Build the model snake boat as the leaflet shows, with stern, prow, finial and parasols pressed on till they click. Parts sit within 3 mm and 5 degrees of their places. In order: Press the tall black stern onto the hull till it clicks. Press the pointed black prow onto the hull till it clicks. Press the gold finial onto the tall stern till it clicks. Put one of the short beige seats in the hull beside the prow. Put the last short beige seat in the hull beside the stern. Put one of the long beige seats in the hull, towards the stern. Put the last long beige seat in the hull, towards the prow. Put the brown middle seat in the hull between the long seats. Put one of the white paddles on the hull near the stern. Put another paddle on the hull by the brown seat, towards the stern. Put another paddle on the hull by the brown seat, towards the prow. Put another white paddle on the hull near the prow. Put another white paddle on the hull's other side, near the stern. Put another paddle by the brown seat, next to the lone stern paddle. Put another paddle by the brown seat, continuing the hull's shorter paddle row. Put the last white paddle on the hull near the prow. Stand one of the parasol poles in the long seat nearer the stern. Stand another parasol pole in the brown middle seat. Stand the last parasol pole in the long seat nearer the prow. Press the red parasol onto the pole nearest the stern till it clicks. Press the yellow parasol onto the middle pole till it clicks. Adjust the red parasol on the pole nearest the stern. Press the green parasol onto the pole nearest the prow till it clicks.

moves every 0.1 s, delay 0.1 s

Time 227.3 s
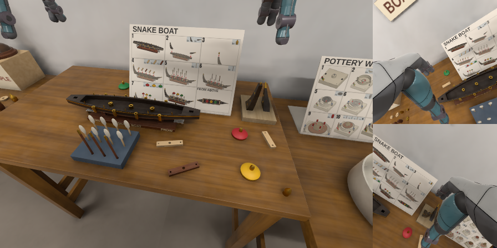C544 R544522350499600500512500599119t521486652i530630654m506630655e640506277 L412524358500600500488500401119t522514652i530370654m506370654e337535271

hold
R500498500e498502503 L500498500
R500492499e497508508 L500493499e503501505
R500486499e495508511 L500486499e505499508
R500481500e494503511 L500480500e506493508
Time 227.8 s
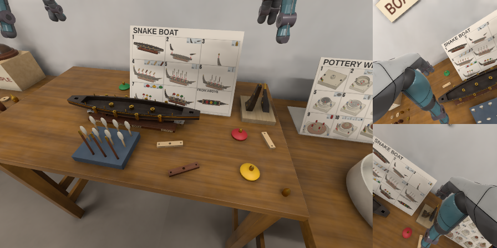C544 R544521350499600500512500599119t521486652i530630654m506630655e640510279 L412523358500600500488500401119t522514652i530370654m506370654e338537272

R500476500e492498510 L500475500e507488509
R500471499e491495510 L500471499e508487510
R499473499e492492508 L500473499e507486509
R500479500e494491505 L500479500501500500500e505487505
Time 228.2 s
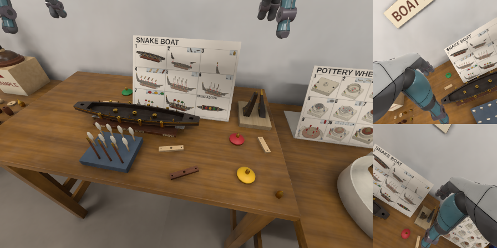C544 R544519352499600500512500599119t521486652i530630654m506630655e637519286 L412521361500600500488500401119t522514652i530370654m506370654e341542279

R500483500501500499500e496491503 L500483501e504488503
R499480501e495489503 L500480500e505484504
R500478500500500500500e495488503 L500478500e504482503
R500477500e494488504 L500477500e505483505
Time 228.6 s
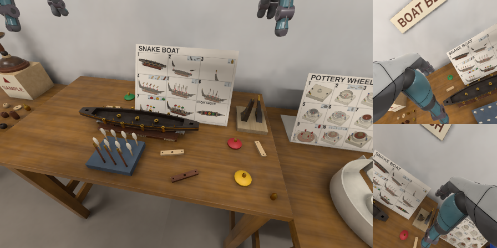C544 R544519354499600501512499599119t521486652i530630654m506630655e634523290 L412521363501600501488501401119t522514652i530370654m506370654e343545283

R500482500e495490503 L500482500e504485503
R500483501e495490503 L500482500e504485503
R500482500e495489502 L500482500e504485503
R500481500e494490504 L501481500e505486504
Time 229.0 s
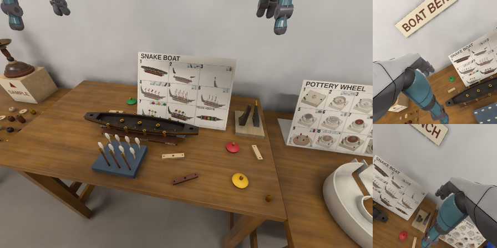C544 R544519356499600501512499599119t521486652i530630654m506630655e633527293 L412521365500600501488501401119t522514652i530370654m506370654e345546286

R500481500e493491504 L501481500e505485504
R500484501e493494504 L500484501e505487503
R500489501e494496503 L499489501499500501500e503488500
R500496501499500500500e494503504 L500496502e503494500
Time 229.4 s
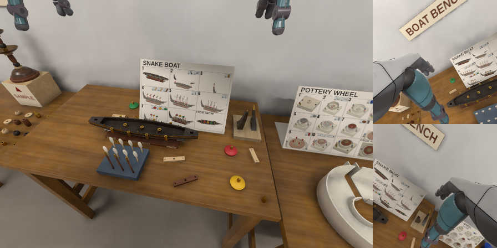C544 R545521359499600501512499599119t521486652i530630654m506630655e630533297 L413523367500600501488501401119t522514652i530370654m506370654e347550290

R500501501e496507504 Le503501502
Re497504503
L500499500
hold
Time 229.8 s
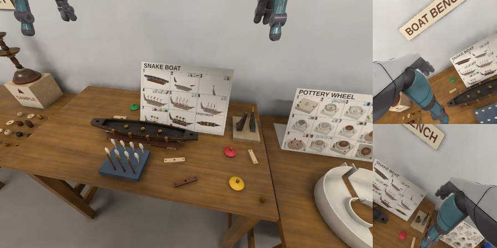C544 R545523360499600500512500599119t521486652i530630654m506630655e628537299 L413525369500600500488500401119t522514652i530370654m506370654e348551291

hold
B500497500
B499491500
B499483500
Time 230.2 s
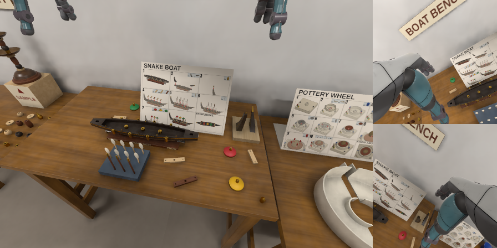C544 R545523360499600500512500599119t521486652i530630654m506630655e629536299 L413525369500600500488500401119t522514652i530370654m506370654e348551291

L504498499500500500500 B499476500
B499471500
B498471500
B498474501
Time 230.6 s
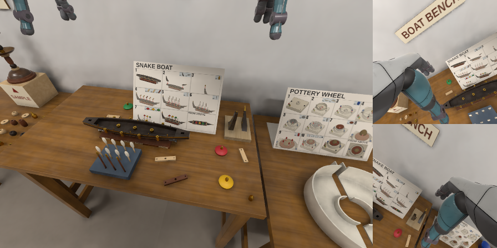C544 R545523360499600500512500599119t521486652i530630654m506630655e626536299 L413525368500600500488500401119t522514652i530370654m506370654e346551291

B499480501
B499488500
hold
hold
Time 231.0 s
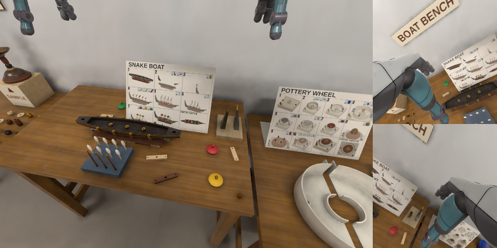C544 R545523360499600500512500599119t521486652i530630654m506630655e627536299 L413525368500600500488500401119t522514652i530370654m506370654e347551291

hold
hold
hold
hold
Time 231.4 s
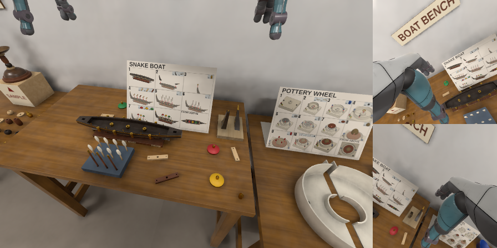C544 R545523360499600500512500599119t521486652i530630654m506630655e629536299 L413525368500600500488500401119t522514652i530370654m506370654e348551291

hold
L499500500
hold
hold
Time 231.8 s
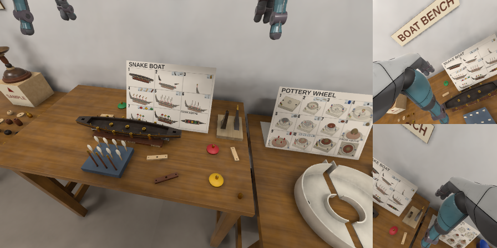C544 R545523360499600500512500599119t521486652i530630654m506630655e628536299 L413525368500600500488500401119t522514652i530370654m506370654e348551291

hold
Li501500500
Li502500500m501500500
Li503500500m502500500
Lm503500500
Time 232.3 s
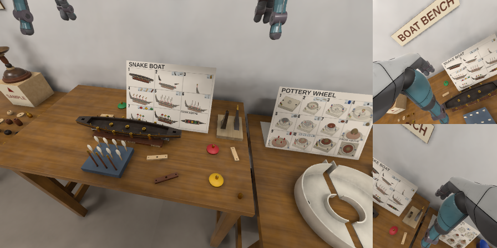C544 R545523360499600500512500599119t521486652i530630654m506630655e628536299 L413525368500600500488500401119t522514652i531371654m506370654e348551291

Li502500500
hold
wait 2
R517502498502501503500e522497479 L508499501t500498501i500505501m500503500e500494501
R534504495505501506500e543493457 L518500502t500494501i500509501m500506500e501487502
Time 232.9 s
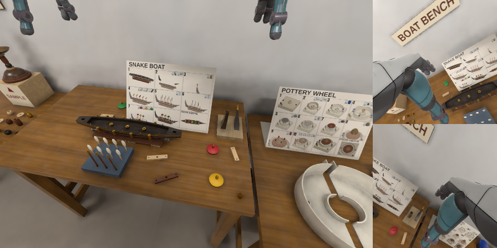C544 R545523360499600500512500599119t521486652i530630654m506630655e629536299 L413525368500600500488500401119t522514652i534371654m509370654e348551291

R546503490507502508500e549497445 L532505502500499501500t500491501i500511500m500509500e501484504
R548504486507502509500e544508445 L541513503501496501500t500489501i500511500m500510500e504482506
R546504483507502509500 L545519505501493501500t500489501i500510500m500511500e511491515
R543504482507502508500 L546522507501491501500i500510500m500511500e519493523
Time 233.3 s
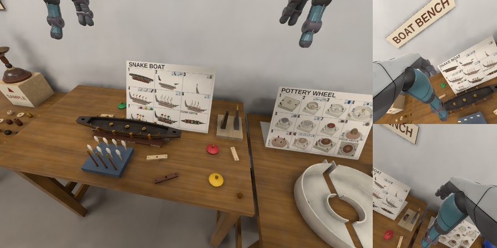C544 R563525356488599510515492599119t521486652i530630654m506630655e646536279 L427529370499600500492500400101t522504653i534385655m509381654e349545293

R539504480507503507500 L548524508501489501500i500511500m500511500e521485524
R536501477506503507500e526513443 L548523507501487502500t500499498i500511500m500511500e519475522
R532501475506502506500e521511445 L548522506501487502500t500495499i500511500m500511500e524471524
R527501478505502505500 L548522506500486502500t500492499i500511500m500511500e529469526
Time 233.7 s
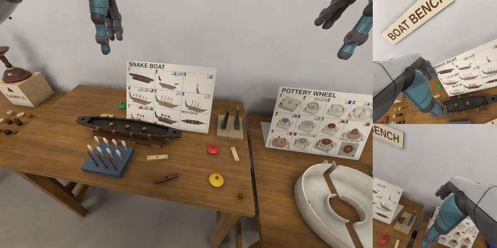C544 R581526346478595522520483596119t521486652i530630654m506630655e663544248 L450540374495600500512501401077t522496654i533400655m509396654e360535306

R515500487503501503500 L548522507500485502500t500490500i500511500m500511500e534465527
L548523508501485503500t500489500i500511500m500511500e539464528
R500501502 L547524509500485503500t500489500i500505500m500511500e546462526
R500500502 L547523509500484503500t500489500i500504500m500505500e550460525
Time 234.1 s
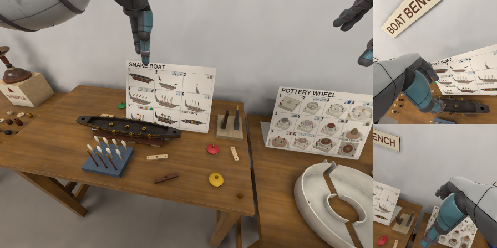C544 R585526343475594525522480596119t521486652i530630654m506630655e665544240 L468549377492600499532502405054t522485653i534412655m509408655e372524315

L548522508500483503500t500489500m500504500e556459523
L549522507500483503500t500494500i500501500m501500500e561460520
L549521508500483503500t500494499i500504499m500506499e566460516
L547524509499483503500t499500500i501500500m500501500e570463512
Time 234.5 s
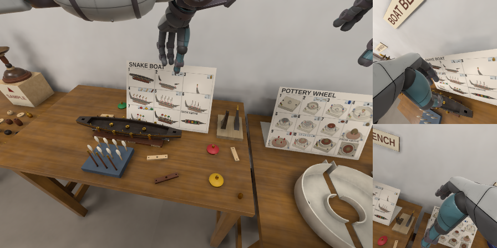C544 R585526343475594524522481596119t521486652i530630654m506630655e665544240 L491560381487599495558503418039t522473653i533415654m509414654e404502327

L546524510499483502500t499497500i500499500e573467508
L546524511499484502500t500494500i500502500m500502500e576474505
L545525513499484502500t501484497i499507499m500507498e575489505
L544525514499484503500t500499500i500499500m500499500e570510508
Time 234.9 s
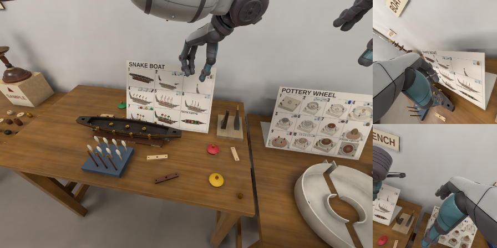C544 R585526343475594524522481596119t521486652i530630654m506630655e665544240 L509570385486598489574503433032t521469653i534416654m509416654e428492330

L543527515499484502500e565524509
L541530517499485502500
L540531518499486502500
L539532517499486502500e557554504
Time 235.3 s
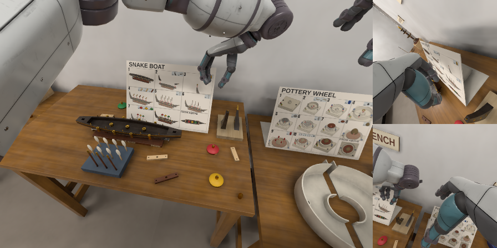C544 R585526343475594524522481596119t521486652i530630654m506630655e665544240 L527582391486597483588505453034t521469653i534414654m509415654e458501333

Re500501500 L536535516499487501500e554561501
L531541515499488501500e557554493
L525544512499489502500e556548485
Re501499498 L519548507500490501500e549547483
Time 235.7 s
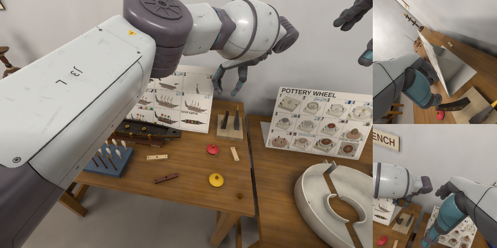C544 R585526343475594524522481596119t521486652i530630654m506630655e665544240 L542597398488597477596506472035t521470653i534414654m509414654e484524333

L510549502501493501500e530544487
L501545500501496501500e513538492
L497540498e503533498
L498530499e498523499
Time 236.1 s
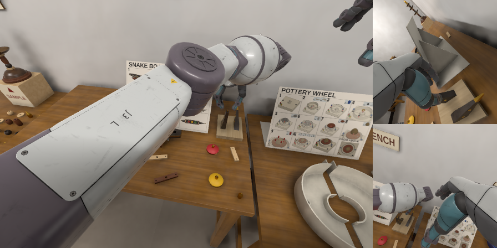C544 R585526343475594524522481596119t521486652i530630654m506630655e665543240 L546617398489596475598507481035t521470653i534414654m509414654e499544327

L499516500e498512500
hold
hold
hold
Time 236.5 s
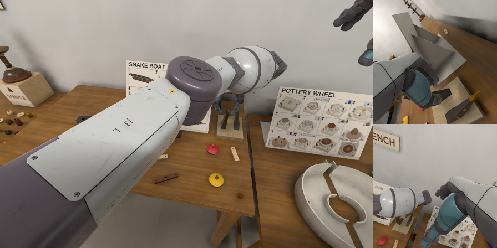C544 R585526343475594525522481596119t521486652i530630654m506630655e665543240 L545623398488596476598507481035t521470653i534414654m509414654e499550327

L500504498
L501509496500500499500
L500511495
L498512494
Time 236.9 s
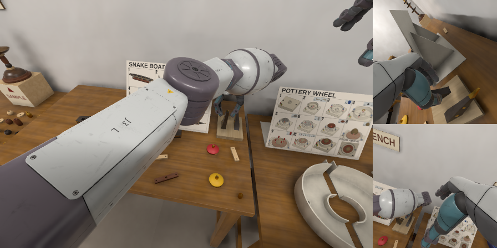C544 R585526343475594525522481596119t521486652i530630654m506630655e665543240 L546626397489596476598506481035t521470653i534414654m509414654e498551327

L496516491e485511506
L495519490
L495518491
L496514493500500500500
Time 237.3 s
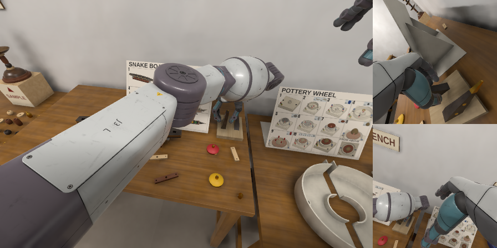C544 R585525343475594525522481596119t521486652i530630654m506630655e666543240 L544632393489596476598506481035t521470653i534414654m509414654e493554330

L498508496
hold
hold
hold
Lt500499500i500501500m500501500
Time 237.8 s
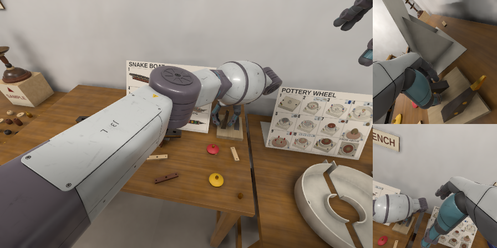C544 R585525343475594525522481596119t521486652i530630654m506630655e665543240 L543635392489596476598506481035t521470653i534414654m509414654e490556331

Lt500496500i500505500m500505500
hold
Lt500496500i500505500m500505500
Lt500496500i500505500m500505500
Li500505500m500505500
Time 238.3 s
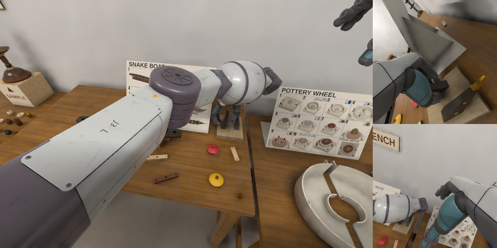C544 R585525343475594525522481596119t521486652i530630654m506630655e665543240 L543635392489596476598506481025t521465653i534420654m509420654e490556331

Lt500496500i500505500m500505500
Lt500496500i500502500m501500500
Lt500495499i499503499m500502499
Lt502483494i498508497m499508496
Lt503471489i498514494m499514493
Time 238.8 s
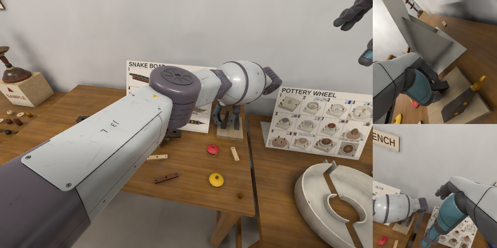C544 R585525343475594525522481596119t521486652i530630654m506630655e665543240 L543635392489596476598506481019t521463653i534423655m509423655e490556331

Lt504469488i498516494m499515493
L500499500m499515494
L500495500
L500488500
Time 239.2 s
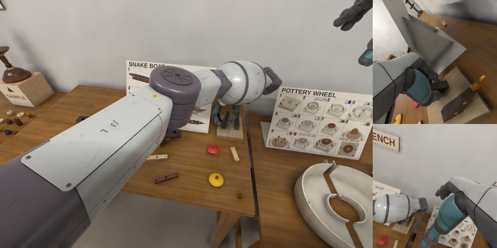C544 R585525343475594525522481596119t521486652i530630654m506630655e665543240 L543635392489596476598506481016t522460652i534424654m509424654e490556331

L500478500500501500500e496481504
L500469500500502500500e494470505
L499459500500505500500e488462506
L495453498500508500500e481459509
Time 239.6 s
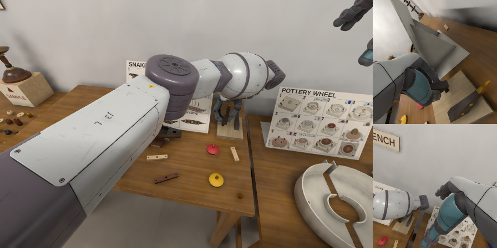C544 R585526343475594525522481596119t521486652i530630654m506630655e665543240 L543627392489597477598506479016t522460652i534424654m509424654e488549332

L481455495500509500500e463457512
L467464492499510500500e450460513
L456476491499511500500e441464511
L451486489499511500500e440473509
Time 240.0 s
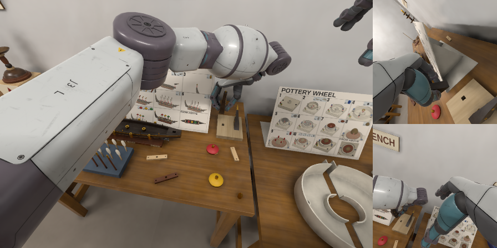C544 R585526343475594525522481596119t521486652i530630654m506630655e665543240 L535609390485597479594507466016t522460652i534424654m509424654e473531337

L448495488498512500500e437478505
L448499488498513500500
L448500489499513500500
L447501489499513500500e440488496
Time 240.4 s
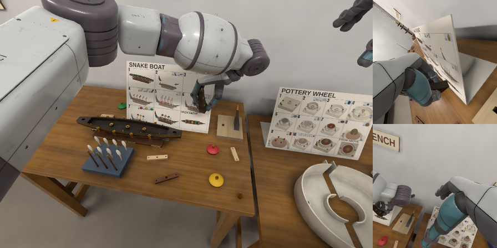C544 R585526343475594525522481596119t521486652i530630654m506630655e666544239 L514606385482597482586507449016t522460652i534424654m509424654e446521339

L447499491499513500500e442486492
L447499493499514500500e443488489
L447498495500515500500e442487485
L447499495500515500500e443489482
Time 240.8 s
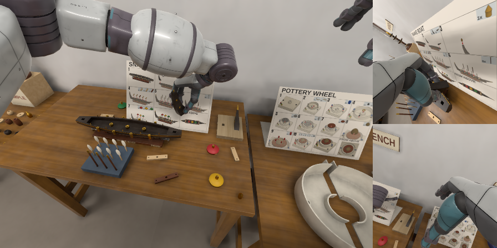C544 R585525343475594525522481596119t521486652i530630654m506630655e666543240 L491605381479597486574506433016t522460652i534424654m509424654e420515335

L447497497499514500500
L447497499499514500500
L447497500500515500500e441496471
L447497500500515500500e442496467
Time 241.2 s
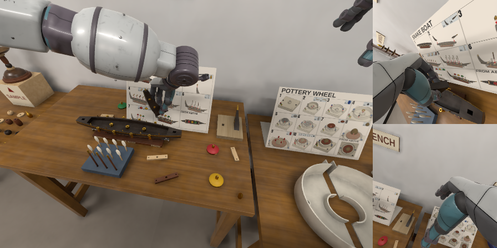C544 R585526343475594525522481596119t521486652i530630654m506630655e666544240 L468604380476597491557506418016t522460652i534424654m509424654e395512326

L447496501500515500500e442500463
L446497501500514500500e444503460
L446498502500514500500e442514456
L447499504501514500500
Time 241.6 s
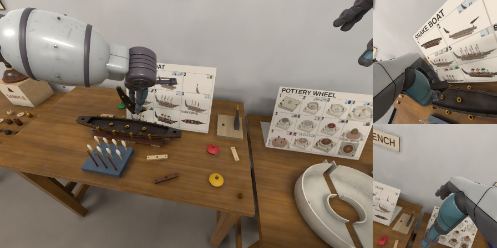C544 R585526343475594525522481596119t521486652i530630654m506630655e666544240 L444603380474596496537506407016t522460652i534424654m509424654e370511310

L446502504500514500500e447529451
L446502505500514500500
L446504506500513499500
L447505507501513499500
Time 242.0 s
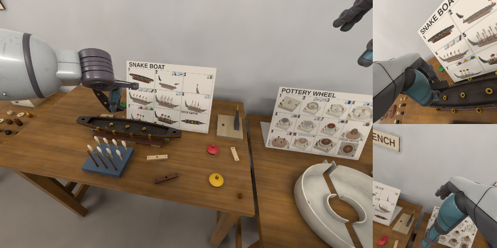C544 R585526343475594525522481596119t521486652i530630654m506630655e666544240 L421603382473596502516506401016t522460652i534424654m509424654e348522290

L447507508501512500500e472517455
L447508509500511500500e478516461
L449509510500511499500e480520464
L449512509501510499500e485519467
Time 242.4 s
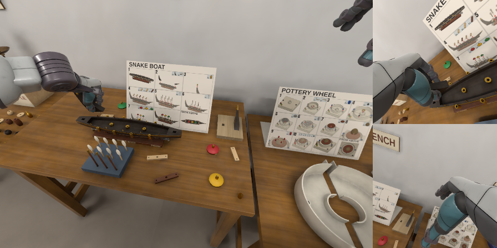C544 R585526343475594525522481596119t521486652i530630654m506630655e666544240 L399606386474596507497506400016t522460652i534424654m509424654e336529271

L451514508501509500500e489513473
L457516508500508500500
L473520505500505500500
L489522502
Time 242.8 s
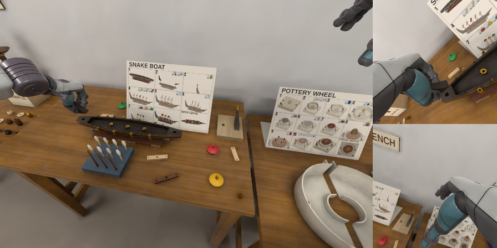C544 R585526343475594525522481596119t521486652i530630654m506630655e666544240 L378612389476597510483506402016t522460652i534424654m509424654e331536260

L498514501501501500500
hold
hold
hold
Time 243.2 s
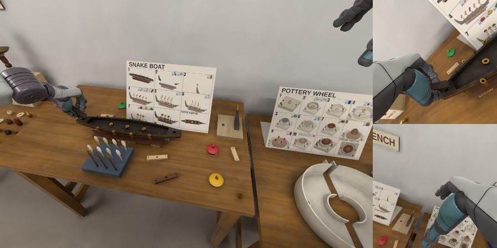C544 R585526343475594524522481596119t521486652i530630654m506630655e665543240 L375618390476596511481507402016t522460652i534424654m509424654e331537259

L501502501499499501500
L501504502499499502500
L501506501
L501507500
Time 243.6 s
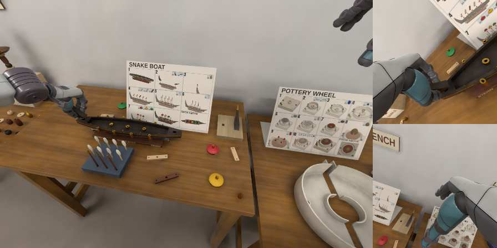C544 R585526343475594525522481596119t521486652i530630654m506630655e666544240 L375619390475596510481506402016t522460652i534424654m509424654e332537261

L500507500
L500507500
L500507500
L500508500
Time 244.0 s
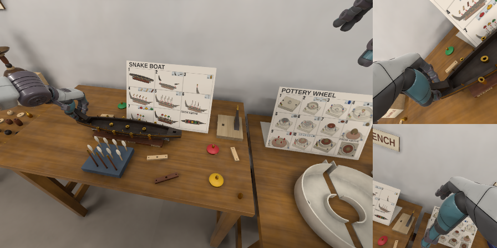C544 R585526343475594525522481596119t521486652i530630654m506630655e666544240 L375622390475596510481506402016t522460652i534424654m509424654e332537262

L500509500
L500511499
L500514499
L500517499
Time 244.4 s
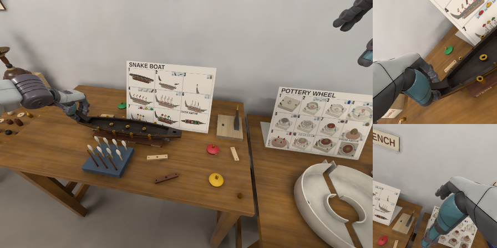C544 R585526343475594525522481596119t521486652i530630654m506630655e665544240 L375624391474596511481506402015t521460652i534424654m509424654e332538263

hold
L499515500
L499510500
L499504500
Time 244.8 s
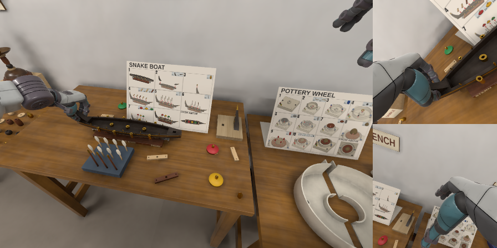C544 R585526343475594525522481596119t521486652i530630654m506630655e665544241 L375624391474596511482507402015t520460652i534424654m509424654e332538263

L499500500e499497499
L500496500e500496500
hold
hold
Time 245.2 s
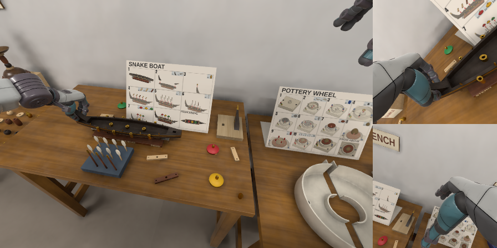C544 R585525343475594524522481596119t521486652i530630654m506630655e666543240 L375623390474596510481505402016t522461652i534424654m509424654e332536262

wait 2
Lt502477492i498512496m499511495
Lt501492498i499504499m500504499
Lt500501500i500499500m500499500
L500497499
Li500499500
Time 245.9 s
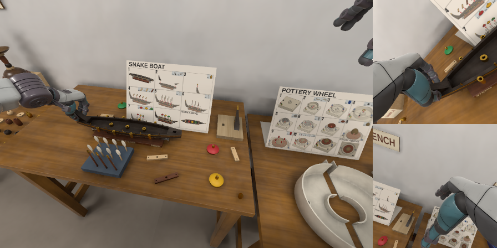C544 R585525343475594525522481596119t521486652i530630654m506630655e666543240 L375623390475596510481506402019t522463653i534423654m509423655e332536262

Lt500500499i500499500m500499500
Lt500503500i500497500m500497500
Lt500507500i500493500m500492500
Lt500510501i500490500m500489500
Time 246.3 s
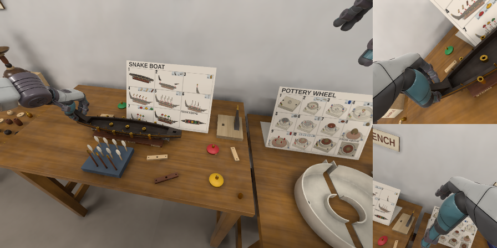C544 R585525343475594525522481596119t521486652i530630654m506630655e665543240 L375622390475596511481506402023t522464652i534421654m509421655e332536262

hold
hold
hold
L500499500
L502496500
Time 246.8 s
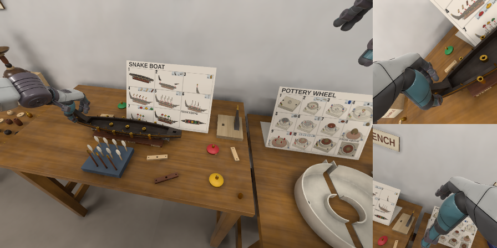C544 R585525343475594525522481596119t521486652i530630654m506630655e665543240 L375622390475596510481506402041t522473653i534411654m509411655e332536262

L505490499
L510483498
L516477498
L529478497499501500500
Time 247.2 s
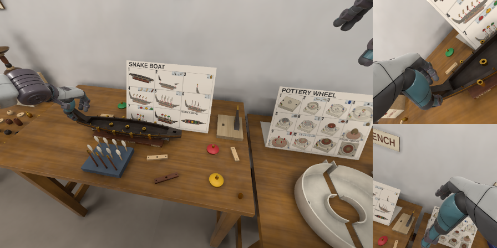C544 R585525343475594525522481596119t521486652i530630654m506630655e666543240 L377618390475596511481506402042t521473653i534411654m509411655e332536261

L542481496499502500500
L549487496500505500500e507491517
L551490496500509500500e508490519
L551493495499511499500e509491520
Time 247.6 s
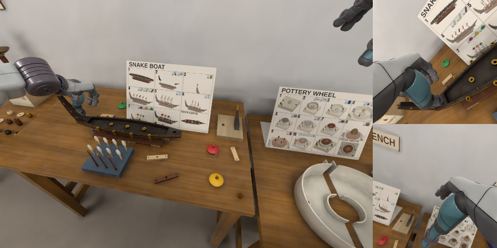C544 R585526343475594525522481596119t521486652i530630654m506630655e665543240 L396610388475596512476506403042t522473653i534411654m509411655e335533268

L552494495499511499500e511491520
L552494496499512499500e512490522
L552495496499513499500e512492522
L552496496499514499500e514491523
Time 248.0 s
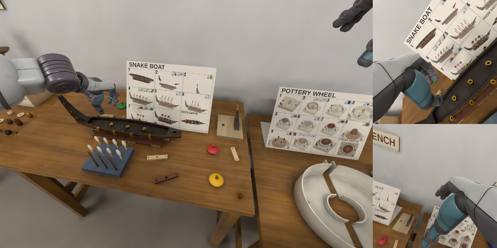C544 R585526343475594524522481596119t521486652i530630654m506630655e666544240 L416607387478596514462505408042t522473653i534411654m509411655e338529275

L552497496499515499500e515491524
L551499496499515499500e517492525
L551499497499515499500e520492527
L552501498499516499500e520493527
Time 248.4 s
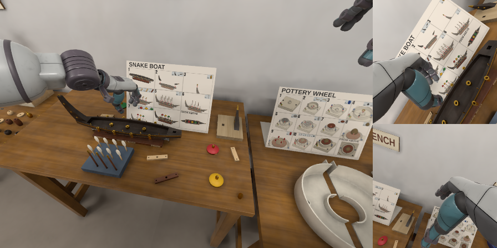C544 R585526343475594525522481596119t521486652i530630654m506630655e665543240 L439606385482597518443504418042t522473653i534411654m509411655e345525286

L552501498499516498500e524491528
L552502498499516498500
L551505498499517499500
L552503499499517499500
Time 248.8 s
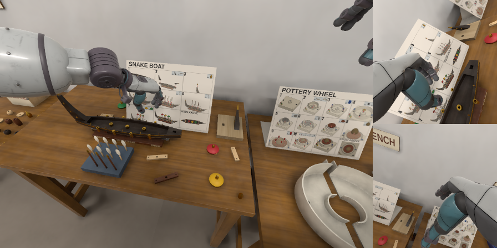C544 R585525343475594524522481596119t521486652i530630654m506630655e665543240 L465606384488597520423504437042t522473653i534411654m509411655e358521301

L551505498498516500500e533493530
L551505499499516500500e535491529
L552505499499517499500e536495528
L552507499498516499500e538501528
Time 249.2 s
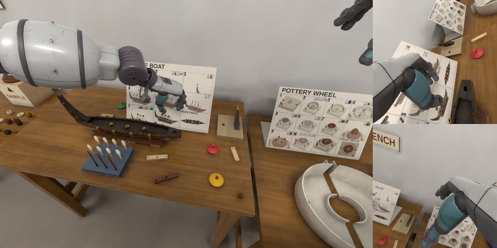C544 R585525343475594524522481596119t521486652i530630654m506630655e665543240 L485608384492597521411502455042t522473653i534411654m509411655e369519311

L551506501499516499500e539505527
L551507503499516500500e538509525
L551507504499515500500e539514524
L551509505499514500500e541517523
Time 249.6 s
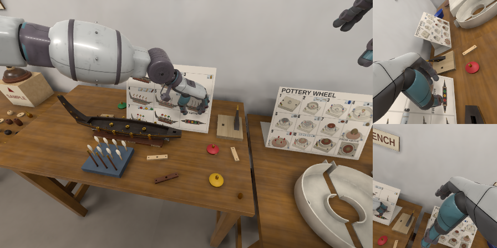C544 R585526343475594524522481596119t521486652i530630654m506630655e665544240 L507611384497598520403502478042t522473653i534411654m509411655e386520324

L550510506499514500500e541522521
L550510508500513500500e542525519
L550510509500512500500e545525517
L550513509500512500500e548525515
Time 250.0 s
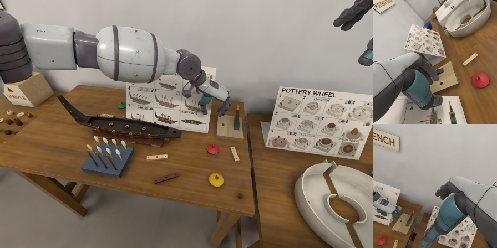C544 R585525343475594525522481596119t521486652i530630654m506630655e665543240 L529615387501598519400501499042t522473653i534411654m509411655e405529333

L549513510500511500500e548525512
L547514510500509500500e550524510
L542514509500507500500e545521506
L530515507e533517503
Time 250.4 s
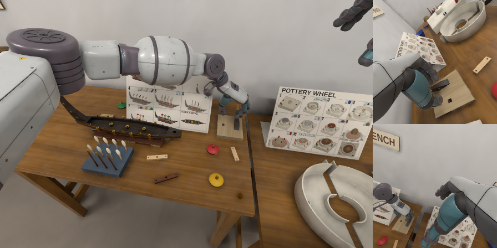C544 R585526343475594524522481596119t521486652i530630654m506630655e665543240 L551621391503599517401500515042t522473653i534411654m509411655e426540339

L517516505e520513501
L507510503e508507500
Le501501500
hold
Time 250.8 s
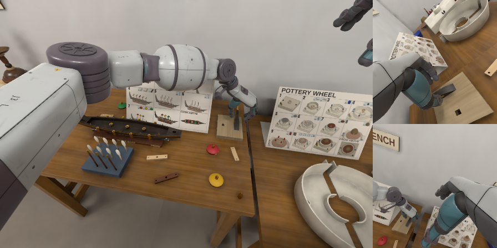C544 R585526343475594524522481596119t521486652i530630654m506630655e665543240 L560627394503599517402500518042t522473653i534411654m509411655e437546340

hold
L499505501
L499511502499500500500
L499516502
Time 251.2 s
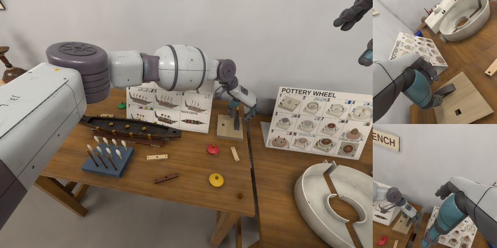C544 R585525343475594525522481596119t521486652i530630654m506630655e665543240 L560627394504598517402501518042t522473653i534411654m509411655e437547340

L500517503
L500514503
L500511502
L500506501
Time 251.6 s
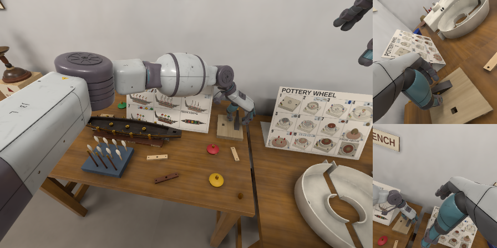C544 R585525343475594524522481596119t521486652i530630654m506630655e665543240 L560634395504599516402501518042t522473653i534411654m509411655e438552340

hold
hold
hold
Lt500495500i500503500m500504500
Lt500494500i500504500m500505500
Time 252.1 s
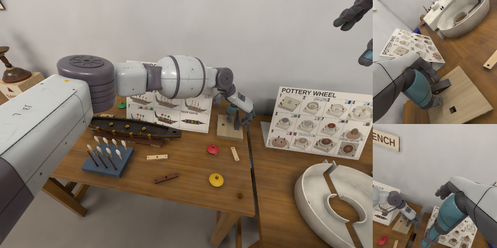C544 R585525343475594525522481596119t521486652i530630654m506630655e665543240 L560635395504599516402501518042t522473653i534411654m509411655e439553340

Lt500494500i500504500m500505500
Lt500495500i500504500m500506500
Lt500496500i500504500m500505500
Lt500496500i500504500m500506500
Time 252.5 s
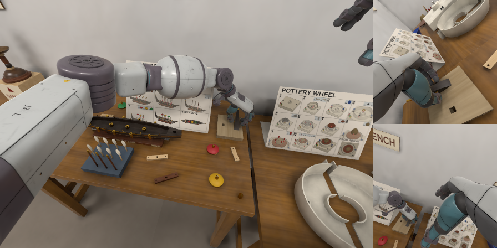C544 R585525343475594525522481596119t521486652i530630654m506630655e665543240 L560635395504599516402501518028t522466653i534417654m509418655e438553340

Lt500496500i500504500m500506500
Lt499496500i500504500m500506500
Lt499496500i500504500m500506500
Lt500499500i500504500m500501500
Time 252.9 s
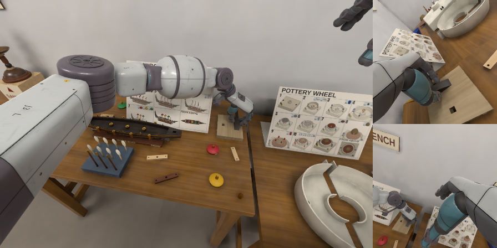C544 R585525343475594525522481596119t521486652i530630654m506630655e665543240 L560635395504599516402501518019t522462653i534421654m509424655e438553340

Lt501489497i499505499m499506497
Lt502477492i498510497m499511495
Lt504467486i497515494m498516492
Lt504469487
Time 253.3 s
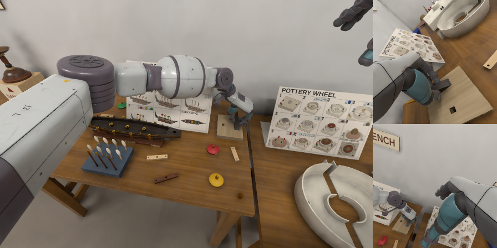C544 R585525343475594525522481596119t521486652i530630654m506630655e665543240 L560635395504599516402501518014t522459653i534423655m509426654e438553340

L500497500t504468487i498516494m499517492e502494501
L500492500t503469488
L501483500500501500500
L500474500500503501500
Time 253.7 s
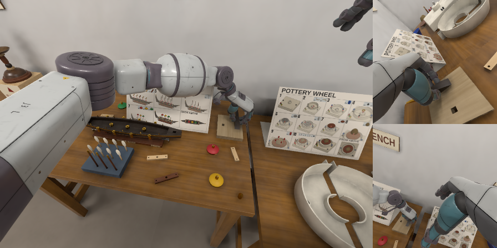C544 R585526343475594525522481596119t521486652i530630654m506630655e665544240 L560633395504599516402501518014t522459653i534423654m510426654e438551340

L496464500500508500500
L490458497500513500500e492485501
L482459494500516500500e487485500
L476462492500518500500e483489499
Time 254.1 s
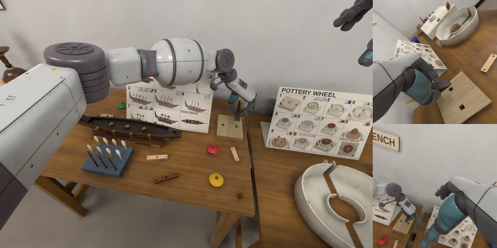C544 R585525343475594524522481596119t521486652i530630654m506630655e665543240 L557617394506598516405500532014t522459653i534423654m510426654e436546340

L470469491499518500500e482493499
L469475490499519500500e482495498
L469478491499519500500e484495498
L469482490499518501500
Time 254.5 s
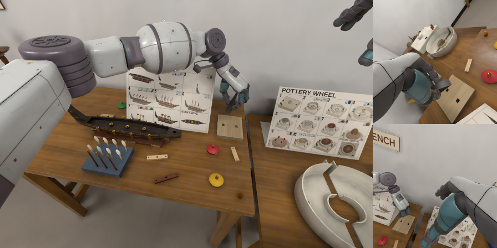C544 R585525343475594525522481596119t521486652i530630654m506630655e666544240 L545604390511598515418501557014t522459653i534423654m510426654e428542339

L469484490499518501500
L468485490499519501500
L468488489499519501500e489495498
L467491489499518501500e487494497
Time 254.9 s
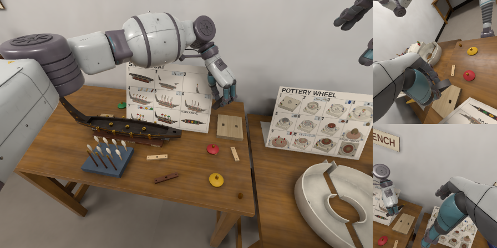C544 R585525343475594525522481596119t521486652i530630654m506630655e665543240 L529597385515598511439501579014t522459653i534423654m510426654e419540338

L467494489499518501500e487497497
L467498488499519501500e486500496
L466502487499519501500e487501497
L466504487499519501500e486502496
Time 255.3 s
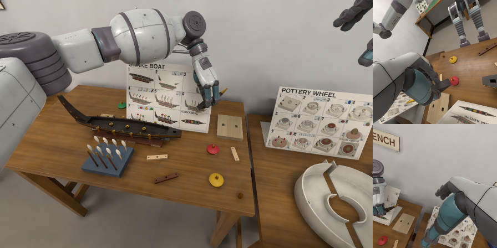C544 R585526343475594525522481596119t521486652i530630654m506630655e665544240 L517595380518598507459501591014t522459653i534423654m510426654e414540337

L465508487499518501500e484503495
L465510486499518501500e484503495
L464513486500519501500e482504494
L463517486500519501500e481506493
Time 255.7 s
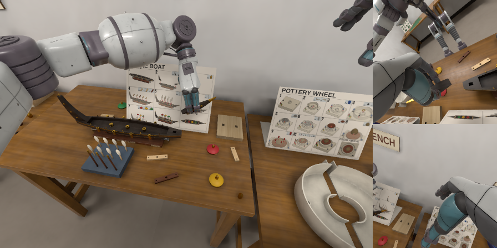C544 R585526343475594525522481596119t521486652i530630654m506630655e666543240 L502598374519598502485501599014t522459653i534423654m510426654e406541334

L468525489499518501500e487510495
L477535493499517501500e496514498
L488540496499514501500e503516500
L496535498500509501500
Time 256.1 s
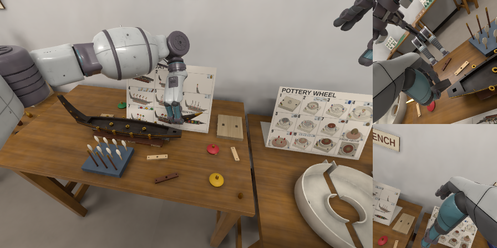C544 R585525343475594525522481596119t521486652i530630654m506630655e666543240 L490610370519598497511501599014t522459653i534423654m510426654e400545332

L500523499500505501500
L500510500
hold
hold
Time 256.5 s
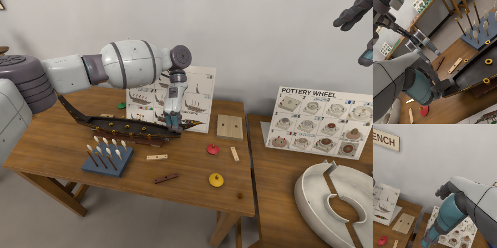C544 R585526343475594524522481596119t521486652i530630654m506630655e665543240 L489618369518598496518501598014t522459653i534423654m510426654e402550332

hold
L500502500501502501500t504469488
L500504500501504501500
L500506500501503500500
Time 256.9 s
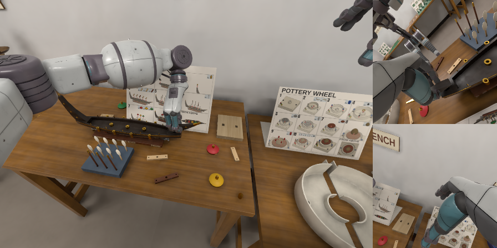C544 R585526343475594525522481596119t521486652i530630654m506630655e666543240 L489618369517598496520500598014t522459653i534423654m510426654e402550332

L500507500
L499507500
L500507500
L500508500
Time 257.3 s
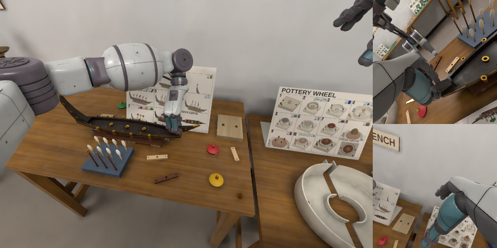C544 R585526343475594525522481596119t521486652i530630654m506630655e666543240 L489621369518598496521500598014t522459653i534423654m510426654e403551333

L500508500
L500509500e502501501
L500511500
L500515500
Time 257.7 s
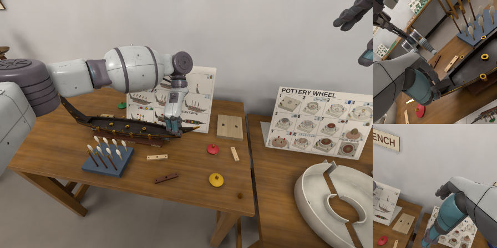C544 R585525343475594525522481596119t521486652i530630654m506630655e666544240 L489624370518598496521500598014t522459653i534423654m510426654e403552333

L500517500
L500517500
L500516500
L500511500
L500505500
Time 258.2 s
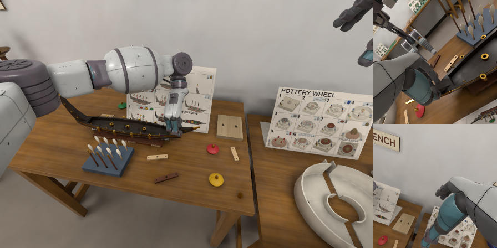C544 R585525343475594525522481596119t521486652i530630654m506630655e666544241 L489624370518598497521499598014t522459653i534424654m510426654e403552333

L500500500
L500497500
L500496500
hold
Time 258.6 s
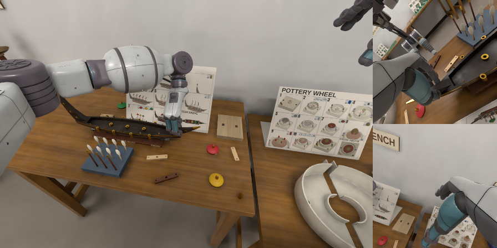C544 R585525343475594524522481596119t521486652i530630654m506630655e665543240 L489623369518598496521500598014t522459653i534423654m510426654e403552332

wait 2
Lt502476491i498512496m498512494
Lt501492498i499504499m499504498
Lt500501500i500499500m501500500
Lm501500500
Lt500501500i500499500m500499500
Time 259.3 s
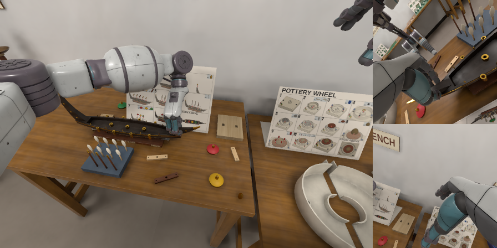C544 R585525343475594525522481596119t521486652i530630654m506630655e665543240 L489623369518598496521500598017t522460653i534422654m510425655e403552332

hold
Lt500503500i500497500m500497500
Lt500507500i500493500m500492500
Lt500510500i500490500m500489500
Lt500510500i500490500m499489500
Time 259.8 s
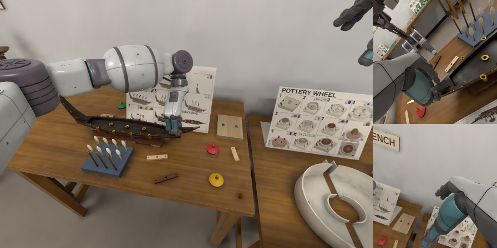C544 R585525343475594525522481596119t521486652i530630654m506630655e665543240 L489622369518598496521500598023t522464653i534419654m510421655e403552332

hold
Li500498500
Li499501500
L500497500
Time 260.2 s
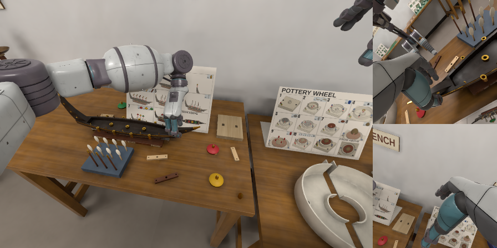C544 R585525343475594525522481596119t521486652i530630654m506630655e665543240 L489622369518598496521500598043t522473653i534409654m509411655e403552333

L500492500e500493501
L500485500e498489500
L501479498e498489500
L505475495e500488501
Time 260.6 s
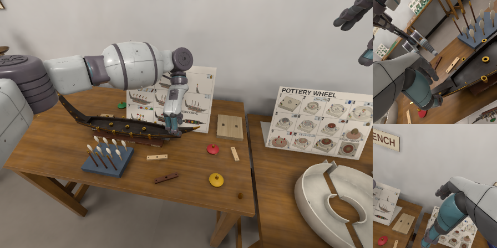C544 R585525343475594525522481596119t521486652i530630654m506630655e665543240 L489619369518598496521500598043t522474653i533411654m509411655e403549333

L509475491
L511480488
L511487488
L507495492
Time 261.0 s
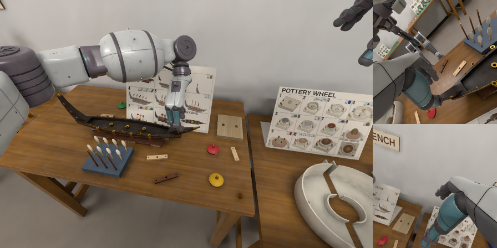C544 R585525343475594525522481596119t521486652i530630654m506630655e665543240 L493609366518598497521499598043t522474653i533411654m509411655e403545333

hold
hold
hold
Lt500501501i500498501m500501499
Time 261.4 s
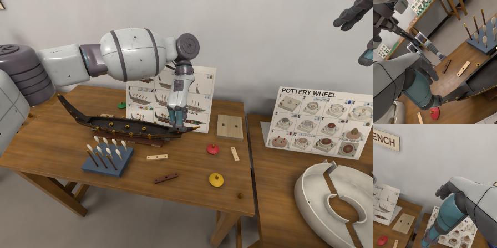C544 R585525343475594525522481596119t521486652i530630654m506630655e665543240 L494608364517598497521500598043t522474653i533411654m509411655e403545333

Lt499509502i498488503m499511493
Lt499523502i495478502m498530472
Lt500530500i492471500m499531455
L500500500t501530497i493476497m501520454
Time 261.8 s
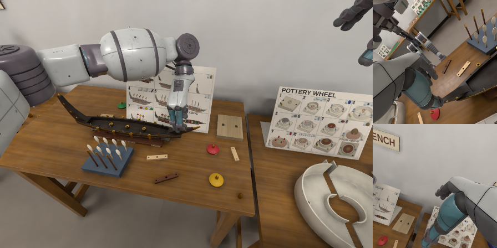C544 R585525343475594525522481596119t521486652i530630654m506630655e665543240 L494608364518598496521500598051t521483655i531399657m508425645e403545333

Lt501520496i493482495m501507471
Li496492497m501503487
Lm500501493
Lt500501500m500500494
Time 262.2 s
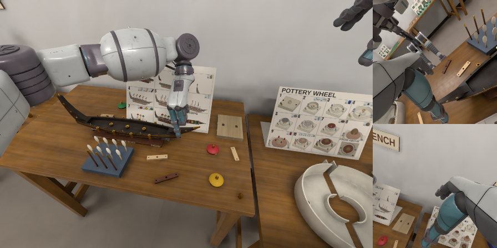C544 R585525343475594525522481596119t521486652i530630654m506630655e665543240 L494608364518598496521500598081t522513652i522376655m508446598e403545333

Lm500499496
hold
hold
hold
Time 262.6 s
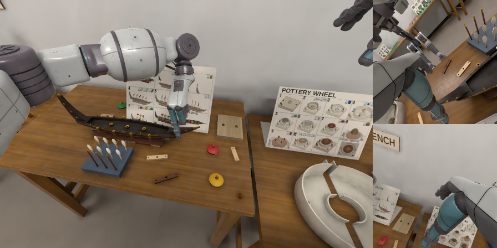C544 R585525343475594525522481596119t521486652i530630654m506630655e665543240 L494608364518598496521500598085t522514652i522372653m508445593e403545333

L507502493500497501500t500497501i500504501
L514506485500493501500t500494501i500507501
L520509478500489501500t500490501i500509501e498503499
L523511475500485502500t499489500i499507499e498503499
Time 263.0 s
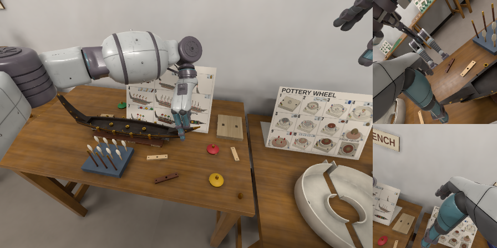C544 R585526343475594524522481596119t521486652i530630654m506630655e665543240 L498609360516599498515500599075t522509653i522381656m508445593e403546333

L524511474500483502500t499489500i499504498e498505499
L523512474500483501500t500490500e496507498
L522511476500483501500t500490500i500504499
L521510477499483501500t500490499i500507500
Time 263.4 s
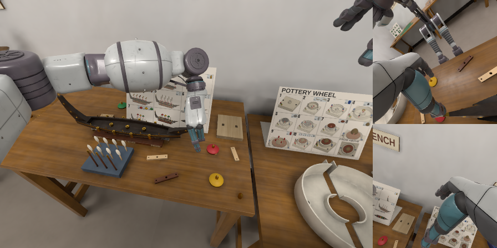C544 R585526343475594525522481596119t521486652i530630654m506630655e665543240 L510615348512599503487499599057t521494653i521388655m508445593e403548333

L520510478499482501500t500490493i500510496
L520510479499482501500t502488486i501510490e498504499
L520510480499483501500t503490483i502510485e498502499
L519509480499483501500i503509485e498503499
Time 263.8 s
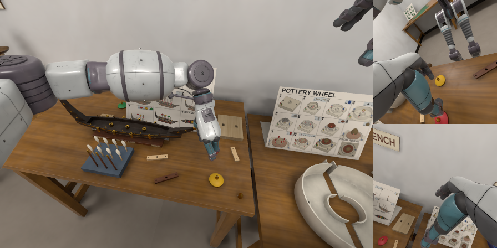C544 R585526343475594524522481596119t521486652i530630654m506630655e666543240 L517619340508600504465499594037t523481643i522401648m508445593e402550332

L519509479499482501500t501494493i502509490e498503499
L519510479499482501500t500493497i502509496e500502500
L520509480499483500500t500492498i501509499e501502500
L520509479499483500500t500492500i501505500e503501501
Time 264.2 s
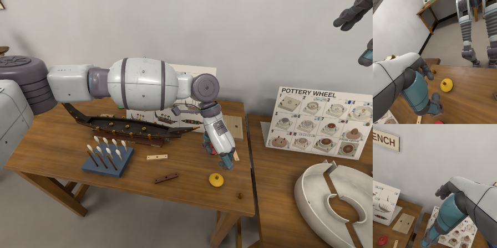C544 R585525343475594524522481596119t521486652i530630654m506630655e666543240 L526623331504600504442499581023t524473634i525413635m508445593e403550333

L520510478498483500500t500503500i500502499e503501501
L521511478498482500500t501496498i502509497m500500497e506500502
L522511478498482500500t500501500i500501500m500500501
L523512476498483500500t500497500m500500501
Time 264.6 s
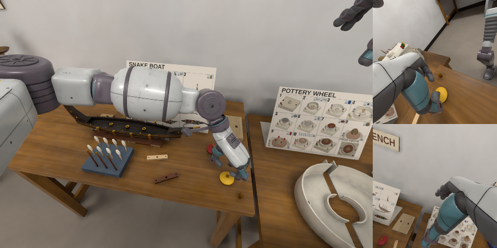C544 R585525343475594524522481596119t521486652i530630654m506630655e665543240 L536628320501600502420500561014t525468632i527421634m508445591e407550334

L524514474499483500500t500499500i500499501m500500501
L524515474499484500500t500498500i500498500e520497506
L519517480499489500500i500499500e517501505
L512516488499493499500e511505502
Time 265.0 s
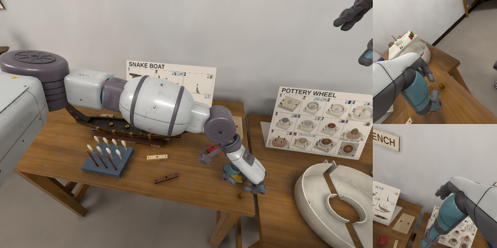C544 R585525343475594524522481596119t521486652i530630654m506630655e665543240 L544634311499600500410499543014t525466633i526418635m508445592e413549336

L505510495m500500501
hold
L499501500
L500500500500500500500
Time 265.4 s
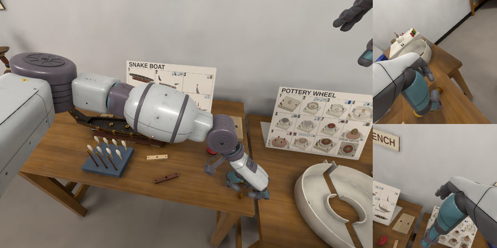C544 R585526343475594524522481596119t521486652i530630654m506630655e666544240 L546638309500600499408500539014t525466633i526418635m508445593e416551337

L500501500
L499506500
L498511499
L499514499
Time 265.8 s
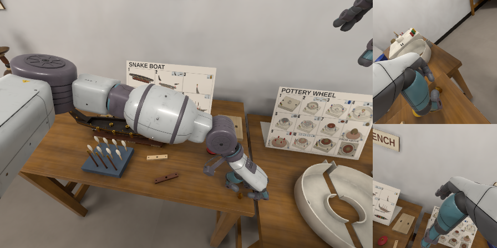C544 R585526343475594525522481596119t521486652i530630654m506630655e665544240 L546640309500600499408500539014t525466633i526418635m508445593e416552337

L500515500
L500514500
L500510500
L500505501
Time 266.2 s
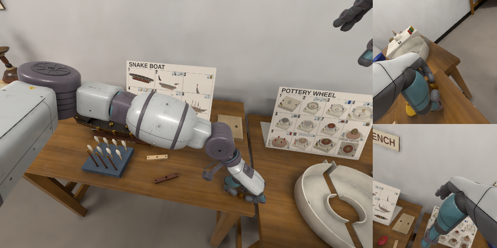C544 R585526343475594525522481596119t521486652i530630654m506630655e665544240 L546646309500600499408500539014t525466633i526418635m508445593e416556336

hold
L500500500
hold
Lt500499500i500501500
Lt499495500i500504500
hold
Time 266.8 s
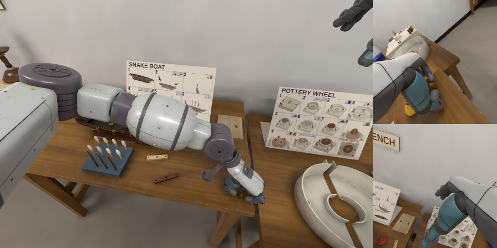C544 R585526343475594525522481596119t521486652i530630654m506630655e665544240 L546646309500600499408500539012t524465633i526419635m508445593e416557336

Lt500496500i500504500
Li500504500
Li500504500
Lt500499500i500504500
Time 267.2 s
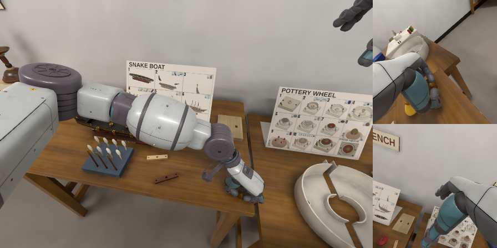C544 R585526343475594525522481596119t521486652i530630654m506630655e665544240 L546646309500600499408500539006t524461633i526423635m508445593e416557336

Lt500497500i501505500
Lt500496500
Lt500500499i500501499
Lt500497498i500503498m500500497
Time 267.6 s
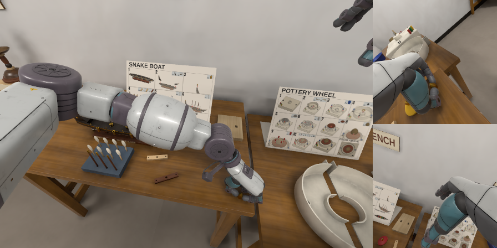C544 R585526343475594525522481596119t521486652i530630654m506630655e665544240 L546646309500600499408500539003t524460634i527427636m508445593e416557336

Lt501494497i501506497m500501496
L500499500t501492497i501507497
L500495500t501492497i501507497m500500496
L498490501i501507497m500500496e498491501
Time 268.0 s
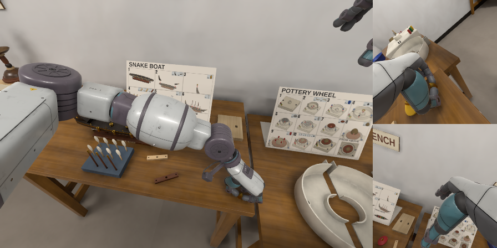C544 R585526343475594525522481596119t521486652i530630654m506630655e665544240 L546646309500600499408500539001t524459632i527427635m508446590e416557336

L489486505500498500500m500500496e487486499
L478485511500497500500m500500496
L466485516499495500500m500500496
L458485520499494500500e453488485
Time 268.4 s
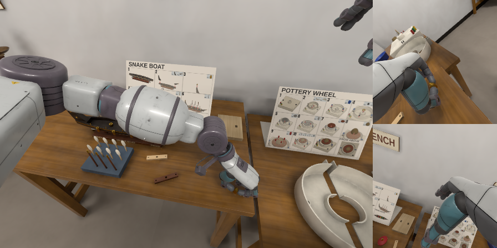C544 R585525343475594525522481596119t521486652i530630654m506630655e665543240 L539640312500600500407500536001t524458632i527427635m509446584e410552335

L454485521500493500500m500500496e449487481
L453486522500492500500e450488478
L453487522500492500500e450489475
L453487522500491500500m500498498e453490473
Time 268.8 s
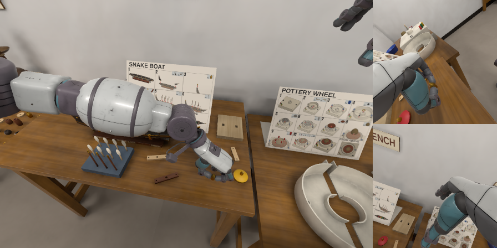C544 R585526343475594525522481596119t521486652i530630654m506630655e666543240 L519633321501600499403501525001t524458632i527427635m509446580e389547327

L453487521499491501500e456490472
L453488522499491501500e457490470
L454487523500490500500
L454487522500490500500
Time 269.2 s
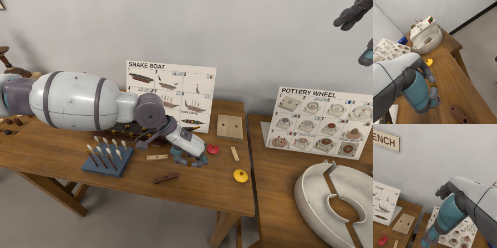C544 R585526343475594525522481596119t521486652i530630654m506630655e666544240 L496627332502600499400502510002t524458632i527427635m509444578e365542310

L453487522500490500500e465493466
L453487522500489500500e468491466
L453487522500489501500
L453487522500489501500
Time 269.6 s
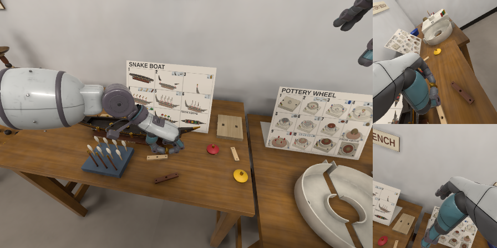C544 R585526343475594525522481596119t521486652i530630654m506630655e666543240 L479622340502600500400502496002t524458632i527427635m509444578e353540298

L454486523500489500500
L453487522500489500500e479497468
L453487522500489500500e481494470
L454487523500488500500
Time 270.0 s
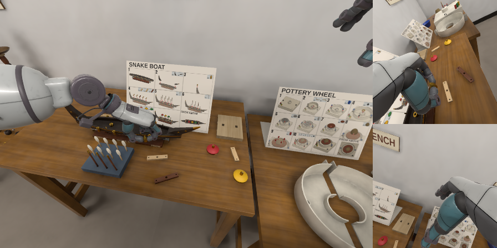C544 R585526343475594525522481596119t521486652i530630654m506630655e666544240 L458617349503600500402503479002t524458632i527427635m509444578e342540283

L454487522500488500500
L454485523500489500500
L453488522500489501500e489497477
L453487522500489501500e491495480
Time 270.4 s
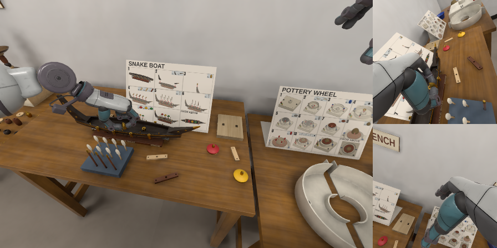C544 R585525343475594525522481596119t521486652i530630654m506630655e665543240 L438610359504600500407503463002t524458632i527427635m509444578e336538271

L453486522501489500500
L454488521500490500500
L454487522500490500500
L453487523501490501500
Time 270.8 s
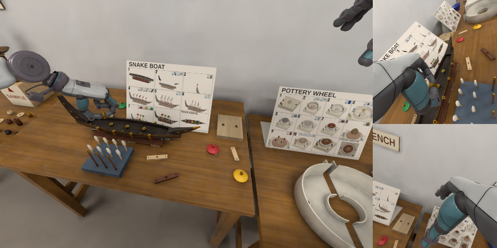C544 R585525343475594525522481596119t521486652i530630654m506630655e665544240 L417605368504600501414504448002t524458632i527427635m509444578e332538263

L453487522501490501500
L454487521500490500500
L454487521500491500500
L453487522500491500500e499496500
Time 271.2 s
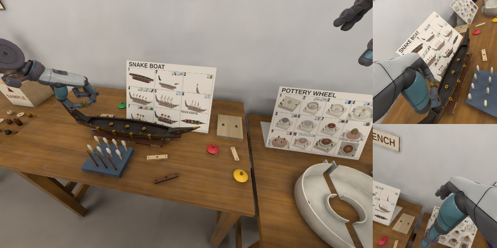C544 R585525343475594525522481596119t521486652i530630654m506630655e665543240 L397599378504600502423504436002t524458632i527427635m509444578e331538259

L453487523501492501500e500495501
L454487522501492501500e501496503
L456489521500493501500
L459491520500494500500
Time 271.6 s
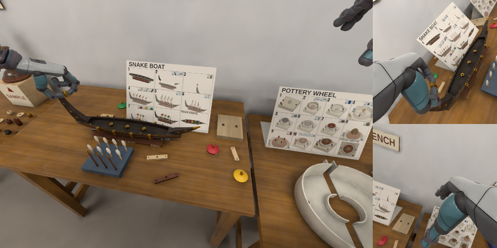C544 R585525343475594525522481596119t521486652i530630654m506630655e665544240 L376593387504600503431505427002t524458632i527427635m509444578e331537259

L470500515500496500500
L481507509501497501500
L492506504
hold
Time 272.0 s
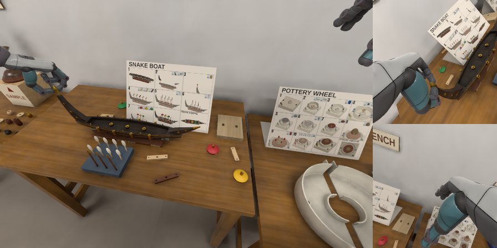C544 R585526343475594524522481596119t521486652i530630654m506630655e666543240 L365594392504600503436505424002t524458632i527427635m509444578e332537261

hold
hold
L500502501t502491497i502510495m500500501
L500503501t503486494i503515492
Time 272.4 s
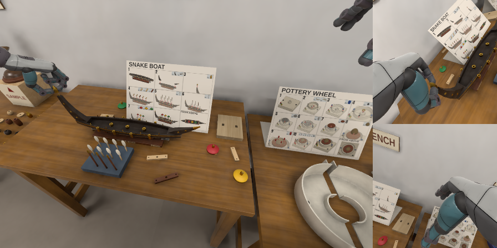C544 R585525343475594525522481596119t521486652i530630654m506630655e665543240 L365594393503600504436505424002t524458632i527427635m509444578e332537261

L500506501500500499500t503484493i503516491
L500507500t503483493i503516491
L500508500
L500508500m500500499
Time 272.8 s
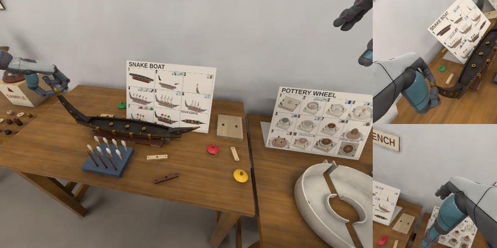C544 R585525343475594525522481596119t521486652i530630654m506630655e665543240 L365597393504600503436505424001t524458632i527428635m509444579e332538262

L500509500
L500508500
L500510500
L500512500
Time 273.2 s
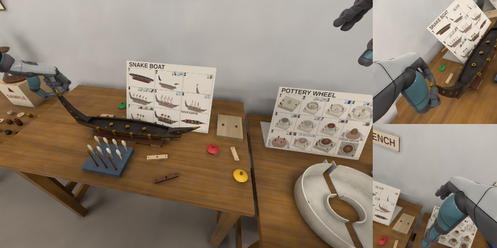C544 R585525343475594525522481596119t521486652i530630654m506630655e665544240 L365598393504600504436506423001t524458632i527428634m509444578e332538262

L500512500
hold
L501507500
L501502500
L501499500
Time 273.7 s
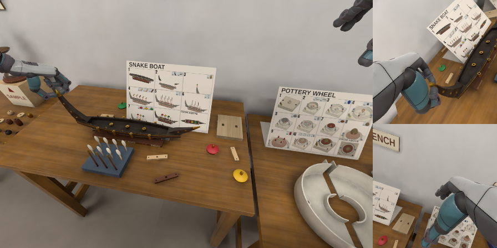C544 R585526343475594525522481596119t521486652i530630654m506630655e665544240 L365599393504600504436506423001t524458632i527428634m509444578e332538262

L501496500
L501496500
L501496500
Lt502483492
hold
Lt501487494i502513493
Lt501496498i501505498
Lt501500500i501500500
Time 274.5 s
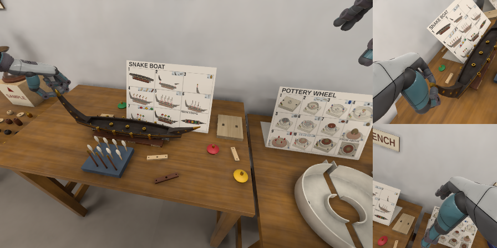C544 R585525343475594525522481596119t521486652i530630654m506630655e666543240 L365598393504600504436506424001t524458633i527428635m509444578e332538261

Lt500501500i500499500
Li500499499
Lt500500499
Lt501502499i500497499
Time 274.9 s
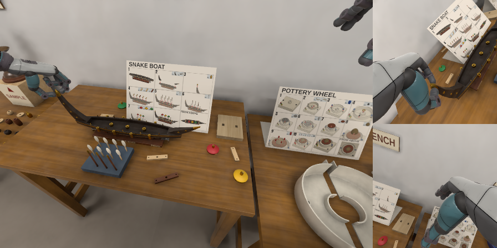C544 R585525343475594525522481596119t521486652i530630654m506630655e666543240 L365597393504600504436506424005t524461634i527426636m509444578e332538261

Lt501506499i499492499m500501504
Lt500508501i498491500m500502509
Lt500505500i499494500m500502509
Lt500501500m500501509
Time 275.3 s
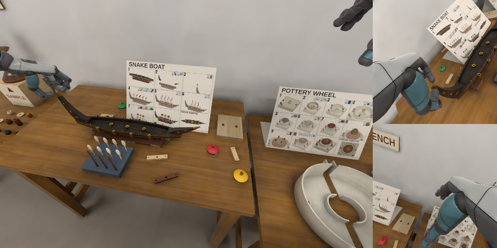C544 R585525343475594525522481596119t521486652i530630654m506630655e665543240 L365597393504600504436506424013t525466633i526419635m509445582e332538262

L500496500t500498499m500500506
L500489500
L500479500t500499500m500499502
L501473503500499500500
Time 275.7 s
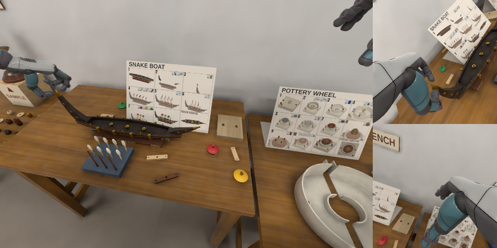C544 R585525343475594525522481596119t521486652i530630654m506630655e666543240 L365595393504600504436505423014t524466633i526417635m509446592e332538262

L508479518500495500500e506491516
L515492533499491501500e512490530
L521510539498488501500e515494534
L524526536499486501500e514499530
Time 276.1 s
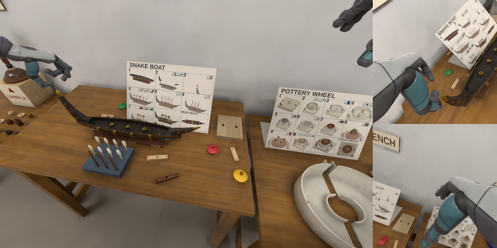C544 R585526343475594525522480596119t521486652i530630654m506630655e666544240 L368587401504600503441505419014t524466633i526417635m509445593e335535268

L527536525500484501500e510500521
L528541513500483501500
L528544505500483501500
L528546502500484501500
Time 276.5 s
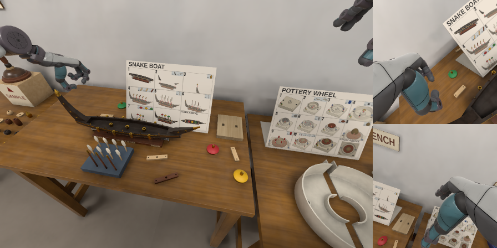C544 R585525343475594524522481596119t521486652i530630654m506630655e665543240 L380603412502600501464502407014t524466633i526417635m509445593e340535279

L525549503499485501500
L520551504499487501500e510506516
L513550503500490501500e510507516
L507547501501493500500e508511513
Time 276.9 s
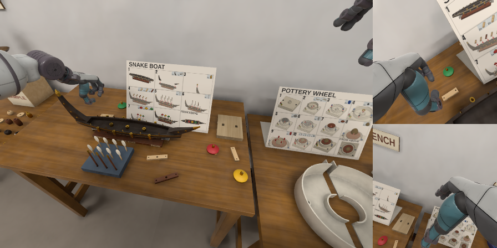C544 R585526343475594524522481596119t521486652i530630654m506630655e665543240 L389621413501600499482499402014t524466633i526417635m509445593e343537284

L502539499e505510507
L500529499e504510506
L500515500
L500507499
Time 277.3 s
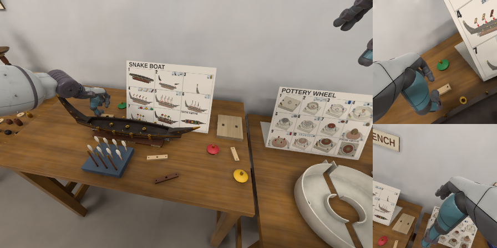C544 R585526343475594525522481596119t521486652i530630654m506630655e666544240 L391639413501600500489500401014t524466633i526417635m509445593e346542289

hold
hold
L499505500499499501500
L498510500
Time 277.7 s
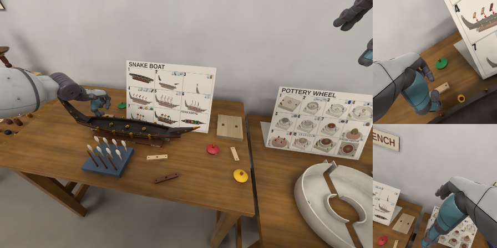C544 R585526343475594525522481596119t521486652i530630654m506630655e665543240 L391639413501600500489500401014t524466633i526417635m509445593e346542289

L499513500
L499512500
L500510500
L500508500
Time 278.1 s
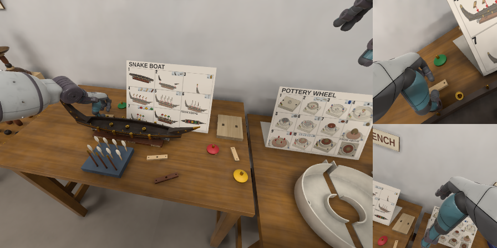C544 R585526343475594524522481596119t521486652i530630654m506630655e665543240 L390644413500600499489499401014t524466633i526417635m509445593e347544290

hold
hold
hold
L500500500
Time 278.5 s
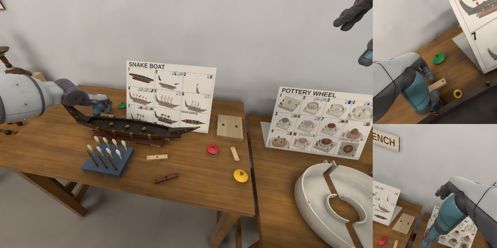C544 R585526343475594525522481596119t521486652i530630654m506630655e665543240 L390646413500600499489499401014t524466633i526417635m509445593e347544290

Lt500499500i500501500
Lt500496500i501504500
hold
Li500504500
Lt500498500i500504500
Li500504500
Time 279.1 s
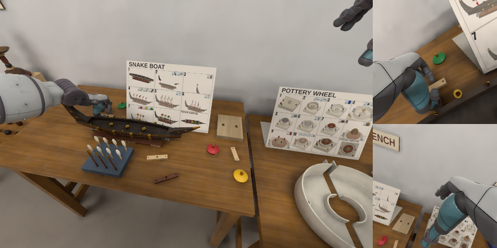C544 R585526343475594525522481596119t521486652i530630654m506630655e665544240 L390646413500600499489499401008t525462633i526422635m509445593e347545290

Lt500498500i501504500
Lt500497500i501504500
Li500504500
Lt500496500i500504500
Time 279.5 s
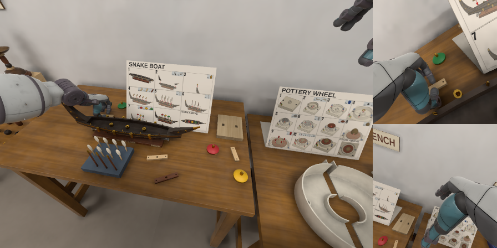C544 R585526343475594525522481596119t521486652i530630654m506630655e665544240 L390646413500600499489499401003t525460633i527426635m509445593e347545290

Lt500500499i500501500
Lt500498498i500502498m500500499
Lt501496497i501504497m500501496
Lt501495498
L500499500t501494498i501505498m500500496
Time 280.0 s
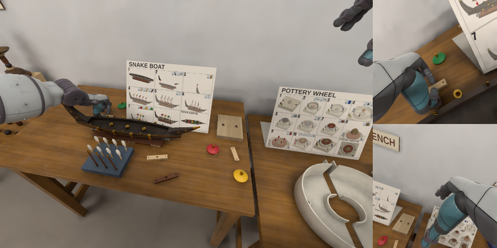C544 R585526343475594525522481596119t521486652i530630654m506630655e665543240 L390646413500600499489499401003t524460633i527427635m509445591e347544290

L500494500t500494498m500500496
L500488500500501500500m500500496
L500478500500504500500m500500496e497489496
L501468499500508500500
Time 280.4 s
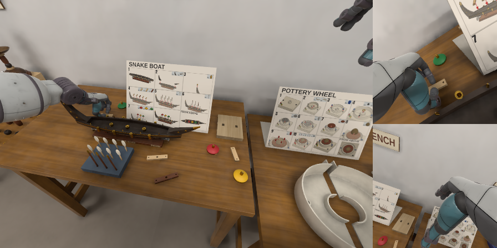C544 R585526343475594525522481596119t521486652i530630654m506630655e665543240 L391643413500600499489499401003t524460633i527427635m509446586e347544290

L506459496500512500500m500500496
L512457491499516500500
L522461487500518500500m500500497
L530472482500519499500m500499498
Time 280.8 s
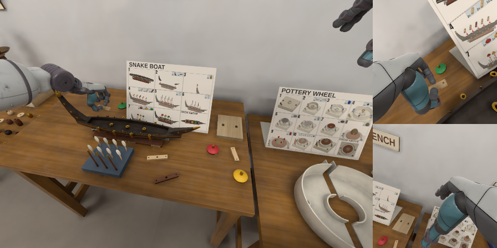C544 R585526343475594524522481596119t521486652i530630654m506630655e666544240 L393627412500600500472500404003t524460633i527427635m509446581e344539286

L535481479499519499500e498494497
L536486479499519500500
L536489479499519500500
L535489480499519499500
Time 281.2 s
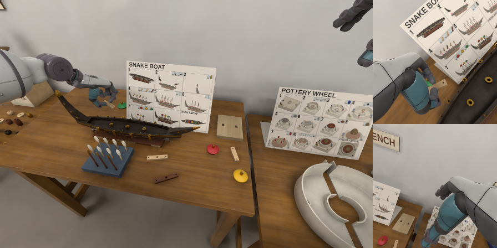C544 R585526343475594524522481596119t521486652i530630654m506630655e666544240 L407618403499600500446500416003t524460633i527427635m509445580e342537283

L534489481499519499500
L534489483499519499500e505498508
L534490483499519500500e506496509
L536488484499519500500
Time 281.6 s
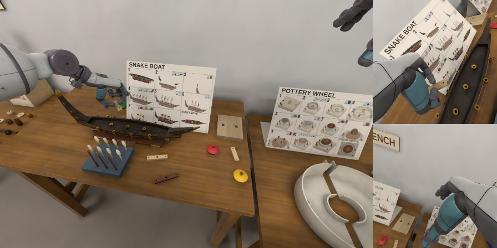C544 R585526343475594525522481596119t521486652i530630654m506630655e666544240 L422613395500600500425500434003t524460633i527427635m509445579e343537285

L536489484499519500500
L536490484499519500500
L537492483499518499500e513498518
L538494483498518499500
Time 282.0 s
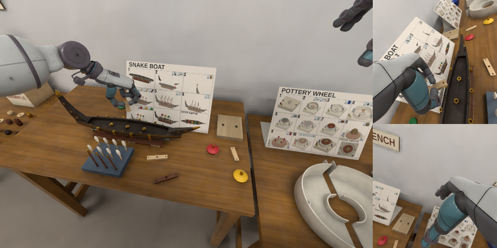C544 R585526343475594524522481596119t521486652i530630654m506630655e665544240 L437608388499600501409499458003t524460633i527427635m509445579e347536290

L540497483499519500500
L541501483499519500500
L543509482499519500500e521503524
L543515483499518500500e523504525
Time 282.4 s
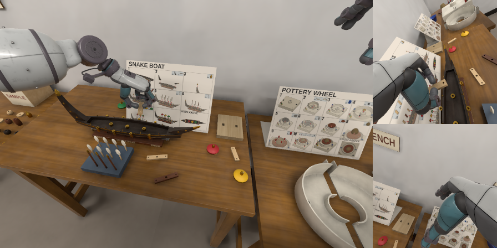C544 R585525343475594525522481596119t521486652i530630654m506630655e665543240 L454605381499600500401499485003t524460633i527427635m509445579e353536298

L537525486500517500500e523509523
L528533489500514500500
L515533494500509499500
L504529497499504500500
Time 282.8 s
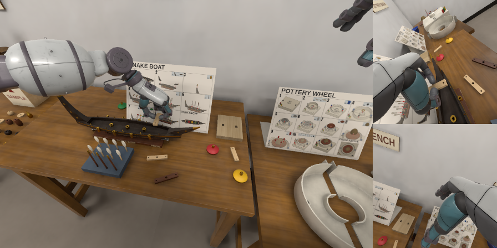C544 R585526343475594525522481596119t521486652i530630654m506630655e665544240 L470616375499600500400499510003t524460633i527427635m509445579e362541308

L499515500500501500500
hold
L500500500
hold
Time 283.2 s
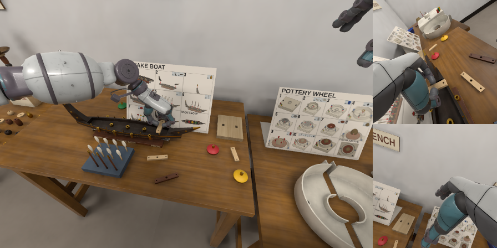C544 R585526343475594525522481596119t521486652i530630654m506630655e666544240 L471624374499600500401499514003t524460633i527427635m509445579e364545310

hold
L500501500499500499500
L500503500498499499500
L500506500
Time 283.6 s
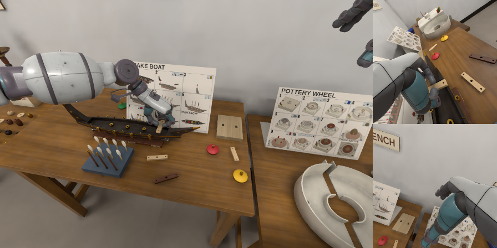C544 R585526343475594525522481596119t521486652i530630654m506630655e666544240 L471624374499600499401500514003t524460633i527427635m509445579e364545310

L501507500e502501502
L501509500e502501502
L500510500t502494498m500499499e501502501
L500507500
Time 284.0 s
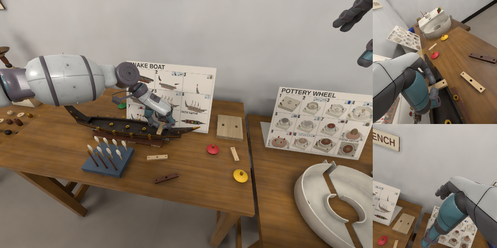C544 R585526343475594524522481596119t521486652i530630654m506630655e665544240 L471627374500600498401500513003t524460633i527427635m509445579e365546310

hold
hold
hold
Lt501497499i500503499
Lt501500500i500501500
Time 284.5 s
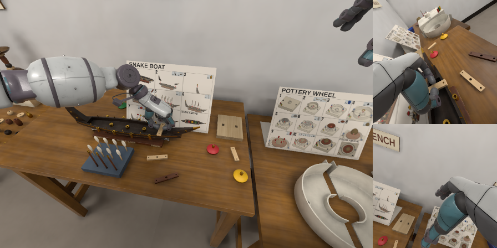C544 R585526343475594525522481596119t521486652i530630654m506630655e665544240 L471629374500600498401500513004t524460634i527427635m509444579e365546310

Lt500501500i500499500
hold
Lt500502500i500498500
Lt500504500i500495500m500501505
Lt500507500i499492500m500502509
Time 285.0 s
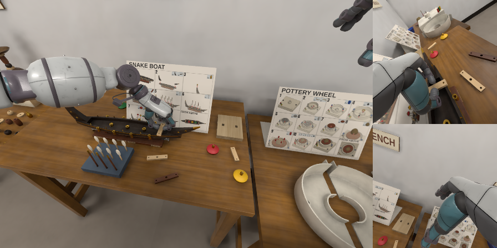C544 R585526343475594525522481596119t521486652i530630654m506630655e665544240 L471629374500600498401500513006t524461634i527426635m509444579e365546310

Lt500504500i499493500m500502509
Lm500500508
Lm500500506
L500498500
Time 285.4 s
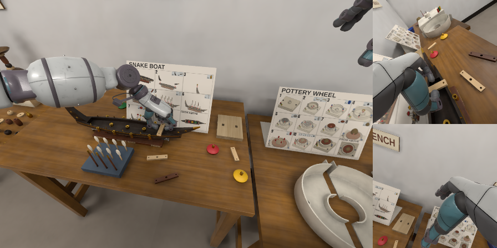C544 R585526343475594525522481596119t521486652i530630654m506630655e665544240 L471629374500600498401500513014t524466634i526418635m509446590e365546310

L500493500m500500502
L501484500
L503476498
L512473492501499500500
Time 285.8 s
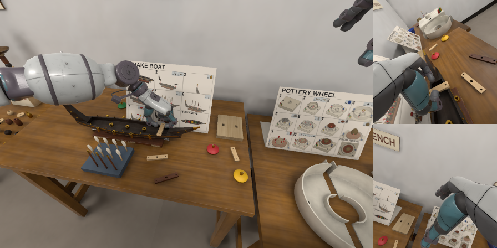C544 R585526343475594524522481596119t521486652i530630654m506630655e666544240 L472624374500600498401500513014t524466634i526418635m509446593e365545310

L527476483502498500500e503485503
L538482477503497500500e508484507
L543488473504497500500e509486508
L545493473505496499500e512487510
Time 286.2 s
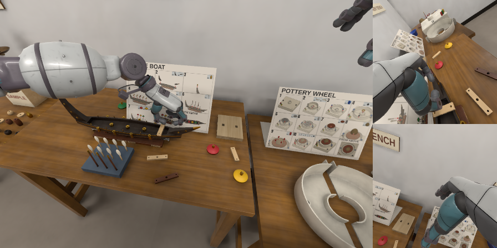C544 R585526343475594525522481596119t521486652i530630654m506630655e666544240 L484615366499600502400499509014t524466634i526418635m509446593e366539311

L546496475506495499500e515487512
L548499478506495499500e521488516
L549505480506495499500e529489520
L550509484507495499500e535492522
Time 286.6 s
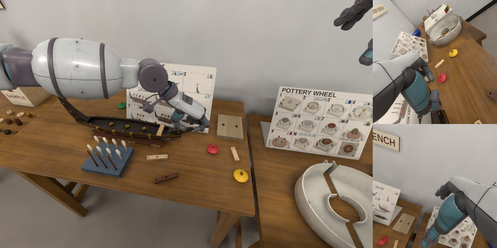C544 R585525343475594524522481596119t521486652i530630654m506630655e666543240 L504613356499599510400499502014t524466634i526418635m509446593e373533317

L550513487507495499500e539498523
L550516488506496499500e541506523
L549519488506496499500e543515522
L548519489506496500500e543520520
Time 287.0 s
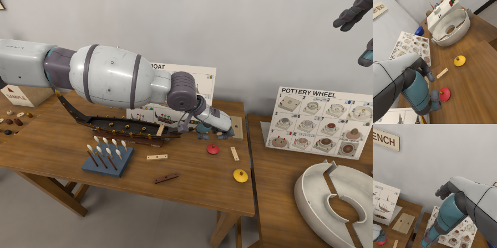C544 R585526343475594524522481596119t521486652i530630654m506630655e665544240 L526619351498598519400499495014t524466634i526418635m509446593e390532327

L548521489505497500500e544525518
L545523490504498499500e542529514
L539528492e539528511
L527529496
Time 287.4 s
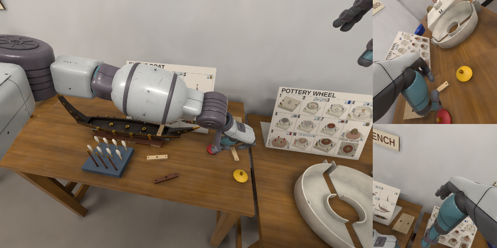C544 R585526343475594524522481596119t521486652i530630654m506630655e665544240 L546629347497597524400500491014t524466634i526418635m509446593e409541335

L512529500
L502520503
L498510502
L499502500
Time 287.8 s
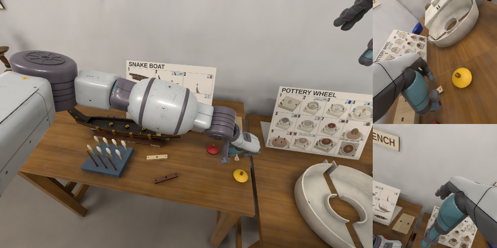C544 R585525343475594524522481596119t521486652i530630654m506630655e665543240 L551638346498597524400500491014t524466634i526418635m509446593e417550337

hold
hold
L500504501500499501500
L500509502
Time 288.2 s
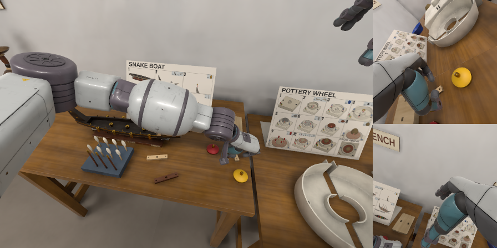C544 R585525343475594525522481596119t521486652i530630654m506630655e665543240 L551639346498597525400500491014t524466634i526418635m509446593e416551337

L500512502
L499511503
L500509503
L500508502
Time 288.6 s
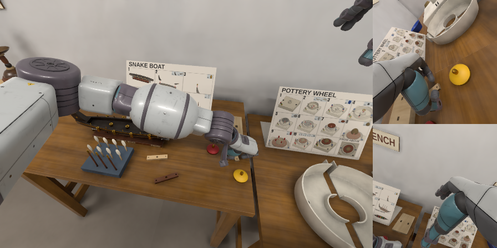C544 R585525343475594525522481596119t521486652i530630654m506630655e665543240 L551643347497597525401499490014t524466634i526418635m509446593e417554337

L500505501
hold
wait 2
Lt500496500i500503500
Lt500495500i500505500
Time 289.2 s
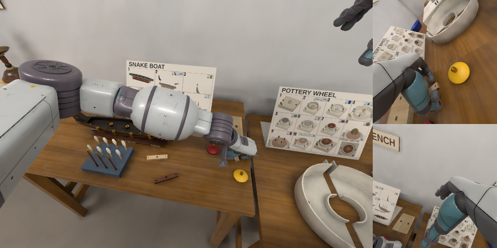C544 R585525343475594525522481596119t521486652i530630654m506630655e665543240 L551645348497597525401500490014t524466634i526418635m509446593e417555336

hold
Li501505500
Lt500499500i501505500
Lt500499500i501505500
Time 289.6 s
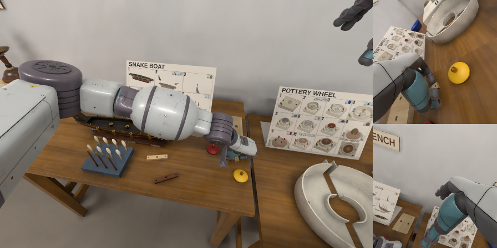C544 R585525343475594525522481596119t521486652i530630654m506630655e665543240 L551645348497597525401500490006t524461634i526423635m509446593e417555336

Lt500497500i501505500
Lt499496500i500505500
Lt500500499i500501499
Lt500498498i500502498m500500499
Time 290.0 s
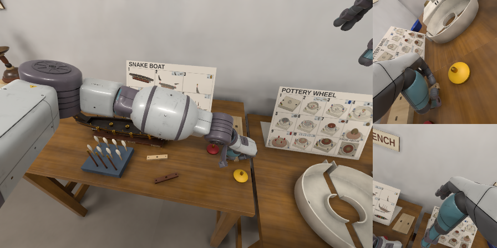C544 R585525343475594525522481596119t521486652i530630654m506630655e665543240 L551645348497597525401500490003t524460634i527428636m509446593e417555337

Lt501495497i501504497m500500496
Lt501494497i501505498
L500497500m500500496
L500492500t501493498i501506498m500500496e500492501
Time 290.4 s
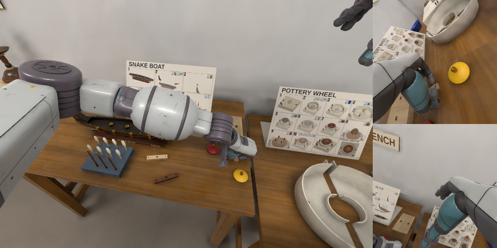C544 R585525343475594525522481596119t521486652i530630654m506630655e665543240 L551645348497597525401500490003t524461633i527428635m509446589e417555336

L496485499m500500496e496487500
L490479499m500500496e489482499
L479475499500501500500
L465475497500502500500m500500496
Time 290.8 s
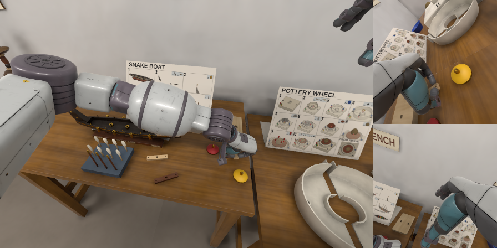C544 R585526343475594525522481596119t521486652i530630654m506630655e665544240 L549639348497597525401500490003t524460634i527428636m509446585e415550336

L456475497
L451478496499502500500m500500496e453475483
L450480497e452475480
L450481498499502500500m500499498e451477476
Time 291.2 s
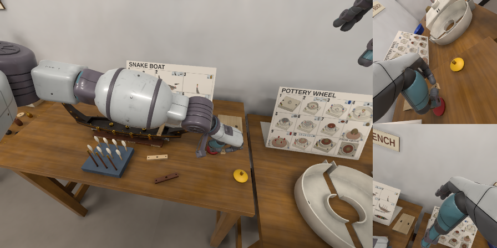C544 R585526343475594525522481596119t521486652i530630654m506630655e666544240 L531629346498597525400500493003t524460634i527428636m509446581e397541331

L449485500499502501500e453479474
L448486504499502501500e454481471
L447490506499502501500e456484469
L448491509499503500500e458486467
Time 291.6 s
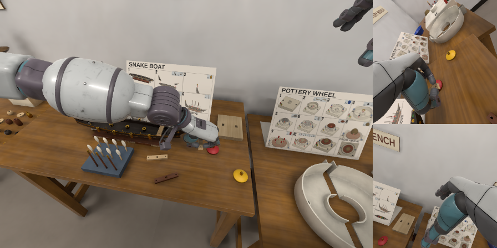C544 R585526343475594525522481596119t521486652i530630654m506630655e665544240 L509622346499597525400500496003t524460634i527428636m509445579e376533319

L448496511499503500500e462492467
L448497515e465495467
L448501516499502501500e468502468
L448501518499503501500e471505469
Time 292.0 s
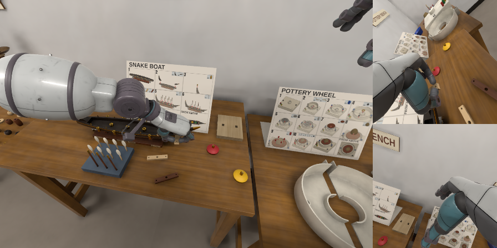C544 R585526343475594525522481596119t521486652i530630654m506630655e666544240 L487619350501597525400501499003t524460634i527428636m509445579e359529304

L448502518e474507470
L448503518500502500500e477510471
L449502518500503500500e480510473
L450501519e482507475
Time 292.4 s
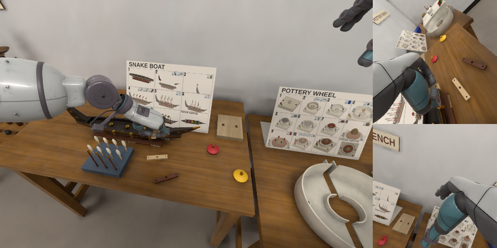C544 R585526343475594525522481596119t521486652i530630654m506630655e665544240 L465620358502597525400501503003t524460634i527428636m509445579e347532290

L450501518500502501500e485508477
L449501518500503501500e487508479
L449500518e491504484
L449502517499502501500e492504486
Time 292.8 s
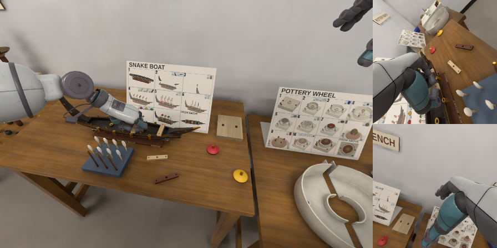C544 R585526343475594525522480596119t521486652i530630654m506630655e666544240 L443621366503597525400501507003t524460634i527428636m509445579e340537280

L450499518e494504489
L450498519500502500500e494503489
L449499518500502500500e496502492
L449499517500502501500e498501496
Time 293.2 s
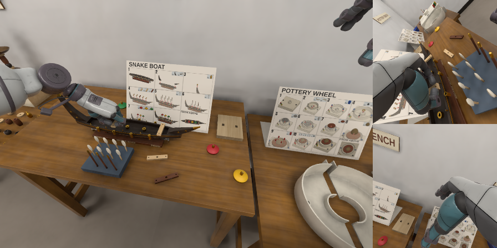C544 R585525343475594525522481596119t521486652i530630654m506630655e665543240 L421620373504597525401502510003t524460634i527428636m509445579e337538274

L451499517
L454502516499501501500
L462505514
L475510510
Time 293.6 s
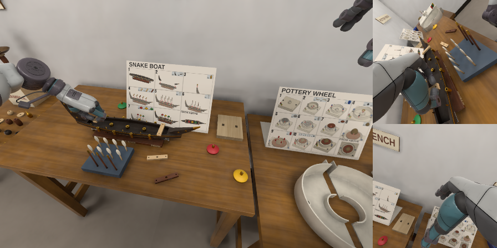C544 R585526343475594525522481596119t521486652i530630654m506630655e666544240 L397620381505597524401502513003t524460634i527428636m509445579e337539273

L487511505500500501500
L495505502
hold
hold
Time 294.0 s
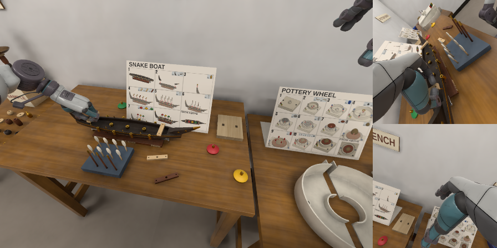C544 R585526343475594525522481596119t521486652i530630654m506630655e665544240 L392623382505597524401502514003t524460634i527428636m509445579e337540274

hold
L500502499501498502500
L500504499502497502500
L500506499502497501500
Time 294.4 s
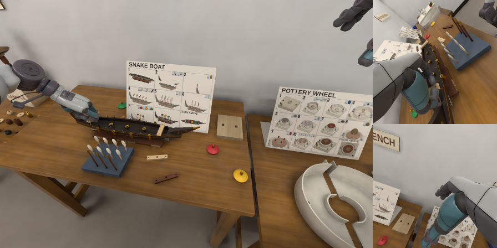C544 R585526343475594524522481596119t521486652i530630654m506630655e665544240 L392624382503597525401500512003t524460634i527428636m509445579e336540272

L499508499
L500510500e501498502
L500510500e501499502
L500506500
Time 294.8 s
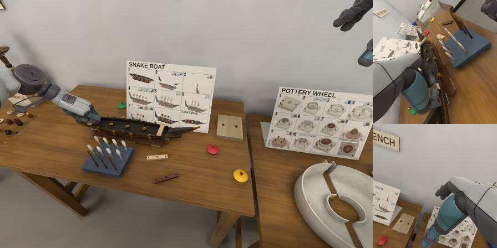C544 R585526343475594525522481596119t521486652i530630654m506630655e666544240 L392627382502596526400499510003t524460634i527428636m509445579e336540273

hold
hold
hold
Lt502495498i501504498
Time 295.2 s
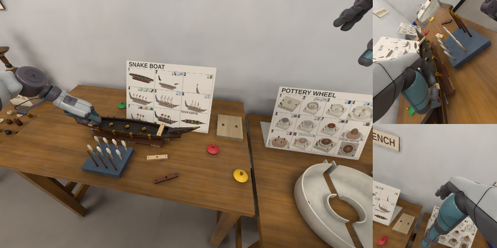C544 R585525343475594525522481596119t521486652i530630654m506630655e665544240 L392628382502596526400499510003t524460634i527428636m509445579e336540273

Lt500498499i500502499
Lt500501500i500499500
hold
Lt500502500i500498500
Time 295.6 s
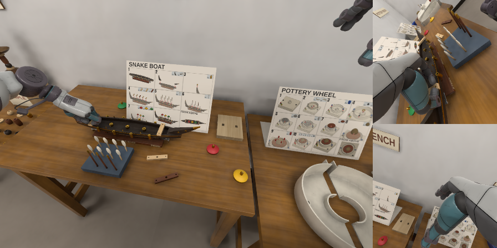C544 R585526343475594525522481596119t521486652i530630654m506630655e665544240 L392628382502596526400499510004t524461634i527427636m509445579e337540273

hold
Lt500504500i499494500m500501506
Lt500506500i498492499m500500507
Li498492500m500499509
Lt500502499m500500508
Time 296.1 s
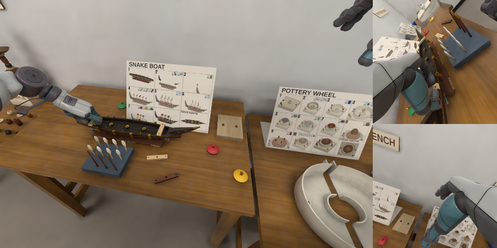C544 R585526343475594525522481596119t521486652i530630654m506630655e665544240 L392628382502596526400499510012t524466634i526420635m509445584e336540273

L500499500i500498500m500501506
L500495500m500501504
L500489501m500500502
L501479503
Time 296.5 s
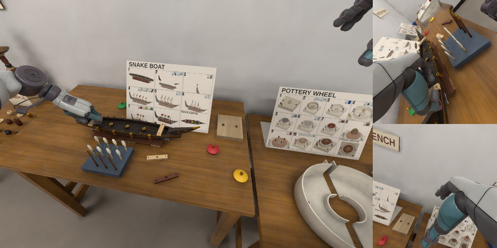C544 R585526343475594525522481596119t521486652i530630654m506630655e665544240 L392627382502596526400499510014t524466633i526417635m509446592e336540272

L502472509
L505476526
L508487543e521493538
L511497553500500501500e528496546
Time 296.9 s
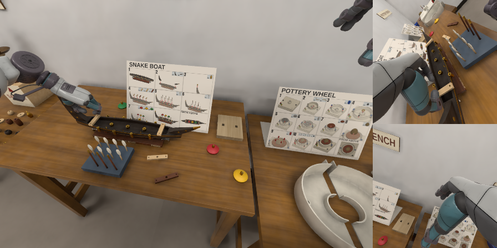C544 R585525343475594525522481596119t521486652i530630654m506630655e666544241 L393617393502596526400499510015t524466633i526417635m509445592e341538281

L511501555502499501500e530499545
L511502554503498501500e532501543
L510500553504497502500e533503540
L510499553504497502500e536505539
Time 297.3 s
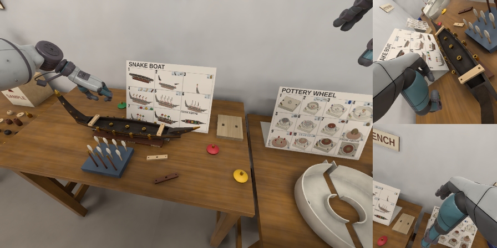C544 R585526343475594524522481596119t521486652i530630654m506630655e665544240 L398617416500596529400498508015t524466633i526417635m509445592e355538300

L511499553504497502500e540505541
L516500552504497502500e543506539
L521502550504497503500e547508538
L529506544504497503500e547510534
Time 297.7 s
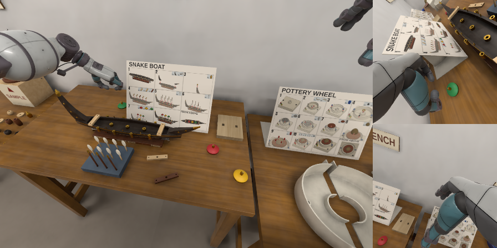C544 R585526343475594524522481596119t521486652i530630654m506630655e665543240 L403617436498595532400496504015t524466633i526417635m509445592e369540313

L537509538504498502500e547510529
L543513531504498502500
L546515525503498502500
L544520520502498502500
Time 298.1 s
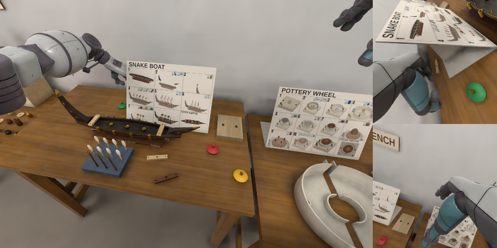C544 R585526343475594524522481596119t521486652i530630654m506630655e665544240 L419621452495593536400494501015t524466633i526417635m509445592e390545327

L539524517502499501500
L525527510
L512526504
L503516501
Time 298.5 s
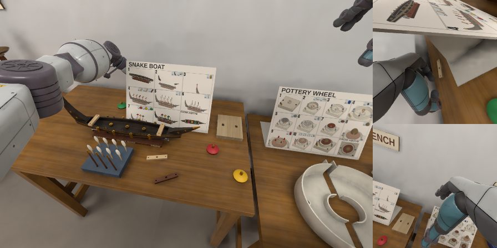C544 R585526343475594524522481596119t521486652i530630654m506630655e665543240 L433632458494593537400493500015t524466633i526417635m509445592e407555333

hold
hold
hold
hold
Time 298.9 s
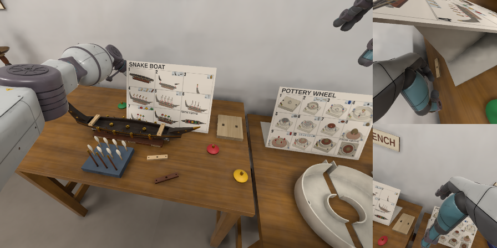C544 R585526343475594525522481596119t521486652i530630654m506630655e666544240 L433633458494593537400493500015t524466633i526417635m509445592e407556334

hold
Lt500503500i499497500
Lt500507500i499493499
Lt500510502i498490501
Lt498511507i498489506
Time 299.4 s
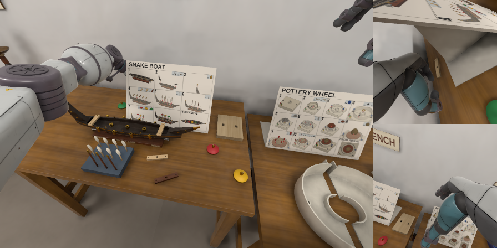C544 R585526343475594525522481596119t521486652i530630654m506630655e666544240 L433634458494593537400493500019t524469633i525414635m509445592e407556334

Lt497511512i497489512
Lt497511516i497490516
Lt499509513i498493512
Lt502505508
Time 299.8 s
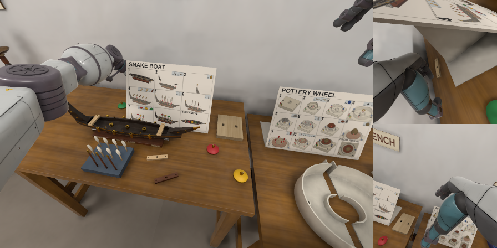C544 R585526343475594525522481596119t521486652i530630654m506630655e665544240 L433634458494593537400493500044t521486648i521397651m509445592e407556334

Lt502502503i501499502
hold
Li500499501
Lt499501499
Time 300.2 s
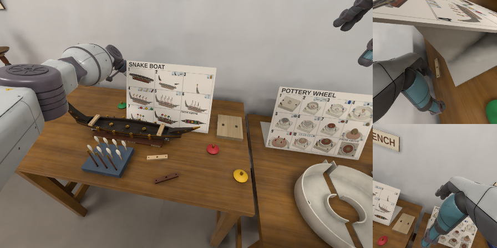C544 R585526343475594525522481596119t521486652i530630654m506630655e665544240 L433634458494593537400493500048t523489654i522395654m509445592e407556334

L501502500t499501500
L504506501
L506510501500500501500
L506511501
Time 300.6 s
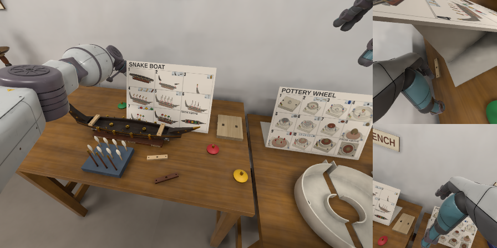C544 R585526343475594525522481596119t521486652i530630654m506630655e666544240 L434635458494593537400493500049t521490653i521394655m509445592e409556334

L504509501
L503508500
L502505500
hold
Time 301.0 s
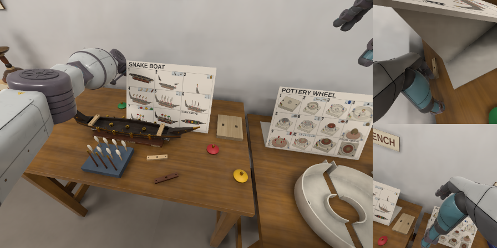C544 R585526343475594524522481596119t521486652i530630654m506630655e665544240 L436639458493592537400492500049t521490653i521394655m509445592e411559334

L500502500
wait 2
L500504500
L499506500i501500499
L493507499
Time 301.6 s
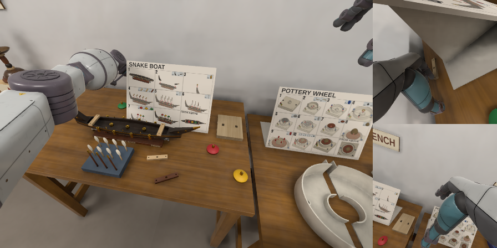C544 R585526343475594525522481596119t521486652i530630654m506630655e665544240 L436639458493592538400493500049t521490653i521395655m509445592e412559335

L487506498
L482505497
L480505497500499502500i503504501
L479504497500499503500i503505501
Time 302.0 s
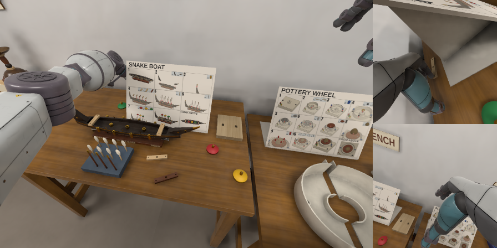C544 R585526343475594525522481596119t521486652i530630654m506630655e665544240 L432640458494592538400494500051t521490653i520391653m509445592e409560334

L478504497500500504500i504508502e486493495
L479504497501500505500e485492497
L479504497501499505500i504510501
L478504498500499505500i504512501
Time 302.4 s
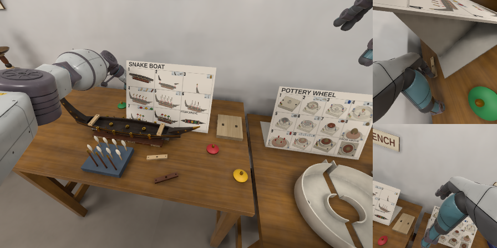C544 R585525343475594525522481596119t521486652i530630654m506630655e665544240 L424639456491592539400491499052t521490653i520389654m509445592e402557332

L478505498500500506500
L479505499501500506500i503510501
L478505499501499506500
L478505500500499506500i502508500
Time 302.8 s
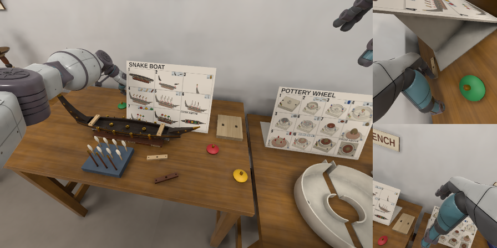C544 R585526343475594525522481596119t521486652i530630654m506630655e665544240 L415638455486590541401486498049t521490653i522395655m509445592e395556329

L478505501500500506500
L479506501501499506500
L479505502501499506500i501503500
L478505501500499506500i501502500
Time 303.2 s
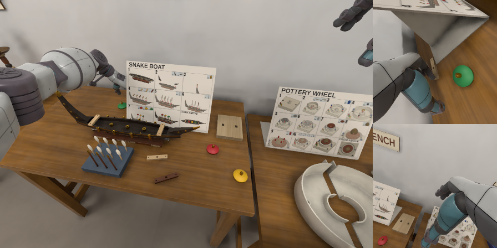C544 R585526343475594525522481596119t521486652i530630654m506630655e665544240 L409638455481589542402481496047t522490653i522399655m509445592e394555329

L479505502500499505500i501501501
L478505502501499505500
L479505502501500505500i502501501e501498501
L480506502500500505500i502502500
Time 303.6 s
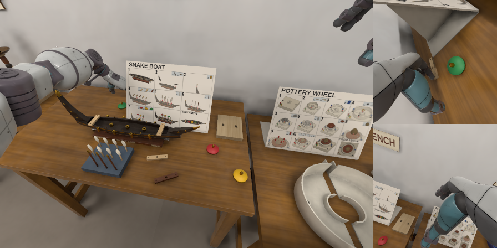C544 R585526343475594525522481596119t521486652i530630654m506630655e665544240 L400637456477587543403476495049t522490654i521396655m509445592e393555328

L482505502
L488503501
L493498501500499503500
L497491500
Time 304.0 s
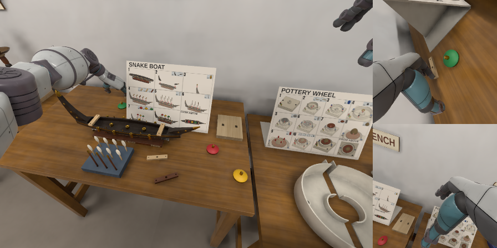C544 R585526343475594525522481596119t521486652i530630654m506630655e665544240 L394637456474586543404474495049t521490653i522396655m509445592e394555329

L499484500i500501500
L500482500i499498500
L500486500i498497500
L501492500
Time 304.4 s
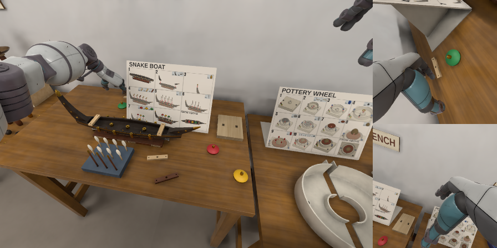C544 R585525343475594525522481596119t521486652i530630654m506630655e666544240 L393632456472586543404472494048t521490654i523397655m509445592e391551327

hold
hold
hold
L504498499498494498500t500499500
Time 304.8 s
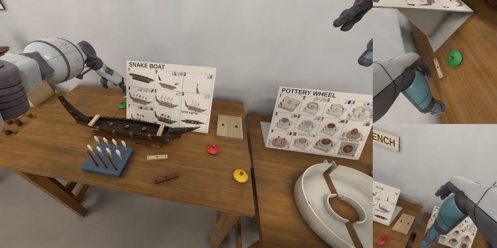C544 R585526343475594525522481596119t521486652i530630654m506630655e666544240 L394630456472586543404472494049t522490654i521395655m509445592e390549327

L508497499495487496500t500497497i500504495
L509497499494484496500t501493491i501507490
L509499500495484496500t502490483i502509485e505493504
L507500501495483495500t502491483i503508485e506495503
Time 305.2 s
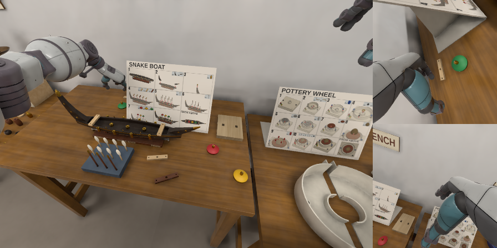C544 R585526343475594525522481596119t521486652i530630654m506630655e665544240 L396629455470590532405476478040t522484648i522402648m509445592e392547328

L506501502495483494500t501492488i502509490e508499503
L505503502496484494500t501492495i502509496e507501503
L506503503497484494500t500492498i501509499
L505502502497483494500t500492500i501505500
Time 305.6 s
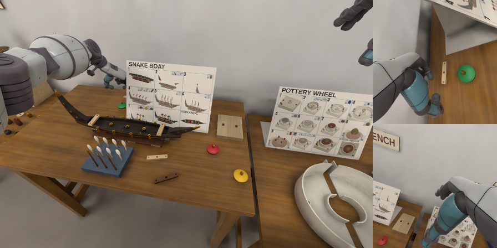C544 R585525343475594525522481596119t521486652i530630654m506630655e665543240 L399629455471594519411481459025t524474634i525412635m509445592e394547329

L505504502497483494500t500504501i500501500
L504502503497484494500t500501500i500504499m500500498
L505503502498484493500t500501500i500501500m500500501
L505502502499483493500t500496499m500500501
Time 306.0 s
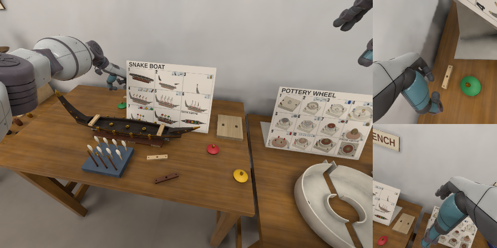C544 R585526343475594525522481596119t521486652i530630654m506630655e665544240 L402631456477597507424486436019t524471634i526418635m509445592e395548330

L504501501499483493500t500495500
L504501501499484493500t500499499i500502499m500500499e493494497
L505503500499484493500t500499500i500499500m499500500e492492496
L505504500500484493500i500501500m499500500e489492494
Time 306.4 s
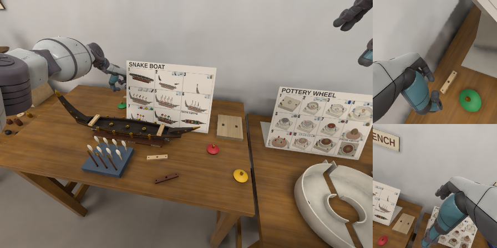C544 R585526343475594525522481596119t521486652i530630654m506630655e666544240 L404631456485599501439491421015t524467633i526418635m509445593e393546329

L503506500501483493500t500498500i500502500m500500499e488494495
L500508500501483493500t500499500i500499500m501500500
L499510500501484494500i500499500
L500513500501489496500m500500501e493505496
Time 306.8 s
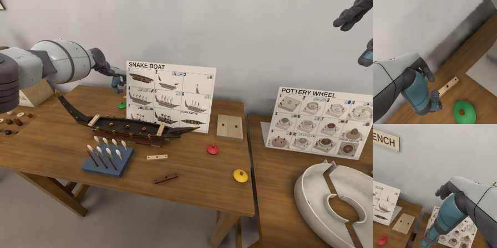C544 R585526343475594525522481596119t521486652i530630654m506630655e665544240 L405634456496600498461497408013t524466633i526419635m508446592e389544327

L501515500501494497500
L500512500501497499500
hold
hold
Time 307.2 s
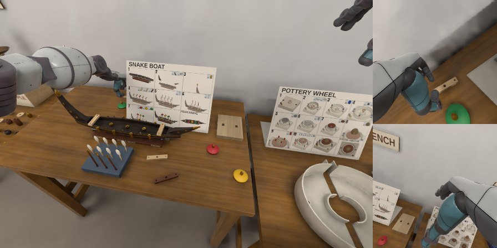C544 R585525343475594525522481596119t521486652i530630654m506630655e665543240 L406639456501600499472499404014t524466633i526418635m508446593e388546326

hold
L500504499500500499500
L499508499501500498500
L499512500
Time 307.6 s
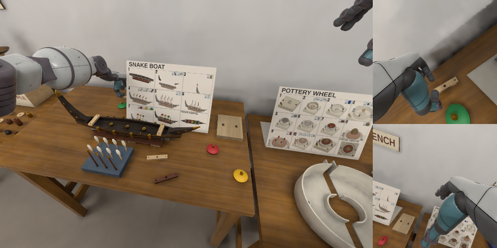C544 R585525343475594525522481596119t521486652i530630654m506630655e665544240 L406640456501600499472500404014t524466633i526418635m508446593e387546326

L499512501
L501511500
L500507500
L500504500
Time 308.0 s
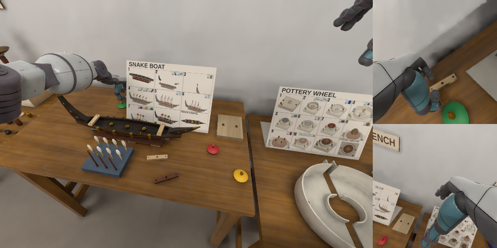C544 R585525343475594525522481596119t521486652i530630654m506630655e666543240 L406645456502600500472501404014t524466633i526418635m508446593e388550326

hold
hold
hold
Lt500497500i500503500
Lt500495500i500505500
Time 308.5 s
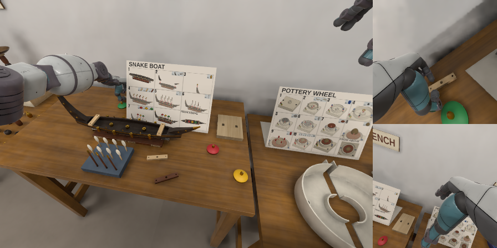C544 R585525343475594525522481596119t521486652i530630654m506630655e665543240 L406646456502600500472501404014t524466633i526418635m508446593e388551326

hold
Li501505500
Li501505500
Lt500499500i501505500
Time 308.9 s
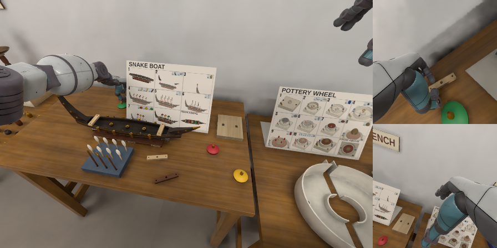C544 R585525343475594525522481596119t521486652i530630654m506630655e665543240 L406646456502600500472501404006t524461633i527424635m508446593e388551326

Lt500498500i500505500
Lt500497500i500505500
Lt500501500i500501500
Lt500498498i500502498m500500499
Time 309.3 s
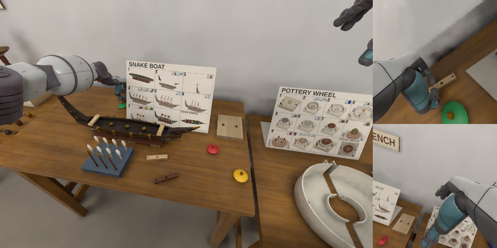C544 R585525343475594525522481596119t521486652i530630654m506630655e665544240 L406645456502600500472501404003t524461634i527428636m508446593e388551326

Lt501496497i501504497m500500496
Lt501494497
L500497500m500500496
L500493500t500493498i501506498m500500496
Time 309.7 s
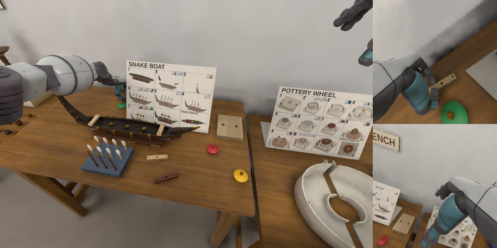C544 R585525343475594525522481596119t521486652i530630654m506630655e665543240 L406646456502600500472501404004t524461633i527428635m509445589e388551326

L500484500500502500500m500500496
L501475499500505500500m500500496
L499466497500510500500e492485497
L498460493500514500500m500500496e489484496
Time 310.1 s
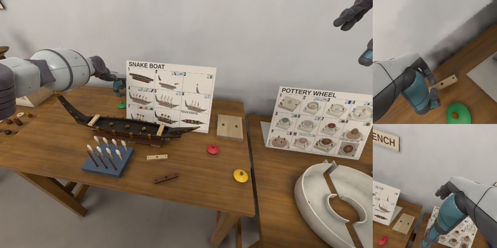C544 R585525343475594524522481596119t521486652i530630654m506630655e665543240 L406637456502600500467501406003t523461633i527428636m509445584e386548325

L495461486500517500500e482485490
L491469477499518500500m500500496
L489478471499518500500
L489484468499518500500m500499498
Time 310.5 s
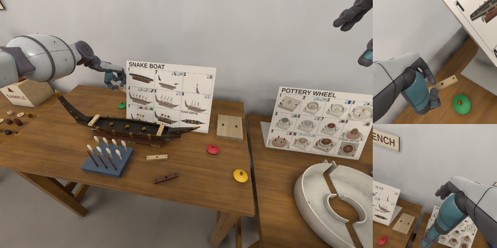C544 R585526343475594525522481596119t521486652i530630654m506630655e665544240 L403623448501600500444501417003t523461634i527428636m509445580e378542321

L489489467499518499500
L491490467499518499500e478497483
L494489468499518500500
L497487469499518500500
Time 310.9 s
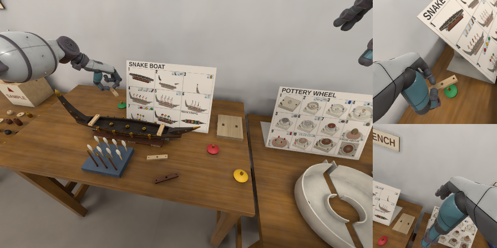C544 R585525343475594525522481596119t521486652i530630654m506630655e666543240 L399617434501600501424501435004t523461634i527428636m509444579e367539312

L500486469499518500500
L502486469499518500500
L505488469498519500500e491494490
L509491468498519500500e492494491
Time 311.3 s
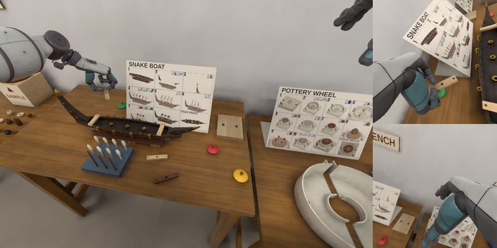C544 R585525343475594525522481596119t521486652i530630654m506630655e665544240 L399611421500600501410500457004t523461634i527428636m509444579e359538305

L512496467498518500500e491498490
L514501466498518499500e492501492
L515506466499518499500e492503492
L517510465499518500500e493502492
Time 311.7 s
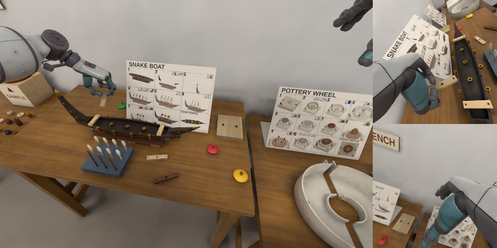C544 R585525343475594525522481596119t521486652i530630654m506630655e665544240 L404610407500600500401500483004t523461634i527428636m509444579e355537300

L518516464498518500500e494505492
L518520465499517500500e495505494
L514525472499513500500
L508525485499508500500t502494498
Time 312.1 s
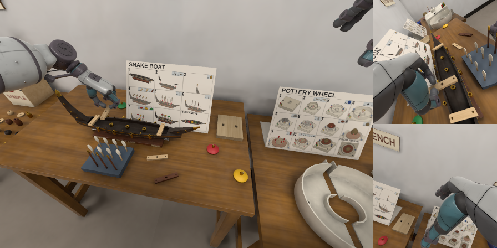C544 R585526343475594525522481596119t521486652i530630654m506630655e665544240 L412617392499600501400499508004t523461634i527428636m509444579e351539296

L503521495498504500500
L501510500
hold
hold
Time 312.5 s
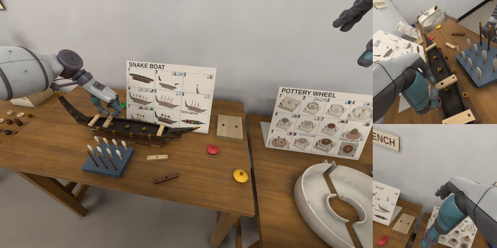C544 R585526343475594524522481596119t521486652i530630654m506630655e666544240 L413624390499600499401499513004t524461634i527428636m509444579e352541297

hold
hold
L500502501498502501500
L500502501496504501500
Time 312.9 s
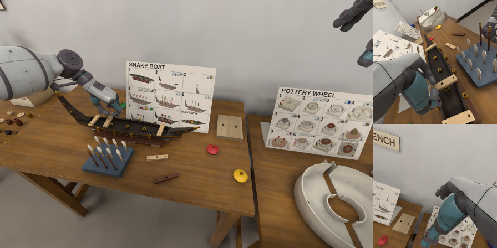C544 R585526343475594525522481596119t521486652i530630654m506630655e666544240 L413624390499600499401499514004t524461634i527428636m509444579e352542297

L501503501496504501500
L501503501496504502500
L500505500
L500507500
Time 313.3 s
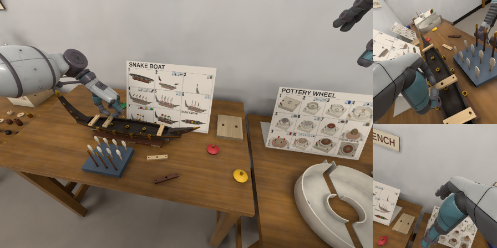C544 R585526343475594524522481596119t521486652i530630654m506630655e665544240 L414625390497600493402498520004t524461634i527428636m509444579e356542301

L499510500
L500510500
L500507500
hold
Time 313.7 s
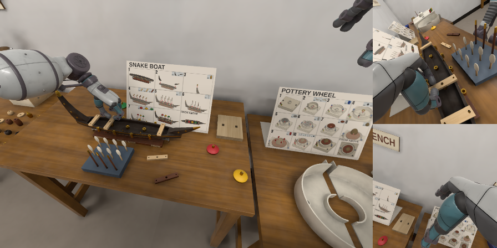C544 R585526343475594525522481596119t521486652i530630654m506630655e666544240 L413629390497600493402498520004t524461634i527428636m509444579e357544302

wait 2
Lt501495498i501504498
Lt500498499i500501499
Lt500501500i500499500
hold
Lt500502500i500499500
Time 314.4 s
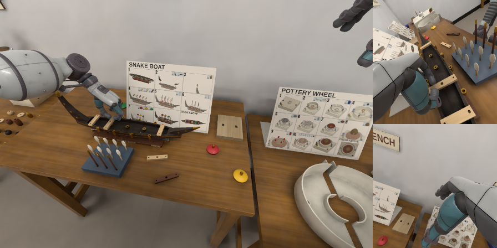C544 R585526343475594525522481596119t521486652i530630654m506630655e665544240 L413629390497600493402498520004t524461634i527428636m509444579e357544302

Lt500503500i499495500m500501505
Lt500505500i499492500m500502508
Lt500506500i499491500m500502509
Lt500503500m500500508
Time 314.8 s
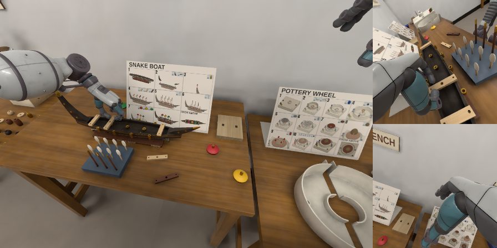C544 R585526343475594525522481596119t521486652i530630654m506630655e665544240 L413629390497600493402498520011t524465634i526422636m509446585e357544302

Lt500500499m500499506
L500499500
L500495500t500499500e500494501
L500489500m500500501
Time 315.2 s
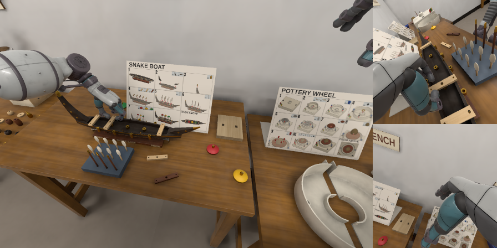C544 R585526343475594525522481596119t521486652i530630654m506630655e666544240 L413629390497600493402498520014t524466633i526418636m509446592e357544302

L500478500500497500500
L501470499500494500500
L505464495500489500500e486485483
L510462490501484499500e482482479
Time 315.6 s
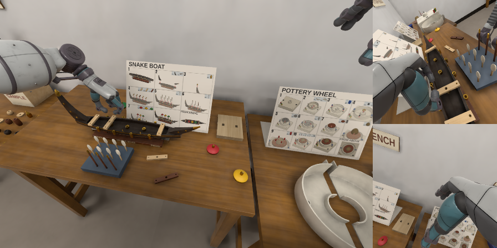C544 R585525343475594524522481596119t521486652i530630654m506630655e665543240 L414618389497600493401498513014t524466633i526418636m509446593e355540300

L516466485502482499500e479487474
L521475480501482499500e480491473
L523482479501482499500
L523484480501482499500
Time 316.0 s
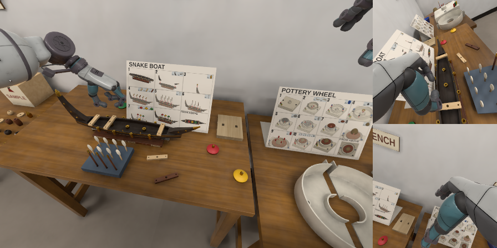C544 R585526343475594525522481596119t521486652i530630654m506630655e665544240 L422605383499600494401498487014t524466633i526418636m509446593e347534290

L523489479501482500500
L523489479502482500500
L523491479502482499500
L522494479501482499500
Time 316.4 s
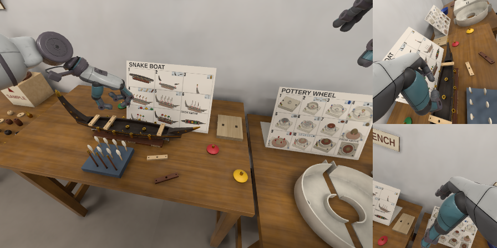C544 R585526343475594524522481596119t521486652i530630654m506630655e665544240 L432600374499600496408498460014t524466633i526418636m509446593e341532280

Re500499500 L522496479501482500500e494494487
L523498480501483500500
L522502480502483500500
L521507480501482500500
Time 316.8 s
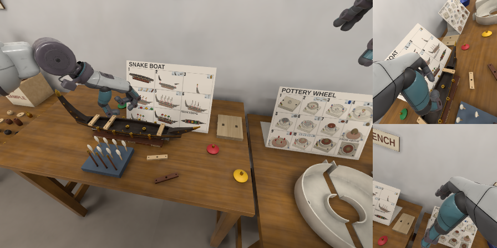C544 R585525343475594525522481596119t521486652i530630654m506630655e666543240 L441598365500600497422498437014t524466633i526418636m509446593e338530275

L521511481501482501500
L521513481501482501500
L521514482501482501500
L520514482501482501500e508498515
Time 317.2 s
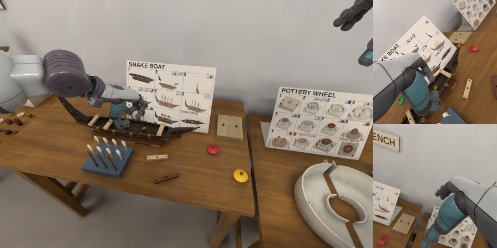C544 R585525343475594524522481596119t521486652i530630654m506630655e666543240 L450603357499600499442498419014t524466633i526418636m509446593e338530276

L521515481501482501500
L521516482501482501500
L519522483501482501500
L517526486501482501500
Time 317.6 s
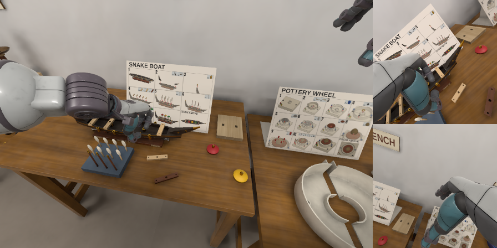C544 R585526343475594524522481596119t521486652i530630654m506630655e666543240 L459610349498600500466499406014t524466633i526418636m509446593e343530284

L513532490501482501500e524509533
L509536494500482502500
L505540497500482502500
L501542499500484502500e524521526
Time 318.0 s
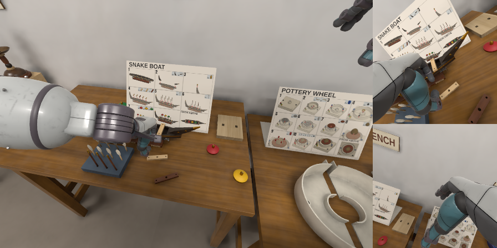C544 R585526343475594524522481596119t521486652i530630654m506630655e665543240 L464624345496600499493499400014t524466633i526418636m509446593e353535297

L499537501500488501500e517518518
L500528501500493501500e512515512
L500515500500497501500e508508507
L500505500
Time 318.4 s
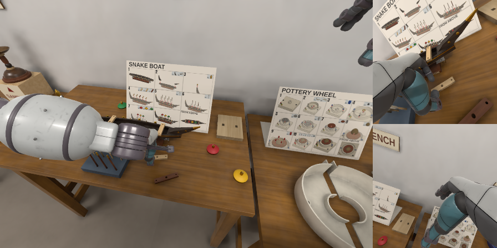C544 R585526343475594524522481596119t521486652i530630654m506630655e666543240 L464639345495600498508499400014t524466633i526418636m509446593e360543306

hold
hold
L498504500501500500500
L497508501501499499500
L497511502
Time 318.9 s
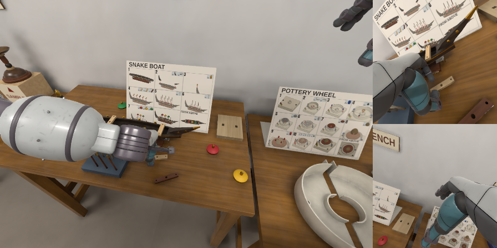C544 R585526343475594525522481596119t521486652i530630654m506630655e666543240 L464639346495600499508500400014t524466633i526418636m509446593e361544306

L498512503
L499511502
L500508502
L500504501
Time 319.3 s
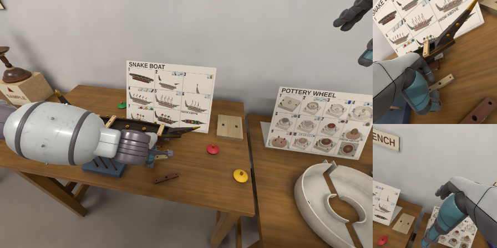C544 R585526343475594525522481596119t521486652i530630654m506630655e666543240 L463644347496600499509500400014t524466633i526418636m509446593e361547306

hold
hold
Lt500499500i500502500
Lt500495500i500505500
Li500505500
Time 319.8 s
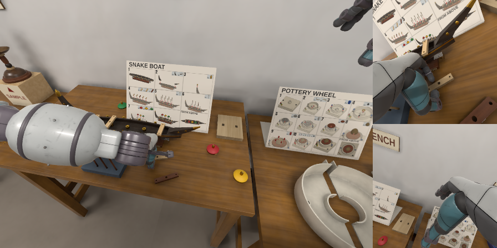C544 R585526343475594525522481596119t521486652i530630654m506630655e666543240 L463645347496600499509500400014t524466633i526418636m509446593e361547306

Li501505500
Li501505500
Lt500499500i501505500
Lt500499500i500505500
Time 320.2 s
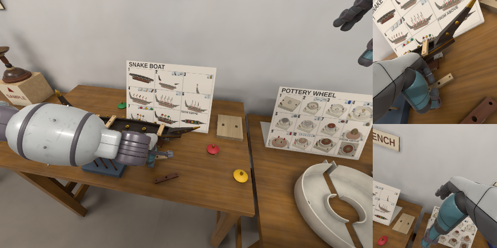C544 R585526343475594525522481596119t521486652i530630654m506630655e666543240 L463645347496600499509500400006t524461634i527424636m509446593e361547306

Lt500497500i500505500
Lt500499500i500502500
Lt500498498i500502498
Lt501496497i501504497m500500497
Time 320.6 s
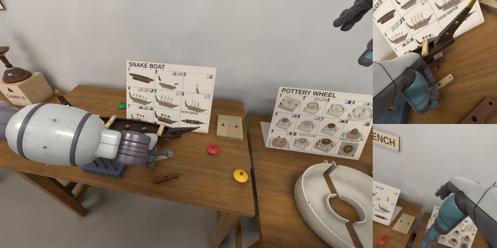C544 R585526343475594525522481596119t521486652i530630654m506630655e666543240 L463645347496600499509500400003t524461634i527428637m509446593e361547306

Lt500494497i501505497m500501496
hold
L500496500i501506497m500500496
L500490500m500500496e500493500
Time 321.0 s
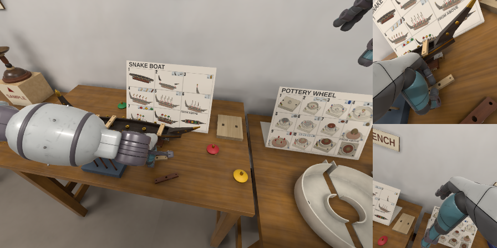C544 R585526343475594525522481596119t521486652i530630654m506630655e666543240 L463645347496600499509500400003t524461633i527428636m509446589e361547306

L500481500500495500500t501493497m500500496e502491502
L500474500500488500500m500500496e506490506
L501471500500485500500e510490509
L501472500500483500500m500500496e510491510
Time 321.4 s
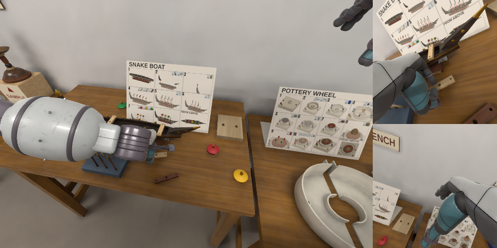C544 R585525343475594525522481596119t521486652i530630654m506630655e666543240 L463638347496600499518500402003t523461633i527428636m509446584e361544307

L500474501499482500500e512490511
L499476503499482501500m500499497
L498477504499483501500
L498478506500483501500
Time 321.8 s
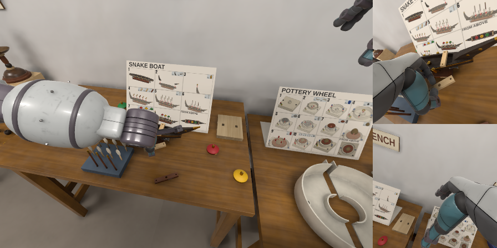C544 R585525343475594525522481596119t521486652i530630654m506630655e666543240 L463626347497600498542499409003t523461633i527428636m509446580e365540311

L496480509500482500500
L494483512500482500500e511492508
L493486514499482501500e510493508
L492488516499482501500e509495507
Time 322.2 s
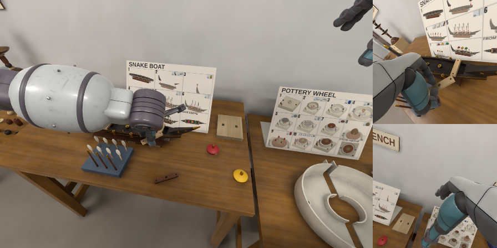C544 R585525343475594525522481596119t521486652i530630654m506630655e666543240 L461618351499600498564499423004t523461633i527428636m509445579e369537313

L491491517500483500500e509490506
L491494518500483500500e511484507
L490495520500483500500e512481507
L489497521500483500500e511481506
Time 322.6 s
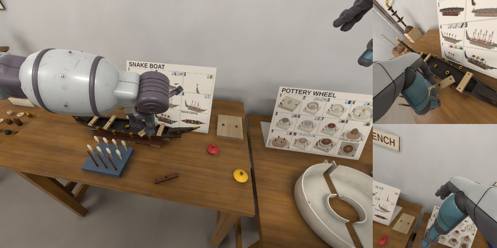C544 R585526343475594524522481596119t521486652i530630654m506630655e666543240 L457614358499600497582499443004t523461633i527428636m509445579e372533316

L489500521500483500500e510492506
L489501521500483500500e509500506
L489511519500482501500e509506507
Re500501501 L491517517501483501500t502493497m500499499e512503508
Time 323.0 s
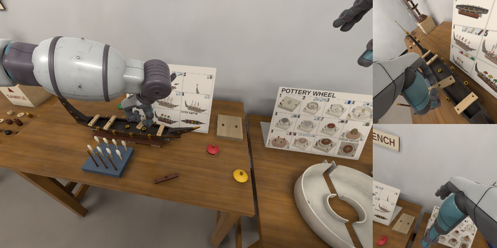C544 R585526343475594525522481596119t521486652i530630654m506630655e665543240 L452614367501600497594498466004t523461633i527428636m509445579e376529319

L495522510501487500500e512499508
L499522503500492500500e509501506
L501512500500496500500
L500504499
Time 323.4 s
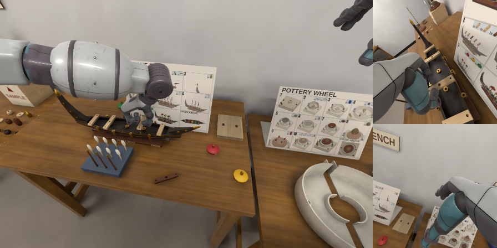C544 R585525343475594524522481596119t521486652i530630654m506630655e665543240 L450622371501600497599498485004t524461633i527428636m509444579e380530321

hold
hold
L499501501501503500500
L498504502501506501500
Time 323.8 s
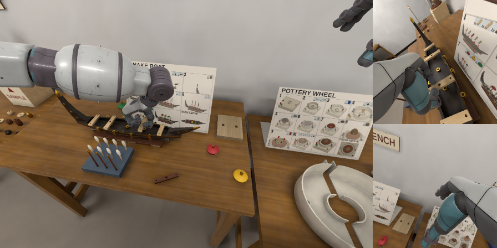C544 R585526343475594525522481596119t521486652i530630654m506630655e666543240 L450624371501600497599499486004t524461633i527428636m509444579e381531322

L498506501
L499507500
L500509500
L500511500
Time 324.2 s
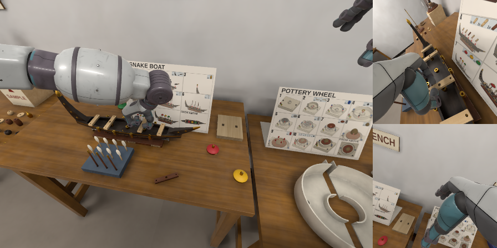C544 R585526343475594525522481596119t521486652i530630654m506630655e666543240 L449626372500600498598500481004t524461633i527428636m509444579e380532322

hold
L500502500
hold
hold
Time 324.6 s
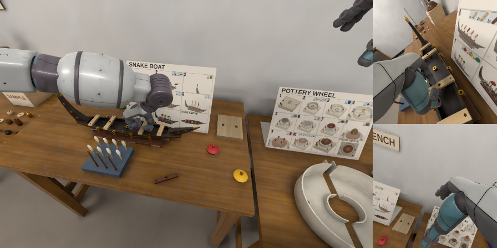C544 R585526343475594525522481596119t521486652i530630654m506630655e666543240 L449629372500600498598500481004t524461633i527428635m509444579e381533322

Lt501495498i501504498
Lt500498499i500502499
Lt500501500i500499500
hold
Lt500502500i500498500
Lt500503500i499495500m500501504
Lt500506500i499492500m500502508
Li499492500m500502509
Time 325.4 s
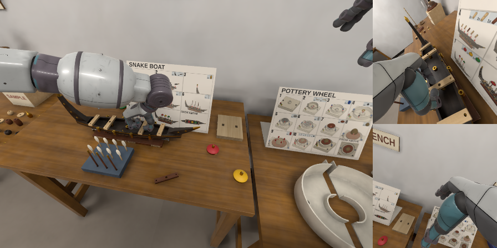C544 R585526343475594525522481596119t521486652i530630654m506630655e666543240 L449629372500600498598499481007t524463633i527426635m509444579e381533322

Lt500503500m500501509
Lt500499500m500500506
Lt500499500m500499504
L500495500m500499502
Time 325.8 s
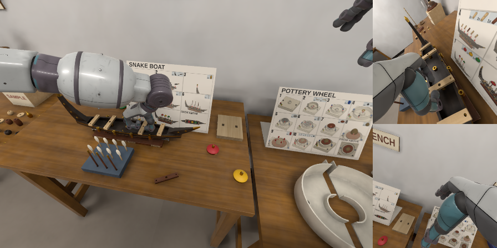C544 R585526343475594525522481596119t521486652i530630654m506630655e666543240 L449629372500600498598499481014t524467633i526418635m509447591e381533322

L501490499500501500500
L503483494500503500500m500500501
L507481488500506500500e497487497
L513488479500511500500e496489497
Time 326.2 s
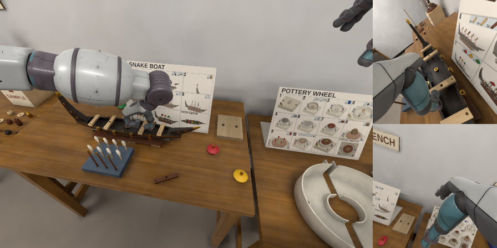C544 R585526343475594524522481596119t521486652i530630654m506630655e666543240 L450625371500600498598499479014t524466633i526418636m509446592e380532321

L518499471500516500500e497496498
L519506469500518500500e498500499
L518507472501518500500
L516510473500518500500
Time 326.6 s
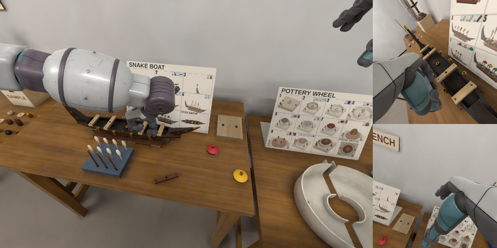C544 R585526343475594525522481596119t521486652i530630654m506630655e666543240 L456623360500600499591500459014t524466633i526418636m509446593e379529321

L515509474500518500500e499502500
L515509475500518499500e500500500
L515509475500517499500e501500501
L515509475500517499500e501502501
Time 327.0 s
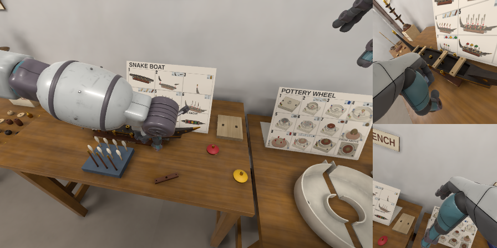C544 R585526343475594524522481596119t521486652i530630654m506630655e666544240 L464627347500600500574500433014t524466633i526418636m509446593e380530321

L515509475500518500500e502504502
L516510475500518500500e503505503
L516511473500518499500e505506503
L517511472500518499500e509504505
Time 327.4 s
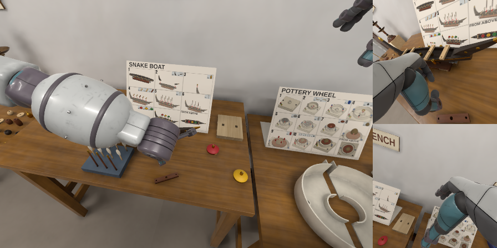C544 R585526343475594524522481596119t521486652i530630654m506630655e666543240 L470630338499600500557500418014t524466633i526418636m509446593e381531322

L518514471500516499500e510510507
L515516477500512499500e511511507
L509517485500508499500
L504512493
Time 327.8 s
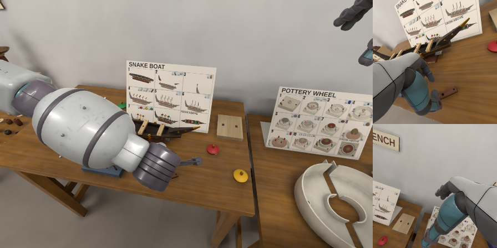C544 R585525343475594525522481596119t521486652i530630654m506630655e665543240 L477636326500600501536501407014t524466633i526418636m509446593e386534325

L500504498
hold
hold
L500504500
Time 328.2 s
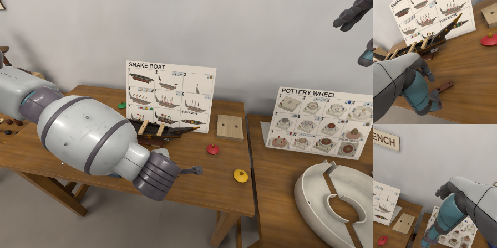C544 R585526343475594524522481596119t521486652i530630654m506630655e666543240 L478639324501600501533500406014t524466633i526418636m509446593e387537326

L500508500499500500500
L499511500
L499512501
L500511500e503505502
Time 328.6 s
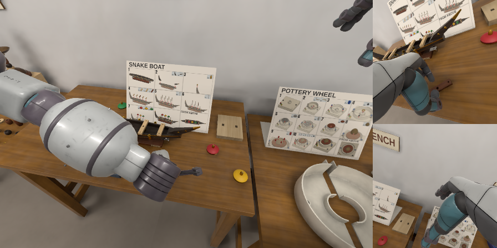C544 R585526343475594525522481596119t521486652i530630654m506630655e665543240 L478642324501600500533499406014t524466633i526418636m509446593e387539326

L501508500
hold
L500501500
hold
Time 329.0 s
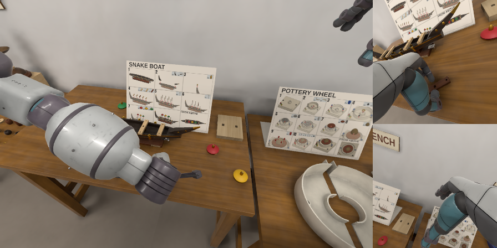C544 R585526343475594525522481596119t521486652i530630654m506630655e665543240 L478645325501600500533499406014t524466633i526418636m509446593e388541326

hold
Lt500497500i500504500
Lt500495500i501505500
Li501505500
Li501505500
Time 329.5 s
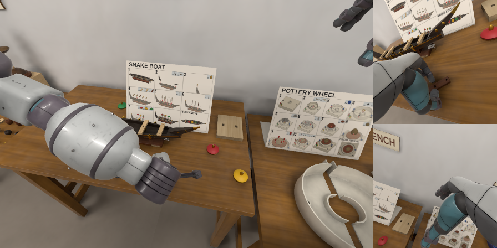C544 R585526343475594525522481596119t521486652i530630654m506630655e665543240 L478645325501600500533499406009t524463633i526422636m509446593e388541326

Li500505500
Lt500499500i500505500
Lt500497500i501505500
Lt500496500i501505500
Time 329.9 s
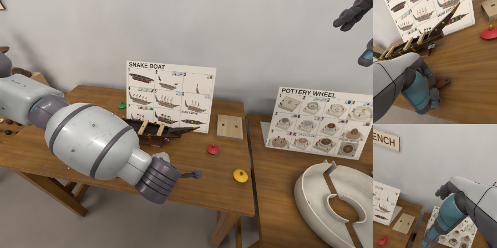C544 R585526343475594525522481596119t521486652i530630654m506630655e666543240 L478645325501600500533499406004t524461633i527427636m509446593e388541326

Lt500500499i500501499
Lt500498498i500503497m500500498
Lt501495497i501505496m500501496
hold
L500498500t501493498i501506498m500500496
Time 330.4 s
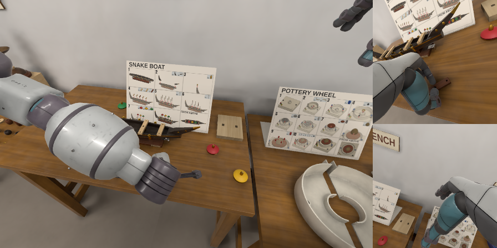C544 R585526343475594525522481596119t521486652i530630654m506630655e666543240 L478645325501600500533499406004t524461633i527428635m509446591e388540326

L500493500m500500496
L498486502500499500500m500500496
L495480506500496500500t501493497m500500496e493486496
L488475513500492500500e487482492
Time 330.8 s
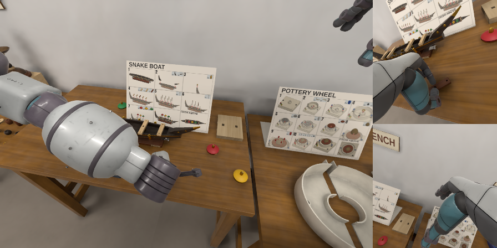C544 R585526343475594525522481596119t521486652i530630654m506630655e665543240 L478642325501600500534499406003t524461634i527429636m509446586e386539326

L481472522500488500500m500500496e479481487
L476472528500485500500e477480485
L474474529500483500500m500499497e479484485
L475476529500483500500e481487486
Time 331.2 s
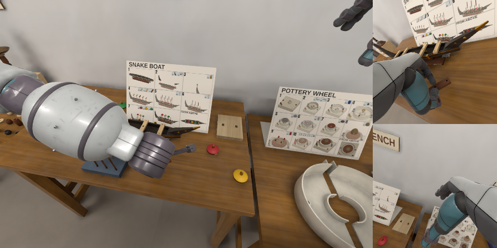C544 R585525343475594525522481596119t521486652i530630654m506630655e666543240 L470631333501600500549499413003t524461634i527428636m509446581e379531320

L476477529500483500500e485487488
L476480528500483500500m500499498e489490490
L477480528500483500500
L476482528500482501500
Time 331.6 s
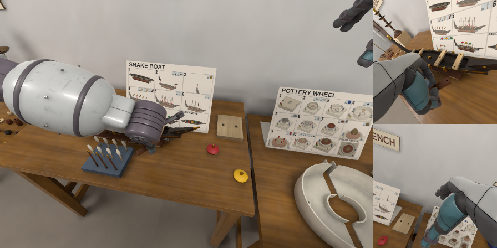C544 R585526343475594525522481596119t521486652i530630654m506630655e666543240 L460621346502600500570499428004t524461634i527428636m509445580e371525315

L476485529500482501500
L476489530501483500500e496496496
L474494532501483500500e497497497
L472498534501483500500e499500499
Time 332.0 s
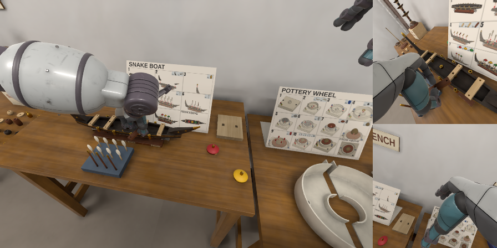C544 R585526343475594525522481596119t521486652i530630654m506630655e665543240 L449614358503600501586498449004t524461634i527428636m509444578e368524312

L470503535500483500500e500504500
L470507534500484500500e499506500
L471511531501486501500e501508502
L477516523501489501500e502508503
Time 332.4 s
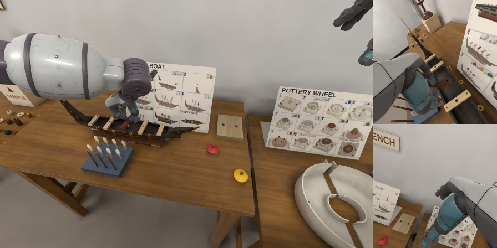C544 R585526343475594525522481596119t521486652i530630654m506630655e665543240 L436615373503600501596498472004t524461634i527428636m509444578e367525311

L488522511501494501500e503510504
L497517504501497500500
L501509500501499500500
hold
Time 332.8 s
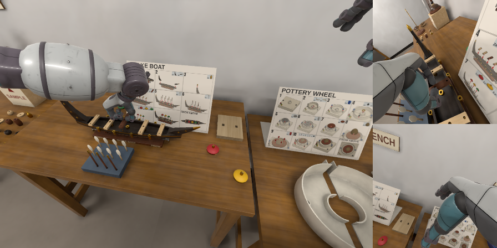C544 R585526343475594525522481596119t521486652i530630654m506630655e666543240 L430623379502600502599498484004t524461634i527428636m509444578e368529312

hold
hold
L499502499500502499500
L499504499499503498500
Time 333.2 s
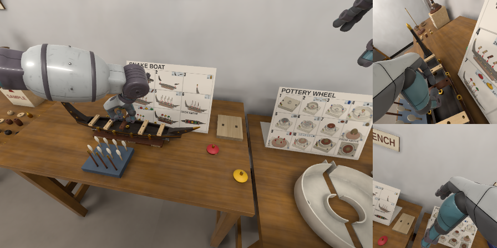C544 R585526343475594525522481596119t521486652i530630654m506630655e666543240 L430624379502600503599498484004t524461634i527428636m509444578e368529313

L499506499499502498500
L500507500
L501510500
L501510500
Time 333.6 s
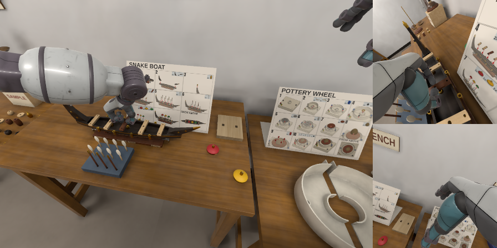C544 R585526343475594525522481596119t521486652i530630654m506630655e666543240 L430626379504600502598496481004t524461634i527428636m509444578e367531312

L500507500
hold
hold
Lt501495498i501504498
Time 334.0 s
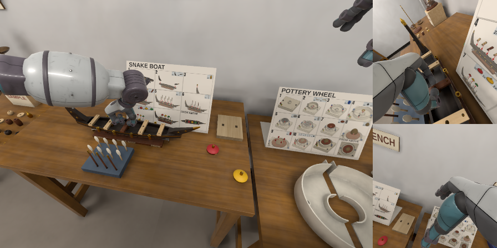C544 R585526343475594525522481596119t521486652i530630654m506630655e666543240 L430629379504600502598496481004t524461634i527428636m509444578e367532312

Lt500498499i500501499
Lt500501500i500499500
hold
Lt500502500i500499500
Lt500503500i499494500m500501505
Lt500506500i499491500m500502509
Lt500506500i499491499m500502509
Lt500503500m500500508
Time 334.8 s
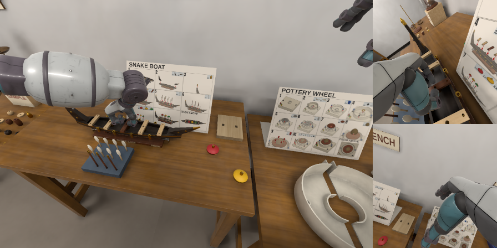C544 R585526343475594525522481596119t521486652i530630654m506630655e666543240 L430629379504600502598496481010t524464634i526423636m509446583e367532312

Lt500500499m500499506
L500499500
L500496500t500499500
L500492500m500500501
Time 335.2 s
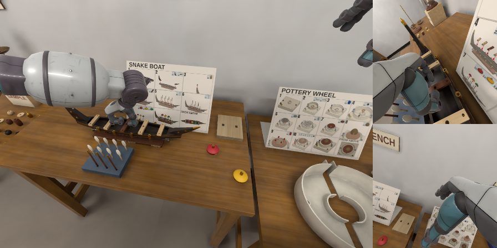C544 R585526343475594525522481596119t521486652i530630654m506630655e666543240 L430629379504600502598496481015t524467633i526417635m509446592e367532312

L500486500e500491499
L499480499
L496474495
L492474490
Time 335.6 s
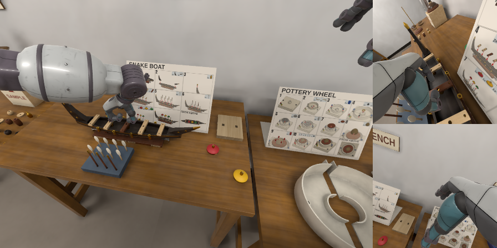C544 R585526343475594524522481596119t521486652i530630654m506630655e665543240 L430623379504600502598496481014t524466633i526417635m509446592e366529311

L488480487
L489488487
L493495493499500500500
L498499498
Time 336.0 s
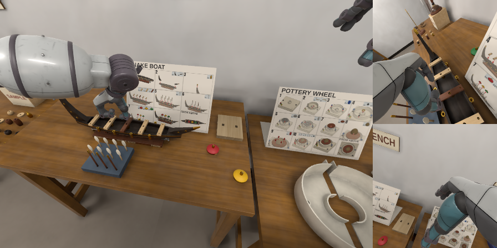C544 R585526343475594525522481596119t521486652i530630654m506630655e666543240 L426614374505600502598496481014t524466633i526417635m509446593e361526305

hold
hold
Li500500501
Lt500503505i498495507
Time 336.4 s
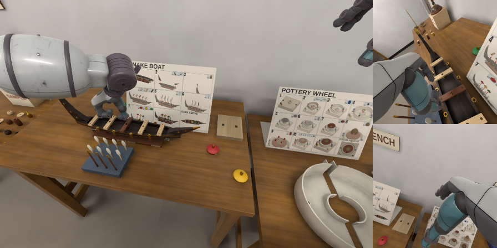C544 R585526343475594524522481596119t521486652i530630654m506630655e665543240 L425614373505600501598496481014t524466633i526417635m509446593e360526304

Lt500515515i496481517
Lt499532520i496464518
Lt501540513i498465510
Lt499532503i500474500
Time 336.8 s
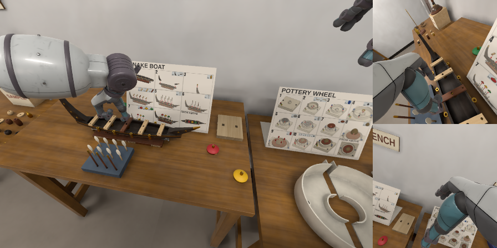C544 R585526343475594525522481596119t521486652i530630654m506630655e666543240 L425614373505600501598496481040t524482649i522396652m509446593e360526305

Lt498517498
hold
hold
hold
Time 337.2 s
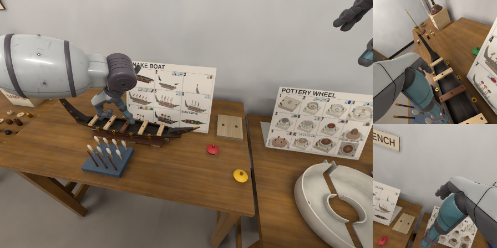C544 R585526343475594525522481596119t521486652i530630654m506630655e666543240 L425614373505600501598496481085t522513652i521371653m509446593e360526305

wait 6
L495499495500507500500t500492501i500510502e492496492
L491499489500514501500t500489501i500513502
L489499486500517501500t500487501i500515501
L489500487500518500500t500489500i500512500
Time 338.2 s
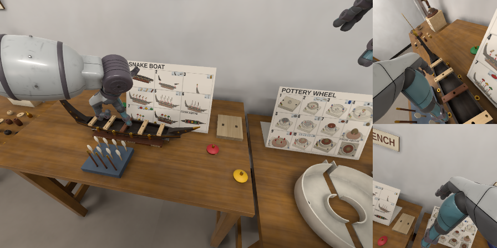C544 R585526343475594524522481596119t521486652i530630654m506630655e665543239 L423613371504600501596496471074t522507653i522379654m509446593e357525301

L490500489500519500500t500489500i500511500
L492500490500518501500t500489500i500510500
L492500491500518500500t500489500i500510500e481503474
L492500491500518500500t500488500i500511500e481503473
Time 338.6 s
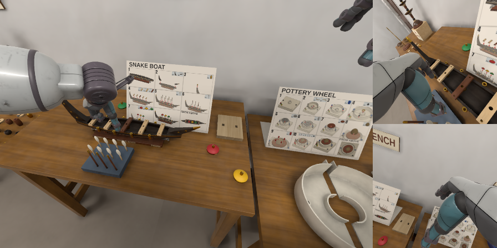C544 R585526343475594525522481596119t521486652i530630654m506630655e666543240 L419613365503600499582497443050t522491653i522396654m509446593e346527288

L492500491501518500500t499489500i500511500e481505471
L492501491501518500500t499490500i500511500e481507470
L492501491500518500500t500491500i501511500e481509469
L492500491500518500500t500491500i501511500e483509468
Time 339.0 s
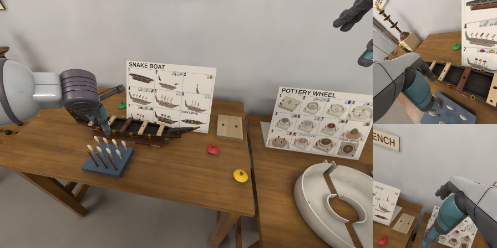C544 R585526343475594524522481596119t521486652i530630654m506630655e666543240 L416613362502600499566498425032t521479653i522408654m509446593e340529279

L492501491501518500500t500491500i501511500e483510467
L493501491501518500500t500491500i501506500e484511466
L492500491500518499500t500490500i500504500e485512466
L492501491500518499500t501500500i500501500e486512466
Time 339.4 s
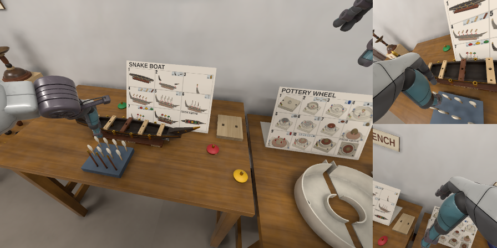C544 R585526343475594525522481596119t521486652i530630654m506630655e666543240 L413614358500600499543499410015t521469653i523420655m509446593e334533265

L492501491501518499500t501498499i501506499m500500498
L492501490501518500500t500499500i500502500m500500501
L491501490500518500500t499496500m500500501
L490501490500518499500
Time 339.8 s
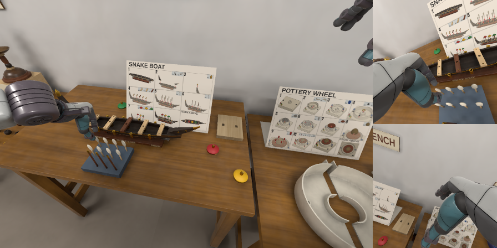C544 R585525343475594525522481596119t521486652i530630654m506630655e666543240 L409614354500600499517499401009t522465653i524424654m509446592e329538251

L490502489500518499500t500499500i500501500
L490504488500517499500t501496499i501505499m500500498
L491509490500514499500t500501500i500499500m499500500
L493512493500511499500t500497500i500502500m500500499
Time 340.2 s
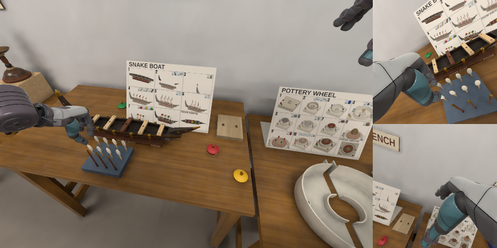C544 R585525343475594525522481596119t521486652i530630654m506630655e666543240 L405615349500600499490499401006t521462653i524425654m509446593e326543238

L496508496500506499500t500501501i500497501m500500501
L498503499500502500500t500499500i500501500
L500500500i500498500
hold
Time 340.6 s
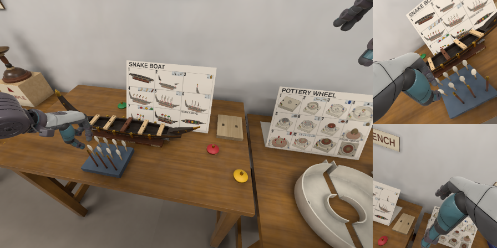C544 R585525343475594525522481596119t521486652i530630654m506630655e666543240 L403618347500600500479500402005t521461653i524424655m509446593e326545233

hold
hold
L500506501500499499500
L500512501
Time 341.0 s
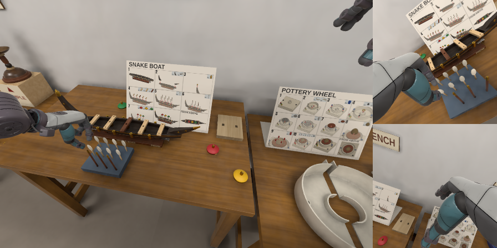C544 R585525343475594525522481596119t521486652i530630654m506630655e666543240 L403618347500600500479500402005t522460653i524423655m509446593e325545233

L500515500
L500515500
L500513500
L500510500
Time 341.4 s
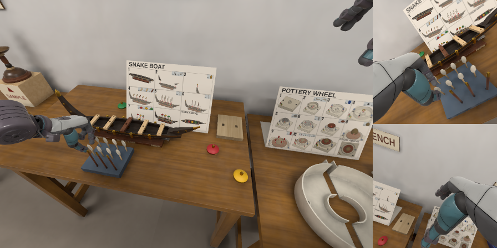C544 R585525343475594525522481596119t521486652i530630654m506630655e665543240 L404624347501600499480500402005t522460653i524423655m509446593e326545235

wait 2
L500500500
hold
Lt500499500
Lt500496500i500504500
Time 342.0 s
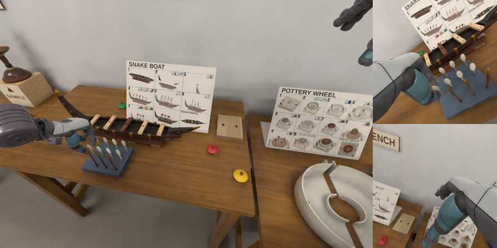C544 R585525343475594525522481596119t521486652i530630654m506630655e665543240 L403626347501600500480500402005t522460653i524423655m509446593e326544235

hold
Lt500496500i500504500
Lt500497500i501504500
Lt500497500i501504500
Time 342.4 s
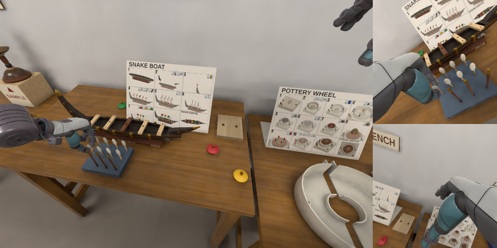C544 R585525343475594525522481596119t521486652i530630654m506630655e665543240 L403626347501600500480500402000t522456653i524427655m509446593e326544235

Lt499497500i500504500
Lt499496500i500504500
Lt500499499i500502499m500500499
Lt501498499i501502499m500500497
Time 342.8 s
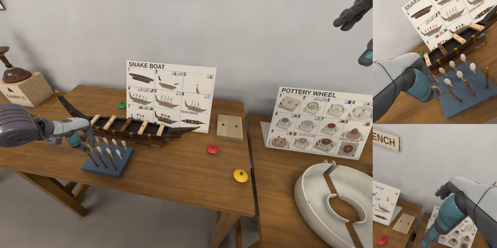C544 R585525343475594525522481596119t521486652i530630654m506630655e665543240 L403626348501600500480500402000t521454653i524430655m509446593e326544235

L500499500t501496499i501505499m500501496
L500495500m500500496
L500488500m500500496
L501478500
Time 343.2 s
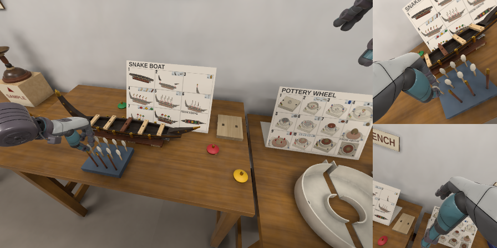C544 R585525343475594524522481596119t521486652i530630654m506630655e666543240 L403625347501600500480500402000t521454653i525431655m509446588e326544235

L500468500
L500458504
L500454510
L500461525500498500500
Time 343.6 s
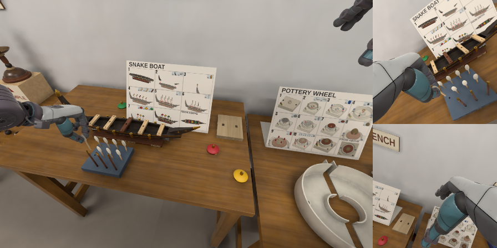C544 R585525343475594525522481596119t521486652i530630654m506630655e666543240 L404609349501600500480500402000t521454653i525431655m509446586e325544233

L500472540500495500500
L500485551500492500500
L499493555501491500500
Re500499500 L499497555501493500500e513481546
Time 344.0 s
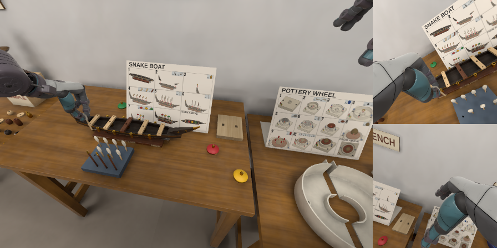C544 R585526343475594525522481596119t521486652i530630654m506630655e665543240 L403599366502600500489500401000t521454653i525431655m509446586e327539246

L499499553501496501500
L499506550
L501517544
L501522530
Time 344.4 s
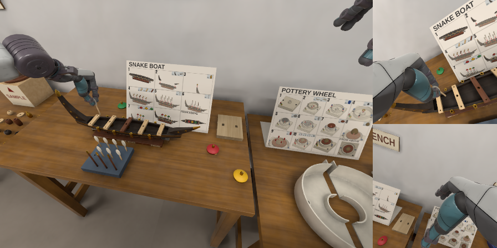C544 R585525343475594525522481596119t521486652i530630654m506630655e665543240 L403600389501600500494500400000t521454653i525431655m509446586e334532266

L501522516
L500515505e502500506
Le500498501
hold
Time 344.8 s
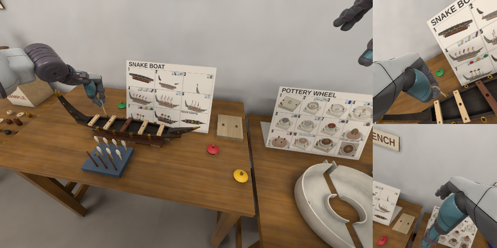C544 R585526343475594525522481596119t521486652i530630654m506630655e666543240 L403608395501600501494501400000t521454653i525431655m509446586e338531274

L500500500
hold
hold
hold
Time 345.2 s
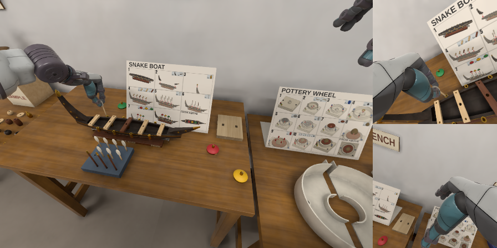C544 R585526343475594525522481596119t521486652i530630654m506630655e666543239 L403608395501600501494501400000t521454653i525431655m509446586e337531274

L500500501
hold
hold
hold
L499502499503501500500
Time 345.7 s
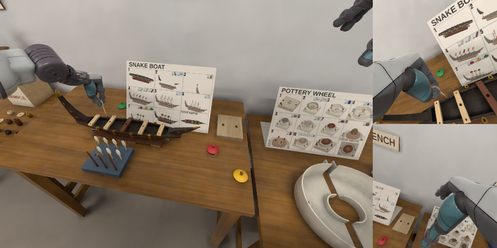C544 R585526343475594525522481596119t521486652i530630654m506630655e666543240 L403608396501600501494501400000t521454653i525431655m509446586e338531274

L499504499505502500500
L500507498504502500500
L500508499
L500510500
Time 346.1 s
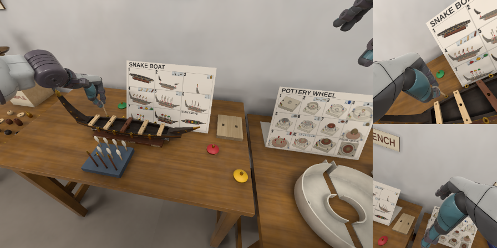C544 R585526343475594525522481596119t521486652i530630654m506630655e666543240 L403610395501600506491506401000t521454653i525431655m509446586e337533272

L500510501
L500510500
L499510499
L499507499
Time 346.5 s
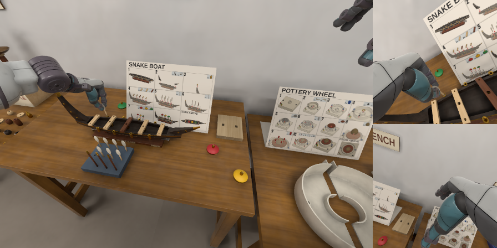C544 R585526343475594525522481596119t521486652i530630654m506630655e666543240 L403614395501600506491506401000t521454653i525431655m509446586e337534273

hold
hold
Lt501497499i500503499m500500499
Lt500499500i500501500
Lt500501500i500499500m500500501
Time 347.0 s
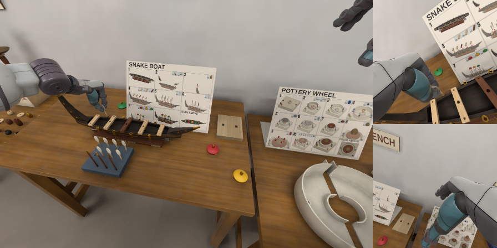C544 R585526343475594525522481596119t521486652i530630654m506630655e666543240 L403615395501600506491506401000t521454653i525431655m509446586e337534273

Lm500500501
Lt500501500i500499500
Lt500501500i500499500
Lt500503500i500497500
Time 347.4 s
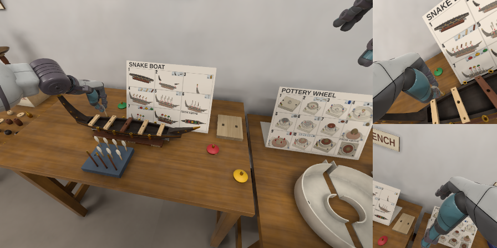C544 R585526343475594525522481596119t521486652i530630654m506630655e666543240 L403615395501600506491506401000t521456653i525430656m509446587e337534273

Lt500506500i499493500m500500502
Lm500500504
Lt500503500m500500505
Lm500500503
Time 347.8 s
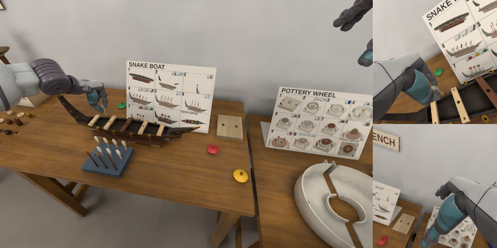C544 R585526343475594525522481596119t521486652i530630654m506630655e666543240 L403615395501600506491506401006t521461653i524423656m509446589e337534273

Li500500499m500500502
L500499500
L500495500m500500501
L500489499
L501482495
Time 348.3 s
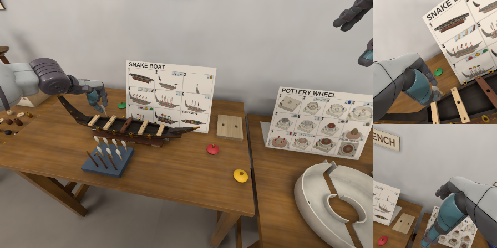C544 R585526343475594525522481596119t521486652i530630654m506630655e666543240 L403614395501600506491506401006t521461653i524423655m509446592e336534272

L501479488499501500500
L502488473498502500500e490499480
L503499458498503500500e487504470
L502508451497505500500
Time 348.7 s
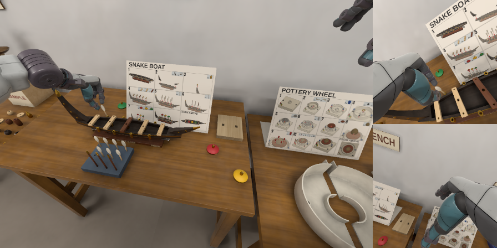C544 R585526343475594524522481596119t521486652i530630654m506630655e665543239 L403607389501600505490505401006t521461653i524423655m509446593e334534267

L502512450497505500500
L503515453497504500500
L503516458497504500500
L503518470497503500500
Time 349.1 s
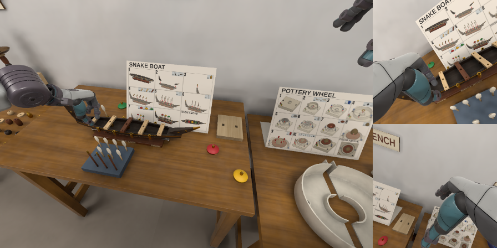C544 R585526343475594525522481596119t521486652i530630654m506630655e666543240 L405612368501600502484503401006t521461653i524423655m509446593e329539252

L502518482
L501512492
hold
hold
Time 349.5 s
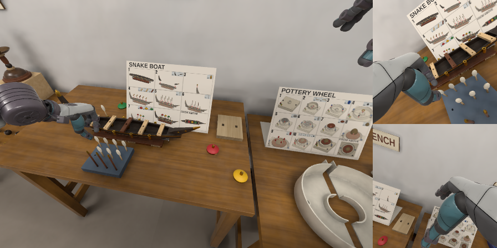C544 R585526343475594525522481596119t521486652i530630654m506630655e666543240 L406619359501600500481500402006t521461653i524423655m509446593e327541246

hold
hold
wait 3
L500500499
hold
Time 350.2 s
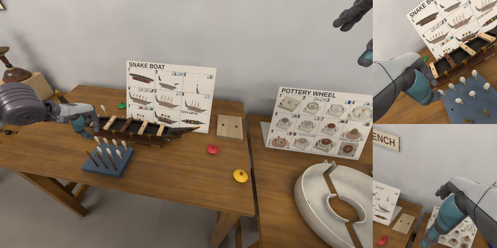C544 R585526343475594525522481596119t521486652i530630654m506630655e666543240 L406618359501600500481500402006t521461653i524423655m509446593e327541246

hold
hold
L499505501500501500500
L499510501
L500514500
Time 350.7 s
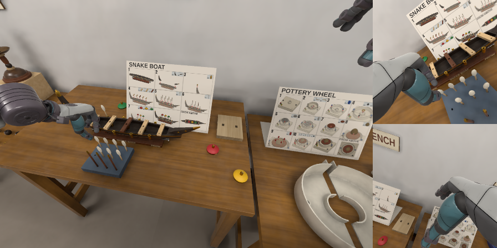C544 R585526343475594525522481596119t521486652i530630654m506630655e666543240 L406619359501600500481500402006t521461653i524423655m509446593e327541246

L500515500
L500513500
L500509500
L500505499
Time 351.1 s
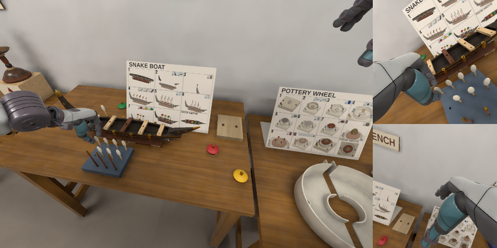C544 R585526343475594525522481596119t521486652i530630654m506630655e666543240 L406625359501600500480500402006t521461653i524423655m509446593e328541247

hold
hold
L500500500
Lt500497500i500501500
Lt500494500i500504501
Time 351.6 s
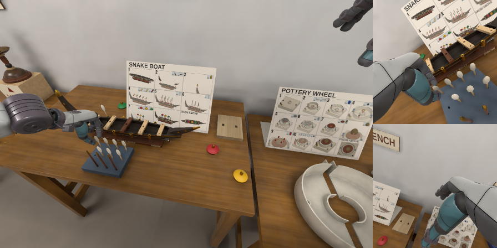C544 R585526343475594525522481596119t521486652i530630654m506630655e666543240 L406626359501600500480500402006t521461653i524423655m509446593e328541248

hold
Lt500494500i500505500
Lt500495500i501507500
Lt500495500i501507500
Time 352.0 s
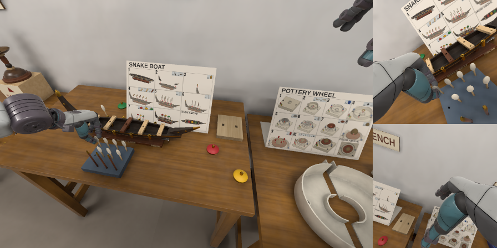C544 R585526343475594525522481596119t521486652i530630654m506630655e666543240 L406626359501600500480500402000t521454654i524428655m509446593e328541248

Lt500499500i501505500
L500496500t501496498i501505497m500500499
L500491500i501504498m500500497
L500483500m500501496
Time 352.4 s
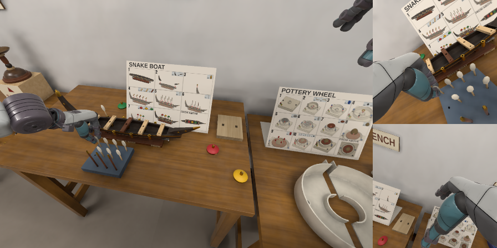C544 R585526343475594525522481596119t521486652i530630654m506630655e666543240 L406626359501600500480500402000t521454654i525431656m509446592e328541247

L500475501m500500496
L503467505500499500500
L506462510500498500500m500499497
L513465521500497500500
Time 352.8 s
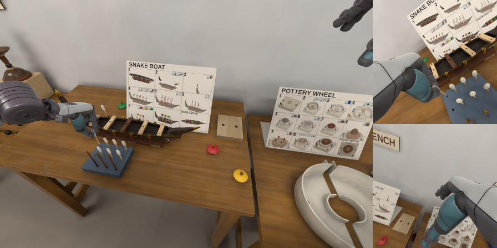C544 R585526343475594525522481596119t521486652i530630654m506630655e666543240 L406615360501600500481500402000t521453653i525430656m509446588e327541246

Re500500501 L518472531501496500500e510484535
L521480538501496500500
L522482543502496500500
L522488543501496501500
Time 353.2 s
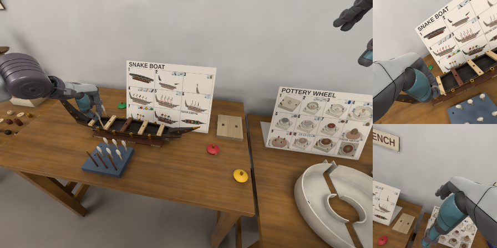C544 R585526343475594524522481596119t521486652i530630654m506630655e666543240 L412603371501600501486501401000t521453653i525430656m509445586e331535259

L520494541501496501500e521484543
L517503536502497500500
L514513529502497500500
L507521516
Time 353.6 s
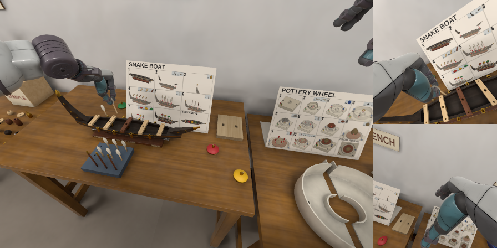C544 R585526343475594525522481596119t521486652i530630654m506630655e665543240 L421600389501600502491503400000t521453653i525430656m509445586e339528277

L502521505
L499514499
hold
L500501499
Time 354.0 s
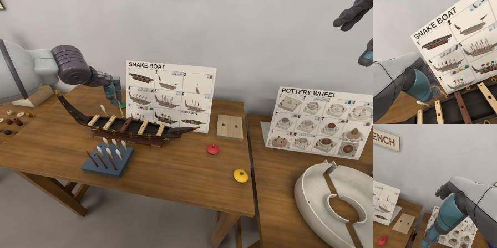C544 R585526343475594524522481596119t521486652i530630654m506630655e666543239 L423607393500600503493503400000t521453653i525430656m509445586e342530282

hold
hold
hold
L500502500501502502500
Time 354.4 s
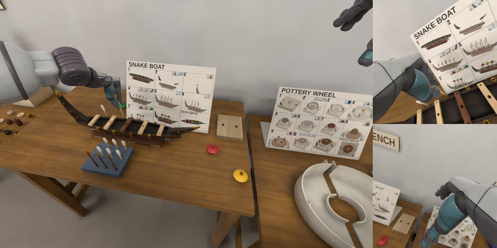C544 R585526343475594525522481596119t521486652i530630654m506630655e665543239 L423608393500600503493504400000t521453653i525430656m509445586e342530282

L500504500501504503500
L500507500
L500508500
L500510500e501499502
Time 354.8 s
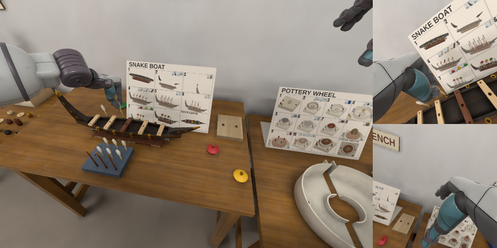C544 R585526343475594525522481596119t521486652i530630654m506630655e666543240 L423609393498600504489504401000t521453653i525430656m509445586e342531283

L500510500
L500510499
L500510499
hold
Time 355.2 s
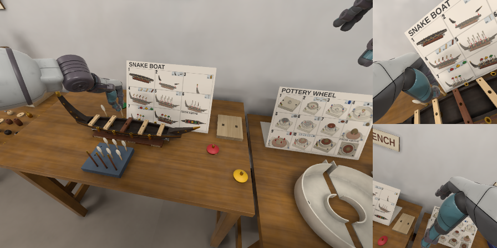C544 R585526343475594525522481596119t521486652i530630654m506630655e666543240 L423614393498600504489504401000t521453653i525430656m509445586e343531283

L500502500
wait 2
Lt501498500i500503499
Lt500499500i500501500
Lt500501500i500499500
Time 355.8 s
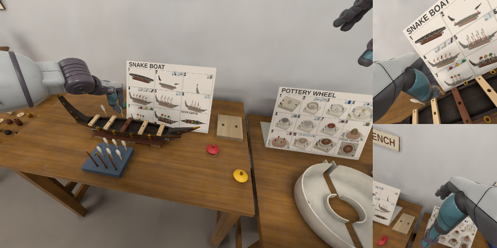C544 R585526343475594525522481596119t521486652i530630654m506630655e666543240 L423615393498600504489504401000t521453653i525430655m509445586e343532284

hold
Lt500501500i500499500
Lt500501500i500499500
Lt500503500i500497500
Lt500506500i499494500m500500502
Li499495499m500500504
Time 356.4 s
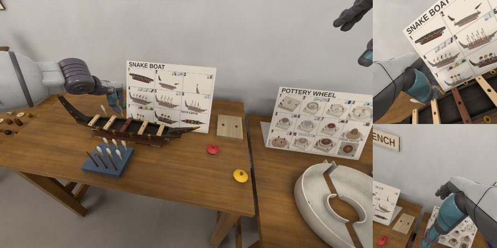C544 R585526343475594525522481596119t521486652i530630654m506630655e666543240 L423615393498600504489504401000t521456653i525427656m509445586e343532284

Lm500500505
Lm500501504
Lm500500503
hold
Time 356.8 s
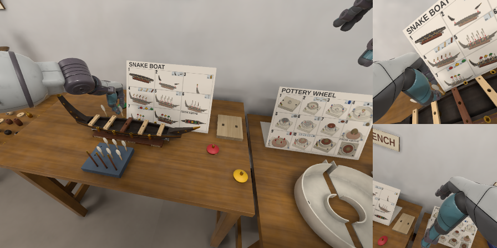C544 R585526343475594525522481596119t521486652i530630654m506630655e666543240 L423615393498600504489504401005t521460653i524423655m509446592e343532284

L500496500
L500490500
L499482496500502500500
L498479490500505500500
L495486478499510500500
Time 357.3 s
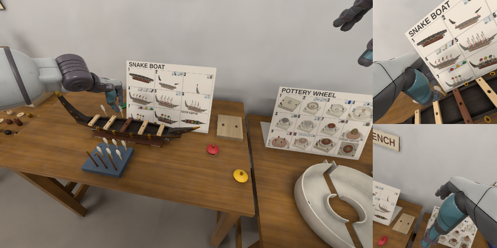C544 R585526343475594524522481596119t521486652i530630654m506630655e666543239 L423611392498600504488504401006t521460653i524423655m509445592e342531282

L492496467498514499500
L491504463498516499500e481507465
L491508464498517499500e484507468
L492510466498518499500e486508469
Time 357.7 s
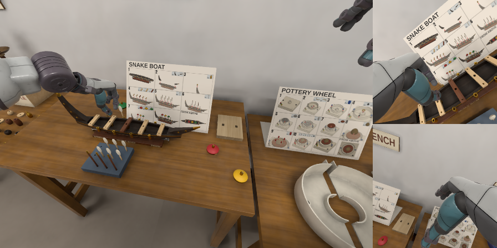C544 R585526343475594525522481596119t521486652i530630654m506630655e666543239 L420608380499600504470503405006t521460653i524423655m509445592e335533270

L493511467498518499500
L493511466497517499500
L492513466497515499500
L494516474498511499500
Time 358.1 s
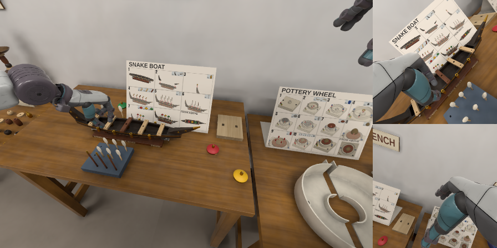C544 R585526343475594525522481596119t521486652i530630654m506630655e666543239 L417612365500600501446501416006t521460653i524423655m509445592e330537256

L497517484498507500500
L499512493
hold
hold
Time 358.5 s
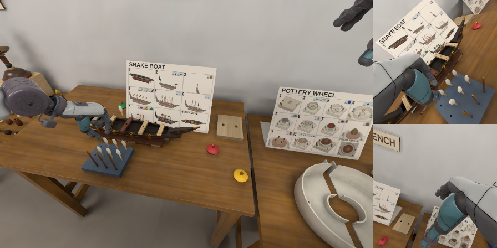C544 R585525343475594525522481596119t521486652i530630654m506630655e666543240 L416618357500600500437500422006t521460653i524423655m509445592e329539251

hold
L499504499500500499500
L499510499
L499514500
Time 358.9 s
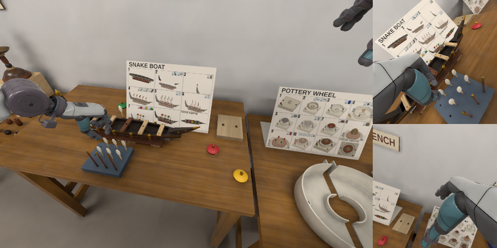C544 R585526343475594525522481596119t521486652i530630654m506630655e666543240 L416619357501600499437500422006t521460653i524423655m509445592e329539251

L500515500
L500513500
L500510500
L500505500
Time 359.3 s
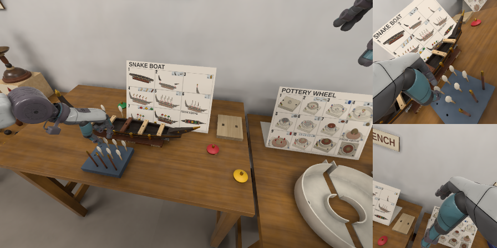C544 R585526343475594524522481596119t521486652i530630654m506630655e666543239 L415625357501600499437500422006t521460653i524423655m509445592e329540252

hold
hold
Lt500498500i500501500
Lt500495500i500504500
hold
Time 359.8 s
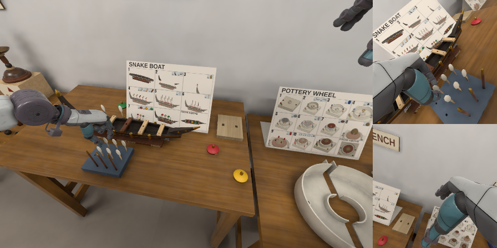C544 R585526343475594525522481596119t521486652i530630654m506630655e666543240 L415626357501600499437500422005t521460653i524423655m509445592e329540252

Lt500496500i500504500
Lt500496500i500504500
Lt500496500i500504500
Lt500496500i501505500
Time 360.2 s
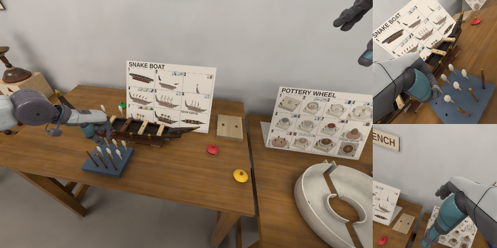C544 R585526343475594525522481596119t521486652i530630654m506630655e666543240 L415626357501600499437500422000t521454653i524429655m509445592e329540252

Lt500499500i500501500
Lt500497499i500503499m500500498
L500496500m500500496
L500490500t501495499i501505499
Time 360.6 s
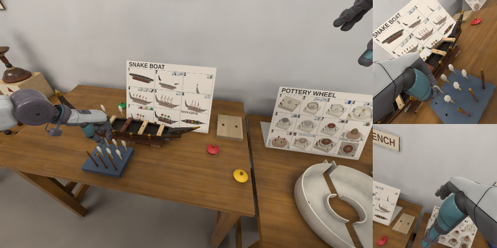C544 R585526343475594525522481596119t521486652i530630654m506630655e666543240 L415626357501600499437500422000t521453653i524429655m509445591e329540252

L500481500500499500500m500500496
L501473501500498500500m500500497
L505465505501495500500
L511461511501491500500
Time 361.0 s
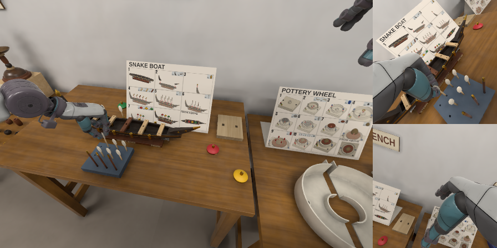C544 R585526343475594525522481596119t521486652i530630654m506630655e666543240 L416617357501600499439500421000t521453654i525430655m509445587e329540251

L520466521501487500500e507486524
Re500502501 L527474530501485500500e513481538
L531481536501485501500e518480548
L532487537501484501500e522482550
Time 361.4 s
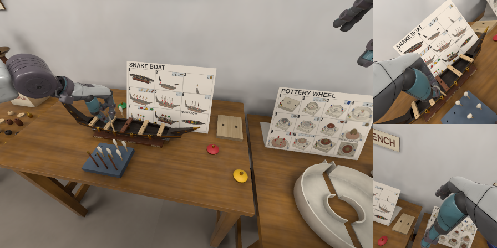C544 R585526343475594524522481596119t521486652i530630654m506630655e666543240 L425603368502600501455502410000t521453654i525430655m509445586e331535260

L532489539502484500500e526482551
L531494538502485500500e528485549
L528503533502487501500e528490545
L523513528502489501500e525496537
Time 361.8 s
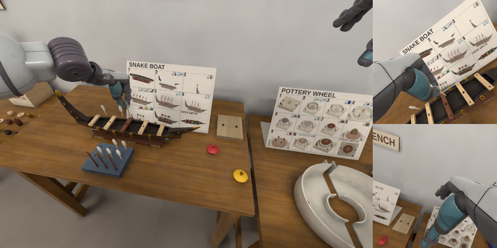C544 R585526343475594524522481596119t521486652i530630654m506630655e666543240 L438599384501600502477503403000t521453654i525430655m509445586e342527281

L513519517e516502523
L504523505501498500500e507506510
L499514500501499500500
hold
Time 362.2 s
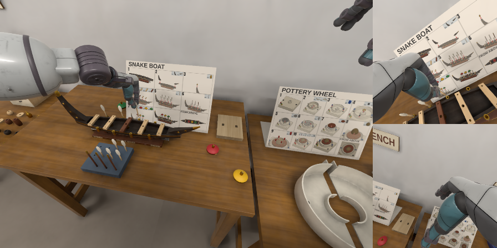C544 R585525343475594524522481596119t521486652i530630654m506630655e665543240 L443607389500600504485504401000t521453654i525430655m509445586e349527292

hold
hold
hold
hold
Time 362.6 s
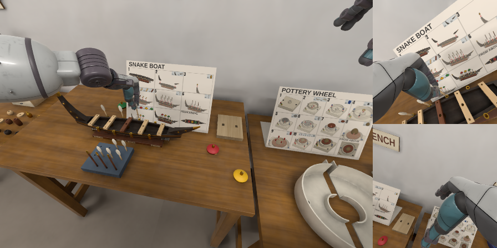C544 R585525343475594525522481596119t521486652i530630654m506630655e665543240 L443607389500600504485504401000t521453654i525430655m509445586e349527292

L499501500500498499500
L499502499501496499500
L499502499501495499500
L500503500501495499500
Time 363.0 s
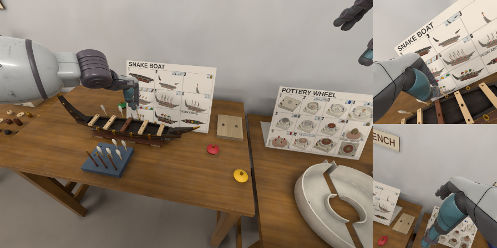C544 R585525343475594525522481596119t521486652i530630654m506630655e666543240 L442608389501600505489505401000t521453654i525430655m509445586e349528292

L500505500
L500507500500499500500
L500509500
L500510500
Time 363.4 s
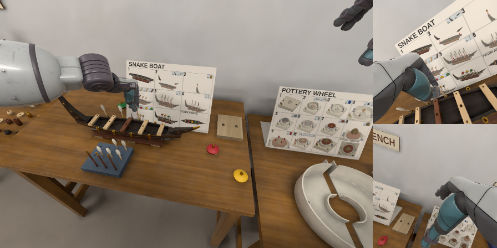C544 R585525343475594525522481596119t521486652i530630654m506630655e665543240 L442610389501600505493505400000t521453654i525430655m509445586e349529292

L500511500
L500510500
L500506500
hold
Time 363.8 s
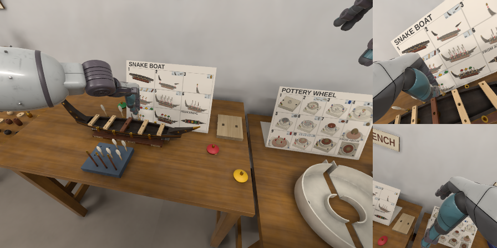C544 R585525343475594525522481596119t521486652i530630654m506630655e665543240 L442614389501600505493505400000t521453654i525430655m509445586e349531293

hold
Lt501497499i500503499
Lt500499500i500501500
Lt500501500i500499500
hold
Lt500501500i500499500
Lt500501500i500499500
Lt500503500i499497500
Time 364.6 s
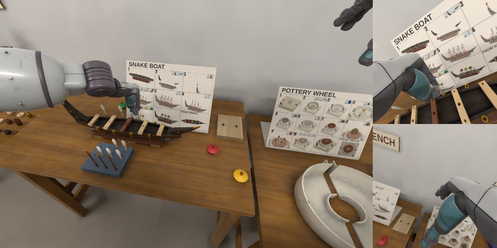C544 R585525343475594525522481596119t521486652i530630654m506630655e665543240 L442615389501600505493505400000t521454654i524428656m509445586e349531293

Lt500506500i499494500m500500502
Lt500506500m500500504
Lm500501504
Li500499499m500500504
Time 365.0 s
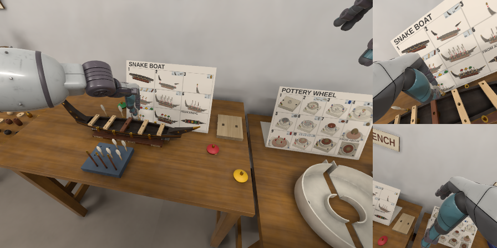C544 R585525343475594525522481596119t521486652i530630654m506630655e665543240 L442615389501600505493505400004t521459654i523424656m509445588e349531293

hold
Lm500500502
hold
hold
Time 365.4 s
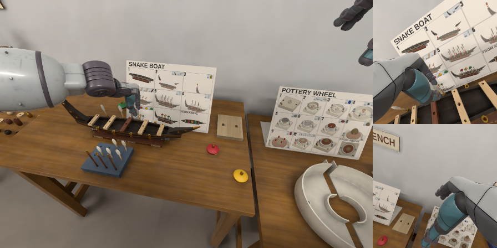C544 R585525343475594525522481596119t521486652i530630654m506630655e665543240 L442615389501600505493505400006t521461654i524423655m509446592e349531293

L500496500
L500490499
L499482495500502500500e495491493
L497478488500505500500
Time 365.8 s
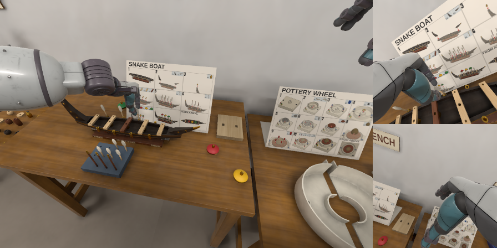C544 R585525343475594524522481596119t521486652i530630654m506630655e665543240 L442613389501600505492505400006t521461654i524423655m509446593e349530292

L494485477499510500500
L492498466498515500500
L492505464498518500500
L493508466498518500500e482505472
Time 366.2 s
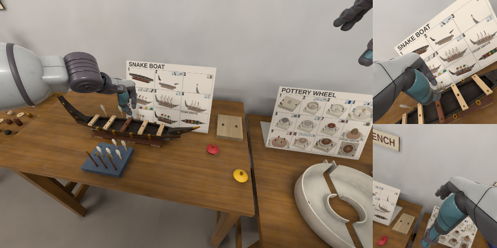C544 R585525343475594525522481596119t521486652i530630654m506630655e665543240 L440607378502600504475504403006t521461654i524423655m509446593e341530280

L493510468498518500500e485505474
L493510468498518500500e485506474
L493512466498517500500
L493513466498516500500
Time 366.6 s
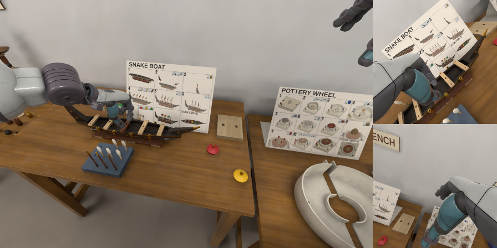C544 R585526343475594524522481596119t521486652i530630654m506630655e665543240 L437611364501600502450502413006t521461654i524423655m509446593e334533268

L494517473498512501500
L496518483498508500500
L499512492
L500504498499501500500
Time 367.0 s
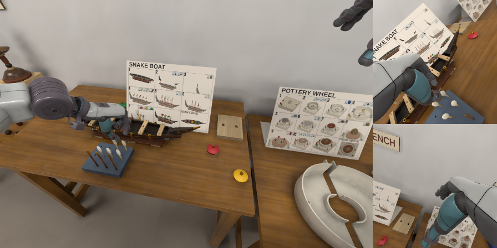C544 R585525343475594525522481596119t521486652i530630654m506630655e666543240 L435617354501600500438501422006t521461654i524423655m509446593e332536263

hold
hold
L499505500
L499511500
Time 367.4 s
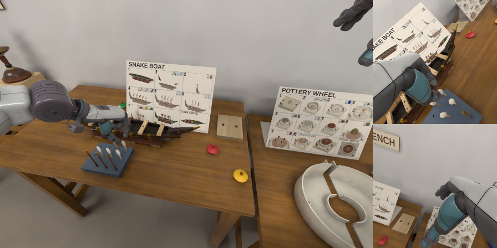C544 R585526343475594525522481596119t521486652i530630654m506630655e665543240 L435618353501600499437500422006t521461654i524423655m509446593e332536262

L500515500
L500515500
L500512500
L500510500
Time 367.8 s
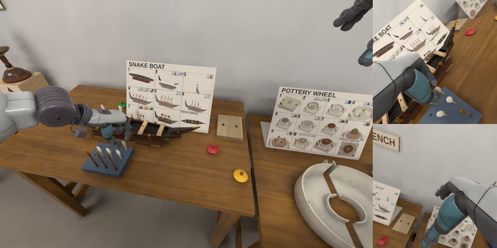C544 R585526343475594525522481596119t521486652i530630654m506630655e665543240 L435624353501600499437500422006t521461654i524423655m509446593e333537264

hold
hold
hold
Lt500495499i500502500
Lt500493499i500504500
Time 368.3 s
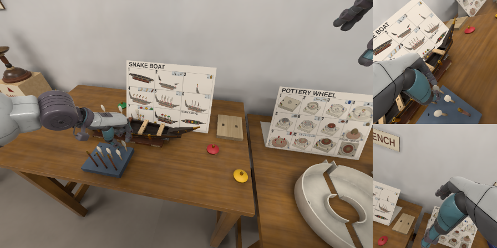C544 R585525343475594525522481596119t521486652i530630654m506630655e665543240 L435626353501600499437500422006t521461654i524423655m509446593e333538264

hold
Lt501496500i501504500
Lt500497500i500504500
Lt500497500i500504500
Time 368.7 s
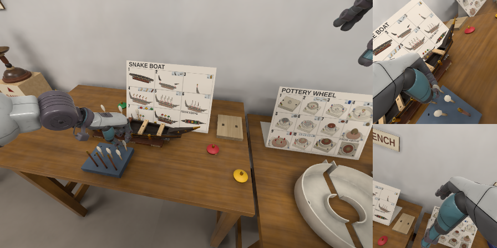C544 R585526343475594525522481596119t521486652i530630654m506630655e665543240 L435626353501600499437500422000t521454653i524427655m509446593e333538264

Lt500497500i500504500
Lt500498499i500502499m500500499
L500499500t501498499m500500497
L500495500t501496499i501504499m500500496
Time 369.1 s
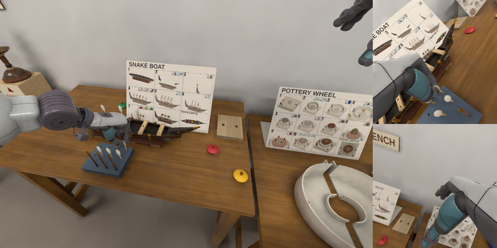C544 R585526343475594525522481596119t521486652i530630654m506630655e665543240 L435626353501600499437500422000t521453653i524429655m509446592e333538264

L500486500500499500500m500500496
L500477500500498500500m500500497e498493496
L503469503500496500500
L507464508501492500500t501496499m500500498
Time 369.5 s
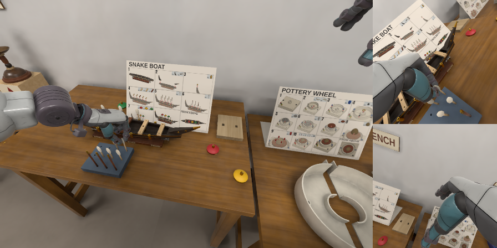C544 R585526343475594524522481596119t521486652i530630654m506630655e666543240 L435620353501600499438500421000t521453653i525430655m509446588e332536263

L515465516501489500500
L523470526501487500500
L528477533501485500500
L531483535501484500500e527480547
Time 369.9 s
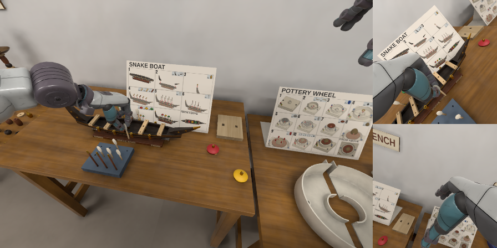C544 R585525343475594525522481596119t521486652i530630654m506630655e666543240 L442605362501600501453501412000t521453653i525430655m509446586e338530275

L532487536502483500500e532479549
L532489536502484501500
L530497533502486501500
L526507529502488500500
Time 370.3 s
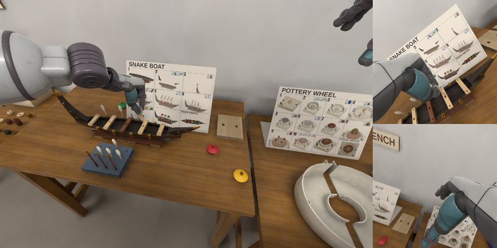C544 R585525343475594524522481596119t521486652i530630654m506630655e665543240 L454599376501600502473502404000t521453653i525430655m509446586e348524290

L517517520502491500500
L507523509501494501500
L501519502501497500500e506505507
L499510499
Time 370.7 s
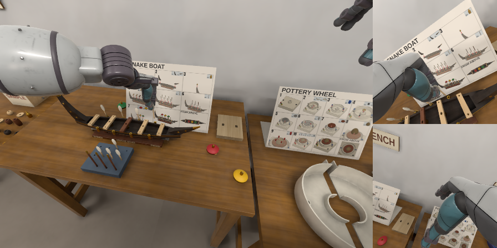C544 R585525343475594524522481596119t521486652i530630654m506630655e665543240 L462605384500600503487503401000t521452653i525430655m509446586e358525302

hold
hold
hold
L500501500501497499500
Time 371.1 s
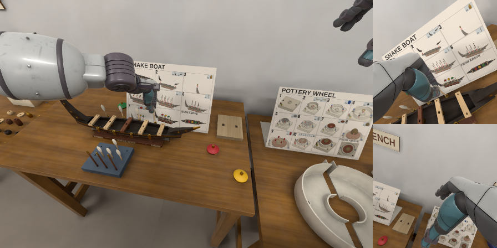C544 R585526343475594525522481596119t521486652i530630654m506630655e666543240 L462608385500600504488504401000t521452653i525430655m509446586e358525303

L499503500502494498500
L499505499501495499500
L499507500
L500509500
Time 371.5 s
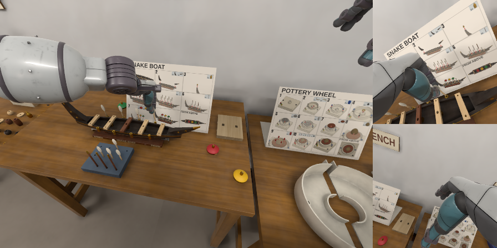C544 R585526343475594525522481596119t521486652i530630654m506630655e666543240 L462609384502600506494506400000t521452653i525430655m509446586e358527303

L500511500
L500511500
L500510500
L500506500
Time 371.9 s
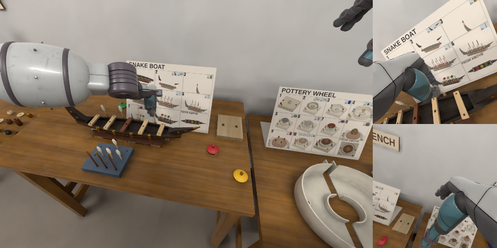C544 R585526343475594525522481596119t521486652i530630654m506630655e665543240 L461613384502600506494506400000t521452653i525430655m509446586e359529304

hold
hold
Lt501497499i500503499
Lt500499500i500501500
Lt500501500i500499500
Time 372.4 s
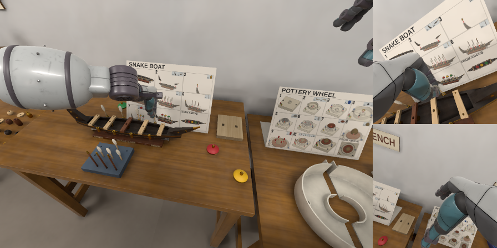C544 R585526343475594525522481596119t521486652i530630654m506630655e665543240 L461615384502600506494506400000t521452653i525430655m509446586e359530304

hold
Lt500501500i500499500
Lt500501500i500499500
Lt500503500i499497500
Lt500507500i499494500m500500502
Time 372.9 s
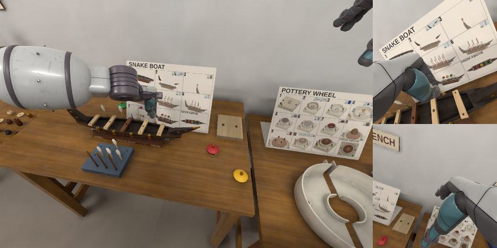C544 R585526343475594525522481596119t521486652i530630654m506630655e665543240 L461615384502600506494506400000t521454653i524428655m509446586e359530304

Li499496500m500500504
Lm500501504
Lm500500503
Lt501500500m500500503
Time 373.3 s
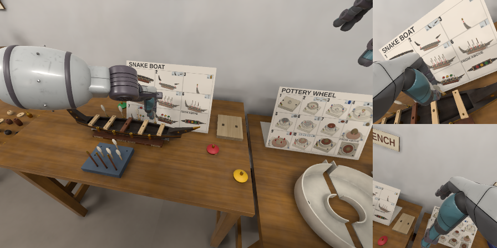C544 R585526343475594525522481596119t521486652i530630654m506630655e665543240 L461615384502600506494506400005t521460653i524423655m509446589e359530304

L500499500
L500495500m500499502
L499489499e499492498
L494482495500503500500
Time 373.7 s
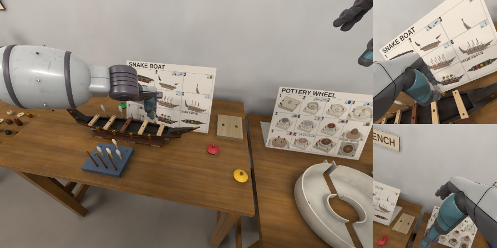C544 R585526343475594525522481596119t521486652i530630654m506630655e665543240 L461614384502600506494506400005t521461653i523423655m509446592e359529304

L488479490499506500500
L475486481499511500500
L466498473498515500500
L462505471498518500500e463508452
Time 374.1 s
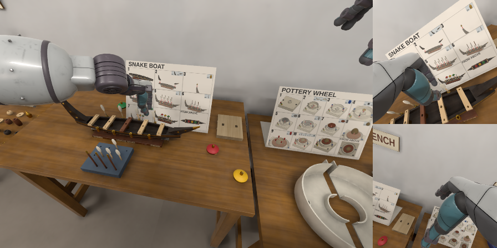C544 R585525343475594525522481596119t521486652i530630654m506630655e665543240 L456606380501600505485505401006t521460653i523423655m509445593e351526295

L464509473498519500500e468508453
L466510474497519500500e472510455
L466512473497518501500e475512456
L465512473498518501500
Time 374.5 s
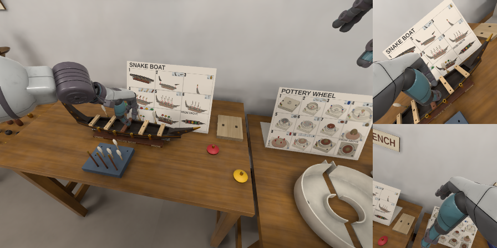C544 R585526343475594525522481596119t521486652i530630654m506630655e666544240 L441610368502600502459503409006t521461653i523423655m509445593e338531275

L465514474498516500500
L473516480498511500500
L483517487499507500500
L493512494
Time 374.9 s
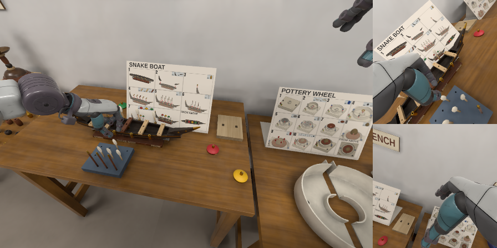C544 R585526343475594525522481596119t521486652i530630654m506630655e666544240 L427616357501600500439501420006t521461653i523423655m509445593e331537258

L498505499
hold
hold
hold
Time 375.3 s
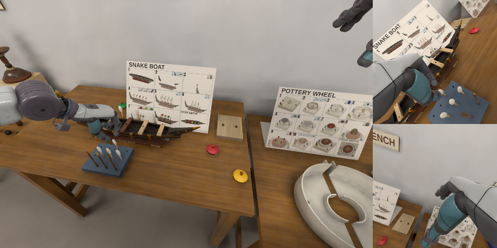C544 R585526343475594524522481596119t521486652i530630654m506630655e665543240 L425619355501600500437500422006t521461653i523423655m509445593e330538256

hold
L500505499499500500500
L500510499
L500514499
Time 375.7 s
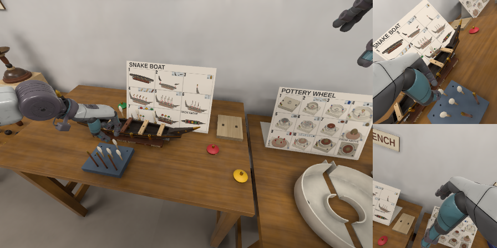C544 R585526343475594525522481596119t521486652i530630654m506630655e666544240 L425619355501600499437500422006t521461653i523423655m509445593e330538256

L500515500
L500513500
L500510500
L500506500
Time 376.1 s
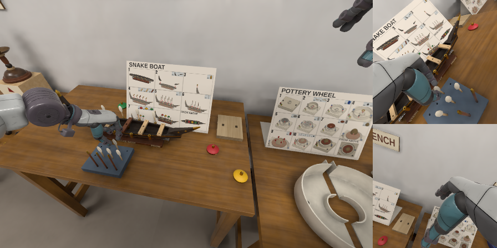C544 R585526343475594525522481596119t521486652i530630654m506630655e666543240 L425625355501600499437500422006t521461653i523423655m509445593e331539258

hold
hold
hold
Lt500496500i501505500
Lt500495500i501506500
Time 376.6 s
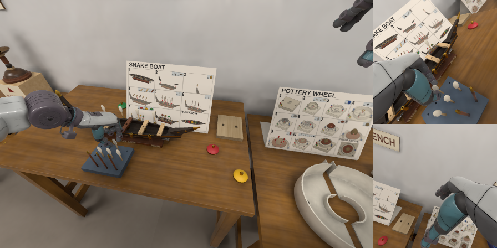C544 R585526343475594525522481596119t521486652i530630654m506630655e666544240 L425627355501600499437500422006t521460653i523423655m509445593e331539258

Lt500495500i501507500
Lt500495500i501507500
Lt500495500i501507500
Lt500499500i500503499
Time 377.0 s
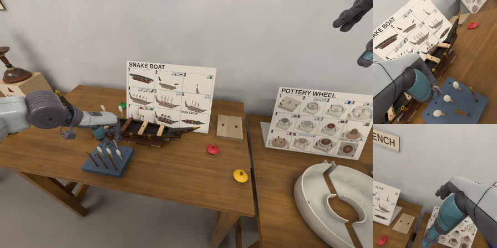C544 R585526343475594525522481596119t521486652i530630654m506630655e666544240 L425627355501600499437500422000t522455654i525431656m509445593e331539258

Lt500497499i500505498m500500498
Lm500500496
L500498500i500501499
L500493500t501494498i500500499m500500496
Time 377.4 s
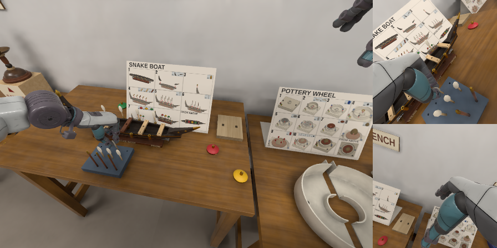C544 R585526343475594525522481596119t521486652i530630654m506630655e666543240 L425627355501600499437500422000t521458654i525435655m509445590e331539258

L499485501500499501500
L498477502500497500500
L492473506501493500500m500500498
L483474513501488500500
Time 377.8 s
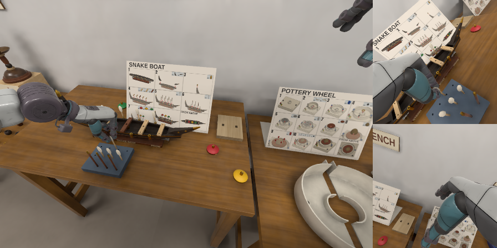C544 R585526343475594525522481596119t521486652i530630654m506630655e666543240 L424619356501600499440500420000t521457654i525435655m509445587e330538256

L477478519501484499500
L476484520501483499500
L475488520501483500500
L475489520502483500500
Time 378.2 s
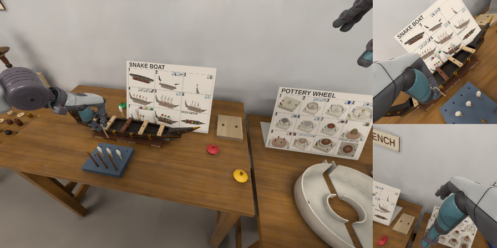C544 R585526343475594525522481596119t521486652i530630654m506630655e666544240 L413610365502600501463502407000t521457654i525435655m509445585e329538253

L474490520502483500500
L472491521502483500500
L475496520501486501500
Re501500500 L483503515501491501500e502496505
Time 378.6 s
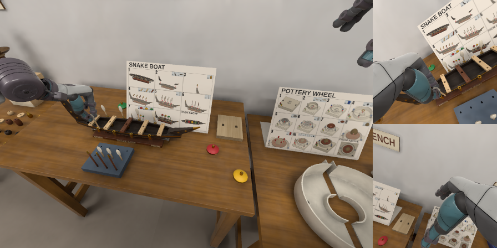C544 R585526343475594525522481596119t521486652i530630654m506630655e666544240 L403606373502600503484504401000t521457654i525435655m509445585e329538252

L491507509501495501500e501496503
hold
L499501500
hold
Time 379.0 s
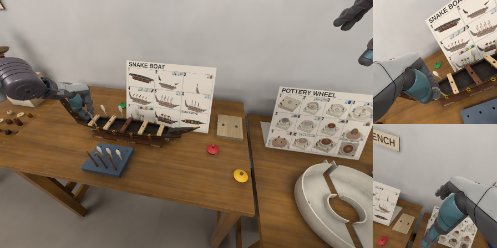C544 R585525343475594525522481596119t521486652i530630654m506630655e666543239 L399608376501600504490504401000t521457654i525435655m509445585e329537254

hold
L500501501499499500500
L500502502497498499500
L500502503496497499500
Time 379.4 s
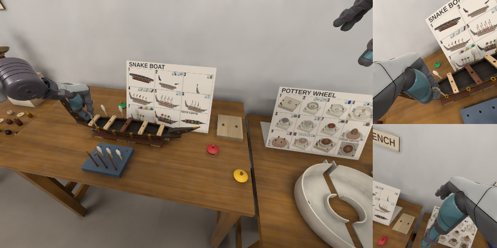C544 R585526343475594525522481596119t521486652i530630654m506630655e666543240 L399608376501600503492503400000t521457654i525435655m509445585e330537254

L500502503496497499500
L500504502
L500507501
L500509500
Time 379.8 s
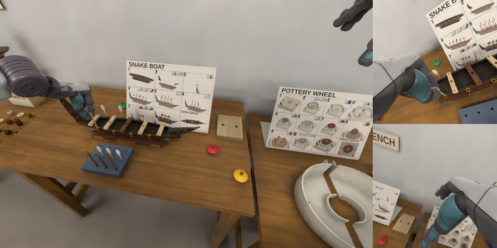C544 R585526343475594525522481596119t521486652i530630654m506630655e666543239 L399610376502600499495499400000t521457654i525435655m509445585e330536257

L500510499
L500511499
L500510500
L500506500
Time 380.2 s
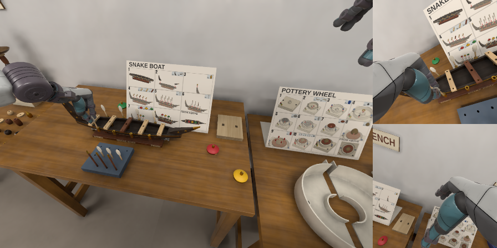C544 R585526343475594525522481596119t521486652i530630654m506630655e666543239 L399614376502600499495499400000t521457654i525435655m509445585e331536258

hold
hold
hold
Lt502495499
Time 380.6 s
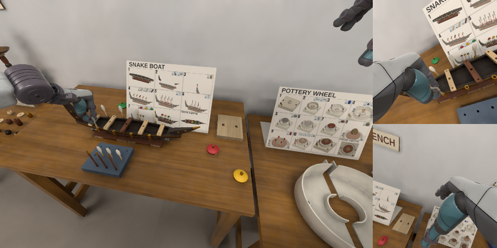C544 R585526343475594525522481596119t521486652i530630654m506630655e666543240 L399615376502600499495499400000t521457654i525435655m509445585e331536258

Lt501498500
Lt500501500i500499500
hold
Li499497501
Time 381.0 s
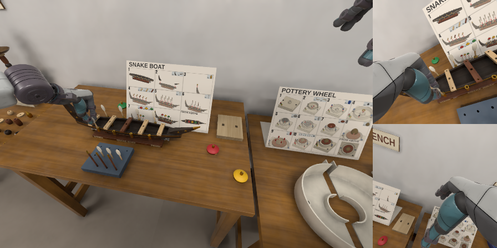C544 R585526343475594525522481596119t521486652i530630654m506630655e666543239 L399615376502600499495499400000t521460654i525437655m509445585e331536258

Lt500500499i499496501
Lt500502500i499494502
Lt500505499i498487501m500500502
Lt501507500i498485500m500500505
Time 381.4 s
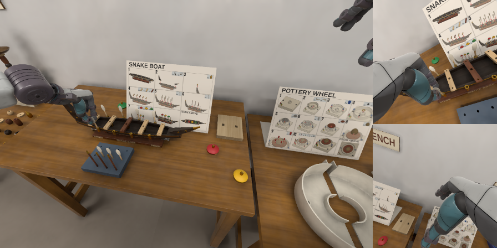C544 R585526343475594525522481596119t521486652i530630654m506630655e666543239 L399615376502600499495499400002t521461654i525433656m509445586e331536258

Lt501504499i499491499m500500506
Lt501500500i500497499m500500503
Li500501500m500500502
L500499500t500497500i500501500m500500502
L500495500t500497500
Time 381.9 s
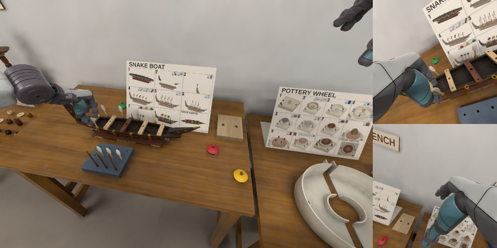C544 R585526343475594525522481596119t521486652i530630654m506630655e666543239 L399615376502600499495499400011t522465653i523422655m509445591e331536258

L500490499t500497500
L502483496500503500500
L505478490500507500500
L509485480500511501500
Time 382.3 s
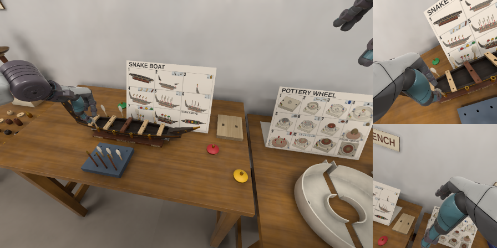C544 R585526343475594524522481596119t521486652i530630654m506630655e666543239 L400611375502600499493499400007t522462653i523423655m509445593e330536256

L512498472500515501500
L513506470500518500500
L513508472500518500500
L513509473500518500500
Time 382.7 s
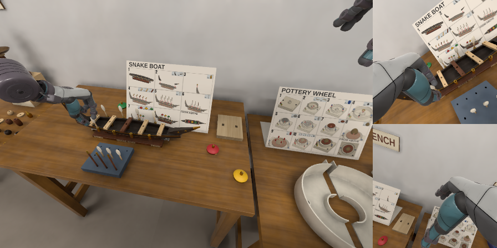C544 R585526343475594525522481596119t521486652i530630654m506630655e666543240 L404608365501600499472499404007t522461653i523423655m509445593e328539249

L513510473499518499500
L513512471499518499500
L513514471500517499500
L510516477500513499500
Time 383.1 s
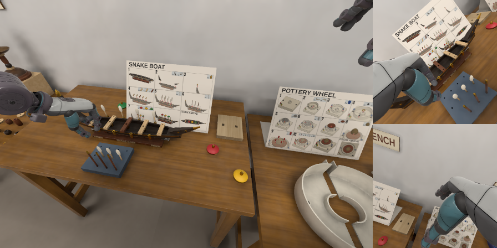C544 R585526343475594524522481596119t521486652i530630654m506630655e666543239 L411613351500600499445500416007t522461653i523423655m509445593e326542240

L506517485499508500500
L503512493499504500500
L502505498
hold
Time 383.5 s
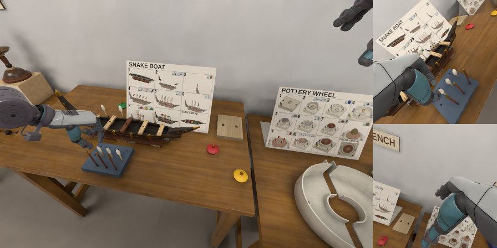C544 R585526343475594525522481596119t521486652i530630654m506630655e666543240 L413618346500600499437500423007t522461653i523423655m509445593e326542239

hold
L500505500
L500510500
L500514500
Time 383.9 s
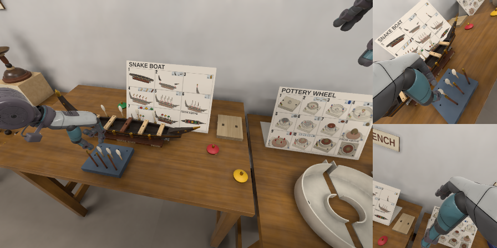C544 R585526343475594525522481596119t521486652i530630654m506630655e666543240 L413619346501600499437500423007t522461653i523423655m509445593e326542240

L500514500
L500513500
L500510500
L500505500
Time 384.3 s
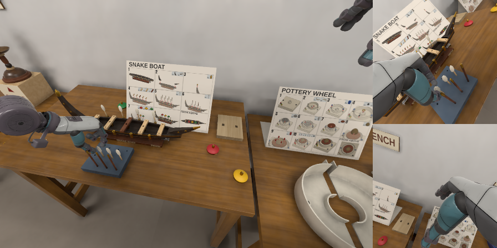C544 R585526343475594525522481596119t521486652i530630654m506630655e666543239 L413625346501600499436500423007t522461653i523423655m509445593e326542241

hold
hold
Lt499499500i500503500
Lt500495500i501506500
Li501506500
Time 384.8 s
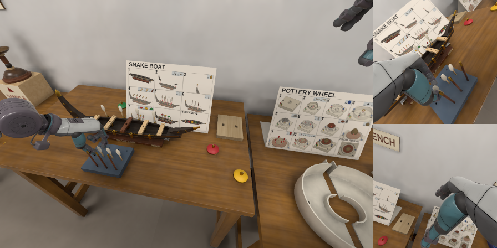C544 R585526343475594525522481596119t521486652i530630654m506630655e666543240 L413626346501600499437500423006t522461653i523423655m509445593e327542241

Lt500495500i501506500
Lt500495500i501506500
Li501506500
Lt500499499i500503499
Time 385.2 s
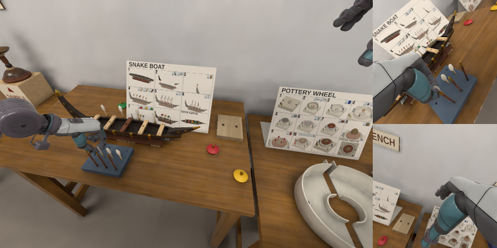C544 R585526343475594525522481596119t521486652i530630654m506630655e666543239 L413626346501600499437500423000t522456653i525430656m509445593e327542241

Lt500497499i500505498m500500498
Lm500501496
L500496500i500501499
L500490500m500500496
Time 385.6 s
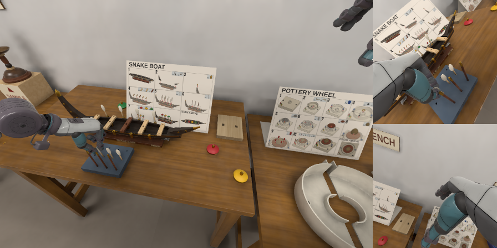C544 R585526343475594525522481596119t521486652i530630654m506630655e666543239 L413626346501600499437500423000t521458654i525435655m509446590e326542241

L500481501501498500500
L501474504501495500500t501494498i500499499m500500497
L503473511500489500500
L504477519500485499500
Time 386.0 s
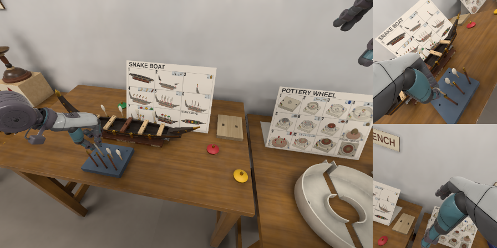C544 R585526343475594525522481596119t521486652i530630654m506630655e666543239 L414619347501600500439501421000t521458654i525435655m509446587e326542239

L505482523500483499500
L505486524501483500500
L506488523501483500500
Re500500501 L505489523501483500500e507489526
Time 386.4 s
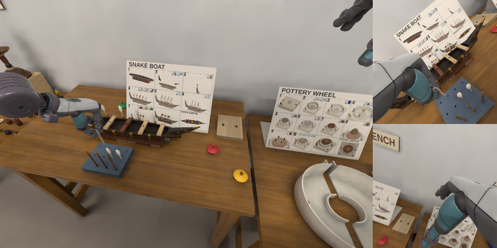C544 R585526343475594524522481596119t521486652i530630654m506630655e666543239 L415610356502600500460501408000t521458653i525435655m509446586e327540246

L506489526501483501500
L506490529501482501500
L506499523501487501500
L504506516501492501500
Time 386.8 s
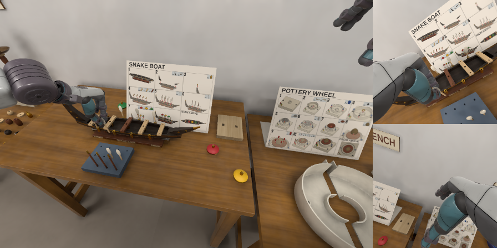C544 R585525343475594525522481596119t521486652i530630654m506630655e666543240 L418605368502600501487502401000t521458653i525435655m509446586e332534261

L501506508
L500502502501499500500
hold
hold
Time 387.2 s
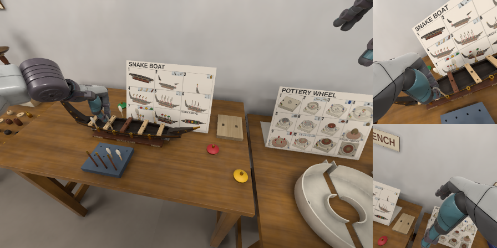C544 R585525343475594525522481596119t521486652i530630654m506630655e666543240 L419607371501600502492502400000t521458653i525435655m509446586e333534264

hold
hold
L501503501498499501500
L502505502496497501500
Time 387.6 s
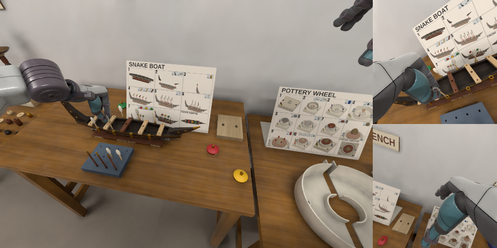C544 R585526343475594525522481596119t521486652i530630654m506630655e666543239 L419607371501600503492503400000t521458653i525435655m509446586e333534264

L502507503
L500508502
L499509500
L499509499
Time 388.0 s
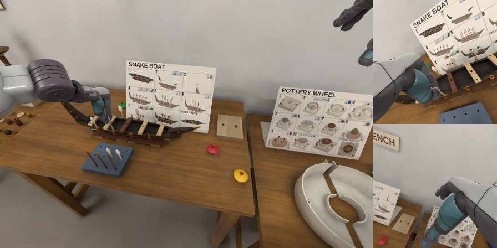C544 R585526343475594524522481596119t521486652i530630654m506630655e665543239 L419610372500600499495499400000t521458653i525435655m509446586e334534267

L500510499
L501510500
L501507500
L500502500e501497502
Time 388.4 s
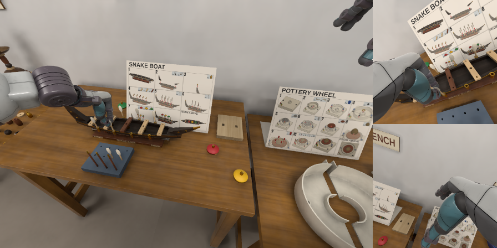C544 R585525343475594525522481596119t521486652i530630654m506630655e666543240 L419614372500600499495499400000t521458653i525435655m509446586e335535268

hold
hold
Lt502495499
Lt501499500
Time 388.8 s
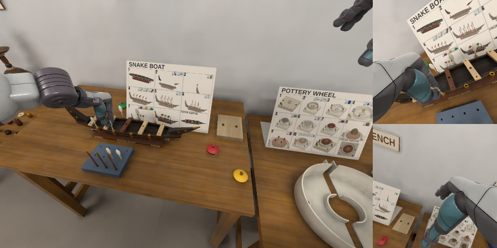C544 R585526343475594525522481596119t521486652i530630654m506630655e666543240 L419615372500600499495499400000t521458653i525435655m509446586e335534268

Lt500501500
hold
Li500497501
Lt500500499i499496501
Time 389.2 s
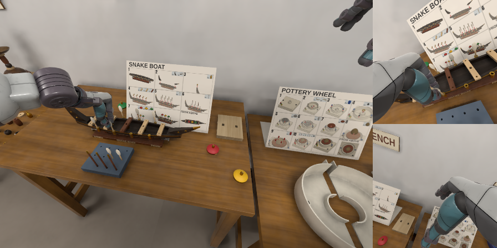C544 R585526343475594525522481596119t521486652i530630654m506630655e666543240 L419615372500600499495499400000t521461654i525437654m509446586e335534268

Lt500502500i499493502
Lt501506500i498487502m500500502
Lt501507500i498484500m500500504
Lt501504500i499489500m500500505
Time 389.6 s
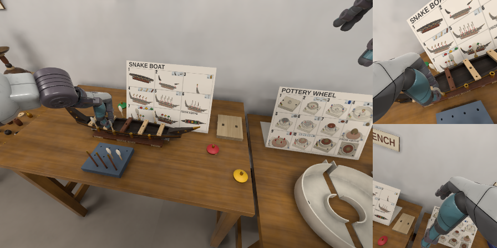C544 R585526343475594525522481596119t521486652i530630654m506630655e666543240 L419615372500600499495499400003t521463654i524431656m509446586e335534268

Lt500500499i499493499m500500504
Lt500498500i500500499m500500503
L500499500t500497500
L500495500t500497500
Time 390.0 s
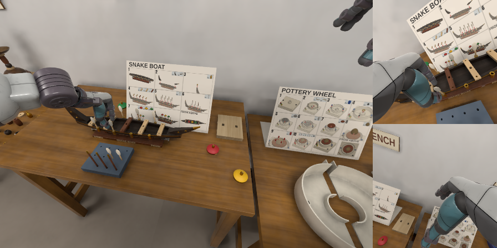C544 R585526343475594525522481596119t521486652i530630654m506630655e666543240 L419615372500600499495499400012t522465653i523420656m509446592e335534268

L500490499t500497500
L502483496499503500500t500497500i500501500
L505478491500506500500
L509486481500511500500
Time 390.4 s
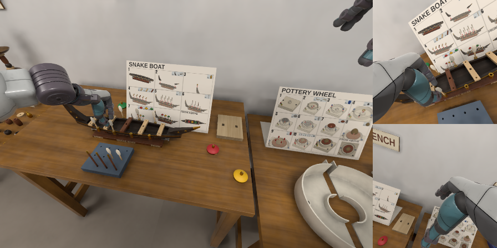C544 R585526343475594524522481596119t521486652i530630654m506630655e666543239 L419611371500600499493499400007t522462653i523422655m509446592e334534267

L512498472500515500500
L513504471500518500500
L513507472500518499500
L512509474500518499500
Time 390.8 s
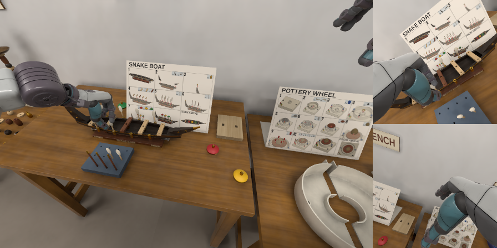C544 R585526343475594525522481596119t521486652i530630654m506630655e666543240 L424608361499600499473499404006t522461653i523423655m509446592e331535260

L512511474500518499500
L513512472499518499500
L513513472499517499500
L510516478499513499500
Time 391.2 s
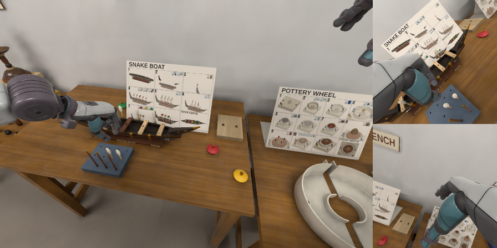C544 R585526343475594525522481596119t521486652i530630654m506630655e666543239 L430612349500600500448500414006t522461653i523423655m509446592e329538253

L506517486500507499500
L503512494500503499500
L501505498
hold
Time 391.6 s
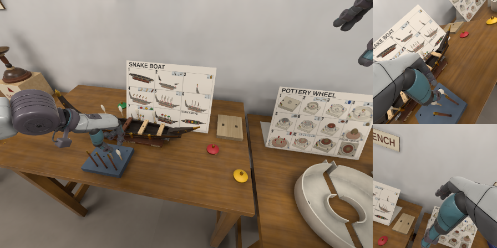C544 R585526343475594525522481596119t521486652i530630654m506630655e666543239 L433618342501600500437500422006t522461653i523423655m509446592e329540251

L500500500499500500500
hold
hold
L500505500
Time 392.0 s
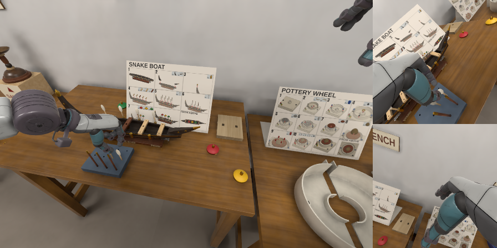C544 R585526343475594525522481596119t521486652i530630654m506630655e666543240 L433618342501600499437500422006t522461653i523423655m509446592e329540252

L501511500500501500500
L501514500
L500515500
L500513500e501499505
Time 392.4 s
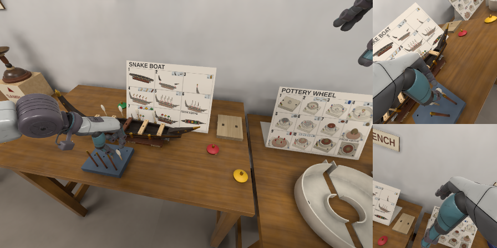C544 R585526343475594525522481596119t521486652i530630654m506630655e666543240 L433622342501600499437500423006t522461653i523423655m509446592e329540253

L500510500e500497503
L500505500501500500500
hold
L500500500
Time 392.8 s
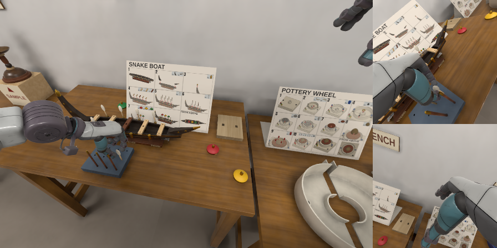C544 R585526343475594525522481596119t521486652i530630654m506630655e666543240 L433626342501600499437500423006t522461653i523423655m509446592e329540254

hold
Lt500498500i501503500
Lt500495500i501506500
Li501506500
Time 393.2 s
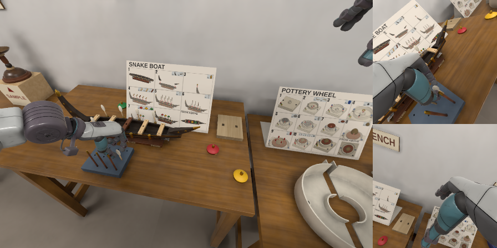C544 R585526343475594525522481596119t521486652i530630654m506630655e666543239 L433626342501600500437500423003t522459653i524426655m509446592e329540254

Lt499495500i500507500
Lt499495500i500506500
Lt500495500i501506500
Lt501498499
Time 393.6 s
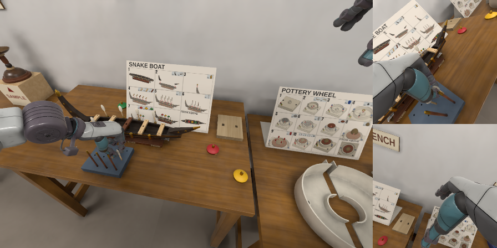C544 R585526343475594525522481596119t521486652i530630654m506630655e666543240 L433626342501600500437500423000t521455654i524431656m509446592e329540254

Lt501497499i501506498m500500498
L500500500t501496498m500500496
L500496500i500502499
L500490500m500500496
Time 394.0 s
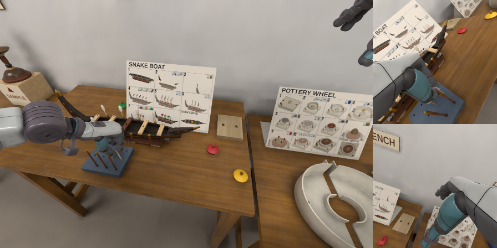C544 R585526343475594525522481596119t521486652i530630654m506630655e666543240 L433626342501600499437500423000t521458654i525435655m509446590e329540254

L500480501500497500500
L501473504500494500500
L502473512500490500500
L504478519500485500500
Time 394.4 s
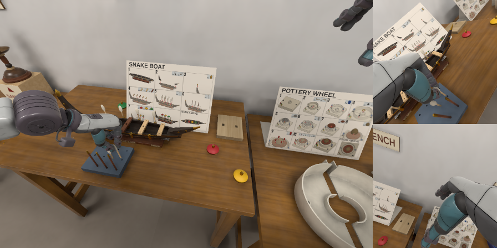C544 R585525343475594525522481596119t521486652i530630654m506630655e666543240 L433617344501600500442500419000t521458654i525435655m509446587e329539253

L506483523500483500500
L506486524501482500500
L506488524501482501500m500499499e509489527
L506489524501483501500e512487530
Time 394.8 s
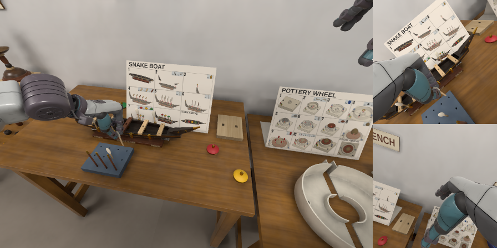C544 R585526343475594524522481596119t521486652i530630654m506630655e666543239 L435610353502600500464501407000t521458654i525435655m509446587e332536261

L506489526501483501500e514485530
L506492527501483501500
L505499523501487501500
L504506516501492501500
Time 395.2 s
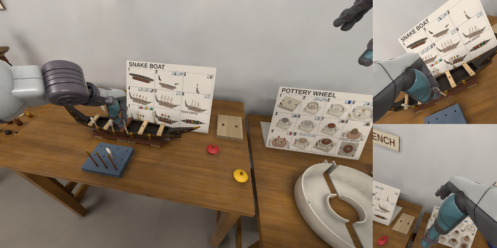C544 R585525343475594525522481596119t521486652i530630654m506630655e665543240 L438606365501600501488501401000t521458654i525435655m509445586e337530274

L502506508501496500500
hold
hold
hold
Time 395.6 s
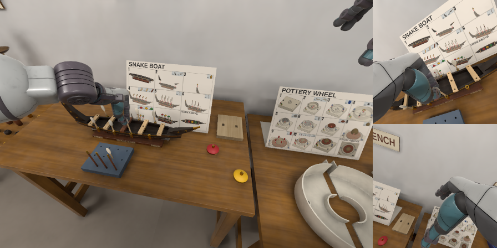C544 R585525343475594525522481596119t521486652i530630654m506630655e666543240 L439608368501600502494502400000t521458654i525435655m509445586e340530279

L500501501499499501500
L500504502498499502500
L500506502
L500508500
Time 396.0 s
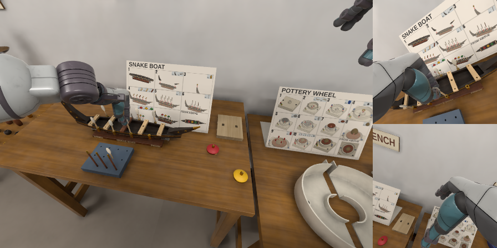C544 R585525343475594525522481596119t521486652i530630654m506630655e666543240 L438609368499600500494500400000t521458654i525435655m509445586e341530280

L500509500
L500510500
L500511499
L500510499
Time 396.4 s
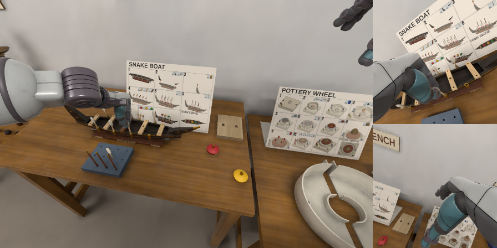C544 R585525343475594525522481596119t521486652i530630654m506630655e666543240 L439613368499600500494500400000t521458654i525435655m509445586e341531281

L500506500
hold
hold
hold
Lt501497499
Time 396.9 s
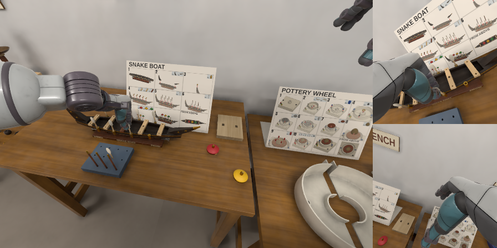C544 R585525343475594525522481596119t521486652i530630654m506630655e666543240 L439615368499600500494500400000t521458654i525435655m509445586e342532282

Lt500499500
Lt500501500i500499500
Li500498501
Lt500500499i499496501
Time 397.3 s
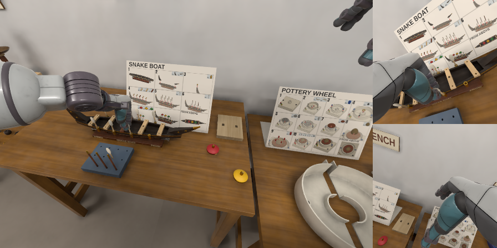C544 R585525343475594525522481596119t521486652i530630654m506630655e666543240 L438615368499600500494500400000t521460654i525437655m509445586e341532281

hold
Lt501504499i499492501
Lt501507499i498485500m500500504
Lt501507500i498479501m500500505
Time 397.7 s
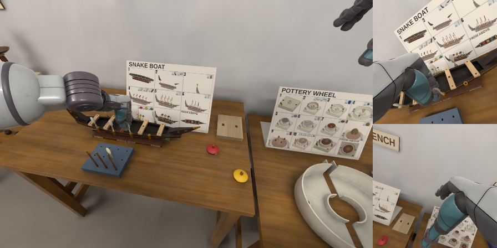C544 R585525343475594525522481596119t521486652i530630654m506630655e666543240 L438615368499600500494500400002t521462653i525434655m509445586e341532281

Lt500503500i498486500m500500505
Lt500499500i500498499
Lt500497500i501505499m500500502
Lt500496500i501505499
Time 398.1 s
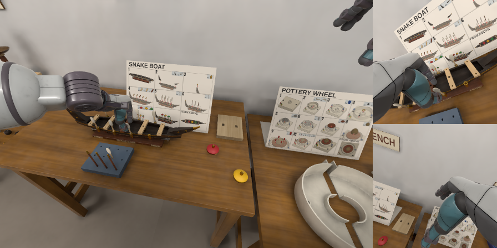C544 R585525343475594525522481596119t521486652i530630654m506630655e666543240 L438615368499600500494500400013t521466653i523419656m509445591e341532281

hold
Lt500497500
Lt500497500m500500501
hold
hold
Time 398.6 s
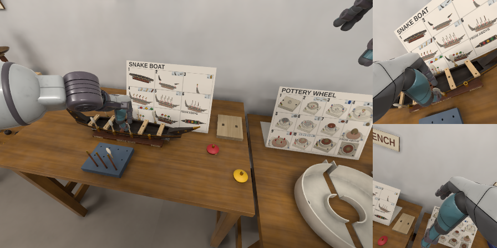C544 R585525343475594525522481596119t521486652i530630654m506630655e666543240 L438615368499600500494500400008t522462653i524423655m509445592e341532281

L500497500
L500493500
L499486498499501500500e498493497
L497479495499504500500e495493489
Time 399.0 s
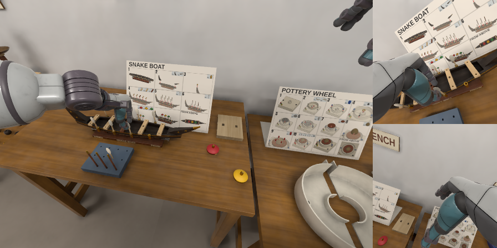C544 R585525343475594525522481596119t521486652i530630654m506630655e666543240 L438614368499600500494500400006t522461653i524423655m509445593e341532281

L493481489500509500500e488499478
Re500502501 L487492480500513499500e481506468
L484501477500516499500
L484507477500518499500
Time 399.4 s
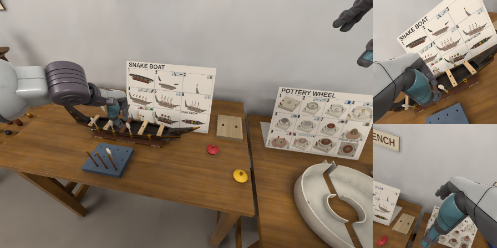C544 R585526343475594524522481596119t521486652i530630654m506630655e665543240 L434607362499600500479500402006t522461653i524423655m509445593e335532268

L485508479499518499500
L485510479499517499500
L486511479500517499500
L485512477500518499500
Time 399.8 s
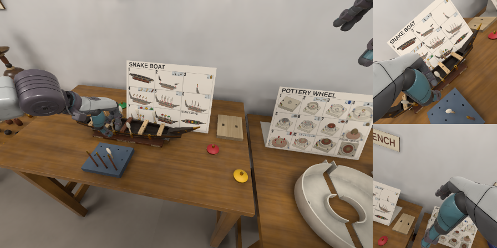C544 R585526343475594525522481596119t521486652i530630654m506630655e666543240 L429610353500600500457500410006t522461653i524423655m509445593e330537257

L486514480499515499500
L489518485499510499500
L494516492499506499500
L498508497
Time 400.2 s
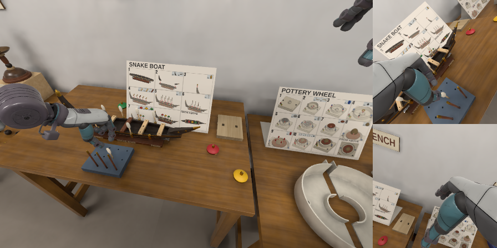C544 R585525343475594525522481596119t521486652i530630654m506630655e666543240 L423617345501600500438500422006t522461653i524423655m509445593e327541245

hold
hold
hold
L500505500500500501500
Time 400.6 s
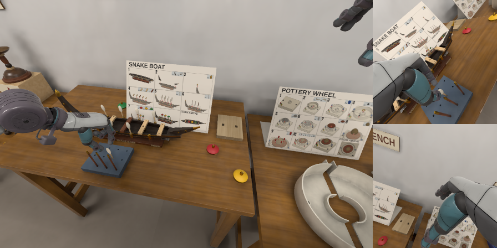C544 R585526343475594525522481596119t521486652i530630654m506630655e665543240 L423618344501600499437500422006t522461653i524423655m509445593e327541245

L500511500
L500514500
L500514500
L500513500500501500500
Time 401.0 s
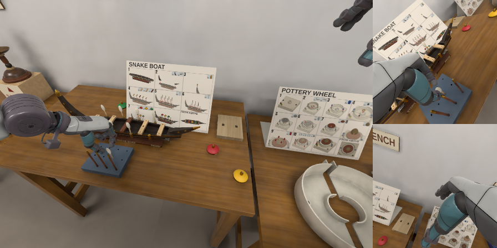C544 R585526343475594525522481596119t521486652i530630654m506630655e665543240 L423623344500600499437500422006t522461653i524423655m509445593e327541246

L500510500
L500505500500500500500
hold
hold
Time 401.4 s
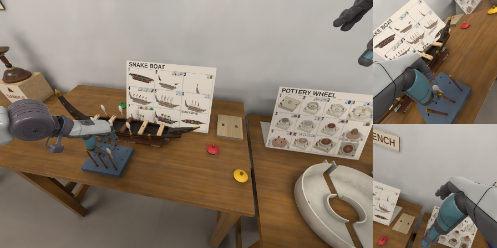C544 R585526343475594525522481596119t521486652i530630654m506630655e665543240 L423626344500600499437499423006t522461653i524423655m509445593e328541247

Li500502500
Lt500496500i500505500
Li500505500
Lt500496500i501505500
Lt500496500i501505500
Li501505500
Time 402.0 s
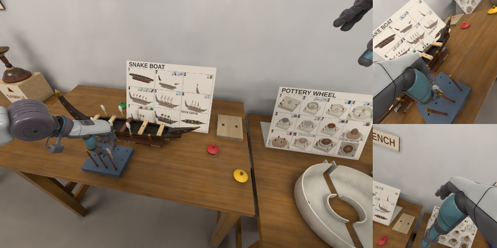C544 R585526343475594525522481596119t521486652i530630654m506630655e666543240 L423626344500600499437499423000t522457653i524428655m509445593e328541247

Lt499496500i500505500
Lt500499499i500502499
L500500500t500497499i500503498m500500497
L500495500m500501496
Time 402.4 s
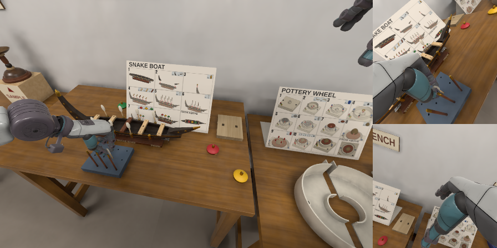C544 R585526343475594525522481596119t521486652i530630654m506630655e666543240 L423626344500600499437499423000t521455653i524431655m509445593e328541247

L501489500t501495499i501505499
L504479502500498500500m500500496
L509472505500494500500
L520472512500489500500
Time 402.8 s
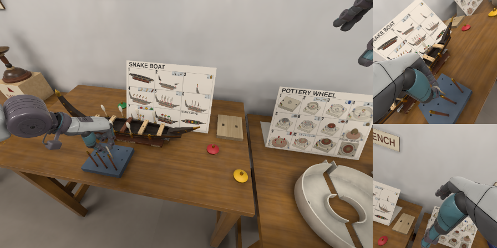C544 R585526343475594525522481596119t521486652i530630654m506630655e666543240 L424621344500600499438500422000t521455653i525432655m509446589e328541246

L530477518500484500500e510485538
L534482521500482500500e514480547
L535486521501482501500
L534489520501481501500
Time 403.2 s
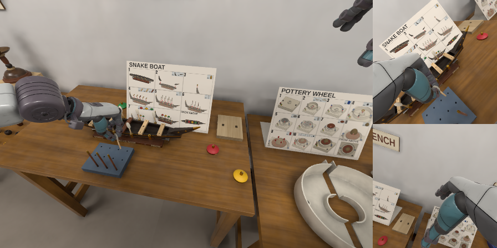C544 R585526343475594525522481596119t521486652i530630654m506630655e666543240 L435611351501600499456499410000t521455653i525432655m509445587e331536260

L534489520501481500500
L536490521501482500500
L536493521500484501500e535482553
L529500518500488501500
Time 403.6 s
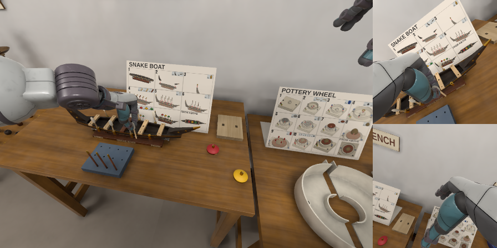C544 R585526343475594525522481596119t521486652i530630654m506630655e666543240 L449606360501600500482500402000t521455653i525432655m509445587e342529282

L519506512501493501500m500500499
L508506504
L501502500
hold
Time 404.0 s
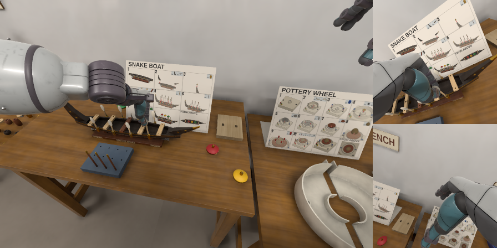C544 R585526343475594524522481596119t521486652i530630654m506630655e665543240 L458607365500600500494500400000t521455653i525432655m509445586e351525295

hold
L501500500500500500500
hold
L501502500502500500500
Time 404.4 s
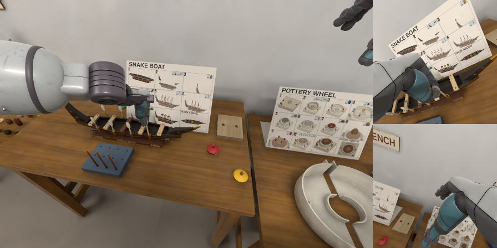C544 R585525343475594525522481596119t521486652i530630654m506630655e665543240 L458607365500600500494500400000t521455653i525432655m509445586e352526295

L500505498505501499500
L500507498505502499500
L500507499
L500508500501500500500
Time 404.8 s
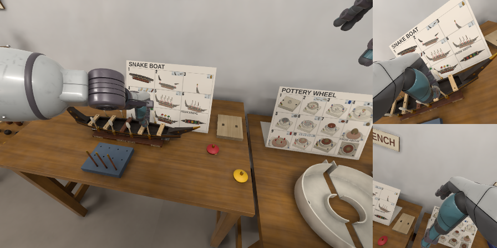C544 R585525343475594525522481596119t521486652i530630654m506630655e666543240 L458609365500600505493505400000t521455653i525432655m509445586e351528294

L500510500
L500511500
L500511500e501501502
L500508500
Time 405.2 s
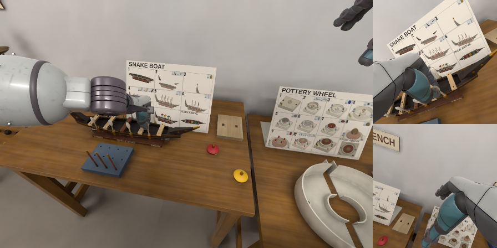C544 R585525343475594525522481596119t521486652i530630654m506630655e665543240 L458613365500600506493506400000t521455653i525432655m509445586e351530295

hold
L500502499
hold
hold
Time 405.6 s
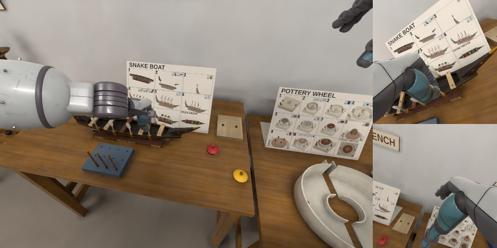C544 R585526343475594524522481596119t521486652i530630654m506630655e666543240 L458616365500600506493506400000t521455653i525432655m509445586e351530296

Lt501498500i500502500
Lt500501500i500501500
Li500499500
hold
Lt500501500i500498500
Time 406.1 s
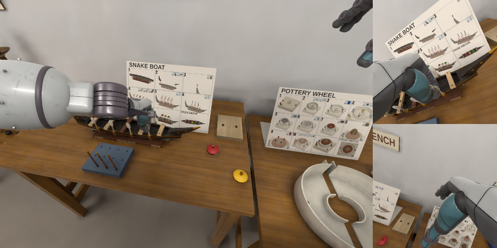C544 R585526343475594525522481596119t521486652i530630654m506630655e666543240 L458616365501600506493506400000t521456653i525431656m509445586e351531296

hold
Lt500505500i499495500
Lt500505500i499493499m500500503
Lm500500505
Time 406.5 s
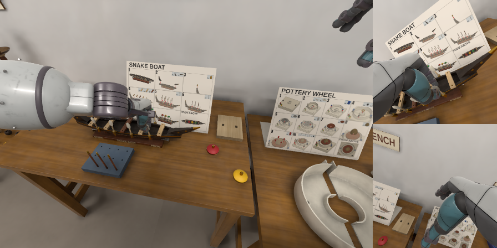C544 R585526343475594525522481596119t521486652i530630654m506630655e666543240 L458616365501600506493506400001t521459653i524428655m509445586e351531296

Lt500501500m500500503
Lm500500503
Lm499500502
L500497500
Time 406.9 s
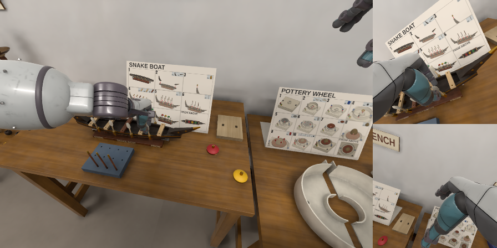C544 R585526343475594525522481596119t521486652i530630654m506630655e666543240 L458616365501600506493506400006t521461653i524423655m509446591e351531296

L500492500m500500502
L498486499500501500500
L493479496500504500500
L483478490499508500500
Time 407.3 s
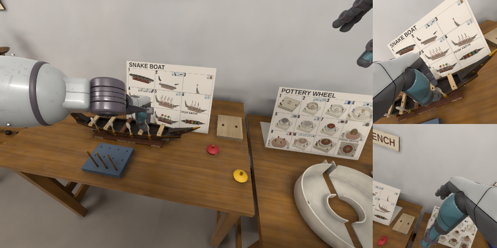C544 R585526343475594524522481596119t521486652i530630654m506630655e666543239 L458612365501600506491506401006t521461653i524423655m509446593e350530294

L472485482499513500500
L466493479499517500500
L466497479498519500500
L468499481498519500500
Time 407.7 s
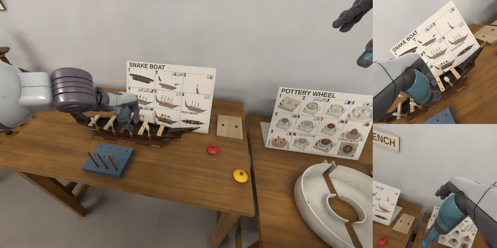C544 R585526343475594525522481596119t521486652i530630654m506630655e666543240 L446606357501600505471505404006t521461653i524423655m509446593e339531277

L471500482498518500500
L471501482498518500500
L471501482498518500500
L470501482498518500500
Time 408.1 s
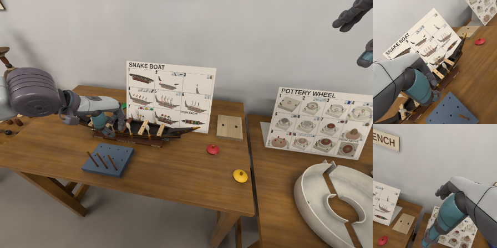C544 R585526343475594525522481596119t521486652i530630654m506630655e665543239 L433606349501600503446503416006t521461653i524423655m509446593e330536256

L469502482498518500500
L468503481498518500500e493514464
L466504479498518501500e496516466
L469507481498515501500e497515472
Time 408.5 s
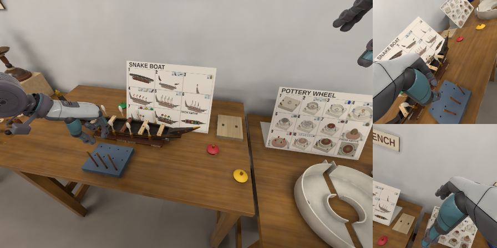C544 R585526343475594524522481596119t521486652i530630654m506630655e666543239 L420606340501600501426502433006t521461653i524423655m509446593e326542240

L478511487498510500500
L488512492498505501500
hold
L499501500
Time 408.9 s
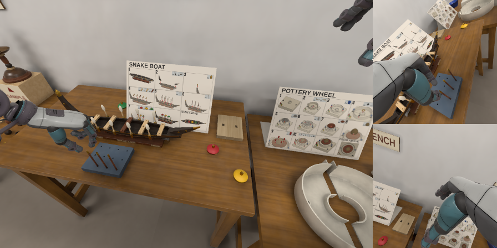C544 R585526343475594525522481596119t521486652i530630654m506630655e666543240 L412610335500600499418500443006t521461653i524423655m509446593e325546230

hold
hold
L499505498
L499511498
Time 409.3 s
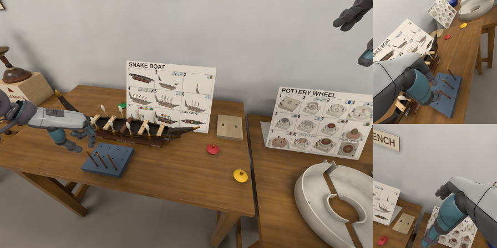C544 R585526343475594525522481596119t521486652i530630654m506630655e666543240 L412610335500600499418500443006t521461653i524423655m509446593e325546231

L499514499
L500514499
L500512500
L500509500
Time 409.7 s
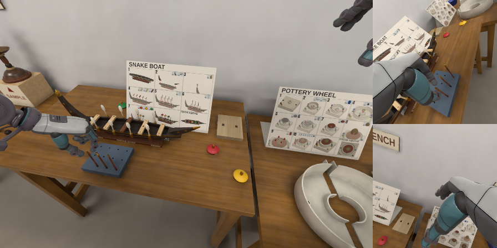C544 R585526343475594525522481596119t521486652i530630654m506630655e666543240 L412616335500600499418499443006t521461653i524423655m509446593e325546230

L500505500
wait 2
Lt500498500
Lt500495500i500504500
hold
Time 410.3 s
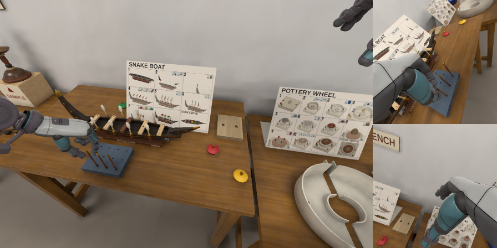C544 R585526343475594525522481596119t521486652i530630654m506630655e666543240 L412617335500600499418499443006t521460653i524423655m509446593e325546231

Lt500495500i500504500
Lt500496500i500504500
Lt500496500i500504500
Lt500496500i500504500
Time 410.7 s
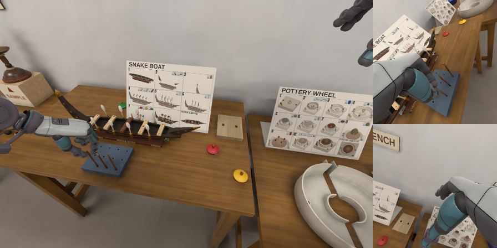C544 R585526343475594525522481596119t521486652i530630654m506630655e666543240 L412617335500600499418499443000t521455653i524427655m509446593e325546231

Lt500495500i500505500
Lt500497499i500503499m500500499
Lm500500496
L500500500
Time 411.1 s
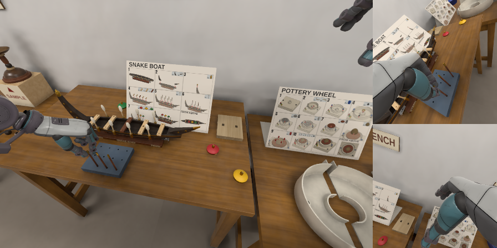C544 R585526343475594525522481596119t521486652i530630654m506630655e666543240 L412617335500600499418500443000t521452654i524430656m509446593e325546231

L500495500t501497499m500500496
L500489500t501496499i501504499m500500496
L500480504
L500473510500500499500
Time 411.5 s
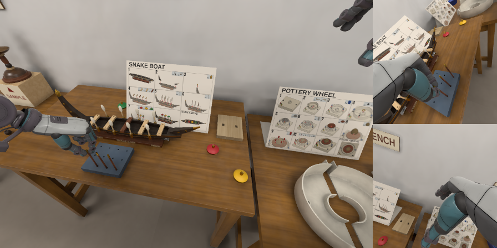C544 R585526343475594525522481596119t521486652i530630654m506630655e666543240 L412614335500600499418500443000t521452653i524430655m509445587e325546231

L500472526501500499500
L500476541501500499500
L501480550500500498500
L501484553501500498500
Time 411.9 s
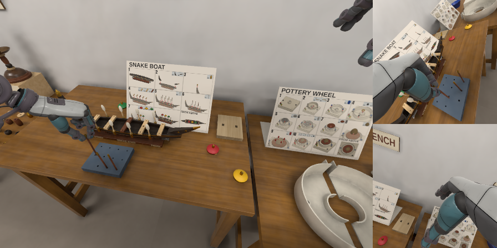C544 R585525343475594525522481596119t521486652i530630654m506630655e666543240 L412604345502600500418501443000t521452653i525430655m509446586e326542239

L500486552
Re500499500 L500487551502499499500e513480541
L500488550502499498500
L500490547
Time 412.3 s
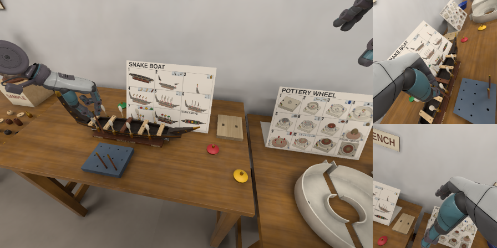C544 R585526343475594524522481596119t521486652i530630654m506630655e666543240 L412597368504600501418504443000t521452653i525430655m509446586e331534257

L500501535
L500507522501500500500
L499507509
L499502502
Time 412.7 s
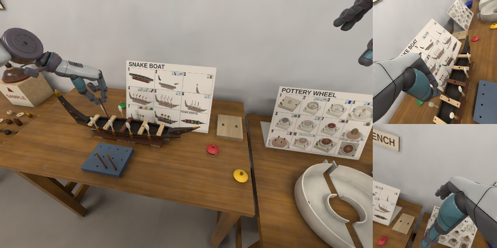C544 R585526343475594524522481596119t521486652i530630654m506630655e665543239 L412596383506600501418505443000t521452653i525430655m509446586e336530270

hold
L500499499501500500500
hold
L499502499501500501500
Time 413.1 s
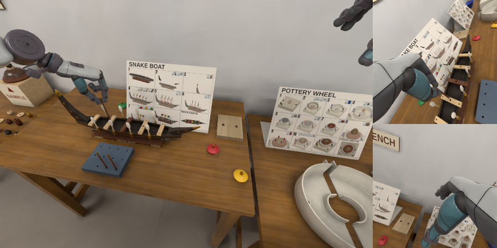C544 R585525343475594525522481596119t521486652i530630654m506630655e666543240 L411597384506600502418506443000t521452653i525430655m509446586e336530270

L498503498
L499503499500500501500
L500503500
L500503500
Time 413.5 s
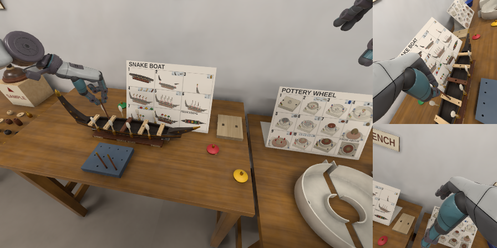C544 R585525343475594525522481596119t521486652i530630654m506630655e666543240 L411598384504600503418505443000t521452653i525430655m509446586e336530270

L500503500
hold
hold
L500500500
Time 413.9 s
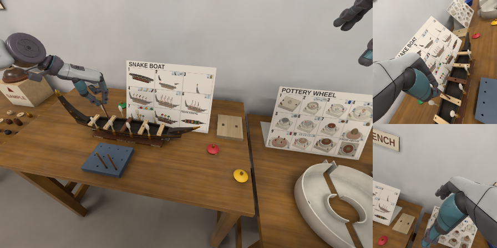C544 R585525343475594525522481596119t521486652i530630654m506630655e666543240 L411599384504600503418505443000t521452653i525430655m509446586e336531270

hold
L500501500
L500503500
L500507500
L500510501
L500511501499500500500e502498502
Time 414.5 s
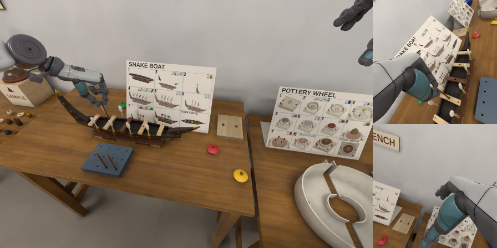C544 R585525343475594525522481596119t521486652i530630654m506630655e666543240 L411600384504600503418505443000t521452653i525430655m509446586e336531270

L500512500
L500511499t502497499i500503499
L499508499
hold
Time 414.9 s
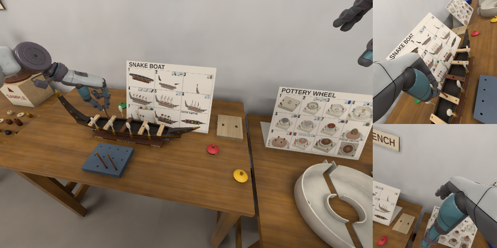C544 R585526343475594524522481596119t521486652i530630654m506630655e666543239 L411606384504600502418505443000t521452653i525430655m509446586e336531271

hold
hold
Lt500498500i500502500
Lt499500500i501500500
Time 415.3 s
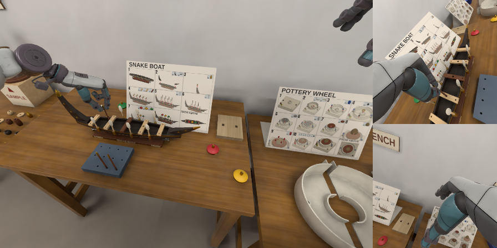C544 R585526343475594525522481596119t521486652i530630654m506630655e666543239 L411606384504600502418505443000t522453653i524430655m509446586e336531271

Lt500501500i500499500
hold
Lt500501500i499499500
Lt500502500i499499500
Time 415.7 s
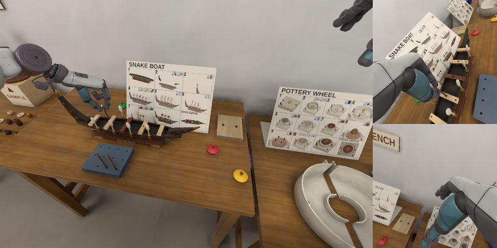C544 R585526343475594525522481596119t521486652i530630654m506630655e666543239 L411606384504600502418505443000t522454653i524428655m509446586e336531271

Lt500505500i499495500
Lt500506500m500500503
hold
Lt500503500
Lm500500503
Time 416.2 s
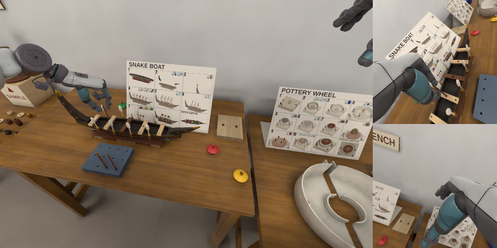C544 R585526343475594525522481596119t521486652i530630654m506630655e666543239 L411606384504600502418505443004t521459653i524424655m509446588e336531271

hold
L500497500m500500503
L500492500m500500502
L501486497
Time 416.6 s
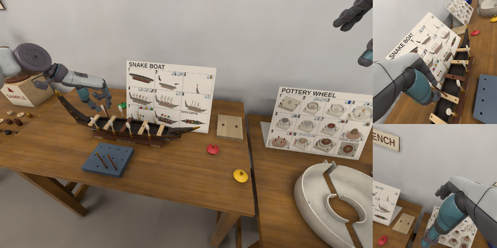C544 R585526343475594525522481596119t521486652i530630654m506630655e666543239 L411605384504600502418505443005t521460653i523423655m509446591e336531271

L502480490500501500500
L505483477500503501500
L507492462499505501500
L509501451499507501500
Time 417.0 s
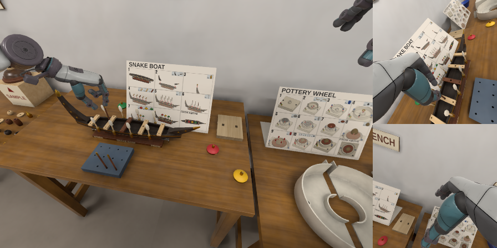C544 R585526343475594524522481596119t521486652i530630654m506630655e666543239 L412598377503600502416504446005t521461653i523423655m509446592e334531267

L510507447499509501500
L510511447498510501500
L510512448498509501500
L510513450498508501500
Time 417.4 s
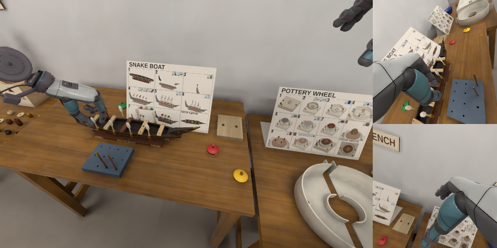C544 R585526343475594525522481596119t521486652i530630654m506630655e666543239 L417601354502600501410502457005t521461653i523423655m509446592e329537254

L510513451498508501500
L508514460498506500500
L505516473499504500500
L503514486499502500500
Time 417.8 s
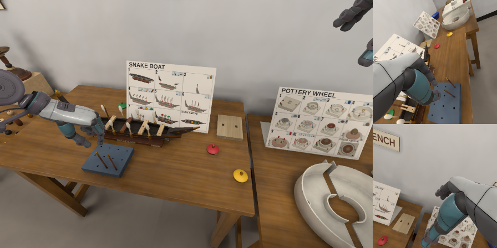C544 R585526343475594525522481596119t521486652i530630654m506630655e666543240 L421607336500600500406500466005t521461653i523423655m509446592e327541242

hold
L500502500
hold
hold
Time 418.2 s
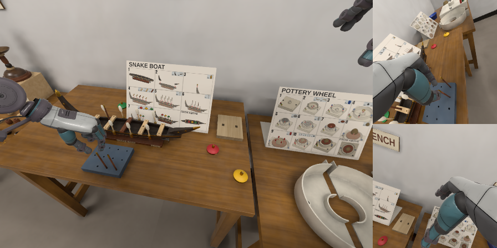C544 R585526343475594524522481596119t521486652i530630654m506630655e666543239 L421610333500600499406500467005t521461653i523423655m509446592e326542240

L500505500
L500510500
L500513500
L499514500
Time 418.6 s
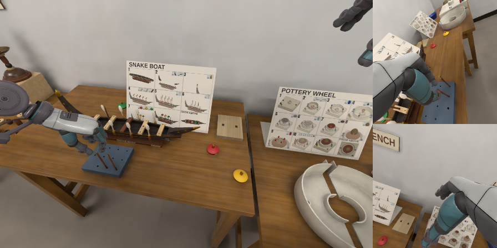C544 R585526343475594525522481596119t521486652i530630654m506630655e666543239 L421613333500600499406500467005t521461653i523423655m509446592e326542241

L499513500
L500509500
L501505500
hold
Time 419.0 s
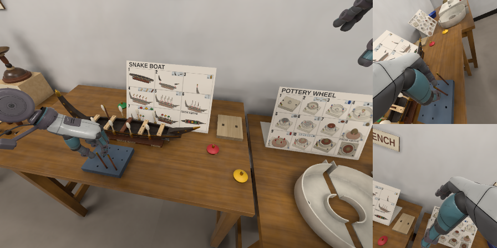C544 R585526343475594525522481596119t521486652i530630654m506630655e666543240 L421618333500600499406500467005t521461653i523423655m509446592e327542242

L500500500
hold
Lt500498500i500503500
Lt500495500i501506500
Lt500495500i501506500
Lt500495500i501506500
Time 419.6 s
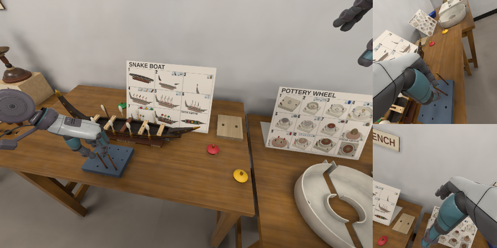C544 R585526343475594525522481596119t521486652i530630654m506630655e666543239 L421618333500600499406500467003t521459653i524426655m509446592e327542242

Lt500495500i501506500
Lt500495500i501506500
Lt500499499i500503499
Lt500497499i500505498m500500498
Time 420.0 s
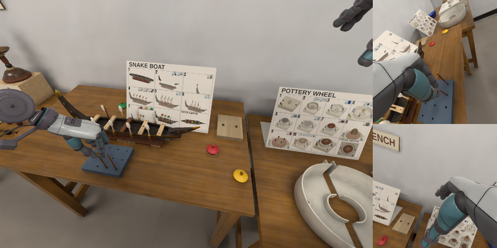C544 R585526343475594525522481596119t521486652i530630654m506630655e666543239 L421617333500600499406500467000t521454654i525431656m509446592e327542242

L500500500i500503498m500500496
L500496500
L500490500t501494498i500499499m500500496
L500481500
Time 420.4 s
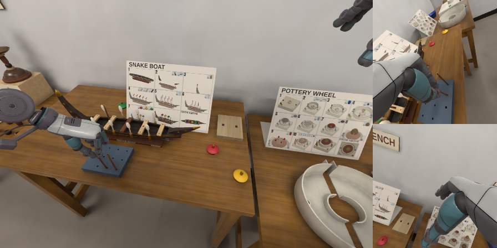C544 R585526343475594525522481596119t521486652i530630654m506630655e666543239 L421617333500600499406500467000t521457654i525435655m509446589e327542241

L500472503
L501466513
L502465525501500499500
L503468536502500497500
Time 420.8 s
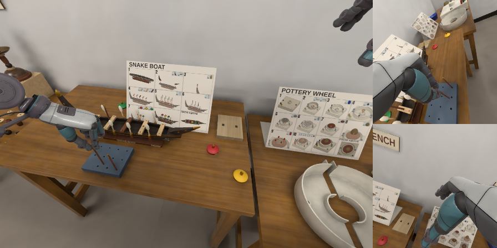C544 R585526343475594525522481596119t521486652i530630654m506630655e666543240 L421606336500600500406500467000t521457654i525435655m509446587e327541242

L503473542502500497500
L505478546502499497500
Re500500500 L508482547e512485538
L512488547e516483542
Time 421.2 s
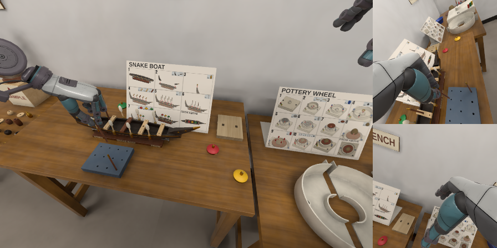C544 R585526343475594525522481596119t521486652i530630654m506630655e666543240 L423593353505600502406505466000t521457654i525435655m509446587e330537254

L515492548501500500500e518485543
L516503544e519490541
L515511539e518494536
L510517526e513499524
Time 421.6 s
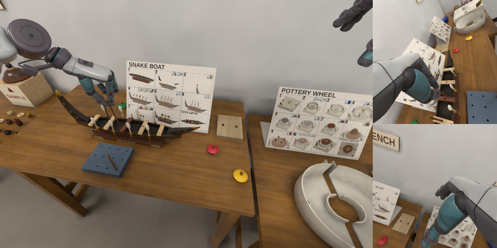C544 R585526343475594524522481596119t521486652i530630654m506630655e665543240 L428590373506600502406506466000t521457654i525435655m509446587e337531273

L505519513
L501513504
hold
hold
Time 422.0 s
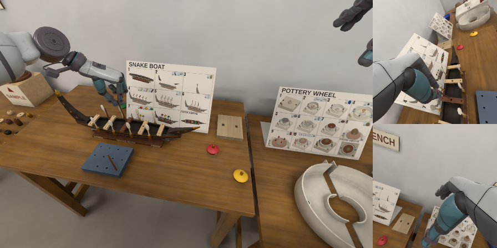C544 R585526343475594524522481596119t521486652i530630654m506630655e666543239 L431597381505600502406506466000t521457654i525435655m509446587e341531281

hold
L503502500499500503500
L504504500498500505500
L503504500
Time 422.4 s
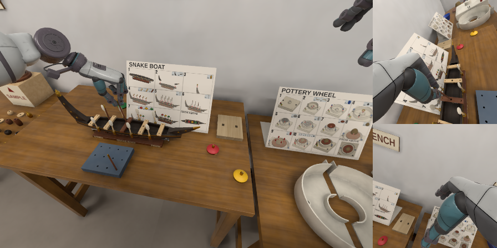C544 R585526343475594525522481596119t521486652i530630654m506630655e666543240 L432597381504600502406504466000t521457654i525435655m509446587e342531281

L501503500
L500503500
L499503500
hold
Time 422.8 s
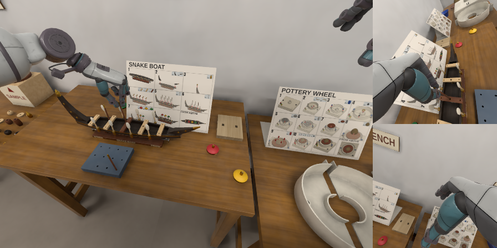C544 R585526343475594525522481596119t521486652i530630654m506630655e666543240 L432599381501600501406501466000t521457654i525435655m509446587e342530283

hold
hold
L500503500499500501500
L500506500
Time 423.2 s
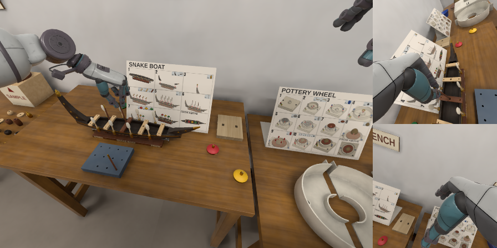C544 R585526343475594525522481596119t521486652i530630654m506630655e666543240 L432599381501600501406501466000t521457654i525435655m509446587e342530283

L500509501499500500500
L500511501
L500512500
L500511500
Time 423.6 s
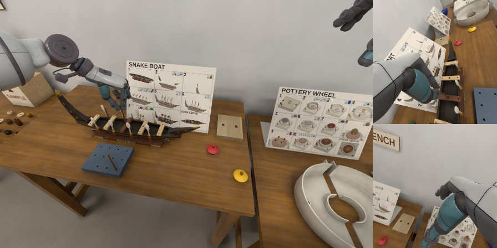C544 R585526343475594525522481596119t521486652i530630654m506630655e666543239 L432604381501600500406500466000t521457654i525435655m509446587e343532284

L500507500
hold
L500500500
hold
Lt502496499m500500499
Lt501498500
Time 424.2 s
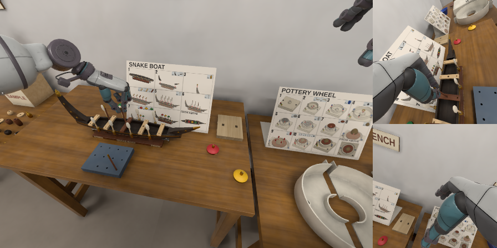C544 R585526343475594525522481596119t521486652i530630654m506630655e666543240 L432606381501600500406500466000t521457654i525435655m509446587e343532284

Lt500501500m500500501
Lm500500501
Li500497501
Lt500500499i499496501
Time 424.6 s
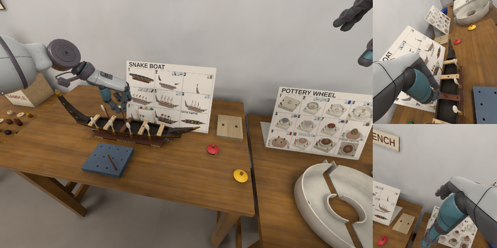C544 R585526343475594525522481596119t521486652i530630654m506630655e666543240 L432606381501600500406500466000t521460654i525437655m509446587e343532284

Lt500502500i499494502
Lt500506500i498487502m500500502
Lt500508500i498485500m500500504
Lt501504500i499491499m500500504
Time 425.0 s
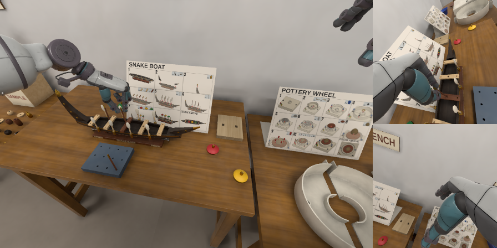C544 R585526343475594525522481596119t521486652i530630654m506630655e666543240 L432606381501600500406500466003t521462654i524431656m509446587e343532284

Lt501500499i500497498m500500504
Lt500497499i500501499
L500499500t500497500i500501500
L500495500t500497500e500495500
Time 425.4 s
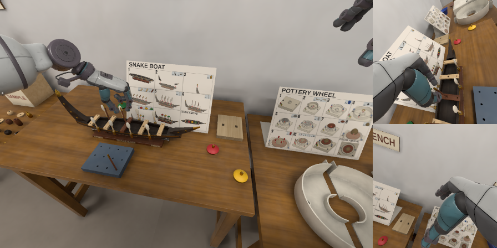C544 R585526343475594525522481596119t521486652i530630654m506630655e666543240 L432606381501600500406500466010t521465653i523422655m509446592e343532284

L500489499t500497500
L500483494500501500500
L500479486500502500500
L499487469500504500500
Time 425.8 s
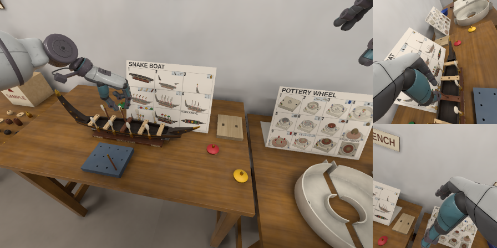C544 R585525343475594525522481596119t521486652i530630654m506630655e665543240 L432601380501600500406501466007t521462653i523423655m509446593e342530283

L498498455500507500500e483504472
L498505448499508500500e484505470
L499508447499509500500e485507470
L499512447499509500500e486510469
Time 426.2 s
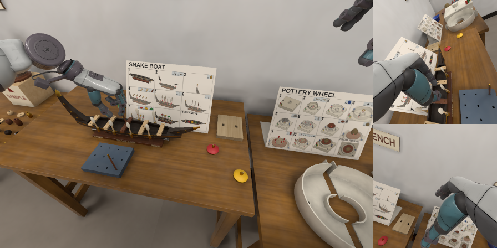C544 R585526343475594525522481596119t521486652i530630654m506630655e666543240 L432600360500600500403500476006t521461653i523423655m509446593e335533269

L499513448499509500500
L499513450498508500500
L499514455498507500500
L499516467499505500500
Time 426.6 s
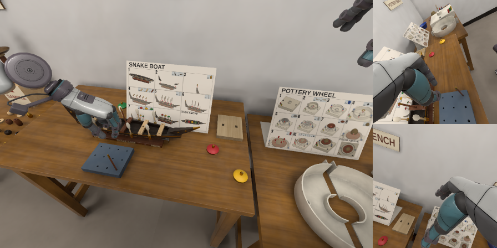C544 R585526343475594525522481596119t521486652i530630654m506630655e666543239 L431604340500600500401500487006t521461653i523423655m509446593e331537258

L500516480499503500500
L501510491
L500504498
hold
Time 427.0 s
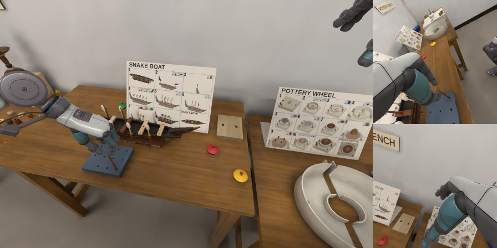C544 R585526343475594525522481596119t521486652i530630654m506630655e666543240 L432610330500600500400500492006t521461653i523423655m509446593e329539252

L500500500
hold
hold
L500505501
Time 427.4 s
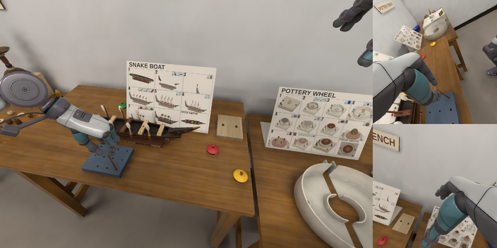C544 R585526343475594525522481596119t521486652i530630654m506630655e666543240 L431610330500600499400500492006t521461653i523423655m509446593e329539252

L500510502500501499500
L500513502
L500514501
L500512500
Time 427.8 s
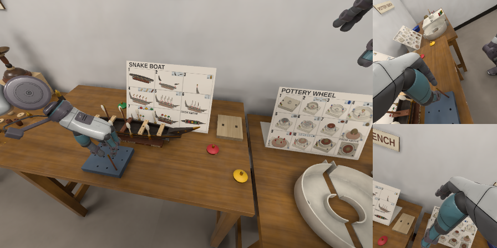C544 R585526343475594525522481596119t521486652i530630654m506630655e666543239 L431614331501600499400501493006t521461653i523423655m509446593e329539253

L500509500
hold
hold
L500500500
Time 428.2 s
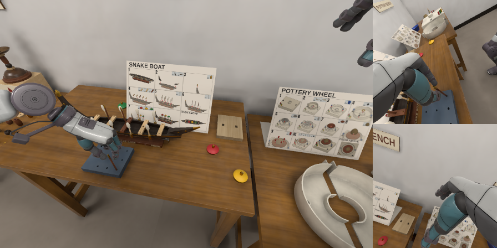C544 R585526343475594525522481596119t521486652i530630654m506630655e666543240 L432618331501600499400501493006t521461653i523423655m509446593e329540254

hold
Li500502500
Lt500496500i501506500
hold
Lt500496500i501506500
Lt500496500i501506500
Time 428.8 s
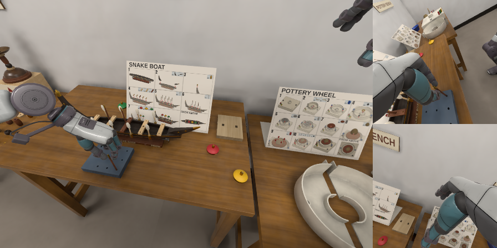C544 R585526343475594525522481596119t521486652i530630654m506630655e666543240 L432618331501600499400501493001t521459653i524427655m509446593e329540254

Lt500496500i501506500
Lt500496500
Lt500499500i500503499
L500500500t500497499i500504498m500500498
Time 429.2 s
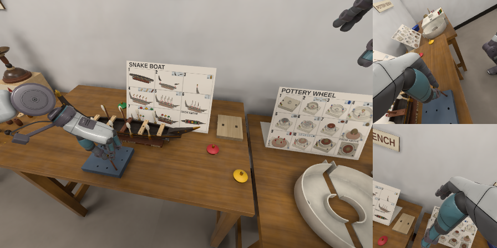C544 R585526343475594525522481596119t521486652i530630654m506630655e666543240 L432618331501600499400501493000t521456653i525432656m509446593e329540254

L500495500m500500496
L501489501t501495499i501505499
L502479504m500500496
L505472510
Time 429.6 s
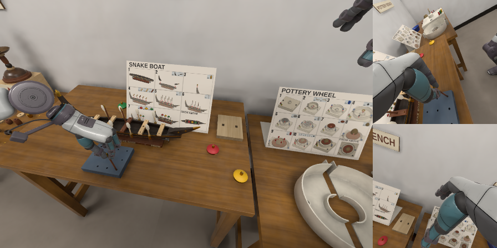C544 R585526343475594525522481596119t521486652i530630654m506630655e666543239 L432615331501600499400501493000t521455653i525433655m509446589e329540253

L511472524e507489523
L516476538500500499500e513485537
L520481546e518485545
L521484548500499499500m500500499e521486546
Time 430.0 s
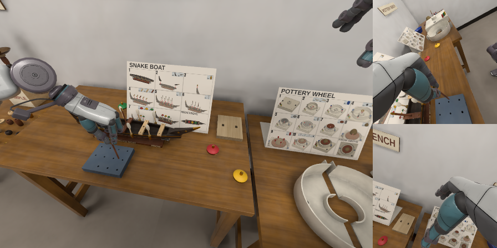C544 R585526343475594525522481596119t521486652i530630654m506630655e666543240 L436604341502600499400501493000t521455654i525433656m509446587e332536263

L521485549500499498500e523487543
L521486548e524488542
L520489546501500499500e525491540
L519492543501500499500e524493535
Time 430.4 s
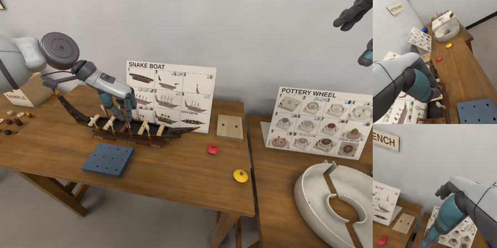C544 R585526343475594525522481596119t521486652i530630654m506630655e666543240 L446596364504600498400504492000t521455654i525433656m509446586e345529286

L514500533
L509506521
L503506509
L500502502
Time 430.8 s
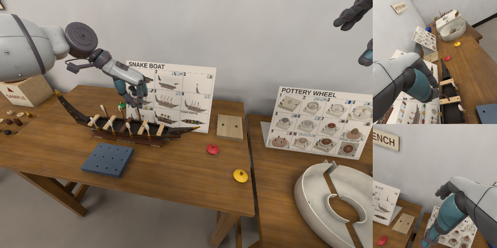C544 R585526343475594524522481596119t521486652i530630654m506630655e665543239 L451596376504600498400504493000t521455654i525433656m509446586e350528294

hold
hold
L500502499500500499500
L499504499
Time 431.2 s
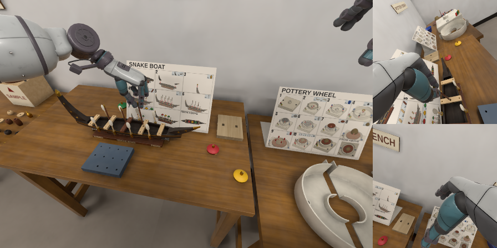C544 R585525343475594525522481596119t521486652i530630654m506630655e666543240 L451597377504600499400504492000t521455654i525433656m509446586e351528295

L498506499500500499500
L499505499
L500503500
L500501500
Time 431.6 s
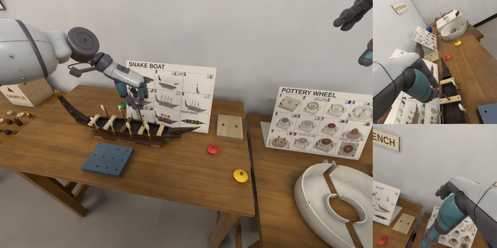C544 R585525343475594525522481596119t521486652i530630654m506630655e666543240 L451599377506600499400506492000t521455654i525433656m509446586e350530294

hold
L500500500
hold
L500503500
L501506500
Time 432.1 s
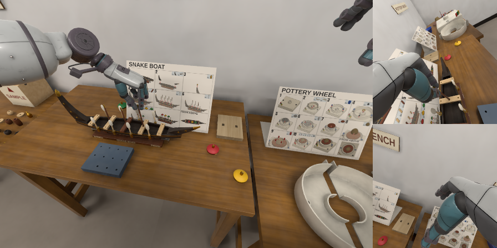C544 R585525343475594525522481596119t521486652i530630654m506630655e666543240 L451599377506600499400506492000t521455654i525433656m509446586e350530294

L501509501
L500511501
L500512500
L499512500e501500501
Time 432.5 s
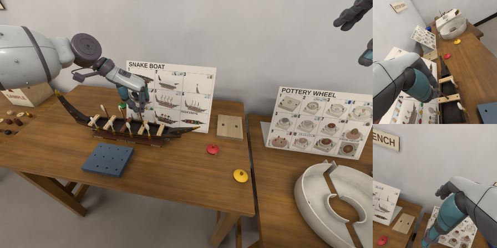C544 R585525343475594525522481596119t521486652i530630654m506630655e666543240 L451604377506600499400506493000t521455654i525433656m509446586e351532295

L499507500e501498501
L500502500e500499500
hold
hold
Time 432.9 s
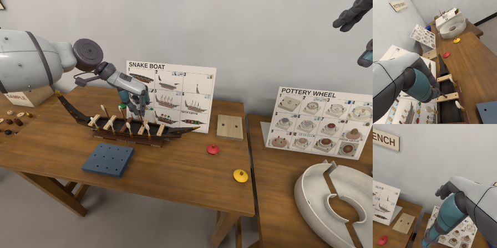C544 R585526343475594524522481596119t521486652i530630654m506630655e666543240 L451606377506600499400506492000t521455654i525433656m509446586e351532295

Lt501497499i500503499
Lt500499500i500501500
Lt500501500i500499500
hold
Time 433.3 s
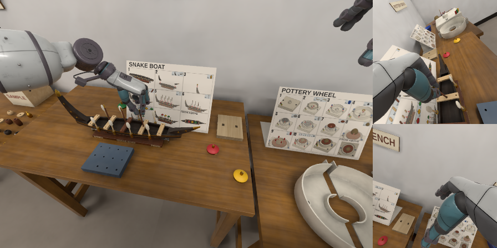C544 R585526343475594525522481596119t521486652i530630654m506630655e666543240 L451606377506600499400506492000t521456654i525432656m509446586e351532295

Lt500501500i500499500
Lt500501500i500499500
Lt500503500i500497500
Lt500506500i499492500m500500502
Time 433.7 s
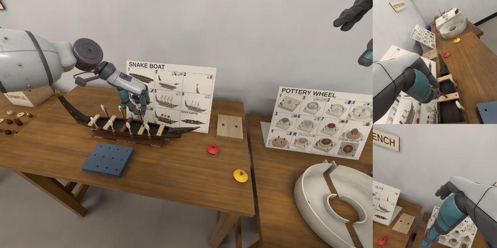C544 R585526343475594525522481596119t521486652i530630654m506630655e666543240 L451606377506600499400506492000t521457654i525431656m509446586e351532295

Li499491499m500500504
Lt500503499i499494499m500500505
Lt500500499m500500504
Lt500499500
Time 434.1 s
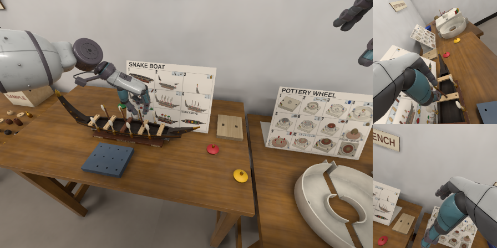C544 R585526343475594525522481596119t521486652i530630654m506630655e666543240 L451606377506600499400506492007t521462653i524423655m509446590e351532295

L500499500m500500502
L500495500
L501490500
L504482498
L510477496
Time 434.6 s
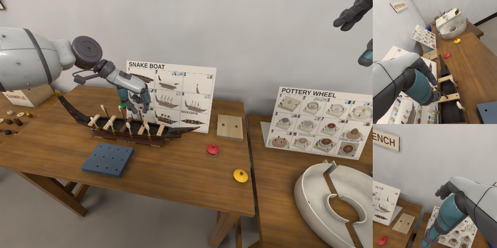C544 R585526343475594525522481596119t521486652i530630654m506630655e666543240 L451603377506600499400506493006t521461653i524423655m509446593e351530295

L526483493500500501500e508488509
L541493489e516489515
L550502486499500501500e519491520
L551506487500499501500e521492522
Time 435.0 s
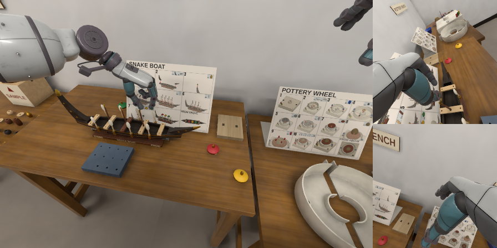C544 R585525343475594524522481596119t521486652i530630654m506630655e666543240 L462597374505600499400505493006t521461653i524423655m509446593e354527298

L551509486e524493523
L550509486501500501500e527492524
L550509488501500502500e530491525
L551511488e534491526
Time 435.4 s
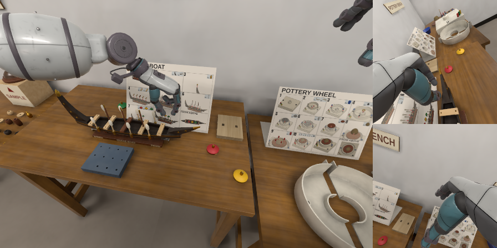C544 R585526343475594524522481596119t521486652i530630654m506630655e666543240 L484600368503600499400502492006t521461653i524423655m509446593e365523308

L551512489500499501500e535492525
L551512490e539492525
L550514491e540495524
L548516492501500500500e540496522
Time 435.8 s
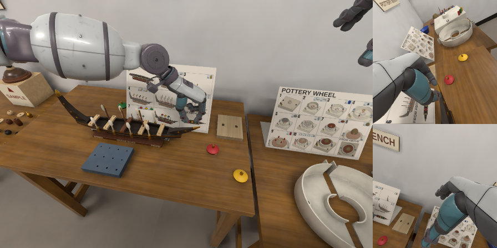C544 R585526343475594524522481596119t521486652i530630654m506630655e665543240 L508606363500600498400500491006t521461653i524423655m509446593e385519323

L544523492e540501521
L538531493e537507518
L524539495e528513514
L510544498e515519509
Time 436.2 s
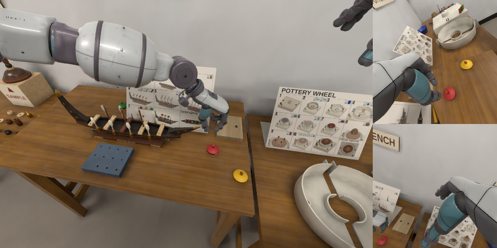C544 R585526343475594525522481596119t521486652i530630654m506630655e665543240 L525615360499600499400499491006t521461653i524423655m509446593e398520330

L502539500e508521506
L499528500e503515503
L499516500e503509502
Le500500500
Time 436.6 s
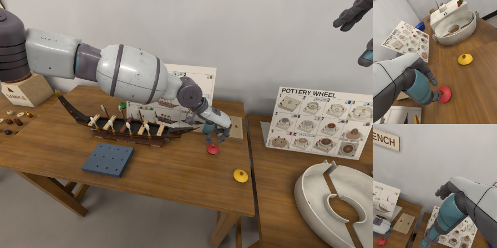C544 R585526343475594524522481596119t521486652i530630654m506630655e666543239 L528632359500600499400500491006t521461653i524423655m509446593e403528333

hold
hold
L499504500t500502500i499498500
L499507500
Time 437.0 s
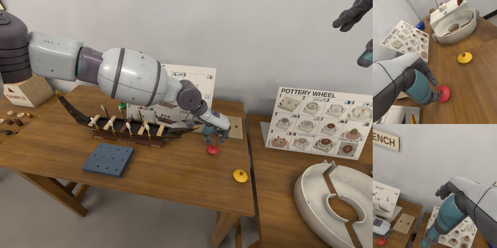C544 R585526343475594525522481596119t521486652i530630654m506630655e666543240 L528633360500600499400500491006t521461653i524423655m509446593e403528333

L499510500
L500511500i500499500
L500510499
L500508500
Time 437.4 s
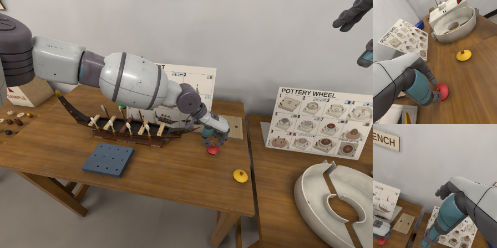C544 R585526343475594525522481596119t521486652i530630654m506630655e666543239 L527636360500600499400500491009t521463653i523421655m509446593e404530333

hold
hold
L500500500
hold
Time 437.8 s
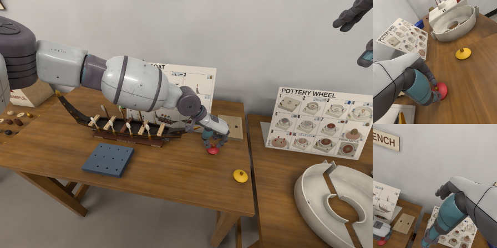C544 R585526343475594525522481596119t521486652i530630654m506630655e666543239 L527639360500600499400500491009t521463653i523421655m509446593e404532333

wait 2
Lt500496500i500503500
Lt500494500i500504500
Li500504500
Lt500495500i500505500
Lt500495500i500504500
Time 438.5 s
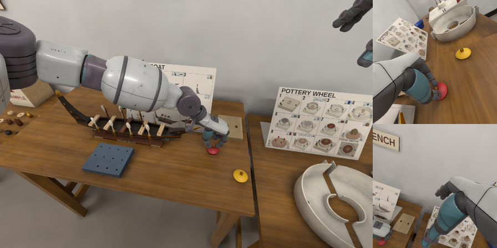C544 R585526343475594525522481596119t521486652i530630654m506630655e666543239 L527639360500600499400500491003t521458653i524424655m509446593e404532333

Lt500499500i500505500
Li501506500
Lt500497499i500502499
Lt501492498i501505498m500500499
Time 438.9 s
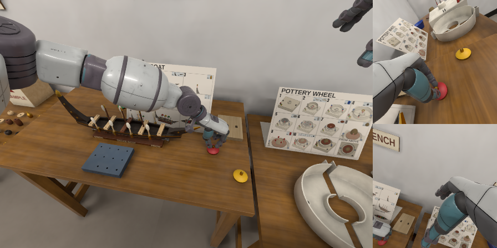C544 R585526343475594525522481596119t521486652i530630654m506630655e666543240 L527638360500600499400500491000t521457654i524427656m509446593e404532333

Lt501488497i501508497m500500496
Lt502486496i502511496
Lm500500496
L500498500t502488496m500500496
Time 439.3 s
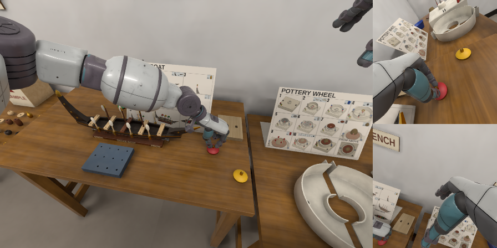C544 R585526343475594525522481596119t521486652i530630654m506630655e666543240 L527638360500600499400500491000t521455654i524428655m509446590e404532333

L500493500m500500496e498494499
L500484500m500500496e497488498
L500473500500499500500e496483497
L500462500500498500500m500500496e493478495
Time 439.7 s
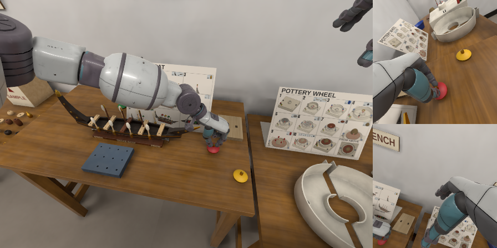C544 R585526343475594524522481596119t521486652i530630654m506630655e666543239 L527635359500600499400500491000t521454653i524427655m509446585e403529333

L500454500500497500500e492471493
L495448501500496500500m500500496e487468489
L486450502499495500500e480472486
L476455504499494500500m500499498e471477482
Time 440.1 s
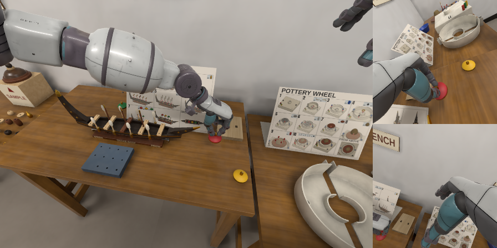C544 R585526343475594525522481596119t521486652i530630654m506630655e665543240 L526616360500600500401500486000t521454653i524427655m509446581e399517330

L465461507500494500500e466483479
L457470508500495500500e460490476
L453477509499494499500e458496474
L450482509499494500500e459500473
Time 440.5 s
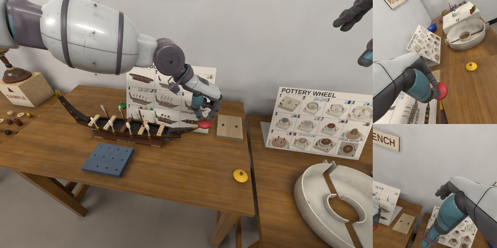C544 R585526343475594525522481596119t521486652i530630654m506630655e666543239 L512599362501600500402501478000t521454653i524427655m509445579e385510321

L449485509499494500500e461502472
L449487509500494500500e463503471
L448490509500493500500e464506470
L447494509500493501500e465507469
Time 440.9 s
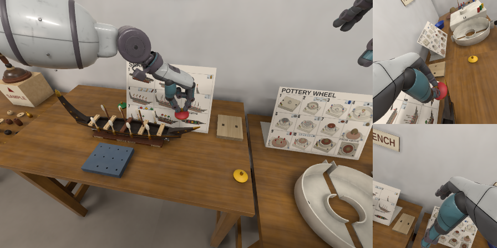C544 R585526343475594525522481596119t521486652i530630654m506630655e666543239 L491592366502600500405502469000t521454653i524427655m509445579e367510308

L446497508500493501500e468508469
L447498509500494500500e469512469
L447497510500494500500e473511470
L447498512500494501500e476512472
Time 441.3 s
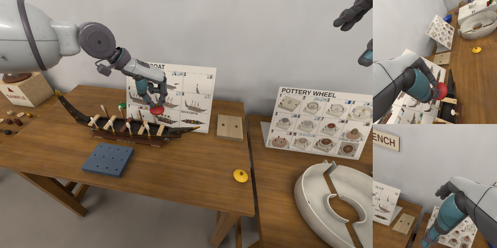C544 R585526343475594525522481596119t521486652i530630654m506630655e666543239 L467590369503600500409502459000t521454653i524427655m509445579e353515294

L448497513500494501500e479513474
L448496514500494500500e482509475
L448497514499494500500
L449495515500495501500
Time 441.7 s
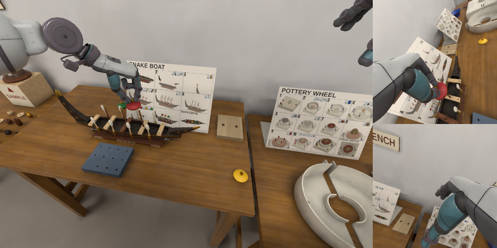C544 R585526343475594525522481596119t521486652i530630654m506630655e666543240 L444588374503600501413503451000t521454653i524427655m509445579e343519281

L449497515500495501500e489509483
L450498516500495500500e491507485
L452502515500496500500e493506488
L463510511500497501500
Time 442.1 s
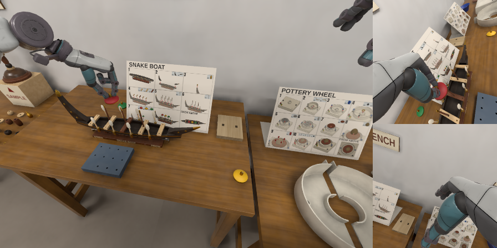C544 R585526343475594525522481596119t521486652i530630654m506630655e666543239 L422587381503600501417503445000t521454653i524427655m509445579e338524273

L480516507
L493518502
hold
L501502500
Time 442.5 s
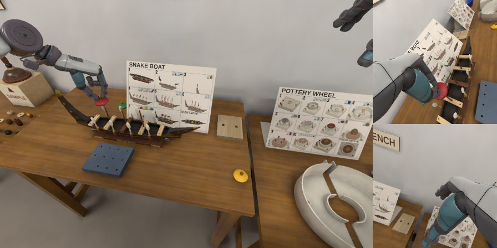C544 R585526343475594525522481596119t521486652i530630654m506630655e666543239 L412593384503600501418503442000t521454653i524427655m509445579e337527271

hold
hold
L500502501t502484495i502516494
L499504502499500499500t503483495i503518494
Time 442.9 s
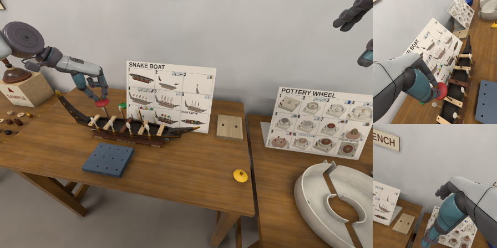C544 R585526343475594525522481596119t521486652i530630654m506630655e666543240 L412593384502600501418503442000t521454653i524427655m509445579e337527271

L499507501t503482494
L500508500500500499500i503518494
L500508500
L500508500
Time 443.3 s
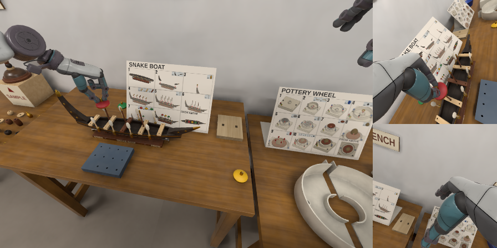C544 R585526343475594524522481596119t521486652i530630654m506630655e666543239 L412596384504600500418503443000t521454653i524428655m509445579e337528272

L499508499
L498508498
L498510498
L498512499
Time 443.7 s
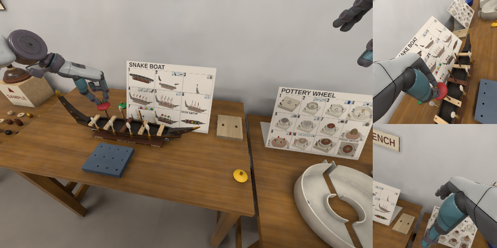C544 R585526343475594525522481596119t521486652i530630654m506630655e665543240 L411598384504600501418504442000t521454653i524428655m509445579e336529272

hold
hold
L498507500
L498504500e501498501
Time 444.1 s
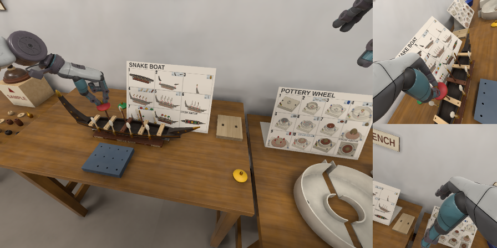C544 R585526343475594525522481596119t521486652i530630654m506630655e665543240 L411598384504600501418504442000t521454653i524428655m509445579e336529272

L499501501e501496501
L500498499501500501500
L505498492507500503500
L509499486512500504500
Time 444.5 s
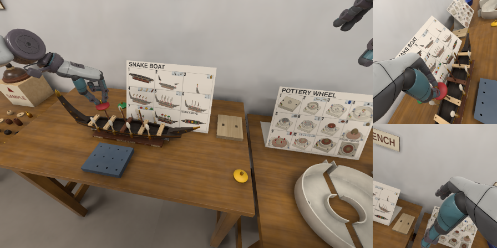C544 R585526343475594524522481596119t521486652i530630654m506630655e666543239 L411597383503600502418503443000t521454653i524428655m509445579e336528271

L507499489510501503500
L503499496
hold
hold
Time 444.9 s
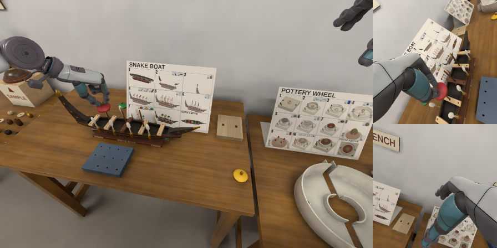C544 R585525343475594525522481596119t521486652i530630654m506630655e666543240 L413597380499599513418506444000t521454653i524428655m509445579e334530265

hold
hold
Lt501486496i502514496
Lt501495499i501505499
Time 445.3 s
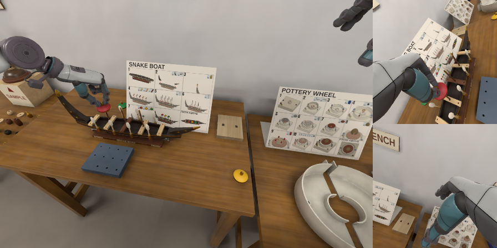C544 R585526343475594525522481596119t521486652i530630654m506630655e666543240 L413597380499599512418506444000t521454653i524428655m509445579e334530265

Lt500501500i500499500
hold
Lt500501500
Li500499500
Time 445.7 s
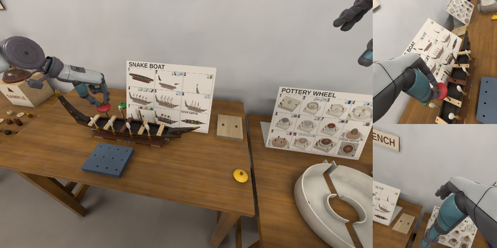C544 R585526343475594525522481596119t521486652i530630654m506630655e666543240 L414597380499599513418507444001t521456654i524426655m509445579e334530265

Lt500503500i499497500
Lt501508499i499493499m500501503
Li499494499m500500505
Lt501505500i500497500m500503507
L501500499499500500500t500501500m500500508
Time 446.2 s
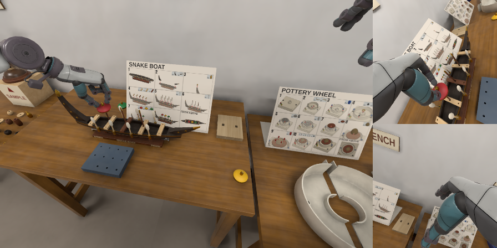C544 R585526343475594525522481596119t521486652i530630654m506630655e666543240 L414597380499599513418507444009t521462653i523420655m509445581e334530265

L505500493496500500500i500501500
L509501487492500500500m499499505
L511504485491500499500
L511509487492500499500m500500503
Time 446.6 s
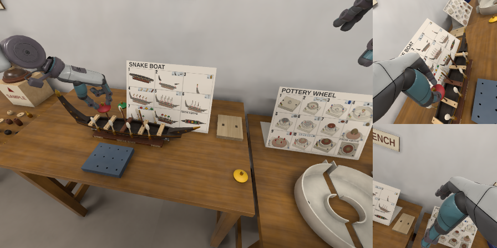C544 R585526343475594525522481596119t521486652i530630654m506630655e666543240 L416597377499600507418503443010t522463653i523420655m509446589e334529266

L506514492495500500500
L500515498
L497510503
L496503506
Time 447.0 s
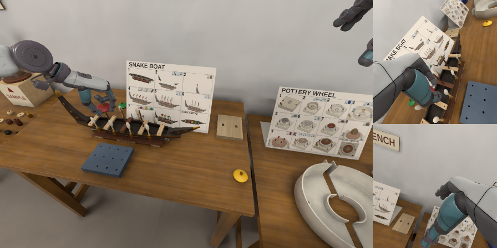C544 R585526343475594525522481596119t521486652i530630654m506630655e665543240 L418602373500600499418499443010t522463653i523420655m509446592e335530268

L496500506
L496500505e502496503
L497500505t500498500i500502500
L498500505t500495499i501506499m500500498
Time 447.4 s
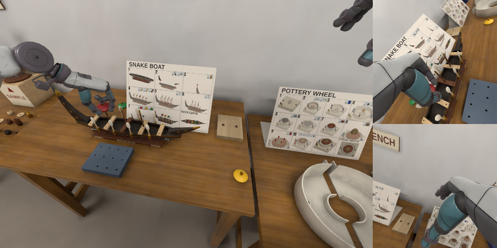C544 R585526343475594525522481596119t521486652i530630654m506630655e666543240 L416603376500600499418500443010t522463653i523420655m509446592e335529269

Lt500499500i500501500m499500500
Lt500496499i500504499m500500499
L499499500t500503501i500497501m500500502
hold
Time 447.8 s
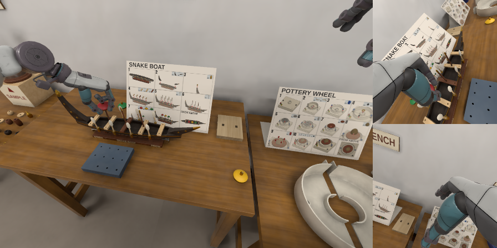C544 R585526343475594524522481596119t521486652i530630654m506630655e666543239 L416604377500600499418500443005t522460653i524423654m508446592e336529270

hold
hold
hold
L499500500
L498500500
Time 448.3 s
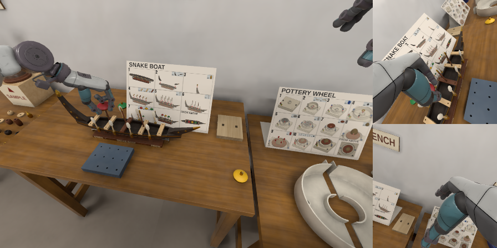C544 R585526343475594525522481596119t521486652i530630654m506630655e666543239 L416603377500600499418500443009t522463653i524421655m509446593e336529270

L498500501
L498500501
hold
hold
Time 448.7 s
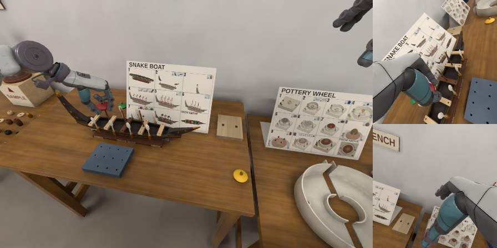C544 R585526343475594525522481596119t521486652i530630654m506630655e666543240 L415603377500600499418500443009t522463653i524421655m509446593e336529270

L501500498
L502500497
hold
hold
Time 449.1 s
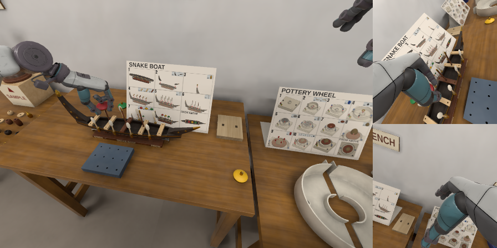C544 R585526343475594525522481596119t521486652i530630654m506630655e666543239 L415604376500600499418500443009t522463653i524421655m509446593e335529269

hold
hold
hold
L499500500
L498500501
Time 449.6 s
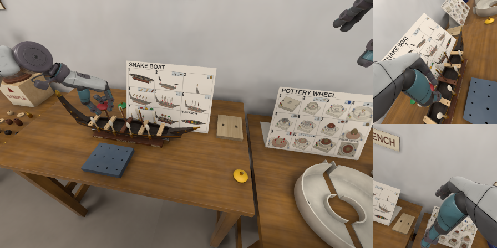C544 R585526343475594525522481596119t521486652i530630654m506630655e666543240 L415603376500600499418500443009t522463653i524421655m509446593e335529269

L497500502
L498500502
L499500501
hold
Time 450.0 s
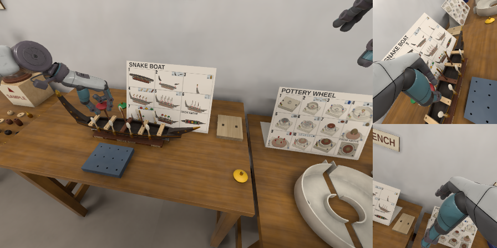C544 R585526343475594525522481596119t521486652i530630654m506630655e666543239 L414603377500600499418500443009t522463653i524421655m509446593e335529269

L501500498
L502500497
hold
hold
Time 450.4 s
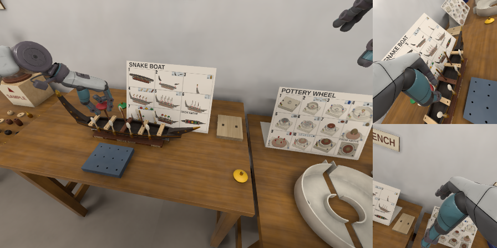C544 R585526343475594525522481596119t521486652i530630654m506630655e666543240 L415603376500600499418500443009t522463653i524421655m509446593e335529269

hold
L502490498
L507482495
L521484489500501500500
L535492484e504492506
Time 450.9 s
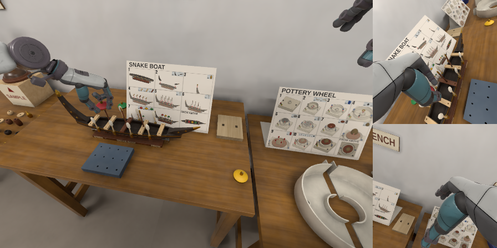C544 R585526343475594524522481596119t521486652i530630654m506630655e666543239 L416599375500600499418500443009t522463653i524421655m509446593e335529268

L544499482500502500500e507490512
L547503481e508496515
L548506481500502499500e508501516
L548508480499502499500
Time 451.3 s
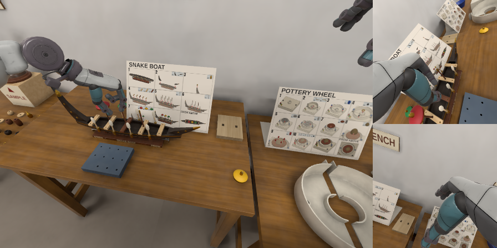C544 R585526343475594525522481596119t521486652i530630654m506630655e665543240 L433598368500600499416499445009t522463653i524421655m509446593e337526272

L548508481500503499500
L549507482500503500500
L548509481500503500500e517490526
L548509481e521489528
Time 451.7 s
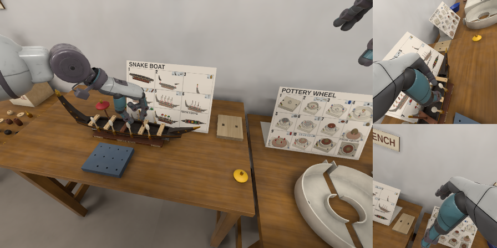C544 R585525343475594524522481596119t521486652i530630654m506630655e666543240 L455601360500600499414499448009t522463653i524421655m509446593e343525282

L548508482500502499500e521490528
L548509482500503499500e524493530
L548508482500503499500e529492532
L548511481500503499500
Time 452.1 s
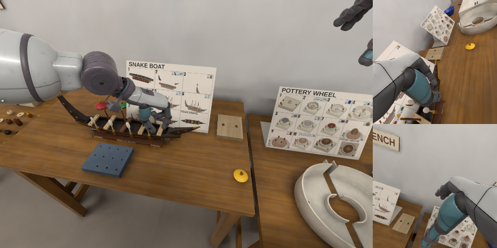C544 R585525343475594525522481596119t521486652i530630654m506630655e666543240 L476605352500600499413499451009t522463653i524421655m509446593e352520295

L548510482501503499500
L548510482500503500500e535500533
L548509482500502500500e539501533
L548510482500502499500e540504531
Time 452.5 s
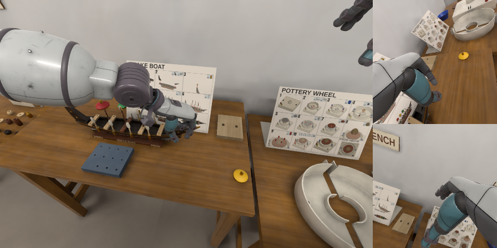C544 R585526343475594524522481596119t521486652i530630654m506630655e666543240 L497609344500600498411499455009t522463653i524421655m509446593e367519310

L548511482500502499500e540508530
Re500500500 L548512483501502499500e542511528
L548512484501502499500e545513527
Re500499499 L547515484e545517525
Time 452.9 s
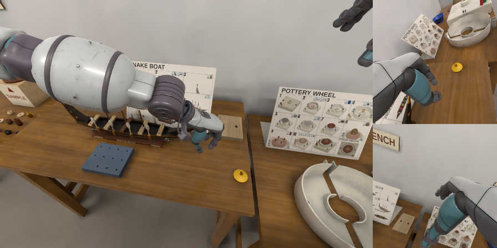C544 R585526343475594524522481596119t521486652i530630654m506630655e666543240 L518614337500600499409499458009t522463653i524421655m509446593e385521323

L547518486e546519523
L546518488
L542524487
L537522492
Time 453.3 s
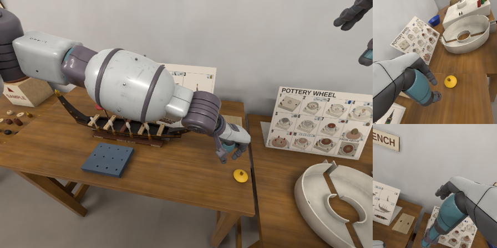C544 R585525343475594524522481596119t521486652i530630654m506630655e665543240 L540622330500600498409499459009t522463653i524421655m509446593e410531335

L525524495
L514521497e516517504
L505512499
L501504499
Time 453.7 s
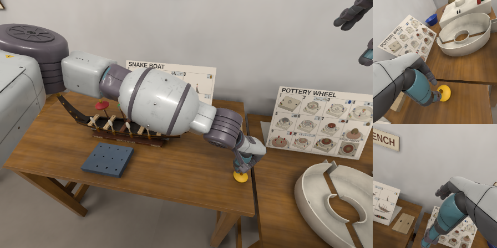C544 R585525343475594524522481596119t521486652i530630654m506630655e665543239 L550631328500600499409499459009t522463653i524421655m509446593e418538338

hold
hold
L499504501
L498508501500501500500
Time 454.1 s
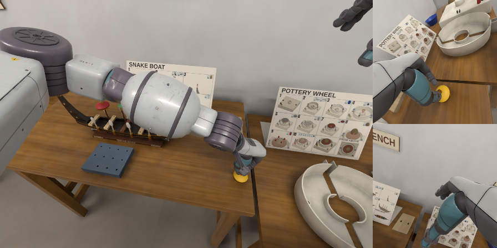C544 R585526343475594525522481596119t521486652i530630654m506630655e666543239 L551632328500600499409500459009t522463653i524421655m509446593e419539338

L498511500
L499511500
L500510500
L501508500
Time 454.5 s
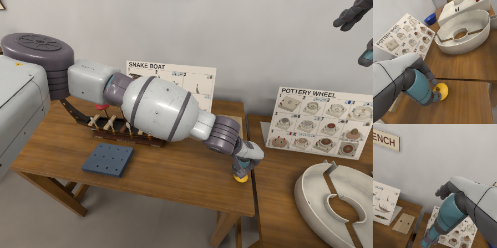C544 R585526343475594525522481596119t521486652i530630654m506630655e666543239 L550636328500600499409500459009t522463653i524421655m509446593e418542338

hold
L500501500
hold
hold
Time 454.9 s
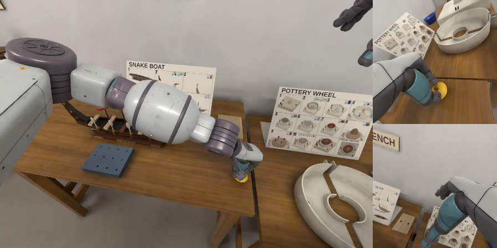C544 R585526343475594525522481596119t521486652i530630654m506630655e666543239 L550638328500600499409500459009t522463653i524421655m509446593e418544338

Lt500497500i500503500
Lt500494500i500506500
Li500506500
Lt500495500i501507500
Lt499500500i501507500
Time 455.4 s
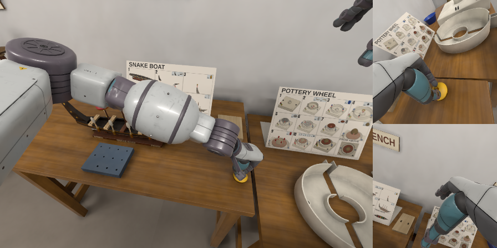C544 R585526343475594525522481596119t521486652i530630654m506630655e666543239 L550638328500600499409500459002t522458654i524426656m509446593e418544338

Li501508499
Lt500497499i501505498
Lt501491498i501506498m500500498
Lt502486497i502509497m500501496
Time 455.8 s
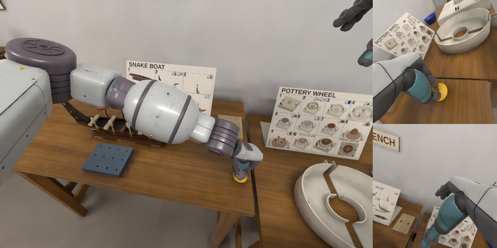C544 R585526343475594525522481596119t521486652i530630654m506630655e666543239 L550638328500600499409500459001t521460654i524430655m509446593e418544338

Lt502486496i502511496
Li502512496m500500496
L500497500m500500496
L500490500m500500496
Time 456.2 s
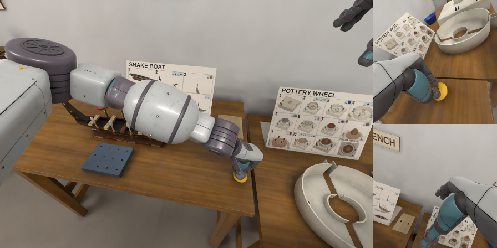C544 R585526343475594525522481596119t521486652i530630654m506630655e666543239 L550638328500600499409500459000t521457653i525430655m509446588e418544338

L497480502m500500496e497482499
L491473504e490474498
L478471509500499500500m500500496e476471494
L466474514
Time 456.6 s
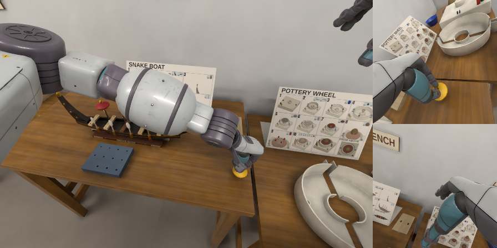C544 R585526343475594524522481596119t521486652i530630654m506630655e665542239 L547629329500600499409500459000t521457653i525430655m509446584e416537337

L459474519500499500500m500500496
L456477520500498500500e454477481
L455480519m500499498e456478479
L456480519499498500500e457479477
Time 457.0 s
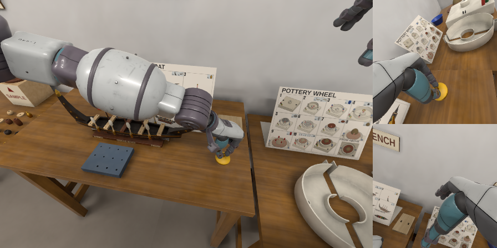C544 R585525343475594525522480596119t521486652i530630654m506630655e666543239 L529618337501600500410501457000t521457653i525430655m509446580e398528331

L455482519499497500500e457484476
Re500497499 L456478521e460483473
L455482520500498500500e461487472
L455480521500497500500e463489471
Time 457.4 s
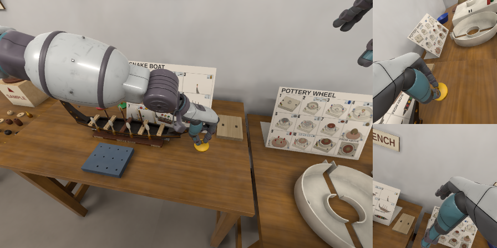C544 R585526343475594525522481596119t521486652i530630654m506630655e666543239 L510610345502600500411501454000t521457653i525430655m509445579e379520320

L455481520500497501500e466490471
L456481521500498500500
L455483521499498500500
L455483521500497500500e471502471
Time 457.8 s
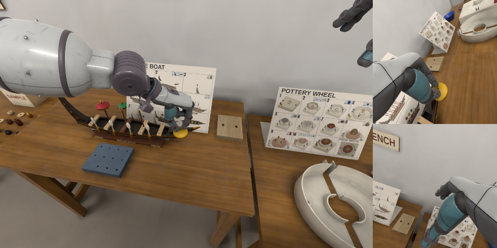C544 R585526343475594525522481596119t521486652i530630654m506630655e666543239 L490602354503600500413502451000t521457653i525430655m509445579e364517307

L455483521500497501500e474500472
L454485521500497501500e476504473
L454486521500498500500e478506474
L454487521500498500500
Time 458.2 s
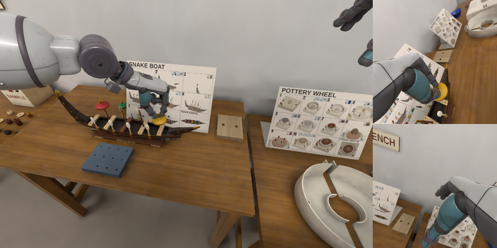C544 R585526343475594525522481596119t521486652i530630654m506630655e666543239 L470595363503600500415502447000t521457653i525430655m509445579e352518293

L454487522500498500500
L453488522500498500500
L453490522500498500500e488505482
L454492521500498501500
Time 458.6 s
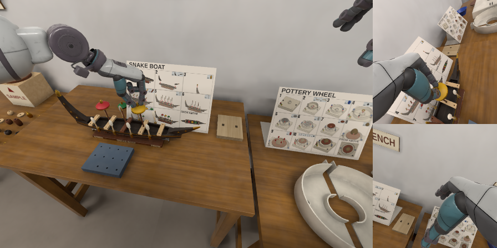C544 R585526343475594525522481596119t521486652i530630654m506630655e666543239 L450590372504600501416504445000t521457653i525430655m509445579e344522283

L456495520500498501500
L460500518
L474510512500499500500
L489518505e500502500
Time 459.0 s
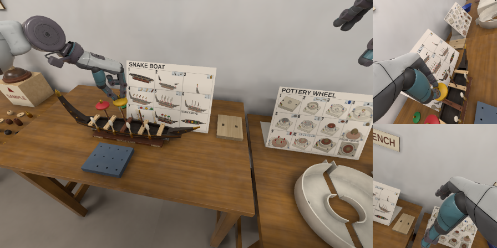C544 R585525343475594525522481596119t521486652i530630654m506630655e666543239 L432588380504600501418504443000t521457653i525430655m509445579e340525277

L499514502e501500502
L501504501
hold
hold
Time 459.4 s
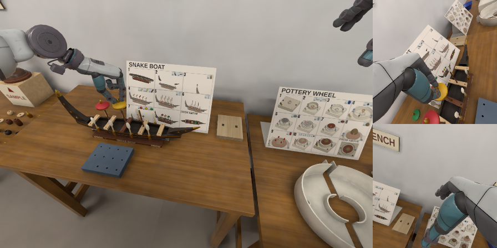C544 R585526343475594525522481596119t521486652i530630654m506630655e666543239 L431593381504600501418503443000t521457653i525430655m509445579e339526277

hold
hold
L500503500499500500500t503483495i502517494m500499500
L500505500t504481494i503519493
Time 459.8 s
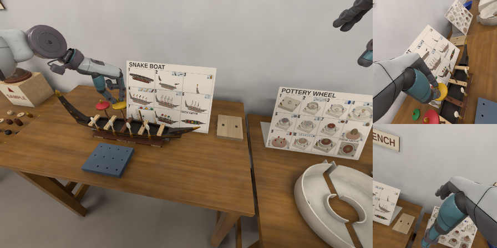C544 R585526343475594525522481596119t521486652i530630654m506630655e666543239 L431594381504600500418503443000t521457653i524430655m509445579e340527277

L500507500499500499500
L500508500t503481494
L500509500
L500508500
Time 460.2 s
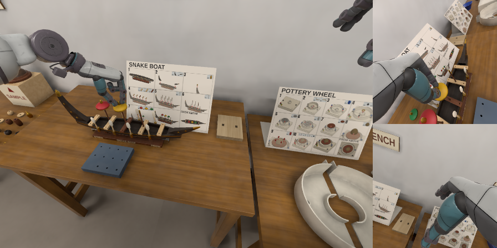C544 R585526343475594525522481596119t521486652i530630654m506630655e666543239 L431596381504600499418503443000t522456653i525430655m509444579e340527278

L500508500
L500508500
L500511500
L500513500
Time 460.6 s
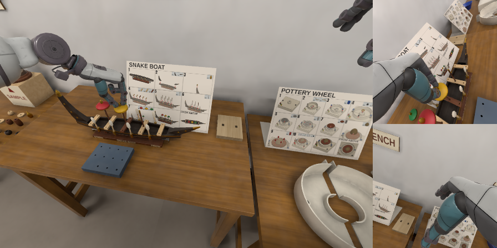C544 R585526343475594525522481596119t521486652i530630654m506630655e666543240 L431598381505600500418504443000t522456653i525430655m509444579e340528278

Lt502482494i503520493
L499511500
L498508500
L498504500
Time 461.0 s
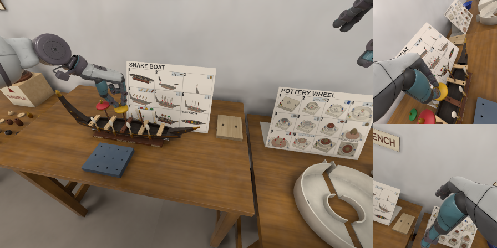C544 R585526343475594525522481596119t521486652i530630654m506630655e666543240 L431598381504600500418504443000t522456653i526430656m509444579e340528279

L499501501
L501499499501500501500
L505499492507500503500e496496491
L509499486512500505500
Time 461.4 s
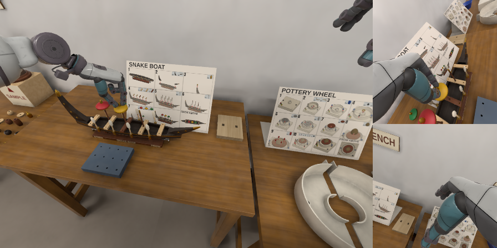C544 R585526343475594524522481596119t521486652i530630654m506630655e666543239 L431597380503600501418503443000t522456653i526430656m509444579e340528277

L507499489510500503500
L503499496
hold
hold
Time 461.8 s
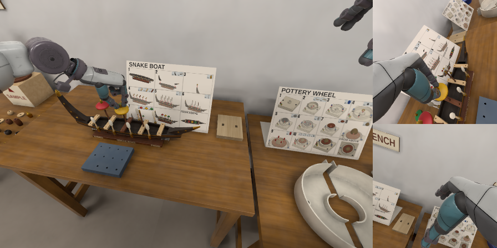C544 R585525343475594525522481596119t521486652i530630654m506630655e666543240 L433597377499599512418507443000t521456653i526430656m509444579e337528273

hold
hold
L501500499
hold
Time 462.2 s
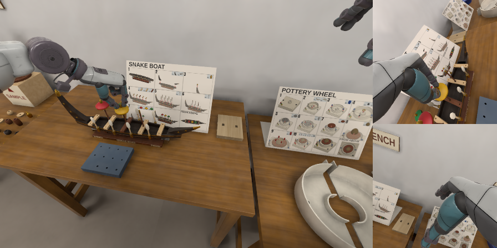C544 R585525343475594525522481596119t521486652i530630654m506630655e666543239 L433597377499599512418506443000t521456653i526430656m509444579e337527273

hold
hold
Lt501490497i500510496
Lt500499500i500501500
Lt500501500i500499500
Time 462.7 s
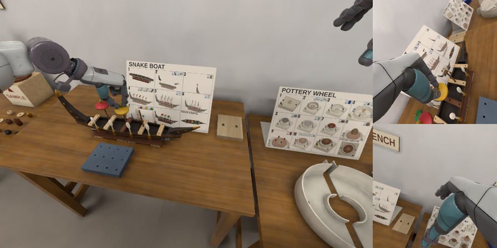C544 R585525343475594525522481596119t521486652i530630654m506630655e666543239 L434597377499599512418506443000t521457653i525430656m509444579e337527273

hold
Lt500501500i500500499
Lt500501500i500499500
Lt500505500i500495500m500500501
Lt501508499i499490499m500501506
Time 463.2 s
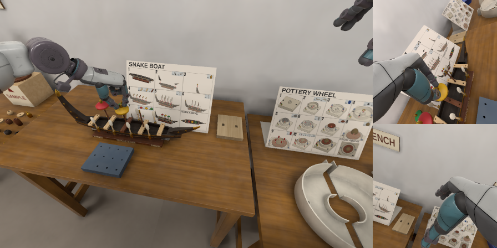C544 R585525343475594525522481596119t521486652i530630654m506630655e666543239 L434597377500599512418507443003t521459654i526428656m509444579e337527273

Lt500506499i498493499m500502509
Lt500502500m500502509
Lt500498500m500500507
Lm500500503
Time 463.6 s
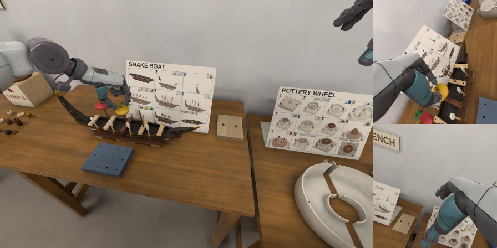C544 R585525343475594525522481596119t521486652i530630654m506630655e666543239 L434597377500599512418507443012t521465653i524420655m509446587e337527273

L503500496498500500500i499501500m500500503
L507501489494500500500m500499502
L510503484491500500500
L511506484491500500500
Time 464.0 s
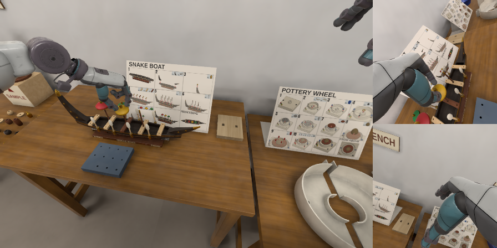C544 R585525343475594525522481596119t521486652i530630654m506630655e666543239 L435597375500600508418505443009t522463653i523420655m509446592e338527274

L508510489494500500500
L503515495497500500500
L499513501
L496506505
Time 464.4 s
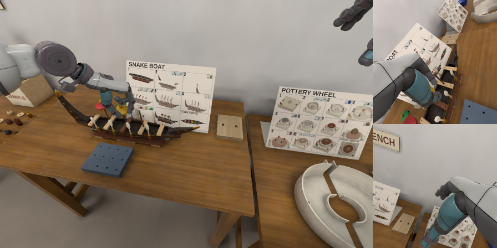C544 R585525343475594525522481596119t521486652i530630654m506630655e666543239 L438602369500600499418499443010t522463653i523421655m509445592e339528276

L496501506
L496500506
L497500505e501496501
L497500504
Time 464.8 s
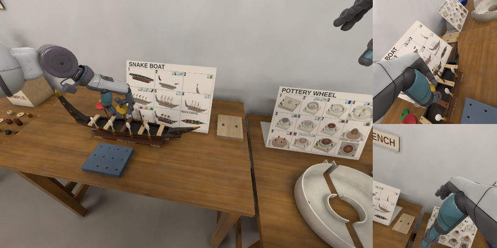C544 R585525343475594525522481596119t521486652i530630654m506630655e666543239 L437603372500600499418499443010t522463653i523421655m509445592e339528277

L498500503
hold
L499500501
hold
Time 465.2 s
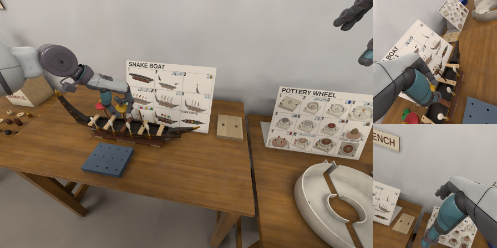C544 R585525343475594525522481596119t521486652i530630654m506630655e666543239 L436603373500600499418499443010t522463653i523421655m509445592e340527277

L500500500
hold
L500500500
L499500502
L498500503
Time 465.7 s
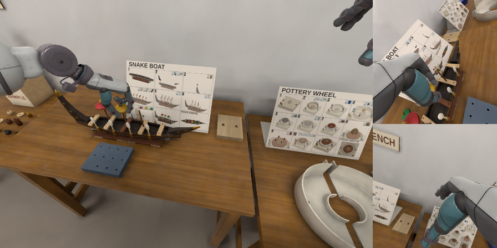C544 R585525343475594525522481596119t521486652i530630654m506630655e666543239 L436603373500600499418499443010t522463653i523421655m509445592e340527277

L498500502
L498500501
hold
L500500499
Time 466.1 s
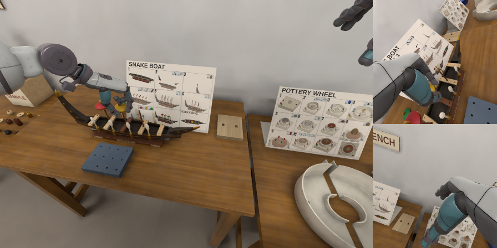C544 R585525343475594525522481596119t521486652i530630654m506630655e666543239 L435603374500600499418499443010t522463653i523421655m509445592e340527277

L502500498
L502500497
hold
hold
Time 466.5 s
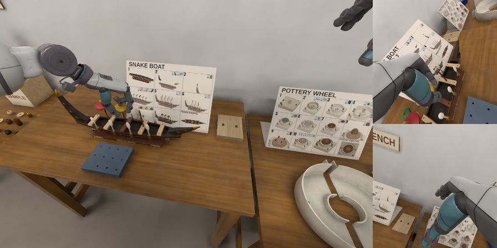C544 R585525343475594525522481596119t521486652i530630654m506630655e666543239 L435603373500600499418499443010t522463653i523421655m509445592e339527277

hold
hold
L499500501
L498500502
L498500503
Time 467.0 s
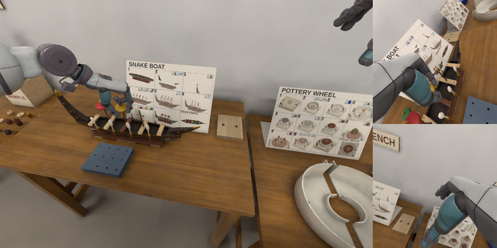C544 R585525343475594525522481596119t521486652i530630654m506630655e666543239 L435603373500600499418499443010t522463653i523421655m509445592e339527277

hold
hold
hold
L501500499
L502500497
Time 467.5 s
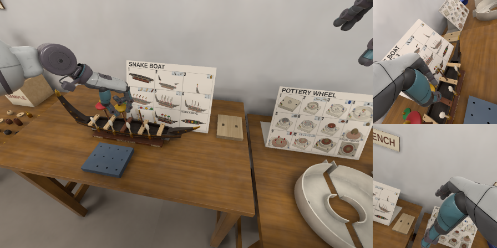C544 R585525343475594525522481596119t521486652i530630654m506630655e666543239 L435603374500600499418499443010t522463653i523421655m509445592e340527277

hold
hold
hold
L500491499
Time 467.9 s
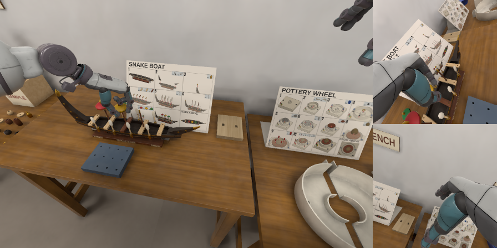C544 R585525343475594525522481596119t521486652i530630654m506630655e666543239 L435603373500600499418499443010t522463653i523421655m509445592e339527277

L500481499
L497471500500499499500
L491466503e498493494
L479469510499498500500e498492494
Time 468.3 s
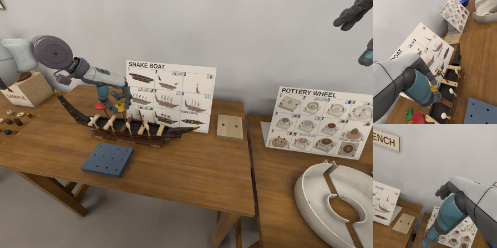C544 R585525343475594525522481596119t521486652i530630654m506630655e666543239 L435596373500600499418500443010t522463653i523421655m509445592e339527275

L468475516499498500500e497495493
L461482519499498500500
L460487521499498500500
L466501518499498500500
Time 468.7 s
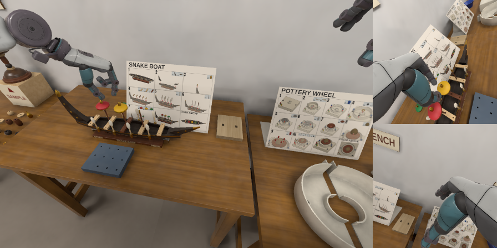C544 R585526343475594525522481596119t521486652i530630654m506630655e666543239 L422585379501600499420500440010t522463653i523421655m509445592e337525272

L475513513499498500500
L486520507
L496520502
L500513500
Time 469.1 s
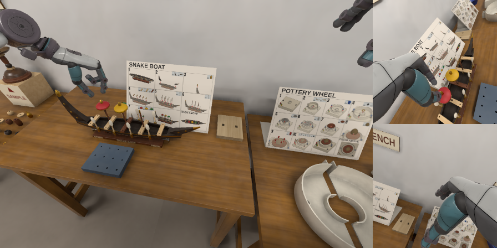C544 R585526343475594525522481596119t521486652i530630654m506630655e666543239 L411588384502600497421499439010t522463653i523421655m509445592e337528272

hold
hold
L500504500501500500500
L500508500501499500500
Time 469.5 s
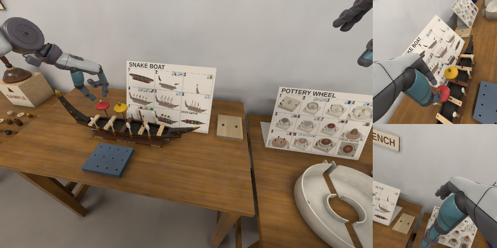C544 R585526343475594525522481596119t521486652i530630654m506630655e666543239 L411592385501600497421499438010t522463653i523421655m509445592e337529272

L500511500e500499499
L500511500
L500510500
L500508500
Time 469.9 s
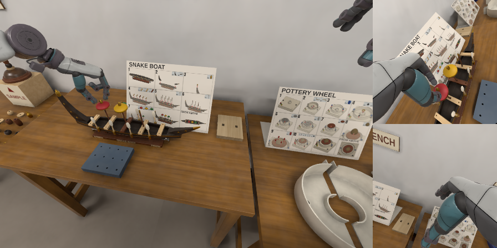C544 R585526343475594524522481596119t521486652i530630654m506630655e666543239 L411596384501600498422500438010t522463653i523421655m509445592e337528272

hold
hold
hold
Lt500498500i501504500
Lt500496500i501505500
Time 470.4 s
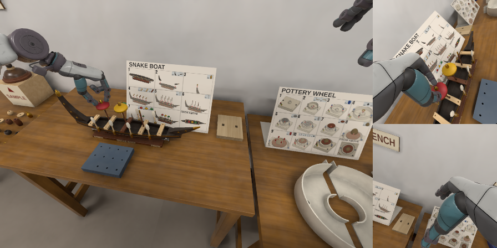C544 R585526343475594525522481596119t521486652i530630654m506630655e666543239 L411598385501600498422500438010t522463653i523421655m509445592e337529272

Li501505500
Lt500496500i501505500
Lt499497500i500505500
Lt499501500i500506500
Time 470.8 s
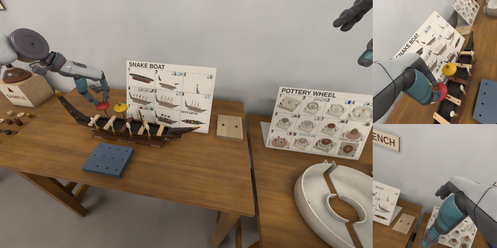C544 R585526343475594525522481596119t521486652i530630654m506630655e666543239 L411598385501600498422500438003t522459653i524426655m509445592e337529272

Lt500502500i501506500
Li501507500
Lt501494499i501504498
Lt501489498i501506497m500500497
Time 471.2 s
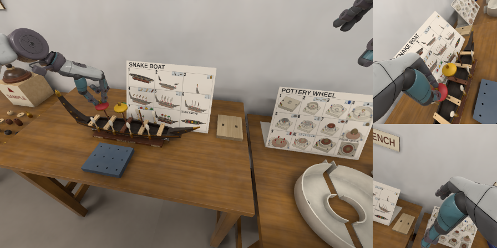C544 R585526343475594525522481596119t521486652i530630654m506630655e666543239 L411598385501600498422500438003t521461653i525431656m509445592e337529272

L500501500t501485496i501508496m500501496
Lt501488497i501510496
L498501502499500499500i502511496m500500496
L496501505497500497500m500500496
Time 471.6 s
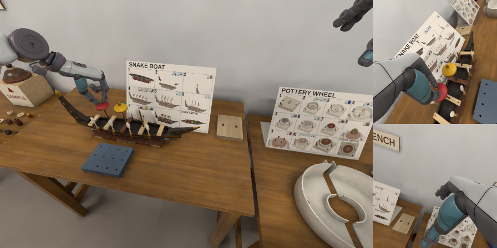C544 R585526343475594525522481596119t521486652i530630654m506630655e666543239 L411598385501600498422500438000t521458653i524431655m509446589e337529272

L495501507495500495500t502489497m500500496
L494500508495500494500m500500496
L495500506496499495500
Lm500500496
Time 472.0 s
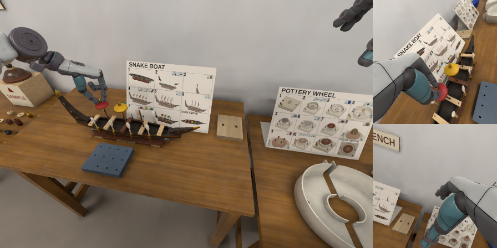C544 R585526343475594525522481596119t521486652i530630654m506630655e666543239 L409598387509599492422502438000t521458653i525431655m509446583e338530275

L500499501500500499500
Lm500499497
L500500500
hold
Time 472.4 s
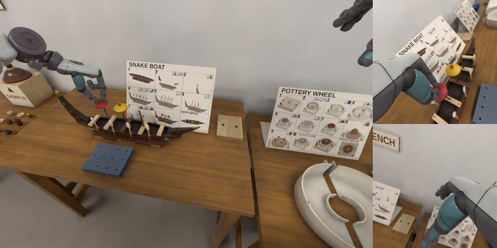C544 R585526343475594525522481596119t521486652i530630654m506630655e666543239 L409598388511599491422503437000t521458653i525431655m509445580e338530276

Lt501495499i500505499
Lt501500500i500501500m500501501
Lt500501500i500499500
Lt500501500
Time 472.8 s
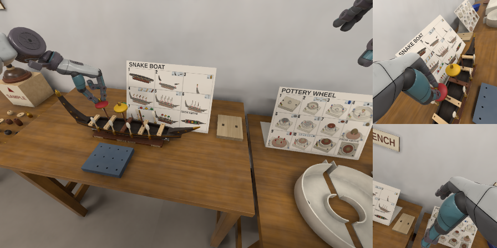C544 R585526343475594525522481596119t521486652i530630654m506630655e666543239 L409598387511599491422503437001t521459653i525430656m509445580e338530275

Lt500501500
Li500499500
Lt500505500i499495500
Lt501506500i499490499m500500506
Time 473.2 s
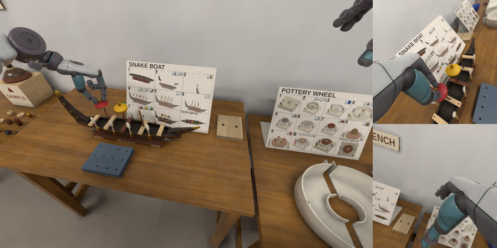C544 R585526343475594525522481596119t521486652i530630654m506630655e666543239 L409598387511599491422503437003t521460653i525429655m509446580e338530275

Lt501504500i499492500m500500504
Li499496500m500500509
Lt500498500
Lm500500506
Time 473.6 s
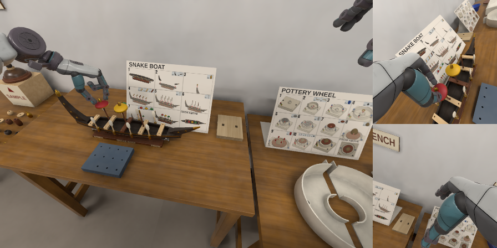C544 R585526343475594525522481596119t521486652i530630654m506630655e666543239 L409598387511599491422503437011t521465653i524420655m509446587e338530275

L498500504501501502500
L493500510504503505500m500500503
L491501515506504506500
L490505515506504507500
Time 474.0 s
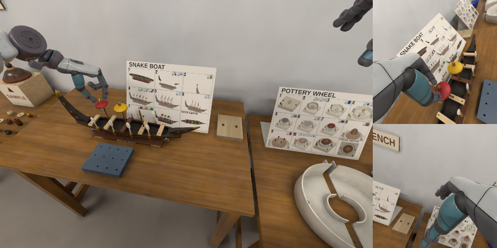C544 R585526343475594525522481596119t521486652i530630654m506630655e666543239 L407598390506600495420502440009t521463653i523421655m509446592e339530277

L493510511504503505500e505497507
L497515504
L501513499501500501500
L503507495
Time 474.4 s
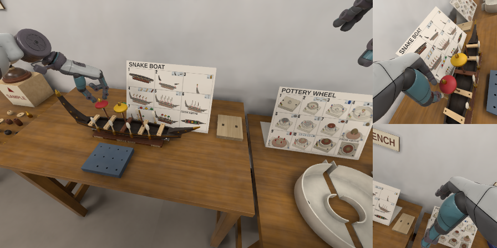C544 R585526343475594524522481596119t521486652i530630654m506630655e666543239 L404602394501600499418500442009t521463653i523421655m509446593e340529279

L504500494
L504499494
L503500495
L503500495
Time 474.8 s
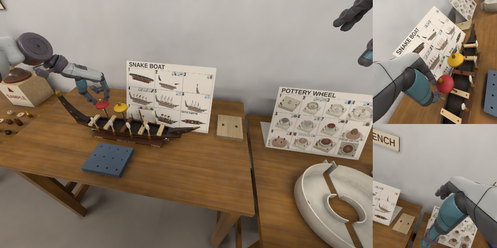C544 R585526343475594525522481596119t521486652i530630654m506630655e666543239 L406603392500600500418500442009t521463653i523421655m509446593e340530278

L502500497
L501500499
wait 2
L501500499
L502500498
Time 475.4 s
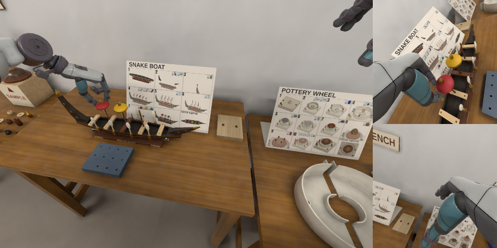C544 R585526343475594525522481596119t521486652i530630654m506630655e666543239 L407603391500600499418500442009t521463653i523421655m509446593e339530277

L502500498
L502500498
hold
hold
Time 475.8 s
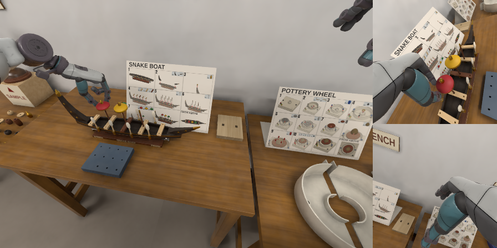C544 R585526343475594525522481596119t521486652i530630654m506630655e666543239 L407603390500600499418500442009t521463653i523421655m509446593e339530277

L499500501
L498500503
hold
hold
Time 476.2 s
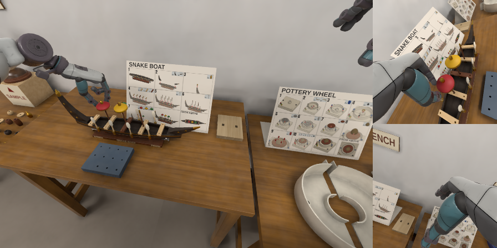C544 R585526343475594525522481596119t521486652i530630654m506630655e666543239 L407603390500600500418500442009t521463653i523421655m509446593e339530277

hold
L500500498
L501500497
L501500497
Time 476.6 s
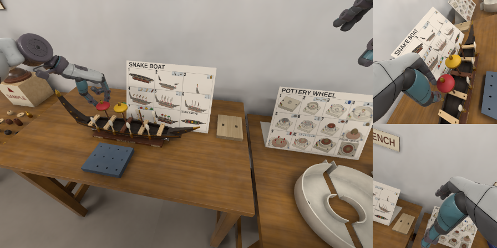C544 R585526343475594525522481596119t521486652i530630654m506630655e666543239 L407603390500600499418500442009t521463653i523421655m509446593e339530276

L501500498
L501500499
hold
L499500501
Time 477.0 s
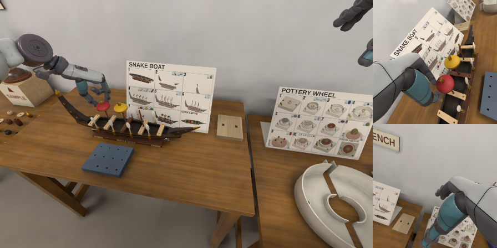C544 R585526343475594525522481596119t521486652i530630654m506630655e666543239 L408603389500600499418500442009t521463653i523421655m509446593e339530276

L498500503
hold
hold
hold
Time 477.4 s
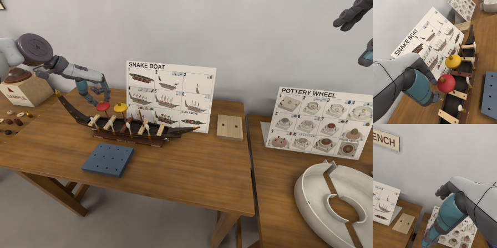C544 R585526343475594525522481596119t521486652i530630654m506630655e666543239 L407603390500600499418500442009t521463653i523421655m509446593e339530277

L500500499
L501500498
L502500498
L502500498
hold
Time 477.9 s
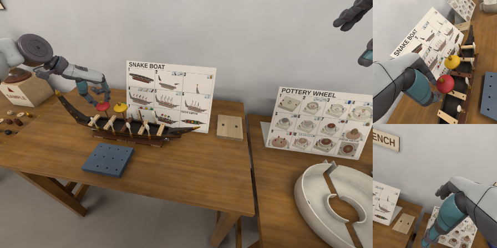C544 R585526343475594525522481596119t521486652i530630654m506630655e666543239 L408603390500600499418500442009t521463653i523421655m509446593e339530276

hold
L498500501
L497500503
hold
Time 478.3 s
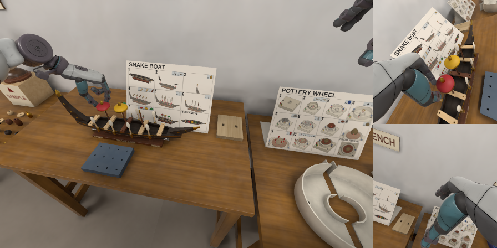C544 R585526343475594525522481596119t521486652i530630654m506630655e666543239 L407603390500600499418500442009t521463653i523421655m509446593e339530276

hold
hold
L501500499
L502500498
L502500498
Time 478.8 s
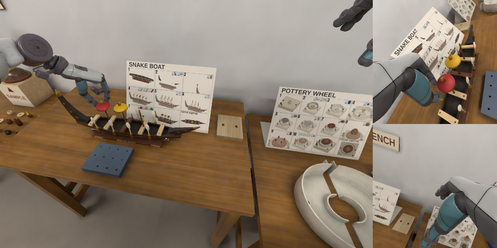C544 R585526343475594525522481596119t521486652i530630654m506630655e666543239 L407603390500600499418500442009t521463653i523421655m509446593e339530276

L501500498
hold
hold
L499500502
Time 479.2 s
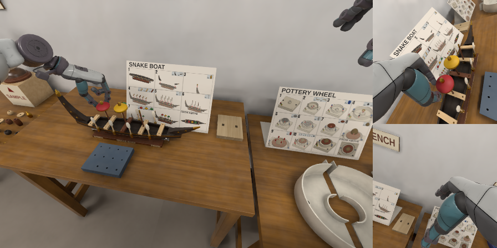C544 R585526343475594525522481596119t521486652i530630654m506630655e666543239 L408603389500600499418500442009t521463653i523421655m509446593e339531276

L498500503
hold
hold
hold
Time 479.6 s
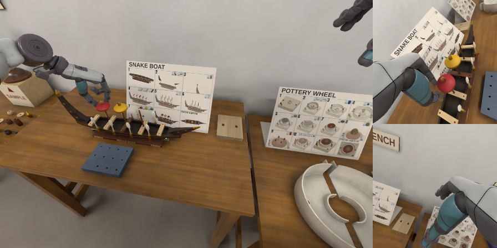C544 R585526343475594525522481596119t521486652i530630654m506630655e666543239 L407603390500600499418500442009t521463653i523421655m509446593e339531276

L501500499
L501500498
L501500498
L501500499
L501500499
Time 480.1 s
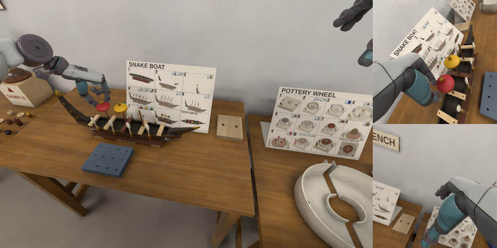C544 R585526343475594525522481596119t521486652i530630654m506630655e666543239 L408603389500600499418500442009t521463653i523421655m509446593e339531276

L500500500
L499500502
L498500503e502497502
Re500501500 Le502496500
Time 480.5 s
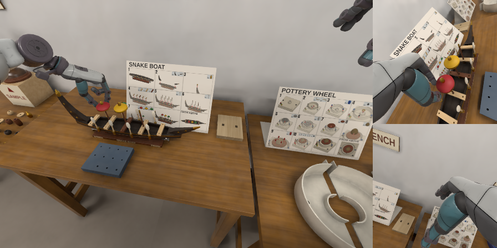C544 R585526343475594525522481596119t521486652i530630654m506630655e666543239 L408603389500600499418500442009t521463653i523421655m509446593e339531276

hold
hold
hold
L499488501
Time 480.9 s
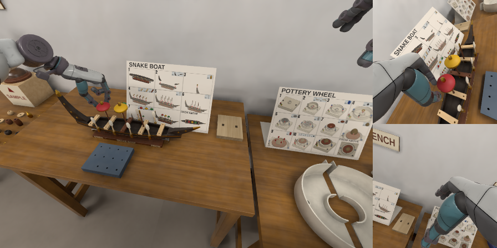C544 R585526343475594525522481596119t521486652i530630654m506630655e666543239 L407603390500600499418500442009t521463653i523421655m509446593e339530276

L500477499501499500500
L507470489502498501500
L513472479503496502500
L513483480503496502500
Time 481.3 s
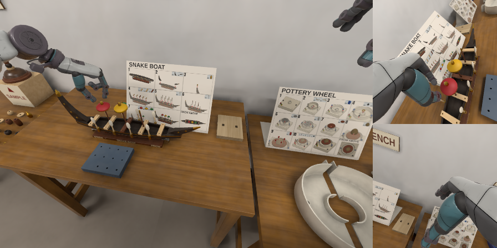C544 R585526343475594524522481596119t521486652i530630654m506630655e666543239 L408596388500600501419500441009t521463653i523421655m509446593e338529274

L510497485
L505503493
hold
L500501501
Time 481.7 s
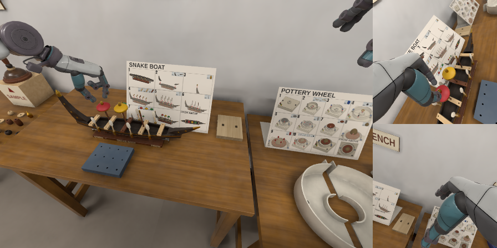C544 R585526343475594525522481596119t521486652i530630654m506630655e666543240 L412592382498600504421500438009t521463653i523421655m509446593e335529269

hold
hold
L500503500
L500508501
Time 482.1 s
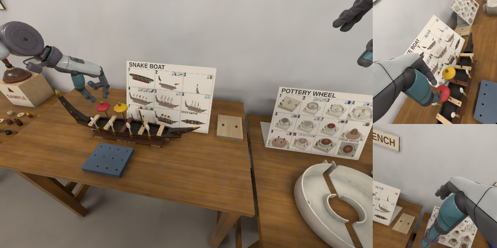C544 R585526343475594525522481596119t521486652i530630654m506630655e666543240 L413592382498600503421500438009t521463653i523421655m509446593e335529269

L500511501e501499501
L500511501e501499502
L500509500e500500500
L500508500
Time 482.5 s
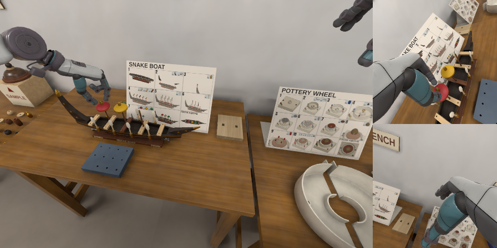C544 R585526343475594524522481596119t521486652i530630654m506630655e666543239 L413595382498600503421500438009t521463653i523421655m509446593e336529269

L500505500
hold
hold
Lt500498500i500502500
Lt500495500i501505500
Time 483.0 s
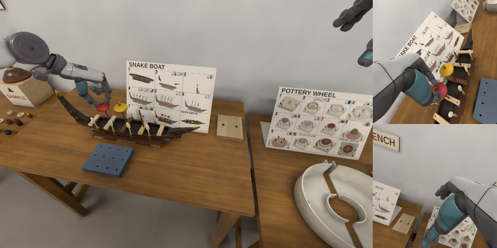C544 R585526343475594525522481596119t521486652i530630654m506630655e666543239 L413598382498600503421500438009t521463653i523421655m509446593e336529270

Li501505500
Lt500495500i501506500
Lt500495500i500505500
Li500505500
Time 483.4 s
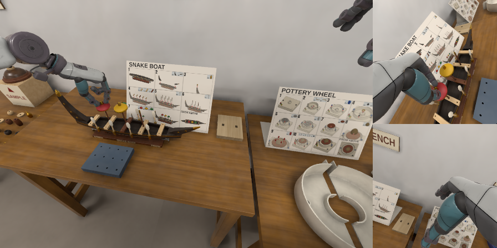C544 R585526343475594525522481596119t521486652i530630654m506630655e666543240 L413598382498600503421501438001t522458653i524427655m509446593e336529270

Lt500501500i501506500
Lt500497499i501505499m500500499
Lt501492497i501507497m500500497
Lt501486496i501509496m500501496
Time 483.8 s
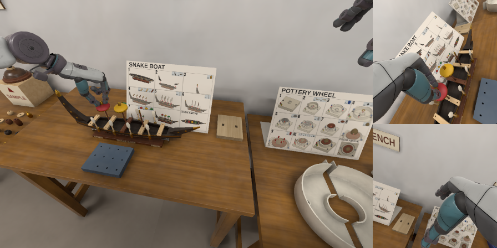C544 R585526343475594525522481596119t521486652i530630654m506630655e666543240 L413598382498600504421501438001t521459654i524430656m509446593e336529270

L499501500m500501496
L497500503497500498500i502511497m500500496
L495500507495500496500i502511496m500500496
L494500509494500495500m500500496
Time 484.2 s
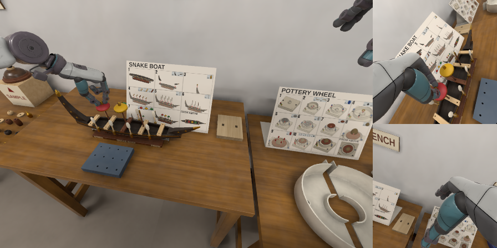C544 R585526343475594525522481596119t521486652i530630654m506630655e666543240 L412598383499600502421501438000t521456653i524429655m509447588e336529270

L494501509494500494500
L494500509494500494500t502489497m500500496
L495499508495500495500
L497500505497500497500m500500496
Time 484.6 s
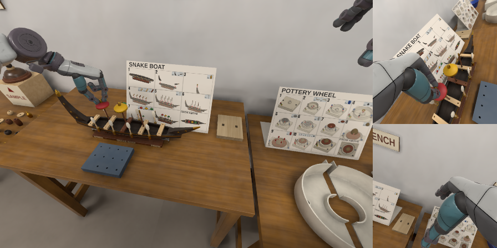C544 R585526343475594525522481596119t521486652i530630654m506630655e666543239 L410598386508599493421502438000t521456653i524429655m509447584e338530274

hold
Lm500499498
hold
Lt501492498i501508498
Lt500497499i500503499
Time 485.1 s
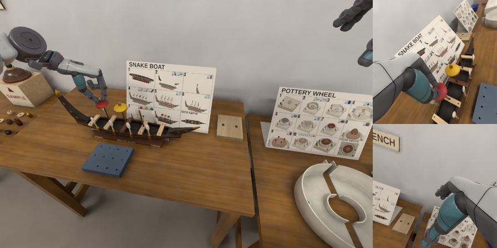C544 R585526343475594525522481596119t521486652i530630654m506630655e666543240 L409598387511599491421503438000t521456653i524429655m509446580e339530276

Lt500501500i500499500m500501501
hold
Lt500501500
Lt500501500i500499500
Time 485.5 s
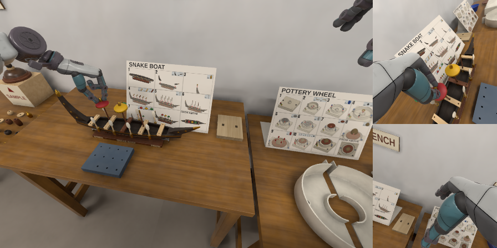C544 R585526343475594525522481596119t521486652i530630654m506630655e666543239 L409598387511599491421503438000t521457653i524427655m509446580e339530276

Lt501503500i500497500
Lt501507500i499493500m500500503
Lt501505500m500502504
Lt500503500i499496500m500500508
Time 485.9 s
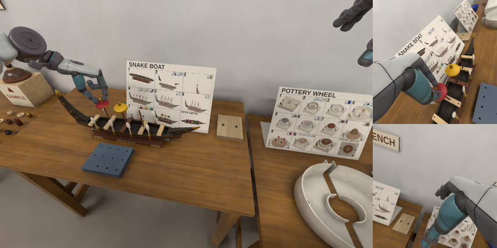C544 R585526343475594525522481596119t521486652i530630654m506630655e666543240 L409598387511599491421503438004t521460653i524424655m509447581e338530276

Lm500500505
Lm500499504
L500500501m500500503
L496500507502501503500
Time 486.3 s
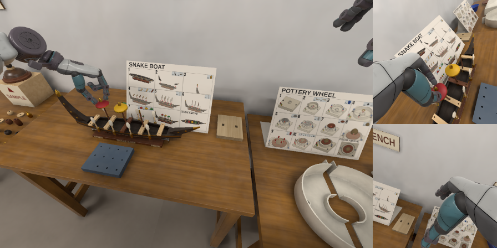C544 R585526343475594525522481596119t521486652i530630654m506630655e666543240 L409598387511599491421503438009t521463653i523420655m509447588e338530276

L491500513505503506500m499500503
L490503516506504507500m499499502
L491508514506504506500
L495513508m500499502e503499503
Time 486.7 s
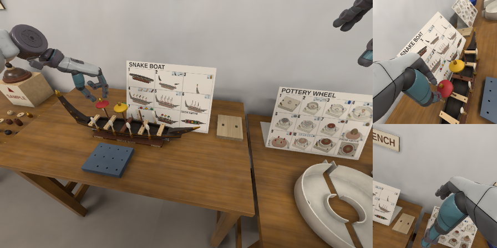C544 R585526343475594525522481596119t521486652i530630654m506630655e666543240 L406598392504600496419501441009t521464653i523420655m508447591e340529278

L498515501m500499501
L502509497501500501500
L504504494
L504500494
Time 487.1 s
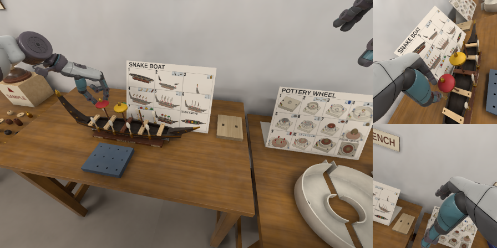C544 R585526343475594524522481596119t521486652i530630654m506630655e666543239 L405603394501600499418500443010t521464653i523420655m508446593e340530279

L503500494
L503499495
L503500496
L502500498
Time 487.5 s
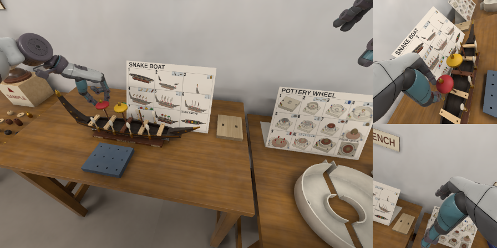C544 R585526343475594525522481596119t521486652i530630654m506630655e666543240 L406603391500600500418500443010t521464653i523420655m508446593e339530277

hold
hold
L501500499
L501500498
L501500498
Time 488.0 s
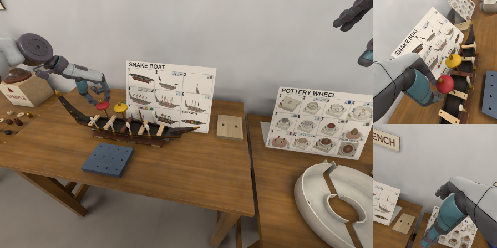C544 R585526343475594525522481596119t521486652i530630654m506630655e666543239 L407603391500600500418500443010t521464653i523420655m508446593e339530277

L502500498
hold
hold
L499500501
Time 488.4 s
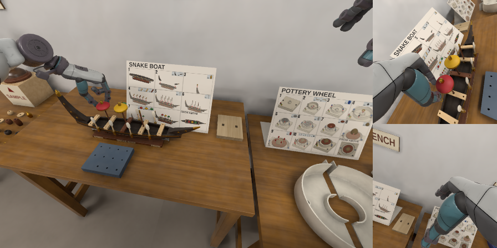C544 R585526343475594525522481596119t521486652i530630654m506630655e666543240 L408603390500600500418500443010t521464653i523420655m508446593e339530277

L498500503
hold
L499500501
hold
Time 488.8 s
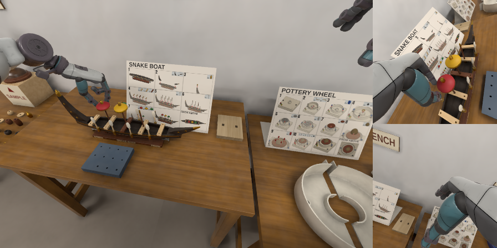C544 R585526343475594525522481596119t521486652i530630654m506630655e666543239 L407603391500600500418500443010t521464653i523420655m508446593e339530277

hold
L499493504
L498488510500499500500
L498498521500497500500
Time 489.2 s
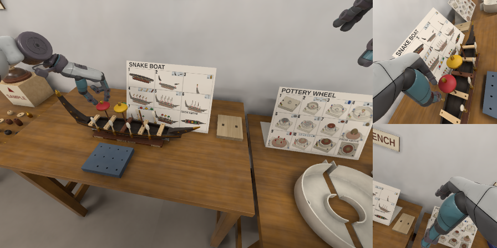C544 R585526343475594525522481596119t521486652i530630654m506630655e666543240 L407601392500600500418500443010t521464653i523420655m508446593e339530277

L499513532499494500500e516498524
L499523539499492500500e519498530
L500526541500491500500e521502530
L500529541501490500500e521507529
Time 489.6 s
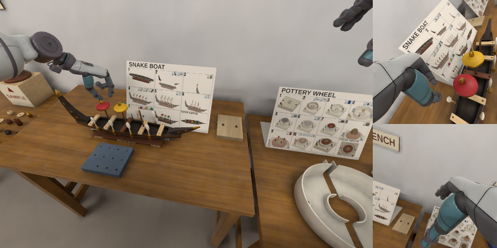C544 R585526343475594525522481596119t521486652i530630654m506630655e666543240 L406607406501600498424499435010t521463653i523420655m508446593e345529287

L500528540501489500500e523507530
L499529540501490501500e525510530
L500529540502490501500e526512530
L500530537502491500500e525514526
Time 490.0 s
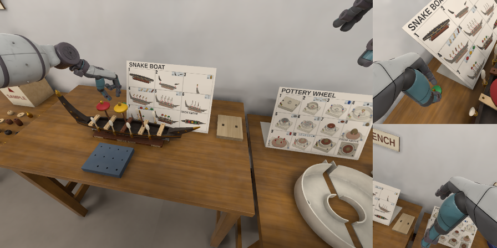C544 R585526343475594525522481596119t521486652i530630654m506630655e666543240 L406620423501600498434499425010t521463653i523420655m508446593e355533301

L500527532501493500500
L500524523501495501500
L500520513
L499512505
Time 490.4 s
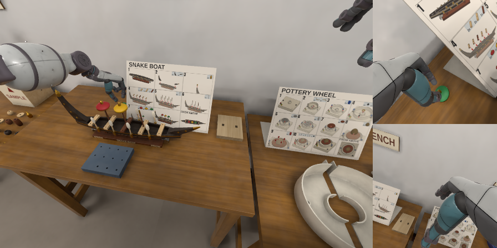C544 R585526343475594524522481596119t521486652i530630654m506630655e666543239 L406631435501600498441499419010t521463653i523420655m508446593e366539311

L499503501501499500500
hold
L500500500
hold
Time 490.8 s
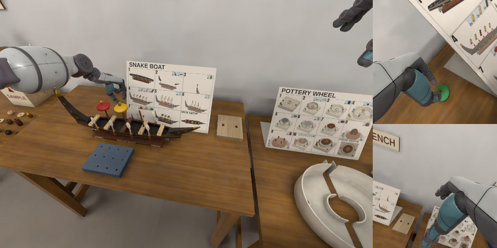C544 R585526343475594525522481596119t521486652i530630654m506630655e666543240 L406633436501600499442500419010t521463653i523420655m508446593e367541312

L500504501501500501500
L500507501
L500510500
L500511500
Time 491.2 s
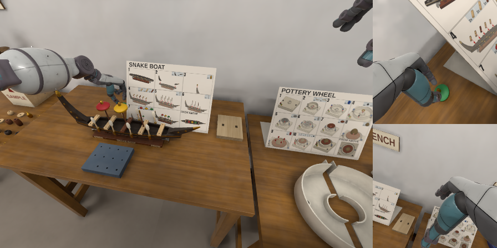C544 R585526343475594525522481596119t521486652i530630654m506630655e666543239 L406635436501600500442500419010t521463653i523420655m508446593e367542312

L501510500
L501508500
L500504500
hold
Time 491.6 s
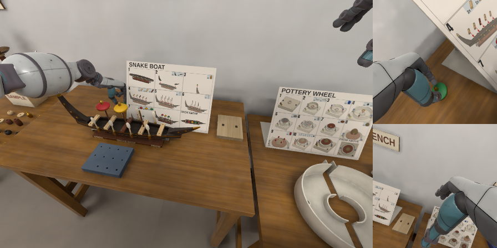C544 R585526343475594525522481596119t521486652i530630654m506630655e666543239 L406639436501600499442500419010t521463653i523420655m508446593e368545313

hold
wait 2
L499500501
hold
hold
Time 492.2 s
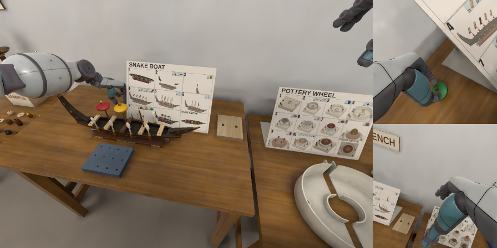C544 R585526343475594525522481596119t521486652i530630654m506630655e666543239 L405639436501600500442500419010t521463653i523420655m508446593e368545313

hold
Lt500496500i500505500
Lt500495500i501506500
Lt500495500i501507500
Lt500495500i501507500
Lt500496500i501506500
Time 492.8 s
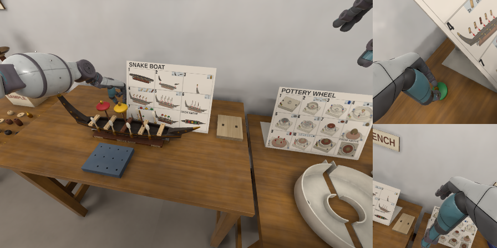C544 R585526343475594525522481596119t521486652i530630654m506630655e666543239 L406639436501600500442500419003t521459653i524426655m508446593e368545313

Lt500501500i501507500
Lt500498499i500505498
Lt501493498i501508497m500500499
Lt501487496i501509496m500501496
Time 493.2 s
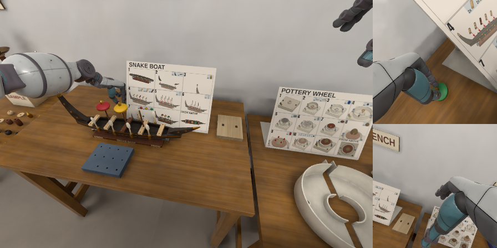C544 R585526343475594525522481596119t521486652i530630654m506630655e666543240 L406638436501600500442500419001t521460654i524430656m508446593e368545313

Lt502486496i502510496
L500498500m500500496
L500494500t501489497i502511496m500500496e500493501
L500485500m500500496e498488499
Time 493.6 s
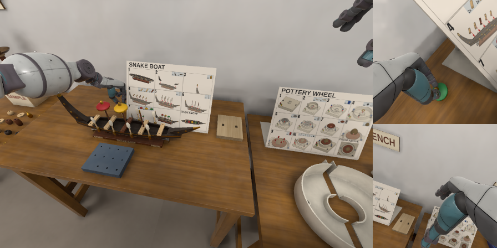C544 R585526343475594525522481596119t521486652i530630654m506630655e666543239 L405638436501600500442500419000t521457653i525430655m508446589e368545313

L501474500500501500500e496487497
L500463500500502500500m501500496e495483496
L500455499500503500500e495479496
L500450499500504500500t502489497m500500496e495478495
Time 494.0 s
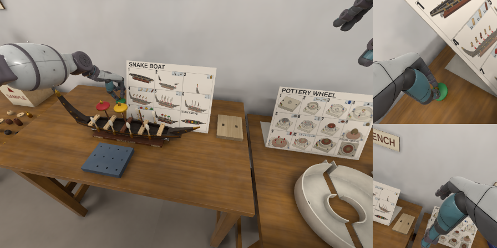C544 R585526343475594525522481596119t521486652i530630654m506630655e666543239 L406628436501600500441500419000t521457653i525430655m509446584e366538312

L500448499500504500500e495480494
L501448498500505499500m500499497e496480494
L503447495500505499500
L507450488499505499500
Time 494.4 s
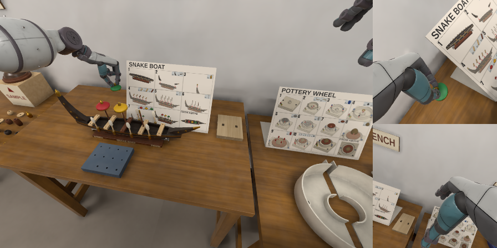C544 R585526343475594525522481596119t521486652i530630654m506630655e666543239 L406605436501600501436501423000t521457653i525430655m509446580e364529309

L511453480499506500500e490481487
L516462472500506500500e485481481
L521473463500505499500e481484477
L524483457499505499500
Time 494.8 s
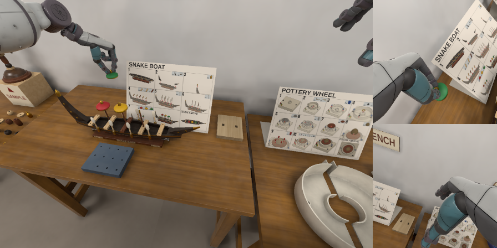C544 R585526343475594524522481596119t521486652i530630654m506630655e666543239 L410586428501600501430502429000t521457653i525430655m509445579e359521303

L526489456499506499500
L528493456499506499500
L529496456499506499500e485498480
L532500456499505498500e487496481
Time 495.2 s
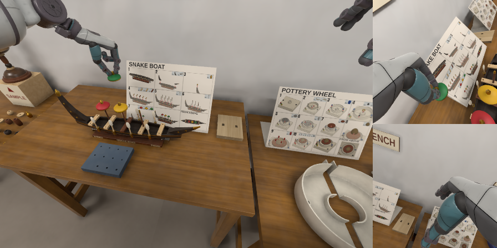C544 R585525343475594525522481596119t521486652i530630654m506630655e666543240 L422579409502600501424502435000t521457653i525430655m509445579e351518292

L534503458499505498500
L535507460499505499500
L537510463499504499500
L536514466499503499500e498499497
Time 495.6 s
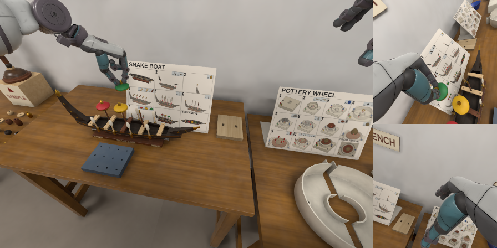C544 R585526343475594525522481596119t521486652i530630654m506630655e666543240 L436580391503600501420503440000t521457653i525430655m509445579e346518286

L533518469e500497499
L525521477
L512525488
L503520497
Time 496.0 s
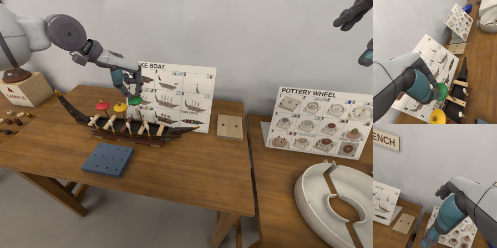C544 R585525343475594524522481596119t521486652i530630654m506630655e665543240 L450587378503600501418503442000t521457653i525430655m509445579e346517285

L500510500
L500502500
hold
hold
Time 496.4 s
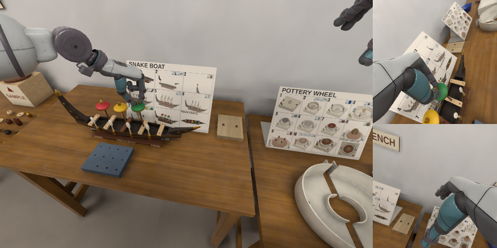C544 R585525343475594524522481596119t521486652i530630654m506630655e666543239 L451593377504600500418503443000t521457653i525430655m509445579e346519285

hold
L500502500t503487496i502513496m500499500
L501505500t503483495i502517494
L501507500t503482494
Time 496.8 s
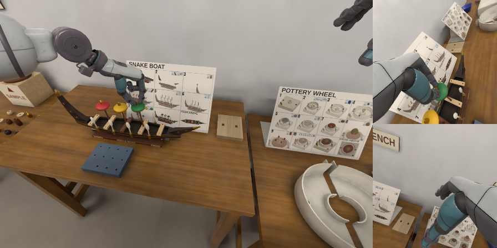C544 R585525343475594525522481596119t521486652i530630654m506630655e666543240 L451593377504600500418503443000t521457653i525430655m509445579e346519286

L500507500i503518493
L500508500
L500509500
L500509501
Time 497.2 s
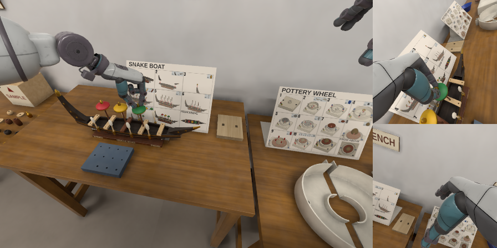C544 R585525343475594525522481596119t521486652i530630654m506630655e666543240 L451596377504600500418503443000t522456653i524430655m509444579e346520286

L499508501
L499510500
L499512500e501501502
Le501498501
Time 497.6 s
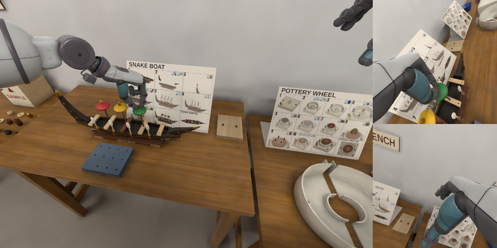C544 R585525343475594525522481596119t521486652i530630654m506630655e665543240 L451598377504600501418504443000t522456653i524430655m509444579e346521287

hold
L499507500
L499503501t501483495i503519493
L499500501
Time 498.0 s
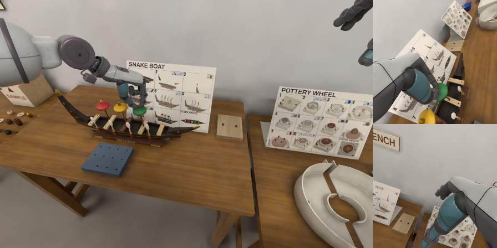C544 R585525343475594525522481596119t521486652i530630654m506630655e665543240 L451597377504600501418504443000t522456653i524430655m509444579e346520287

L500498499502500501500
L504498492508501503500e495501493
L509499486512501504500e492505490
L507499488509500503500e494507493
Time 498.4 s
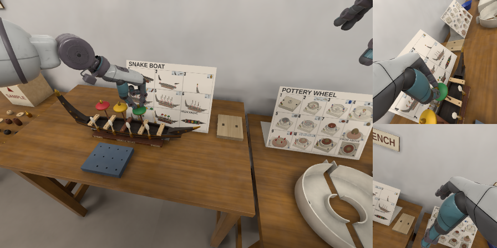C544 R585525343475594524522481596119t521486652i530630654m506630655e666543239 L451597376502600505418504443000t521457653i524430655m509444579e346520285

L503499496
L501500501501500500500
Lt503482494i503518493
hold
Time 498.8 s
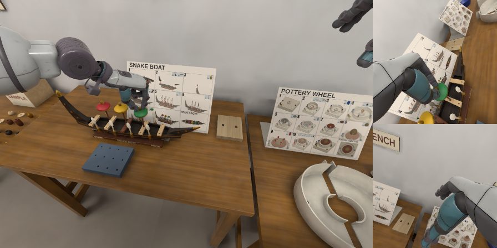C544 R585526343475594525522481596119t521486652i530630654m506630655e666543239 L453598374499599513418506444000t520457653i524430655m509444579e344523284

hold
Lt502487496i502514495
L500500500t501496499i501505499
Lt500501500i500499500
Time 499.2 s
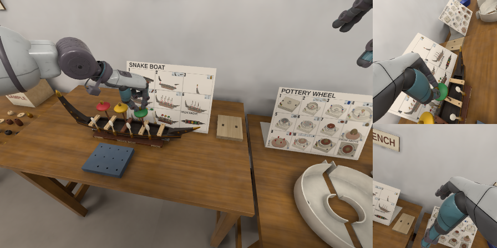C544 R585526343475594525522481596119t521486652i530630654m506630655e666543239 L453598374499599513418506444000t521457653i524430655m509444579e344522284

hold
Lt500501500
Lt500501500i500499500
Lt500503500i499497500
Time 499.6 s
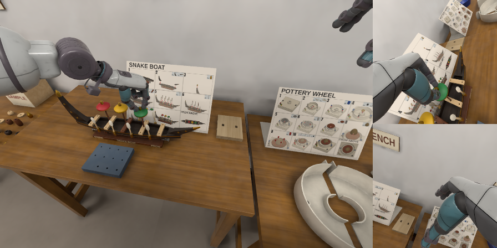C544 R585526343475594525522481596119t521486652i530630654m506630655e666543239 L453598374499599513418507444002t520459653i524428655m509444579e344523284

Lt501507500i499492499m500501503
Lm500503505
Lt501503500m500501509
Lt500499500m499499506
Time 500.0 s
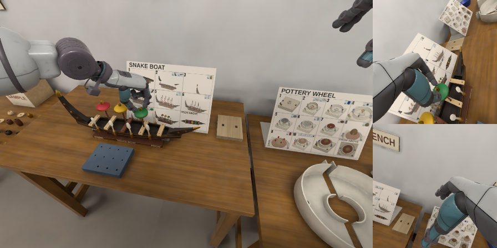C544 R585526343475594525522481596119t521486652i530630654m506630655e666543239 L453598374499599513418507444010t521465653i523421655m509446583e344523284

Lm500500504
L501500498499500500500m500500503
L505500492496500500500m500500503
L509501486492500499500m500500503
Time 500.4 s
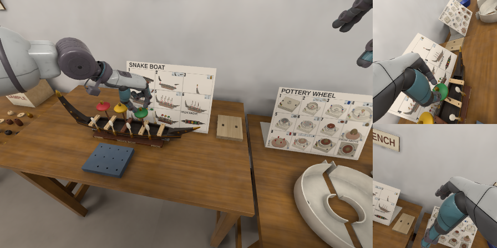C544 R585526343475594525522481596119t521486652i530630654m506630655e666543239 L454598373499599512418506444010t521463653i523420655m509446589e344523284

L510505484490500499500m500500503
L509509486491500499500
L505513493495500500500
L500515499e503500504
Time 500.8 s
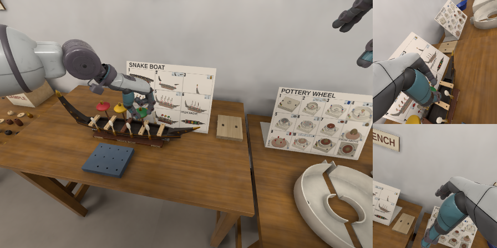C544 R585526343475594525522481596119t521486652i530630654m506630655e666543239 L458600367500600500418500443010t521463653i523420655m509446592e346522286

L497510503
L496503506
L496499506
L496500505
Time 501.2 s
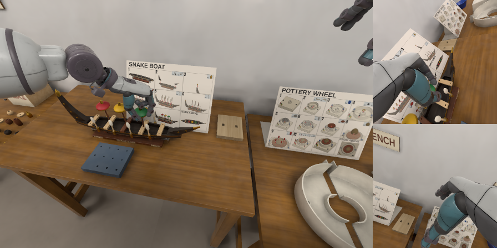C544 R585525343475594525522481596119t521486652i530630654m506630655e666543240 L456603368500600499418500443010t521463653i523420655m509446592e346522287

L497500505
L498501504
L499500502
hold
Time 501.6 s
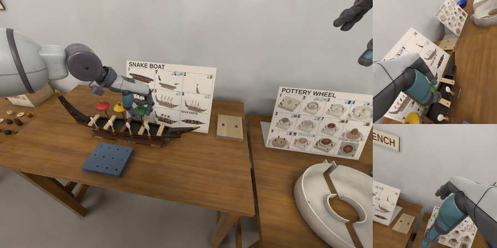C544 R585526343475594525522481596119t521486652i530630654m506630655e666543240 L455603370500600499418500443010t521463653i523420655m509446592e346522287

hold
hold
L499500501
L498501502
L497501502
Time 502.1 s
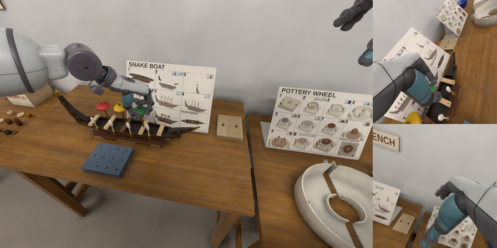C544 R585526343475594525522481596119t521486652i530630654m506630655e666543240 L455603370500600499418500443010t521463653i523420655m509446592e346522287

L498500502
hold
hold
L501500498
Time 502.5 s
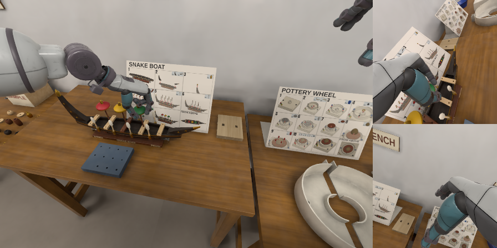C544 R585526343475594525522481596119t521486652i530630654m506630655e666543240 L454603370500600499418500443010t521463653i523420655m509446592e346523287

L501500497
L501500498
hold
hold
hold
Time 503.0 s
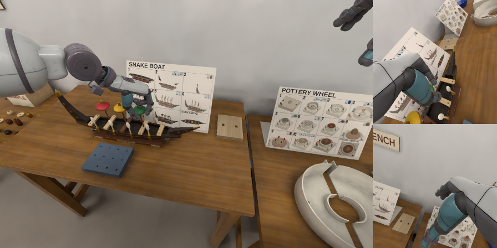C544 R585526343475594525522481596119t521486652i530630654m506630655e666543240 L455603370500600499418500443010t521463653i523420655m509446592e346523287

L501491498
L502481497
L501470497e499489495
L500465498
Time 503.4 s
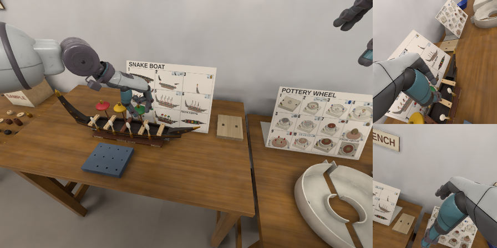C544 R585525343475594525522481596119t521486652i530630654m506630655e666543239 L455598369500600499418500443010t521463653i523420655m509446592e346522286

L500462500
L499463502
L499469502
L499476502e501492499
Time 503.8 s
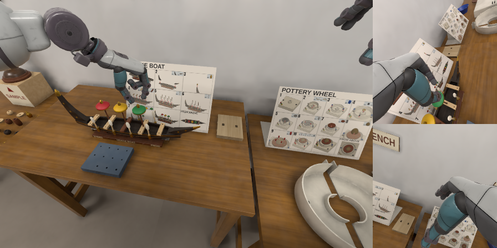C544 R585525343475594525522481596119t521486652i530630654m506630655e666543240 L455581369500600500418500443010t521463653i523420655m509446592e345517284

L499487501e501492499
hold
hold
hold
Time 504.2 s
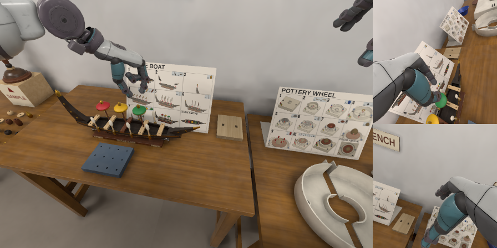C544 R585526343475594525522481596119t521486652i530630654m506630655e666543240 L455577369500600499418500443010t521463653i523420655m509446592e345515284

hold
hold
hold
hold
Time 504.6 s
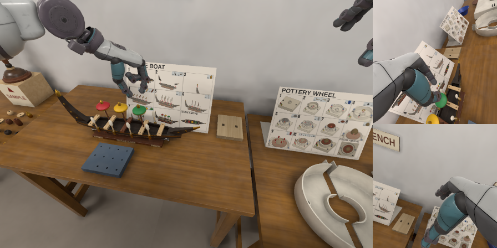C544 R585526343475594525522481596119t521486652i530630654m506630655e666543240 L455577369500600499418500443010t521463653i523420655m509446592e345515284

hold
hold
hold
hold
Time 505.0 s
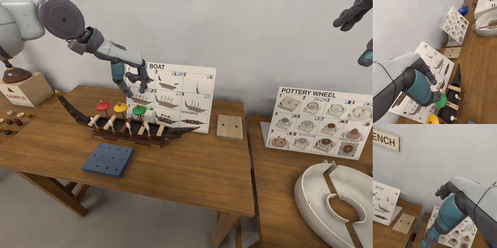C544 R585526343475594525522481596119t521486652i530630654m506630655e666543240 L455577369500600499418500443010t521463653i523420655m509446592e345515284

done
